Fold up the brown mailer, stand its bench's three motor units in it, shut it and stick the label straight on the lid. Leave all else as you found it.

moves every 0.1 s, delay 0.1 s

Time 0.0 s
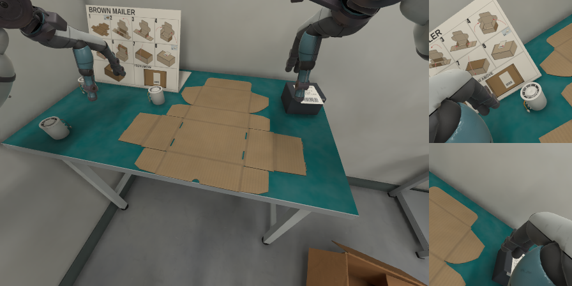C550 R554557346500600499519501598119t521486652i530630654m506630655e646537266 L419569363500600499482499402119t522514652i530370654m506370654e348579270 E510549

hold
Re497507503
Re496518505
Re492525508
Re492527508
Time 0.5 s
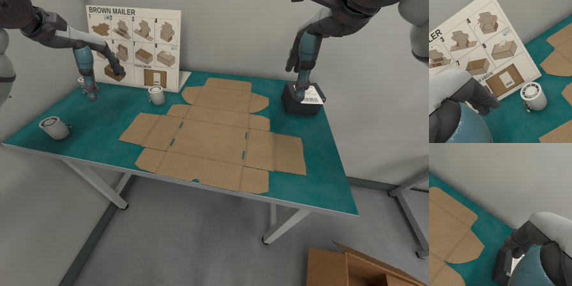C550 R554557346499600499519501598119t521486652i530630654m506630655e644543268 L419569363500600499482499402119t522514652i530370654m506370654e348579270 E510549

Re491527508
Re489527509
Re488527509
Re486528509
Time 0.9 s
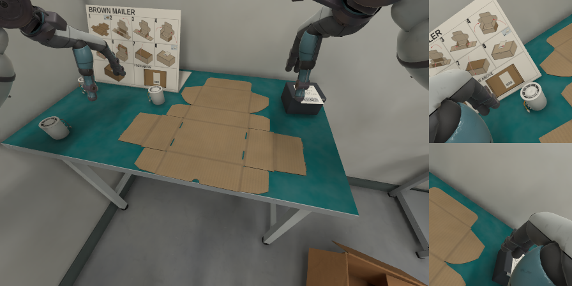C550 R554557346499600499518501598119t521486652i530630654m506630655e641552270 L419569363500600499482500402119t522514652i530370654m506370654e348579270 E510549

Re488522507
hold
hold
hold
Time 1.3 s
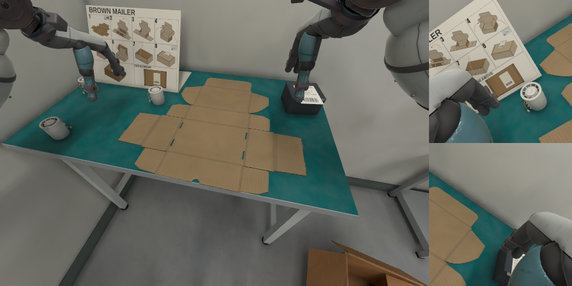C550 R554558346500600499518501598119t521486652i530630654m506630655e637561273 L419570363500600499482499402119t522514652i530370654m506370654e348579270 E510549

R501499500 L500499500
R501496500e497502502 L500496500e499495500
R500490500e493502503 L500490500e498488498
R499484499e491497502 L500483500e498481497
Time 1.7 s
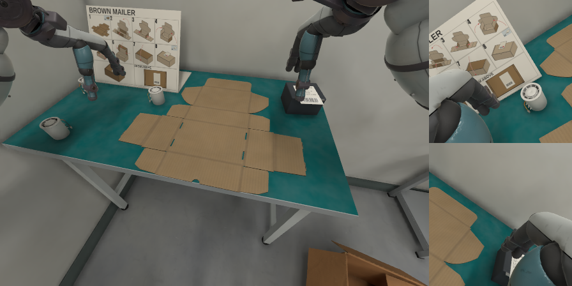C550 R554557346500600499518501598119t521486652i530630654m506630655e635562274 L419569364500600499482499402119t522514652i530370654m506370654e347578270 E510549

R499478499e491491501 L500479499e498476497
R500475499e492487501 L500475499e499475498
R500471500e491484503 L500471500501500500500e500474501
R500474501501500500500e493484502 L500474501e500476500
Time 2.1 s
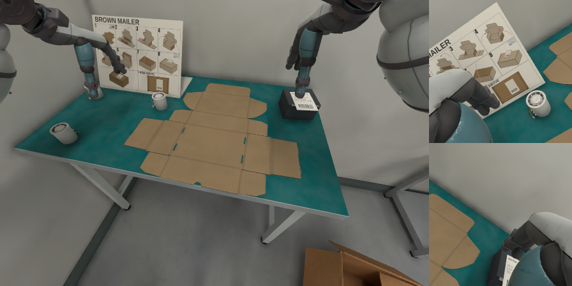C550 R554555348499600500518500598119t521486652i530630654m506630655e632566278 L419567366500600500482500402119t522514652i530370654m506370654e347577273 E510549

R500479501e495485500 L500478500e500478499
R500480500e495485500 L500479500e500479499
R500479500e495484500 L500480500e500479499
R500480500e495484500 L500480500e500480499
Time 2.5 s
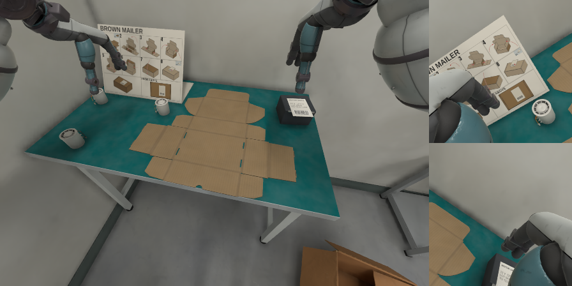C550 R555555351499600500518500598119t521486652i530630654m506630655e630569280 L420567368500600500482500402119t522514652i530370654m506370654e348576275 E510549

R500480500e496484499 L500480500e500480499
R500479500e496483499 L500479500e501480499
R500478500e495482500 L500478500e501478499
R500478500e495482499 L500478500e500477499
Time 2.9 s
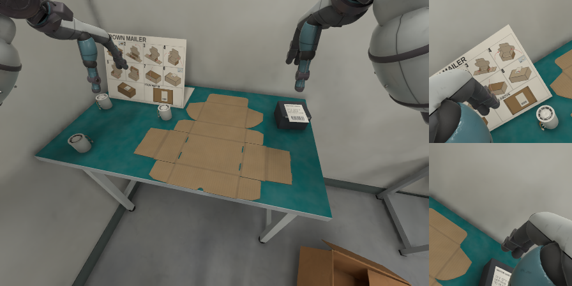C550 R555555353499600500518500598119t521486652i530630654m506630655e629571281 L420567370500600500482500402119t522514652i530370654m506370654e348576277 E510549

R500479500e495482499 L500479500e500477498
R500479500e495482499 L500478500e500478499
R500479500e495483499 L500480500e501479499
R500481500e494485498 L500481500e501480498
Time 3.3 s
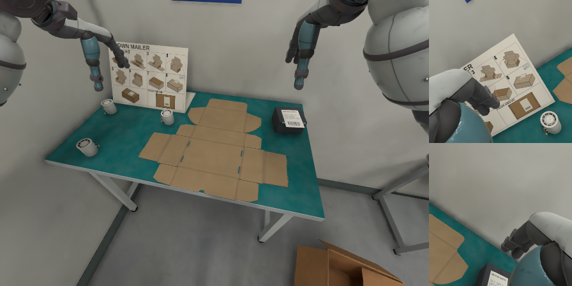C550 R555555355500600500518500598119t521486652i530630654m506630655e627573284 L420567373500600500482500402119t522514652i530370654m506370654e349576279 E510549

R500484500e494486496 L500483500e500479496
R500489500e495488494 L500488500e499480494
R500495500499500500500e494496496 L500495500499500500500e499487495
R500501500e494503499 L500501500
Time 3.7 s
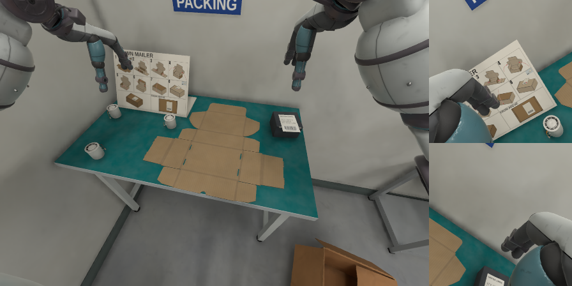C550 R556559359499600500518500598119t521486652i530630654m506630655e625578285 L421571376500600500482500402119t522514652i530370654m506370654e350578280 E510549

R500503501
hold
hold
hold
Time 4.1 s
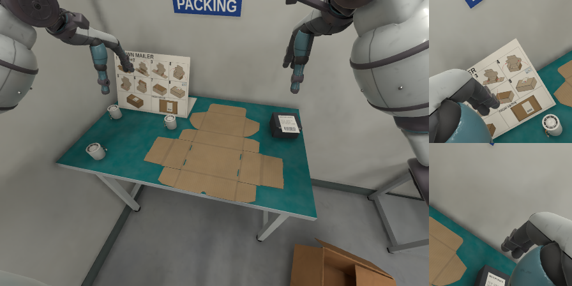C550 R556560359499600499518501598119t521486652i530630654m506630655e625579285 L421572376500600499482499402119t522514652i530370654m506370654e350578280 E510549

B498500500
B489501499
B476503497
B462504496
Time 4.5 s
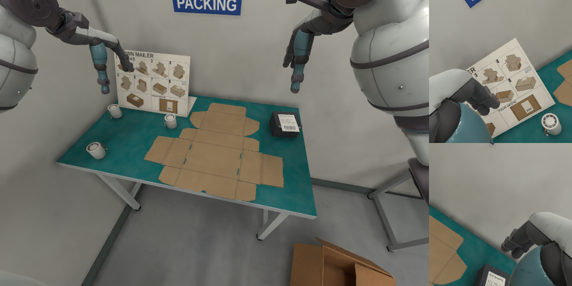C550 R556561358499600499518502598119t521486652i530630654m506630655e624579283 L421573376500600499482499402119t522514652i530370654m506370654e349578278 E510549

B451505495
B442506495
B439507494
B439507494
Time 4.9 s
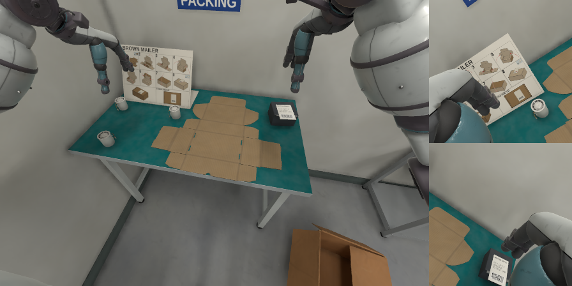C550 R556560359499600499518501598119t521486652i530630654m506630655e624579285 L421572376500600499482499402119t522514652i530370654m506370654e350578280 E510549

B443507494
L500501502 B450506494
B461504495
B474503497
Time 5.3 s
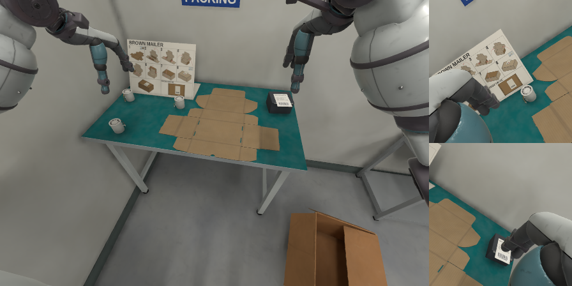C550 R556559359500600500518500598119t521486652i530630654m506630655e625579286 L421572377500600500482500402119t522514652i530370654m506370654e350578281 E510549

B488501499
hold
hold
hold
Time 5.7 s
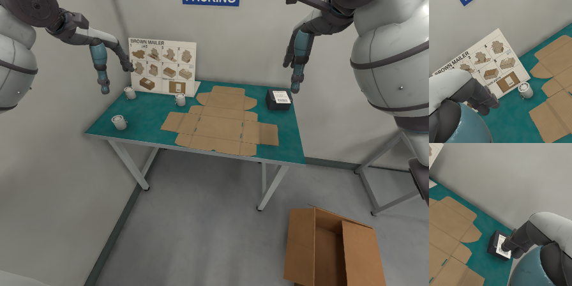C550 R556560359499600499518501598119t521486652i530630654m506630655e624579284 L421572376500600499482500402119t522514652i530370654m506370654e349578279 E510549

hold
hold
hold
L500500501
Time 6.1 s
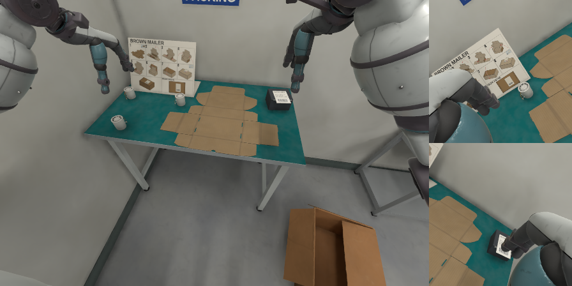C550 R556560359500600500518500598119t521486652i530630654m506630655e625579285 L421572376500600500482500402119t522514652i530370654m506370654e350578280 E510549

hold
hold
hold
E494492
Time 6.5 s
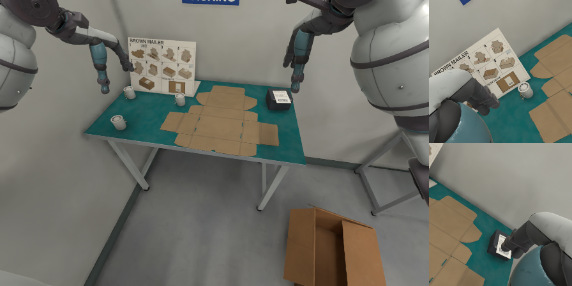C550 R556560359499600499518501598119t521486652i530630654m506630655e625579285 L421572376500600499482499402119t522514652i530370654m506370654e350578280 E510549

E484481
E479474
E483480
hold
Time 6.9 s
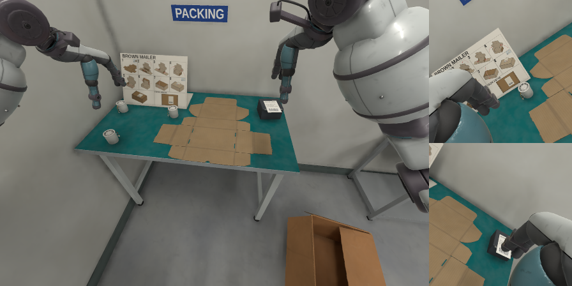C545 R547562361500600499512501599119t521486652i530630654m506630655e620581292 L411574370500600499489500401119t522514652i530370654m506370654e346580269 E506545

hold
hold
hold
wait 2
R500509508t500502501i500498501m500498500e510492496 L504507509500503500500t500498501i500502501m500502500
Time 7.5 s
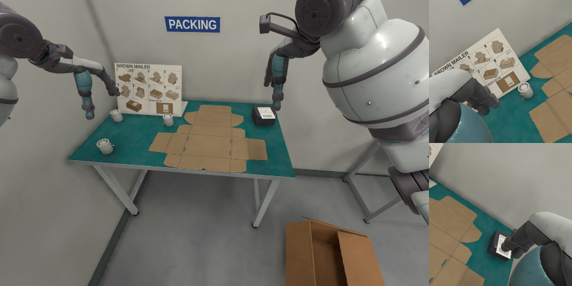C544 R545562362500600499510501599119t521486652i530630654m506630655e619581294 L409574368500600499490500401119t522514652i530370654m506370654e346580267 E506544

R501518517499500500500t500504501m500499500e518484493 L508514519499506501500t500496501
R502522522t500514504i500491503m500495501e520480492 L511518524498508501500t500486504i500509503m500505501
R502522522499500501500t500505501i500497501m500497500e517481493 L511517525499508501500t500499500i500503500m500502500
R502522520499500501500t500503500i500496500m500496500e509491495 L510517524500507500500t500499500i500504500m500505500
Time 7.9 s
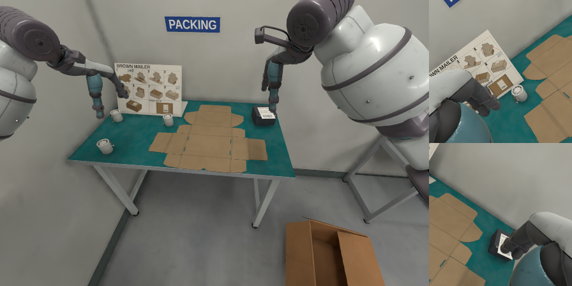C545 R546571369500600498511502599108t521496654i530623656m506626655e626574291 L413581377499600497479497402109t522505654i530377656m506374655e351584273 E506544

R502522519499500501500t500500499m500496500e501502498 L510517522499507500500t500499499i500501499
R502522520t500502499m500496500 L510516522499508501500i500504500m500505500
R501522521499500501500t500503500i500497500m500496500 L510517523500508501500t500496500i500504500m500505500
R501521521t500504500i500496500m500496500 L510517523500507501500t500496500i500504500m500505500
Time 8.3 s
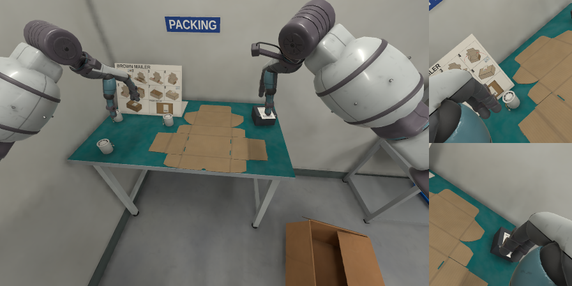C544 R546580378499600495510505599103t521497653i530621655m506622655e626576291 L418588387498600496468496405103t522504653i530381655m506379655e357588280 E506544

R501522520499500500500t500504500i500495500m500494500 L510516523499507500500t500496500i500504500m500505500
R502522520t500504500 L510516522499508500500t500496500i500504500m500505500
R502522520499500500500t500504500i500497500m500495500 L510516522500508501500t500496500i500504500m500505500
R501521520t500504500i500497500m500495500 L510517523500507501500t500496500i500504500m500505500
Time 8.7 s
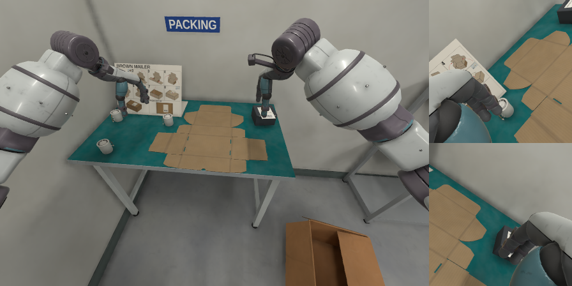C544 R547590387499600493510507599093t522502653i530616655m506616655e623579292 L422595397497600495458494410092t522498654i530386655m506385655e364590287 E506544

R501521520t500504500i500495500m500495500 L510517523499507501500t500496500i500504500m500505500
R501521520500500500500t500504500i500493500m500495500 L511517523499507500500t499496500i500504500m500505500
R502522520499501500500t500504500i500496500m500495500 L510517523500507500500t499495500i500504500m500505500
R502522520i500497500m500495500e493503504 L510517522500508501500i500504500m500505500
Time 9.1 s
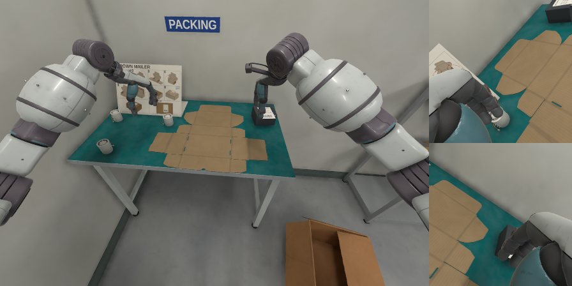C544 R548599395499600492511509599082t522507653i530609655m506609655e619582294 L426603406495600493448492415082t521493654i530391655m506392655e372591294 E506544

R501522519499500500500t500505500i500495500m500495500 L510516522500508501500t500496500i500504500m500505500
R502523516i500492500m500495500 L510517522500507501500t500497500i500504500m500505500
R501525514t500505500i500496500m500495500 L509519520499507501500t500496500i500505500m500505500
R501527512500500500500i500496500m500495500 L508522517499508501500t500493500i500504500m500505500
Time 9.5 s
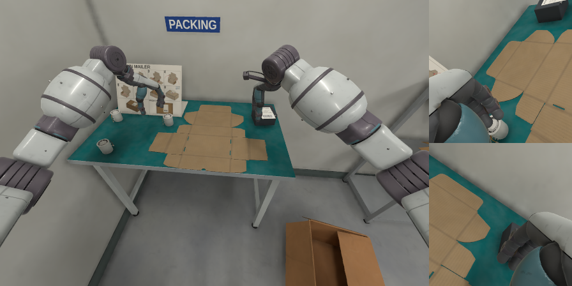C544 R549609402499599490511510599071t522512653i530603655m506603655e615584295 L431611415493599492439490421072t521489654i530396655m506398655e381591301 E506544

R500527510499500501500t500504500i500496500m500495500 L507523516500508500500t500490500i500505500m500505500
R500528509t500507500m500495500 L506526514500507500500t500491500i500505500m500505500
R501528510499500500500t500505500i500495500m500494500 L505527513499507501500t500497500i500506500m500505500
R501527510t500506500i500495500m500494500e494506501 L506526513499507501500t500497500i500505500m500505500
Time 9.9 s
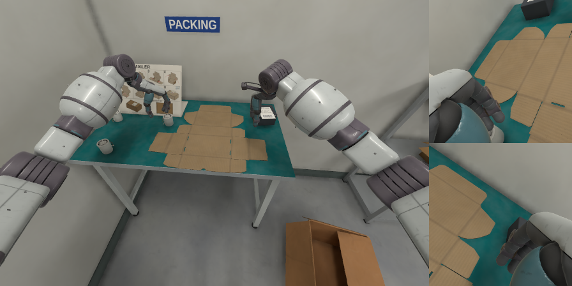C544 R549621407499599488511512599059t522518653i530598655m506597655e612588296 L433622422492599491430488429056t521480654i529402655m506404655e388592306 E506544

R501527510499501500500i500494500m500494500e494505501 L507525514500507501500t500497500i500505500m500505500
R501528510t500503500i500494500m500495500 L507526514500508501500t500496500i500506500m500504500
R501526509499500500500t500504500i500495500 L506524512499507501500t500496500
R500516505t500504500 L503515507500504501500t500494499i500504499m500503499
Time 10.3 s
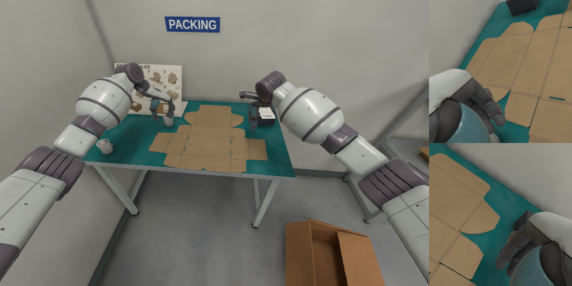C544 R549633411498599486511514598048t522522653i530591655m506590655e609591296 L436633427490599491423486438047t521476654i529409655m506409655e396592311 E506544

R500504502t500501500i500498500 L501504503t501487498i500508499m500505499
R500499500t500506499i500496499m500498499 Lt500500499i500501500m499500500
Rt500502500i500500499m499500500 Lt500503501i500498501
Ri500501500m500501500
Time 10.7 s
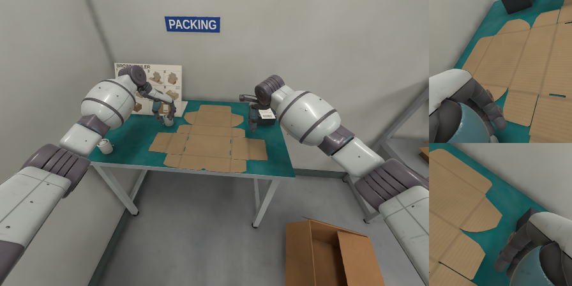C544 R549634411499599486511514598041t522527653i530587654m506589654e608592297 L436634428489599492422486438040t521472653i529412655m505411654e397592311 E506544

Rm500501500 Lm500499500
L500501501
hold
L500500500
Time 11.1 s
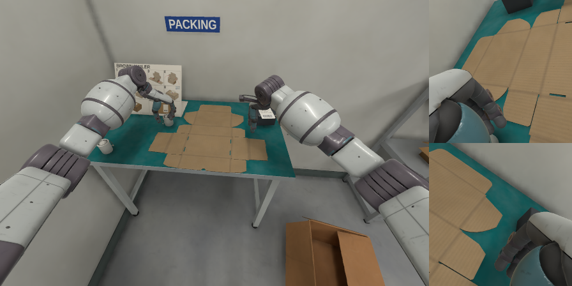C544 R549634411498599486511514598043t522526653i530590655m506590654e608592296 L436634428489599492423486438043t521474654i529410655m505410654e397592311 E506544

hold
R500500501
hold
R500509501 L501509500
R501524503 L501524499499500499500
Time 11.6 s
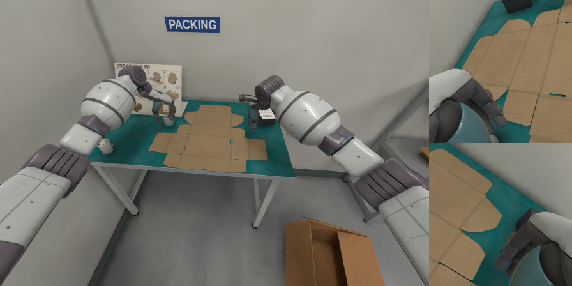C544 R549634412498599486511514598043t522526653i530590655m506590654e608592296 L436634428489599492423486438043t521474654i529410655m505410654e397592311 E506544

R502537504 L501537498
R502540504 L500540500
R501533501e497511495 L501534500
R499521498e500506496 L501521500
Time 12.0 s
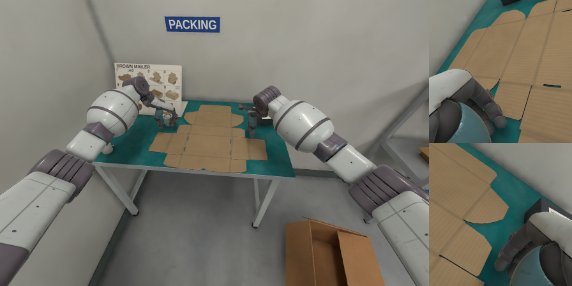C545 R550649413498599486511515598043t522526653i530590655m506590654e605598294 L437649427490599491422486438043t521474654i529410655m505410654e400597309 E506544

R497510493 L502510495
R494504486 L503503489
R494503480 L504502482
R499503475 L504502476e480511482
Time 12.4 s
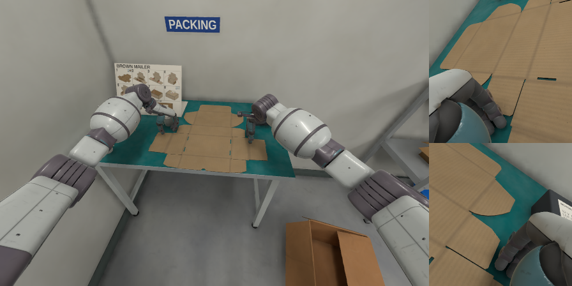C544 R548652410498599487511513599044t522526653i529591655m506590654e607600292 L438653425490599491422487438043t521474654i529410655m505410654e397601306 E506544

R504503472i501498500 L505502471i501500499e477512479
R506504469 L506503467
R507504466 L508502465
R509504464i500497500 L508502464i501500500
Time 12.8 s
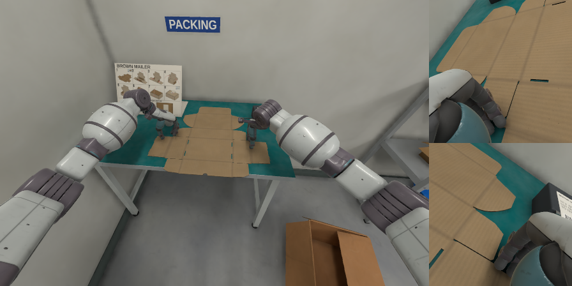C544 R549652398498599488511512599045t522526653i530591655m506591655e616603284 L440653413490599492423487438044t521474654i529410654m505410654e388606296 E506544

R509504464m500498500e524502478 L508502464
R508504465498499500500i499497499e523500479 L507501464
R507504469i499497499 L507501467
R506504473 L506502472498500501500i501500501
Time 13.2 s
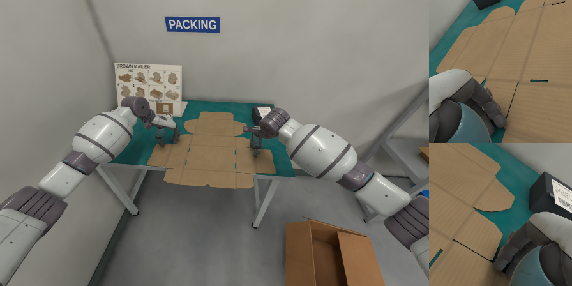C544 R552652384498599488510512599044t522526653i530590655m506590655e626603275 L443653398490599492423487438044t521474654i530410654m505410654e379610286 E506544

R505503481i500497500 L504502481
R503503490 L502502491499500500500
Li500501500
hold
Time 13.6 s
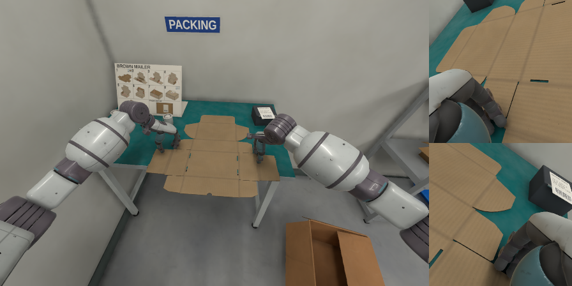C544 R554652378498599488510512599043t522526653i530590655m506590655e628604271 L444653392490599492423487437044t521474654i530410655m505410654e377611283 E506544

Li500501500
R502500499497503505500 L503495498500496500500t500497499i500503500m500503500
R505492500495508514500 L507481496501490500500t500494499m500501500
R508485501494511520500 L517476490502485499500t501487497i500507498m500503499
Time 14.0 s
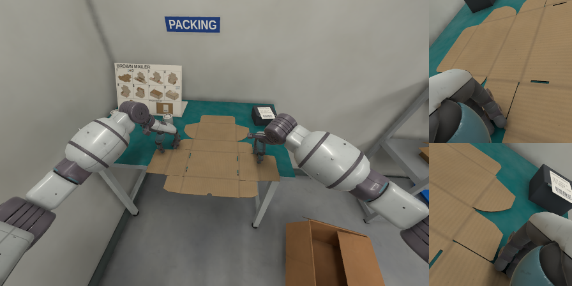C544 R554652377492599486513515598043t522526653i530589655m506590655e629604270 L445651391491599491426487434041t521473653i530411655m505411654e377611282 E506544

R509481502495512523500i499500500 L529484481503483499500t502480495i499512497m500506498
R508484503495513523500t500501500i500499500e509502486 L538497475503483499500t502480495i499512497m501507498
R508487506495513523500t500506499i500497499m500498499 L541500474503484498500t499509502i500496501m500500501
R508489510495513523500t500502500i500499500m500498500 L541500473503484498500
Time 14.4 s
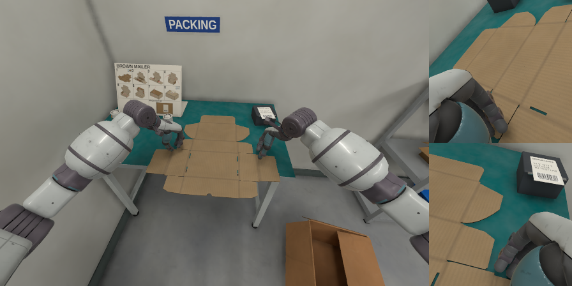C544 R556644379458589483523528593041t522526653i530587654m506589655e632606265 L458645383494600494444492417011t523452649i529424652m506417652e378617278 E506544

R507493512495513523500t500504499i500499500 L540501473503484499500
R507493515495512523500t500508499i500496500m500497500 L540500473503483499500
R507494515495512523500t500499500i500501500m500499500 L540501472503483498500
R507495515496513522500t500497501 L540501473503484498500
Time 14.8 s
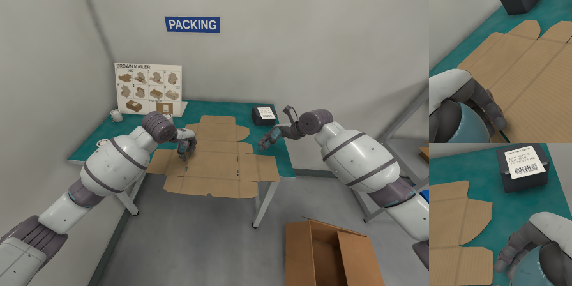C544 R557640383431571487527542587034t522532653i530585654m506587655e632609262 L473645373498600497463497407035t521470653i530414654m506414654e384624275 E506544

R507496514496513522500 L540501473503484499500
R506495515495513523500 L538508476502486499500
R506496514495513523500 L532520483501490500500
R505496514495513523500 L521524491501495500500
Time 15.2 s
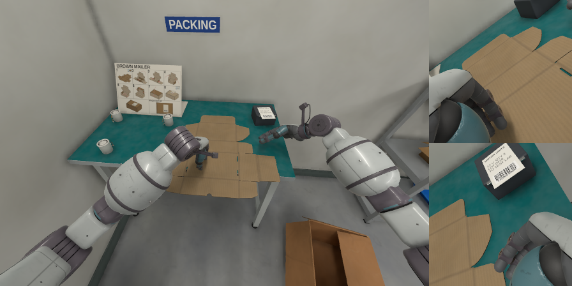C544 R559636391408540500525559577037t522529654i530587654m506587654e626617258 L491647361501600502488502401036t521470653i530414654m506414654e401637271 E506544

R504495514495513523500e489516493 L509518496e506506496
R503496511497510517500 L502509499500500500500e499501499
R501498505499505508500
Li500500501
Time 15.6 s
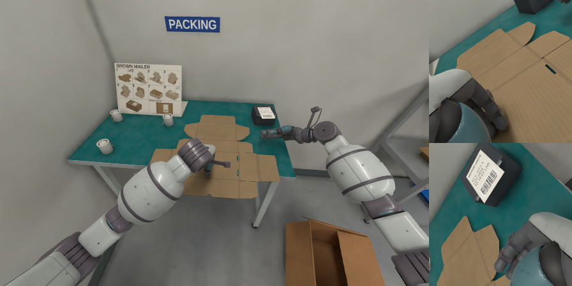C544 R561633397402513513519569570037t522529654i530587654m506587654e623622257 L496652359501600503491503400036t521470653i530414654m506414654e403638270 E506544

Lt500498500m500501500
Lt501494500i500502500m500502500
Lt501492499i500503499m500503499
L500503501t501493499
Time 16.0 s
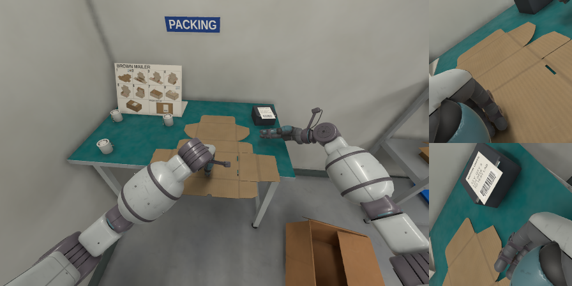C544 R561633397402513514519569569037t522529654i530587654m506587654e623622256 L496652359501600502491502400034t521469653i530415654m506415654e402638270 E506544

L500502501t500496499i500501500m501500500
Lt500499500
Lt500505501i500497501m500498501
Lt500506501
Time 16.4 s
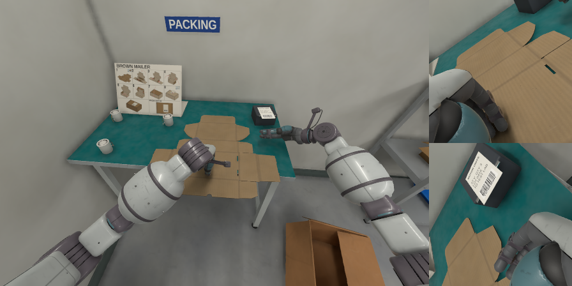C544 R561633397402513514519569569037t522529654i530587654m506587654e623622256 L496652359501600502491502400030t521466653i530416654m506415654e403638270 E506544

Lt500506501i500496501
R499502501 L499502499502500500500t500506501m500499500
R497505503 L499502497509500500500
R494507504 L499503495515500499500t500505501
R493508504 L499505493518500499500i500501500
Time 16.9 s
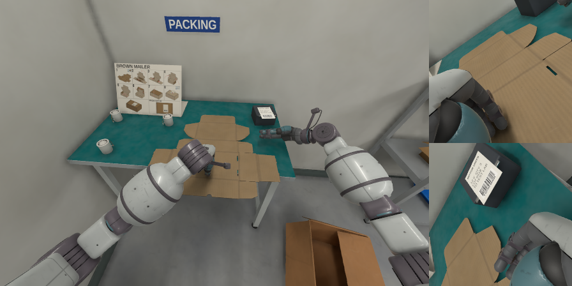C544 R560634397402513514519569569037t522529654i530587654m506587654e622623257 L495652359501599511491511401036t522470653i530413655m506414654e400640265 E506544

R493509504 L499505493518500499500
R494509504 L499506494518500499500e485506470
R495508504 L500506495516501499500
R497505503 L499505497510501499500t499503500i500501499
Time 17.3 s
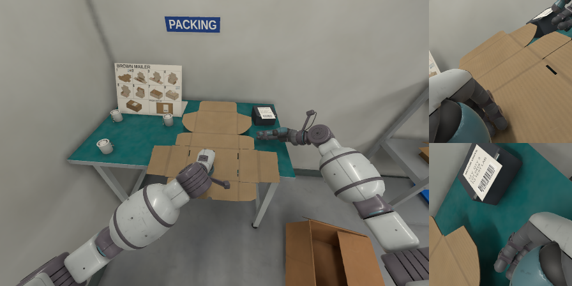C544 R557638399402513514519569570037t522529654i530587654m506587654e619624259 L495652358503593536492536407036t522471653i530414655m506414654e395642254 E506544

hold
hold
hold
R483499502
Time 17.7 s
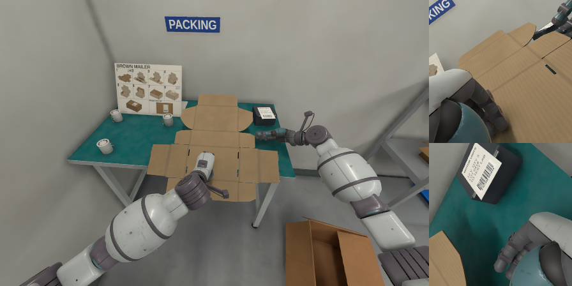C544 R557639400402513514519569569037t522529654i530587654m506587654e619624259 L495652357505591541492541409036t521471653i530415654m506414654e394643252 E506544

R466498503 Lt499502501i500499501
R457498504 Lt500501501
R459499503
R459498503
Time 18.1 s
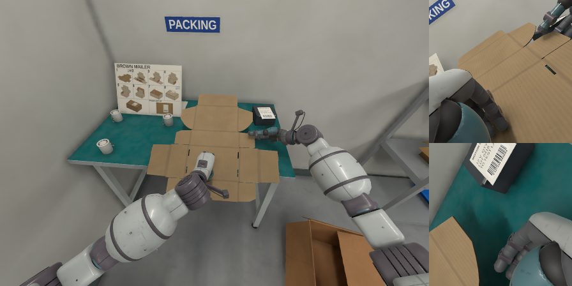C544 R543638401402513514519569569037t522529654i530587654m506587654e613626262 L495652357505591541492541409036t521471654i530415655m506414654e394643253 E506544

R462498504 L500504502499500501500
R476498503503499499500 L500505504493500501500
R492498501505499498500 L500506506489500501500t500501500i500499500
L500506505492500501500
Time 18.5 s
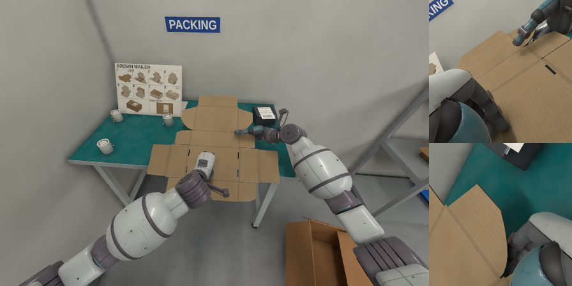C544 R531637402402513513519568571038t522529654i530587654m506587654e609628265 L496652358504593538492538408035t521470654i530414655m506414654e395642254 E506544

hold
R500501501499500500500i500498500 L500501500502500500500
Lt500500499i501498500
hold
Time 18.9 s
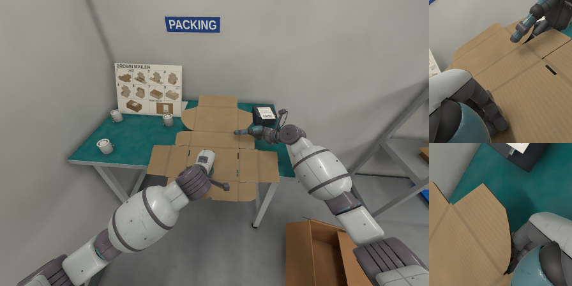C544 R530637402402514513520566572038t522529654i530588654m506587654e608628264 L496652358504594534492534406036t521471654i530414655m506414654e396642256 E506544

Ri501498500 L500501501t500499499
Lt500499500
R500500500501499500500 L500502501497500501500i500499501
R500499500503499499500 L500504503493500501500
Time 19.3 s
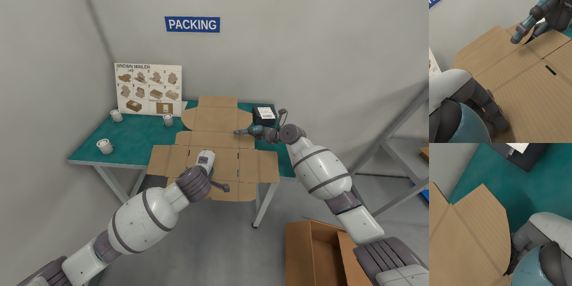C544 R530637402402514513519566572037t522529654i530587655m506587654e608628264 L496652358504594534492534406036t521471653i530414654m506414654e396642257 E506544

R500498500505498498500 L499507505489500502500
R500498500505498498500 L499510505488500502500i499498501
R501498501505497498500i499498500 L499512505486500503500
R500498501506497497500 L499514506483500503500e511494522
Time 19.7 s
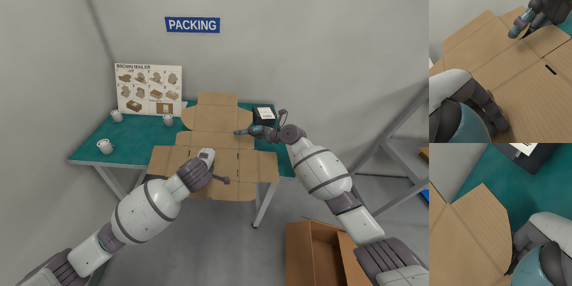C544 R530636402402516511519561577038t522529654i530588655m506587654e608628265 L496652359503598522492522403035t521470653i530415654m506414654e399641264 E506544

R500498502507497496500 L498515507481500503500e513493524
R499498502508497496500 L498516506480499503500e515494523
R499498496509497496500i501495499 L498515503483499503500
R498497486512497495500 Li500496501
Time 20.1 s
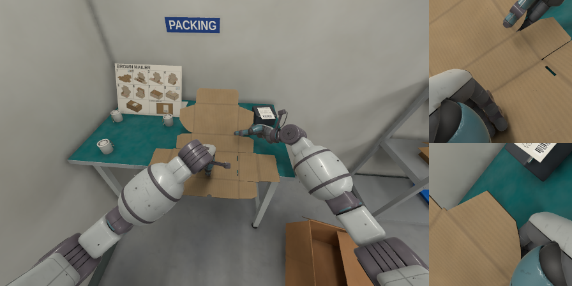C544 R530636401403521509518551584038t522529654i529589655m506587654e609628264 L496653361501600499491500400035t521470653i530416654m506414654e404638273 E506544

R498498479515496494500i501495499
R498500476515496494500 Li500495502
R498502478514496494500 Li500495502
R499503480513496494500i499495499 L498515499i500495502
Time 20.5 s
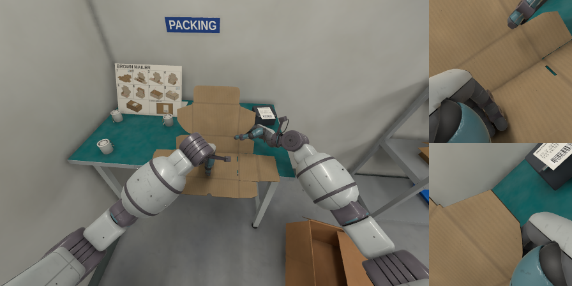C544 R530635393404528509517531593038t522529654i531588655m506587655e613631254 L496653361501600497491497400035t521470653i530415654m506414654e405638273 E506544

R499504482512495495500
R499505483512495496500 Li499494502m500500501
R499506484511496496500
R499508485510496496500 Li499493502
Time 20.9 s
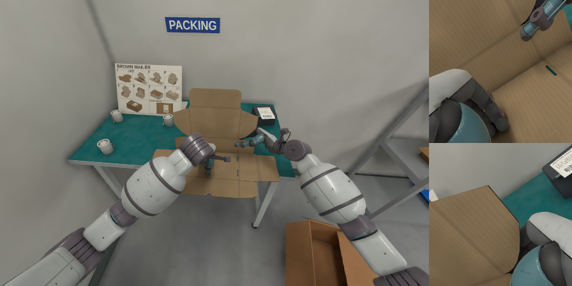C544 R529636385406534509513511598038t522529654i530586655m506587655e616634247 L496652361501600497491497400035t521470653i530416654m506414654e405638273 E506544

R499507487509496497500
R499507488507496497500i500498499
R499507489506497497500 Li499492501m499500500
R499508489505497497500
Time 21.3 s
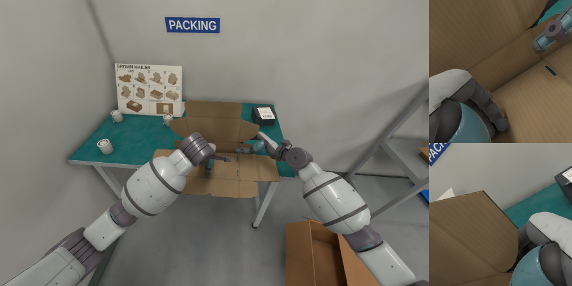C544 R529638379408538508508498600037t522529654i530585654m506588655e617635242 L496652361501600497491497400035t521470653i530416655m506414655e405638274 E506544

R499508491504498498500i499500500m499498499
Rm499497499 L497515499496500502500
Ri500501501 Li500492502m500500501
Ri501502501m500496499 Li500492502
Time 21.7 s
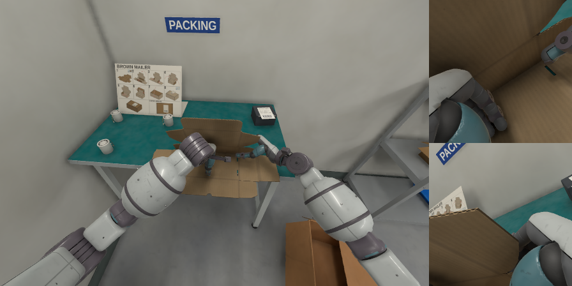C544 R529639375408539509506492599038t522529654i529585654m505589655e617636239 L496653361501600497491497400036t521470653i529415654m505414654e405638273 E506544

Lm501500501
Rm500496499
R505500507496501501500i500501500m500495499 Li500491502
R515497516491503504500
R523499520490504503500
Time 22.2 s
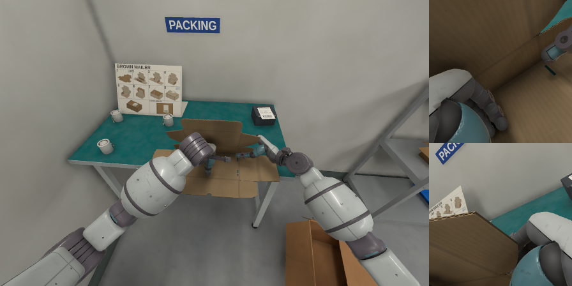C544 R530639377408538508507496600038t522529654i530587655m505587654e618634241 L496652361501600497491497400036t521470653i530415655m506414655e405638274 E506544

R526508515492503498500e512488509
R526515511495502494500e514488506
R525518510495502493500
R520513505496502495500
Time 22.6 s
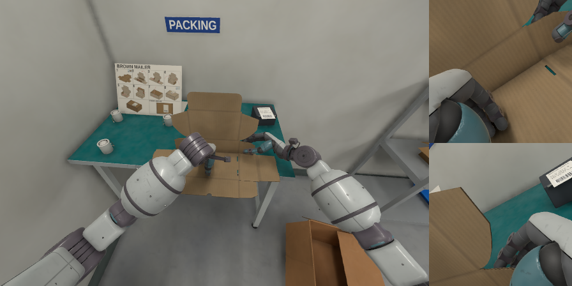C544 R541642382410542508511506599037t522529654i530588655m505585654e622630244 L496652361501600497491497400036t521470653i530415655m506414655e404638274 E506544

R510507495498502497500m500501501
R501502487500502499500i500498500m500503501 Li499490502
R496498486500503500500
R492495488497504500500 Lm499500500
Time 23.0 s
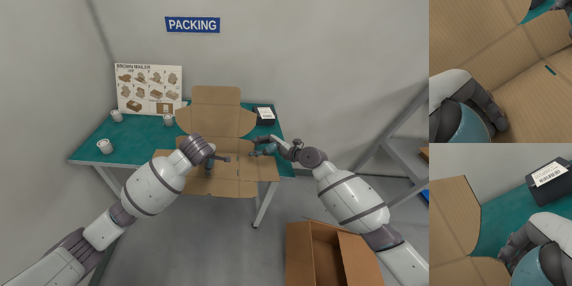C544 R545644379411545510515508599038t522529654i530589655m505586655e626629239 L496652361501600497491497400035t521470653i530415655m506414655e404638273 E506544

R487492491492506501500i499496499
R483489494489509502500
R479488497488511502500
R476490500488513502500
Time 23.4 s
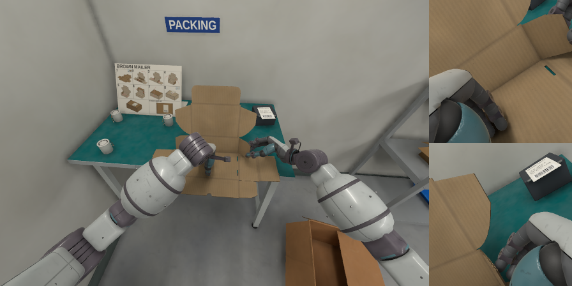C544 R540640375412545514525519595038t522529654i529587655m505587655e624631238 L496652361501600497491497400035t521470653i530415655m505414655e404638273 E506544

R473492503489515502500 Lm501500500
R471496504492515501500i501498500 Li500490501
R470500505496513501500
R471504507499511500500
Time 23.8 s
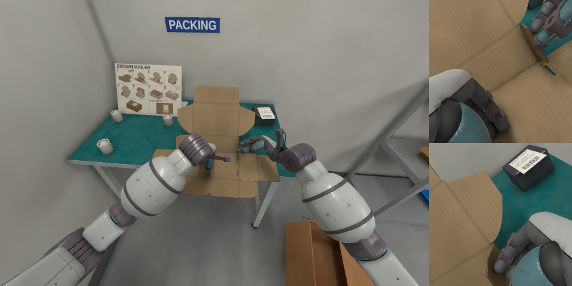C544 R529636376415545527544532584037t522529654i530586654m505587655e609640241 L496652361501600497491497400036t521470653i530414654m506414654e404638273 E506544

R473506510500510500500 L498515500
R479507510500508500500
R489506506e486505503
Ri500501500 Li499490502
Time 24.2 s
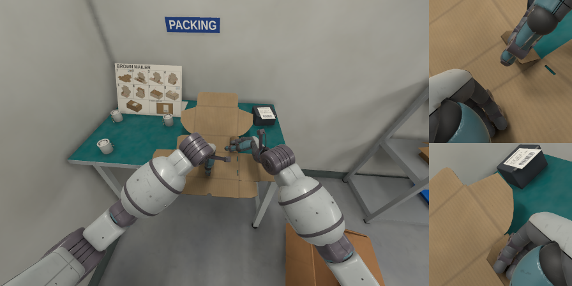C544 R519638380419545538554533578037t522529654i530585654m505587655e598646242 L496652361501600497491497400036t521470653i530414654m506414654e405638273 E506544

R500502502i500502500
hold
hold
hold
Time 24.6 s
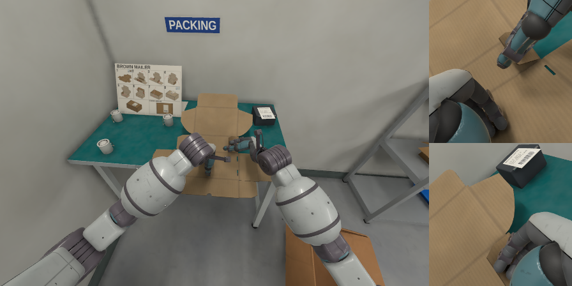C544 R519638380419545538554532577038t522529654i530587654m505587655e598646242 L496652361501600497491497400036t521470653i530414654m506414654e405638274 E506544

hold
R509499498500497496500m501501500 Li500490503m499500501
R526492491502492490500
R539487484504488486500
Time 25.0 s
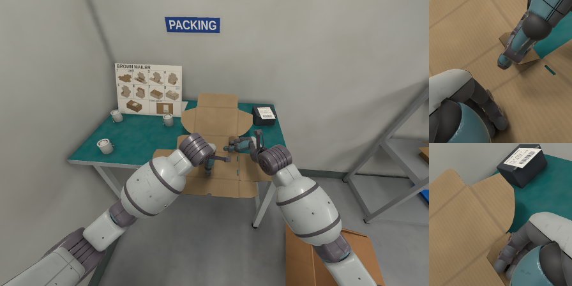C544 R522637378420548536553530579038t522529654i530587654m506587655e605643242 L496652361501600497491497400035t521470653i530414655m506414655e405638273 E506544

R542487478504486484500
R531491481503489488500m499499500e548470490
R515496492501494494500
R503501500
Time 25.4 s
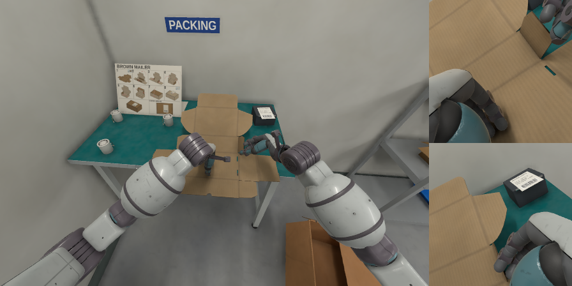C544 R536633370425561526544516588038t522529654i530587654m506587655e623632238 L496652361501600497491497400035t521470653i530414655m505414655e404638274 E506544

Lm501500499
hold
Li499489501
hold
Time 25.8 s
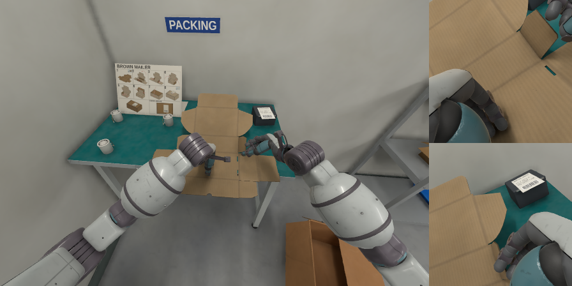C544 R537632369425562525543516589038t522529654i530587654m505587655e623632238 L496652361501600497491497400035t521470653i530414655m506414654e404638273 E506544

R501503503
hold
R500502503
Li500489502
hold
R502501499500499499500
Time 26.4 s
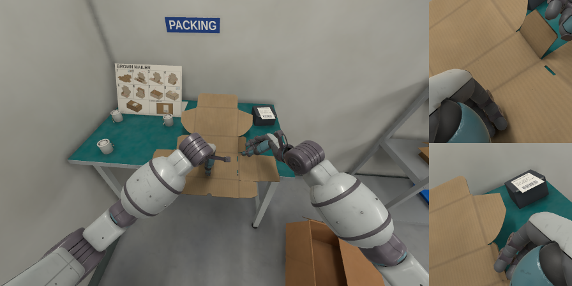C544 R537633370425562525543516589038t522529654i530587654m505587655e623632238 L496652361501600497491497400036t521470653i530414654m506414654e405638273 E506544

R513499487502495494500
R525496473504490488500
R532494465504487485500
R530494467504488485500
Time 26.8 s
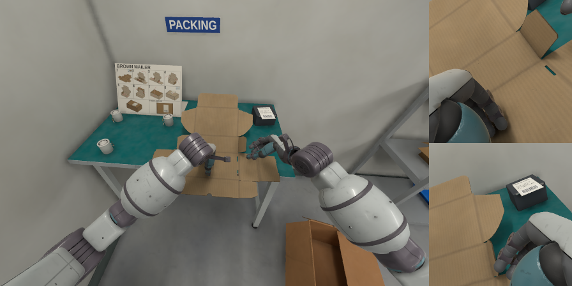C544 R544631361431569521536507593038t522529654i530587654m505587655e636622231 L496652361501600497491497400035t521470653i530414654m506414654e405638273 E506544

R518497480502492490500
R506501494
hold
hold
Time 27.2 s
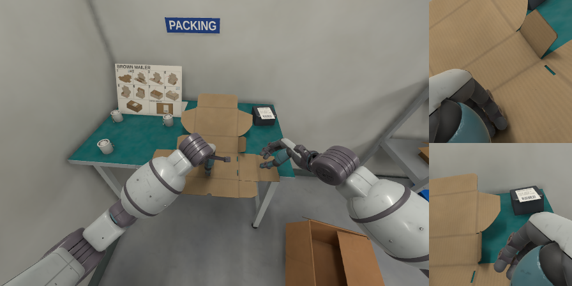C544 R551630353438576517528501596038t522529654i530587654m505587655e643616227 L496652361501600497491497400036t521470653i530414654m506414654e405638273 E506544

R484509487507501491500e487519489 L498504500
R469516472514502482500e462548473 L498494500i500493501
R461518464518503479500e438567460 L497492503498505502500t501498500i500501500
R461516464519504478500e424569450 L497494505500512502500t501493499i500510498m500502500
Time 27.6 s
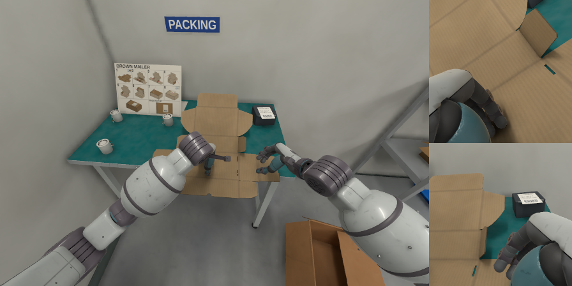C545 R543634345451583528527484595038t522529654i530587654m505587655e629632216 L495651360500600495490495401039t521470653i530407656m506414654e404636274 E506544

R461518463519504478500e414563439 L496499506502516502500t501485497i500515497m500504499
R462519463518504478500e406551428 L497500506502517501500t500499501i500503500m500502501
R464522466517504478500e410535425 L497501506502516500500t499501501i500502501m500503501
R466525472517504479500e426519433 L496501506502516500500t500501500i500501500m500501500
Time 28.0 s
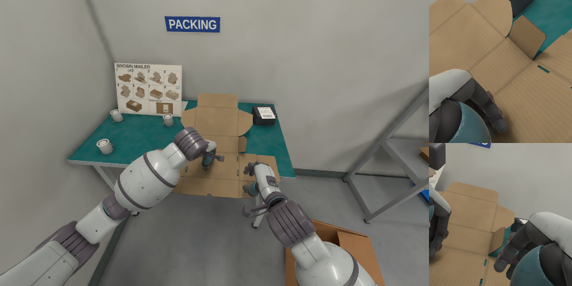C544 R529642332480583553521451585038t522529654i530587654m505587655e593653189 L494650363496600498467497405024t522462652i530419654m506417654e398632276 E506544

R467529479516503481500 L496502506502516500500t500501500i500501500m500501500
R467537490513502484500 L497501507503517500500t500501500i500501500m500501500
R470540499510502487500e461502479 L497501507503518500500t500494499i500504499m500503499
R481527502506501492500e484501494 L496502507503518501500t500501501i500501500m500502500
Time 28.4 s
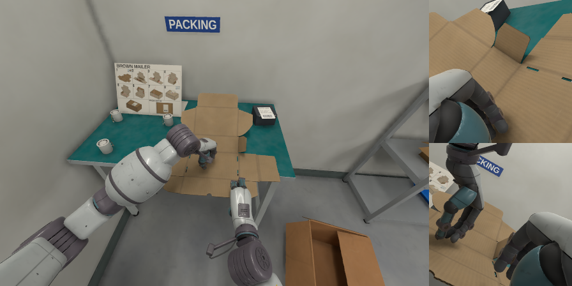C544 R516654326503572569509431572038t522529654i530587654m505587655e571656173 L493650366496600503445500416024t521464653i530420654m506419655e391627278 E506544

R494510501 L495502508502518501500t500498501i500503500m500504500
L497502507502518500500t500499501i500502501m500504501
L496501507503518500500t500496500i500504500m500505500
L495501506503518500500t500496499i500501500m500501500
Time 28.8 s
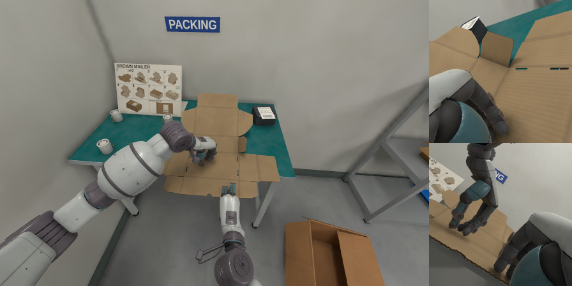C544 R513659326507569572506428569038t522529654i530587654m505587655e570656172 L491650369496600508425502434017t522461653i530423655m506423655e386622280 E506544

L495501507502518500500t501490497i500506498m500503498
L496501507502518501500t500499500i500501500m500502500
R500501500 L496501507503518501500t500499501i500503501m500504501
L496501507503518500500m500503501
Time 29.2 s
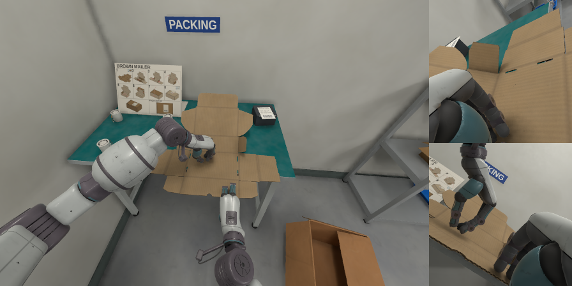C544 R513659326506569572506428569038t522529654i530587654m505587655e570656172 L490651372497599514410503457008t522455652i530427654m506426654e383617283 E506544

L496501507502518500500t500498501i500504500m500505500
L495501507502518501500t500496500i500506500m500506500
L496503507502516501500t500495500i500506500
L498507504501510501500t500495500i500505500m500504500
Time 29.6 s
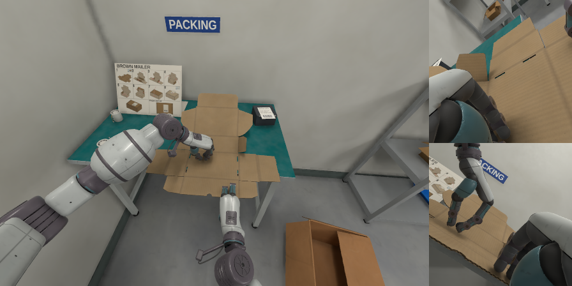C544 R513659326506569572506428569038t522529654i530587654m505587655e570656172 L488651375501598518402504483001t522454653i530431655m506432655e383613286 E506544

L499512501m500501499
L499514500500500500500t500491497i500507497m500504498
L498519500t501489496i500507497m500504498
L498519500t503477491i499515494m500508497
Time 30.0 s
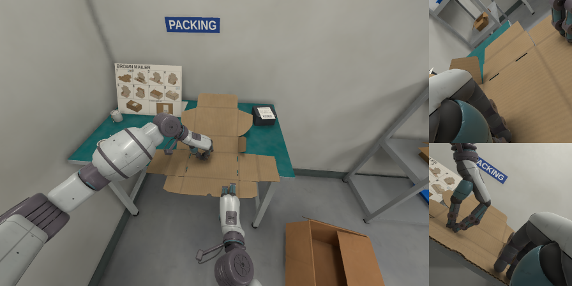C544 R513659326506569572506428569038t522529654i530587654m505587655e570656173 L488653377503598519401505489000t521450653i530436654m506436654e383614287 E506544

Lt504469486i499521491m500509496
L497519500
Lt505471487i500518491m501506497
Lt505476490i500515493m501504498
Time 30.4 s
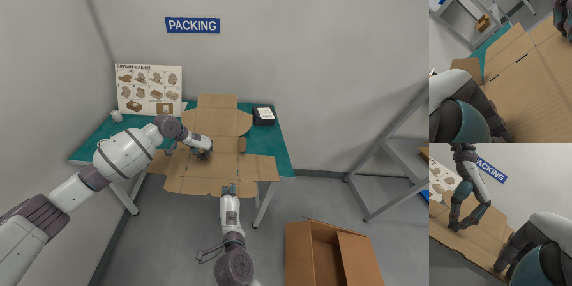C544 R513659326506569572506428569038t522529654i530587654m505587655e570656173 L488653377503598519401506489000t520449653i529438654m505440652e383614287 E506544

Lt505475490
R499500503 Lt506471488i501518492m501505497
Lt505472488
R499500502 Lt505474489i499517492m500505497
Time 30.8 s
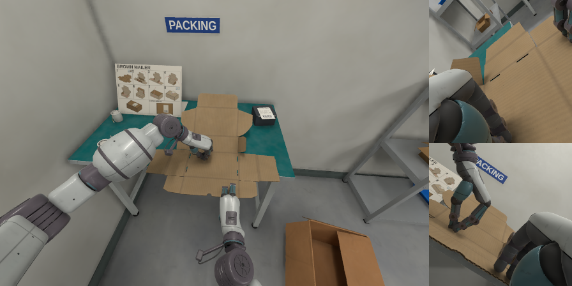C544 R513659326506569572506428569038t522529654i530587654m505587655e570656173 L488653377503598519401506488000t520448653i530438654m506440653e383614287 E506544

Lt504476489i499516492
R499500502 Lm500505497
Lt504475489i497516493
Lt505472487i495515493m501507497
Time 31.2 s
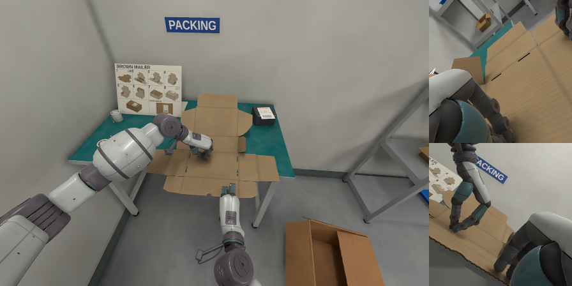C544 R513659326506569572506428569038t522529654i530587654m505587655e569656173 L488653377503598519401506488000t520446652i534441653m506439653e384614287 E506544

R499500510 Lt503479490i495510495m500505497
R499500527 Lt503487494i497505497m500502499
R499492533498500500500 Lt503494497i501502499m499500500
R500479521496500501500e506505531 Lt502502500i500498501m500498501
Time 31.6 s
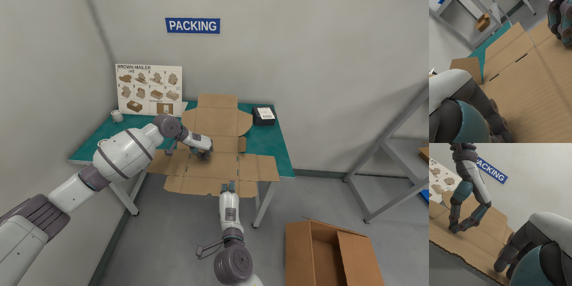C544 R513658333507569572506428569038t522529654i530587654m505587655e568659182 L488653377503598519401505488000t518446651i531439653m505438653e384614287 E506544

R500470509494499501500 Lt501503500i501496502m499497502
R501470509493499501500 Li501495502
R501474514493500501500t500503499
R501478518493500500500t499505499 Lt502501500
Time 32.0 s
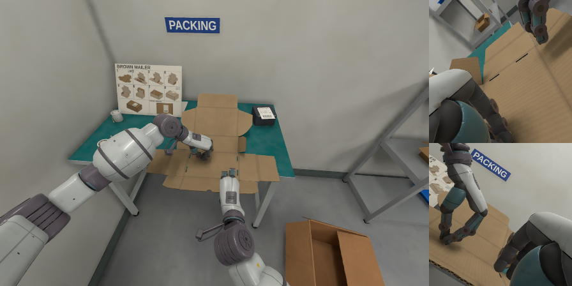C544 R513646338505575566507434575041t522525654i530587654m505587655e570660194 L488653377503598519401505488000t517450651i531440653m504435655e383614287 E506544

R500481521493500500500e504501543 Lm501500500
R501483523493500501500t500508499e513498551
R502487525492500501500t500509499e513496551 Lm501501499
R502491527492500500500t501510498e504496545
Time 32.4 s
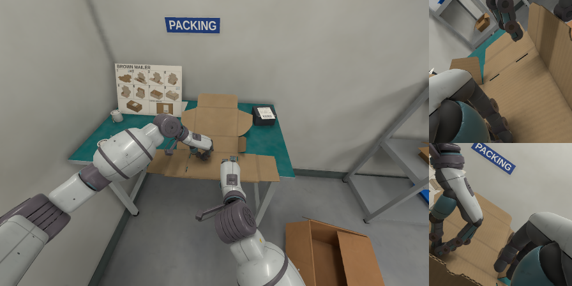C544 R513639345505581558507442581042t521524654i530587654m505587655e574659213 L488653377503598519401505488000t517450651i531440653m505435655e383614287 E506544

R502494529493500500500t501511498e497496538
R501498529493500501500t501511498e501494537
R502503529493500501500t501510499e506492537
R503508529493500501500t501509499e503493532
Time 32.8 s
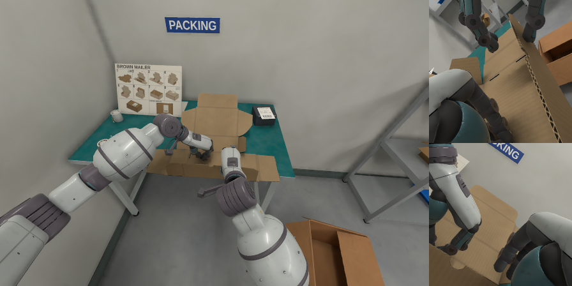C544 R514637356504587549508451587038t521528653i530587654m505587655e574657229 L488653377503598519401505488000t517450651i531440653m505436654e384614287 E506544

R502509523495500500500 Lm500501500
R500506514498500500500
R503501498
R510497481501500500500t501504499
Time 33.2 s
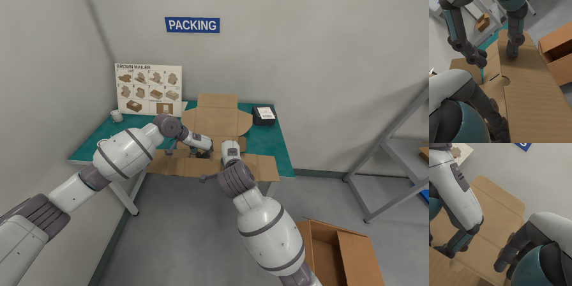C544 R515639362503590544507456589034t521532653i530587654m505587655e574656234 L488653377503598518401505489000t517450651i531440653m505436654e384614287 E506544

R515498473t500502500
R516504474499500500500t500499500e518501475
R516509478497501500500t499498501e518499478
R516510480496501500500t499497501e516499479
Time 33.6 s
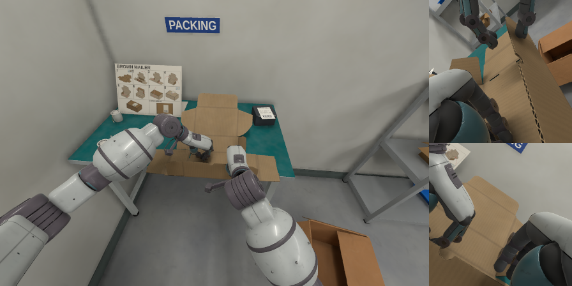C544 R520638350503590544507456589032t522534652i530587654m505587655e581656224 L488653377503598519401505488000t517450651i531440653m505436654e383614287 E506544

R521512485497500500500t500499501m500499500e520498479
R529517495t500498500i500498500e527495480
R536521502t500501500i500497500m500497500e531492481
R539521505t500504500i500498500m500499500e532490481
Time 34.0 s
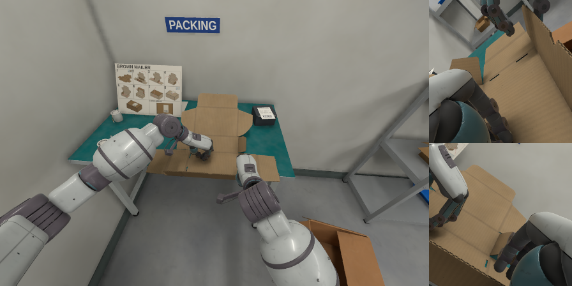C544 R531643345503591541508458591034t522532653i530586654m505586655e592654215 L488653377503598519401505488000t517450651i531440653m505436654e383614287 E506544

R530515509498500500500t500509498i500497499m500498499e525491494
R515502519496498501500t501513497i500493499m500496499
R502494526494497502500t500508498i500496499m500497499
R495491527493497502500t500507498i500496499
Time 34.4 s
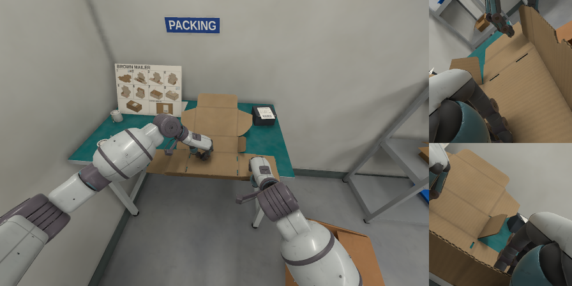C544 R541647350501592538506462592020t522540652i530580654m505582654e599651219 L488653377503598519401505488000t517451651i531440652m505436654e383614287 E506544

R491492524493497501500t499492502i500502501m500500501
R488493522493496502500t499491502
R484496520492495503500t500493502i500501501m500499501
R481497518490494504500t501502500i500501500m501500500 Lt502499500
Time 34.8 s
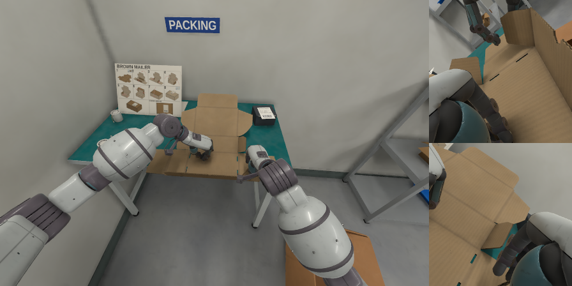C544 R537643358497596528502472596027t520534653i530581654m505582655e597649235 L488653377503598519401505488000t517451651i531440652m505436654e383614287 E506544

R478498514489493504500t502509498i500497499m500499499
R477499511488492504500t502516496i500493498m500496498
R476501507487492505500t502516496i500491498m500495499
R477502504487493505500t503519494i500489497m500494498
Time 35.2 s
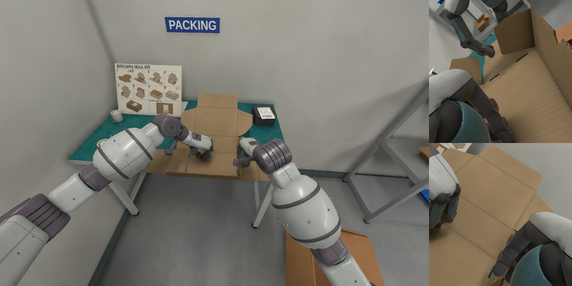C544 R528642362489599511493488599013t521544651i530576653m506579653e592646248 L488653377503598518401505488000t518450651i531440652m505436654e383614287 E506544

R477504500487493506500t502511497
R478505497488493505500m500497499
R483505496491495504500t500499501i500499500
R491503498t499484505i500507503m500503503
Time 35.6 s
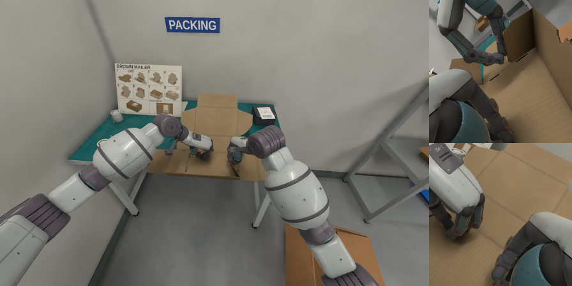C544 R518643360481598492483505598000t522555648i530570651m506574652e587644255 L488653377503598518401505489000t518450651i531440652m505436654e383614287 E506544

Rt499484505i500507503
Rt499485504
Rt500491502
Rt501493501
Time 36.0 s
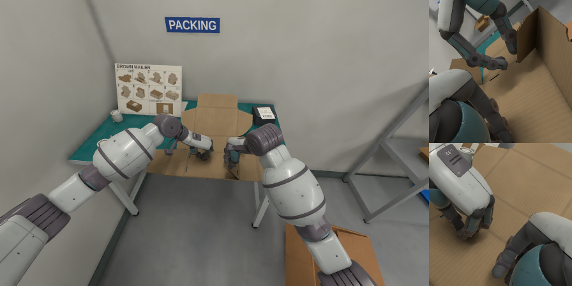C544 R517643360480598490482506598016t521540653i530577654m506577655e587644256 L488653377503598518401505489000t518450651i531440652m505436654e383614287 E506544

R507501502t501494501i500502500m500502500
R521499501
R532497500t500496500i500503500m500503500
R535497499
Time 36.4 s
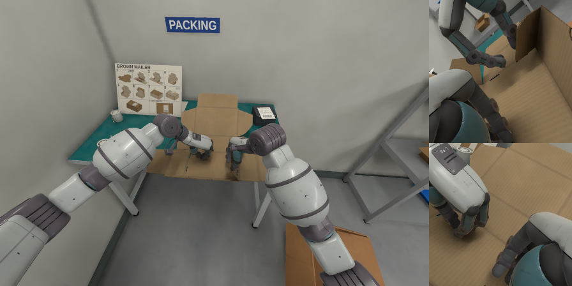C544 R523643359481598490483506598024t521534654i530579655m506579655e592643254 L488653377503598518401505489000t518450651i531440653m505436654e384614287 E506544

R529492500499501501500i500503500m500503500
R519485504499504503500i500503500m500503500
R511479508499506504500i500503500m500503500
R508478508498506504500t500498500i500505500m500505500
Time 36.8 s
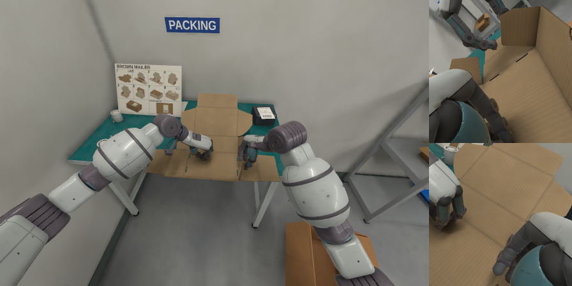C544 R534637359477597491486506599030t521532654i530582655m506582655e596642253 L488653377503598518401505489000t518450651i531440652m505436654e383614287 E506544

R509477508498506504500t500499500i500503500m500503500
R509478508498506505500t500496500i500505500m500505500
R509481510499506506500t500498500i500501500m500501500
R507486513498507506500t500495500i500504500m500504500
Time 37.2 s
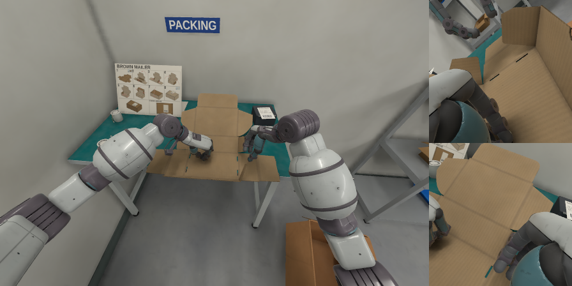C544 R537627362469595491495507600037t521529654i530587655m506587655e595640257 L488653377503598518401505489000t518450651i531440653m505436654e383614287 E506544

R505491512498506505500t500495500i500505500m500505500
R501497508499503502500
hold
hold
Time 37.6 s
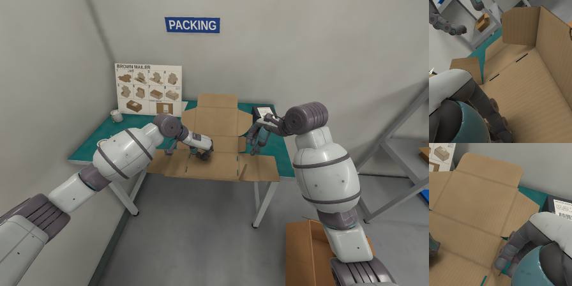C544 R539623365463593492501509600047t521525654i530592655m506592655e594639260 L488653377503598518401505489000t518450651i531440653m505436654e383614287 E506544

R500502502
hold
hold
R500503502
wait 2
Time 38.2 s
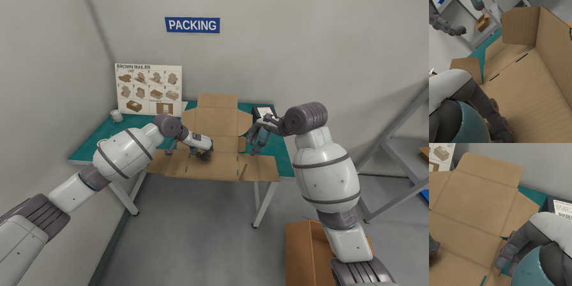C544 R539623365463593492501509600047t521524653i530592655m506592655e594639259 L488653377503598518401505489000t518450651i531440653m505436654e383614287 E506544

hold
R501504512499505504500t501497500i500502500m500502500
R502505522498510508500t501499500i499500500m500500499
R502507527498512510500t500496500i500503500m500503500
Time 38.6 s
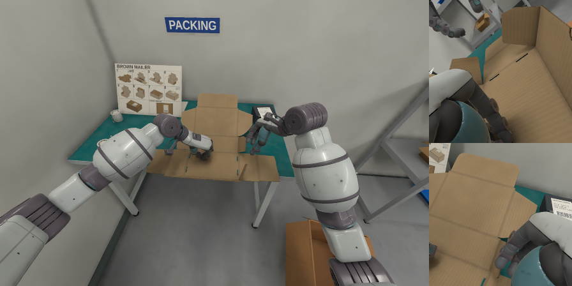C544 R539624369458590494507510599050t521523653i530593655m506593655e591640260 L488653377503598519401505488000t518450651i531440653m505436654e383614287 E506544

R502506528498512509500t500499500i500501500m500501500
R502507527498512509500t500496500i500504500m500504500
R501506526498512509500t500499500i500501500m500501500
R502507526498512509500t500496500i500504500m500504500
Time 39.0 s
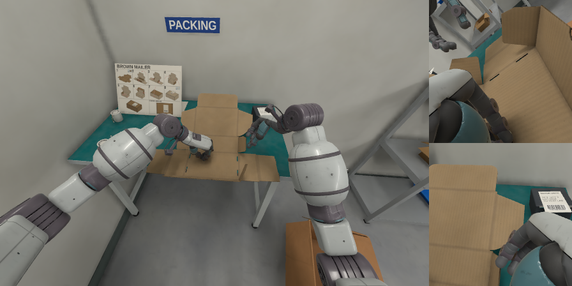C544 R540625380445583499522516596055t521520653i530596655m506596654e584641263 L488653377503598518401505489000t518450651i531440653m505436654e383614287 E506544

R501507526498512509500t500499500i500501500m500501500e488500505
R499512522498510508500t500496500i500504500m500504500e498500501
R496517517499508506500t500499500i500501500m500501500e505500497
R495523512499507505500t500496500i500504500m500504500e501504493
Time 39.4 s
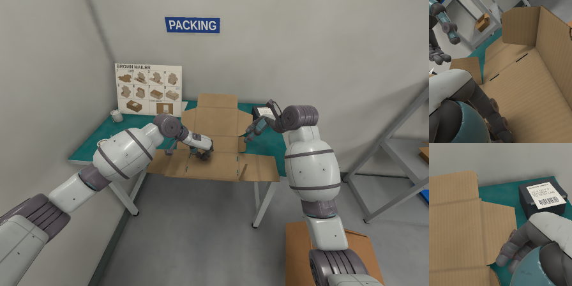C544 R539629389436576506534522592061t521517654i530599655m505599654e582641264 L488653377503598518401505489000t518450651i531440653m505436654e383614287 E506544

R494523509499506504500t500493500i500506500m500506500
R494517506t500490500i500509500m500509500
hold
hold
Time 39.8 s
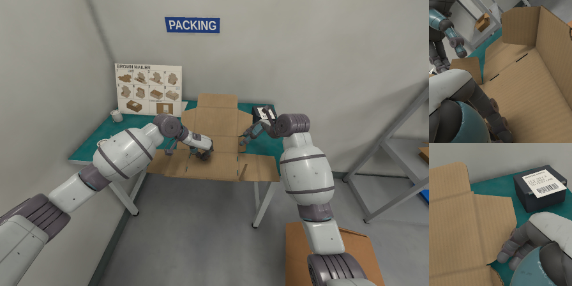C544 R537635391433574509538524589078t521509654i530607655m505607654e580643262 L488653377503598518401505489000t518450651i531440653m505436654e384614287 E506544

R500502502
R499502501t500498500i500502500m500502500
R492500496t500497500i500503500m500503500
R484498491t500498500i500502500m500502500e503503494
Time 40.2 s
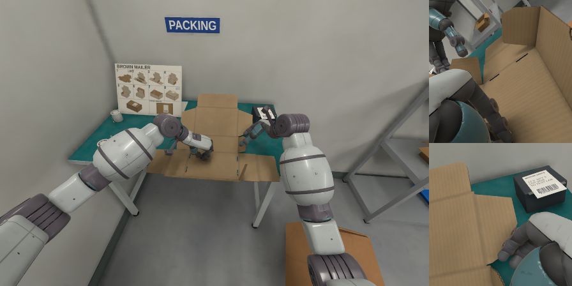C544 R536635390433574509538524590083t521506654i530610655m505610654e580643261 L488653377503598518401505489000t518451651i531440652m505436654e383614287 E506544

R481498492t501496500i500504500m500504500e503502496
R483498496t500498500i500502500m500502500e498501499
R484500500t500495500i500505500m500505500e498500501
R486501500t500498500i500502500m501502500e503499501
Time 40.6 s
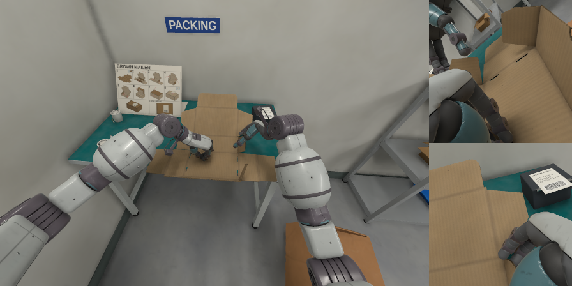C544 R529633387433574509538523589090t521502654i530613655m505613654e580644261 L488653377503598518401505489000t518451651i531440653m505436654e383614287 E506544

R491503496t500495500i500505500m501506500e505501497
R494502492500499501500t500498500i500503500e503503492
R495499484501497502500t500495500i500505500m500507500
R495495476502495502500t500497500m500504500
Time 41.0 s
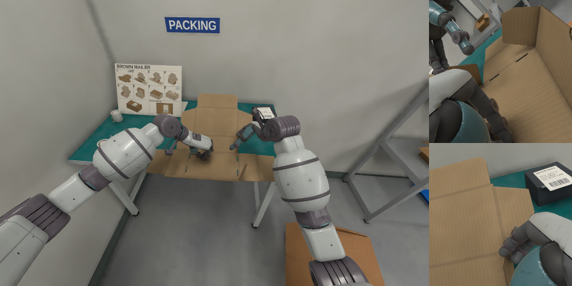C544 R526633382432573509536523590102t521498654i531620655m506621654e582645258 L488653377503598518401505489000t518451651i531440653m505436654e383614287 E506544

R495496473501495502500t500495500i499505500m500506500
R495498474501495501500m500503500
R494501476501494501500t500495499i498504500m501505500
R494505476501494501500i499503500m501502500
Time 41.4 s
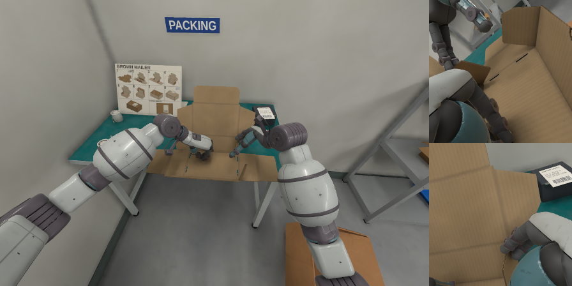C544 R524631370431572506530520593115t521492653i530627654m505628654e584648249 L488653377503598518401505489000t518451651i531440653m505436654e383614287 E506544

R495507476501494500500t501495499i499504499m501505500
R496510477501495500500t501495499i499503498m501504500
R497512486
R499515496499498501500
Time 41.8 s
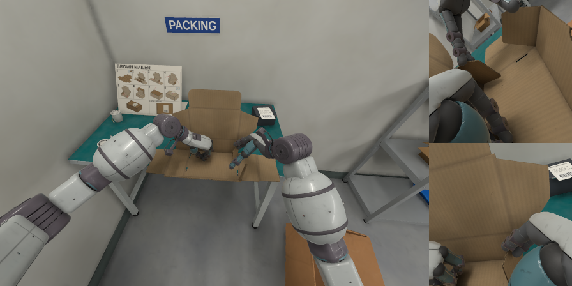C544 R522633361431572504524517596119t522486652i530630654m506633654e587651241 L488653377503598519401505488000t518451651i531440653m505436654e383614287 E506544

R499516503m500500501
R500516504
R499515503i496505498m501500500
Rm501500500
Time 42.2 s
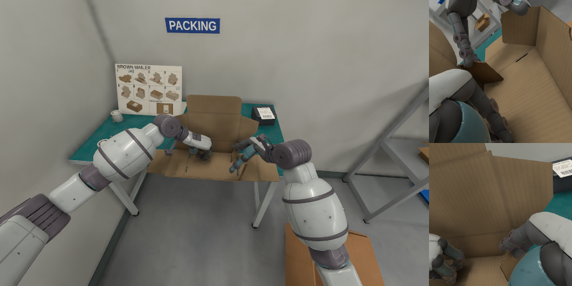C544 R522636361430572505523515596119t522486652i535628654m505632655e587651238 L488653377503598519401505488000t518451651i531439653m505436654e384614288 E506544

hold
R500510504i493504498m502499500
Ri492504498 L496514500500498501500
R499509504i491504498 L495495497502490498500
R498509504m503499501 L495474494504481493500
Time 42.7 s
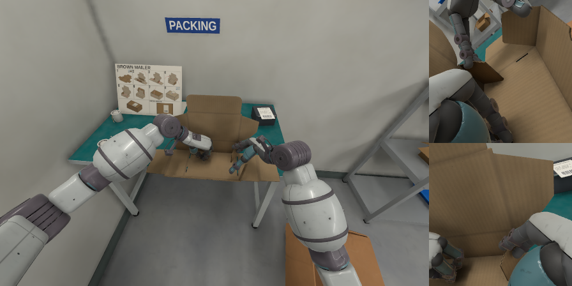C544 R522636360430572505522514596119t522486652i535629654m505631654e587651238 L488653377503598519401506486000t518450651i532438653m505436654e382615285 E506544

R496509503i490504498m503500501 L496454490506476490500t501501501i500497501m501499500
R496509501i489505498 L496451483506476490500t501503501i499496501m501496500
Ri488504498 L496460472506476490500t501508501i499491500m500491500
Ri488503498m505500501 L496469462506476490500t501504501i499496500m500495500
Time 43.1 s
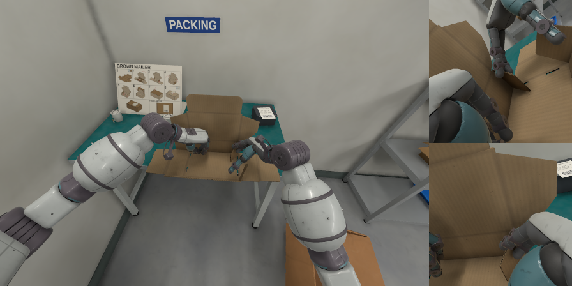C544 R522636360431572506523514596119t522486652i534631653m504631654e587651238 L486634371508596528413521455000t520452652i532433655m506434654e373617273 E506544

R499509502i487502498 L497474456506475489500t501505501i499495500m500495500
Ri486502498m506500501 L498478456506475489500m500497500
Rm507499501 L501489460507473489500t501505500i500494500m500494500
Ri486501498 L504499464507472489500t501501500i499499500m500498500
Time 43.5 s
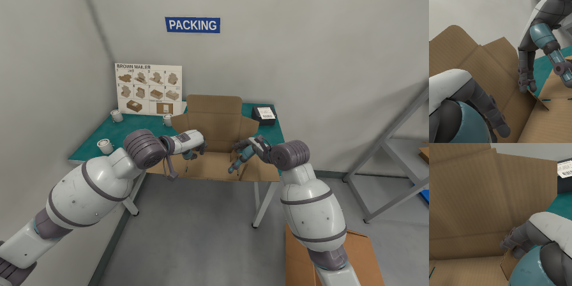C544 R522636360431572506523514596119t522486652i533631653m503631654e587651238 L484624355511592538435536433009t520457653i530427655m506428654e373626259 E506544

Ri485500498m508499501 L505504465507471488500t501503500i499497500m500496500
L505506467507471488500m500498500
Ri484500498m509499502 L504515473506476491500t500505500i500495499m500495500
Rm510499502 L503526482504482494500t500501500i500499500m500499500
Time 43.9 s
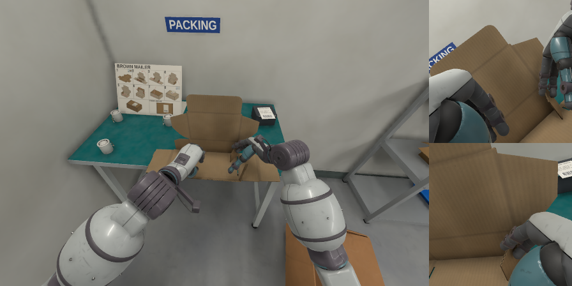C544 R521636360431572506523514596119t522486652i533631653m503631654e587651238 L486624339509585552480553418017t521461653i529423655m506423654e398651225 E506544

Ri483499498m510498502 L501541493502489497500t500504500i500496500m500496500
Rm511498501 L501548503t500506500i500494500m500494500
Ri482499498 L504535519498499500500t500510500i500491500m500491500e504502501
Ri482497499m512498502 L507514533496500500500t500501500i500499500m500499500e508503532
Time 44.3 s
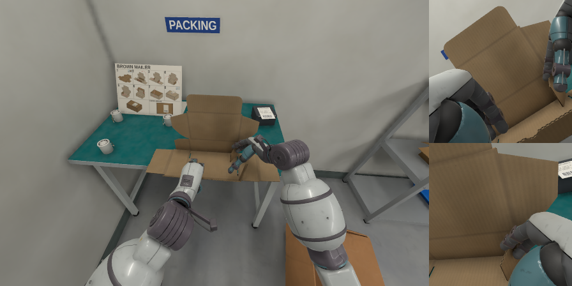C544 R522636361432573506523514596119t522486652i533631653m503631654e587651238 L486640337505583555492555417029t521467653i530418654m506417654e405655213 E506544

Ri482495500m512497502 L506498535493500501500t500501500i500499500m500499500e511502545
Ri482494499m513497501 L504492528491500501500t500501500i500499500m500499500e511500545
Ri481493499 L502491524491500501500
R499511501496500502500i481493499m514499501 L501494522491500501500
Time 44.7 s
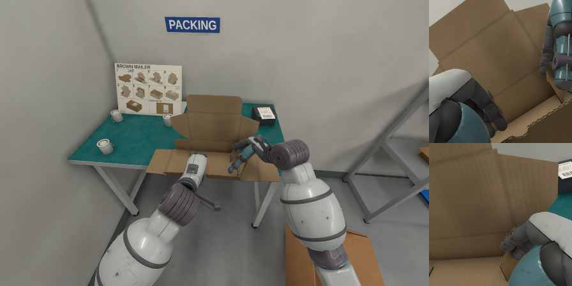C544 R522636361432573506523514596119t522486652i532629654m503629655e587651238 L488639349504589546492547412036t521471653i530415655m506414654e409655231 E506544

R499513500501500502500i481490500 L501496515494500500500
R499517499506499501500i481488501m515499501
R498519498509499501500i481487501m515501501
R498520498510500502500i480485501m516502500 Lt501497500
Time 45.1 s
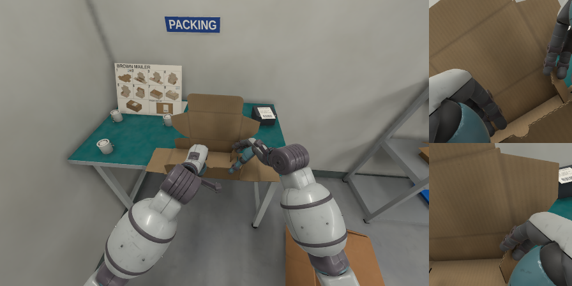C544 R522638360433573513523503597119t522486652i533628654m503627655e587653231 L489638353504592540492540409039t521473653i530414655m506413654e412654237 E506544

R498520499510500502500m517503500
R498519500509499502500t499501500i479483501m517505500 L497502501
R498516500504499502500i479482502m518507500 L478503497
L461503494
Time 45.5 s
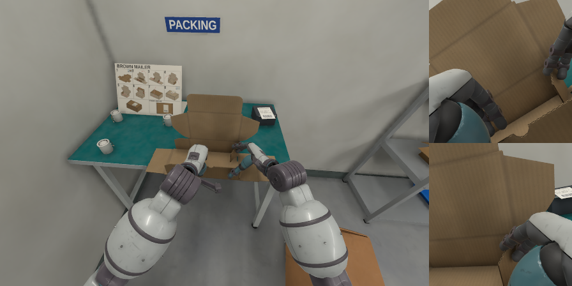C544 R522641360434570527523485596119t522486652i534629654m504624655e586656221 L487638353504591540492540409037t522471653i530414655m506413654e408654235 E506544

Ri478481502m518510499 L469502495
Ri478481502m518511499 L488502499t500501500
Rm518512499
Rm519513498
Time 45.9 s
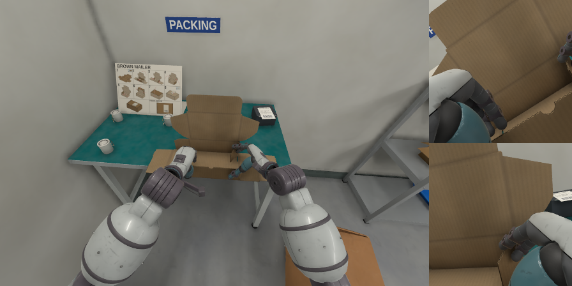C544 R522642360434570528524484596119t521486651i535630654m505624655e586656221 L477639351504591540492541409037t522471653i530414655m506413654e402652232 E505544

Ri478481502m519514498
Rt499501500i476481501m519515497
Rm519516497
Rm519517497 L499502502
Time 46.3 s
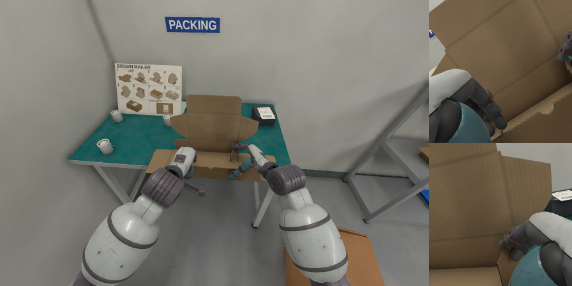C544 R522642360434570528524484596119t521486651i536630653m506625655e586656221 L477639351504591540492540409037t522471653i530414655m506413654e402652232 E506544

Rt500501500m519518497
Rm519519497
Rm519520496 L500501501
Rt501502500m519521496
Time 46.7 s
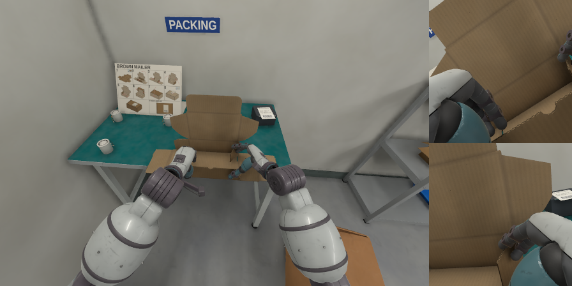C544 R522642360434570528524484596119t521487651i537630653m506625655e585656221 L477639352504591540492540409037t522471653i530414655m506413654e401652232 E506544

Rt501504500m519522495
Rt501504501
Rt501504501m519523495 L489501503e488495500
Rt500503501m519524495 L473500507t500499500e475490498
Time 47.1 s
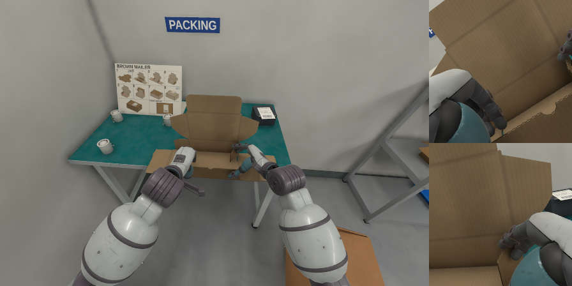C544 R522642360434570528524485596118t522490652i537631653m506626655e585656221 L477639352504591540492540409037t522471653i530414655m506413654e399651232 E506544

Rm519525494 L462506508t500498500i500501500e469487491
L460514507t500494499i500504499m500502500e468486483
Rm519526494 L462519505t500497500i500503500m500503500e470485479
L463520504t500497500i500502500m500501500e472485479
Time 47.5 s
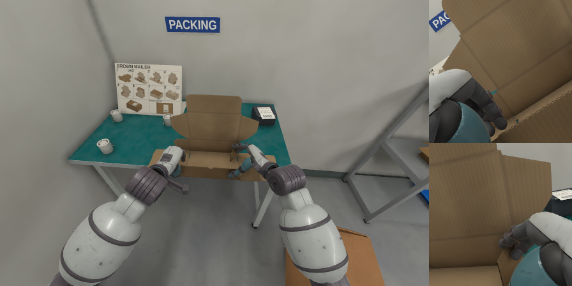C544 R522642360434570527524485596117t522492652i537632653m506627655e585656220 L461642354504592540492540409032t522468653i530416654m506414654e386645226 E506544

Rm519527493 L472516509499501500500t500501500i500500501m500501500e477487492
L488508516498503500500e485489511
Rm519527493 L500501521497504501500m500501500
Rm519527493 L505501520496505501500
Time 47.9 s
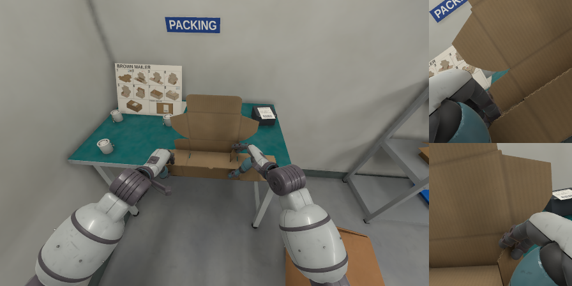C544 R522642360434570527524485596117t522492652i537632652m506627654e586656221 L452647358505592538489539408032t522468653i530416655m506416654e379640228 E506544

R499509503m519528493 L506501519496506500500t500499500
L508501517497506500500
Rm518528492 L510501517497505501500
Ri475478503 L512501516496505501500
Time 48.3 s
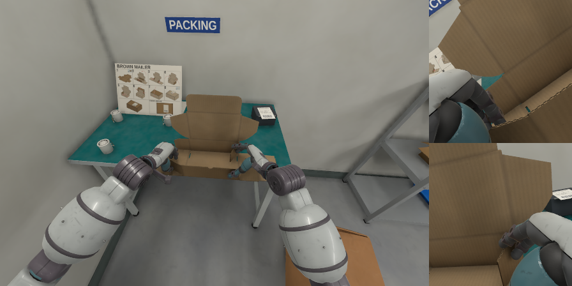C544 R522642360434570527524485596117t522492652i537632652m506628655e585656221 L455647365507594533481534408032t521469653i530416655m506416654e378637239 E506544

Rm518529492 L514501514495507500500t500498500
Rt500498500 L515501513494511500500
Rt500497500 L516501511493513500500t500498500
Rt500495500 L517501509492514500500
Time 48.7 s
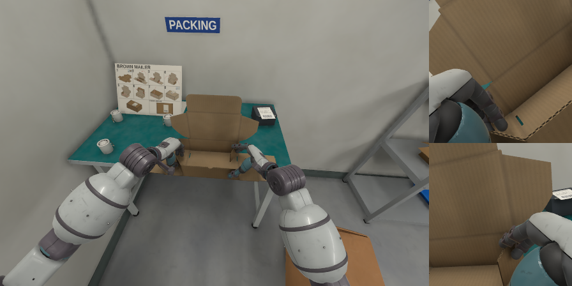C544 R522642360434570527524485596119t522491652i537633652m506628655e585656221 L462647370509596525469527409032t521468653i530416655m506416654e377633251 E506544

Rt500495500 L519501507491515500500t501498500
Rt500497499m518529491 L520501505491515501500
L519501503491514501500
L518501501491512500500
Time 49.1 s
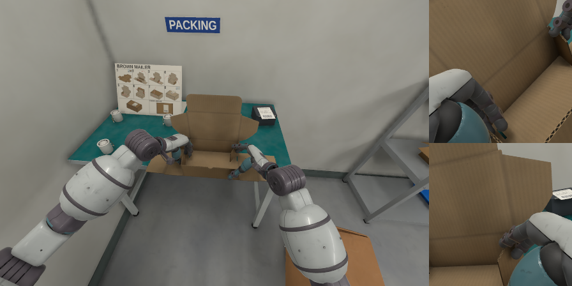C544 R522642360434570527524485596119t522486651i537634652m506628654e585656220 L470647371511599511449515415031t521468653i530416655m506416654e377626263 E506544

Rm518530491 L518501499491510500500
Rt499500500 L517502497491509500500t502499500
L516502495492508500500
L515502493493507501500
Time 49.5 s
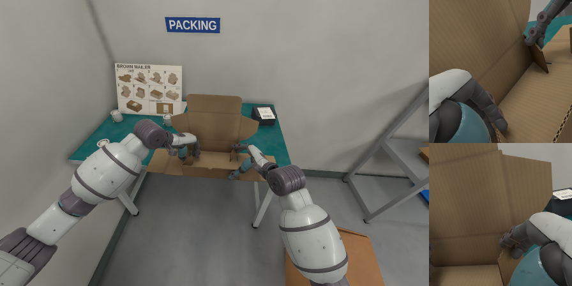C544 R522642360434570527524485596119t522485651i537634652m506628654e585656220 L477647369511599496437504423030t521467653i530416655m506416654e380624272 E506544

Rt500502500m517530491 L511502495495505501500
Rt500504500
Rt500506501m517531490
Rt500506502
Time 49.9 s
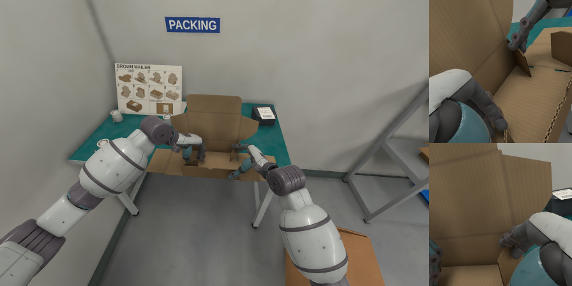C544 R521642360434570527524485596119t522487651i537634652m506629654e585656220 L481647367510599490432500427030t521467653i530416655m506416654e382624274 E506544

L497501504501498499500t501500500
Rt500505502i477476504m516525493 L491501508504495499500
Rt500505501i476474504m517528491 L485501510506493499500t501501500
R499509505i477473504m516525492 L483502509507491499500
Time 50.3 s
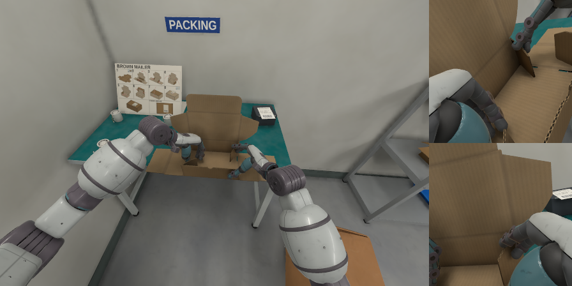C544 R521642360434570527523485596119t522492653i537634652m506629654e585656220 L478647369511599495436503424030t522467653i530416655m506416654e380624271 E506544

R499509506t499503501i476471505m516525493 L482503507508490500500
Rt499503501i479474504m514523494 L482503504509490500500
R499509506t499501501i488486503m503503500 L487503503507493500500
Rt500499500i492492502m501497500 L494503503503496500500t500501500
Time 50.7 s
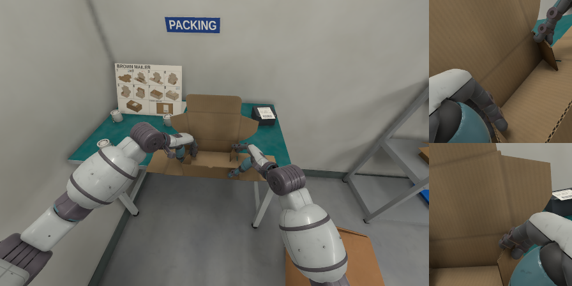C544 R522642360434570528524484596114t522494654i536631653m506628654e585656221 L471648372512599508447513416031t522468653i530416655m506416654e376626263 E506544

R498510505t500498500i493491502m501496501 L499503503t499500500
Rt500501500i494494502m501499501
Rt500506501i494493502m501498501 L493501502499499500500
Rt500510502i494491503m501498501 L481498504499496499500
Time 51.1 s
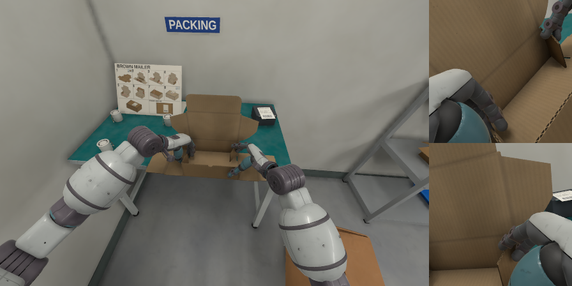C544 R521642361433569528523484596113t521493654i536629654m504624654e585656221 L470648372512599509449514415031t521468653i530416655m506416654e376626262 E506544

L473497505498494498500
Rt500508501i494490502m502497501 L472497504498494498500
L467498504501493497500
L460499504505492496500
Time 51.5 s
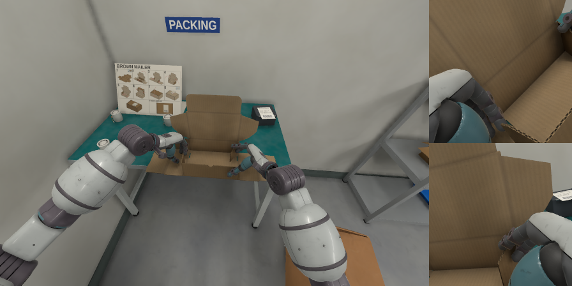C544 R521642361433569528523484596110t521495654i536629654m504623654e585656221 L459646373514599509456514411031t521468653i530416655m506416654e370624257 E506544

Rt500509501i494489502 L455500503507491495500
Rt500507501i494490502 L454500504507490494500
Rt500506501i494491502m502500500 L466502509509490495500t500501500i500499499m500499500
Rt500504501i494492502 L483504516512492496500
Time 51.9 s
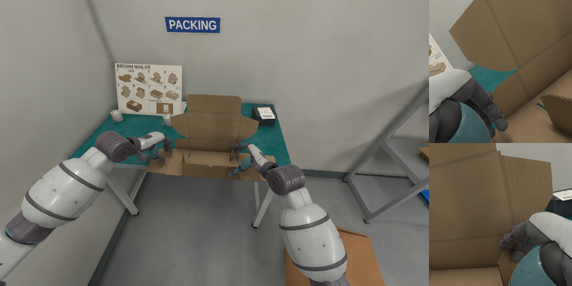C544 R521642361433569528523484596109t521495654i536629653m504622654e585656221 L440646375519596521471526408031t521468653i530416655m506416654e363623244 E506544

Rt500502501i494493502 L496504521513493496500i500499500
Rt500501501i494494502m502501501 L499504523514492497500
Rt500501500 L501504523514492497500
Rt500504501i494492502 L501505523514493497500
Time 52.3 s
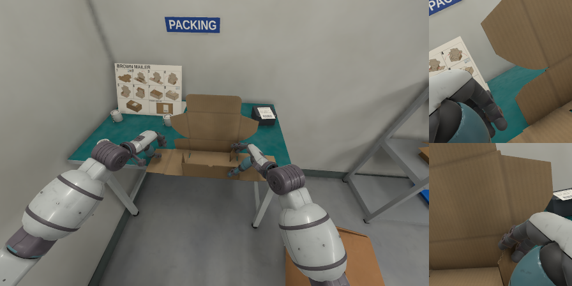C544 R521642361433569528523484596112t521493654i536629653m504622654e585656221 L438646384521589541483544412033t521469653i530415655m506415654e373634239 E506544

Rt500508501i494490502m501499500 L501504518511495497500
Rt500509501i494489502 L501503509505497499500
hold
Rm502499501
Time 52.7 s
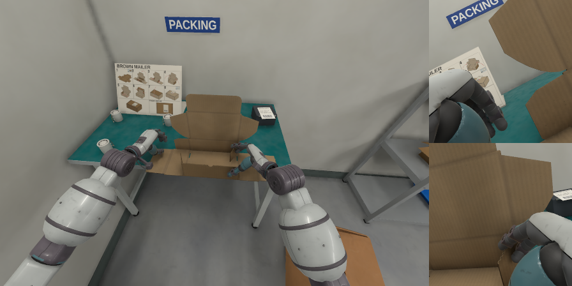C544 R521642361433569528523484596109t521495654i536628653m504622654e585656221 L438647390521583552490555417033t521469653i530415655m506415654e380639237 E506544

Rt500506501i494491502
Rt500504501i494492502m502500501
Rt500503501i494493502
Rt500502501m502501501 L502502501
Rt500501500i493494502
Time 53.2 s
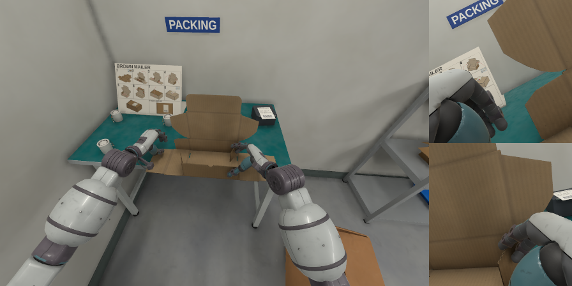C544 R521642361433569528523484596110t521494654i536629653m504621654e585656221 L438647390521583552490555417033t521469653i530415655m506415654e380640237 E506544

Rt500502500i494493502
Rt500506500i494491502m502500500
Rt500507501i494490502
Rm502499500
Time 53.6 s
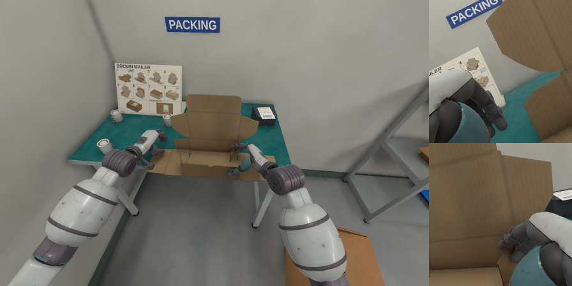C544 R521642361433569528523484596109t521495653i536629653m504621654e585656221 L438647390521583552490555417033t521469653i530415655m506415654e381640237 E506544

Rt500504501i493492502m502500501 L503502504
Rt500503501 L512504509500501500500
Ri494493502 L522506511
Rt500502500 L532506506
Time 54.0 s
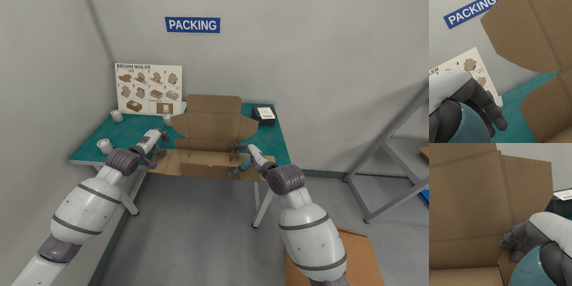C544 R521642361433569528523484596110t521495654i536629653m504621654e585656221 L443648393522583552489555417033t521469653i530415655m506415654e384641240 E506544

Rm502501500 L531505496
L518501485498501502500
L504500478497502504500
Rt500502500 L500500477496502505500
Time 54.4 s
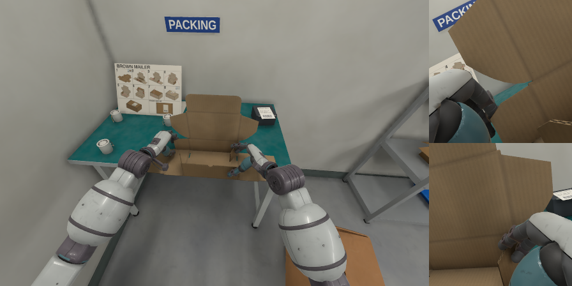C544 R521642361433569528523484596110t521494653i537629653m504621654e585656221 L451649387520584550486553416033t521469653i530415655m506415654e389644238 E506544

Ri493494501 L504500479493502505500t500499500i500501500m500501500
Rt500501500 L509498482489504506500i500502499
L511497485485505508500
L514497487484505508500i500502500
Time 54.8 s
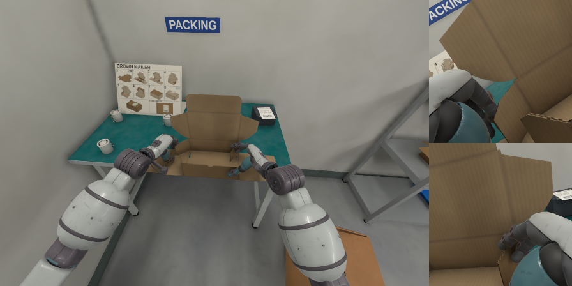C544 R521642361433569528523484596111t521494653i536629653m504622654e585656221 L454648378513592537478539411031t521468653i529416654m506416654e383640241 E506544

L516496489484503507500t500499500i500499500
L518497492486501506500t501495499i500502500m500501500
L519497494487498504500t501491498i501505499m500503499
L520498496489495501500t501487497i501508498m500504499
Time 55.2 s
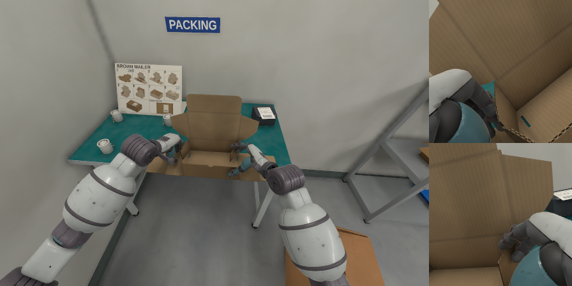C544 R521642361433569528523484596111t521493653i536629653m504622654e585656221 L460647373506598517475518405025t522463652i529418654m506417654e386638253 E506544

Ri496493502 L520499497491493500500t501489497i501507498m500504499
L514500498495490500500t500494499
Ri493491502m501498501 L509501499499488501500i501502500m500502500
Rt501506501m501497501 L506501500500488501500t500502501i500499501
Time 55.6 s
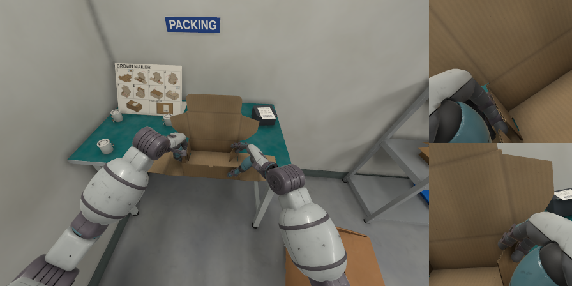C544 R521642361433569528523484596112t521493653i537630653m505622654e585656221 L465646372505599510489510401010t522454650i529425652m506421653e394641258 E506544

Rt500512502i493488503m501496501 L505501500500490501500t500504501
Rt501517502i493485503m502495500 Lt500506501i500498501m500499500
Rt500515502i493486503 L495501502t500506502i501497501m500498501
Rt500513502 L477499504t500505502i501497501
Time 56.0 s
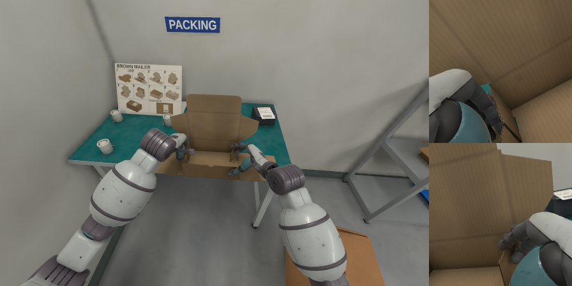C544 R521642361433569527523484596106t521496653i536628653m504617654e585656221 L465646371503599510498510401016t522459652i529423654m506421654e397642258 E506544

Rt500510501i494489502m501499501 L467498504t500506502i501496501m500498501
Rt500508501i494491502m501500501 L477499503i500497501
Rt500507501 Lt500503500
Rt500505501i494492502m502501501
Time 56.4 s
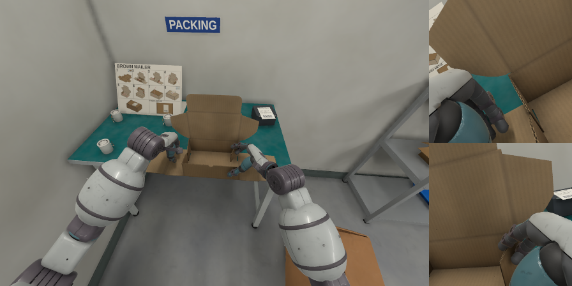C544 R521642361433569527523485596106t521496653i536628653m504617654e586656221 L456645372503599510498510401025t522464653i530419655m506419654e392640256 E506544

Rt500504501i494492502
Rt500504501i494493502 L496498499502500500500t500502500i500498500m500498500
Rt500505501 L485492493507502500500t500503500i500497500m500497500
Rt500507501i494491502 L476488487510504501500i500498500e469493469
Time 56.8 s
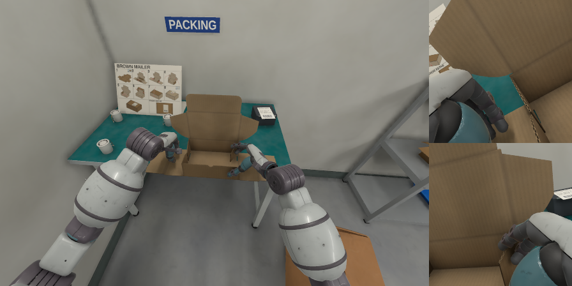C544 R521642361433569527523485596107t521495653i536628653m505617654e585655221 L453643371503599515497515401028t521466653i530417655m506417654e389640252 E506544

Rt500509501i494490502m501500500 L474487484512504501500t500505500i500496500m500495500e465490464
Rt500510501i494489502 L476489486513503501500t500502500i500498500m500498500e471493461
L480496488512500500500t500505500i500496500m500496500
Rt500507501i494491502 L485501489512498500500t500502500i500499500m500499500
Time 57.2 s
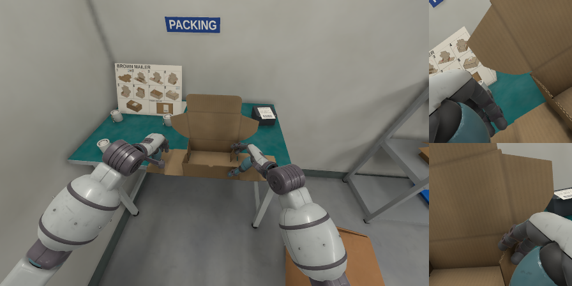C544 R521642361433569527523485596106t521496653i536627653m504617654e586656221 L443638365503595532493532406036t521470653i530414655m506414654e377637236 E506544

Rt500506501i494492502m502501501 L489505489512496500500t500505500i500496500m500496500
Rt500505501i494493502 L490507490512495499500t500501500i500498500m500498500
Rt500504501 L490508490513494499500t500504500i500495500m500495500
Rt500503501m501502501 L491509490513494499500t500501500i500498500m500499500
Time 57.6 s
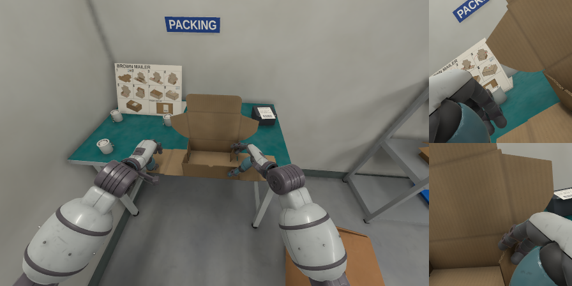C544 R521642361433569527523485596107t521495653i536628653m505617654e585656221 L438640361501587549500549413043t521473653i530410655m506410655e380642219 E506544

Rt500505501m501501501 L491510490512494499500t500505500i500496500m500496500
Rt500507501i494490502m501500500 L490511492512494500500t500502500i500499500m500499500
Rt500511501i494488502m501499500 L490514493512495500500t500505500i500496500m500496500
L491520494511495499500t500502500i500499500m500499500
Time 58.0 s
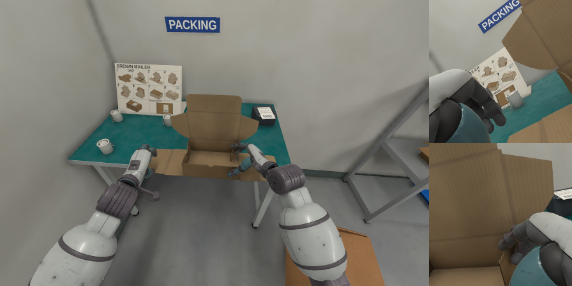C544 R521642361433569527523485596106t521495653i536627653m504617654e586655221 L434643358497577564507564423050t521477653i530407655m506407655e393649201 E506544

Rt500510501i494490502 L491530497510495499500t500505500i500496500m500496500
Rt500507501i494491502m502501501 L492532503508496500500t501507500i500493500m500493500
Rt500505501i494492502 L496521514t501510500i500490500m500490500e523508501
Rt500504501i494493502m502502501 L499509524i500492500m500492500e505505520
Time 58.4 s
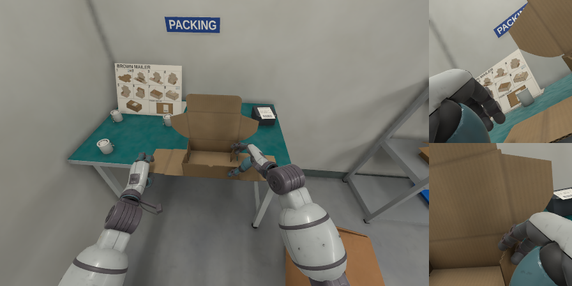C544 R521642361433569527523485596106t521496653i536628653m504617654e585656221 L430653359494570571511572431065t521485653i530399655m506399655e408654193 E506544

L499504528t500505500e500504527
Rt500504501i494493502 L499500523t499500500i500500499m501500500
Rt500505501i494492502 L499486514t500502500i500498500m500498500
Rt500507501i494491502m501501500 L499474506
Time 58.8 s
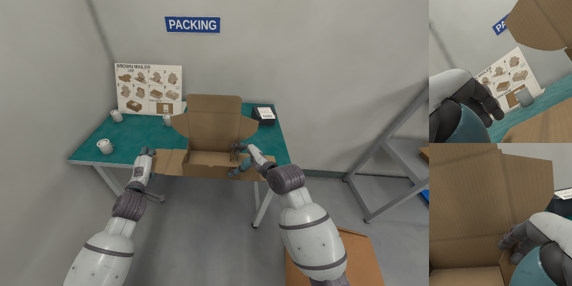C544 R521642361433569527523485596107t521495653i536628653m505617654e585655221 L430652368494570571511572431073t521489653i530396654m506395655e407655202 E506544

Rt500509501i493489502m501500500 L500467503t500506500i500494500m500494500
Rt500509501 L503465503t500502500i500499500m500498500
L507464503t500505500i500496500m500496500e486495518
Rt500507501i494491502 L511466502t501502500i500498500m500498500e489497519
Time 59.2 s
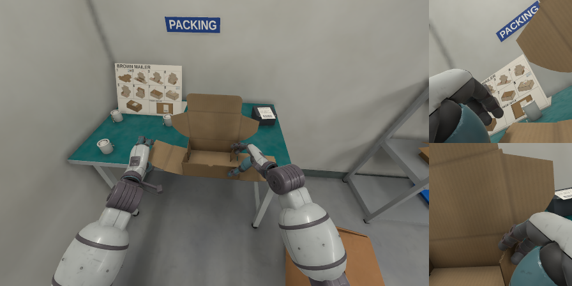C544 R521642361433569527523484596106t522496653i536628653m504617654e585656221 L431637369494570571511572431083t521495653i530391655m506391655e401653209 E506544

Rt499505501i494492502m502501501 L515467502t501505500i500494500m500495500e495499520
Rt499504501 L516472503499502502500t501502501i500498500m500498500
Ri494492502m502502501 L515482505496507506500t501504500i500495500m500495500
Rm501501500 L513493505494512509500i500498500m500497500
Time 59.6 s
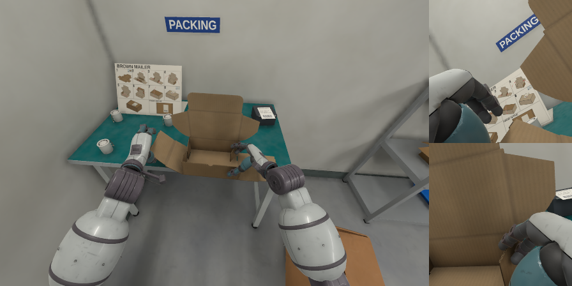C544 R521642361433569527523484596107t522495653i536629653m504617654e585656221 L438625370494571570505570429094t521501653i530387655m506387655e394650218 E506544

Rt499508501i494490503m501500501 L511495506493515509500t501503500i500496500m500496500
Rt499510501i494488503 L511496506493515508500i500497500m500497500
Rm502499501 L512495506492516507500t500502501i500496500m500496500
Rt499511501i494487503 L512496506492516506500
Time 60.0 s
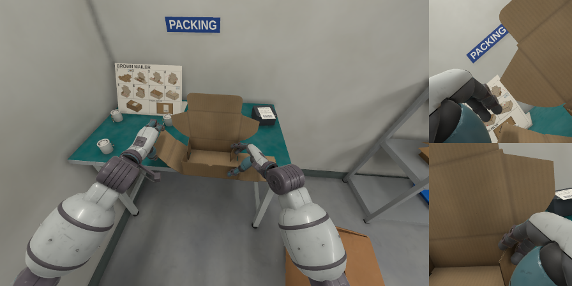C544 R521642361433569528523484596106t522497654i536629653m504617654e585656221 L443623371499577564480562424104t521506653i530382655m506382655e373636230 E506544

L511495506492516505500t500502501i500496500m500496500
Rt499509501 L510495506492513504500i500496500m500496500
Ri494489502 L508495507493508503500t501502500i500496500m500495500
Rt498507501 L508496507495504502500t501501500i499497500m500496500
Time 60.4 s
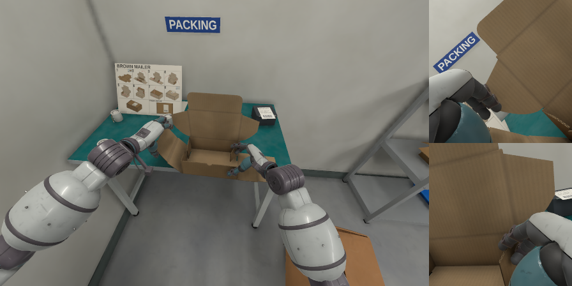C544 R521642361433569528524484596105t523497654i536628653m504617654e585656221 L448621373504583555462552423113t521511653i530377655m506377655e360620242 E506544

Rm502500500 L509495507496502501500t500501500i499497500m500496500
Rt498505500i494491502 L510495506496500500500t500498501i499500500m500499500
Rt498504500m502501500 L511493504496496499500t500496501i500501500
Rt498503500i494492502 L513492502495494499500t500501500i500502500m500502500
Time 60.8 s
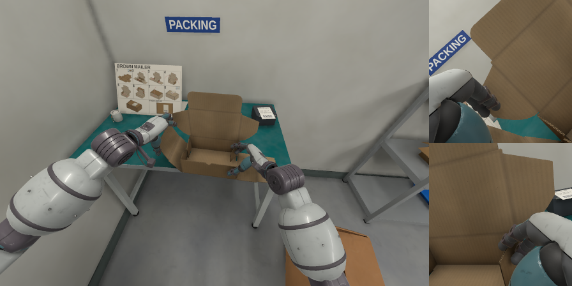C544 R521642361433569527523485596104t523498653i536628653m504617654e585656221 L452619375503586550463548420117t522513652i529376655m506374655e363620250 E506544

Rt498502501m502502501 L515491501495493498500t500497501m500500499
Ri494493502 L516493500497491498500t500493502i500502501m500501500
Rt499501500 L518498497500488497500i500502501
Rt499503500i494492502 L520501495503486496500t500491502i500504501m500502500
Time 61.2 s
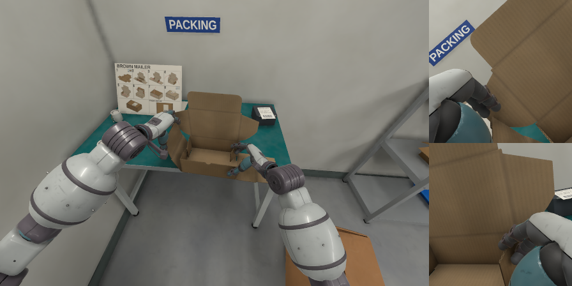C544 R521642361433569527523485596105t522497654i536629653m504617654e585656221 L458616374500588547475545414112t520509653i529377656m506375655e374628256 E506544

Rt499507500i494489502m501500500 L521503494505485495500t501493502i500504500m500503500
Rt499509501i494487503m501499500 L518503495505486496500t502492502i500504500m500503500e538528497
Rt499507501i494489503 L510502498503492498500t502492502i500503500m500503500
Rt499505500i494489502
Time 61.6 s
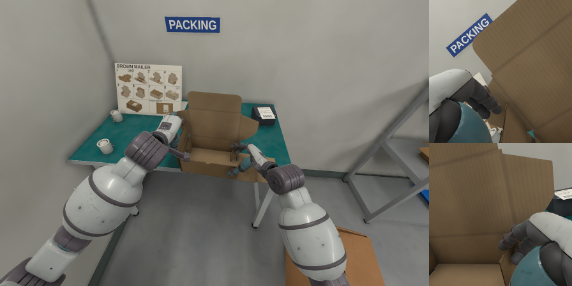C544 R521642361433569527523484596103t523499654i536628653m504617654e585656221 L464616371496586551492550414103t519504654i529382656m506379655e387638255 E506544

Rt499503500i494490502 L500502503t503498500i500499499m500500501
Rt499502500i494491502m502500501 Lt503499500m500499500
Li500499500m501500500
Ri494492502m502501501 Lt503497500i500501500m500502499
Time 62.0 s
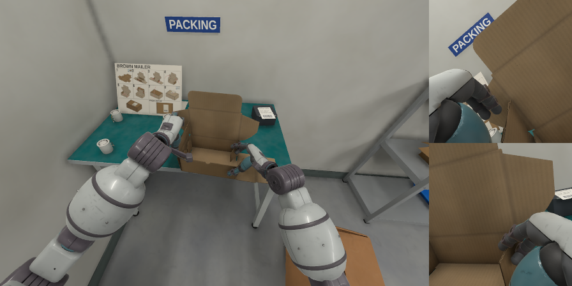C544 R521642361433569527523484596104t523498653i536628653m504617654e585656221 L465616372496586551492551414103t519504654i529382655m506379655e387638255 E506544

Rt499502500 Lt503497501m500502500
hold
Rt499501500 Lt503496501i500501500m500501500
Ri494492501 Lm500501500
hold
Rt499501500
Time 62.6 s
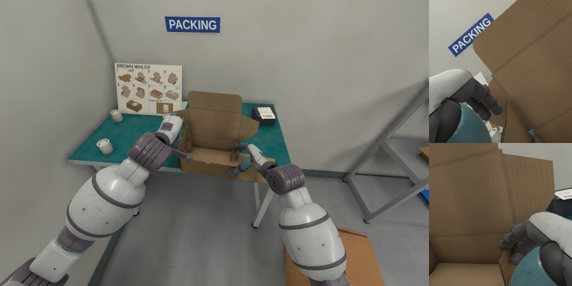C544 R521642361433569527523484596104t522498653i536628653m504617654e585656221 L465616371496586551492551414100t519503654i529384655m506381654e388638255 E506544

Ri494493502
hold
hold
hold
L500503504495499498500
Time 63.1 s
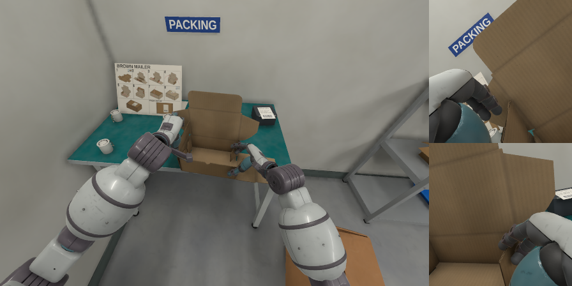C544 R521642361433569527523485596105t522497653i536629653m504617654e585656221 L465616371496586551492551414100t519503654i529384655m506381654e387638255 E506544

L499505506490499497500
L499505508487499497500t503496500
L499506507487499498500
L501505506488501500500i500501500m500501500
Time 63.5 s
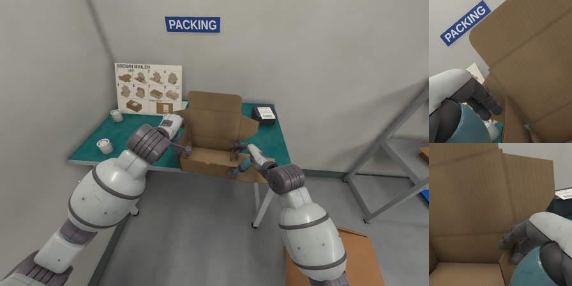C544 R521642361433569527523485596105t522497653i536629653m504617654e585656221 L464618373498592538494538408099t519502654i529384655m506382655e390636263 E506544

L502505505490502501500t502496501i500502500m500502500
L503505504491503502500t502496501i500502500
L502505504492503503500t502502500i501498499m500501500
L499504504496506503500t503499500i500499500
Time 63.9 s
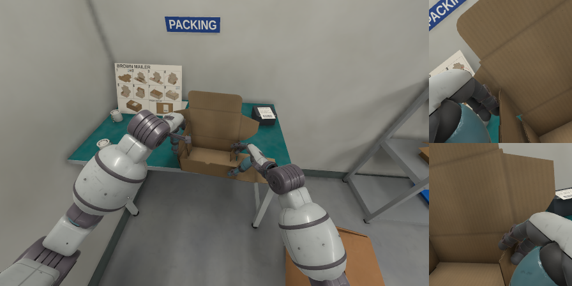C544 R521642361433569527523485596105t522497653i536629653m504617654e585656221 L465620374497597524490524403096t519501654i529386655m506383655e391633270 E506544

L496504502500510503500t502494501i500502500m500502500
L495504501503512504500t501488501i500506501m500504500
L495503500504512504500t501487501i500508501m500505500
L498504501506508502500t501479500i500514501m500508500
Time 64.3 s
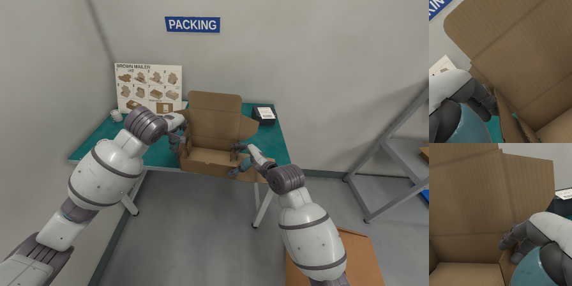C544 R521642361433569527523484596105t522497653i536628653m504617654e586656221 L463621374495596526475524406086t521494655i529388655m506386654e384630267 E506544

L500504502508503500500t501482499i501513500m500508500
L502505502508500499500t500485498i501512499m500508499
L502505502509500499500t499514499i501492499m500499500
L502505502509500499500t499511499i501497499m500504500
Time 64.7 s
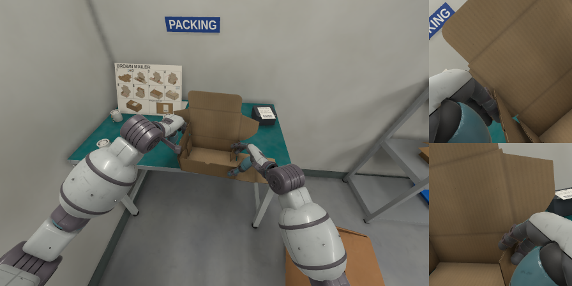C544 R521642361433569527523485596105t522497653i536628653m504617654e585656221 L463622375496593536471534410054t522474654i529402655m506395654e382632261 E506544

L502505502509500499500t499512499i501493499m500500501
L502503502506500500500t500507499i501494499m500498500e498503490
L501502501t500507500i500491499m500495500
Li500492500
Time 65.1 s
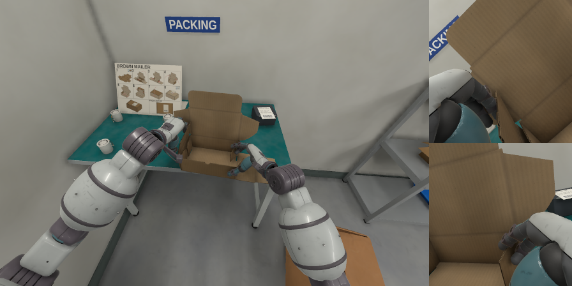C544 R521642361433569527523485596105t522497653i536628653m504617654e585656221 L464623376497589546471543414073t521488653i530395654m506395655e382634256 E506544

hold
hold
L503503500502504501500i501500500
L506504498504508502500i501501500
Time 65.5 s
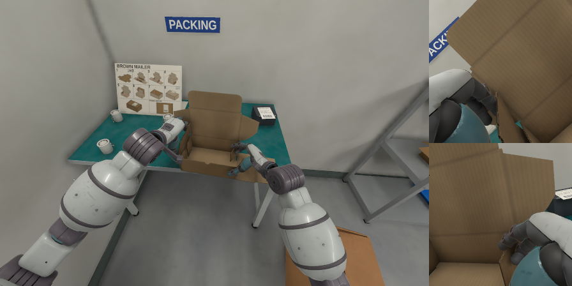C544 R521642361433569527523485596105t522497653i536628653m504617654e585656221 L464623376497588547471544415083t521493653i530387654m506391654e381634256 E506544

L507505497505510502500
L506505497505511502500i501502500
L506506496505512503500i500504500
L505507496504514504500i500505500
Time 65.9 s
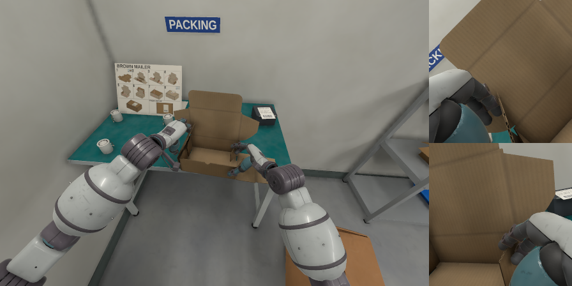C544 R521642361433569527523485596105t522497653i536628653m504617654e585656221 L466625375501585553457549424083t521493653i529388654m506391654e375630252 E506544

L506507497502516504500i501505501
L505507498501516503500t500501500i502503501m500499500
L505507498501516502500
L505507497500516502500t500499500i502502500
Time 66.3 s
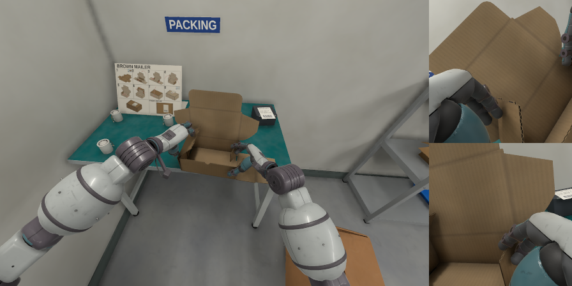C544 R521642361433569527523485596105t522497653i536629653m504617654e585656221 L469627373508582556439549437082t521494653i529391655m506391654e364620253 E506544

L504508498498514504500
L503509498497512506500i501501500m500501500
L503509499497511506500t501496500i500502500m500502500
L504508499496511505500t501492500i500504500m500503500
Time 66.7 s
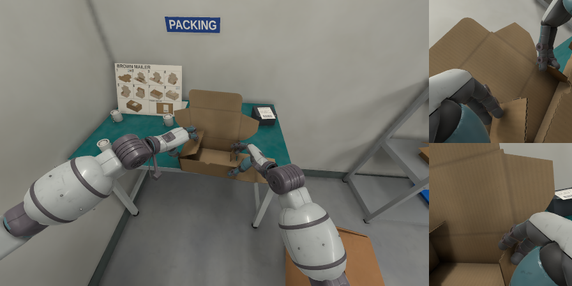C544 R521642361433569527523484596106t522497653i536629653m504617654e585656221 L471630372513584553425543450081t520493653i530391655m506391654e356608259 E506544

L504508499495511505500t501494500m500502500
L503509500494511506500m500502500
L505514500493510509500t502498500
L506518500492509512500t502498500
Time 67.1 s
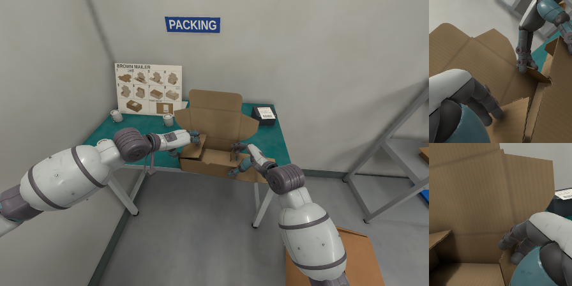C544 R521642361433569527523484596106t522497653i536629653m504617654e585656221 L472634371513588545415533460075t520489653i529393654m506393654e355599267 E506544

L505517500493508513500t502494500i500505500m500502499
L502512501494506512500t502489500i500507500m500503499
L501510501494505511500t502481499i500513499m500506499
L501509501494505510500t503473497i500517499m500508500
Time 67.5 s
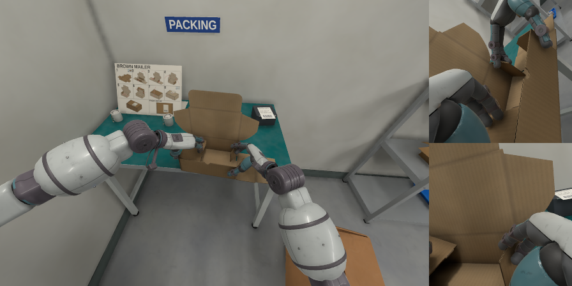C544 R521642361433569527523484596106t522497653i536629653m504617654e585656221 L473640370501593536406514468068t520485653i529397654m506396654e359597275 E506544

L501509502496504508500t503474497i500516499
L501508503498503506500t505471495i500517498m500511499
L501507503499503505500t505476496i500511498m500510499
L502507502499504505500t505483497i500505499m500507499
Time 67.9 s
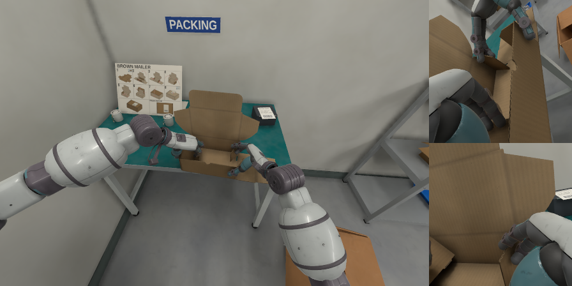C544 R521642361433569527523484596106t522497653i536629653m504617654e586656221 L472643370492594532404501473042t519473652i529414653m506407653e362596280 E506544

L503507502499504505500t504491499i501496501m500501501
L504508503499504505500t503495500i501493502m500498501e506497509
L503507504499504503500t503498500m500497501e504498507
L501505504500504502500t503496499i500498500
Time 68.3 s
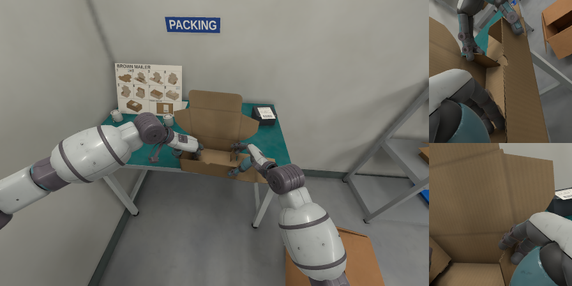C544 R521642361433569527523485596106t522497653i536629653m504617654e585656221 L472645371487594532402493480043t520473653i530412654m506408654e363595283 E506544

L500505504502504502500t502489498i500503499m500501500
L499504505502504501500t502484497i500508498m500504499
L499504505502505501500t502474494i499514497m500508498
L499504505502505501500t502475493m500508498
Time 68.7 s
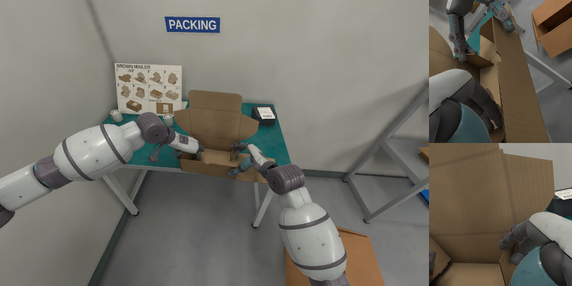C544 R521642361433569527523484596106t522497653i536629653m504617654e585656221 L471646372487593534401492486037t521469652i530414653m506409653e363594283 E506544

L500504505502505502500t502472492i500515497m500511499
L502503504502506502500t502474492i500512497m500509499
L504502503m500507499
Lt501482495i500505499m500504500
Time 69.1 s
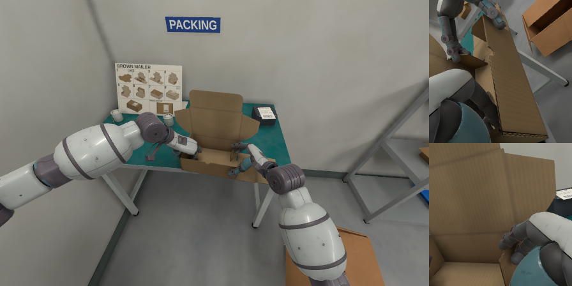C544 R521642361433569527523485596106t522497653i536630653m504617654e586656221 L470647373487592538401489495014t522459650i530428651m506421652e363593284 E506544

Lt500489498i500499501m500500501
Lt500495500i500494503m500498502
Lt499498500i500492503m500496502
Lt500497499m500497501
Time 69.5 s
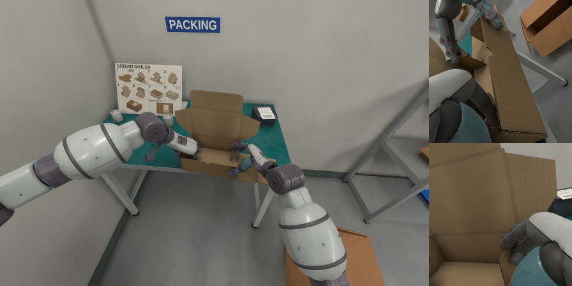C544 R521642361433569527523485596106t522497653i536630653m504617654e586656221 L470647373488592538401489495018t521461652i529425653m506421653e364594284 E506544

Lt500497499i500499500m500498500
Lt500498500i500499500m500499500
Lt500499500i500498500m500499500
Lt500499500i500499500
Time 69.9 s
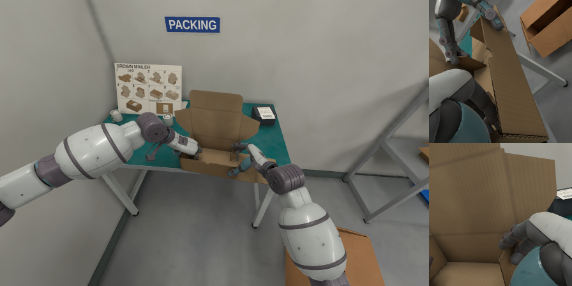C544 R521642361433569527523485596106t522497653i536630653m504617654e585656221 L470647373488592538401489495024t520464653i530421654m506419653e364594284 E506544

Li500501500m500501500
Lt500499499i500501500m500501500
Lt500500499i500499500m500499500
hold
Lt500501500i500498500m500498500
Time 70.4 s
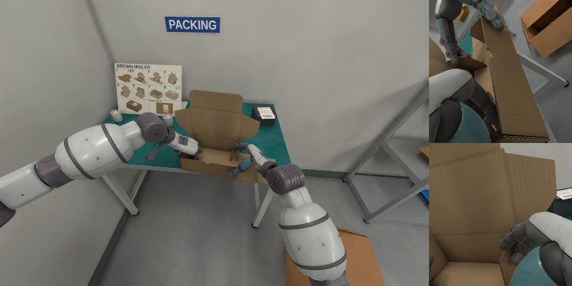C544 R521642361433569527523485596106t522497653i536630653m504617654e585656221 L471647373488592538401489495027t520466652i530420654m506418654e364594284 E506544

Lt500502500i500497500m500497500
Li500497500m500497500
L501502506503502499500
L503504516507505497500
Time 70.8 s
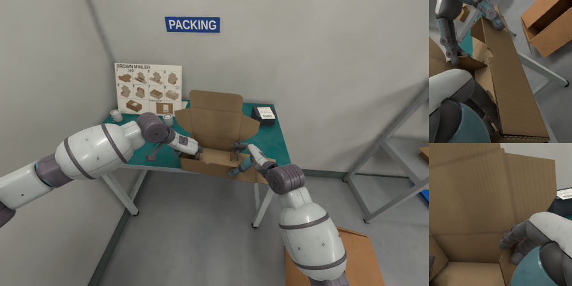C544 R521642361433569527523485596106t522497653i536630653m504617654e585656221 L471647374488591539401489495032t520468652i530416654m506414654e364594284 E506544

Rt500501500i496491502m501502500 L504506523510507496500
R499507500t500500501m501503500 L504506525511508495500m500501500
R499507499t500498500i494492502m501505500 L504506525511508495500i500501500m500502500
R498507498t499497500i494493502m501506500 L505505525511508495500
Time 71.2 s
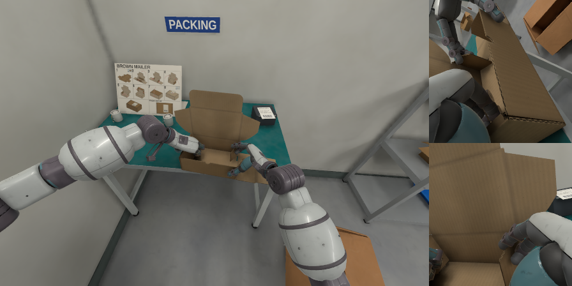C544 R521642361433569527523485596108t522495653i536630652m504617654e585656221 L473649383499585552400496504033t520468652i530415654m506414654e365597283 E506544

Ri493491503m502506501 L504504519509506496500i500502500
Ri492488503m502506501 L501503510
Ri493485504m503507501
Rt500500501i492483504 L500501500500500499500i500502500
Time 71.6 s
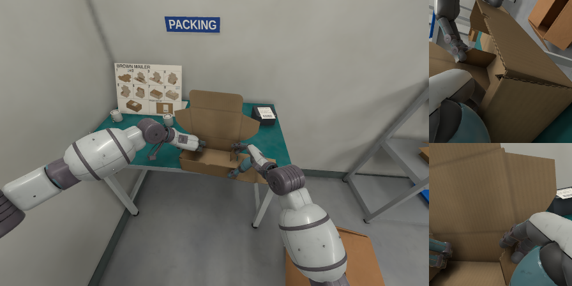C544 R521642360433569527523485596113t521492653i536632652m504619654e585656220 L475650390506580560401499511032t520468652i530416654m506416654e366598283 E506544

Ri492481505m503508501 L500501500
Rt501502501i491479505m503509501 L500501501500500500500
Ri491478504m504510500
Rt501501500i490483504m503505500 Li499502499
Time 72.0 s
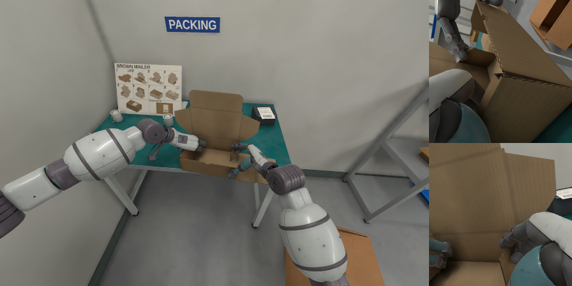C544 R521642360433569527523485596114t521491653i536632653m504619655e585656221 L475650390507580560401500511032t520468652i530417654m506416654e366599283 E506544

Rt501503501i493488503m502501500 L499501500t502502501i499500500m500499501
R498508500t500506501m502499500 L498502501500501501500t502500501i500501500
Rt500504501i494490503 L497502503500503503500t502490499i501506499m500502500
L496501504500504504500t502480495i501513497m500506498
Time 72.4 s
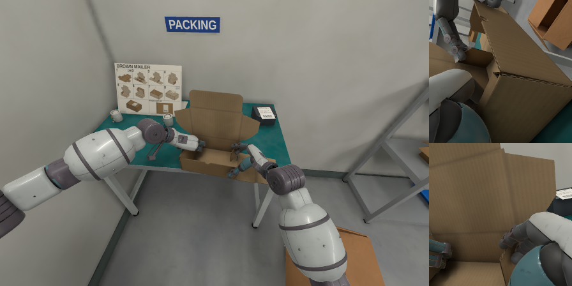C544 R521642360433569527523485596109t521495654i536632653m504618654e585656221 L474650390506580560401498513030t521467653i529418654m506415654e366598284 E506544

L495501504500504504500t503475492i500517495m500508497
Rt500499500 L496501504501504504500t502476491i499516494m500508497
L497501504501504504500t502481493i499510496
L498500503500504504500t501482494i500511497m500506499
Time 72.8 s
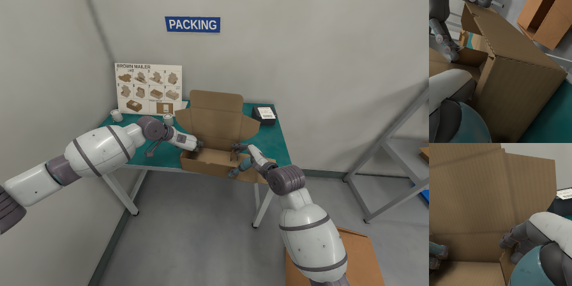C544 R521642360433569527523484596112t521493654i536632652m504618654e586656220 L472651392505579561402492519006t523453649i529428651m506425651e367597285 E506544

Rt501503501i494488503 L497500504500503504500
Rt500506501i494487503m501498500 L497500504500502501500t501483494i500516496m500505500
L497500503499501497500t500482493i499518494m500506499
L497499502498500495500t500481493i499519493m500507498e497498498
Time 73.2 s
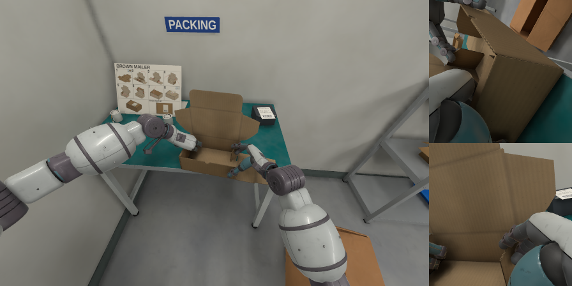C544 R521642360433569528523484596107t522496654i536630653m504617654e585656220 L471650392507580560403492522004t523452650i529427653m506427652e367596286 E506544

Rt500501500i494489503 L496498503499500494500t500480492i500519493
Rt500499500 L496497503499500494500t501479492m501507497
Ri494491502m502500501 L496498502499499494500i500519493m501508497
Rt500499500 L496497502499499494500
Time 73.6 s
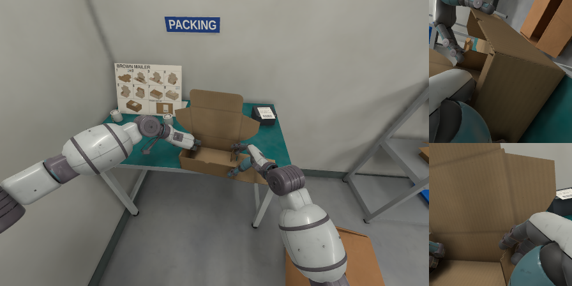C544 R521642360433569527523484596107t522495654i536630653m504616654e585656220 L471649392514580558403501523003t523451650i530428653m506427653e366597285 E506544

Rt500499500 L496498502499500494500
Ri494492502m502501500 L497498503499500496500
Lt501480492i500519492m500510495
hold
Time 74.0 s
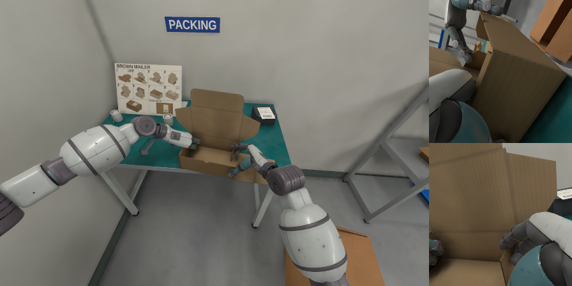C544 R521642360433569527523484596109t522493654i536630653m504616654e585656220 L471649393519580557403506523003t522451651i530428654m506426653e366598284 E506544

hold
R499487499 L500501502506500500500
R501470496497500500500t500502500i494491502m501500501 L502503502512501500500
R508471491500503497500t500510501i496488502m501499500 L503504500515501501500
R516486484503506492500t500518502i499487502m500494500 L504504500515501501500
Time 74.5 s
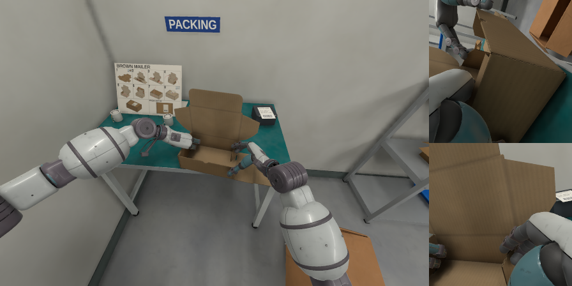C545 R522634359434570527524486596103t522495654i530622655m505616654e586655222 L471649393519574565403504524003t522452651i530429653m506427653e365599280 E506544

R520496480504507490500t500529501i499481502m500490500 L503507499514501500500
R520497481505507490500t501525500i499483501m500490500 L502511499512501498500
R519498483505507490500t500484497i500509498m500503500 L501517499512500498500t501477491i499516494
R518499484505507490500t499478497i501512498m500505500 L500520500512500497500
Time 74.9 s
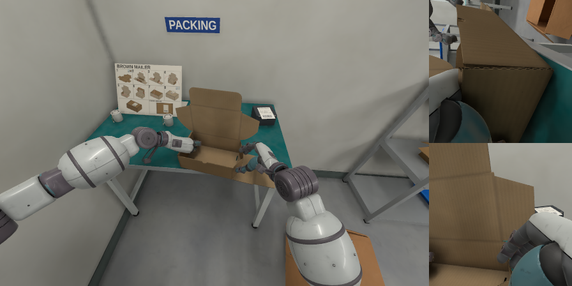C544 R530632352447576538531475592060t522523656i529602657m506606654e586656213 L472650394519562576403500525004t523454652i531430653m506430651e363602277 E506544

R518499483505507490500t499483498i501507498m500504500 L500520499511501497500t502474489m500504499
R517499485505506490500t500499499i500499499
R510499492503504493500t500501500i500501500 L503519499
R503500500t500508500i500497500m500497500
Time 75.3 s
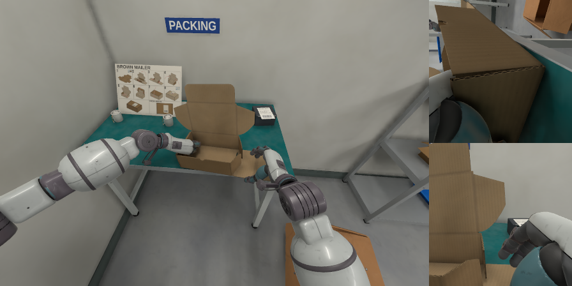C544 R538631345462579548535464587088t522503653i530612655m505611654e586657203 L471651395518561577403496525004t523454652i531429654m506431652e363602278 E506544

Rt500501500i500498500m501500500
Rt500503500m500499500
Rt500498500m500501500
hold
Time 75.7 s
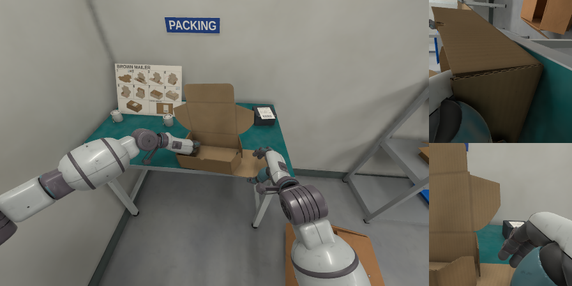C544 R539631344463579549535463586084t521506654i530611655m506610654e586657203 L471651395518561577403496525004t523454652i531429654m506431652e363602278 E506544

hold
R498501503
hold
R499501503
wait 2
R499504502501503497500t500502500i500497500m500497500 L504515498507500493500t501478491i498515494m500503499e499512487
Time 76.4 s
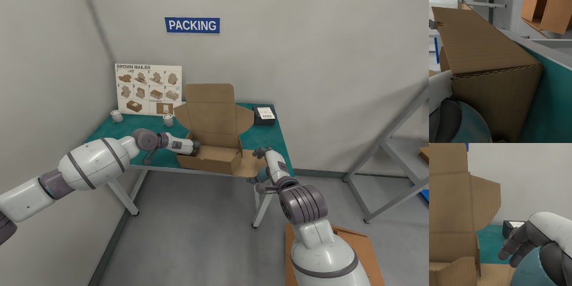C544 R539631345463579549535463586084t521505654i530611655m506610654e585657203 L471651395518561577403496525004t523454652i531429654m506431652e363602278 E506544

R498507501503506493500t500503500m500498500 L504511498505500494500t501484494i498511496m500502499
R497508500504507491500t500514500i500491500m500495500e480505488 L504507499505500495500t501494498i500504499m500501500
R497507500504507491500t500501500i500498500m500498500 L504502499505502497500t502500500i501499500m501500500
R499507500504507491500t500501500i500497500m500495500 L503499500503502498500m500499500
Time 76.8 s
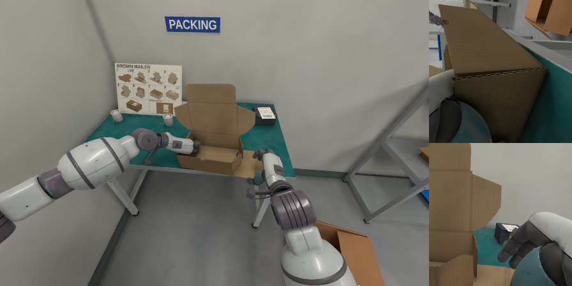C544 R539633344475580555538456582072t521513654i530604655m506607654e580658200 L472650394518563576403499524005t522456652i530429654m506430652e364601278 E506544

R499508499504506492500t500501500i500496500m500495500e486502489 L502496500501501499500
R501508497504506492500t500503500m500495500e493500488 L500495501500502499500t500499499i500499500
R504509496504506492500i500495500m500495500e499499488 L498496501500503499500t500500499i501497500m500499499
R508510494504506492500t500503500i500496500m500495500e499498484 L497498501499503500500t500505500i501494501m500495500
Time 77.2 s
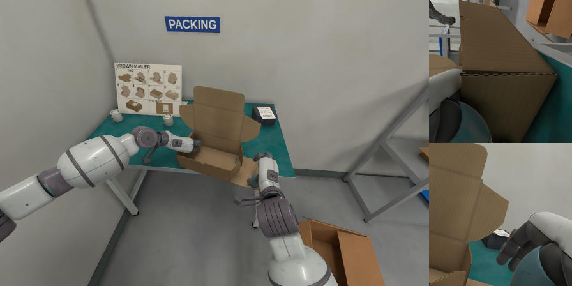C544 R540636343492578562539445574066t521514654i530600655m506601654e574659194 L472649394521563575404500527009t523457652i531427654m506428652e363600278 E506544

R511511493504505493500t500503500m500497500e497499481 L497495499497502501500t499503500i500497500
R514512493503505493500t500504500e493499480 L497481494493501502500t499506501i499495501m500493502
R515513493503506493500t500501500i500498500m500499500e494498480 L496466487489501503500
R514511493504506494500t500506499i500495499m500497499e502496483 L496454487485500504500t499507501i499493501m500493502
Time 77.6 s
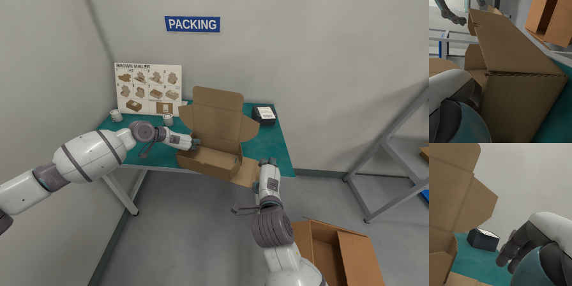C544 R546641340505575566538438568060t521517654i530597655m506598654e572659186 L471641391520570568404500529021t522463653i531421654m506421654e361595280 E506544

R514513492503505494500t500501500i500501500m500499500e502497484 L500455487481500505500t499503501i499497500m500498501
R514513493503505493500i500502500m500501500e496499483 L516462489478500507500t499505501i499495500m500495501
R513514494503505493500t500499500e493499484 L534472488475500507500t500501500i500499500m500499500
R510515496502504495500e502497489 L544483486479500502500t500504500i500496500m500496500
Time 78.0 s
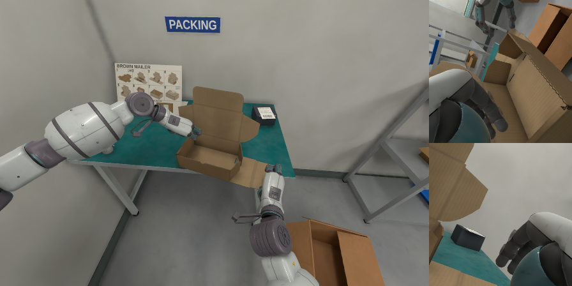C544 R552645337517570569537431562058t521518653i530597654m506597654e571658179 L477625385514589544404500529031t521468654i530416655m506416655e367586293 E506544

R507517498e505497493 L545492484485499497500t500500499i500499500m500500499
R503519499501501499500e502498494 L544499482490499493500t500503500i500497500m500496500
R501519499e498500494 L545502481492499491500t500506500i500494500m500494500
R500512500t499499500e498500496 L545503482493499491500t500508500i500493500m500493500
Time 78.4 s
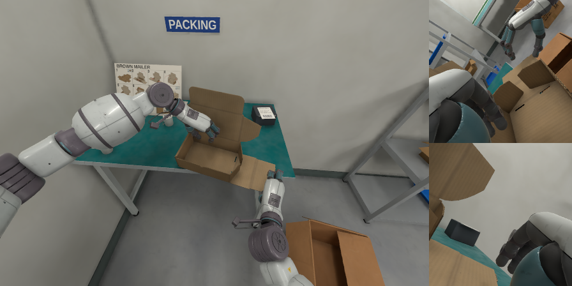C544 R554653337521569569536429560058t522519653i530597654m506598654e572657176 L496623376520594528405513527038t521471653i530413655m506412654e377589300 E506544

R500505500 L545504483494499491500
L546503482494499490500
L546504481494499490500
L545503482494499490500e520518502
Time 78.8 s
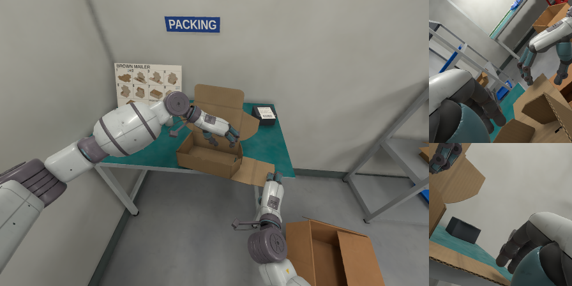C544 R554654336521569569536429560058t521518653i530597654m506598654e572657176 L516625368532593520407528523048t521477653i530408655m506408654e386597301 E506544

L541503483494499491500e519516502
L526503489496500494500e512512500
L509502496499500497500
hold
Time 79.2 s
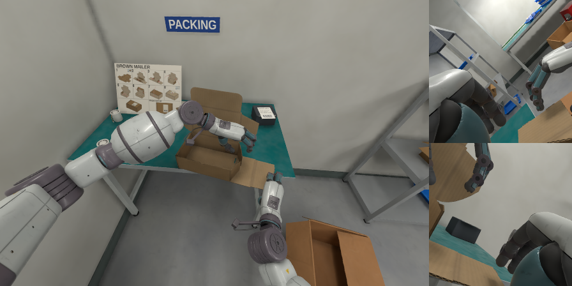C544 R554654336521569569537429560058t521518653i530597654m506598654e571657176 L528625363540590514409537521049t521477653i530408655m506408654e391602302 E506544

hold
hold
hold
R501500499
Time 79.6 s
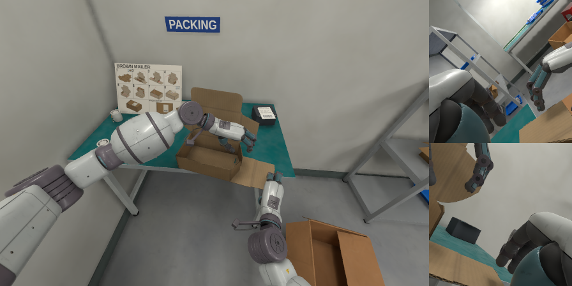C544 R554654337521569569536429560058t521518653i530597654m506598654e572657176 L528625363541590515410537521049t521477653i530408655m506408654e391602302 E506544

R501499498 L500500499
R501499498
hold
hold
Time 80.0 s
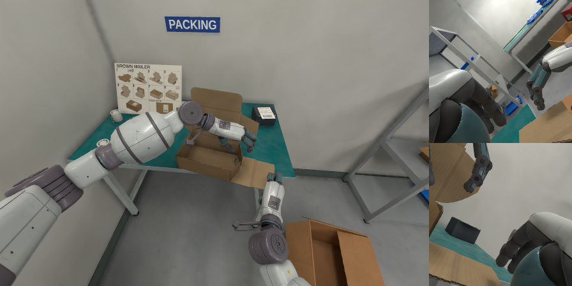C544 R555654336521569569536429560058t521518653i530597654m506598654e572657175 L528625363541590515410537521049t521477653i530408655m506408654e391602302 E506544

hold
R501505512 L498513496500502500500
R502510524500501500500e496506524 L496527492500503500500
R502512530500502500500e509505534 L497536494
R501512529500502500500e513503533 L499535498
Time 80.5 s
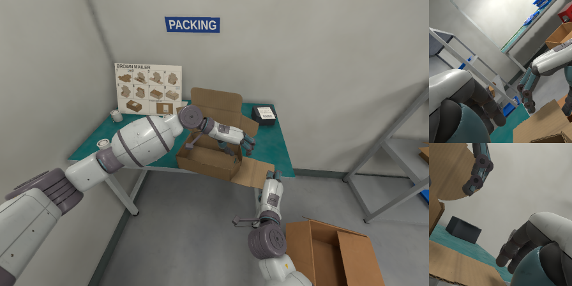C544 R555656342521569569537429560058t521518653i530597654m506598654e573658184 L527633361541590514410537523049t521477653i530408655m506408654e391606299 E506544

R501512519e506501521 L500535499
R500512507e499501507 L498533500
R499508500e499500500 L488520503
L478509507
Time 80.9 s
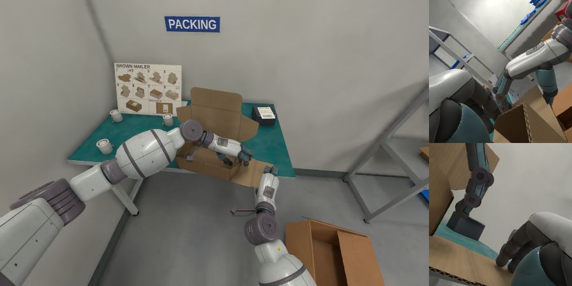C544 R555661349523569569538428559060t521518653i530597654m506601654e574659189 L526647361541590513410538523049t521477653i530408655m506408654e391611295 E506544

R500504501m500495500 L473502511
Rm500494500 L474504511
L484509507
R500502499m500493500 L494514503
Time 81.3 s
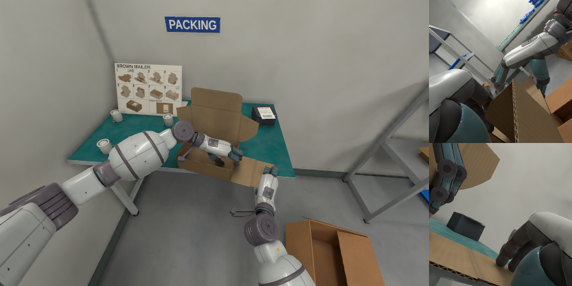C544 R556661349523568569537428558060t521518653i530597654m506601654e574659189 L516649365541590514410538523049t521477653i530407655m506407654e387611292 E506544

R502491489m500492500 L500511500
R503478480t500499500i500501500m500493500e499498482
R504467484m500499500
R503461495m500504500 Lt502505502m500500501
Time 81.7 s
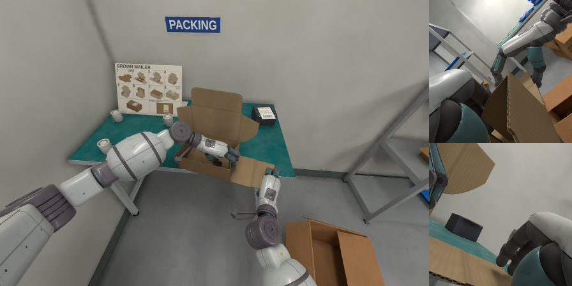C544 R556655344522569569538429559057t521518653i530598654m506594655e574658184 L515650365540591514410536523045t520473652i530407655m506407654e387611292 E506544

R499457503t500499500i500501500m500505500 L503509501t503506502
R493456505e497503523 Lt503507502
R487456507t501498500i500502500m500503500e493504528 Lt503508502m500501500
R482458508t501499500e495504535 Lt503509502m500501499
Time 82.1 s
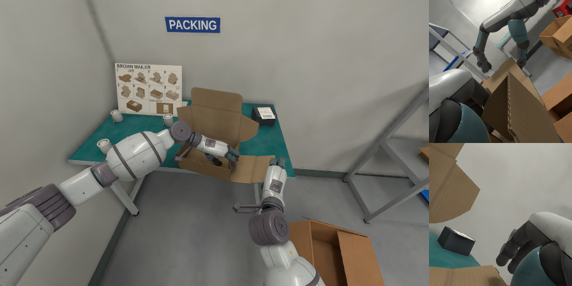C544 R555636344522569569538429559062t521516653i530599654m506599655e573659193 L515650365540591514410536523045t520473653i530407655m506407655e387610293 E506544

R475461510t501498500i500502500m500502500e504501544 Lt503509502e502503499
R471466512i500502500e503500549 Lt503510501
R467470514t501498500i500502500m500502500e499498551
R469478512i500502500e498497545 Lt503511501
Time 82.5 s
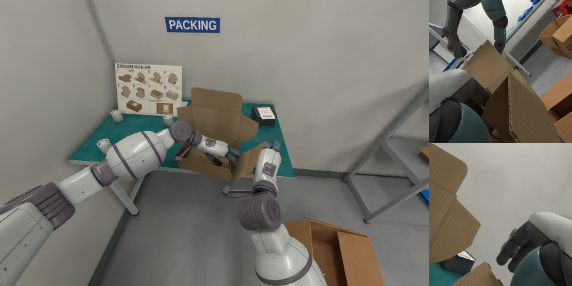C544 R543620348523569569538429559067t521513653i530601654m506601655e574659212 L515649365539591514409536523046t521474653i530407655m506408654e386610293 E506544

R497497504t501497500i500503500m500504500e513496514 Lt503511501
R528518495t501499500i500502500m500502500e531495480 Lt503512501
R541533491t501495500i500504500m500504500e539493463 Li500501499
R536535492e534492464 L503507500t503515501i500500499m500498500
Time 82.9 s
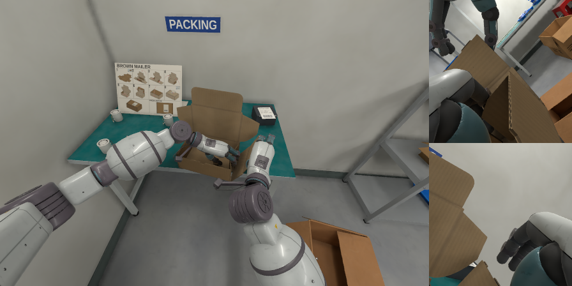C544 R546621348523569569538429559072t521511653i530604654m506604655e584657209 L515649365540591514410536523046t521474653i530407655m506407654e387610293 E506544

R520525496e519494477 L502492500t504515501i500498500
R506509500t500499500 L502474500i500499500m500499500
Rt500501500 L502465500t501505501
Rt500502500 L502467499t498497500i500501500m500502500
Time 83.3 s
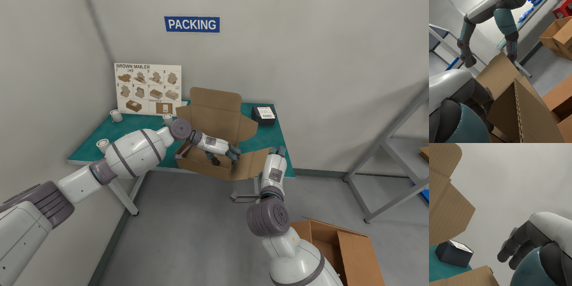C545 R553629346522569569538429559079t522507653i530606654m506607655e589656202 L516642364540590514410537523061t524488654i530406654m506406654e386607294 E506544

L503471498t497493499
L502473500500500501500t498492499i500502501m500503500e497486508
L493483506500498506500i500503500m500503500e495480511
L483492512500496511500t500494500i500504500m500504500
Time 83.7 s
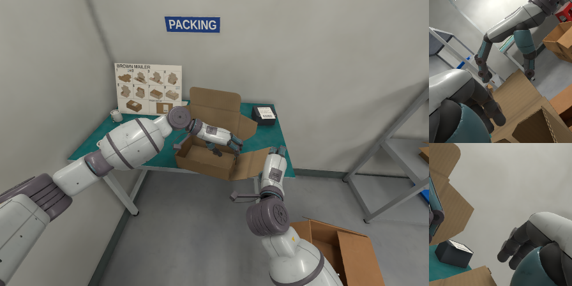C544 R553629346522569569538429559077t522508653i530606654m506607655e589656203 L516631365539591514409535523052t522481653i530408655m506408654e384601298 E506544

L479497514500495514500t500495500i500505500m500505500
L479497515500494515500t500494500i500504500m500505500
L479497515500494516500i500504500m500505500
L478499516500495515500t499495500i500505500m500505500
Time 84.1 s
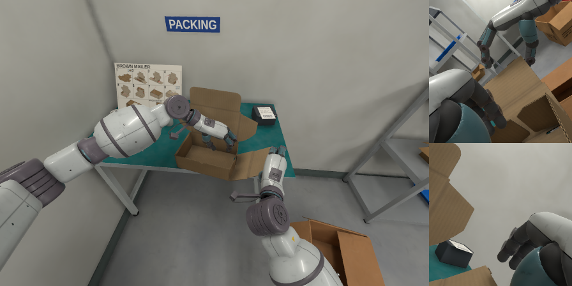C544 R553629346522569569538429559077t522509653i530606654m506607655e589656203 L506629371518597517402516515041t522475653i530413655m506414654e383591303 E506544

L475509517500497510500t499493500m500505500
L472521518i500505500m500505500
L471529517500499501500t500495500i500505500m500504500e492504492
L473532516t500495500i500505500m500505500e494505492
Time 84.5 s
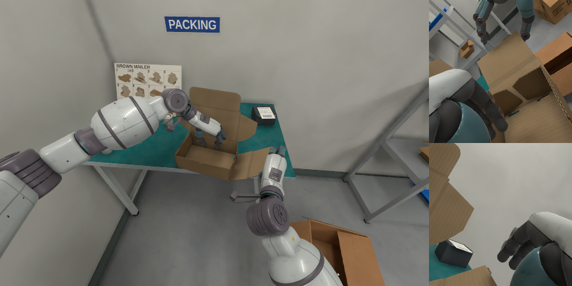C544 R553629346522569569538429559077t522509653i530606654m506607655e589656203 L495635378506598517401504512028t521468653i530419655m506420654e381589302 E506544

L481537511t500495500i500505500m500505500e498510492
L490541505t500495500i500504500e501515493
L496533502t500495500
L499520501t500499500i500501500
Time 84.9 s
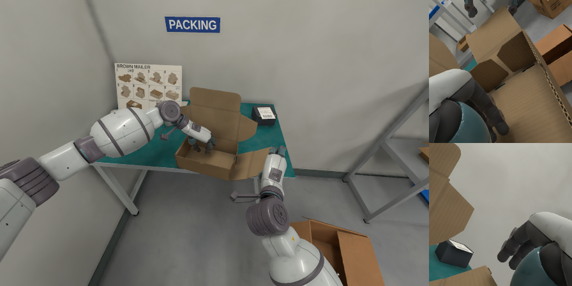C544 R553629346522569569538429559077t521509653i530606654m506607655e589656203 L488651382506598517401504511017t521462653i530425655m506425654e381594299 E506544

L500512500t500495498i500504499m500502499
L501516499t501491497i500507498m500503499
L500517500t501488497i500508498m500504499
Lt502488497i500508498m500503499
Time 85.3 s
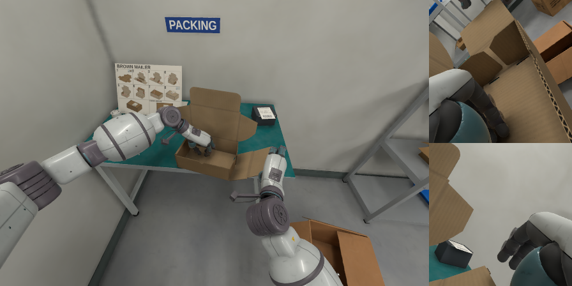C544 R553629346522569569538429559077t521509653i530606654m506607655e589656204 L488653383507598518401505511007t521456651i529429653m506428654e381596300 E506544

Lt501492498m500502499
Lt499509503i501494502m500496501
L495515500i501493503
Lt499509503i501492503
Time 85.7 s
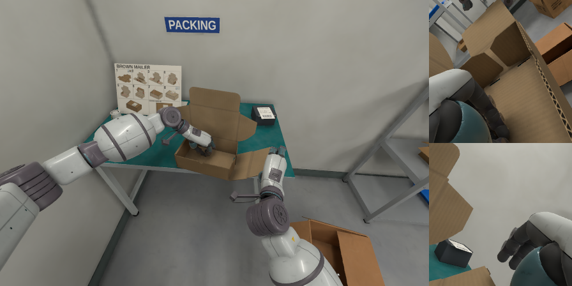C544 R553629346522569569538429559077t521509653i530606654m506607655e588656203 L489653383508598517401506511002t522451651i529430653m506428653e381596300 E506544

R499501503 Lt499508503i501493503
R499501504 Lt500507502i501492502
Lt500508502i501492502
R499501503 Lt500510502i501492502
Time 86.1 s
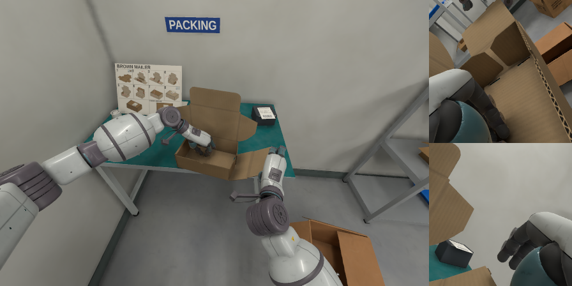C544 R553629346522569569538429559077t521509653i530606654m506607655e588656204 L488653383507598518401506511006t521453652i529428654m506426654e381596300 E506544

Lt500511503i501492503
R500501502 L500502502500500500500t500512503i501491503
Lt500513503
Lt500510502i501493502
hold
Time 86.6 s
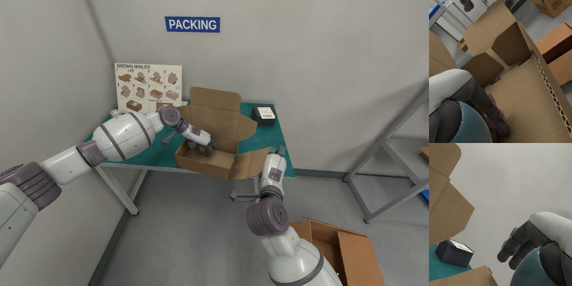C544 R553629346522569569538429559077t521509653i530606654m506607655e589656203 L488652383507598517401506511016t522460654i530421656m506426654e381595299 E506544

Li500499500
L499505500t499505501i500501500
L499512499t499504500i500502499
R500501500499501500500 L499520498500501501500t500502500i500503499
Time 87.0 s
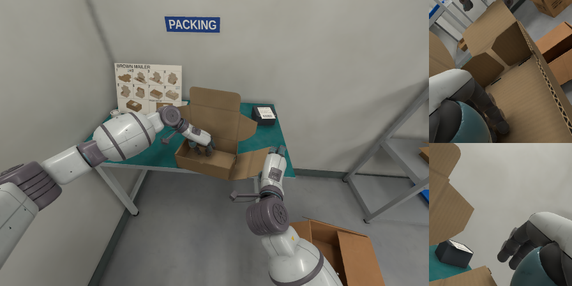C544 R553629346522569569538429559077t521509653i530606654m506607655e588656203 L488652383507598518401505511019t521462654i531420656m506426654e381595299 E506544

L498522498t500501500i500504498
R500502502 Lt501500500i500504499
Lt501499500i500505499
L498522499499501501500t502498500i500507499
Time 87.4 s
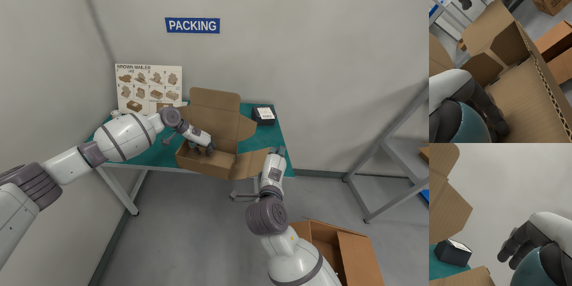C544 R553629346523569568538429559077t521509653i530606654m506607655e588656204 L488652384507598519401505511020t520463654i530421655m506426654e381596300 E506544

Lt502497501
Lt503496500i501508498
R500501503 Lt503495500i501509498
L498522500t504494500
R501502504 Lt504494499i501510498
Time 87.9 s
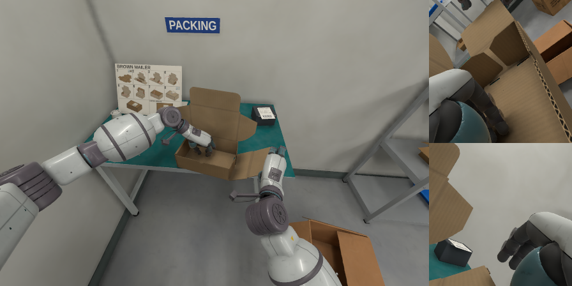C544 R553629346523569568538429559077t521509653i530606654m506607655e588656204 L488652383506598519401504511018t519463654i530422655m506426654e381596300 E506544

Lt505493499i500509498
hold
Lt506492499i500507498
hold
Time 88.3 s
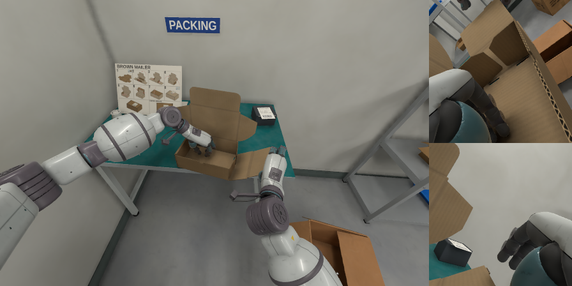C544 R553629347523569568538429559077t521509653i530606654m506607655e588656204 L488652383506598519401504511016t519462654i530426655m506426654e381596300 E506544

Lt507491498
hold
Li500501500
L500503503500500500500t508494499i500499500
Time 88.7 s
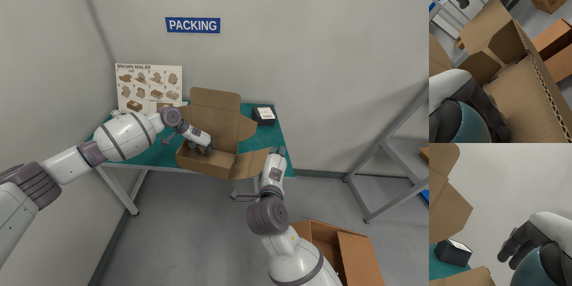C544 R553629347523569568538429559077t521509653i530606654m506607655e588656204 L488653383505598519401503511010t519459653i530431653m506426654e381595300 E506544

Li500498501
Li500497501
L501503499i500496501
Lt500499500i499496501
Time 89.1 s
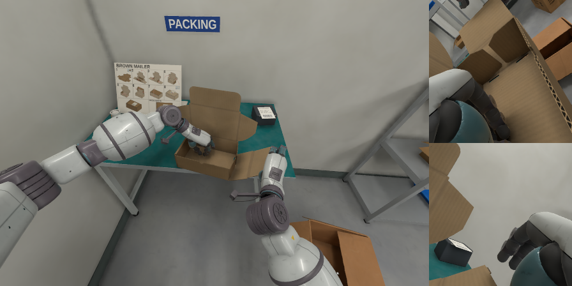C544 R553629346523569568538429559077t521509653i530606654m506607655e588656203 L487652383504598519401502511006t526454652i530429654m506426654e381595299 E506544

L502506499499500499500t499501500i499495501
R500502500 L502514498499500498500t498503500
R499501499 L503519497499500498500t498504501i500495502
L502520497t498504501i501495501
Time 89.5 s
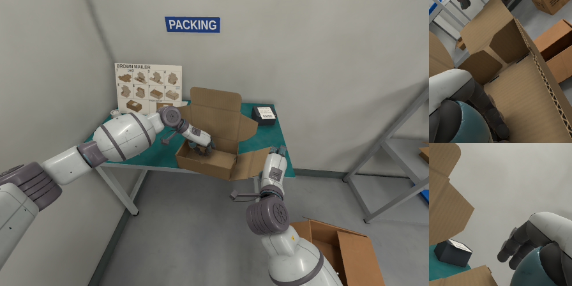C544 R553629346523569568538429559077t521509653i530606654m506607655e588656204 L488653384506598519401504511007t524454652i529428654m506426654e381596300 E506544

Lt498505502i501494502
Lt498505502i501493502
Lt498506502
Lt498506502i501493502
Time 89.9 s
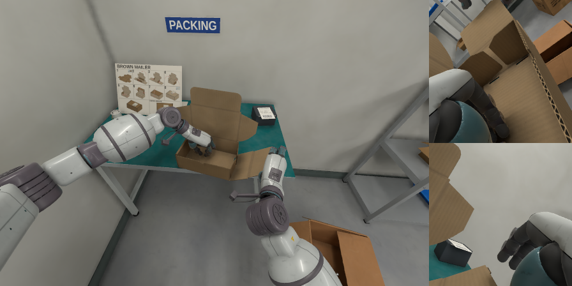C544 R553629346523569568538429559077t521509653i530606654m506607655e588656204 L488652383506598519401504511009t522456653i529427654m506426654e381596300 E506544

R499501503 Lt498506502
R492492506 Lt498507502
R483481510 L500520500499501500500i501494502
R476476513
R473477513e476504530 Lt499507502
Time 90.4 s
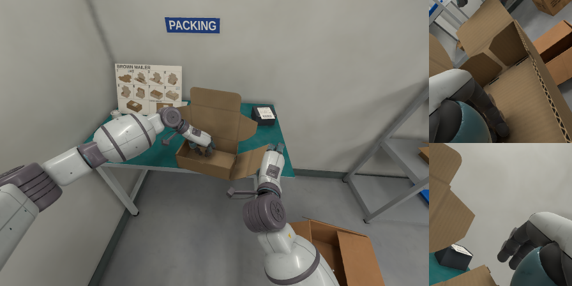C544 R548623348523569568538429559077t521509653i530606654m506607655e581658211 L488652383506598518401504511011t521457653i530425655m506426654e381596300 E506544

R472480512e476503529
R471483513i500501500m500501500e481500532
R475491514496498500500t500499500i500502500m500502500e489498533 Lt499508501
R481498515492496500500i500501500m500501500e499494535 Lt499509501
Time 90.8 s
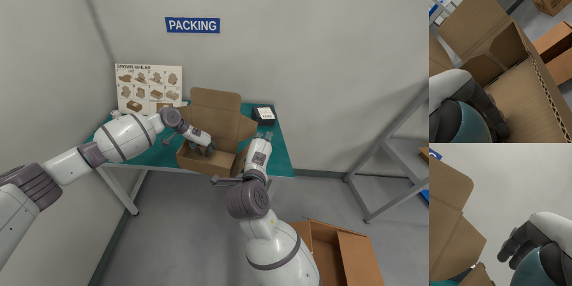C544 R536614352523569568538429559078t521509653i530607654m506607655e574658225 L489652383507598518401505511011t521457653i530425655m506426654e381596300 E506544

R484503516490496500500t500496500i500503500m500503500e500493533
R485503516489496499500t501498501i500501500m500501500e502490534 Li501495502
R483503515490495499500t501495501i500503500m500504500e507488536 Lt499508502
R484503515490495500500t501498500i500501500m500501500e511486537
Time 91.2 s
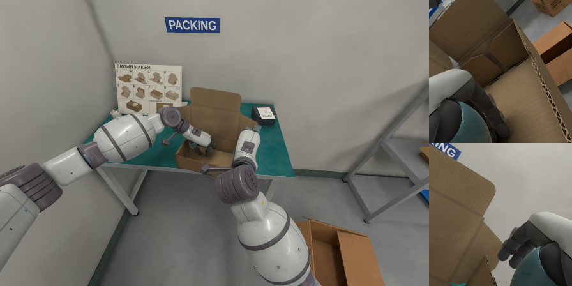C544 R529615357520578559533438571083t521506653i530609655m505609655e575654239 L489653383507598518401505511012t521458653i530426655m506426654e381597300 E506544

R490508512491497501500t501498500i500502500m500502500e507490526
R497512507491498502500t501497500i500499500m500499500e501496511
R500517504491499503500t501502500i500499500e497500502
R500516504492499503500t501503500i500497500
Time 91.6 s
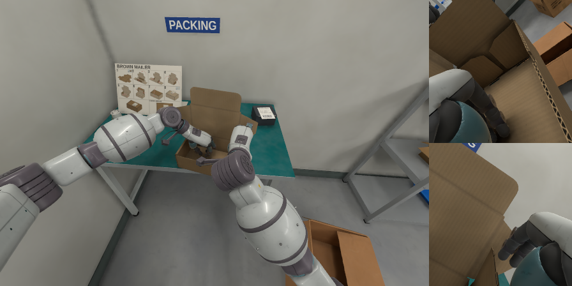C544 R526619359517586549531448580088t521502654i530610655m505611655e577651246 L489652383507598518401505511012t522458653i530426655m506426654e381596300 E506544

R497513504494496500500t501513500i500492500m500496499 Li501493501
R495508503498491496500t501522499i500485500m500492499 L498520501499500499500
R494505503500489494500t500500499i500502500m501500500
R494506503501488493500t500492500i500508500m500503501 L499520501499501499500t498509503
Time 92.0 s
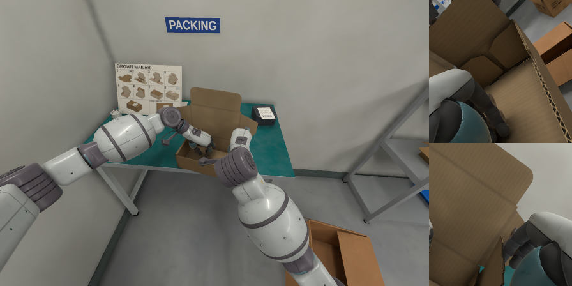C544 R524623360515588545522453585063t522519653i530599655m505605654e581651246 L488652383508598518401506510011t521457652i530424655m506426654e381597299 E506544

R494506503501488494500i500512500 L500520501499501498500t498510503i500495502
R495506503500488494500t500498500i500504500m500499500e525492500 Li500496502
R494506503500487494500t500499500i501504500m500500499 L499520501499501498500t499511503
R493507504500486495500m500500499 L499521502498501497500i500499500
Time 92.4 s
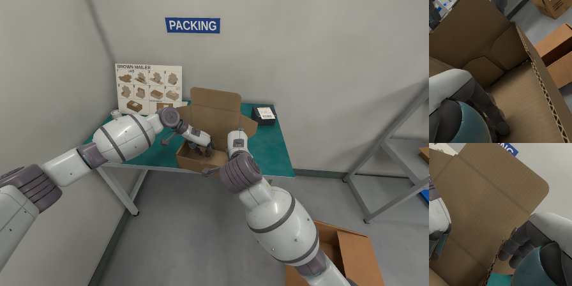C544 R522624360516586549502450587080t522508653i529610655m506608655e590648246 L488652383509598518401507511012t520457653i530422656m506426654e381597299 E506544

R493509503500485495500i501501500m500501500 Lt500511502
R493509503499484495500t500498500i501500500m500502501 Lt500512502i500503499
R495507503499488497500t500499500 L500521502i500504499
Ri501499500
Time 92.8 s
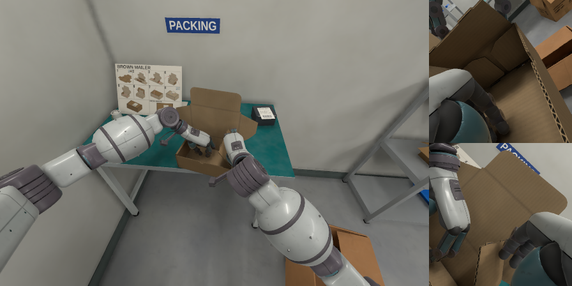C544 R519626360512585552480451585084t521507653i529613655m506610655e600644246 L488652383510598517401508511012t520457653i530423655m506426654e381597299 E506544

Ri501498500 Lt501512502
L499503503500500500500
Ri502497500 Lt502513503
hold
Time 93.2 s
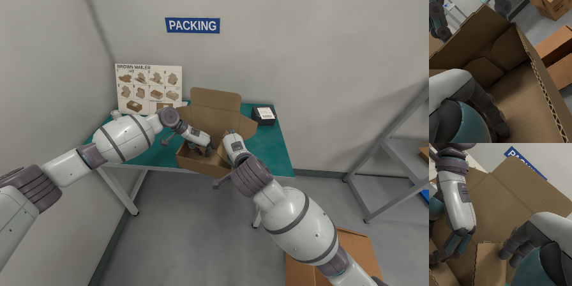C544 R519627359510585552478451584084t521506653i530612654m506610655e600643245 L488652382509598517401507511017t521463654i530425655m506426654e381597299 E506544

R500501500500500499500i501498500 Lt500506501
Lt500504501
Ri500498500 Lt500503500
R498504502498497499500t500501500 L499507501499500499500t501502500
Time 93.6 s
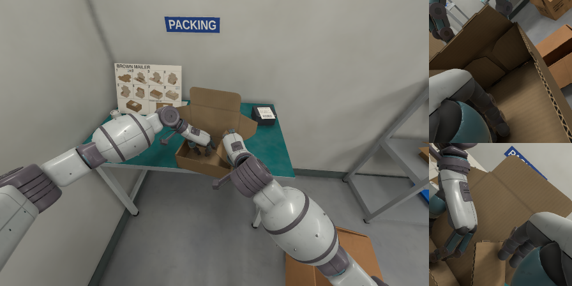C544 R519626359511584552478451584083t521506653i530610654m506610655e600643245 L488652383509598517401508511018t521464655i530425655m506426654e381597298 E506544

R496507501497491497500t500505500i499495500m500498499 L499512500t500501500
R494510501496486496500t500510500i500493500m500496499 L499517500499501498500t500501500
R494511502495485495500t500499500i500499500m500499500 L499521500t501500500
R493512503493485495500t500496500i501502501 L500523501
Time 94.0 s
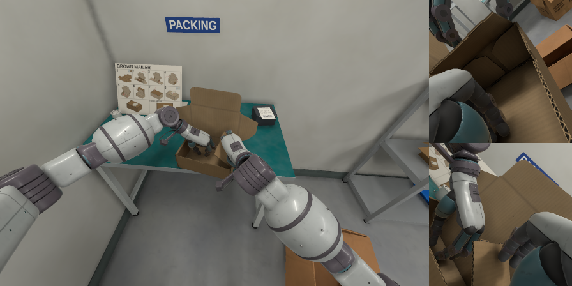C544 R517629360508586550465455582074t521513653i529606654m506608654e607639248 L488652383510598517401509511016t520462653i530425655m506426654e381598299 E506544

R493513504491484496500 L500523501t502500501
R494516505489485495500t500499500i501500500m500499500
R494519506487489492500t500504500i500497500
R495519506487492491500t501514500i500490500m500495500 Lt503502502
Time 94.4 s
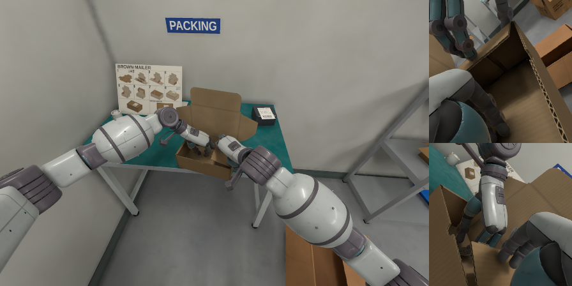C544 R514634360506591541444469577080t521508653i530609655m506608655e613631257 L487653384509598517401507511013t520459653i530425655m506426654e381598299 E506544

R497515505489494493500t502525498i500483499m500492499
R499512504490494494500t503533496i500479498m500490498
R499511504490495494500t504528497i500486499m500493499 Lt504502501
R498511506492495494500t504529495i500486498m500489499e497489518
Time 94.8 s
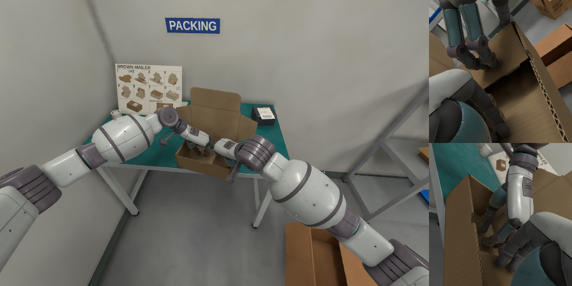C544 R514640359514595527435488575055t519520653i529592654m506599653e612625266 L487652384509598518401507511014t519460654i530425655m506426654e381598300 E506544

R497510507494496495500t504520497i500492499m500492500e498491513 L502523502t505500501
R498510506496496496500t504512498i500498499m500497500e498494509
R498509506497496497500t505506500i500505501m500501501 Lt505499501
R499511506496496497500t502503500i500503501 Lt505499500
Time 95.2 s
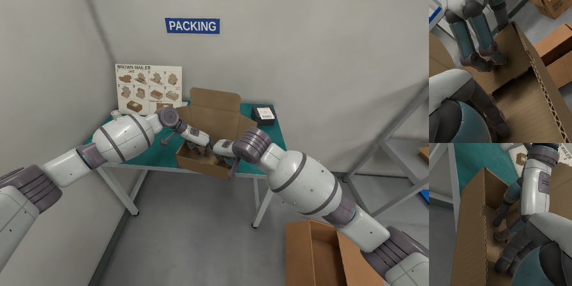C544 R515642359520596521429499571044t518524652i529585653m506592653e612622270 L487653384509598518401507511014t520460654i530425655m506426654e381598300 E506544

R499511506496496496500t500501500i500498500m500499500 Lt506499500
R500510506498496496500t503505500i500499501m500500501
R502508506500495497500t504512499i500496500m500498500
R504507506501494497500t505522496i500492498m500495499 Lt506501501
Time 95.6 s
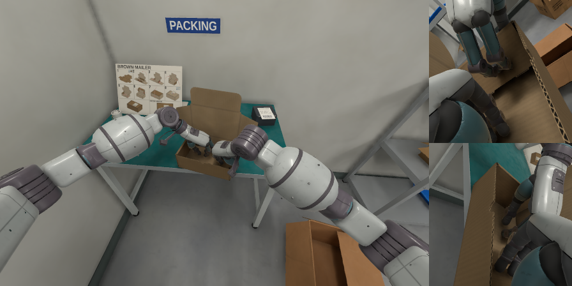C544 R515644360524595519425506566047t519522653i529587654m506593654e613620272 L487653384509598518401507511012t521458653i530425655m506426654e381597299 E506544

R504506506502493497500t504531493i500485496m500492498
R503506506502492497500t503530492i500484495m500493498
R502506506503491497500t502530491i500485496m500492498
R500505507503493498500t501526492i500491498m500494499
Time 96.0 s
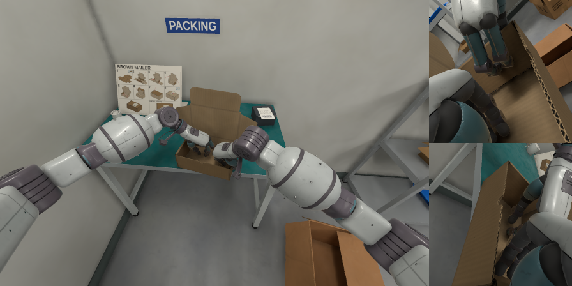C544 R517646360526594524419508558028t522533652i530577652m506586652e615618272 L487652384509598518401507511014t521460653i530425655m506426654e381597300 E506544

R498504507t500519495i500496500m500497500 Lt507499500
Rt499514497i500499501m500501502
Rt498509498i500503501m500504502 Lt507498500
Rt497505499i500506502m500505502
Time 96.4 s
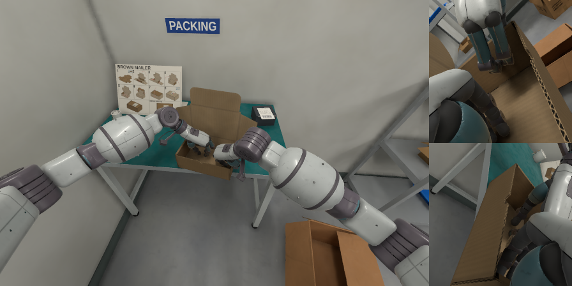C544 R517646361526592528416508553023t522534652i530574652m506582652e616617272 L487653384509598518401507511013t521459653i530425655m506426654e381598300 E506544

R498504507t499503499i500502500m500501500
R499503507t501501500i500496499m500497499
R501504512502498500500t502501500i500496499m500497499 Lt507499501
R504507520507496498500m500499499 Lt507499501
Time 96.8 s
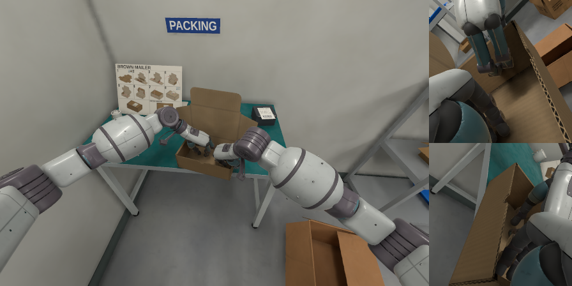C544 R517646361526592528415508553029t521531653i530577653m506583653e616617272 L487653384509598518401507511012t521458653i530425655m506426654e381597299 E506544

R507509526510494498500t501502499i500500499m500501499
R508510527511493498500m500502500
R509510528512494498500t500502499i500502500
R509511528513494498500t500503499
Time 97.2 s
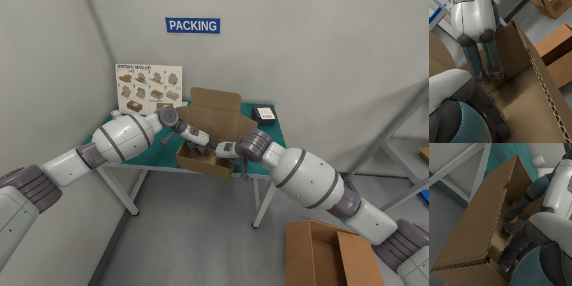C544 R520649371526586543411503546031t522528652i530577652m506583652e618617270 L487652384509598518401507511012t521458653i530425655m506426654e381597299 E506544

R507509522510495498500m500499500
Rt499504499m500499500
R500503505t499504499
Rt499504499i500498499
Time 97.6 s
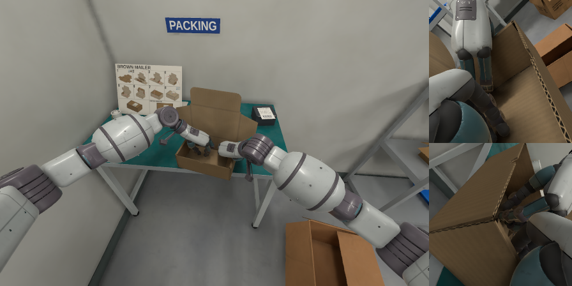C544 R522650378525580554409501541031t522529652i530579652m506583652e619617269 L487652384509598518401507511012t521458653i530425655m506426654e381597299 E506544

hold
R501503504500499500500t499500501i500506502m500504502
R503503504500498499500t500508500i500501502m500501502
R505504503499498499500t501518497i500493499m500497500
R506504503499497499500t502528492i499482494m500491497
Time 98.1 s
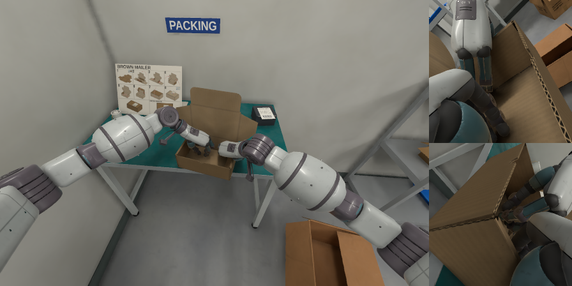C544 R523650378525580555408501540032t522531653i530583654m506585654e621616269 L487652384509598518401507511012t521458653i530425655m506426654e381597299 E506544

R505504503499497499500t502526492i499482494 Lt507500501
R505504503499497498500t502526492i499480494m501492498
R505503503499497498500i500479493
R505503503499497498500t501523492i500479493m500494499
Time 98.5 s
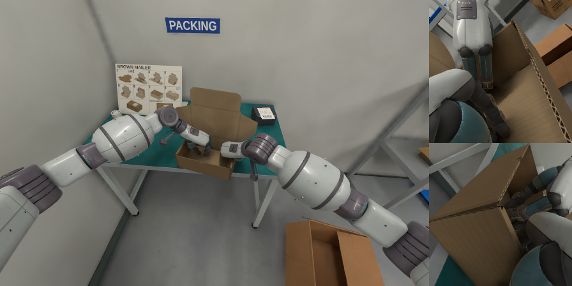C544 R525650378524580555407503536017t523540651i529578653m506576652e623614269 L487652384509598518401507511012t521458653i530425655m506426654e381597299 E506544

R505504504499497499500t501523492i500480493m500494499
R505503504499497499500m500495499
R504502504500498500500t500519494i500486495m500496500
R504501504501499503500i500483494m500495499
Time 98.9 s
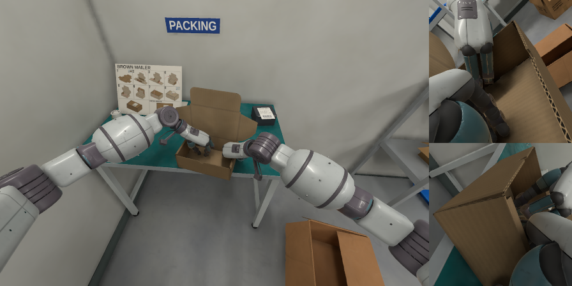C544 R527650378523580556405505532004t524547650i529571652m506572651e625612269 L487652384509598518401507511013t521459653i530425655m506426654e381597299 E506544

R504501504501500505500t500519493m500494498
R504500504501500506500t500520492i499480492m500492497
R504500504502500506500t499520493
R504499504502500506500
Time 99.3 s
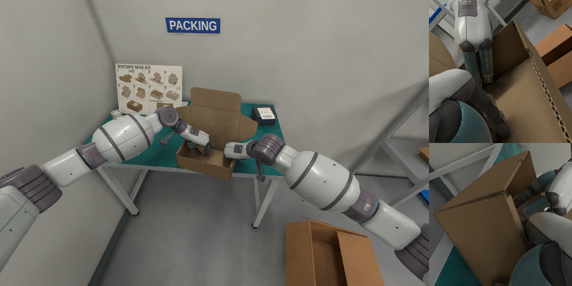C544 R527650377516580558405497531003t524547650i530571653m506572652e627613265 L487652384509598518401507511012t522458653i530425655m506426654e381597299 E506544

R505498504502500506500
R505497504502500506500
R504497504502501505500m501490495 Lt506501501
hold
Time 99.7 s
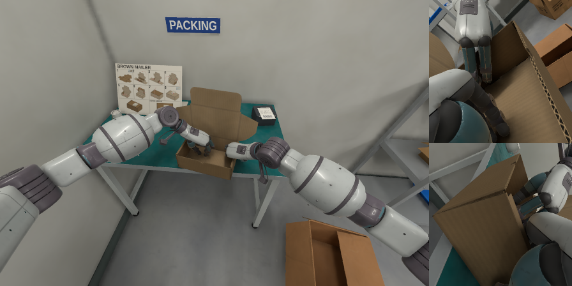C544 R527650377510580560405489530004t523548651i529571653m505573653e629614261 L487652384509598518401507511012t522458653i530425655m506426654e381597299 E506544

hold
R503497503
Lt506502501
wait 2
R501499504505500496500t499519492m500488494
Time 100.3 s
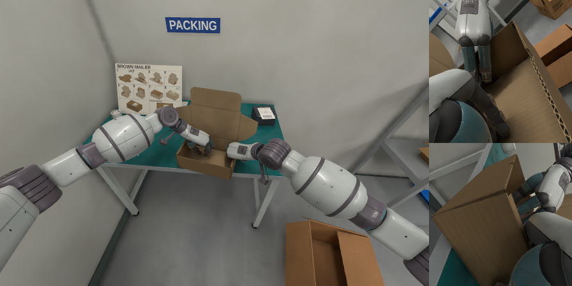C544 R527650377509579560406487531004t523548651i529571653m506573653e629614261 L487652384509598518401507511012t522458653i530425655m506426654e381597299 E506544

R500500504509500490500
R499501504511501487500 Lt506503501
R498503505511501487500
R499507504511501491500
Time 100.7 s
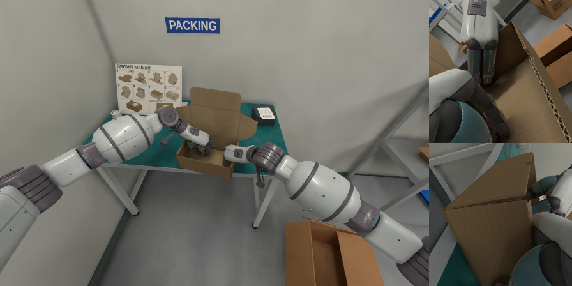C544 R527650378521568570405499530003t523546651i529570653m505571652e625618261 L487652384509598518401507511013t521459653i530425655m506426654e381597299 E506544

R500512504511501494500
R500518504512500495500
R500522504514499495500t501526489i500486494m501495498
R501522504513499496500
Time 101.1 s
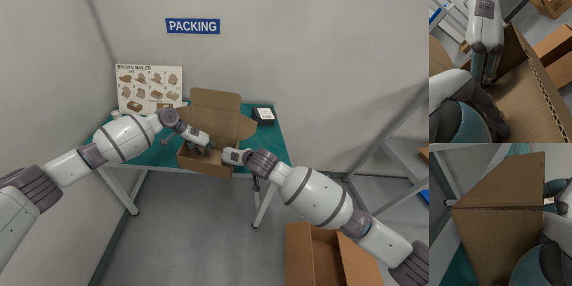C544 R526651379525562574405501532004t523543652i529567652m506568651e623622260 L487653384509598518401507511013t520459653i530425655m506426654e382598300 E506544

R502522504
Lt509501501
hold
R501521504 L502520501
R502515505508497500500e502508486 L503511503t510502501
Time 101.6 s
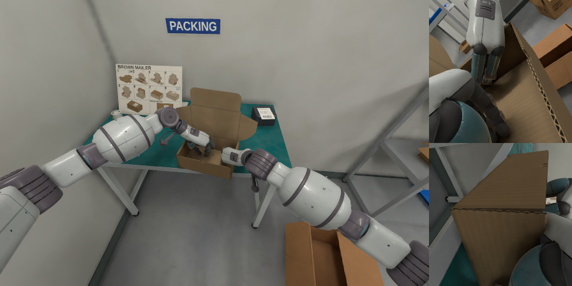C544 R526650379527562574405503532004t523544652i529568652m506569652e622622261 L487653384510598518401508511012t520458653i530425655m506426654e382598300 E506544

R502508506503497502500 L504501506
R503499507501497502500 L509498515
R504493509499496502500 L512498522499499498500
R504493519499492501500 L510499523499494498500t501499500e514497510
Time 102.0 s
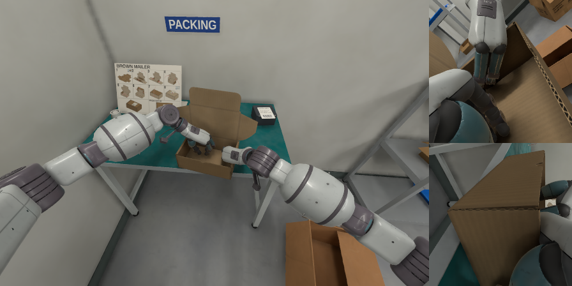C544 R526649378524567571405502531004t522545651i529568652m506569652e625616262 L490651386511598516401509512015t529461654i530425655m506426654e386597301 E506544

R503497527500488501500 L504501519500490499500t499499500
R504499532501487501500 L500501516500487499500t497498500
R504502530501488500500 L500499513500487499500t495498500
R504505519503492500500 L500483499501486498500t494499500
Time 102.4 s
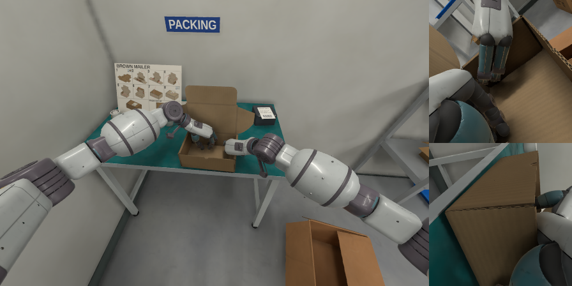C544 R528648390512567573401501515004t522545651i529569653m506570652e628604271 L491651395509598517401510496013t528459654i530425655m506426654e387596303 E506544

R502509506505497500500 L501465483501486497500t495500500
R500508498 L501455474501486496500
R499503497502500500500t502522492i500486495m500495498 L501453473501486496500
Rt502525490i500484493m500494497 L500456474501485496500
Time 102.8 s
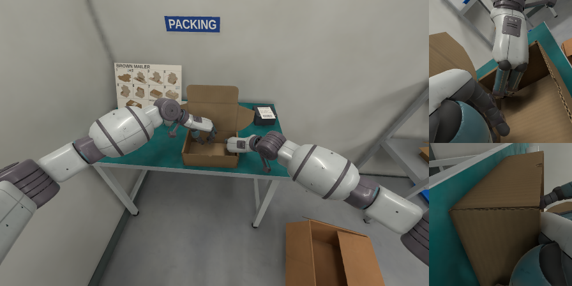C544 R528650394508564576401500511004t522545651i529569653m506570652e628605271 L492636389509598520404514476013t522459654i530425655m506426654e376592298 E506544

L501457475501486496500e477486488
Rt502527490i500482493m501492498 L501457475500486496500
L500456477500485496500t499501500i500499500m500499501
L500456487500483495500t499503500i500498500m500497501
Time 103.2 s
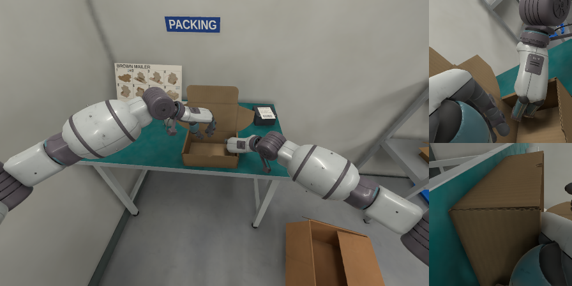C544 R528650393508564576401500510003t522545652i529569653m506570652e628604271 L492618379510597523411519458013t522459654i530425655m506426654e369587294 E506544

L502456500501480494500t499501500i500499500m500499500
L503456513501477494500t500503500i500497500m500496500
L504455520501476494500t500500499i499500500m500500499
L504454522501475494500t500503500i500497500m500496500
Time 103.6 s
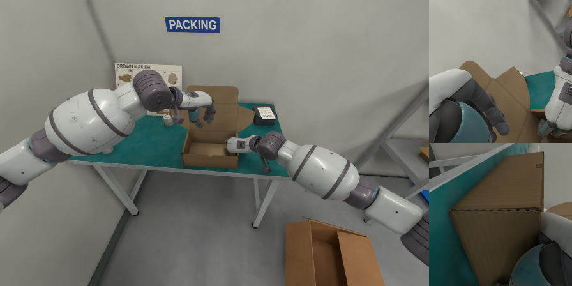C544 R528650393508564576401500511003t522545652i529568653m507569653e628604271 L492596379510595528432528432018t521461654i530423655m506423655e372585297 E506544

L503454522502474494500t500501500i500499500m500499500e526493525
L503455523502474494500t500504500i500496500m500496500e529490527
L504458525502475494500t500501500i500499500m500499500
L505473532502476494500t500504500i500496500m500497500
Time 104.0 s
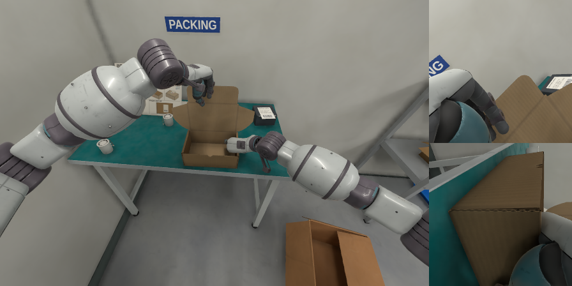C544 R528650393508564576401500511003t522545652i529568653m507569653e628605271 L493576389508594533465534413023t521464653i530420655m506420654e384582308 E506544

Rm500492496 L505488538501478495500t500506500i500494500m500494500
L504498527501486498500t500507500i500494500m500494500
hold
hold
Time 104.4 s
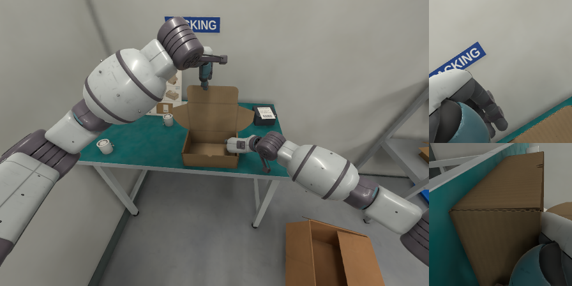C545 R528650393508565576401500511003t522545652i529568653m507569653e628604271 L494570401505593536491537407035t521470653i530414655m506414654e394582314 E506544

hold
L500507503500499500500t500498500i500502500m500502500
L501513505t501494499i500503499
L501515506t501485497i500509498m500504499e500504499
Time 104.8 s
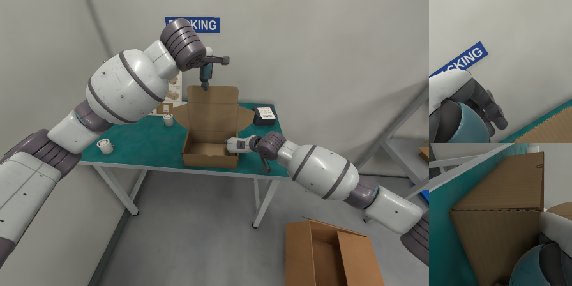C544 R528650393508564576401500511003t522545652i529568653m507569653e628605271 L494572401505593537492537408035t521470653i530415655m506414654e394583314 E506544

L501513505t500497500i500503500m500502500e499502499
L500512505500499500500t500499501i500502501m500505500
L501513505t500502500i500499500m500501500
L501513505500499500500t501488497i500508498m500505499
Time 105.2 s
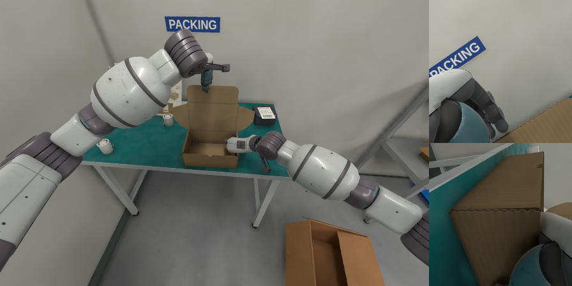C544 R528650393508564576401500511003t522545652i529568653m507569653e628604271 L495577403504593537492537407024t521464653i530419655m506419654e394585313 E506544

L501512505t500499500i500503500m500502500
L500508503t499500501i500502501m500504500
Lt500499500i500501500m500501500
Lt501484495i500510497m500506498
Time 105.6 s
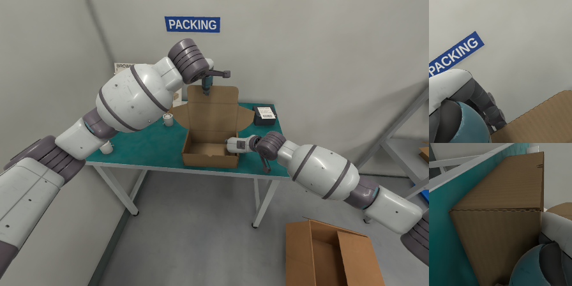C544 R528650393508564576401500511003t522545652i529568653m507569653e628604271 L495581405504593537493537407017t521460653i530423654m506422654e395586313 E506544

Lt500500501i500502501m500502501
Lt500504502i500498501m500499501
Lt500499500i500501499m501500500
Lt502482494i499512495m500507497
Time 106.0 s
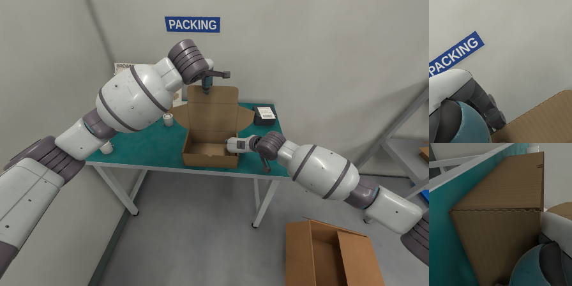C544 R528650393508564576401500511003t522545652i529568653m507569653e628604271 L495581405504593537493537407012t522457653i530426654m506424654e395586313 E506544

Lt499502501i500499501m500501500
Li500493502m499502501
Lt500502501i500498501m500498501
Lt502484495i500510497m500505499
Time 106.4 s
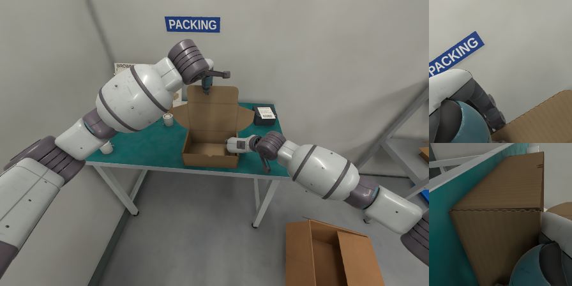C544 R528650393508564576401500511003t522545652i529568653m507569653e628604271 L495581405504593537493537407010t521456653i530425654m506427654e395586313 E506544

Lt503472489i500519493m501508496
Lt499505502i500497501m500501501
Lt500499500i500502500m500501500
Lt501489496i499508497m500503498
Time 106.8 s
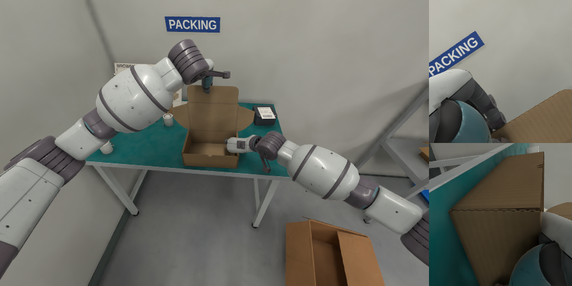C544 R528650393508564576401500511003t522545652i529568653m507569653e628604271 L495581405504593537493537407001t522451652i530429654m506429654e395586313 E506544

Lt503479492i499514495m500506497
Lt503476489i499515493m500507496
Li500516493
Lt503476489i500517493m501509496
L500500499501499500500
L500502495505499500500m501509497
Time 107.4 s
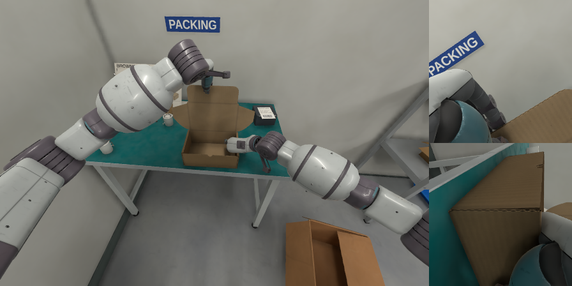C544 R528650393508564576401500511003t522545652i529568653m507569653e628604271 L495581405504593537493537407000t522448651i530430653m506429653e395586312 E506544

L500504489509500500500
L499505486511500499500
L499506486512500499500
L500509490513500499500
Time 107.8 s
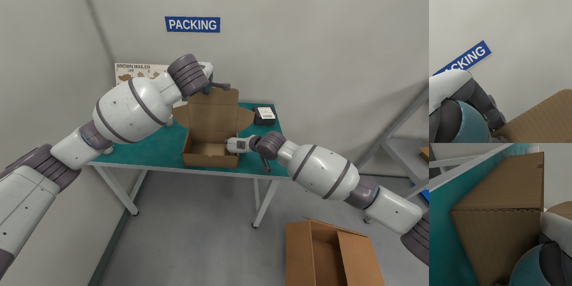C544 R528650393508564576401500511003t522545652i529568653m507569653e628604271 L494582400505586551494551414000t522448651i530430653m506429654e390592308 E506544

L500512492513500499500e489514484
R500502500 L500514494512500499500
L500516496512500500500
L501519499512500500500
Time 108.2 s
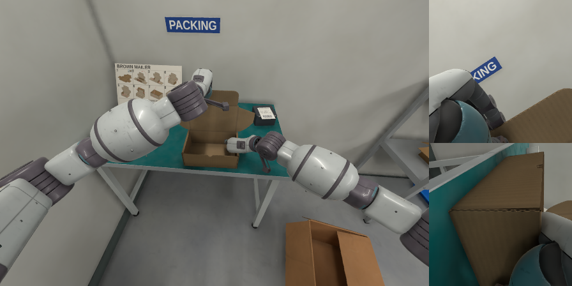C544 R528650394508564576401500511003t522545652i529568653m507569653e628605272 L494584398506575566495566425000t522445650i530428654m506428654e386598302 E506544

L501521503512500499500
L501523506511500499500
L501524508511500500500
L501525508510500500500e500516488
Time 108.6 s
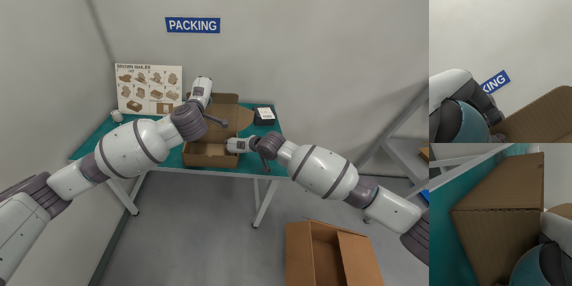C544 R528650394508564576401500511003t522545652i529568653m507569653e628605272 L494588399507561579496579439000t521443649i530427654m506426655e385605296 E506544

Rm500491495 L501524508510500500500e501515489
L501521508510500499500e503516489
L501522509510500499500e505517489
L501527512512500499500e508519488
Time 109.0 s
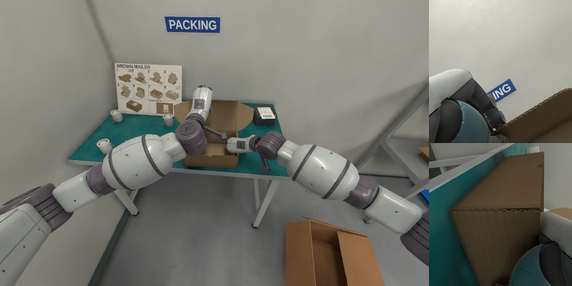C544 R528650393508564576401501511003t522545652i529568653m506569653e628604271 L495594402508548587497588452000t522444650i530427654m506426655e386611291 E506544

L502529514512500499500t503484493i499515494m500509496e511520489
L501514506504500500500t501494498i500505499m500503499e505509496
L500493496495500501500t500499499i500499500m500499500e497494504
L499479490490500501500t500499499e493485508
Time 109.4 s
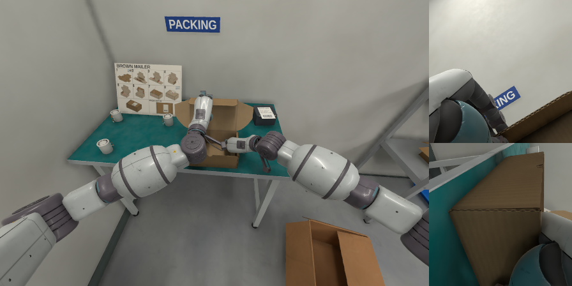C544 R528650393508565576401501511003t522545652i529568653m506569652e628604271 L495597403508541591498591459000t521446650i530426655m506425655e387615289 E506544

L499476488489500501500t500498499m500501500e493483510
L499477485490500501500t500499500m500501500e494484509
L499477481491500501500t500501500i500499500m500498500e494485507
L499476479492500501500t500508500i500494500m500494499e494486507
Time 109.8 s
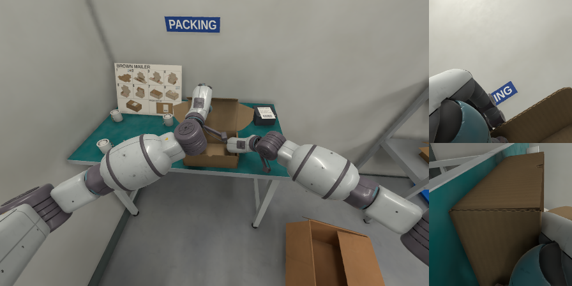C544 R528650393508564576401500511003t522545652i529568653m506569652e628604271 L494588396507554584496584446001t521447650i530425654m506425656e384608292 E506544

L499477480493500500500t500516502i500491500m500493499e496487507
L499486488i500494500m500497499
L500495497498500500500t500510502i500499500
Li500503500m500501500
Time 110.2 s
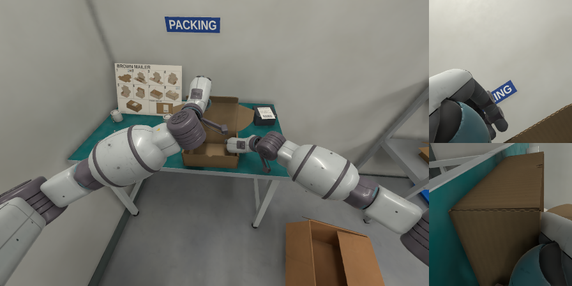C544 R528650393508564576401500511003t522545652i529568653m506569652e628605271 L494582391507559580496581441023t521462652i530418654m506419654e383605294 E506544

Lt500502501
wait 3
L500500501
hold
hold
L500500500
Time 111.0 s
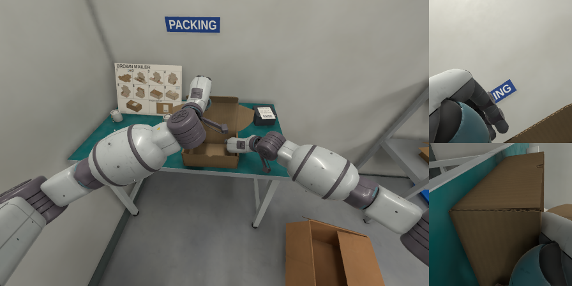C544 R528650393508564576401501511003t522545652i529568653m506569652e628604271 L494582391507559580496580441023t521464653i530420654m506420654e383605294 E506544

hold
Rt501521492i500487494m500494497 L495500496498500501500
Rt501516495i500490496m500495498 L487499489494502502500
Rt500508498i500495498m500497499 L481499484491503502500t500503500i500497500m500497500
R500501500503500500500t500501500i500499500m500499500 L478500483490504502500
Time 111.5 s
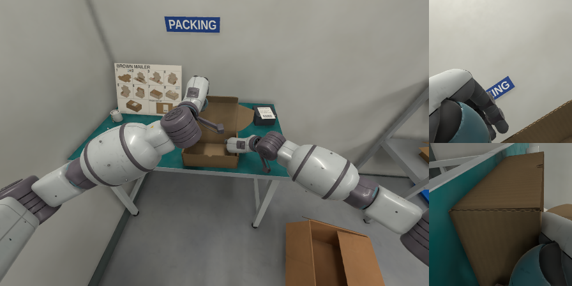C544 R528650393508564576401500511004t522544653i530568653m506569653e628605271 L489581387508565575493576435024t521464653i530420654m506419654e377601292 E506544

Rt500500499i500501500m500501500 L478504486489504502500t500504500i500496500m500497500e472479490
R501501500503500500500 L477506491489503502500t501504500i500496500m500496500e472478489
R501501500502499499500t500501499 L476508494489503502500m500498500e474479487
R500500500501499500500 L475509496490504502500t500505500i500495500m500495500e474479485
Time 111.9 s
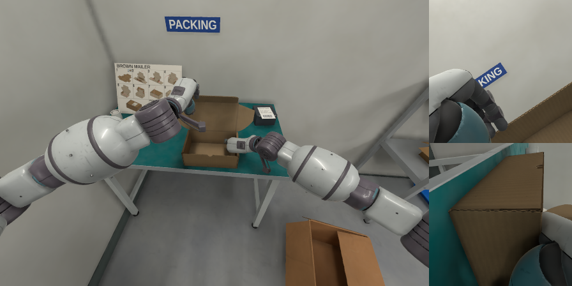C544 R528650393508563577401501510008t523542652i530570654m506571653e628605271 L479584382509576564487565425034t521469653i530415654m506415654e366593287 E506544

R500499500500498500500t500497500i499504500m500504500 L475511496490504502500t500503500i500498500m500498500e475479485
R500498500499498500500t499492500i500511500m500509500 L475510496490503502500t500505500i500495500m500495500e477479485
R500488496496498501500t499495501i500506501m500505501 L475509496489503502500t500502500i500498500m500498500
R499473489491499501500t499495501i500507501m500507501 L475511496489504502500t500505500i500495500m500495500
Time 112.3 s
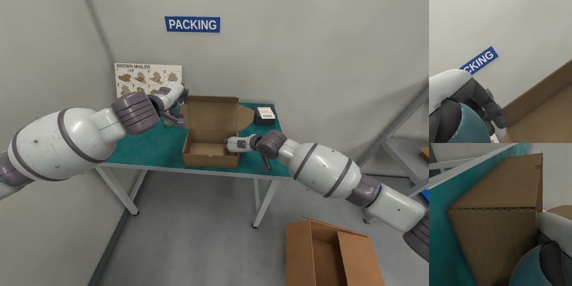C544 R528648392506566575400500508021t522536653i529578654m506577653e629601272 L469589379509585552481553417043t521473653i530410654m506410655e356584280 E506544

R499459486486500501500i500503501 L474511496489504502500t500502500i500498500m500498500
R499453486483500501500t500495500i500506500m500507501 L474510496490503502500t500505500i500495500m500495500
R501457487484504503500i500505500 L475510496490503502500t500502500i500498500m500498500
R507468486488512507500 L475511496489503502500t500505500i500496500m500495500
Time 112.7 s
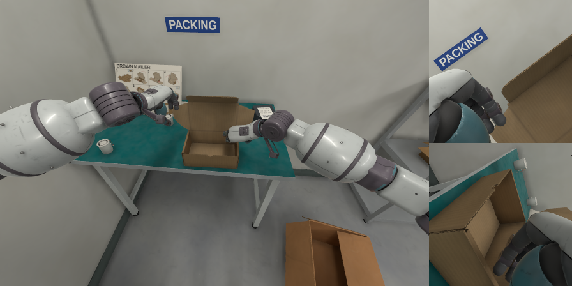C544 R528630386506580560401499510031t521532653i529584654m506584654e633590277 L458594377509592538475539411051t521477653i530406655m506406655e348576274 E506544

R512477484491518509500 L475510497489503502500t500502500i500499500m500498500
R515480483493520510500m500501500 L476510496490503502500t500505500i500495500m500496500
R516480484494521510500t500497500i500503500m500503500 L476510496490504502500t500502500i500498500m500499500
R517482486494521510500m500503500e512500485 L475511496490504502500t500505500i500495500m500496500e490484489
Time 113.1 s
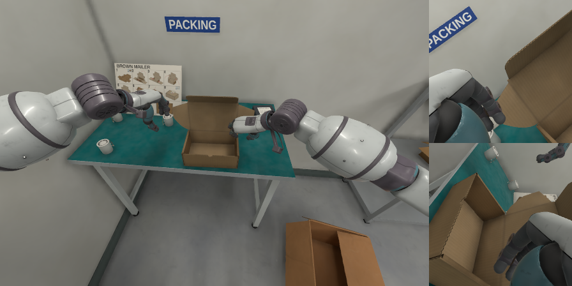C544 R534622379509587548408488539035t522530653i529586655m506586655e637590271 L447599375507597523469524408059t521481653i530402655m506402655e343570269 E506544

R519482489494520510500 L480508498492502501500t501507500i500493500m500493500
R522484491494520509500t500496500i500504500m500504500 L490504499496501500500t501510500i500490500m500490500
R525485492494520509500t500497500i500503500m500503500
R525484492494520509500t500494500i500505500m500506500 Lt500505500
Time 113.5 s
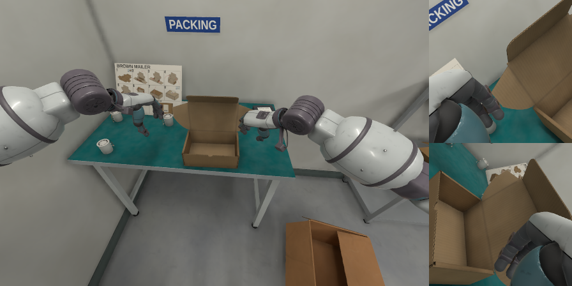C544 R543614374509592537427481565043t521526653i529590655m506590655e642590265 L442601374507598516467517407077t522490653i530393655m506393655e341566266 E506544

R525485491493520510500t500498500i500501500m500502500
R524485492494520510500t500496500i500504500m500504500
R524485492494520509500t500498500i500502500m500501500
R525485492493520509500t500495500i500505500m500505500
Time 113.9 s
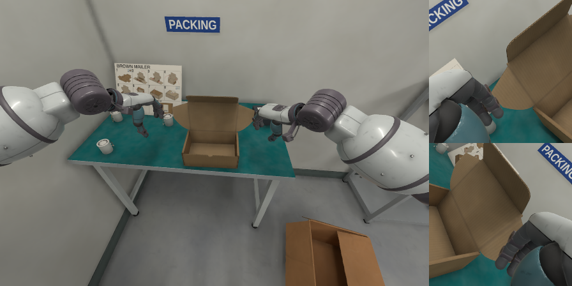C544 R553608370504596526452479585051t521522653i530594655m506594655e646590259 L442601374507598516467517407080t521492653i530392655m506392655e341567266 E506544

R525484492493520509500t500498500i500502500m500502500
R525485492494520509500t500495500i500504500m500505500
R519489494495516507500t500493500i500507500m500506500
R509495497t500490500i500510500m500509500
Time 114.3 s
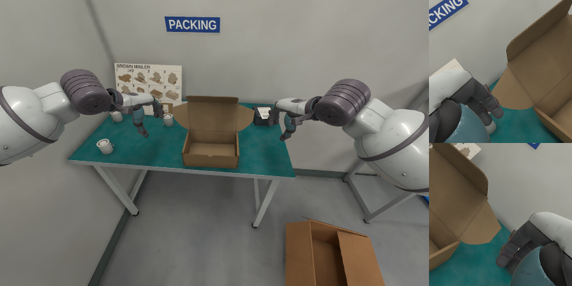C544 R563602366497598517481482597061t521517653i530599655m506599655e649588255 L442601374507598516467517407080t521492653i530392655m506392655e341567266 E506544

R502499499t500491500i500509500m500509500
R500501500500500499500
hold
hold
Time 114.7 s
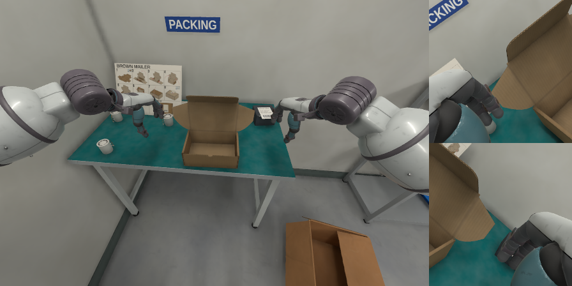C544 R564601366497599517482483597079t521509653i530608655m506608655e649588255 L442601374507598516467517407080t521492653i530392655m506392655e341567266 E506544

hold
hold
R500499498
R500499497
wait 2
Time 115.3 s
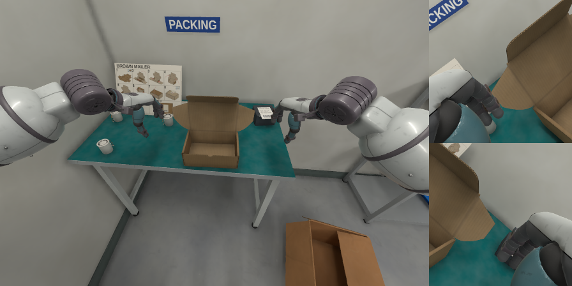C544 R564601365497599517482483597079t521508653i530608655m506608655e650588255 L442601374507598516467517407080t521492653i530392655m506392655e341567266 E506544

hold
R500498501 L500498500
R500490501e496499500 L500490500e503503500
R500480500501500500500e492496499 L500480501501500500500e506501499
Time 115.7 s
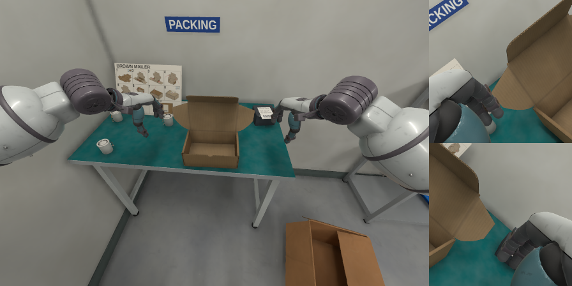C544 R564600365497599517482483597079t521508653i530608655m506608655e649588255 L442600374507598516467517407080t521492653i530392655m506392655e342568267 E506544

R500471500e490492498 L500472501e507496499
R500469499501500500500e488490499 L501469499501500500500e508494499
R500471500e490486498 L500471499e507491498
R499477500e491484496 L500477500e507488497
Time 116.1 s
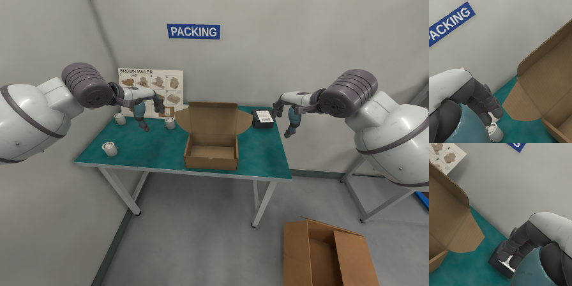C544 R564598371497598519482481597079t521508653i530608655m506608655e645594260 L442598380507598518467519408080t521492653i530392655m506392655e345576271 E506544

R500479500e491483495 L500479501e507487497
R500481500e491483494 L500480500e508488496
R500484499e490485493 L500484500e509490495
R500491499e489488491 L500490500e510494494
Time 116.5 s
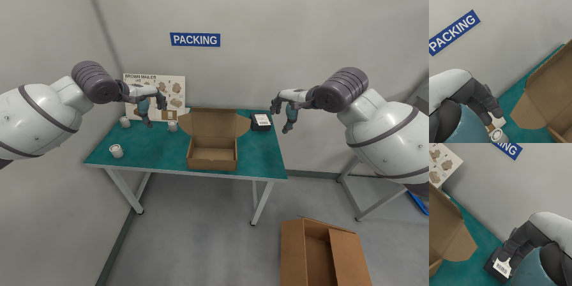C544 R565600379497598518482481597079t521508653i530608655m506608655e642599266 L443600388507598517467519407080t521492653i530392655m506392655e349582277 E506544

R500499500499500500500e488494491 L500499500499500501500e510499494
R500508500498500500500e490503494 L500508499498500501500e508506496
R500508500 L500508500
hold
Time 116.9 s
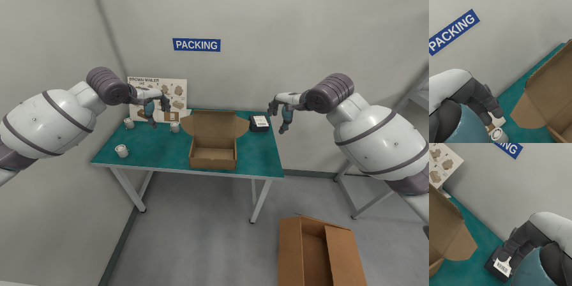C544 R566608384497599516482484597079t521508653i530608655m506608655e639604268 L444608393507599515467516407080t521492653i530392655m506392655e353589281 E506544

hold
hold
Le502505500
Le508517501
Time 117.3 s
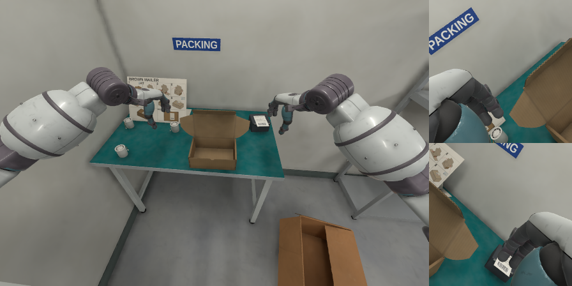C544 R566607384497599517482483597079t521508653i530608655m506608655e639604268 L444607393506599516467517407080t521492653i530392655m506392655e353589281 E506544

Le514526501
L501500501e518530501
Le520530501
Le522531502
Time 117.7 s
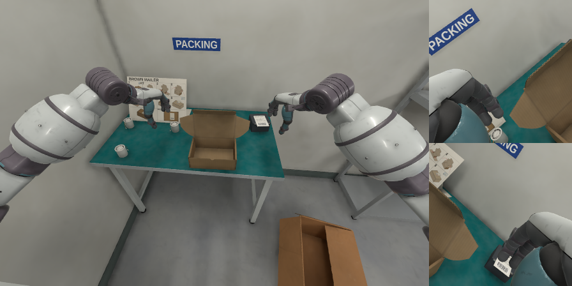C544 R566607384497599517482483597079t521508653i530608655m506608655e639603268 L444607393507598516467517407080t521492653i530392655m506392655e360601281 E506544

Le524532502
Le526531503
Le528530503
Le530529503
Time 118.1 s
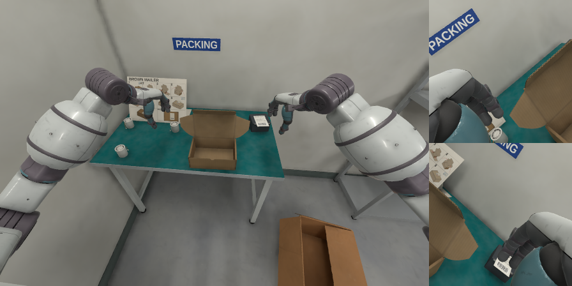C544 R566607384497599517482483597079t521508653i530608655m506608655e639603268 L444607393507599516467517407080t521492653i530392655m506392655e371615282 E506544

Le532528504
Le526521503
hold
hold
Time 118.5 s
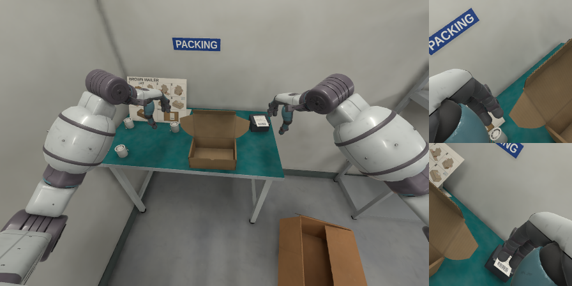C544 R566607384497599517482483597079t521508653i530608655m506608655e639603268 L444607393507598516467517407080t521492653i530392655m506392655e381623283 E506544

hold
hold
hold
B501501498
B505507490
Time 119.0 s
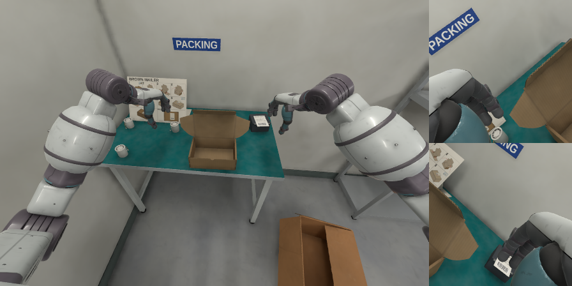C544 R566607384497599517482483597079t521508653i530608655m506608655e639604268 L444607393507599516467517407080t521492653i530392655m506392655e381623283 E506544

B512515478
B518522467
B522527460
B524529458
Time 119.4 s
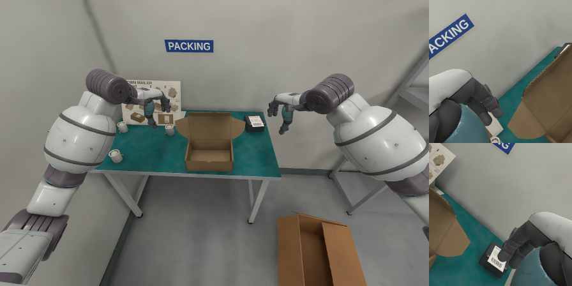C544 R566606384497598517482483597079t521508653i530608655m506608655e638604268 L444606393506599516467517407080t521492653i530392655m506392655e380623287 E506544

B523527460
B519522467
B512515477
B505507489
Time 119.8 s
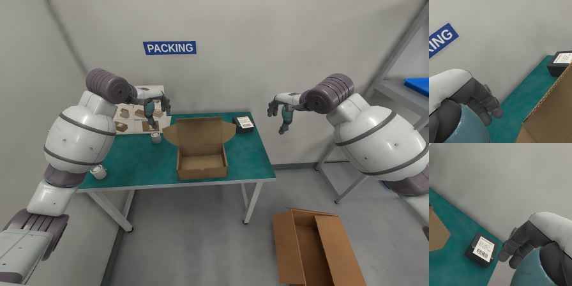C545 R566607384497599517482483597079t521508653i530608655m506608655e639603267 L444607393507599515467517407080t521492653i530392655m506392655e381623283 E505544

hold
hold
hold
hold
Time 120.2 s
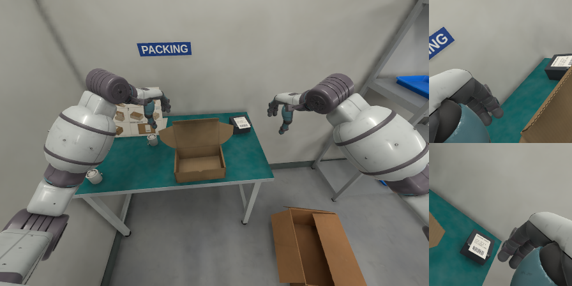C544 R566606384497599517482483597079t521508653i530608655m506608655e639604269 L444606393507599516467517407080t521492653i530392655m506392655e381623283 E506544

hold
hold
hold
hold
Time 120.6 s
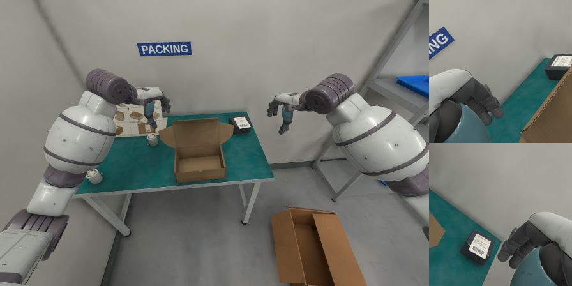C545 R566607384497599517482483597079t521508653i530608655m506608655e639603268 L444607393507599516467517407080t521492653i530392655m506392655e381623283 E506544

hold
L475509508499494500500
L450519516498488500500
L438523519497485499500
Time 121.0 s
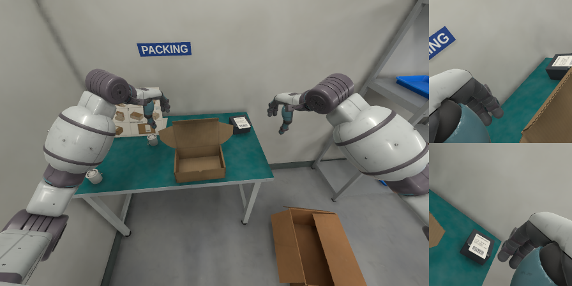C544 R565607384497599517482483597079t521508653i530608655m506608655e638604268 L437609395506599515473516405080t521492653i530392655m506392655e377623280 E506544

L437522519498485499500
L439522518498485500500
L440522518498485501500
L440521519498485501500
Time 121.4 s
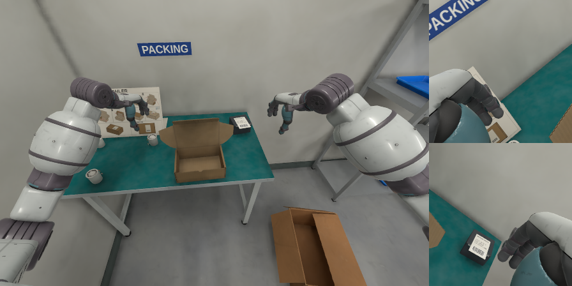C544 R566607384497599517482483597079t521508653i530608655m506608655e639604268 L411619403504599512494512401080t522492653i530392655m506392655e374622276 E506544

L439522519498485501500
L438523519498485500500
L438522518498485500500
L439522518498485501500
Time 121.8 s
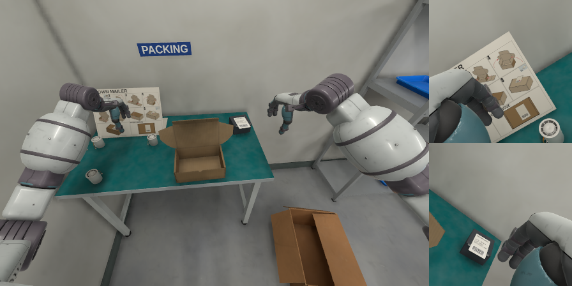C544 R566607384497599517482483597079t521508653i530608655m506608655e639604268 L385629411503600508515508402080t521492653i530392655m506392655e372620277 E506544

L439522519498485501500
L438522519498485501500
L438522519498484501500
L438522519498484501500
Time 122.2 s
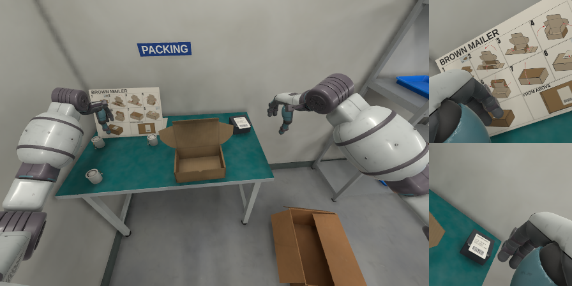C544 R566607384497599517482483597079t521508653i530608655m506608655e639603268 L359638419501600504536504407080t522492653i530392655m506392655e372615283 E506544

L439522518498485501500
L439522518498485501500
L443521517498486501500
L464513511499491502500
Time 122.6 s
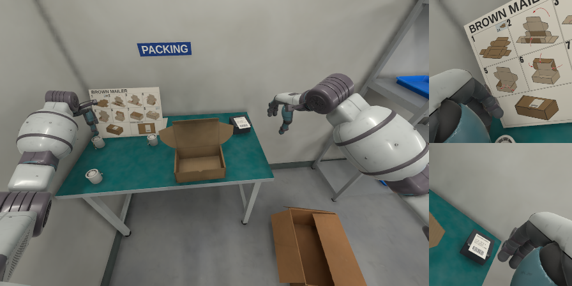C544 R566607384497599517482483597079t521508653i530608655m506608655e639603268 L333648426502600500556499417080t521492653i530392655m506392655e376605296 E506544

hold
L499500500
L500498500501500501500
hold
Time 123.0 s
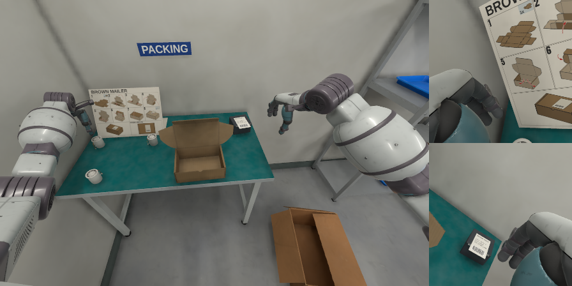C544 R566607384497599517482483597079t521508653i530608655m506608655e639603268 L327650428500600500560500420080t521492653i530392655m506392655e376603298 E506544

L500504501t500498500i500502500m500502500
L500523502t500495500m500501500
L499542503t500497500m500501500
L499551504
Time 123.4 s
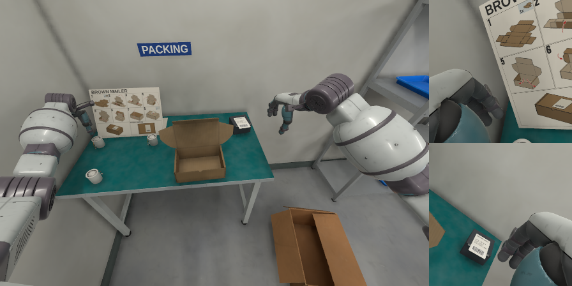C544 R566607384497599517482483597079t521508653i530608655m506608655e639604268 L327656429500600500560500420076t522490653i530393655m506393655e378605299 E506544

L500548504t500493500i500505500m500503500
L500535503t500499500i500502500m500501500
L500520501t500498500i500502500m500501500
L500507500t500503500i500499500m500501500
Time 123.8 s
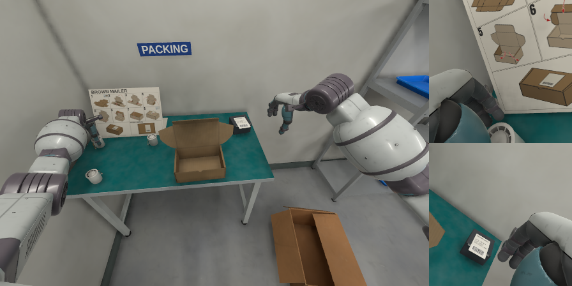C545 R566607384497599517482483597079t521508653i530608655m506608655e639603268 L327674430500600499560499420070t522486653i530396655m506394655e383605302 E506544

hold
hold
L500501500t500498500i500502500m500502500
Lt500495500i500505500m500505500
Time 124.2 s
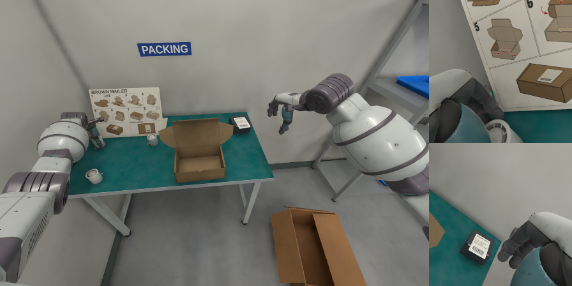C544 R566607384497599517482483597079t521508653i530608655m506608655e639603268 L327675430500600500560500420072t522488653i530396655m506395655e383605302 E506544

Li500505500m500505500
Lt500495500i500505500m500505500
Lt500496500i500505500m500505500
Lt500496500i500505500m500505500
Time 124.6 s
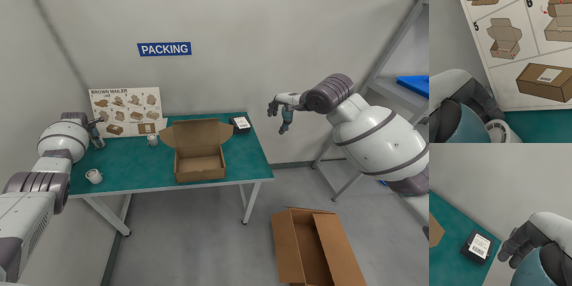C544 R566607384497599517482483597079t521508653i530608655m506608655e639603268 L327675430500600500560500420061t522483653i530402655m506401655e383605302 E506544

Lt500497500i500505500m500506500
Lt500496500i500505500m500506500
Li500505500m500506500
Lt499496500i500505500m500500499
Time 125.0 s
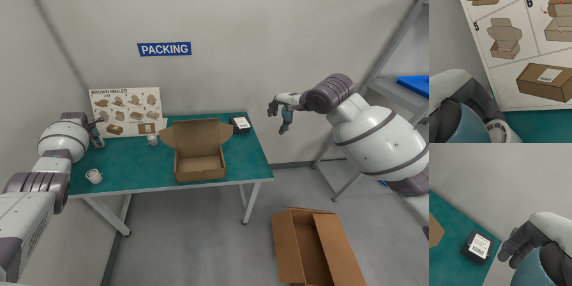C544 R566607384497599517482483597079t521508653i530608655m506608655e639603268 L327675430500600500560500420050t522478653i530408655m506408655e383605302 E506544

Lt499496500i500505500m500498500
Lt499500500i500501500m500501500
Lt501492499i500505499m500505500
Lt502483497i500511497m500508498
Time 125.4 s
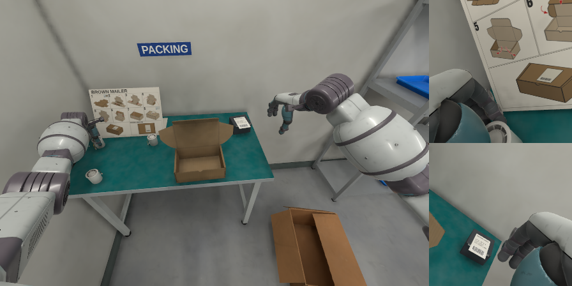C544 R566607384497599517482483597079t521508653i530608655m506608655e639603268 L327675430500600500560500420047t521477653i530411655m506409655e383605302 E506544

Lt503476495i499515497m500509498
Li499514497
Lt502476495i499515497m500509498
hold
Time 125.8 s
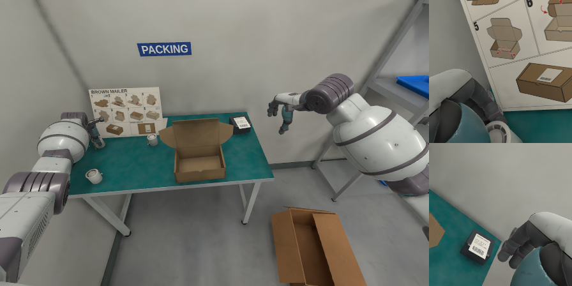C544 R566607384497599517482483597079t521508653i530608655m506608655e639603268 L327675430500600500560500420043t522475653i530412654m505411655e383605302 E506544

hold
L500483500
L500465500
L500451500501500500500
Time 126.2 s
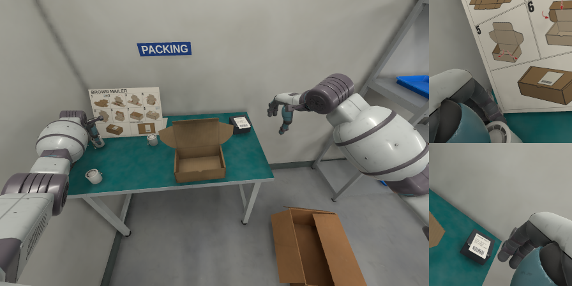C545 R566607384497599517482483597079t521508653i530608655m506608655e639603268 L327668430500600500560500420043t522475653i530412655m505411655e381605300 E506544

L504452497
L521466490500502500500
L541484482499504500500
L552496477499505500500e494530466
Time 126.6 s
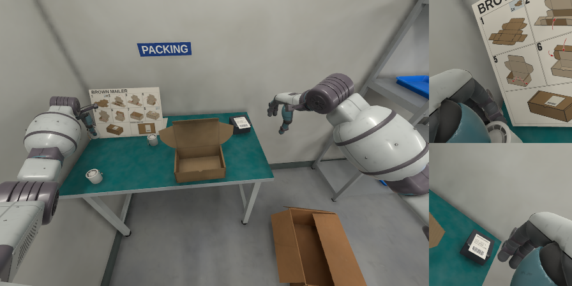C544 R566607384497599517482483597079t521508653i530608655m506608655e639604268 L336654426499600501558501419043t522475653i530412655m505411655e377611293 E506544

L553494476500506500500
L552493476499506499500
L552495476499505499500
L552495477499505499500
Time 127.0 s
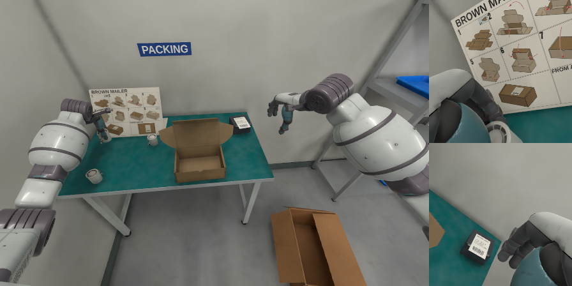C544 R566607384497599517482483597079t521508653i530608655m506608655e639603269 L355651417499600501552502415043t522475653i530412655m505411655e376619283 E506544

L553496477499505499500
L553495477499505499500
L553495476499506499500
L552495476499506499500
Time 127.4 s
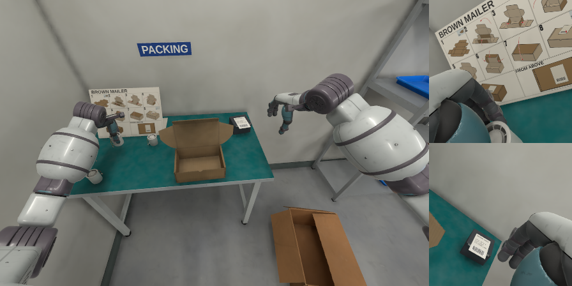C544 R566607384497599517482483597079t521508653i530608655m506608655e639603268 L379648405499600502545502411043t522475653i530412655m505411655e377628272 E506544

L552495477499505499500
L552495477499505499500
L552495477499505499500e507509494
L552494477499505499500
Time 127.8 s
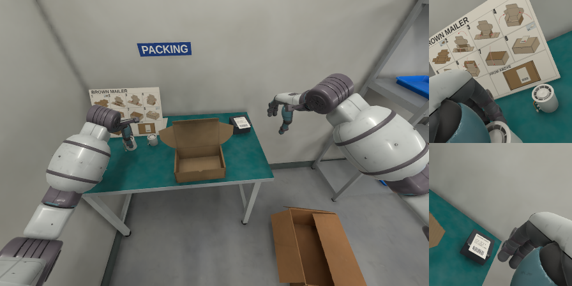C544 R566607384497599517482483597079t521508653i530608655m506608655e639603268 L401646395499600502539502408043t522475653i530412655m505411655e380633267 E506544

L552495477499505500500
L552495476499505500500
L552495476499505499500
L552494477499506499500
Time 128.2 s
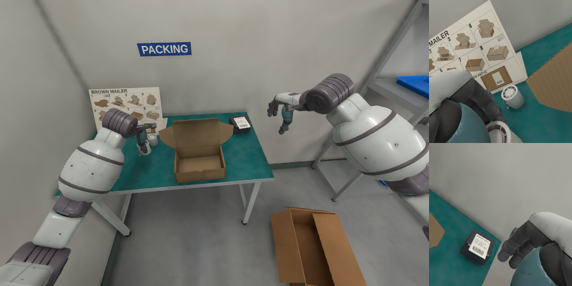C544 R566607384497599517482483597079t521508653i530608655m506608655e639603268 L423643385499600501532502405043t522475653i530412655m505411655e385638265 E506544

L552495478499506500500
L552496479499505500500
L551499482499505499500
L549506493499506499500e519506509
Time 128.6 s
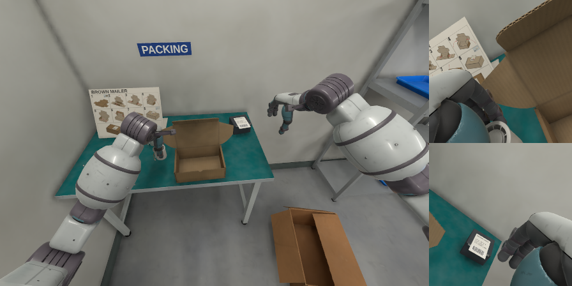C544 R566607384497599517482483597079t521508653i530608655m506608655e639603268 L445641375500600501524501403043t522475653i530412655m505411655e394642266 E506544

L547515504499507500500
L545523513499508500500
L541526516500508500500
L526516512
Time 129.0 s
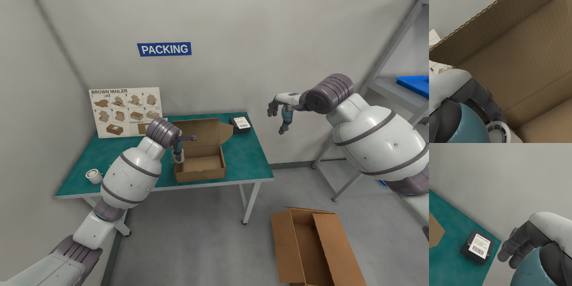C544 R566607384497599517482483597079t521508653i530608655m506608655e639603268 L464650379499600500513500401043t522475653i530412655m505411655e403644271 E506544

L509506504500502499500
hold
hold
hold
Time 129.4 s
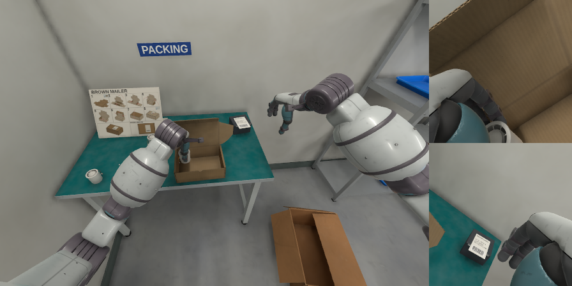C544 R566607384497599517482483597079t521508653i530608655m506608655e639603269 L467651380500600500512500401043t522475653i530412655m505411655e405645272 E506544

hold
L501520500
L500540500
L500551499t500477494m501509497
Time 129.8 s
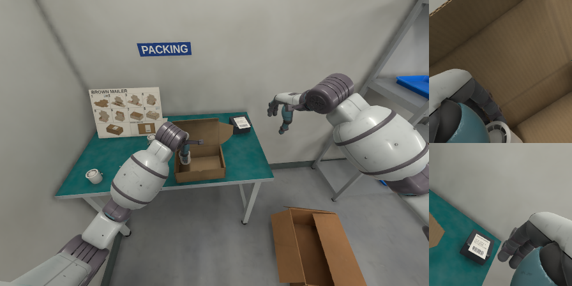C544 R566607384497599517482483597079t521508653i530608655m506608655e639604268 L467660380500600500512500401043t522475653i530412655m505411655e404646268 E506544

L499546500
L500534500
L500521500t501482497i500511497m501507498e498502493
L500508500t501494499i500504499m500502499
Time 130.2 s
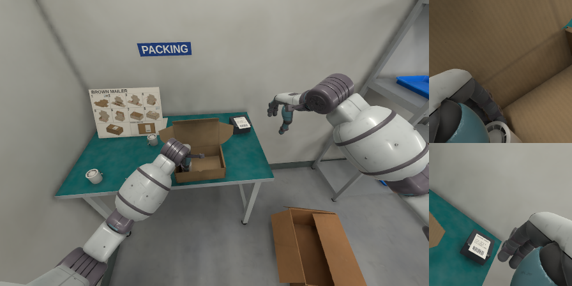C544 R566607384497599517482483597079t521508653i530608655m506608655e639603268 L467674380500600500512500401043t521475653i530413654m506412654e405649263 E506544

Lt501500500i500499500m500499500
hold
L500504500t500501500i500499500m500499500
Li500499500m500499500
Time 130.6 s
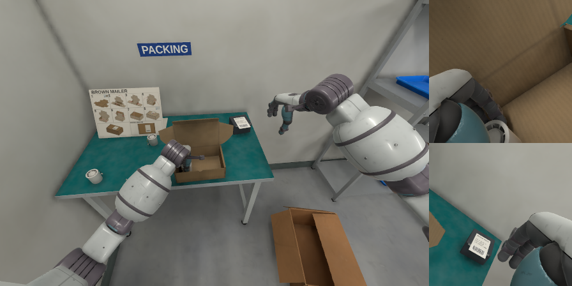C544 R566607384497599517482483597079t521508653i530608655m506608655e639604268 L467675380500600500512500401046t521477653i530411654m505410655e404649263 E506544

Lt500503500i500497500m500497500
Lt500506500i500492500m500493500
Lt500507500i500492500m500492500
Lt500504500m500495500
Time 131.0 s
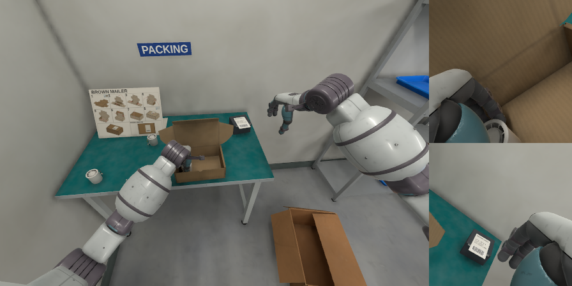C544 R566607384497599517482483597079t521508653i530608655m506608655e639603268 L467675380500600500512500401058t521482653i530404655m505403655e404649263 E506544

Lt500501500
hold
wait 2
L500481500t500501500i500498500m500498500
L500462499
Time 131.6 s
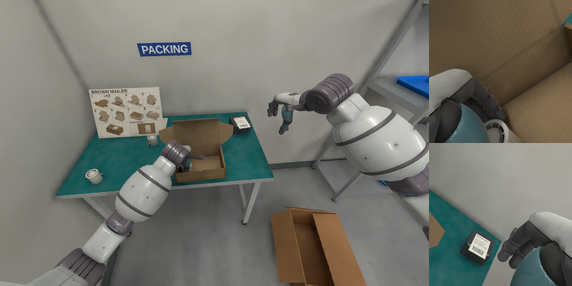C544 R566607384497599517482483597079t521508653i530608655m506608655e639603268 L467675380500600500512500401061t521483653i530402654m505401655e404649263 E506544

L500452499t500502500i500497500m500497500
L497454497500500500500i500499500m500499500
L479454492501499500500t500504500i500496500m500496500
L460454487503500501500t500501500i500499500m500499500e467486496
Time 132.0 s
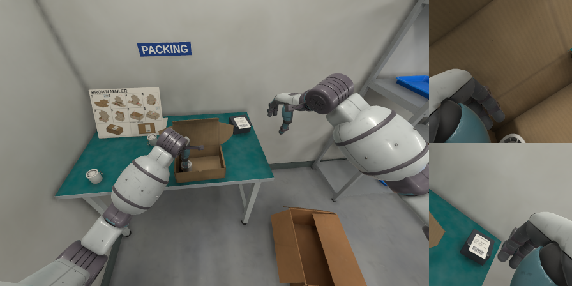C544 R566607384497599517482483597079t521508653i530608655m506608655e639603268 L465655379500600501512501401065t521485653i530399654m505399655e402645268 E506544

L450456483504500501500t500504500i500496500m500496500e458484489
L448455484504500500500t500501500i500499500m501499500
L451458490503500500500t500504500i500496500m501496500
L456463501502501501500t500504500i500496500m500496500
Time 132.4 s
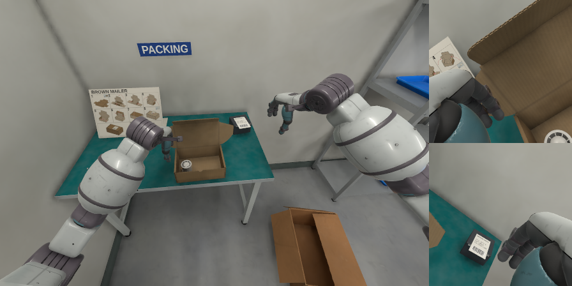C544 R566607384497599517482483597079t521508653i530608655m506608655e639603268 L445635373500600507512507401072t521488653i530396655m506396655e385638264 E506544

L465475523501504501500
L473487544500506501500
L478498558500508501500
L479505563500509501500
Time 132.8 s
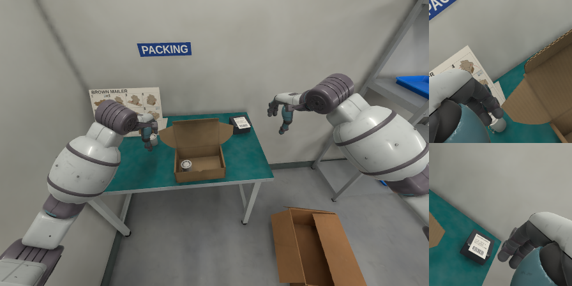C544 R566607384497599517482483597079t521508653i530608655m506608655e639604269 L430626386499600509505509401079t521492653i530392655m506392655e380630272 E506544

L477516561499512501500
L474526557498515500500
L471534555498517500500
L470537553498517500500
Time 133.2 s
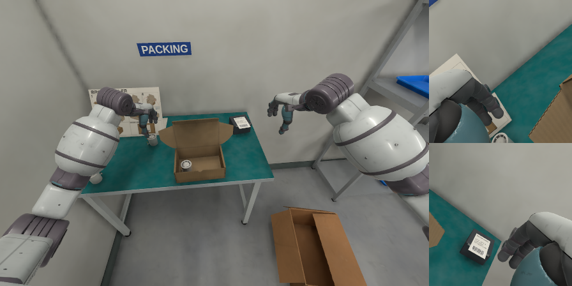C544 R566607384497599517482483597079t521508653i530608655m506608655e639603268 L421634411499600505486505401079t521492653i530392655m506392655e381622285 E506544

L470536551498517500500
L473534548498516500500
L482523532499510500500
L493510513
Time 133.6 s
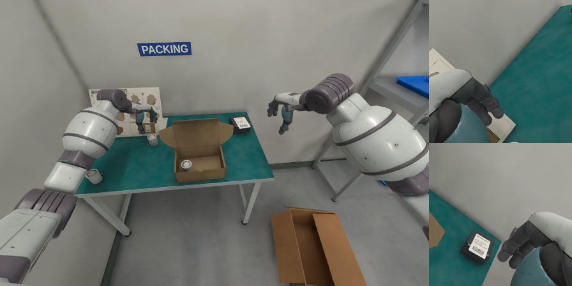C544 R566607384497599517482483597079t521508653i530608655m506608655e639603268 L409649431500600500462500407079t521492653i530392655m506392655e387613299 E506544

L499502501
hold
hold
hold
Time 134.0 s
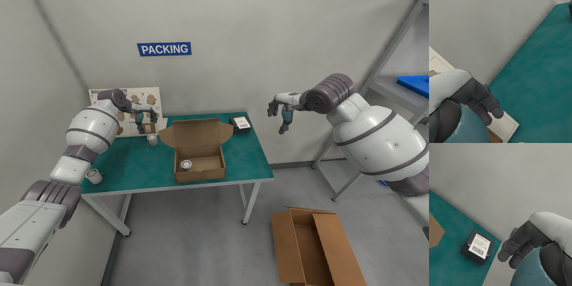C544 R566606384497599517482483597079t521508653i530608655m506608655e639604269 L408650433500600500461500408079t521492653i530392655m506392655e387614299 E506544

L500502502
L500502501
L500501500
hold
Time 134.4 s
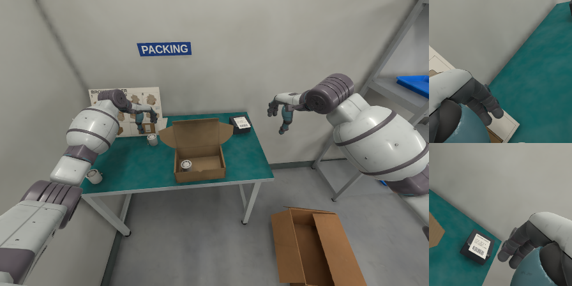C544 R566607384497599517482483597079t521508653i530608655m506608655e639603268 L408650433500600500461500408079t521492653i530392655m506392655e387614299 E506544

hold
hold
L500521501t500498500i500501500
L500542500t500497500i500502500m500502500
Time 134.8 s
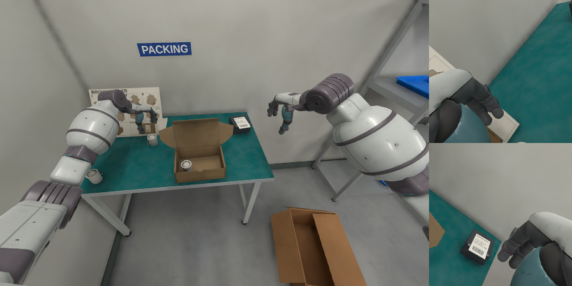C544 R566607384497599517482483597079t521508653i530608655m506608655e639603268 L408651433500600501461501408079t521492653i530392655m506392655e388614299 E506544

L500554499i500501500m500501500
L499548500t501493500i500504500m500502500
L499534500t500499500i500502500
L500520500t500497500
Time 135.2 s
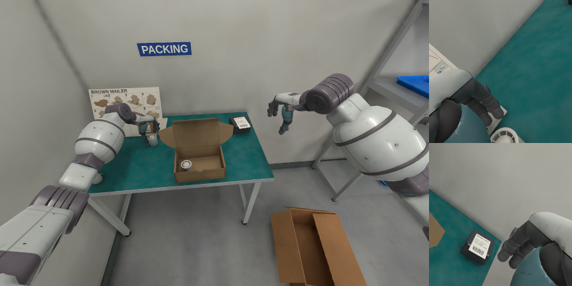C544 R566607384497599517482483597079t521508653i530608655m506608655e639603268 L408672432500600500461500408072t522487653i530395655m506393655e392619297 E506544

L501509500t500502500m500502500
hold
hold
Lt500498500i500502500m500502500
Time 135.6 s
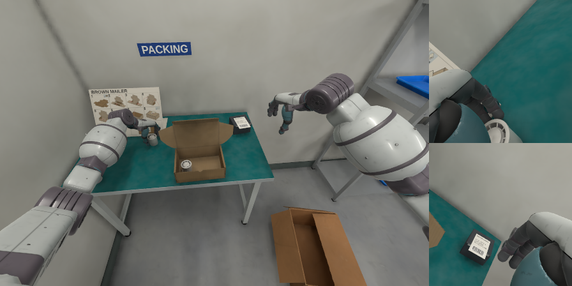C544 R566607384497599517482483597079t521508653i530608655m506608655e639603268 L408675433500600500461501408072t521488653i530396655m506395655e393620297 E506544

Lt500495500i500505500m500505500
Lt500495500i500505500m500505500
Lt500495500i500505500m500505500
Lt500496500i500505500m500505500
Lt500496500i500505500m500505500
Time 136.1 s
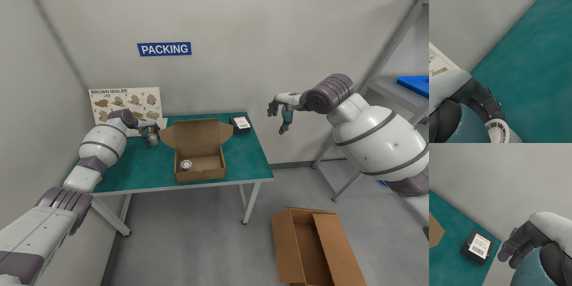C544 R566607384497599517482483597079t521508653i530608655m506608655e639603268 L408675433500600501461501408060t522482653i530402655m506401655e393620297 E506544

Lt500497500i500505500m500505500
Lt500497500i500505500m500505500
Lt500497500i500505500m500505500
Lt500497500i500505500m500505500
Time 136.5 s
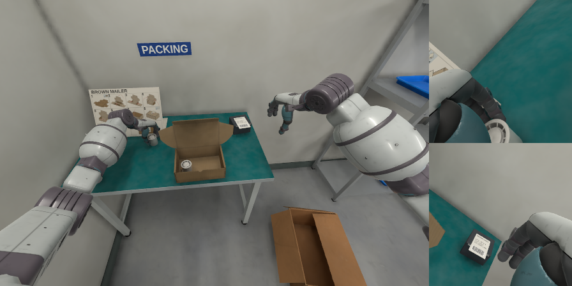C544 R566607384497599517482483597079t521508653i530608655m506608655e639603268 L408675433500600501461501408050t522478653i530408655m506407655e393620297 E506544

Lt500496500i500505500m500505500
Lt500501500i500505500m500501500
Lt500493499i500504499m500502499
Lt501483497i500509498m500505498
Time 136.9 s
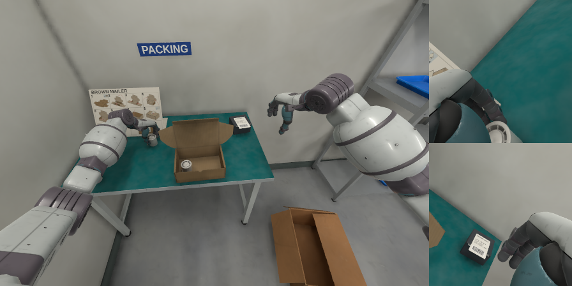C544 R566607384497599517482483597079t521508653i530608655m506608655e639603268 L408675433500600501461501408046t522478653i530412655m506411655e393620297 E506544

Lt502475495i499513497m500507498
hold
Lt502476495i499515496m501509497
Lt501477495
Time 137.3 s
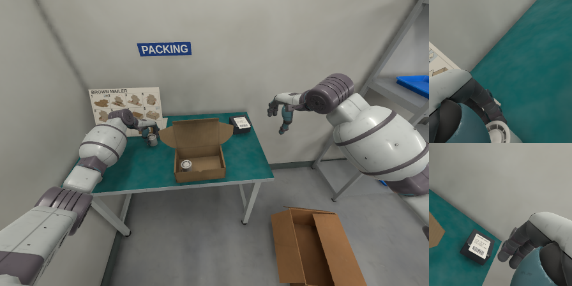C544 R566607384497599517482483597079t521508653i530608655m506608655e639603268 L408675433500600500461500408043t522475653i530412654m505411654e393620297 E506544

hold
hold
hold
L500499499
L500498499
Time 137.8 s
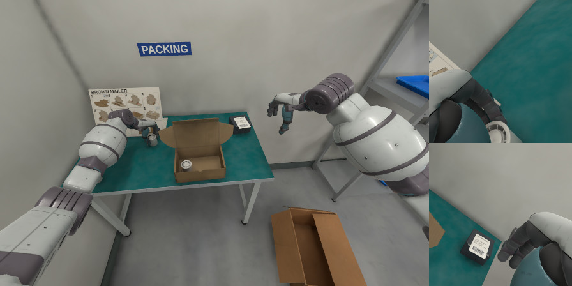C544 R566607384497599517482483597079t521508653i530608655m506608655e639603268 L408675433500600500461500408042t522475653i530413654m506411654e392620297 E506544

hold
hold
hold
L500483499
L500465499
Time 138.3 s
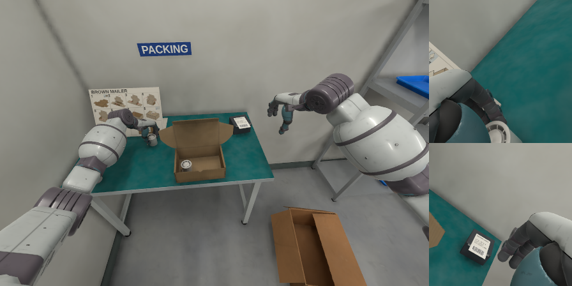C544 R566607384497599517482483597079t521508653i530608655m506608655e639604268 L408674432500600500461500408042t522475653i530413654m506411654e392619297 E506544

L500452500
L500452495
L499463478500498500500
L499476459499495500500
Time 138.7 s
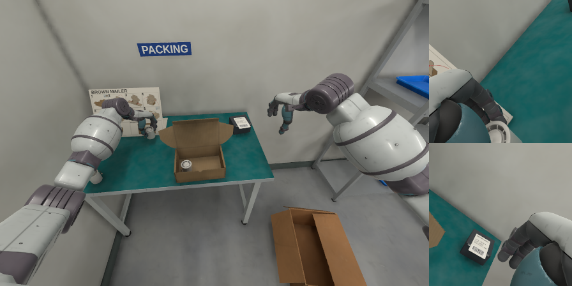C544 R566607384497599517482483597079t521508653i530608655m506608655e639603268 L408655431500600501462501408042t522475653i530413654m506411654e385617294 E506544

L498485448499494500500
L498484447500494499500
L503487448499494499500
L511490451499494499500
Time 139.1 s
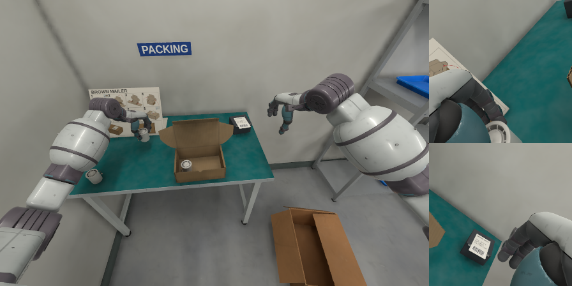C544 R566606384497599517482483597079t521508653i530608655m506608655e639603268 L407647410500600502470501405042t522475653i530413654m506411654e373622276 E506544

L521493454499494500500
L529496456499494500500
L534497458499494500500
L535498458499494499500
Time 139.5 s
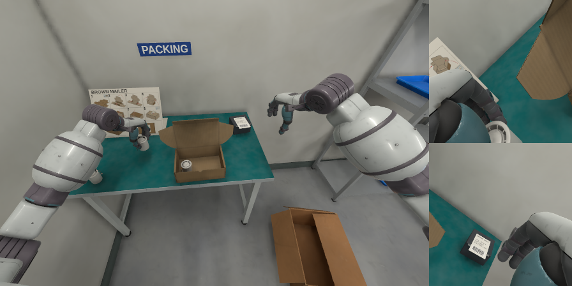C544 R566607384497599517482483597079t521508653i530608655m506608655e639603268 L415644392500600502478502402042t522475653i530413654m506411654e370625265 E506544

L536498458499494499500e508516481
L536499459498494500500
L538499467499494500500
L541501477499493500500
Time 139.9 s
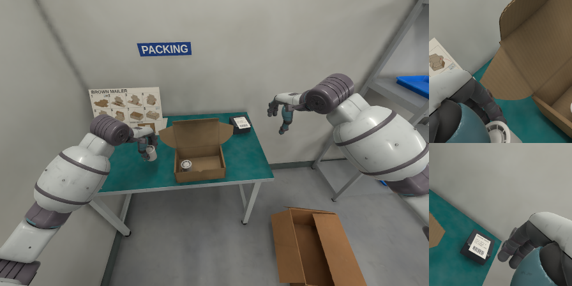C544 R566607384497599517482483597079t521508653i530608655m506608655e639603268 L431643373500600501489501401042t522475653i530413654m506411654e374633256 E506544

L545505493499493500500
L549508507499494500500
L551509515499494500500
L551509517500494500500
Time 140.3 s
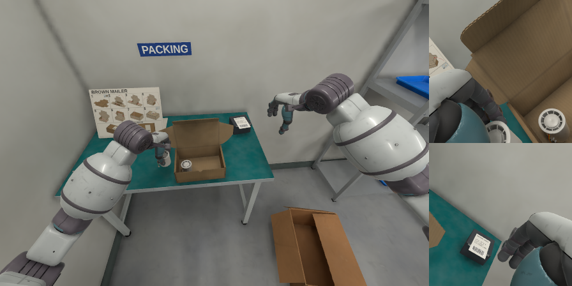C544 R566607384497599517482483597079t521508653i530608655m506608655e639603268 L451645371500600501498501400042t522475653i530413654m506411654e389641264 E506544

L551509517500494500500
L551508516500494500500
L551508517500494500500
L547508516501494500500
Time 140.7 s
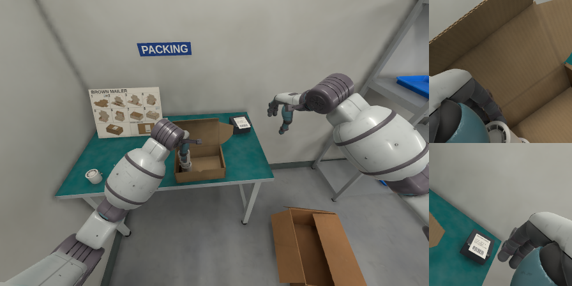C544 R566606384497599517482483597079t521508653i530608655m506608655e639603268 L473649378500600500508500400042t522475653i530413654m506411654e409645275 E506544

L529505510
L510502503
hold
L498500499500500499500
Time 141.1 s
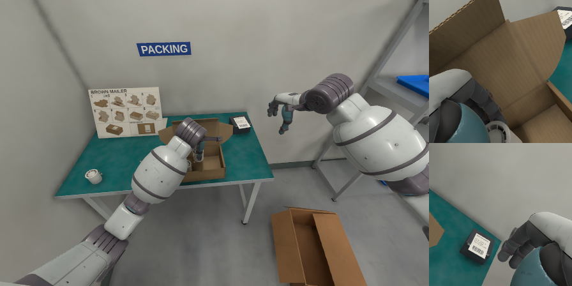C545 R565607384497599517482483597079t521508653i530608655m506608655e639603268 L483650381499600501512501401042t522475653i530413654m506411654e416646278 E506544

L499503500
L501521501
L501540500
L501549500e496508481
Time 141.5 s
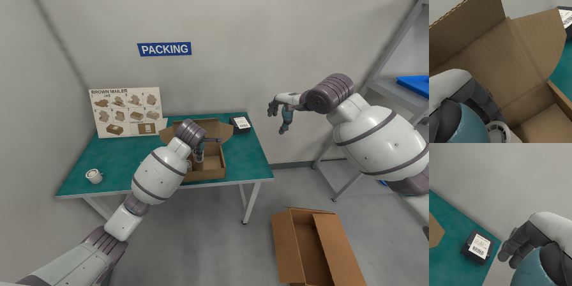C544 R566607384497599517482483597079t521508653i530608655m506608655e639604268 L483657382500600500512500401042t522475653i530413654m506411654e416648274 E506544

L500545501e496507484
L499533501e498505488
L500522499t501482497i500511498m500506499e500504492
L501507500t500494499i500504499m500502499
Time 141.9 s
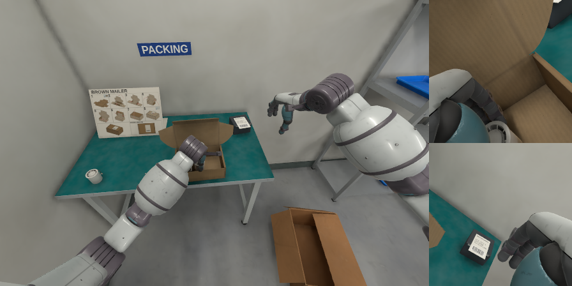C544 R566607384497599517482483597079t521508653i530608655m506608655e639603268 L484674382500600500512500401042t521475653i530413654m506411654e415650269 E506544

Lt500501500i500499500m500499500
hold
L500503500t501501500i500499500
Lt500501500m500499500
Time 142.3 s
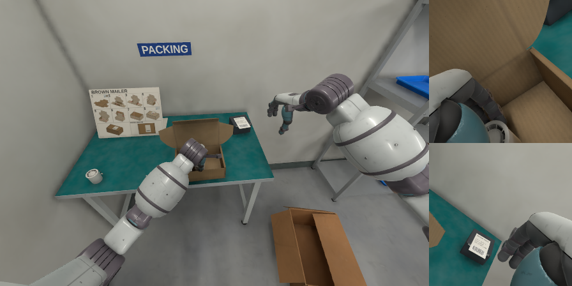C544 R566607384497599517482483597079t521508653i530608655m506608655e639604268 L484675382500600500512500401046t521477653i530411654m505410654e415650269 E506544

Lt500503500i500497500m500497500
Lt500507500i500492500m500492500
Li500492500
Lt500503500
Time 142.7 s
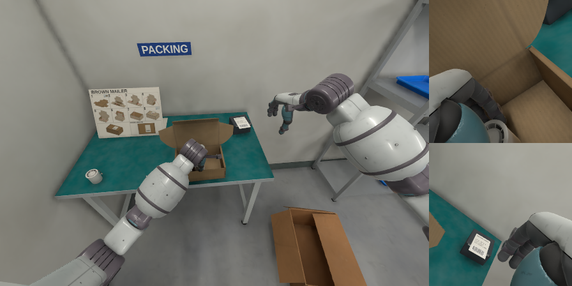C544 R566607384497599517482483597079t521508653i530608655m506608655e639603268 L484675382500600500512500401053t521480653i530408654m505406654e415650269 E506544

hold
Li500499500
hold
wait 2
L500481500t500501500i500498500m500498500
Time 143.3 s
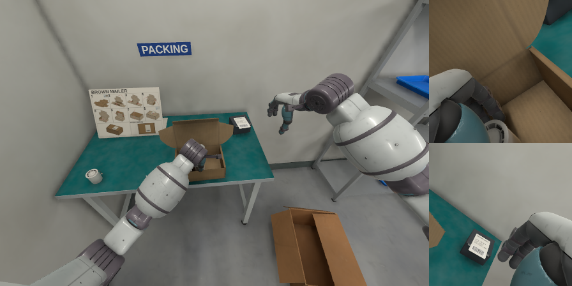C544 R566607384497599517482483597079t521508653i530608655m506608655e639603268 L484675382500600501512500401061t521483653i530402654m505401654e415650269 E506544

L500462499
L501452499t500503500i500497500m500497500
L496457497t500501500m500499500
L473470492t500504500i500496500m500496500e479492502
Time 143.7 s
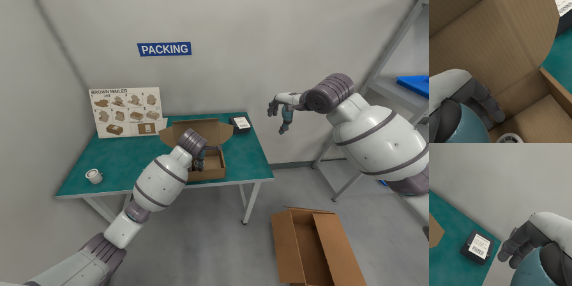C544 R566607384497599517482483597079t521508653i530608655m506608655e639603268 L484660381500600501512501401065t521485653i530400654m505399654e416648273 E506544

L447484488t500501500i500499500m500499500e459492486
L434493484t500504500i500496500m500496500e450493475
L432492484t500501500i500499500m500499500e451491472
L434492484t500504500i500496500m500496500e452488470
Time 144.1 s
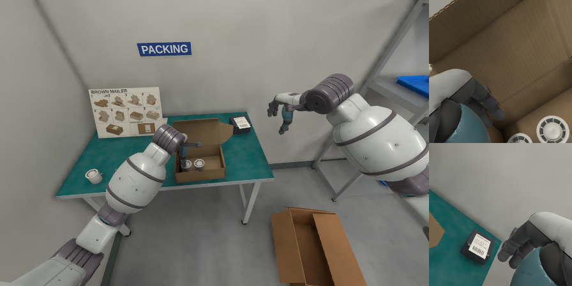C544 R566607384497599517482483597079t521508653i530608655m506608655e639604268 L458652375500600501512501401072t521488653i530396654m505396654e397644265 E506544

L435492485t500504500i500496500m500496500
L435495487t500504500
L434496489
L433497492
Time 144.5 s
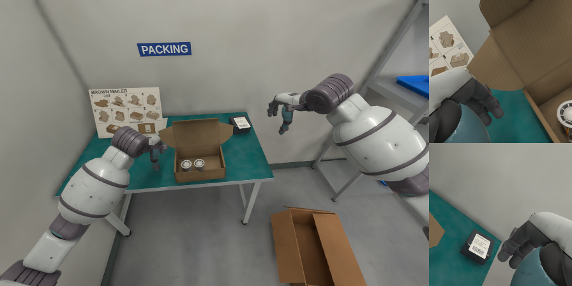C544 R566607384497599517482483597079t521508653i530608655m506608655e639604268 L430650370500600501512501401079t521492653i530392654m505392654e377637251 E506544

L432499494
L432500496
L433500497
L433500498
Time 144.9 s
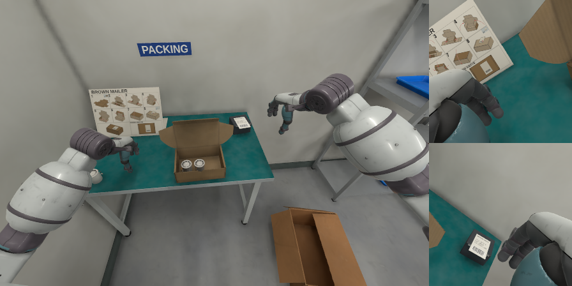C544 R566607384497599517482483597079t521508653i530608655m506608655e639604268 L400649368501600500512500401079t521492653i530392654m505392654e363628239 E506544

L433501497
L432501497
L432500497
L432500497
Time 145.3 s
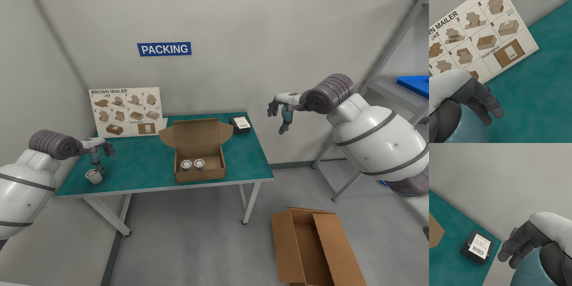C544 R566607384497599517482483597079t521508653i530608655m506608655e639604268 L371650366501600500512500401079t521492653i530392654m505392654e354620231 E506544

L437500498
L461501498
L487500500
L500500500
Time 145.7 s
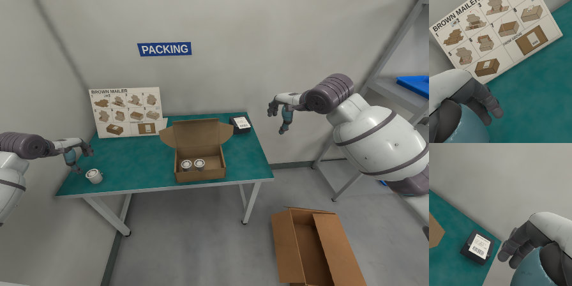C544 R566607384497599517482483597079t521508653i530608655m506608655e639604268 L354650366501600500512500401079t521492653i530392654m505392654e351616228 E506544

hold
hold
hold
L501501500
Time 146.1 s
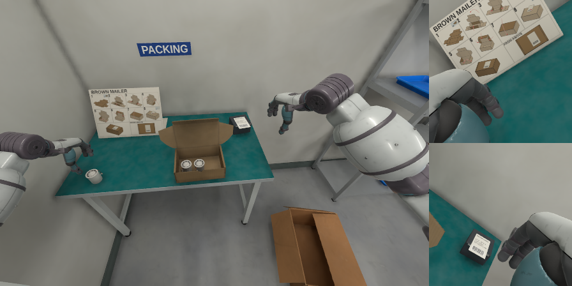C544 R566607384497599517482483597079t521508653i530608655m506608655e639603268 L353650366500600500513500401079t521492653i530392654m505392654e350616228 E506544

L501502500
hold
hold
hold
L499505500500493500500
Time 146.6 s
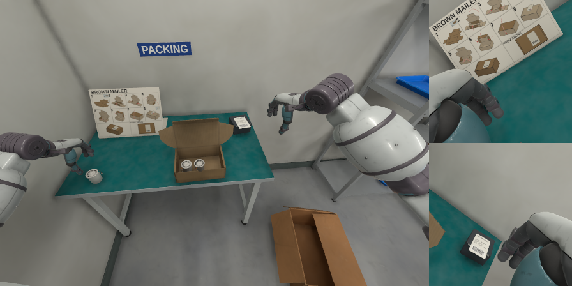C544 R566607384497599517482483597079t521508653i530608655m506608655e639603268 L354650366500600500513500401079t521492653i530392654m505392654e350616228 E506544

L498511500500485500500
L498515500500482500500
L498514500501483501500
L498514500500483501500
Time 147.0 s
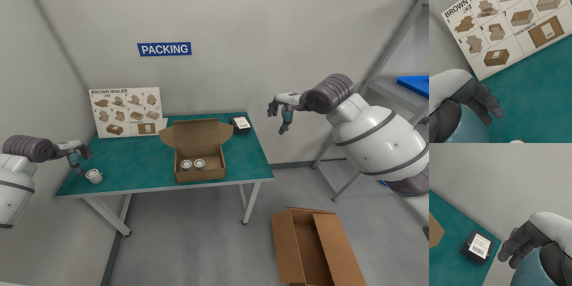C544 R566607384497599517482483597079t521508653i530608655m506608655e639603268 L353655366501600500532500405079t521492653i530392654m505392654e356622228 E506544

L498514500500482500500
L498514501500482500500
L498516500500484500500t500499500i500502500m500502500
L498518501500490501500
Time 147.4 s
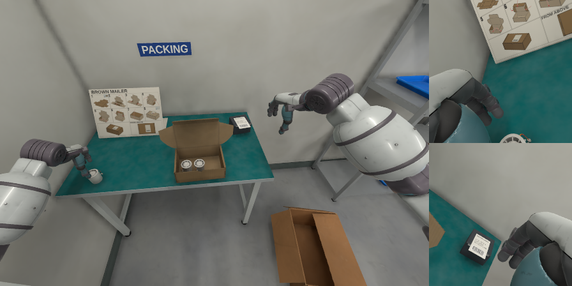C544 R566607384497599517482483597079t521508653i530608655m506608655e639603268 L352661366501600501556500417079t521492653i530392654m505392654e363630231 E506544

L499521500t500497500i500502500
L500522500
L500522500t501494500i499504500m500502500
L500519500t500499500i500502500m500501500
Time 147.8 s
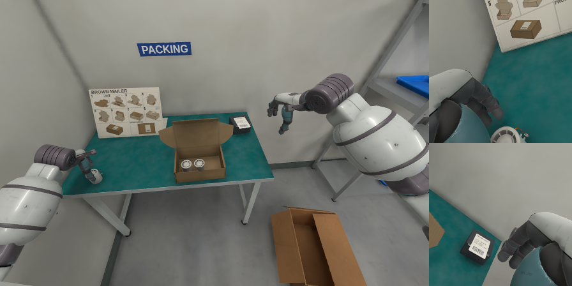C544 R566607384497599517482483597079t521508653i530608655m506608655e639603268 L352670366500600500560500420075t521489653i530394654m505394654e366633230 E506544

L500514500i500501500m500502500
L500508500
hold
L500500500
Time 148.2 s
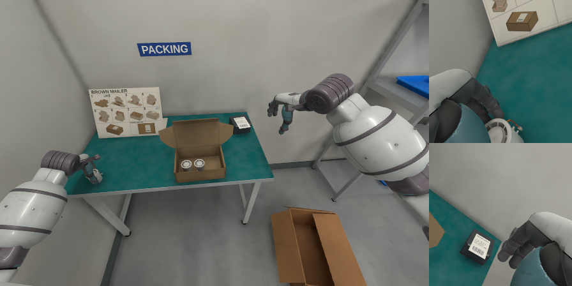C544 R566607384497599517482483597079t521508653i530608655m506608655e639603268 L352675366500600500560500420072t521488653i530396654m505396654e367634230 E506544

Lt500498500i500502500m500502500
Lt500495500i500505500m500505500
Li500505500
Lt500495500i500505500m500505500
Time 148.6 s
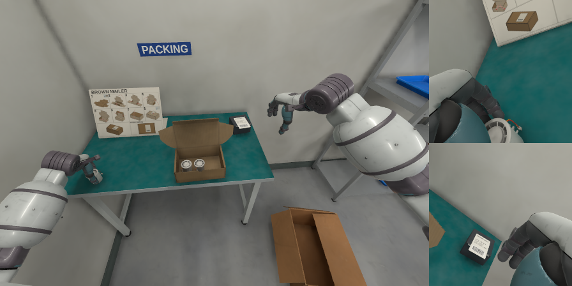C544 R566607384497599517482483597079t521508653i530608655m506608655e639603268 L352675366500600501560501420064t521485653i530400654m505400654e367634230 E506544

Lt500496500i500505500m500505500
Lt500496500i500505500m500505500
Lt500496500i500505500m500505500
Lt500496500i500505500m500505500
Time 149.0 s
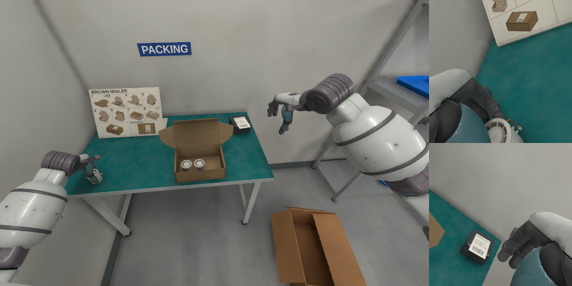C544 R566607384497599517482483597079t521508653i530608655m506608655e639603268 L352675366500600501560501420054t522480653i530406654m506406654e367634230 E506544

Lt500496500i500505500m500505500
Lt500496500i500504500m500505500
Lt500496500i500504500m500505500
Lt500497500i500502500m500501500
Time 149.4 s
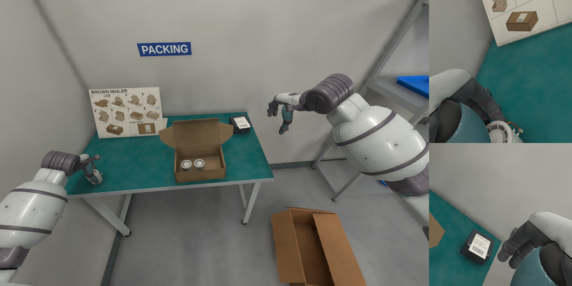C544 R566607384497599517482483597079t521508653i530608655m506608655e639603268 L352675366500600501560501420046t522477653i530411655m505411655e367634230 E506544

Lt501488498i500507499m500503499
Lt501479496i500512497m501505498
Lt501477495i500514497m501507498
Lt501476495i499516496m501509497
Lt502477495
hold
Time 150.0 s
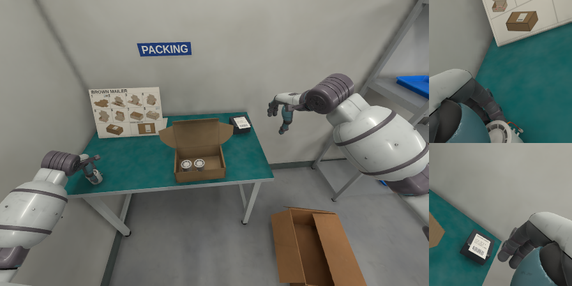C544 R566607384497599517482483597079t521508653i530608655m506608655e639603268 L352675366500600501560501420043t521475653i530412654m506411654e367634230 E506544

Lm500509498
hold
hold
hold
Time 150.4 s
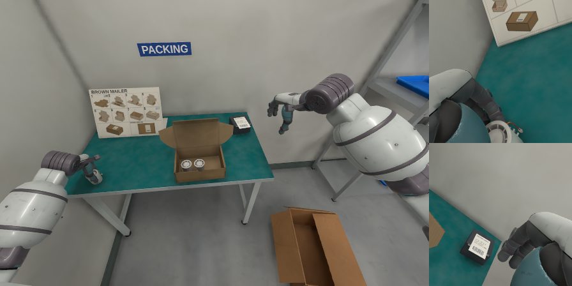C544 R566607384497599517482483597079t521508653i530608655m506608655e639603268 L352675366500600501560501420043t521475653i530412654m505411654e367634230 E506544

L500499500
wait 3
L500483500
L500465500
L500452500
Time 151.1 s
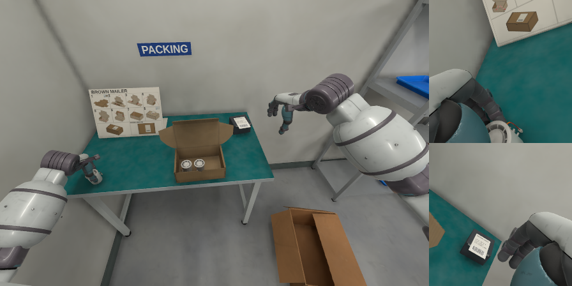C544 R566607384497599517482483597079t521508653i530608655m506608655e639603268 L352670366500600501560501420043t521475653i530412654m505411654e365632230 E506544

L504453499e486486508
L522467501500501500500e494493509
L543485503499502500500
L553494504499503500500
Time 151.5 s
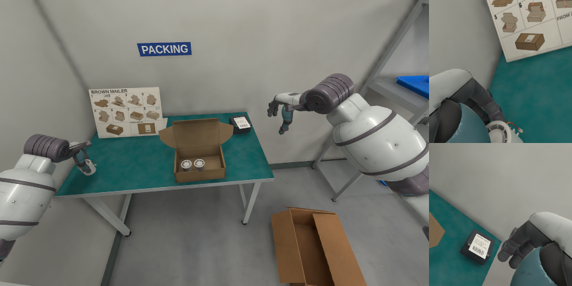C544 R566607384497599517482483597079t521508653i530608655m506608655e639603268 L358654366500600501560501420043t521475653i530412654m505411654e363630234 E506544

L554495503499503500500
L554495503500503499500
L553494503500503499500
L553494503500503500500
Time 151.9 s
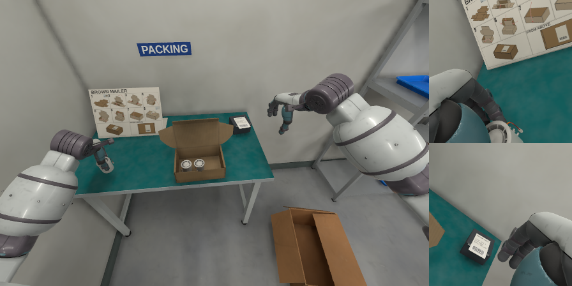C544 R566607384497599517482483597079t521508653i530608655m506608655e639603268 L381652367500600501556501417043t521475653i530412654m505411654e369634240 E506544

L554495503499503500500e516508520
L554495504499503499500e517508521
L553494504500503499500e519509522
L553495503500503500500
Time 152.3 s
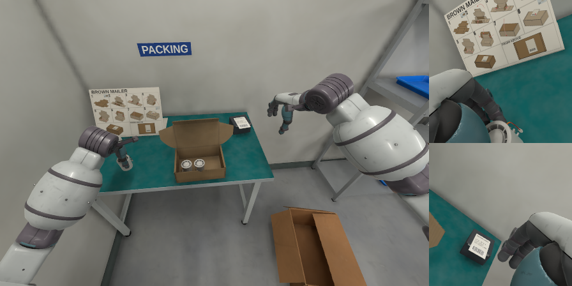C544 R566607384497599517482483597079t521508653i530608655m506608655e639604268 L404649369500600501552501415043t521475653i530412654m505411654e377638249 E506544

L553495503500503500500
L553494504500503499500
L553495504499503499500
L553495504499503500500
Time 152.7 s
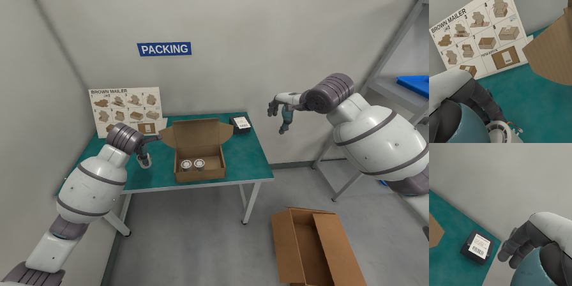C544 R566606384497599517482483597079t521508653i530608655m506608655e639603268 L427647370500600501549501413043t521475653i530412654m505411654e389642259 E506544

L553496504500503500500e528505524
L552499506500505499500
L552501509500508499500
L552504511500509500500
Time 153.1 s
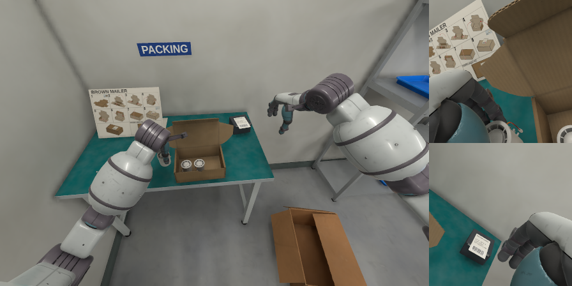C544 R566607384497599517482483597079t521508653i530608655m506608655e639603268 L450645372500600500543500410043t521475653i530412654m505411654e401645268 E506544

L552505512500510500500
L551506513500510499500e526500519
L551505513500510499500e525499519
L551505512500510499500e527499518
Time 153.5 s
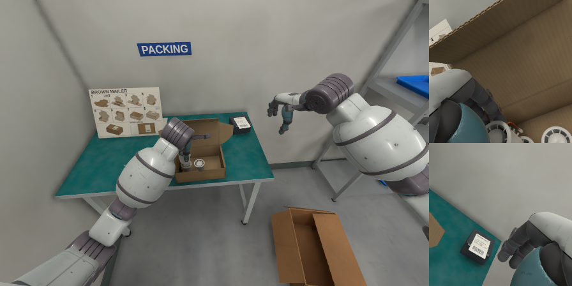C544 R566607384497599517482483597079t521508653i530608655m506608655e639603268 L472647378500600500530500405043t521475653i530412654m505411654e412645277 E506544

L552506512500509499500e529499517
L551506513501509499500e529498517
L548505512501509500500e526497515
L530503507500506500500
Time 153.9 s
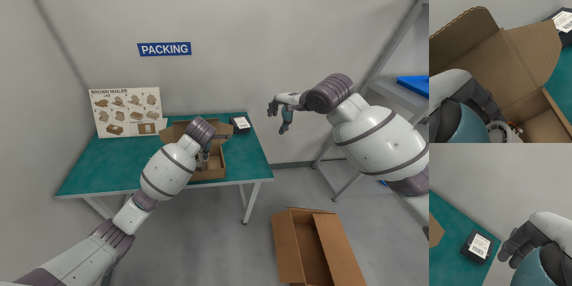C544 R566607384497599517482483597079t521508653i530608655m506608655e639603268 L495650383500600500516500401043t521475653i530412654m505411654e425644285 E506544

hold
L499500500
hold
L499500500501500499500
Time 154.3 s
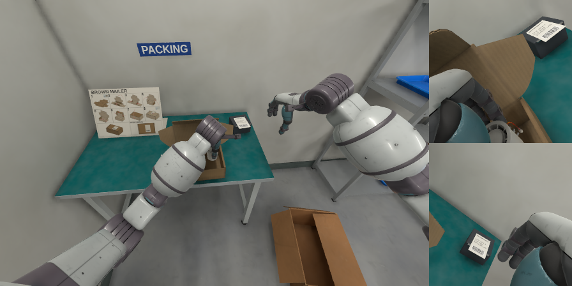C544 R566607384497599517482483597079t521508653i530608655m506608655e639603268 L500650384500600500512500401043t522475653i530412654m505411654e427644286 E506544

hold
L499511500
L499529501
L499545500
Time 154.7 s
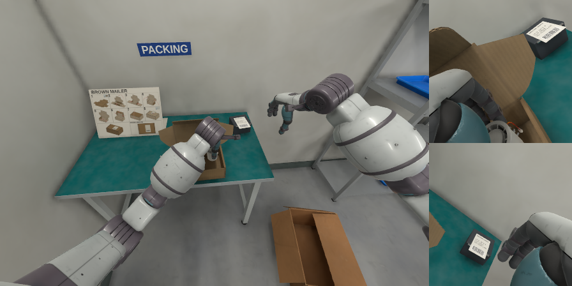C544 R566607384497599517482483597079t521508653i530608655m506608655e639603268 L500654384500600501512501401043t522475653i530412654m505411654e426645283 E506544

L499549500
L499541500e496506487
L500527500
L500514500t501488498i500507499m500505499
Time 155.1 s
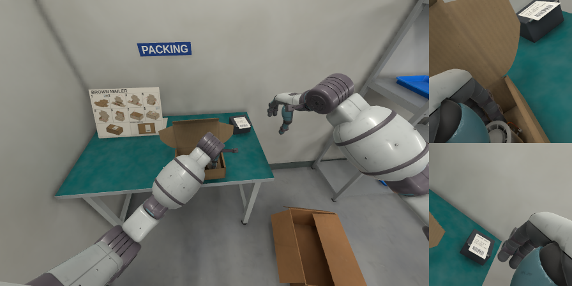C544 R566607384497599517482483597079t521508653i530608655m506608655e639603268 L500672384500600500512500401043t522475653i530412654m505411654e425648277 E506544

L500506500500500500500t500499500i500501500m500501500
Lt500501500i500499500m500499500
hold
Lt500501500i500499500m500499500
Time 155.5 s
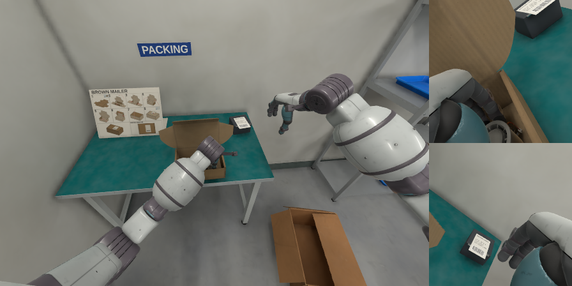C544 R566607384497599517482483597079t521508653i530608655m506608655e639604269 L500674385500600501512501401046t522477653i530410654m505410655e425649277 E506544

Li500499500m500499500
Lt500504500i500495500m500494500
Lt500508500i500492500m500491500
Lt500506500
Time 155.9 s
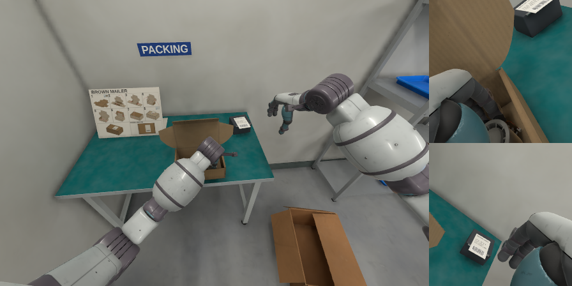C544 R566607384497599517482483597079t521508653i530608655m506608655e639603268 L500674384500600500512500401052t521479653i530407654m505406655e425648277 E506544

L500500500t500502500m501497500
hold
hold
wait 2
R493506504505489498500t501502500 L500481499t500501500i500498500m500498500
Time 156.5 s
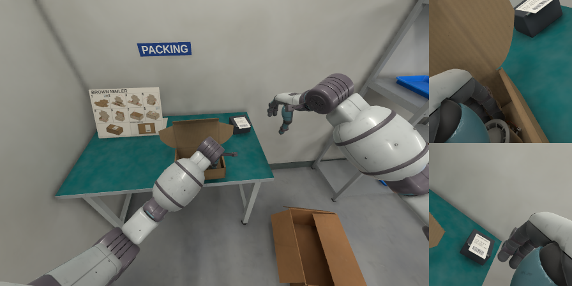C544 R566607384497599517482483597079t521508653i530608655m506608655e639603268 L500674384500600500512500401061t521483653i530402654m506401655e425648277 E506544

R485512508511478497500t501507500i500497500m500498500 L500462499m500499500
R482515509513474496500t500503500i500499500 L501452499t500503500i500497500m500497500
R483515508513474496500t500505500i500496500m500495500 L499456498501502501500t500499500i500501500m500501500e498490516
R483516509513473497500t500504500i500495500m500495500 L488469499505512503500t500499500e473490506
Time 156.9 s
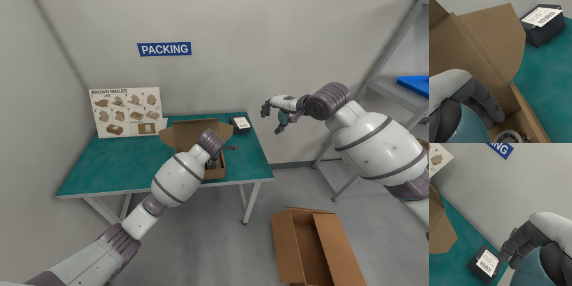C544 R559611388495595530453472584073t522513653i530606655m506607655e640605265 L500659384500600501512501401064t521485653i530400654m506399655e425646282 E506544

R483516510513473497500m500495500 L474485500510523505500t500498500e447490493
R482516510513473497500t500504500i500495500m500495500 L467493500513529505500e433487484
R481514510514473497500t500503500i500495500m500495500 L465492500513530505500t500494500i500503500m500502500
R483513510514473497500t500503500i500495500m500495500 L466491500513530505500t500499500i500501500
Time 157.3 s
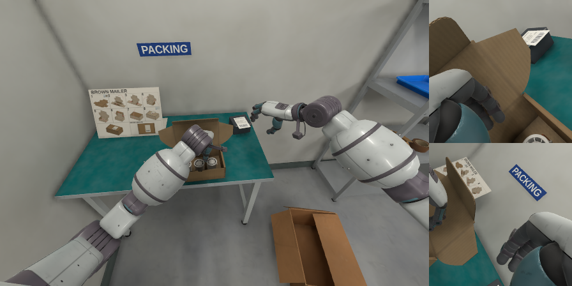C544 R552617392485589543424462553062t522517653i530600655m506600655e640604265 L489652384496598517479516404061t522483653i530401654m506401655e400639277 E506544

R484516510513474496500t500503500i500495500m500494500 L467493499513530505500t500497500i500504500m500505500
R485515511512474496500t500504500i500495500m500495500 L467494500514530505500t500498500i500502500m500501500
R483515512512473496500 L465494500513530505500t501488499i500508499m500504499
R483515512513473496500t500501500 L464494501513530504500t500499500i500502500m500502500
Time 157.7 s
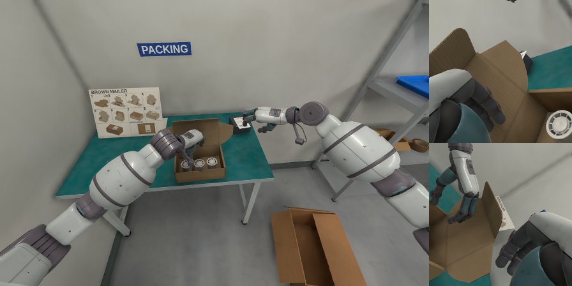C544 R544623397471581551409460512052t522521653i529594655m506594655e632609272 L475648385499592538438529427054t522479653i530405654m506405655e371624271 E506544

R483515511513475496500t500508499i500494499m500496499 L465494502513529504500t500498500i500502500
R487512509510479497500t500502500i500499500m500499500 L471495501510524503500t499503500i500499500
R491509507508484497500t500504500i500497500m500498500 L477495501508518502500
R493508506507487498500t499498500i500503500m500502500 L481497501507516502500
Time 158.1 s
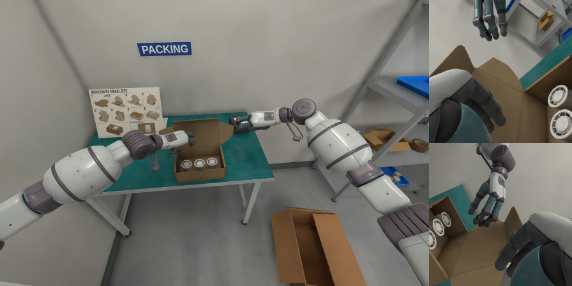C544 R538628401457573552410466473044t522526653i529590654m506591654e622612281 L463645386510585552414534461048t522476653i530408654m506407655e353601269 E506544

R492508506506487498500 L481497501506515502500i500500501
R492507506505488497500t500498500 L480496502506513502500
R492506506505488497500 L482497503505513502500
R493507505505489498500 L484498502505513502500
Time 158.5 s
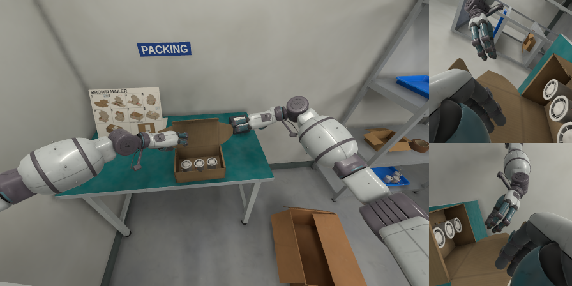C544 R534632403449570550416472454048t521524653i530592654m506593654e614611288 L456644387518580557407533483049t521476653i530408655m506407655e346588270 E506544

R493506506506489498500 L485497502506513502500e502513491
R491507507507486497500 L482496501507516503500e506524488
R488510509509481496500 L475495502510521505500e507523492
R487511509509482497500 L468495503512526506500e507516499
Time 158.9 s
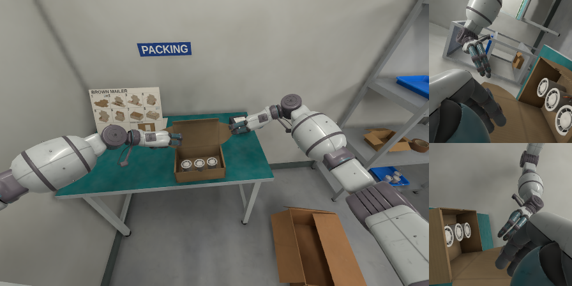C544 R531634406443567547424478438048t522524653i529593654m506593654e608609294 L450642388527576559405531503049t521476653i530408655m506407655e347593267 E506544

R492507506505490498500 L465494505513528506500e508509507
L468491510512527505500e511505517
L476489519510522505500e516503528
L485491522507516504500e517502530
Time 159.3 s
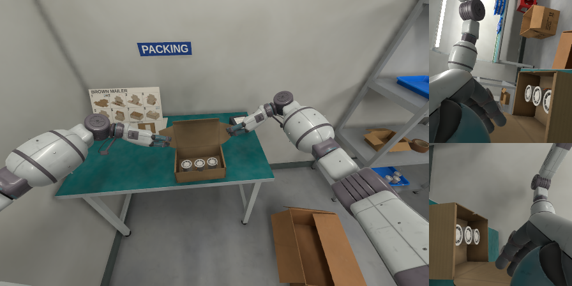C544 R527636408437565542435486425048t522524653i529593654m506593654e602606301 L436638390547566558414518548049t521476653i530408655m506407655e353598272 E506544

L493494515
R499501501
L499501501
R499499499 L499500500500500501500
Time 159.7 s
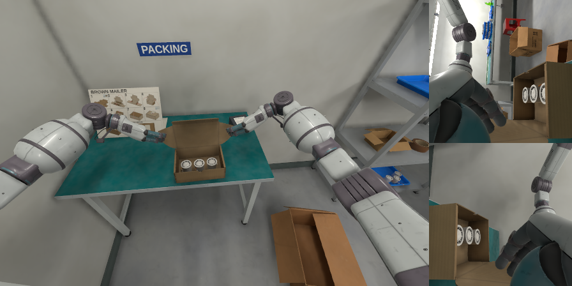C545 R527637407437565542435486425048t522524653i529593654m506593654e601606300 L433636395552565556420514558049t521476653i530408655m506407655e355598276 E506544

hold
hold
hold
L500500500
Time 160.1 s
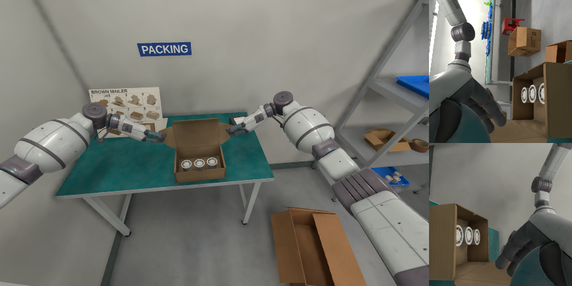C544 R527637408437565542435486425048t522524653i529593654m506593654e602606301 L433636395551565556420514558049t521476653i530408655m506407655e355598277 E506544

R500500500 L500500500
L500501501
L500501501
hold
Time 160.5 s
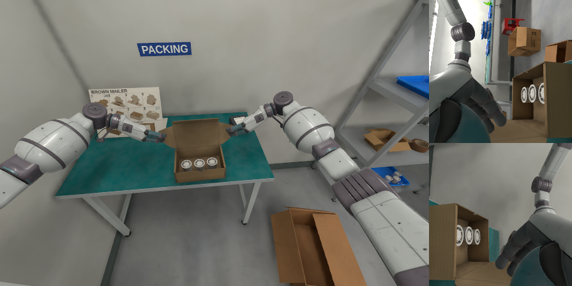C544 R527637408437565542435486425048t522524653i529593654m506593654e602606301 L433637396551565556419514558049t521476653i530408655m506407655e355598277 E506544

hold
R493505509499500500500 L503506511
R486510515t500501500i500499500m500498500 L508511521500501500500t500499501i500503500m500502500
R477509511499500499500i500501500m500500501 L517510519t500498500i500503499m500501499
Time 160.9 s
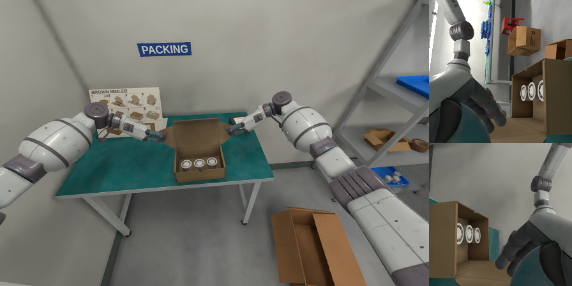C544 R524639411437565542435485425048t522524653i529593654m506592654e597605305 L434639400552565556420514558048t521476653i530408655m506407655e359601282 E506544

R476504502499501499500t500507500i500497500m500498500 L523504509499499500500t501491499i500507499m500503499
R483497494497506498500t500501500i500500501 L519498498497494501500t500498500i500502500m500503500
R493496490495512497500t500503500i500496500m500495499e517508486 L510496490494488501500t500497500i500501500m500501500e488493488
R498496489494515497500i500495500m500496500 L505495489493485501500t500496500i500503500m500502500
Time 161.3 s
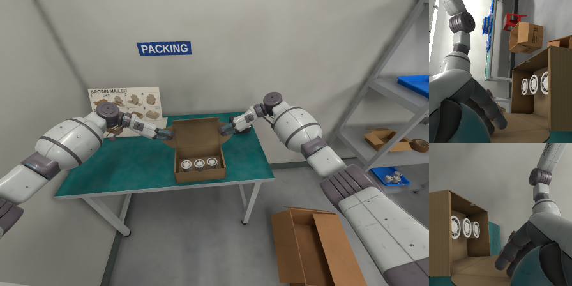C545 R517639410443570544428484432043t522527653i529591655m506590654e597607302 L442640400546569556415516551040t522472653i530413654m506410654e360601281 E506544

R497497490493515498500t500506499i500496499m500498499 L505496491493485501500t500494499i500504499m500502500
R497499491493514499500t501518496i500491498m500495498 L506500493493486500500t500493499i500505499m500503500
R496499492494512499500t502529492i500485496m500492497 L506500493493488499500t500493499i500504500m500503500
R496498491494510499500t503527492i500485496m500491497 L506498492493490499500t500493499i500504500m500504500
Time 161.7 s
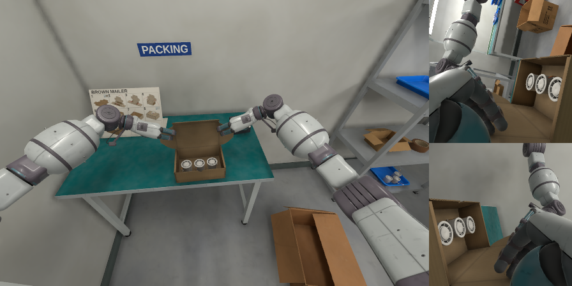C544 R516639406455576547416480450021t522541650i529580652m506586653e604610296 L443639397534575557407519530032t521468652i530418654m506412654e355598276 E506544

R496497491494509499500i500487496m500488497 L506497491494491500500t501492498i500504499m500504499
R495498491494508499500t501510497i500492498m500487497 L507498492494491500500t501492499i500505499m500505499
R494499491494508499500t500508498m500487497 L508499493494491500500t501492499i500504499m500505499
R495500491497508498500t500508499i500495500 L508499493496492501500t500493499i500504499
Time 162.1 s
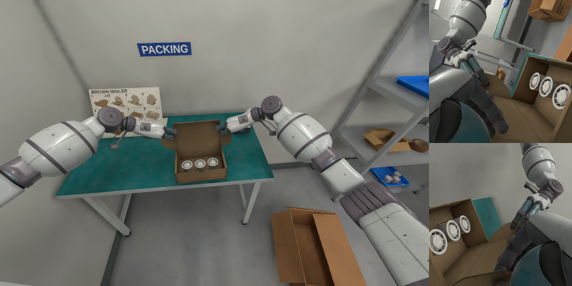C544 R515638402462581545410478463003t523550648i529569650m506578652e607611294 L446638394526580554404521515021t522461652i530423653m506416654e352594275 E506544

R495500492500507497500t500507499m501492498 L508500493498493503500t500492498i500504499m500505499
R494500492501506497500t500505500i500497500m501494499 L508501493500494504500t501491498i500505499
R493500492501506496500t500503500i500498500e509497496 L509500493501494504500t501491497m500504499e495489500
R493501492502506496500t500502500i500500501m500496500e509497496 L509501494501494504500t502490498i500504500m500503500
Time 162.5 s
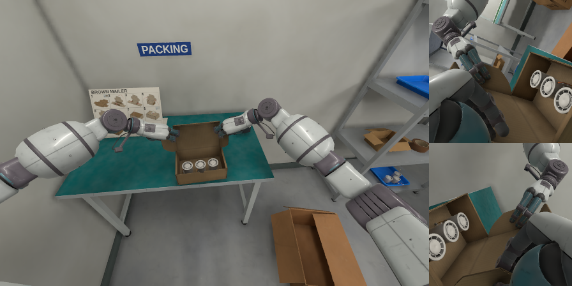C544 R513639399471582549405484472001t522549650i530568651m507574652e611611291 L449639391517582555402516505012t521457651i530429652m506421653e349590274 E506544

R493500493503506496500t501504499i500499500 L510500495501494505500t502489497i500504499m500503499
R491502493503506496500t501506499 L510502495502494505500t501489497i500504499m500503499
R491501495504506496500t501510497i500497499m500498500 L510501496503494505500t501489497i500504499m500504500
R491501495505507496500t502518493i500491497m500496499 L510501497503493505500t501490497i500504499m500503500
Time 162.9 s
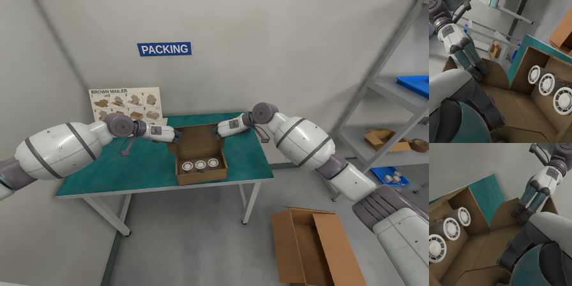C544 R510639397481581555402491480000t521549651i530568652m506571652e614610290 L452639389506581558400509497002t522451650i530432651m506425652e349589274 E506544

R491501495505507496500t503520492i500489496m500495498 L511501498504493506500t501489497i499505499m500503500
R490502495505507495500t503520492i500488495 L512501499504493507500t501488496i499507498m500504499
R490502496505507495500t503523491i499486494m500496499 L511501500504493506500t501486495i499508497
R492501498503504497500i499485494 L507501501502495504500t501485495i500510497m500504500
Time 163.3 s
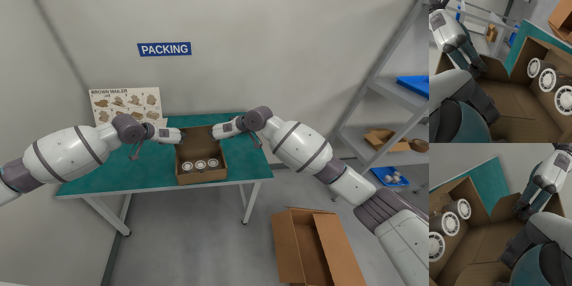C544 R507639396493578562400499491000t522549651i530568652m506567651e613611289 L455639389492578562401501486000t523451650i529432652m506429651e351592276 E506544

R495501499t502524490 Lt501483494i500511496m500503500
Ri500484493 Lt501482493i500512495
Lt501480492i500514495m500503499
Lt501479492
R498502498501499500500 L500502500502500500500t501478491i500515494m500502499
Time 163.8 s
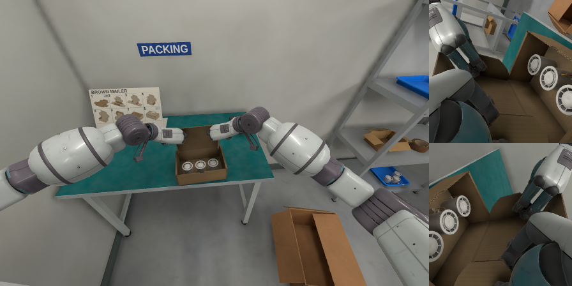C544 R506639396495577563400500492000t522549651i529568652m506566651e613612289 L456639389490577563401500484000t523451651i529432653m506433651e352593277 E506544

R500507491507499501500 L501507493507500501500t501476490i500516493m500503499
R501512484513500501500 L502513485513501502500t501475490i499517493
R501516480516500502500 L502517481516501503500i499518492
R501518482517499502500 L502519483517500503500t501475489
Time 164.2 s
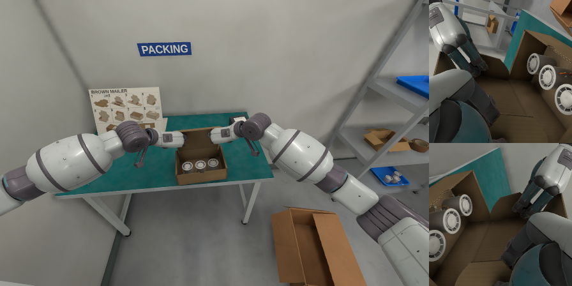C544 R507641392494569572400499493000t522549651i529568652m506566651e617618280 L456641385489569572401501484000t523450651i529432653m506434651e350597269 E506544

R500519485517499502500 L503521487517500503500
R500521486517499501500 L502523488517501503500
R499522487517499501500i500483493 L502524489517501503500
R499523489517500502500 L502525491517500502500
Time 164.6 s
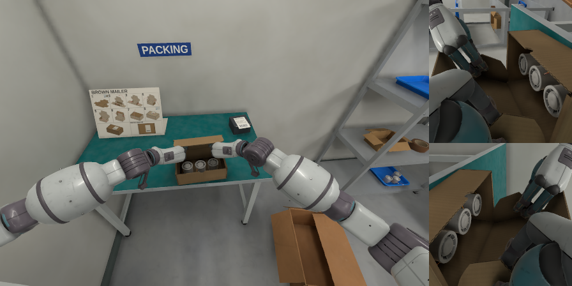C544 R508647386492549587400498492000t522549651i529569652m506566651e620628265 L457647379488548587401502485000t522450651i529432653m506434651e352611254 E506544

R500524490517500502500 L502526493517500502500
R500523491516500501500t501523490i500482491 L501525494515500503500
R499515495510499500500 L500518497510499503500
hold
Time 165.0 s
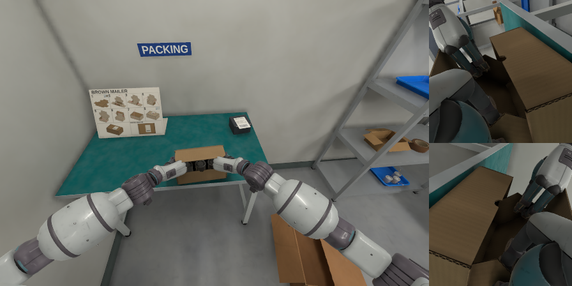C544 R508655381491527596400497491000t522549651i529569653m506565651e618636252 L458654375487527596401503486000t522450651i529432653m506434651e362629237 E506544

hold
hold
L500506502
hold
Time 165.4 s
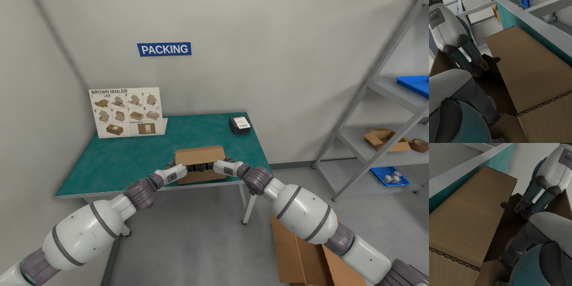C544 R508655381490526596400497491000t522549651i529569653m506565651e618636252 L458655375486524596401503485000t522450651i529432653m506434651e363630235 E506544

Lt503475489i500520491m500502500
R499502501t500518493i500486494m500502501
R500502501t499512496i500489496m500504502
R502502501t499507498i500494498m500502501
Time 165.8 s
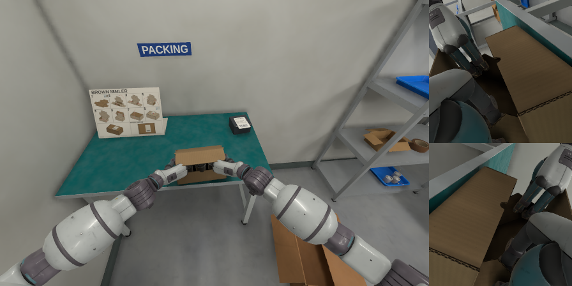C544 R509655381490525596400497491000t522549651i529569653m506566651e618636252 L457654375486524596401503485000t522451651i532433653m506434652e363630235 E506544

R503501502t500501500i500499500m500498499
R504500500t500500499i500501500m500498499
R505499495t500500499m500499499
R506496483t500502499i500500499
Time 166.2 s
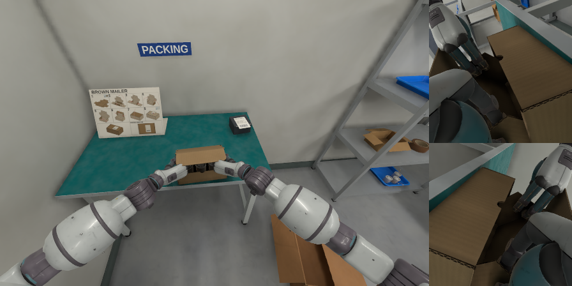C544 R510655381490526596400498490001t522546652i529570653m506566651e620635251 L458655375486524596401503485000t522451651i533433653m506433652e363630235 E506544

R507492467t500502500
R511491457498503501500t500499500i500504500m500503500
R519494458494508503500t500492500i500509501m500509501
R524497463490511504500t499493501i501507502m500508503
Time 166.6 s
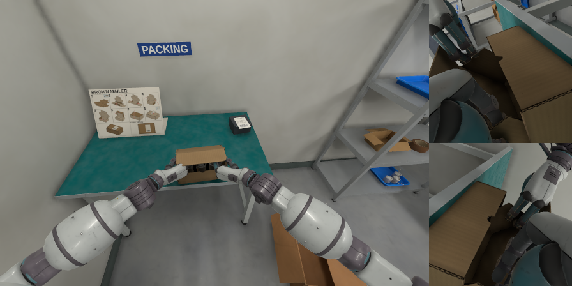C544 R514652366492528596400496493003t522546652i529572652m506568651e623639234 L458655375486524596401503485000t522451651i533433653m506433652e363630235 E506544

R526498467489513505500t499491501i501508502m500509503e484521445
R520494472488514505500i501505501m500506502e474524452
R509487480487516505500t500493501i500508501m500508501e460528468
R500479489486517506500t500498500i500503500m500503500e448530487 Lt504474489
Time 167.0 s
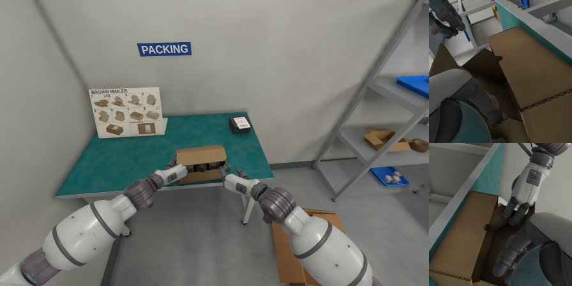C544 R523650352506544590401490512023t521537653i530581654m506579654e613648216 L458655375486524596401503485000t522451651i533434653m506432653e363630236 E506544

R495477494485517506500t500496500i500505500m500505500e441530500
R493477495485517506500i500502500m500502500
R492475495485517506500t500494500i500505500m500506500
R492474496485517506500t500497500i500503500m500503500
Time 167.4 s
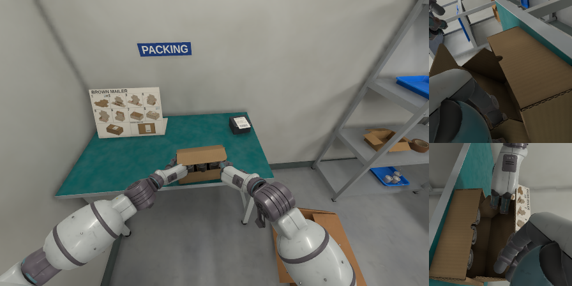C544 R521641348521563575408486538032t521532653i530586655m506584654e590658219 L458655375486524596401503485000t522450651i533434653m506432653e364630236 E506544

R492475497485517506500t500495500i500505500m500505500
R490479503485517506500t500497500i500503500m500502500e460502547
R485485513485516506500t500494500i500505500m500505500e478492561
R483490523485516506500t500497500i500503500m500503500e485485568
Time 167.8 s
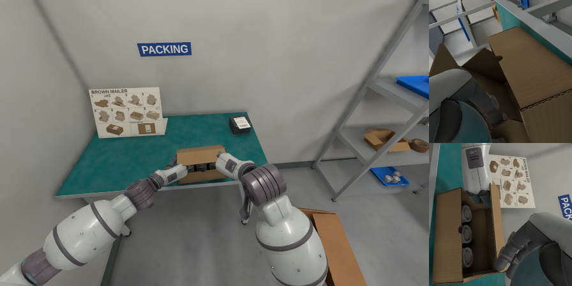C544 R518631347530579554421489561042t521527653i530591655m506589654e574660238 L458655375486524596401503485000t522450651i533434653m506432653e364630236 E506544

R482493528484516507500t500495500i500505500m500505500e486481567
R481494529485516507500t500497500i500502500m500503500e487477564 Lt505474489i496519491m500504498
R481494528485516506500t500494500i500505500m500505500e489475560
R481494528485515506500t500497500i500503500m500502500e490472555
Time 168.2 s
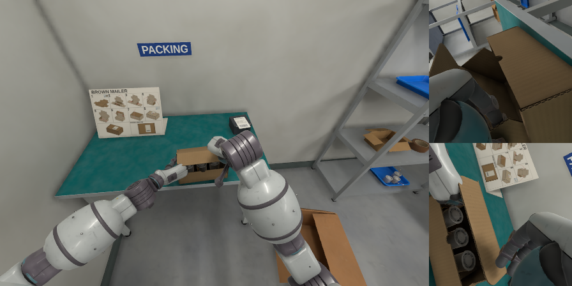C544 R510629357532591527439498579052t521523653i530596655m506594654e568650265 L458655375486524596401503485000t521450651i529433653m506432653e364630235 E506544

R482494528486515507500t501495500i500505500m500505500e491470551 L499502502499500500500
R482495528486515507500t501498500i500502500m500502500e491470546 Lt509475489i502518492
R483498527486515506500t500495500i500505500m500505500e491470542
R482501525486515506500t500497500i500503500m500502500e492471537
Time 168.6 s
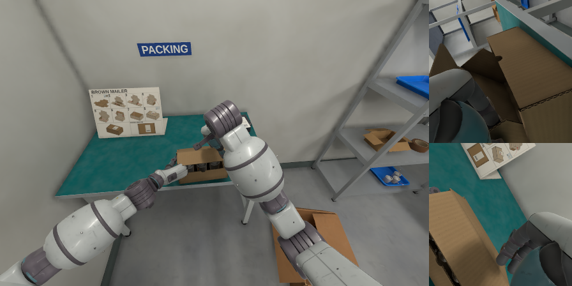C544 R502627368527596499459512590060t522518653i530600655m506598654e564637286 L458655375487525596401503485000t519450651i527433653m506431653e363629236 E506544

R482511522486515507500t500494500i500505500m500505500e494476528
R482521519486516507500t500493500i500507500m500507500e496481520
R481525517487516507500t500490500i500510500m500510500e496484517
R484522513490512506500t500489500i500511500m500511500e497488512
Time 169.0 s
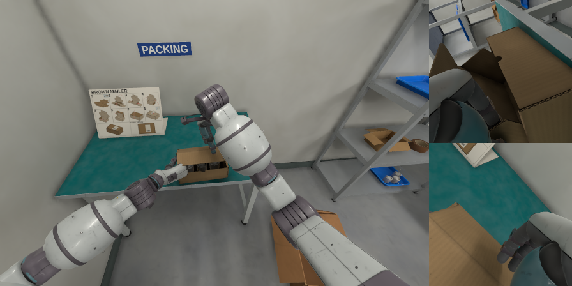C544 R494633376515595473479529593075t521511653i530608655m506605654e561627297 L458655375487525596401503485000t520450651i527433653m506431653e363629236 E506544

R492513506495506503500t500491500m500509500e499496505
Ri500503500m500505500e501500500
Ri500499500
hold
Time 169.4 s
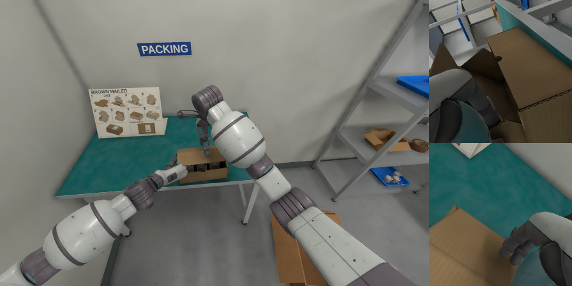C544 R491637377509593466486535592094t521501653i530616655m506615654e561626298 L458655375487525596401503485000t520450651i527433653m506431653e363629236 E506544

hold
R505504501499500500500t500501500e507498500 L498502501t507480492i502516493m500504498
R509505501498500500500e512496502 L496502500t503492498i501506498m500502500
R508504501498500500500 L495502500t500501500i499500500m501500500
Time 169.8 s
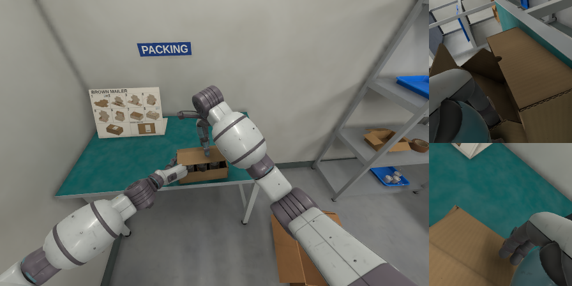C544 R492638378509593465486536592094t521501653i530615655m506615654e564625299 L458655375487525596401503486000t520450651i528433653m506431653e363629236 E506544

Rm500499500 L494502499i499500500m500500499
L494500495m500500499
L496498487
L500493471t500501500i500500499m500499500
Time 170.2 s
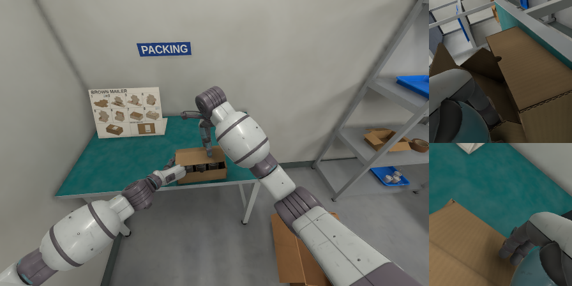C544 R493639377509593464486537592093t521501653i530615655m506615654e564625298 L456655373486525596401503485001t519452651i527431654m506430653e361628233 E506544

L503489457t500505500i499495499m500495500
L503488452t501511501i501490500m500490501
L497488454i501489500m500492501
L481491463t502507501i502494501m500496501
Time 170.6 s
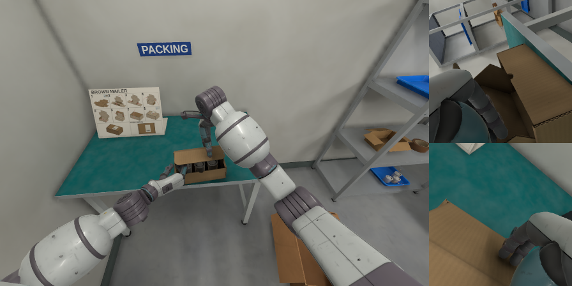C544 R493638377509593464486537592093t521501653i530615655m506614654e564625299 L456651356486526596401502485015t520459652i527424653m506422654e358625217 E506544

L465492473t501503501i502498501
L457488481
L459483487
L474487493
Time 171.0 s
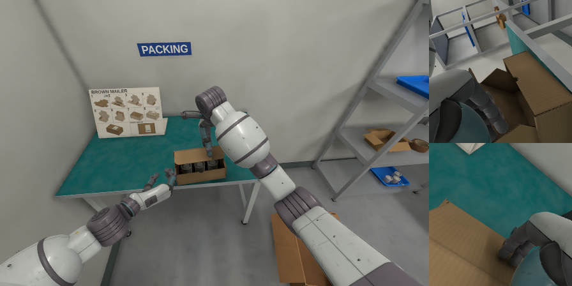C544 R493639377509593464486537592093t521501653i530615655m506614654e564625298 L442646344487526596401503485023t521464653i529420654m506421654e349611203 E506544

hold
hold
L500500502500500500500
hold
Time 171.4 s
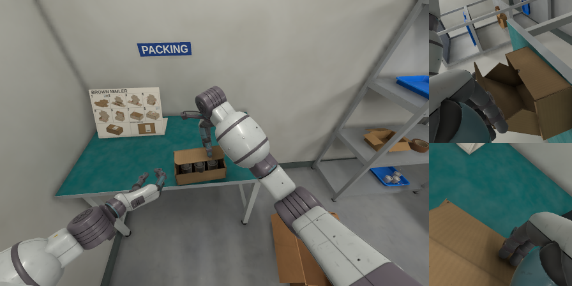C544 R493639377509593464486537592093t521501653i530615655m506614654e564625298 L437643343486526596401502485023t521464653i530420654m506421654e347609201 E506544

hold
hold
hold
L500500500
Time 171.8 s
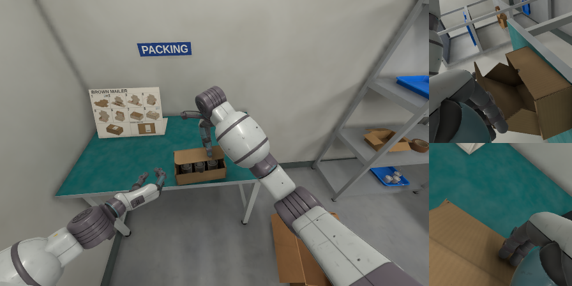C544 R493639377509593464486537592093t521501653i530615655m506614654e564625298 L437643343487526596401503485023t521464653i530420654m506421654e347609202 E506544

L499500499
hold
hold
hold
R494499501498498499500t500502500i500501500e498493507
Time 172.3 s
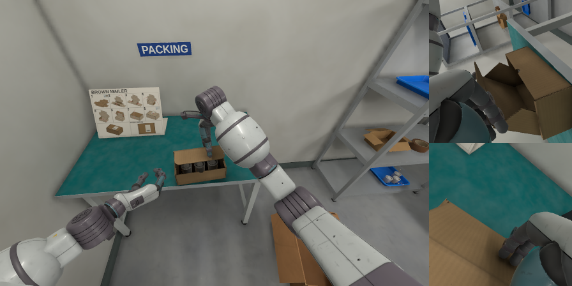C544 R493639377509593464486537592093t521501653i530615655m506614654e564625298 L437643343487526596401503485023t521464653i530420654m506421654e347609201 E506544

R489498502497497499500i500499500m500498500e498488511
R492502501503498501500t500503501i499500500m500499500e511493504
R498508499511500503500t500508501i500496500m500498500e527502494
R502512496515501504500t500501500i500497500m500499500e536506488
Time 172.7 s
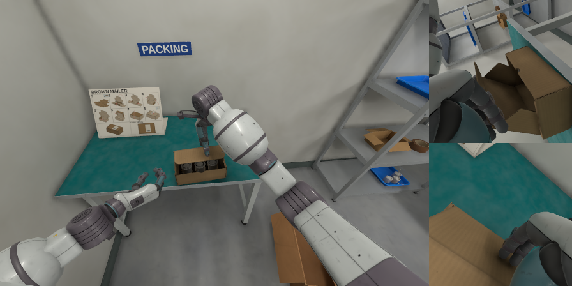C545 R491640378510594469483533593090t521504653i530614655m506613654e569622300 L437643343487526596401503485023t521464653i530420654m506421654e348609201 E506544

R502512496516501505500t500501500i500501500e536507486
R501512498516500505500t500497500i500501500e530510482
R501514498515500505500t500499500i500499500m500498500
R500512501512500504500t500503500i500499500m500499500
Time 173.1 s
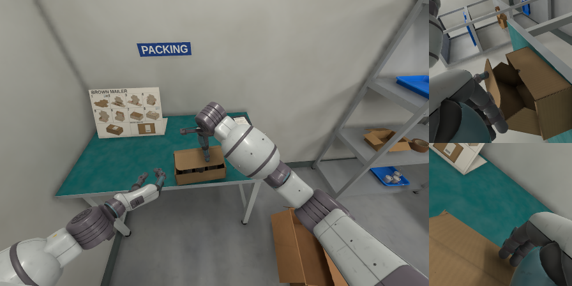C544 R491645378503600491482509598091t521501653i530613655m506612654e581626293 L437643343487526596401503485023t521464653i530420654m506421654e347609201 E506544

R499511504509500503500t500508500i500497500m500498500
R500510506509500503500i500498500
R500511506509500503500t501508501i500498500m500498500
R500511505509501502500t501507501i500499500
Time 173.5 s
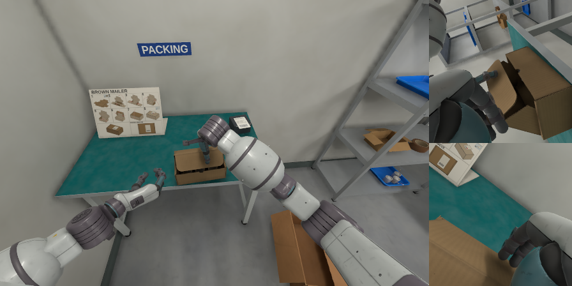C544 R490649380499600504482496598085t521505653i530611655m506610654e584630288 L437643343487526596401503485023t521464653i530420654m506421654e347609201 E506544

R499510505509501502500i500499500
R499508504506500502500
R500504503t500506500i500499500
Rt500508500i500497500m500498500
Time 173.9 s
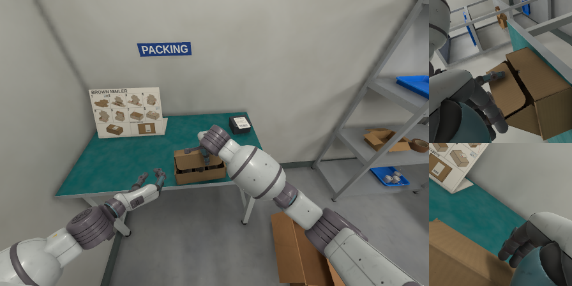C544 R490651382497599512482488598082t521507654i530610655m506610654e586633284 L437643343487526596401503485023t521464653i530420654m506421654e347609201 E506544

Rt500509500i500496500m500497500
Rt500510500i500495500m500496500
Rt501511500i500495500m500496500
Rt501511500i500494500m500495500
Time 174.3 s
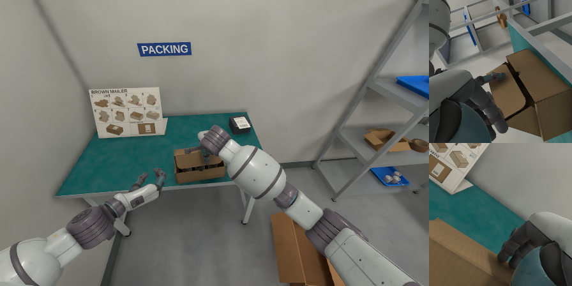C544 R490651382497599512482488598071t521513654i530605655m506606654e586633284 L437643343487526596401503485023t521464653i530420654m506421654e347609201 E506544

Rt500498500i501500500m500499500
Rt500496500i500501500
Rt500495500
Rm500501500
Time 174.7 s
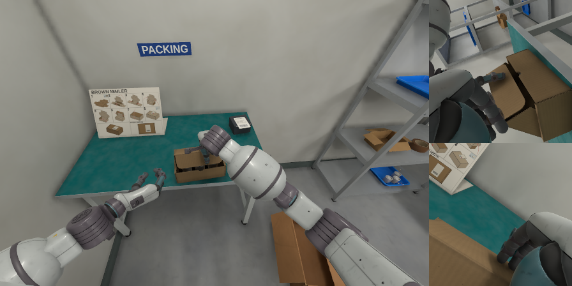C544 R490651382497599512482487598075t521509653i530605655m506605655e586633284 L437643343487526596401503485023t521464653i530420654m506421654e347609201 E506544

Rm499500500
Rt500506500i500497500m500498500
Rt500508500i500496500
R500503500502500500500
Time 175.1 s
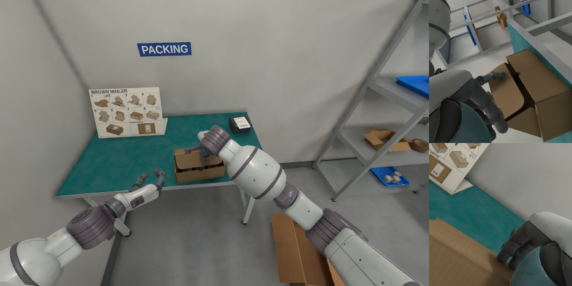C544 R490651382497599512482487598075t521509653i530604655m506605655e586633284 L437643343487526596401503485023t521464653i530420654m506421654e347609201 E506544

R500506499506500501500m500498500
R501508498508500502500m500497500
R501509498509500503500t501506500i500497500m500497500
R501510497509500503500
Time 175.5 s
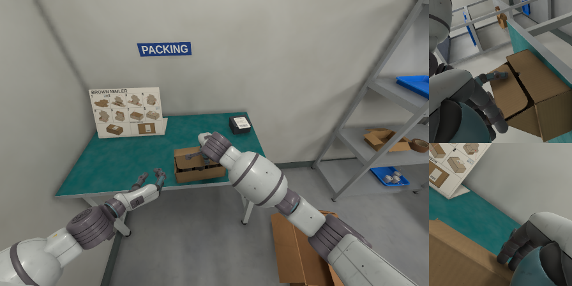C544 R490653381495597522483477596070t521512653i530602655m506603655e588636279 L437643343487526596401503485023t521464653i530420654m506421654e347609201 E506544

R501511495507500502500t501506500i500497500m500497500
R501510493i500497500e506505490
R501509492498500499500
R501507493496500499500t500504500
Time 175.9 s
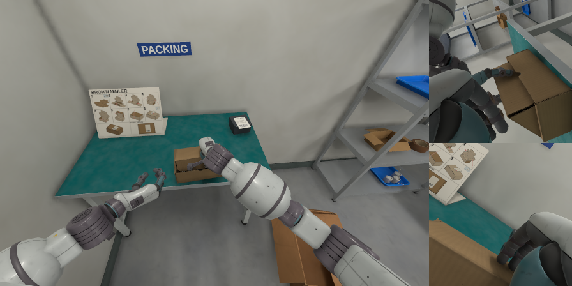C544 R490657379494596528483471594070t522513653i530602655m506605655e591638274 L437643343487526596401502485023t521464653i530420654m506421654e347609201 E506544

Rt500503500i500498500m500496499
Rt500502500i500499500
R501502499
Rt500504500i500497500m500493499
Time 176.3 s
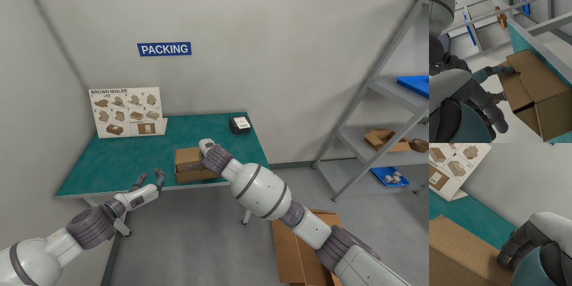C544 R490657378494596526483473595072t521512653i530603655m506606655e591638274 L437643343487526596401503485023t521464653i530420654m506421654e347609201 E506544

R500502500498500500500t500506500i500496500
R500501500494501498500
R500500501488501497500m500495500
R500498501483500496500t500501500i500499500m500498500
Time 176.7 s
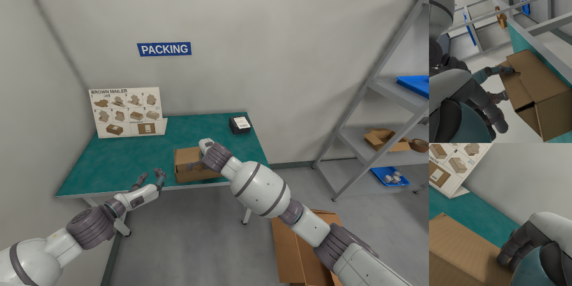C544 R490657378496598519483481597068t521514654i530601655m506604654e589637278 L437643343486526596401502485023t521464653i530420654m506421654e347609201 E506544

R499498501482500495500t500499500m500499500
R499497501483500495500t500498500i500501500m500501500
R499498500484500496500t500497500i500501500
R500502498489500497500i500501500m500501500
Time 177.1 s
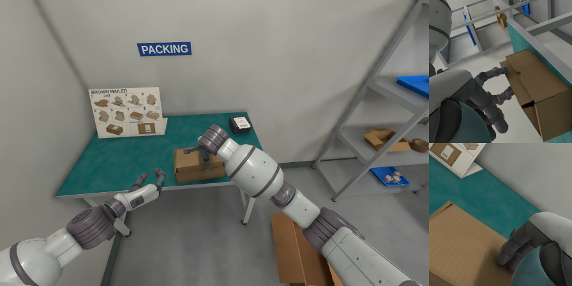C544 R490656377502600495482506598071t521513654i530603655m506606655e583631287 L437643343486526596401502485023t521464653i530420654m506421654e347609201 E506544

R500508495t500498500i500501500m500501500
R501512494498500499500
R502513494e504502495
R501501496i500498500m500499500e504499499
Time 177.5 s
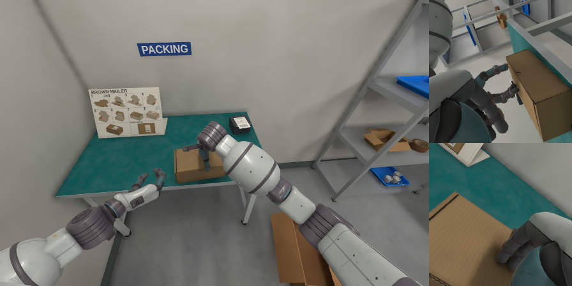C544 R491659375504599490482510598074t521511654i530606655m506606654e582632287 L437643343486526596401503485023t521464653i530420654m506421654e347609201 E506544

R500486498i500497500e502495504
R500475500i501500500
R500469501i500502500
R500479499i500502500
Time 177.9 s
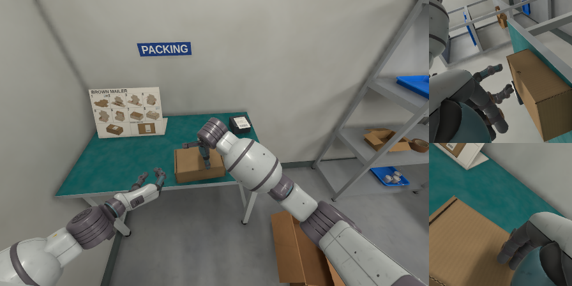C544 R491651374504599490482510598073t521511654i530604655m506605655e583629290 L437643343487526596401503485023t521464653i530420654m506421654e347609201 E506544

hold
R500499500
Rt500499500
hold
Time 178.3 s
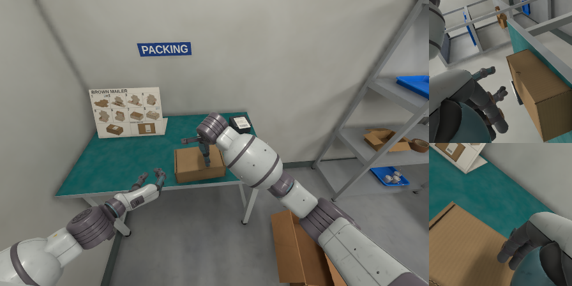C544 R491648374504599490482511598074t521511654i530605655m506605655e582628291 L437643343487526596401503485023t521464653i530420654m506421654e347609201 E506544

hold
R514499512503500501500t500501500i500498500m500498500 L509498517t500498500i500501500m500502500
R528498525507499502500t500502500m500499500 L518495533i501500500m500500501e505517541
R537498533508499503500t500499500i500500499 L522494541498499500500t501489497i500506498m500503499e505515551
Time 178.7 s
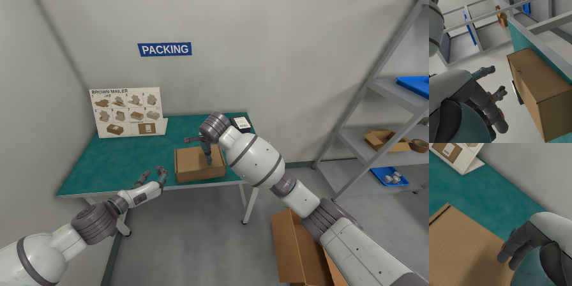C544 R497647380503600495481506598072t521511654i530604655m506604655e587628290 L441642350486525596401503485021t521463653i530420654m506422654e349613210 E506544

R538499534508499503500t500502500i500497500m500497500 L521495538494499499500t500498500i500501500m500502500e501505555
R538495534509499502500t500504500i500495500m500495500 L515492532487498495500t500498501i500502501m500505500e495492557
R537499531509499502500m500494500 L509495523478496492500i500501501e494486554
R537496532509499503500t500507500i500495500m500495500 L506494519473495491500t500497500i500504500m500505500e499490548
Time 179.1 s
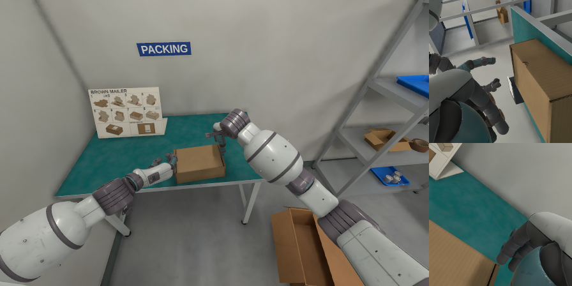C544 R512647393500600506480494598065t522514654i530600655m506600655e597625287 L447641363485543589402506480014t521459653i530423655m506426655e348612232 E506544

R537495532509499503500t500504500i500495500m500495500 L506494518472495490500i500505500e506496545
R538499532509499502500t500506500i500495500m500495500 L507497519471495490500i500501500m500501500e507495546
R538500533509499502500i500495500m500495500 L506496520471495490500t501492498i500504499m500502499e508492548
R538496534509499503500t500507500i500495500m500495500 L504494521472495490500t500499500i500502500m500501500e511493547
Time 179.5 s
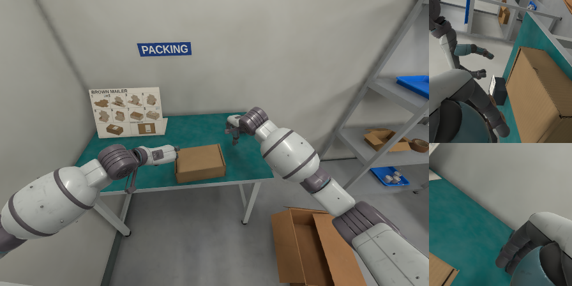C544 R528645409496598519479481596053t522520654i530594655m506594655e605622285 L450640371487577562405509470007t522455652i530427654m506428654e351610253 E506544

R537498532509499503500t500505500i500495500m500495500 L504498520472495490500t500498499i500503499m500501499e516498544
R537499532510499502500t500507500i500495500m500495500 L505498520472495490500t501493498i500506498m500503499e520502543
R537496533510500502500i500495500m500495500 L505496521472495489500t500503501i500499500m500499500
R537498532509500503500t500505500i500495500m500495500 L505498521472495490500t500499500i500501500m500501500
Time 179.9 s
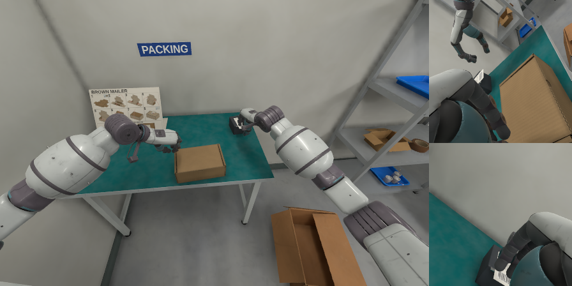C544 R544644423493595532478468592040t522527654i530587655m506587655e610620284 L453640378497597525409508460000t522450651i530432653m506431653e359610271 E506544

R536498532509499503500t500505500i500495500m500495500 L504498522472494490500t500495498i500503499m500502499
R525499522506499502500t500505500i500495500m500495500 L505499522472494490500t501491497i500506498m500503499
R510500509t500502499i500499500m500499500 L504501521473495491500t499505501i500497501m500498501
R500500501501500500500t500510498i500494499m500497499 L503500514482497494500t499507503i500496502
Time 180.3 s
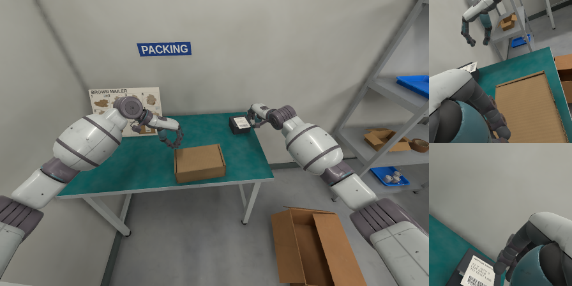C544 R554643432490592539478460589029t522532654i530582655m506582655e612617284 L455640385511598484413502451000t522449651i530432653m506432653e372611287 E506544

Rt499502500i500499500m500499500
Rt500505499i500496499m500498499
Rt500498501i500502501m500500501
hold
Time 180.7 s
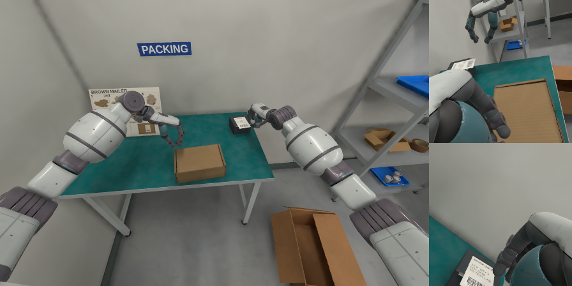C544 R554642432490591540478459589022t522537653i530579654m506581654e612617285 L456639386513597478413500450006t521455654i530429655m506429654e374610290 E506544

hold
Rt500499500
L500501501
R499500500
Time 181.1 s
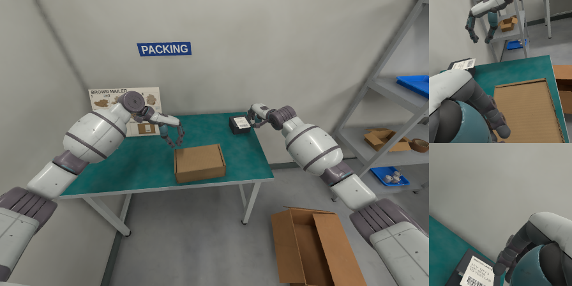C544 R554643432490591539478459589025t521535653i530581655m506581655e612617284 L456640386513597478413500450006t521455654i530429655m506429654e374610290 E506544

L500501500
Rm500500499
hold
R500505501504500501500
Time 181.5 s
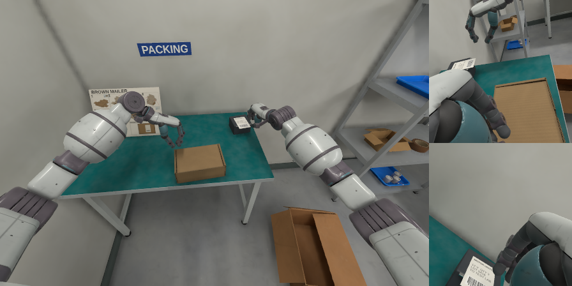C544 R554643432490591539478459589025t521535653i530581655m506581654e612617284 L456640386513597478413500450006t521455654i530429655m506429654e374611290 E506544

R499517503514500503500
R499530504522500505500
R498536505526500507500
R498534506527500507500
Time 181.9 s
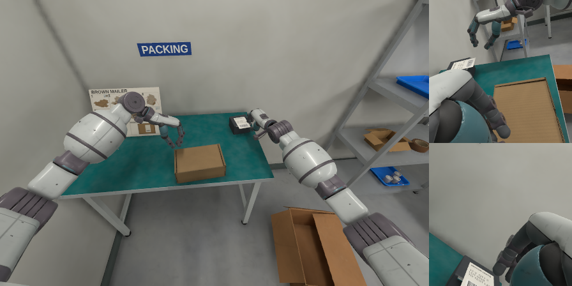C544 R553652435484577562482436575026t521535653i530581655m506581654e605630275 L456640386513597478413500450006t521455654i530429655m506429654e374611290 E506544

R498536506527501506500
R497535509524501505500
R493532519517501504500
R492522529510501502500
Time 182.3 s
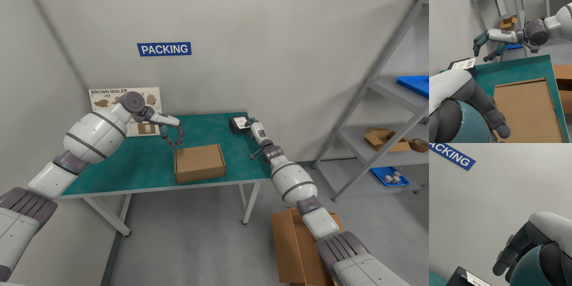C544 R551664441479551583488414550026t521535653i530581655m506581654e587640275 L456640386513597479413500450006t521455654i530429655m506429654e374611290 E506544

R491512532
R493504526t500503500i500497499m500498500
R496497514i500496499m500499500
R499496503t500501500i500498500m500500501
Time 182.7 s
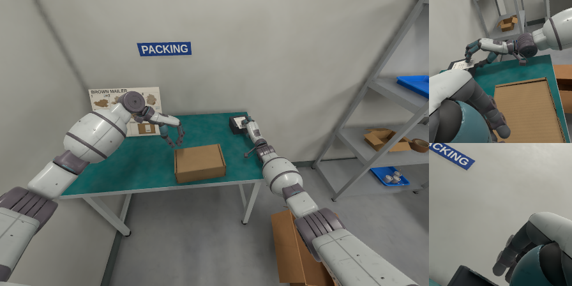C545 R549667452479548585488412547022t522537653i530579654m506580654e578633287 L456640386513597478413500450006t521455654i530429655m506429654e375610290 E506544

Rt500502500i500496500m500497500
R501499499t500504500i500496500m500495500
Ri500495500m500495500
Rt500505500i500495500m500495500
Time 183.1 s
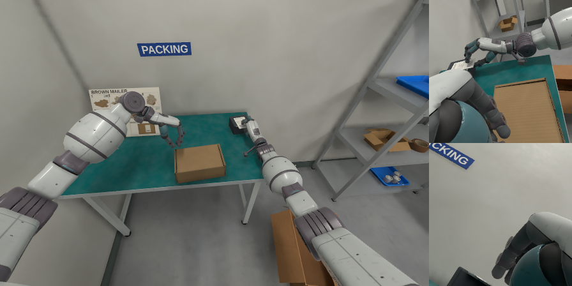C544 R549666452479548585488413547014t522540653i530574655m506576654e578633287 L456640386513597479413500450006t521455654i530429655m506429654e374611290 E506544

Rt500504500i500495500m500495500
Rt500504500i500495500m500495500
Rt499504500i500495500m500495500
Rt499504500i500495500m500495500
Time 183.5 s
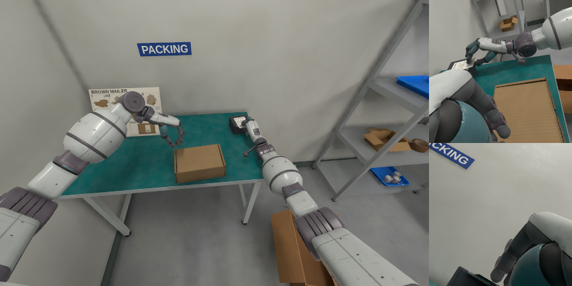C544 R549666452479548585488413547004t522545653i530569655m506570655e578633287 L456640386513597478413500450006t521455654i530429655m506429654e374611290 E506544

Rt500505500i500496500m500495500
R500498500t500505500i500499500m500496500
R500494499t500502499i500497499m500499499
R500490499t501506497i500494497m500498498
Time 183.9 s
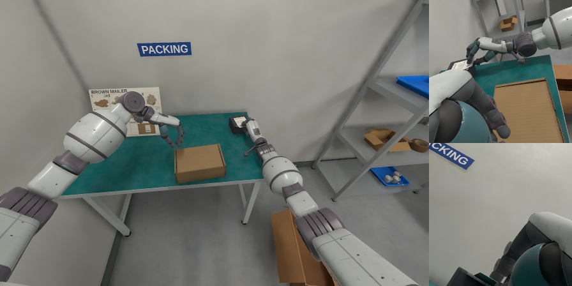C544 R549665451479549585488413547000t521547654i530567655m506567655e579634286 L456640386513597478413500450006t521455654i530429655m506429654e374611290 E506544

R501488498t501510496i500491497m500497498
R502482495t501512496m500496498
R502469493
R502458492
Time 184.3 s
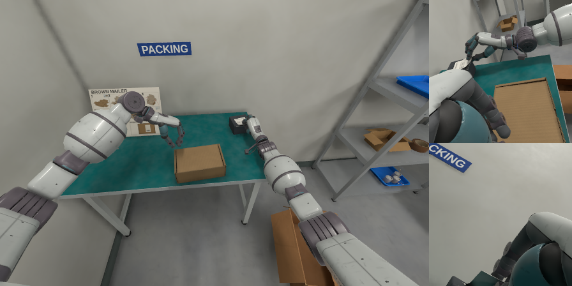C544 R549656450480549585488413547000t521548653i530564655m506566654e583635282 L456640386513597478413500450006t521455654i530429655m506429654e374611290 E506544

R502453491
R503461492
R501479495
hold
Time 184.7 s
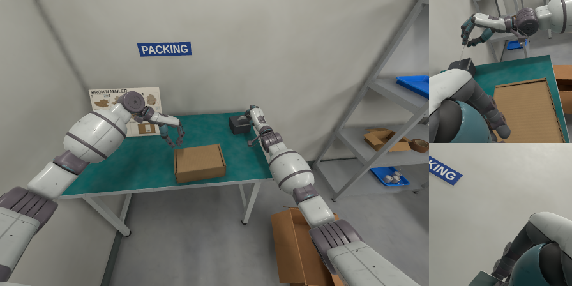C544 R550641447480549585488413548000t521549653i530564655m506566654e588636279 L456640386513597479413500450006t521455654i530429655m506429654e374611290 E506544

hold
hold
hold
hold
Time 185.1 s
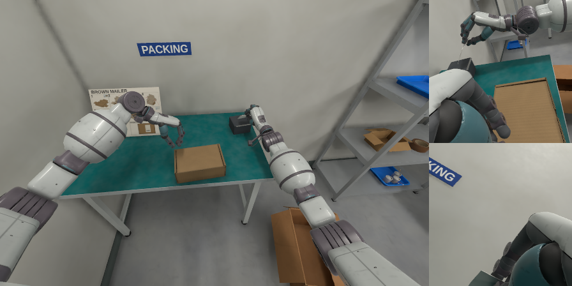C544 R550641447480549585488413547000t521549653i530564655m506566654e588636278 L456640386513597478413500450006t521455654i530429655m506429654e374611290 E506544

R500498499
hold
hold
hold
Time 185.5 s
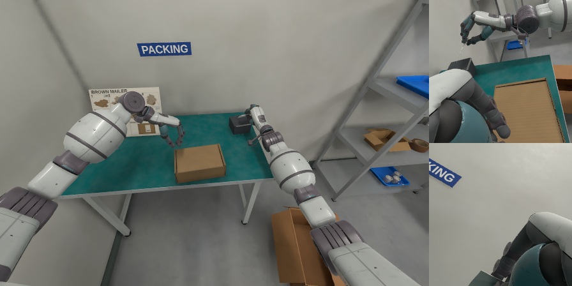C544 R550640446479549585488413547000t521549653i530564655m506566654e589636278 L456640386513597478413500450006t521455654i530429655m506429654e374611290 E506544

R484496485500501501500 L508504506
R469491470499502502500 L515508511
R462490462498503502500 L513507508
R464486463499503502500
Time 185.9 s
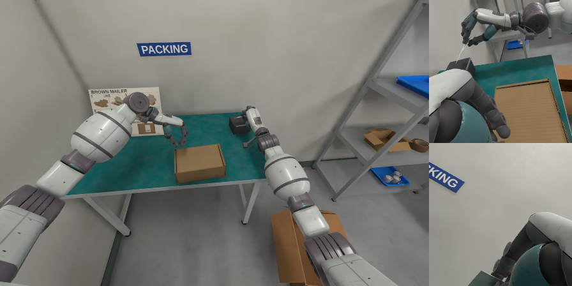C545 R539638436480550585492413549000t521549653i530564655m505566654e579646268 L460643389513597478413500450006t521455654i530429655m506429654e378612293 E506544

R463487463499503502500
R464491463498503502500
R464495464
R464499465500501501500
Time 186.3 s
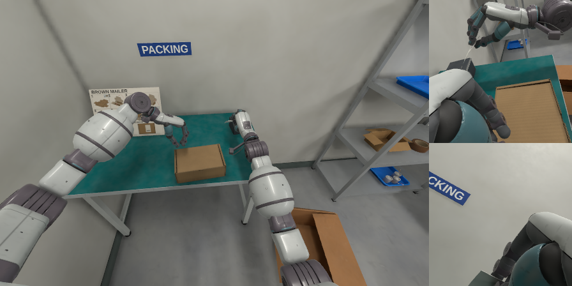C544 R524633421482551584495414551000t521549653i530564655m505566654e560656255 L460642389513597478413500450006t521455654i530429655m506429654e379612293 E506544

R464504464500501501500
R463507464e468511466
R462508464e477508467
R463508464500500500500e479507467
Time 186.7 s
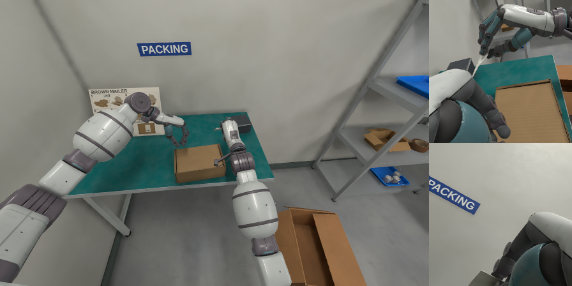C544 R508636405483551584497414551000t521549653i530564655m505566654e546661240 L460642389513597478413500450006t521455654i530429655m506429654e379612293 E506544

R463508464e479506467
R463510464499501500500e480505467
R463509464e480503467
R465507466e480501469
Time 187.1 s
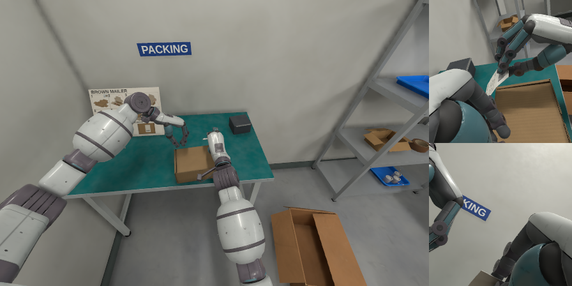C544 R492639389483551584497414552000t521549653i530564655m505566654e536663225 L460642389513597478413500450006t521455654i530429655m506429654e378612293 E506544

R478505479e488500481
hold
hold
hold
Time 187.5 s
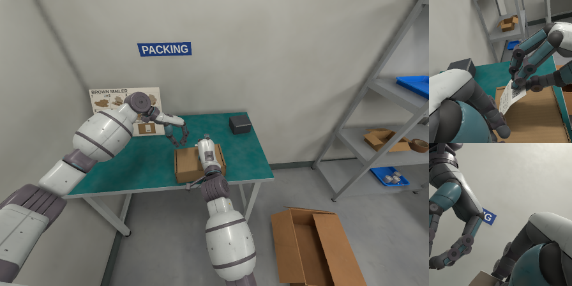C544 R486640384483551584497414552000t521549653i530564655m505566654e533663221 L460642389513597479413500450006t521455654i530429655m506429654e378612293 E506544

hold
hold
R500500499500500501500 L499499499
L499498499
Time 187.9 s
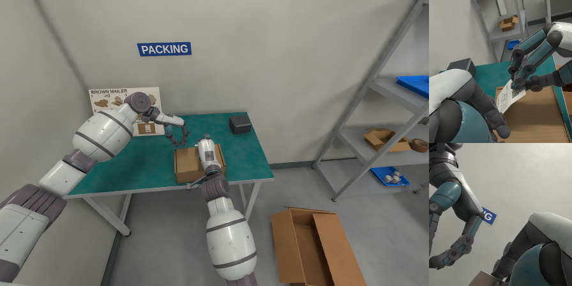C544 R487640384483551584498414552000t521549653i530564655m505566654e533663221 L460642389513597478413500450006t521455654i530429655m506429654e378612293 E506544

hold
hold
hold
hold
Re512501505
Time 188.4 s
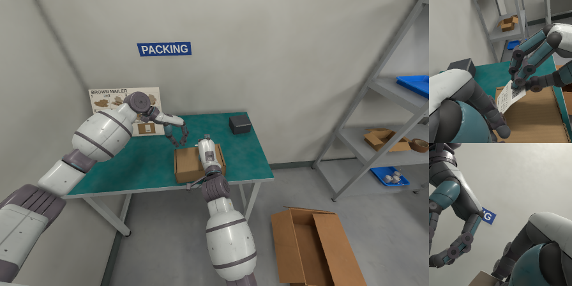C544 R487640384483551584498414552000t521549653i530564655m505566654e533663220 L460642389513597478413500450006t521455654i530429655m506429654e378612293 E506544

Re522502508
R500500500e525502510
Re526502511
Re529501513
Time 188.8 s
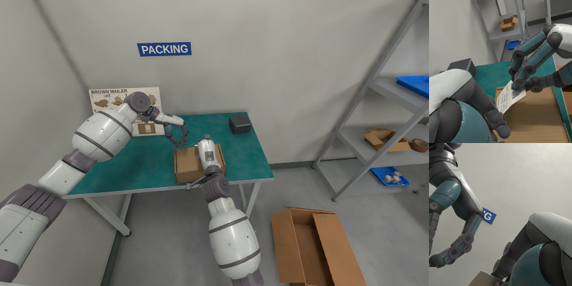C544 R486640384483551584498415552000t521549653i530564655m505566654e542663224 L460642389513597478413500450006t521455654i530429655m506429654e378612293 E506544

R500499500e532499515
Re535498518
R500500500e537496520
Re538494522
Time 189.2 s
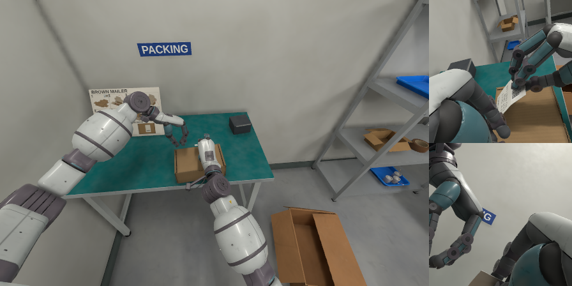C544 R486640384483552584498415552000t521549653i530564655m505566654e557663231 L460642389513597478413500450006t521455654i530429655m506429654e378612293 E506544

R500500501e534493521
R499505499501501500500e518496510
R499510497502502500500e505500500 L503502500
R498513497e506500500 L516506502
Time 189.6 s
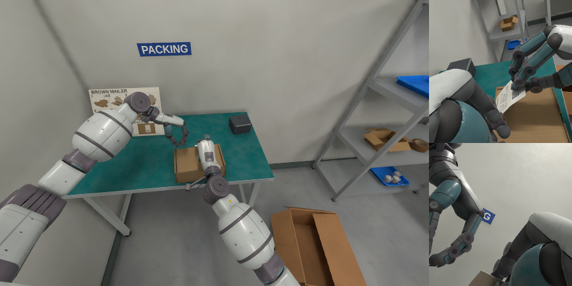C544 R486642383484550585499414551000t521549653i530564655m505566654e565661235 L460642389513597478413500450006t521455654i530429655m506429654e378612293 E506544

R499517497e514497504 L530512504
R502519494e520496504 L537515506
R504520489e523496501 L538517507
R503523487e522497500 L538526506
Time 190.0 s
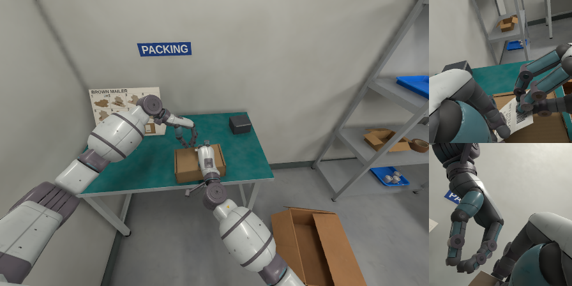C545 R487650380485550585499414550000t521549653i530564655m505566654e572660236 L475648391513597478413500450006t521455654i530429655m506429654e387615297 E506544

R501520490e513498498 L535530506500499500500
R500512495 L521524504
L506516502
L499513500
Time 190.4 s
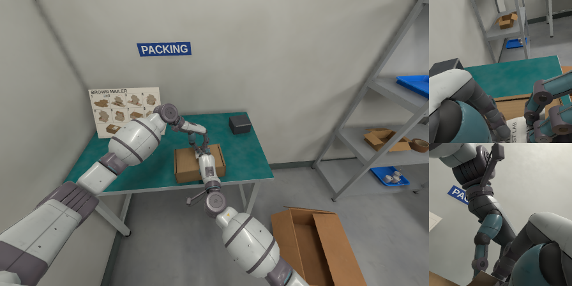C544 R487656378485550585499413550000t521549653i530564655m505566654e576660235 L484658393513597478414500450006t521455654i530429655m506429654e395619299 E506544

L499512499
L500509499
hold
Lm500499501
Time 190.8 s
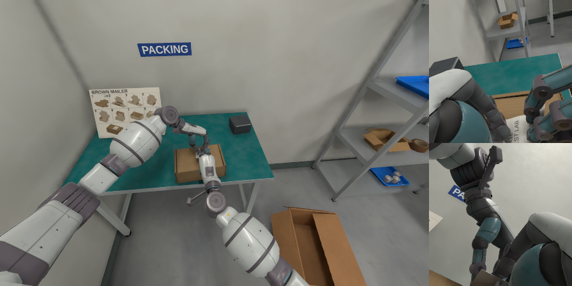C544 R487657378485550585499414551000t521548653i530564655m505566654e576660236 L485660393513597478414500450006t521456654i530429655m506430653e396620299 E506544

Lt500500499m500498502
Rt501508498i499495498m501497499 Lm499497502
Rt500502500i500499500m500499500 Lt500499499
Rt500499500i500501500m500501500
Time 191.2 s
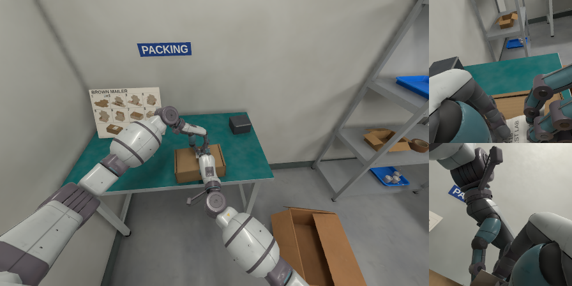C544 R487656378485550585499414550000t521548653i530564655m506566655e576660236 L485660393513597478414500450006t521456653i530429655m506431653e396620299 E506544

Lm500496503
Rt500499500i500501500m500502500 Lt501498500i500502500m500498502
Rt500500499i500502500m500502500 Lt501495499i500504499m500499501
Rt500497499i500504500m500504500 L498507499499500500500t501493498i500505498m500500501
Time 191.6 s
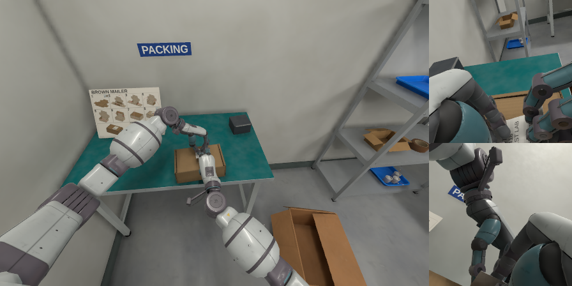C544 R487656378485550585499414550001t521545653i530565655m506568654e576660236 L485660393513597479414501450003t521454652i530431655m506431653e396620299 E506544

Rt501493499i500509500m500507500
Rt501490500i500511500m500508500 Lt500498500i500500499
Rt501490500m500506500 Li500499500
Rt501493500 Lt499505502i500496502m500496503
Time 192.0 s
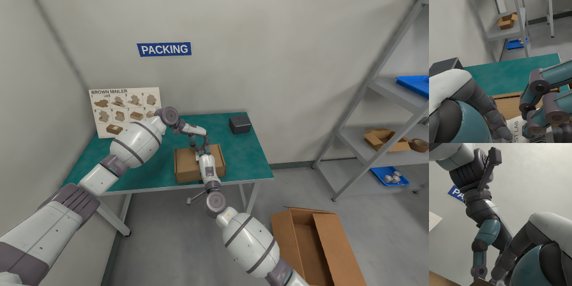C544 R487656378485550585499414550020t521536653i530576654m506576654e576660236 L485660393513597479414501450000t522450652i530432653m506432652e395620299 E506544

hold
R500500499 Lm500495503
R501501492t501500500 Lt500503501m499495504
R503501483t501502500 Lm499494504
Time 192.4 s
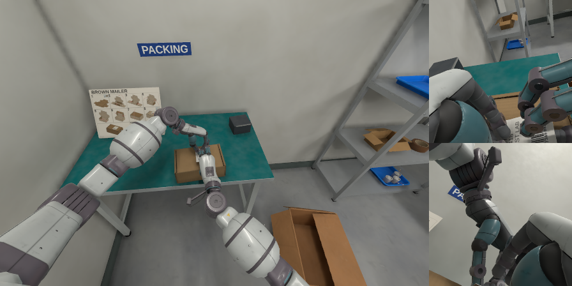C544 R487656377485550585499414550025t522532653i530577655m506577654e576660235 L485660393513597479414501450003t521454653i530429655m506432652e395620299 E506544

R507500472t500503500
R512498465t499501500i500503500m500503500e519501472 L499502498t500501500m499490506
R519488462e526498470 L501492492m499490506
R526478466t499498500i500504500m500504500e531494473 L503484485m499490506
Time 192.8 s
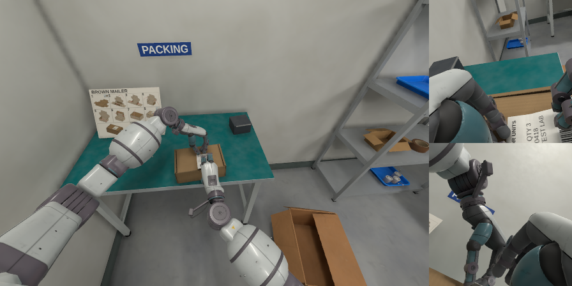C544 R492654363485550585499414551025t522533653i530579654m506579654e584660223 L485659391513597478414500449007t521456654i530429655m505428656e394620298 E506544

R534470476t500496500i500504500m500504500e536490480 L504488479m500494502
R541469486e540486488 L503502478t500499500m501503498
R545469493t500493500i500505500m500505500e542483494 L502517486m501505497
R542469497t500494500m500504500e539483497 L502515495m500505497
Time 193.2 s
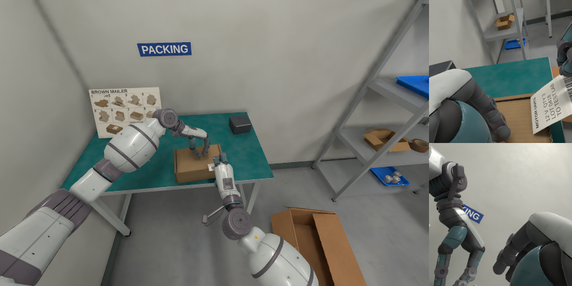C544 R509641356484550585499414550034t521529653i530584654m506584654e600654218 L486658384513597479414500449008t521456654i530429655m506426656e391622294 E506544

R525482499t500495500e524489499 L502499491
L503486483
R499500500 L503489477
L503503477
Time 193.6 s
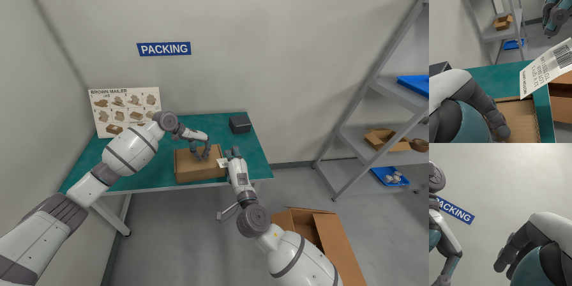C544 R515636355484550585499414550042t521524653i530587655m506587654e607651217 L487655377513597479414500449006t521455654i530429655m505428654e388622291 E506544

Rt500501500 L502516486
L502518496
Rt500502500 L501512501
L499501500t500502500i500498500m500498501
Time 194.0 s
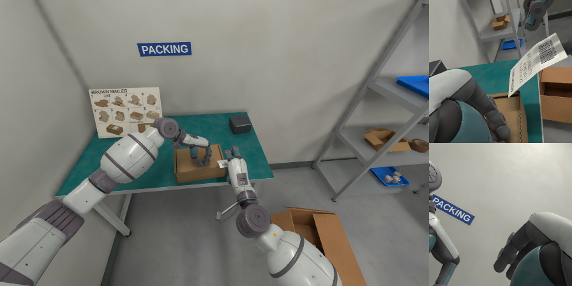C544 R515636355485550585499414550041t521525653i530587655m506587654e606651218 L488660374513597479414501450005t521455654i530429655m506431653e387624288 E506544

Rt500502500 L495483499t500503500i500497500m500494502
L492464498t500502500i500499500m500496502
Rt500502501 L490453498t500504500i500496500m500495501
L488454497t500501500i500499500m500499500
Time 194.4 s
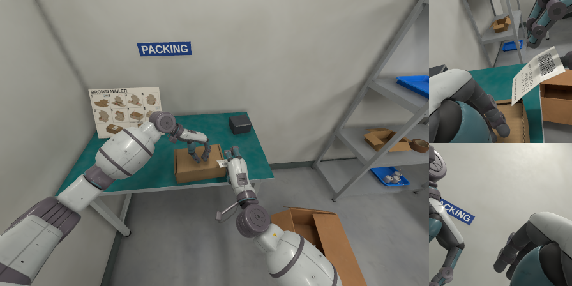C544 R515636355485550585499414550039t522527653i530587655m506587654e607651217 L485647373513597479414501449012t521458654i530426655m506425655e384620289 E506544

L487455497t500504500i500496500m500497500
L487458498t500506500i500494500m500495500
L493476498m500495500
Rt499500499
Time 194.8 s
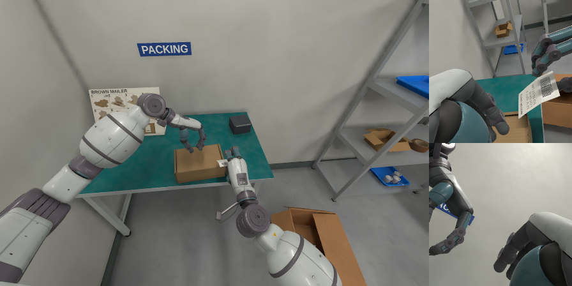C544 R515636355485550585499414550038t522528654i530587655m506587654e607651217 L480631373513597479414501449023t521464654i530420655m506420655e380614292 E506544

L500501500
hold
hold
Rt500499500
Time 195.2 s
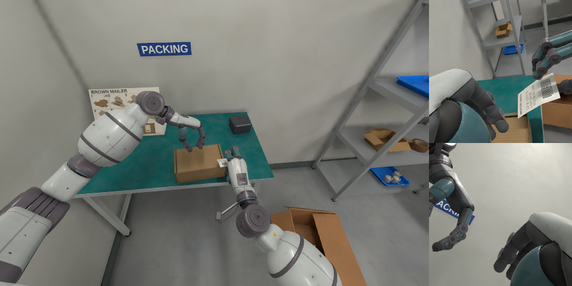C544 R515636355485550585499414550038t521528653i530587655m506587654e606651217 L480631372513597478414500449025t521465653i530419655m506419655e380614292 E506544

L500502500
hold
hold
hold
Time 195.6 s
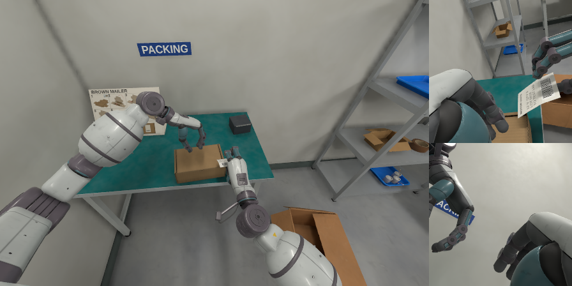C544 R515636355485550585499414550038t521528653i530587655m506587654e606651217 L480632372513597478414500449025t521465653i530419655m506419655e380614292 E506544

R486500514499500499500 L480501510505492494500t500497500i500503500m500503500
R472499528497500499500i500499500m500499500 L462502520510484488500t501494499i500504499m500503499
R463498534495500499500t501502500e472506545 L458508528513480485500t500497500i500503500
R462500533495500499500t501506500i500497500e473503545 L469515534513479485500t500496500i500504500m500504500
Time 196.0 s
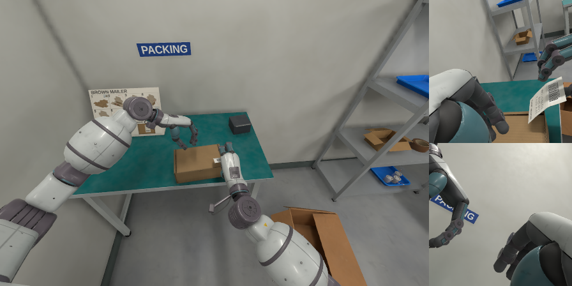C544 R506636365485553583498416554038t521528653i530586654m506586654e598654230 L470633381529595493426518435018t522461653i530422655m506422654e372617280 E506544

R466502533495499499500t501509499i500495499m500498500 L483521540513479485500t500497500i500505500m500504500
R468505533495499500500 L493523541512480486500t500496500i500506500m500505500
R468505534495499500500t500506498i500496499m500498499 L498516526508487491500t500498499i500503499m500501499
R468505530495500500500t500505498e471497534 L499507510504495497500t501489497i499507498m500504499
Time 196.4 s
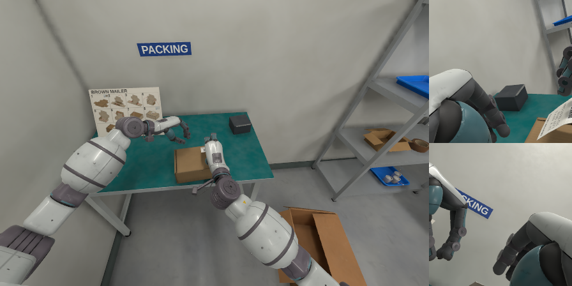C544 R491638379485559579497420559025t522536652i530581654m506584654e584654246 L465640396545588516449540423009t522457653i530428655m506426654e375628270 E506544

R479502518t500506499i500495499m500496499 Lt500498500i500501500m500502500
Lt500495499i500504499m500502500
R501501500500499500500t500503500 Lt501489496i500508497m500504498
Rt500503500i500497500m500497500 Lt500502500i500499500m500499500
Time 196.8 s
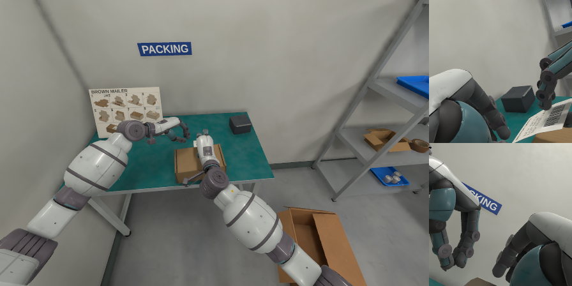C544 R486639384485561578497421561016t522542651i530576653m506580653e581654252 L465641397545587517450541424000t522450651i530433653m506429653e376628270 E506544

R501500500t500503500 Lt499506502i500495502m500499501
Ri500498500m500497500
Rt500503500i500497500m500497500
Rt500503499m500497500 L499499500
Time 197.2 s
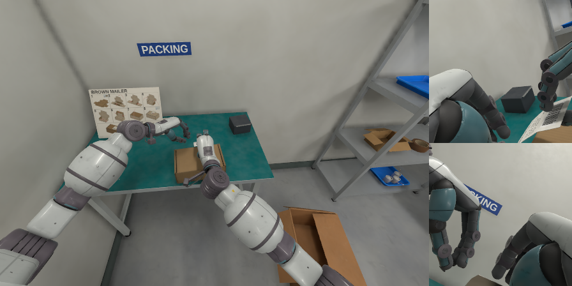C544 R486639384485561578496421561009t522545651i530574653m506577653e581653252 L465641397545587518450541424006t521455653i530429655m506428654e376628270 E506544

R500500500t500503499i500497500m500497500
Rt500503500i500497500
Rt500502500m500498500
Rt500502500i500498500m500498500
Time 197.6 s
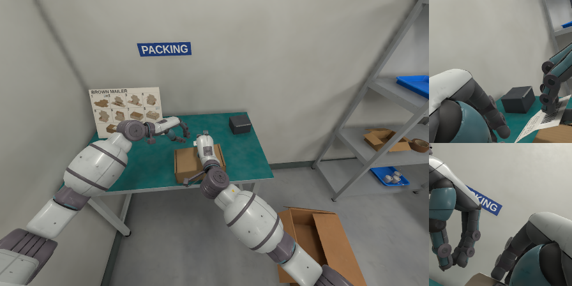C544 R486639384485561578496421561003t523549651i530570653m506574653e580654252 L465641397545588518450541424007t521456653i530429655m506428654e376628270 E506544

Rt499491503i500506502m500502502
Rt498489503m500502501
Rt498488503m500502501
hold
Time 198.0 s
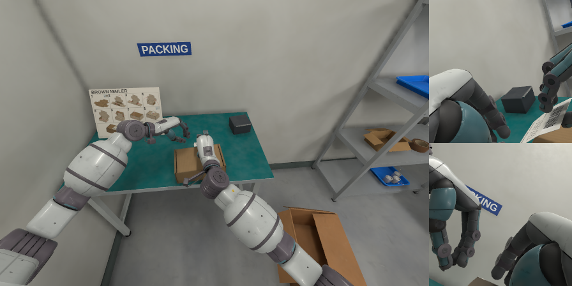C544 R486639384485561578496421561016t521539653i530575655m506575654e580654252 L465641397545587518450541424007t521456653i530429655m506428654e376628270 E506544

Rt500496501
hold
Rt501500500
Rt501502500
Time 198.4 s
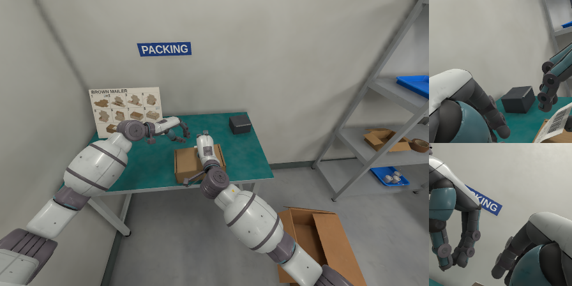C544 R486639384485561578496421561020t521535654i530576655m506575655e581654252 L465641397545587518450541424007t521456653i530429655m506428654e376628270 E506544

Rt501503500
Rt500504500
Rt500503499
Rt500503499
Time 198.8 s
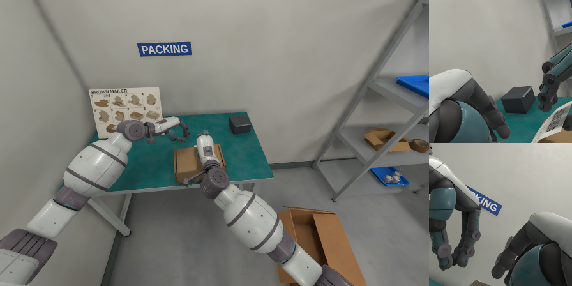C544 R486639384485561578496421561016t521539654i530576655m506575655e581654252 L465641397545587518450541424007t521456653i530429655m506428654e376628270 E506544

hold
hold
hold
hold
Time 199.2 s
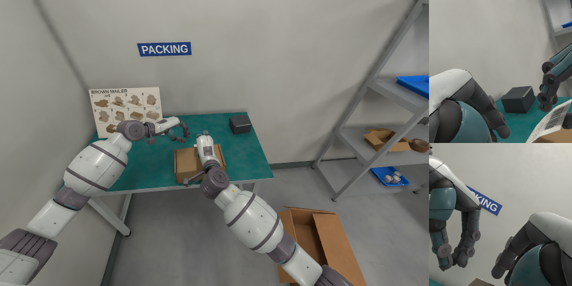C544 R486639384485561578496421561014t522541653i530576655m506575655e581654252 L465641397545587518450541424007t521456653i530429655m506428654e376628270 E506544

hold
hold
R501510501493499500500
R502519501487498500500
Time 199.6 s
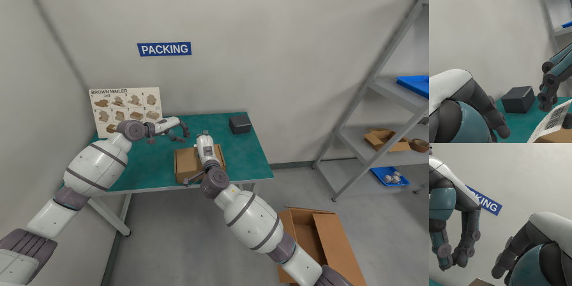C544 R486641384484564575496423564014t522541653i530576655m506575655e581653253 L465641397545587518450541424007t521456653i530429655m506428654e376628270 E506544

R503519497487498499500
R502516491489499499500t499500499
R501514491490500499500
R501513493491500498500e505495507 L501501500
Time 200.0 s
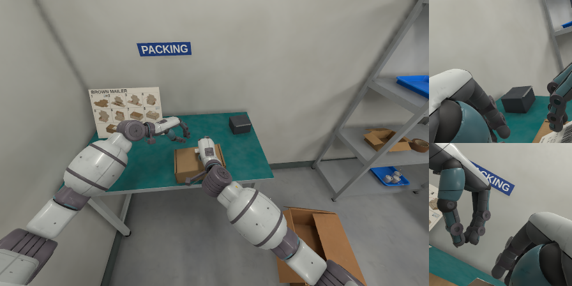C544 R487649381484576563494435576014t521541653i530576655m506575655e584651255 L465641397545588518450541424007t521456653i530429655m506428654e376628270 E506544

R501514496491500498500e505494509 L510509502
R501514499490500498500 L519517504
R500516501490500498500t500499501 L525522504
R500512502491500498500 L525521504
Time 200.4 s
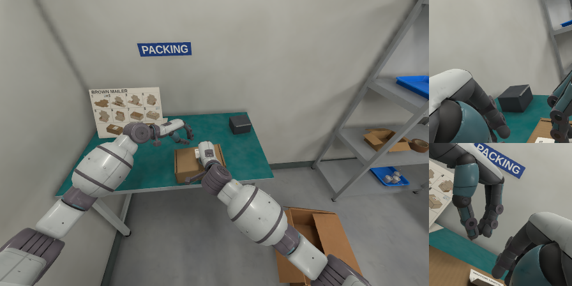C544 R487655380487584552493446584015t521540653i530576655m506575655e585649259 L472647398545588517450541424007t521456653i530429655m506428654e381631271 E506544

R499508501 L527524503
R499503500498500500500t501500500 L528526502
L519518501
hold
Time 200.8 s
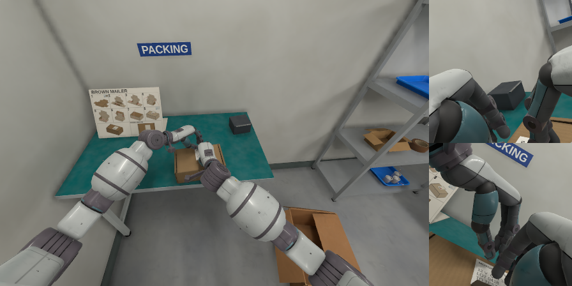C544 R487658379487587548492451587015t521540653i530576655m506575655e585649260 L483656399545588517450541424007t521456653i530429655m506428654e389636273 E506544

R500499500
L499500500
Rt501501500
L504504501
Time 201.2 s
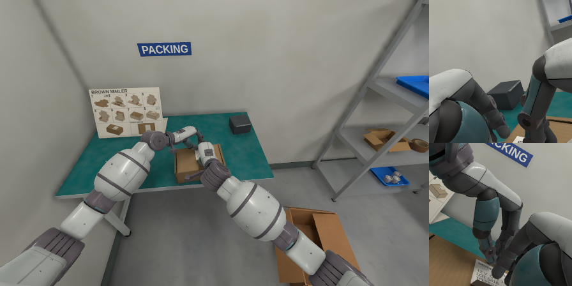C544 R487658380487587548492451587015t521540653i530576655m506575655e585649260 L483656399545587518450541424007t521456653i530429655m506428654e389636273 E506544

L508509502
Rt502500501 L507513502
L503513502
L500511500
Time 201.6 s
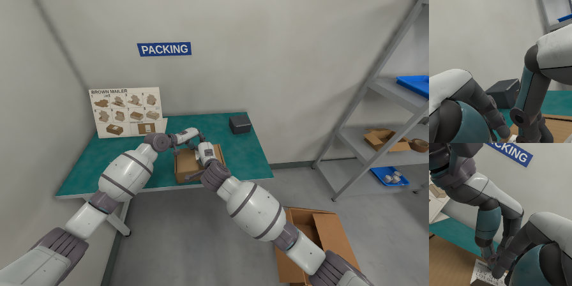C544 R487658380487587548492451587015t521540654i530576655m506575655e585649260 L485660400545587518450541424004t522453652i530429655m506428654e392637274 E506544

hold
Lt498506502
Rt502501499 Lt498508503
L499501499t498509503
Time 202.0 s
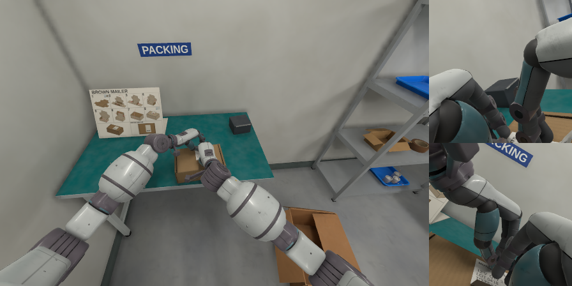C544 R487658380487587548492451587014t522541654i530576655m506575655e585649261 L485660400545587518450541424001t523449652i530429655m506428654e392638273 E506544

Rt499500499 L495494494t497511503
L492493485t498512503
L492496475t498510502
L495504477t499505501
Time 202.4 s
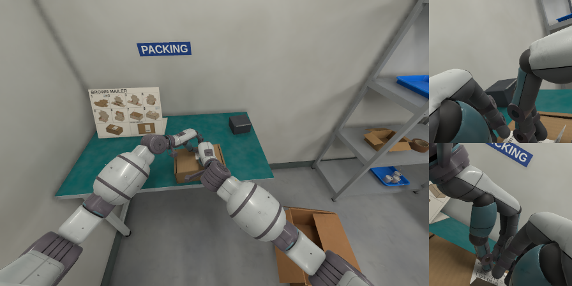C545 R487658379487587548492451587014t522541653i530576655m506575655e585649260 L482658393545588518450541424010t520459654i530429655m506428654e387637268 E506544

L499512489t500503500
L501513498t500502500
hold
Lt500505501
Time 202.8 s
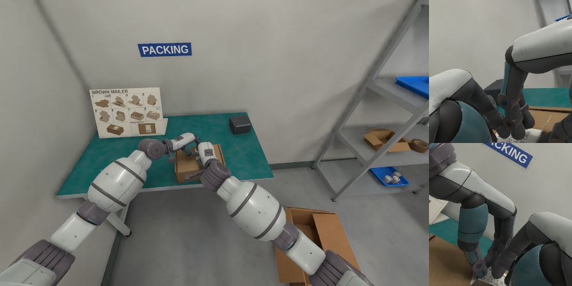C544 R487658380487587548492451587014t522540653i530576655m506575655e585649261 L481660391545587518450541424005t521454652i530429655m506428654e386638266 E506544

Lt500507502
hold
Lt500509503
hold
R500501501497500499500 Lt500510503
R500502499492500499500 L503509501
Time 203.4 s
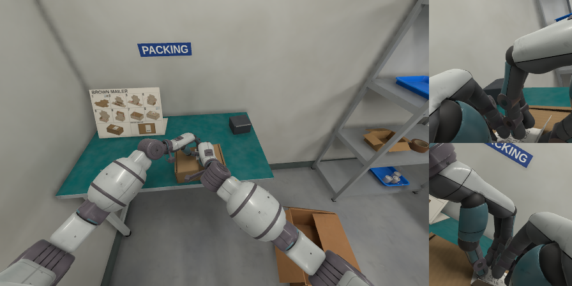C544 R487658380487587548492451587014t522540653i530576655m506575655e585649261 L481660391545588518450541424004t521453653i530429655m506428654e386638266 E506544

R501501497490500499500 Lt501511503
R502501494491500498500
R502501495 Lt501512503
R501501498498500500500
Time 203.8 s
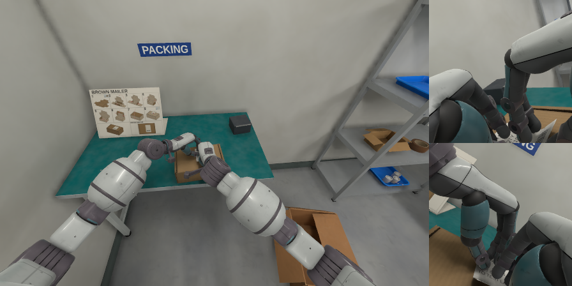C544 R488659377489592537491462592014t522540653i530576655m506575655e585647264 L481660391545588518450541424004t521453653i530429655m506428654e386638266 E506544

hold
R500500502 Lt501513502
hold
Lt501514502
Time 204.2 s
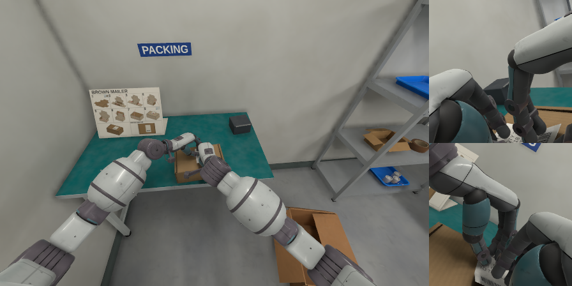C544 R488659377489593536492463592014t522540653i530576655m506575655e585647264 L481660391545588518450541424004t521453653i530429655m506428654e386638266 E506544

hold
R501500502
R501500503 Lt501514504
hold
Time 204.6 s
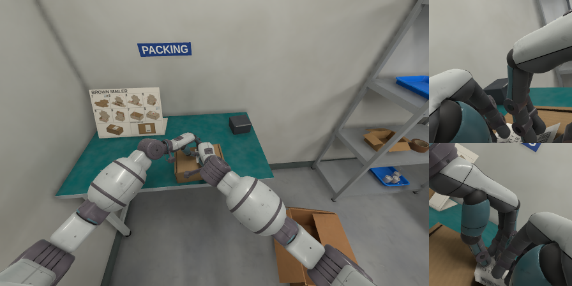C544 R488658377489593536492463592014t522540653i530576655m506575655e585647264 L481660391545588518450541424005t521454652i530429655m506428654e386638266 E506544

hold
Lt501514503
R501501499e504498502 Lt501515503
R502500493e506500498
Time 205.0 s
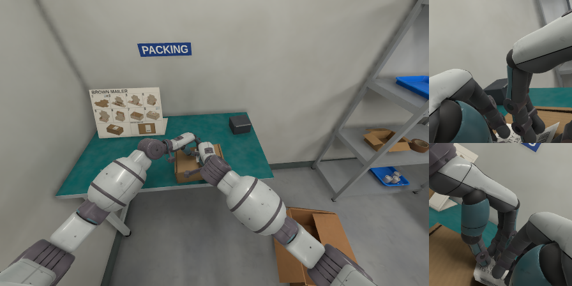C544 R488658377489593536492463592014t522540653i530576655m506575655e585647264 L481659391545587518450541424005t521454653i530429655m506428654e386638266 E506544

R504498486
R507496478
R512490473t500497500i500502500m500503500 L504508500t500516503
R520481470i500503500 L507500498
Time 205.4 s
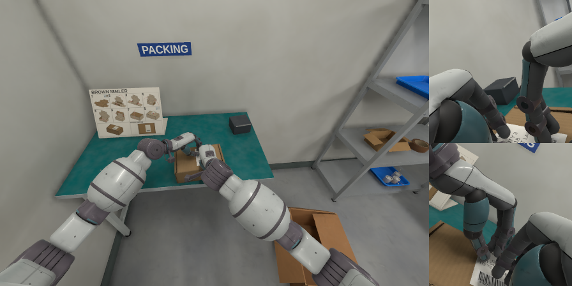C544 R490657369489593536492463592015t522540653i530576655m506575655e590648258 L481659391545587518450541424005t521454653i530429655m506428654e386638266 E506544

R528473473i500502500e530493489 L511494494
R535470482t500497500i500503500m500503500 L516491486t501513502
R540469491 L517493480t501506501
R543468496 L514500479t500493499
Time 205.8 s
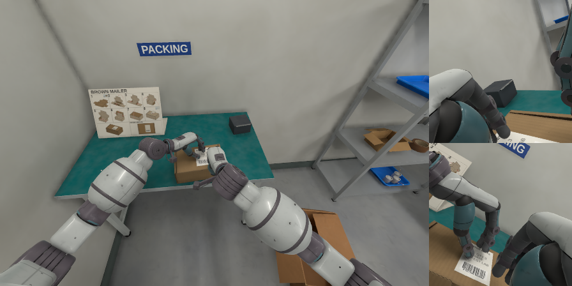C544 R502645358489592537492462592022t521537653i530579655m506579655e603644253 L486656386545588518450541424020t522469656i530429655m506428654e386639263 E506544

R538472498e534480500 L509509483t500487498
R522485500e521486501 L505516491
Re506495501 L501519497t500493498
L499513500
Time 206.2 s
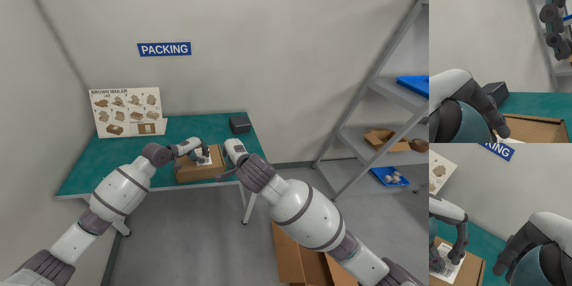C544 R515636358489592536492463592024t521536653i530580655m506580655e612639254 L489659381545587518450541424007t522456654i530429655m506428654e387642260 E506544

Lt498501500
Lt497504501
L500500502t497509502i500497500m500497500
L496482501t496511502
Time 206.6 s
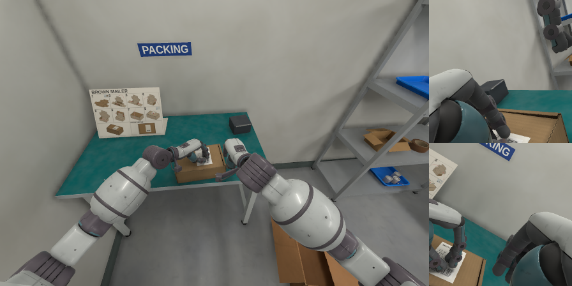C544 R515636358489593536492463592024t521536653i530580655m506580655e612639254 L489660381545587518450541424002t523451652i530429655m506428654e387641260 E506544

L490462499t496512502m500498500
L483451497t499507500i500496500m500496500
L479453495t501502500m500497500e482485504
L477456494t502499500
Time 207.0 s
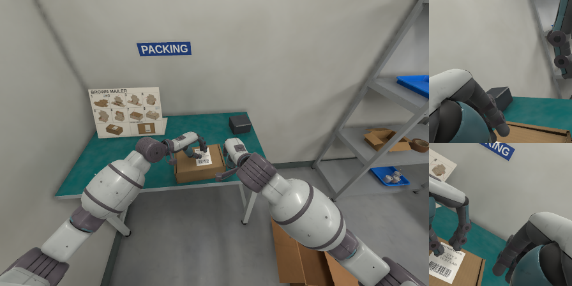C544 R515636358489593536492463592024t521536653i530580655m506580655e612639254 L483644380545587518450541424018t520463653i530424655m506424654e381636261 E506544

L479462496
L488479498
hold
hold
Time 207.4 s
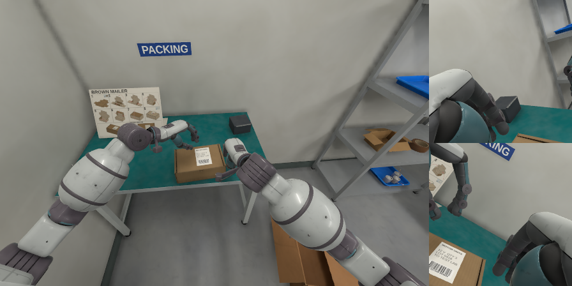C544 R515636358489593536492463592024t521536653i530580655m506580655e612639254 L477632378545587518450541424018t521461654i530423655m506423654e376632262 E506544

hold
hold
hold
R500501499
R500501498
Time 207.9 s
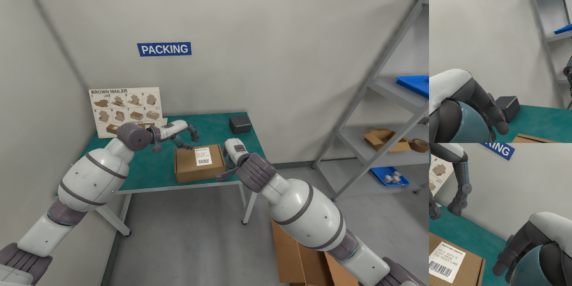C544 R515636358489593536492463592024t521536653i530580655m506580655e612639254 L477632378545587518450541424018t521461654i530423655m506423654e375632262 E506544

hold
hold
hold
hold
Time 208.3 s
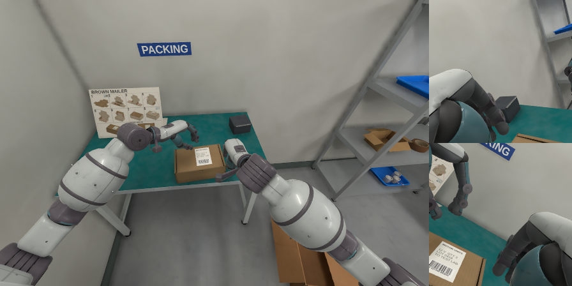C544 R515636358489593536492463592024t521536653i530580655m506580655e612639253 L477632378545587518450541424018t521461654i530423655m506423654e375632262 E506544

hold
hold
hold
hold
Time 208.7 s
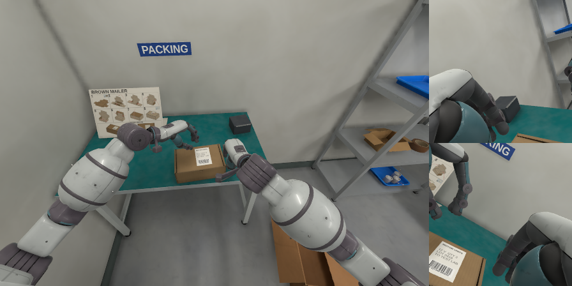C544 R515636358489593536492463593024t521536653i530580655m506580655e612639253 L477632378545587518450541424018t521461654i530423655m506423654e375632262 E506544

hold
hold
hold
hold
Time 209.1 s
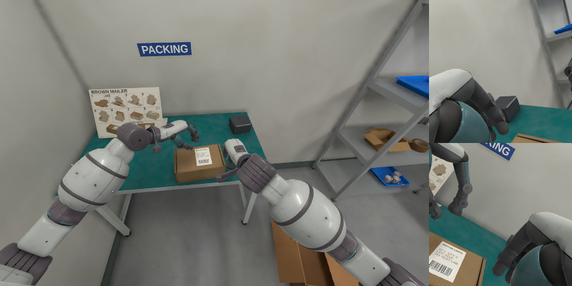C544 R515636358489593536492463593024t521536653i530580655m506580655e612639253 L477632378545587518450541424018t521461654i530423655m506423654e375632262 E506544

done
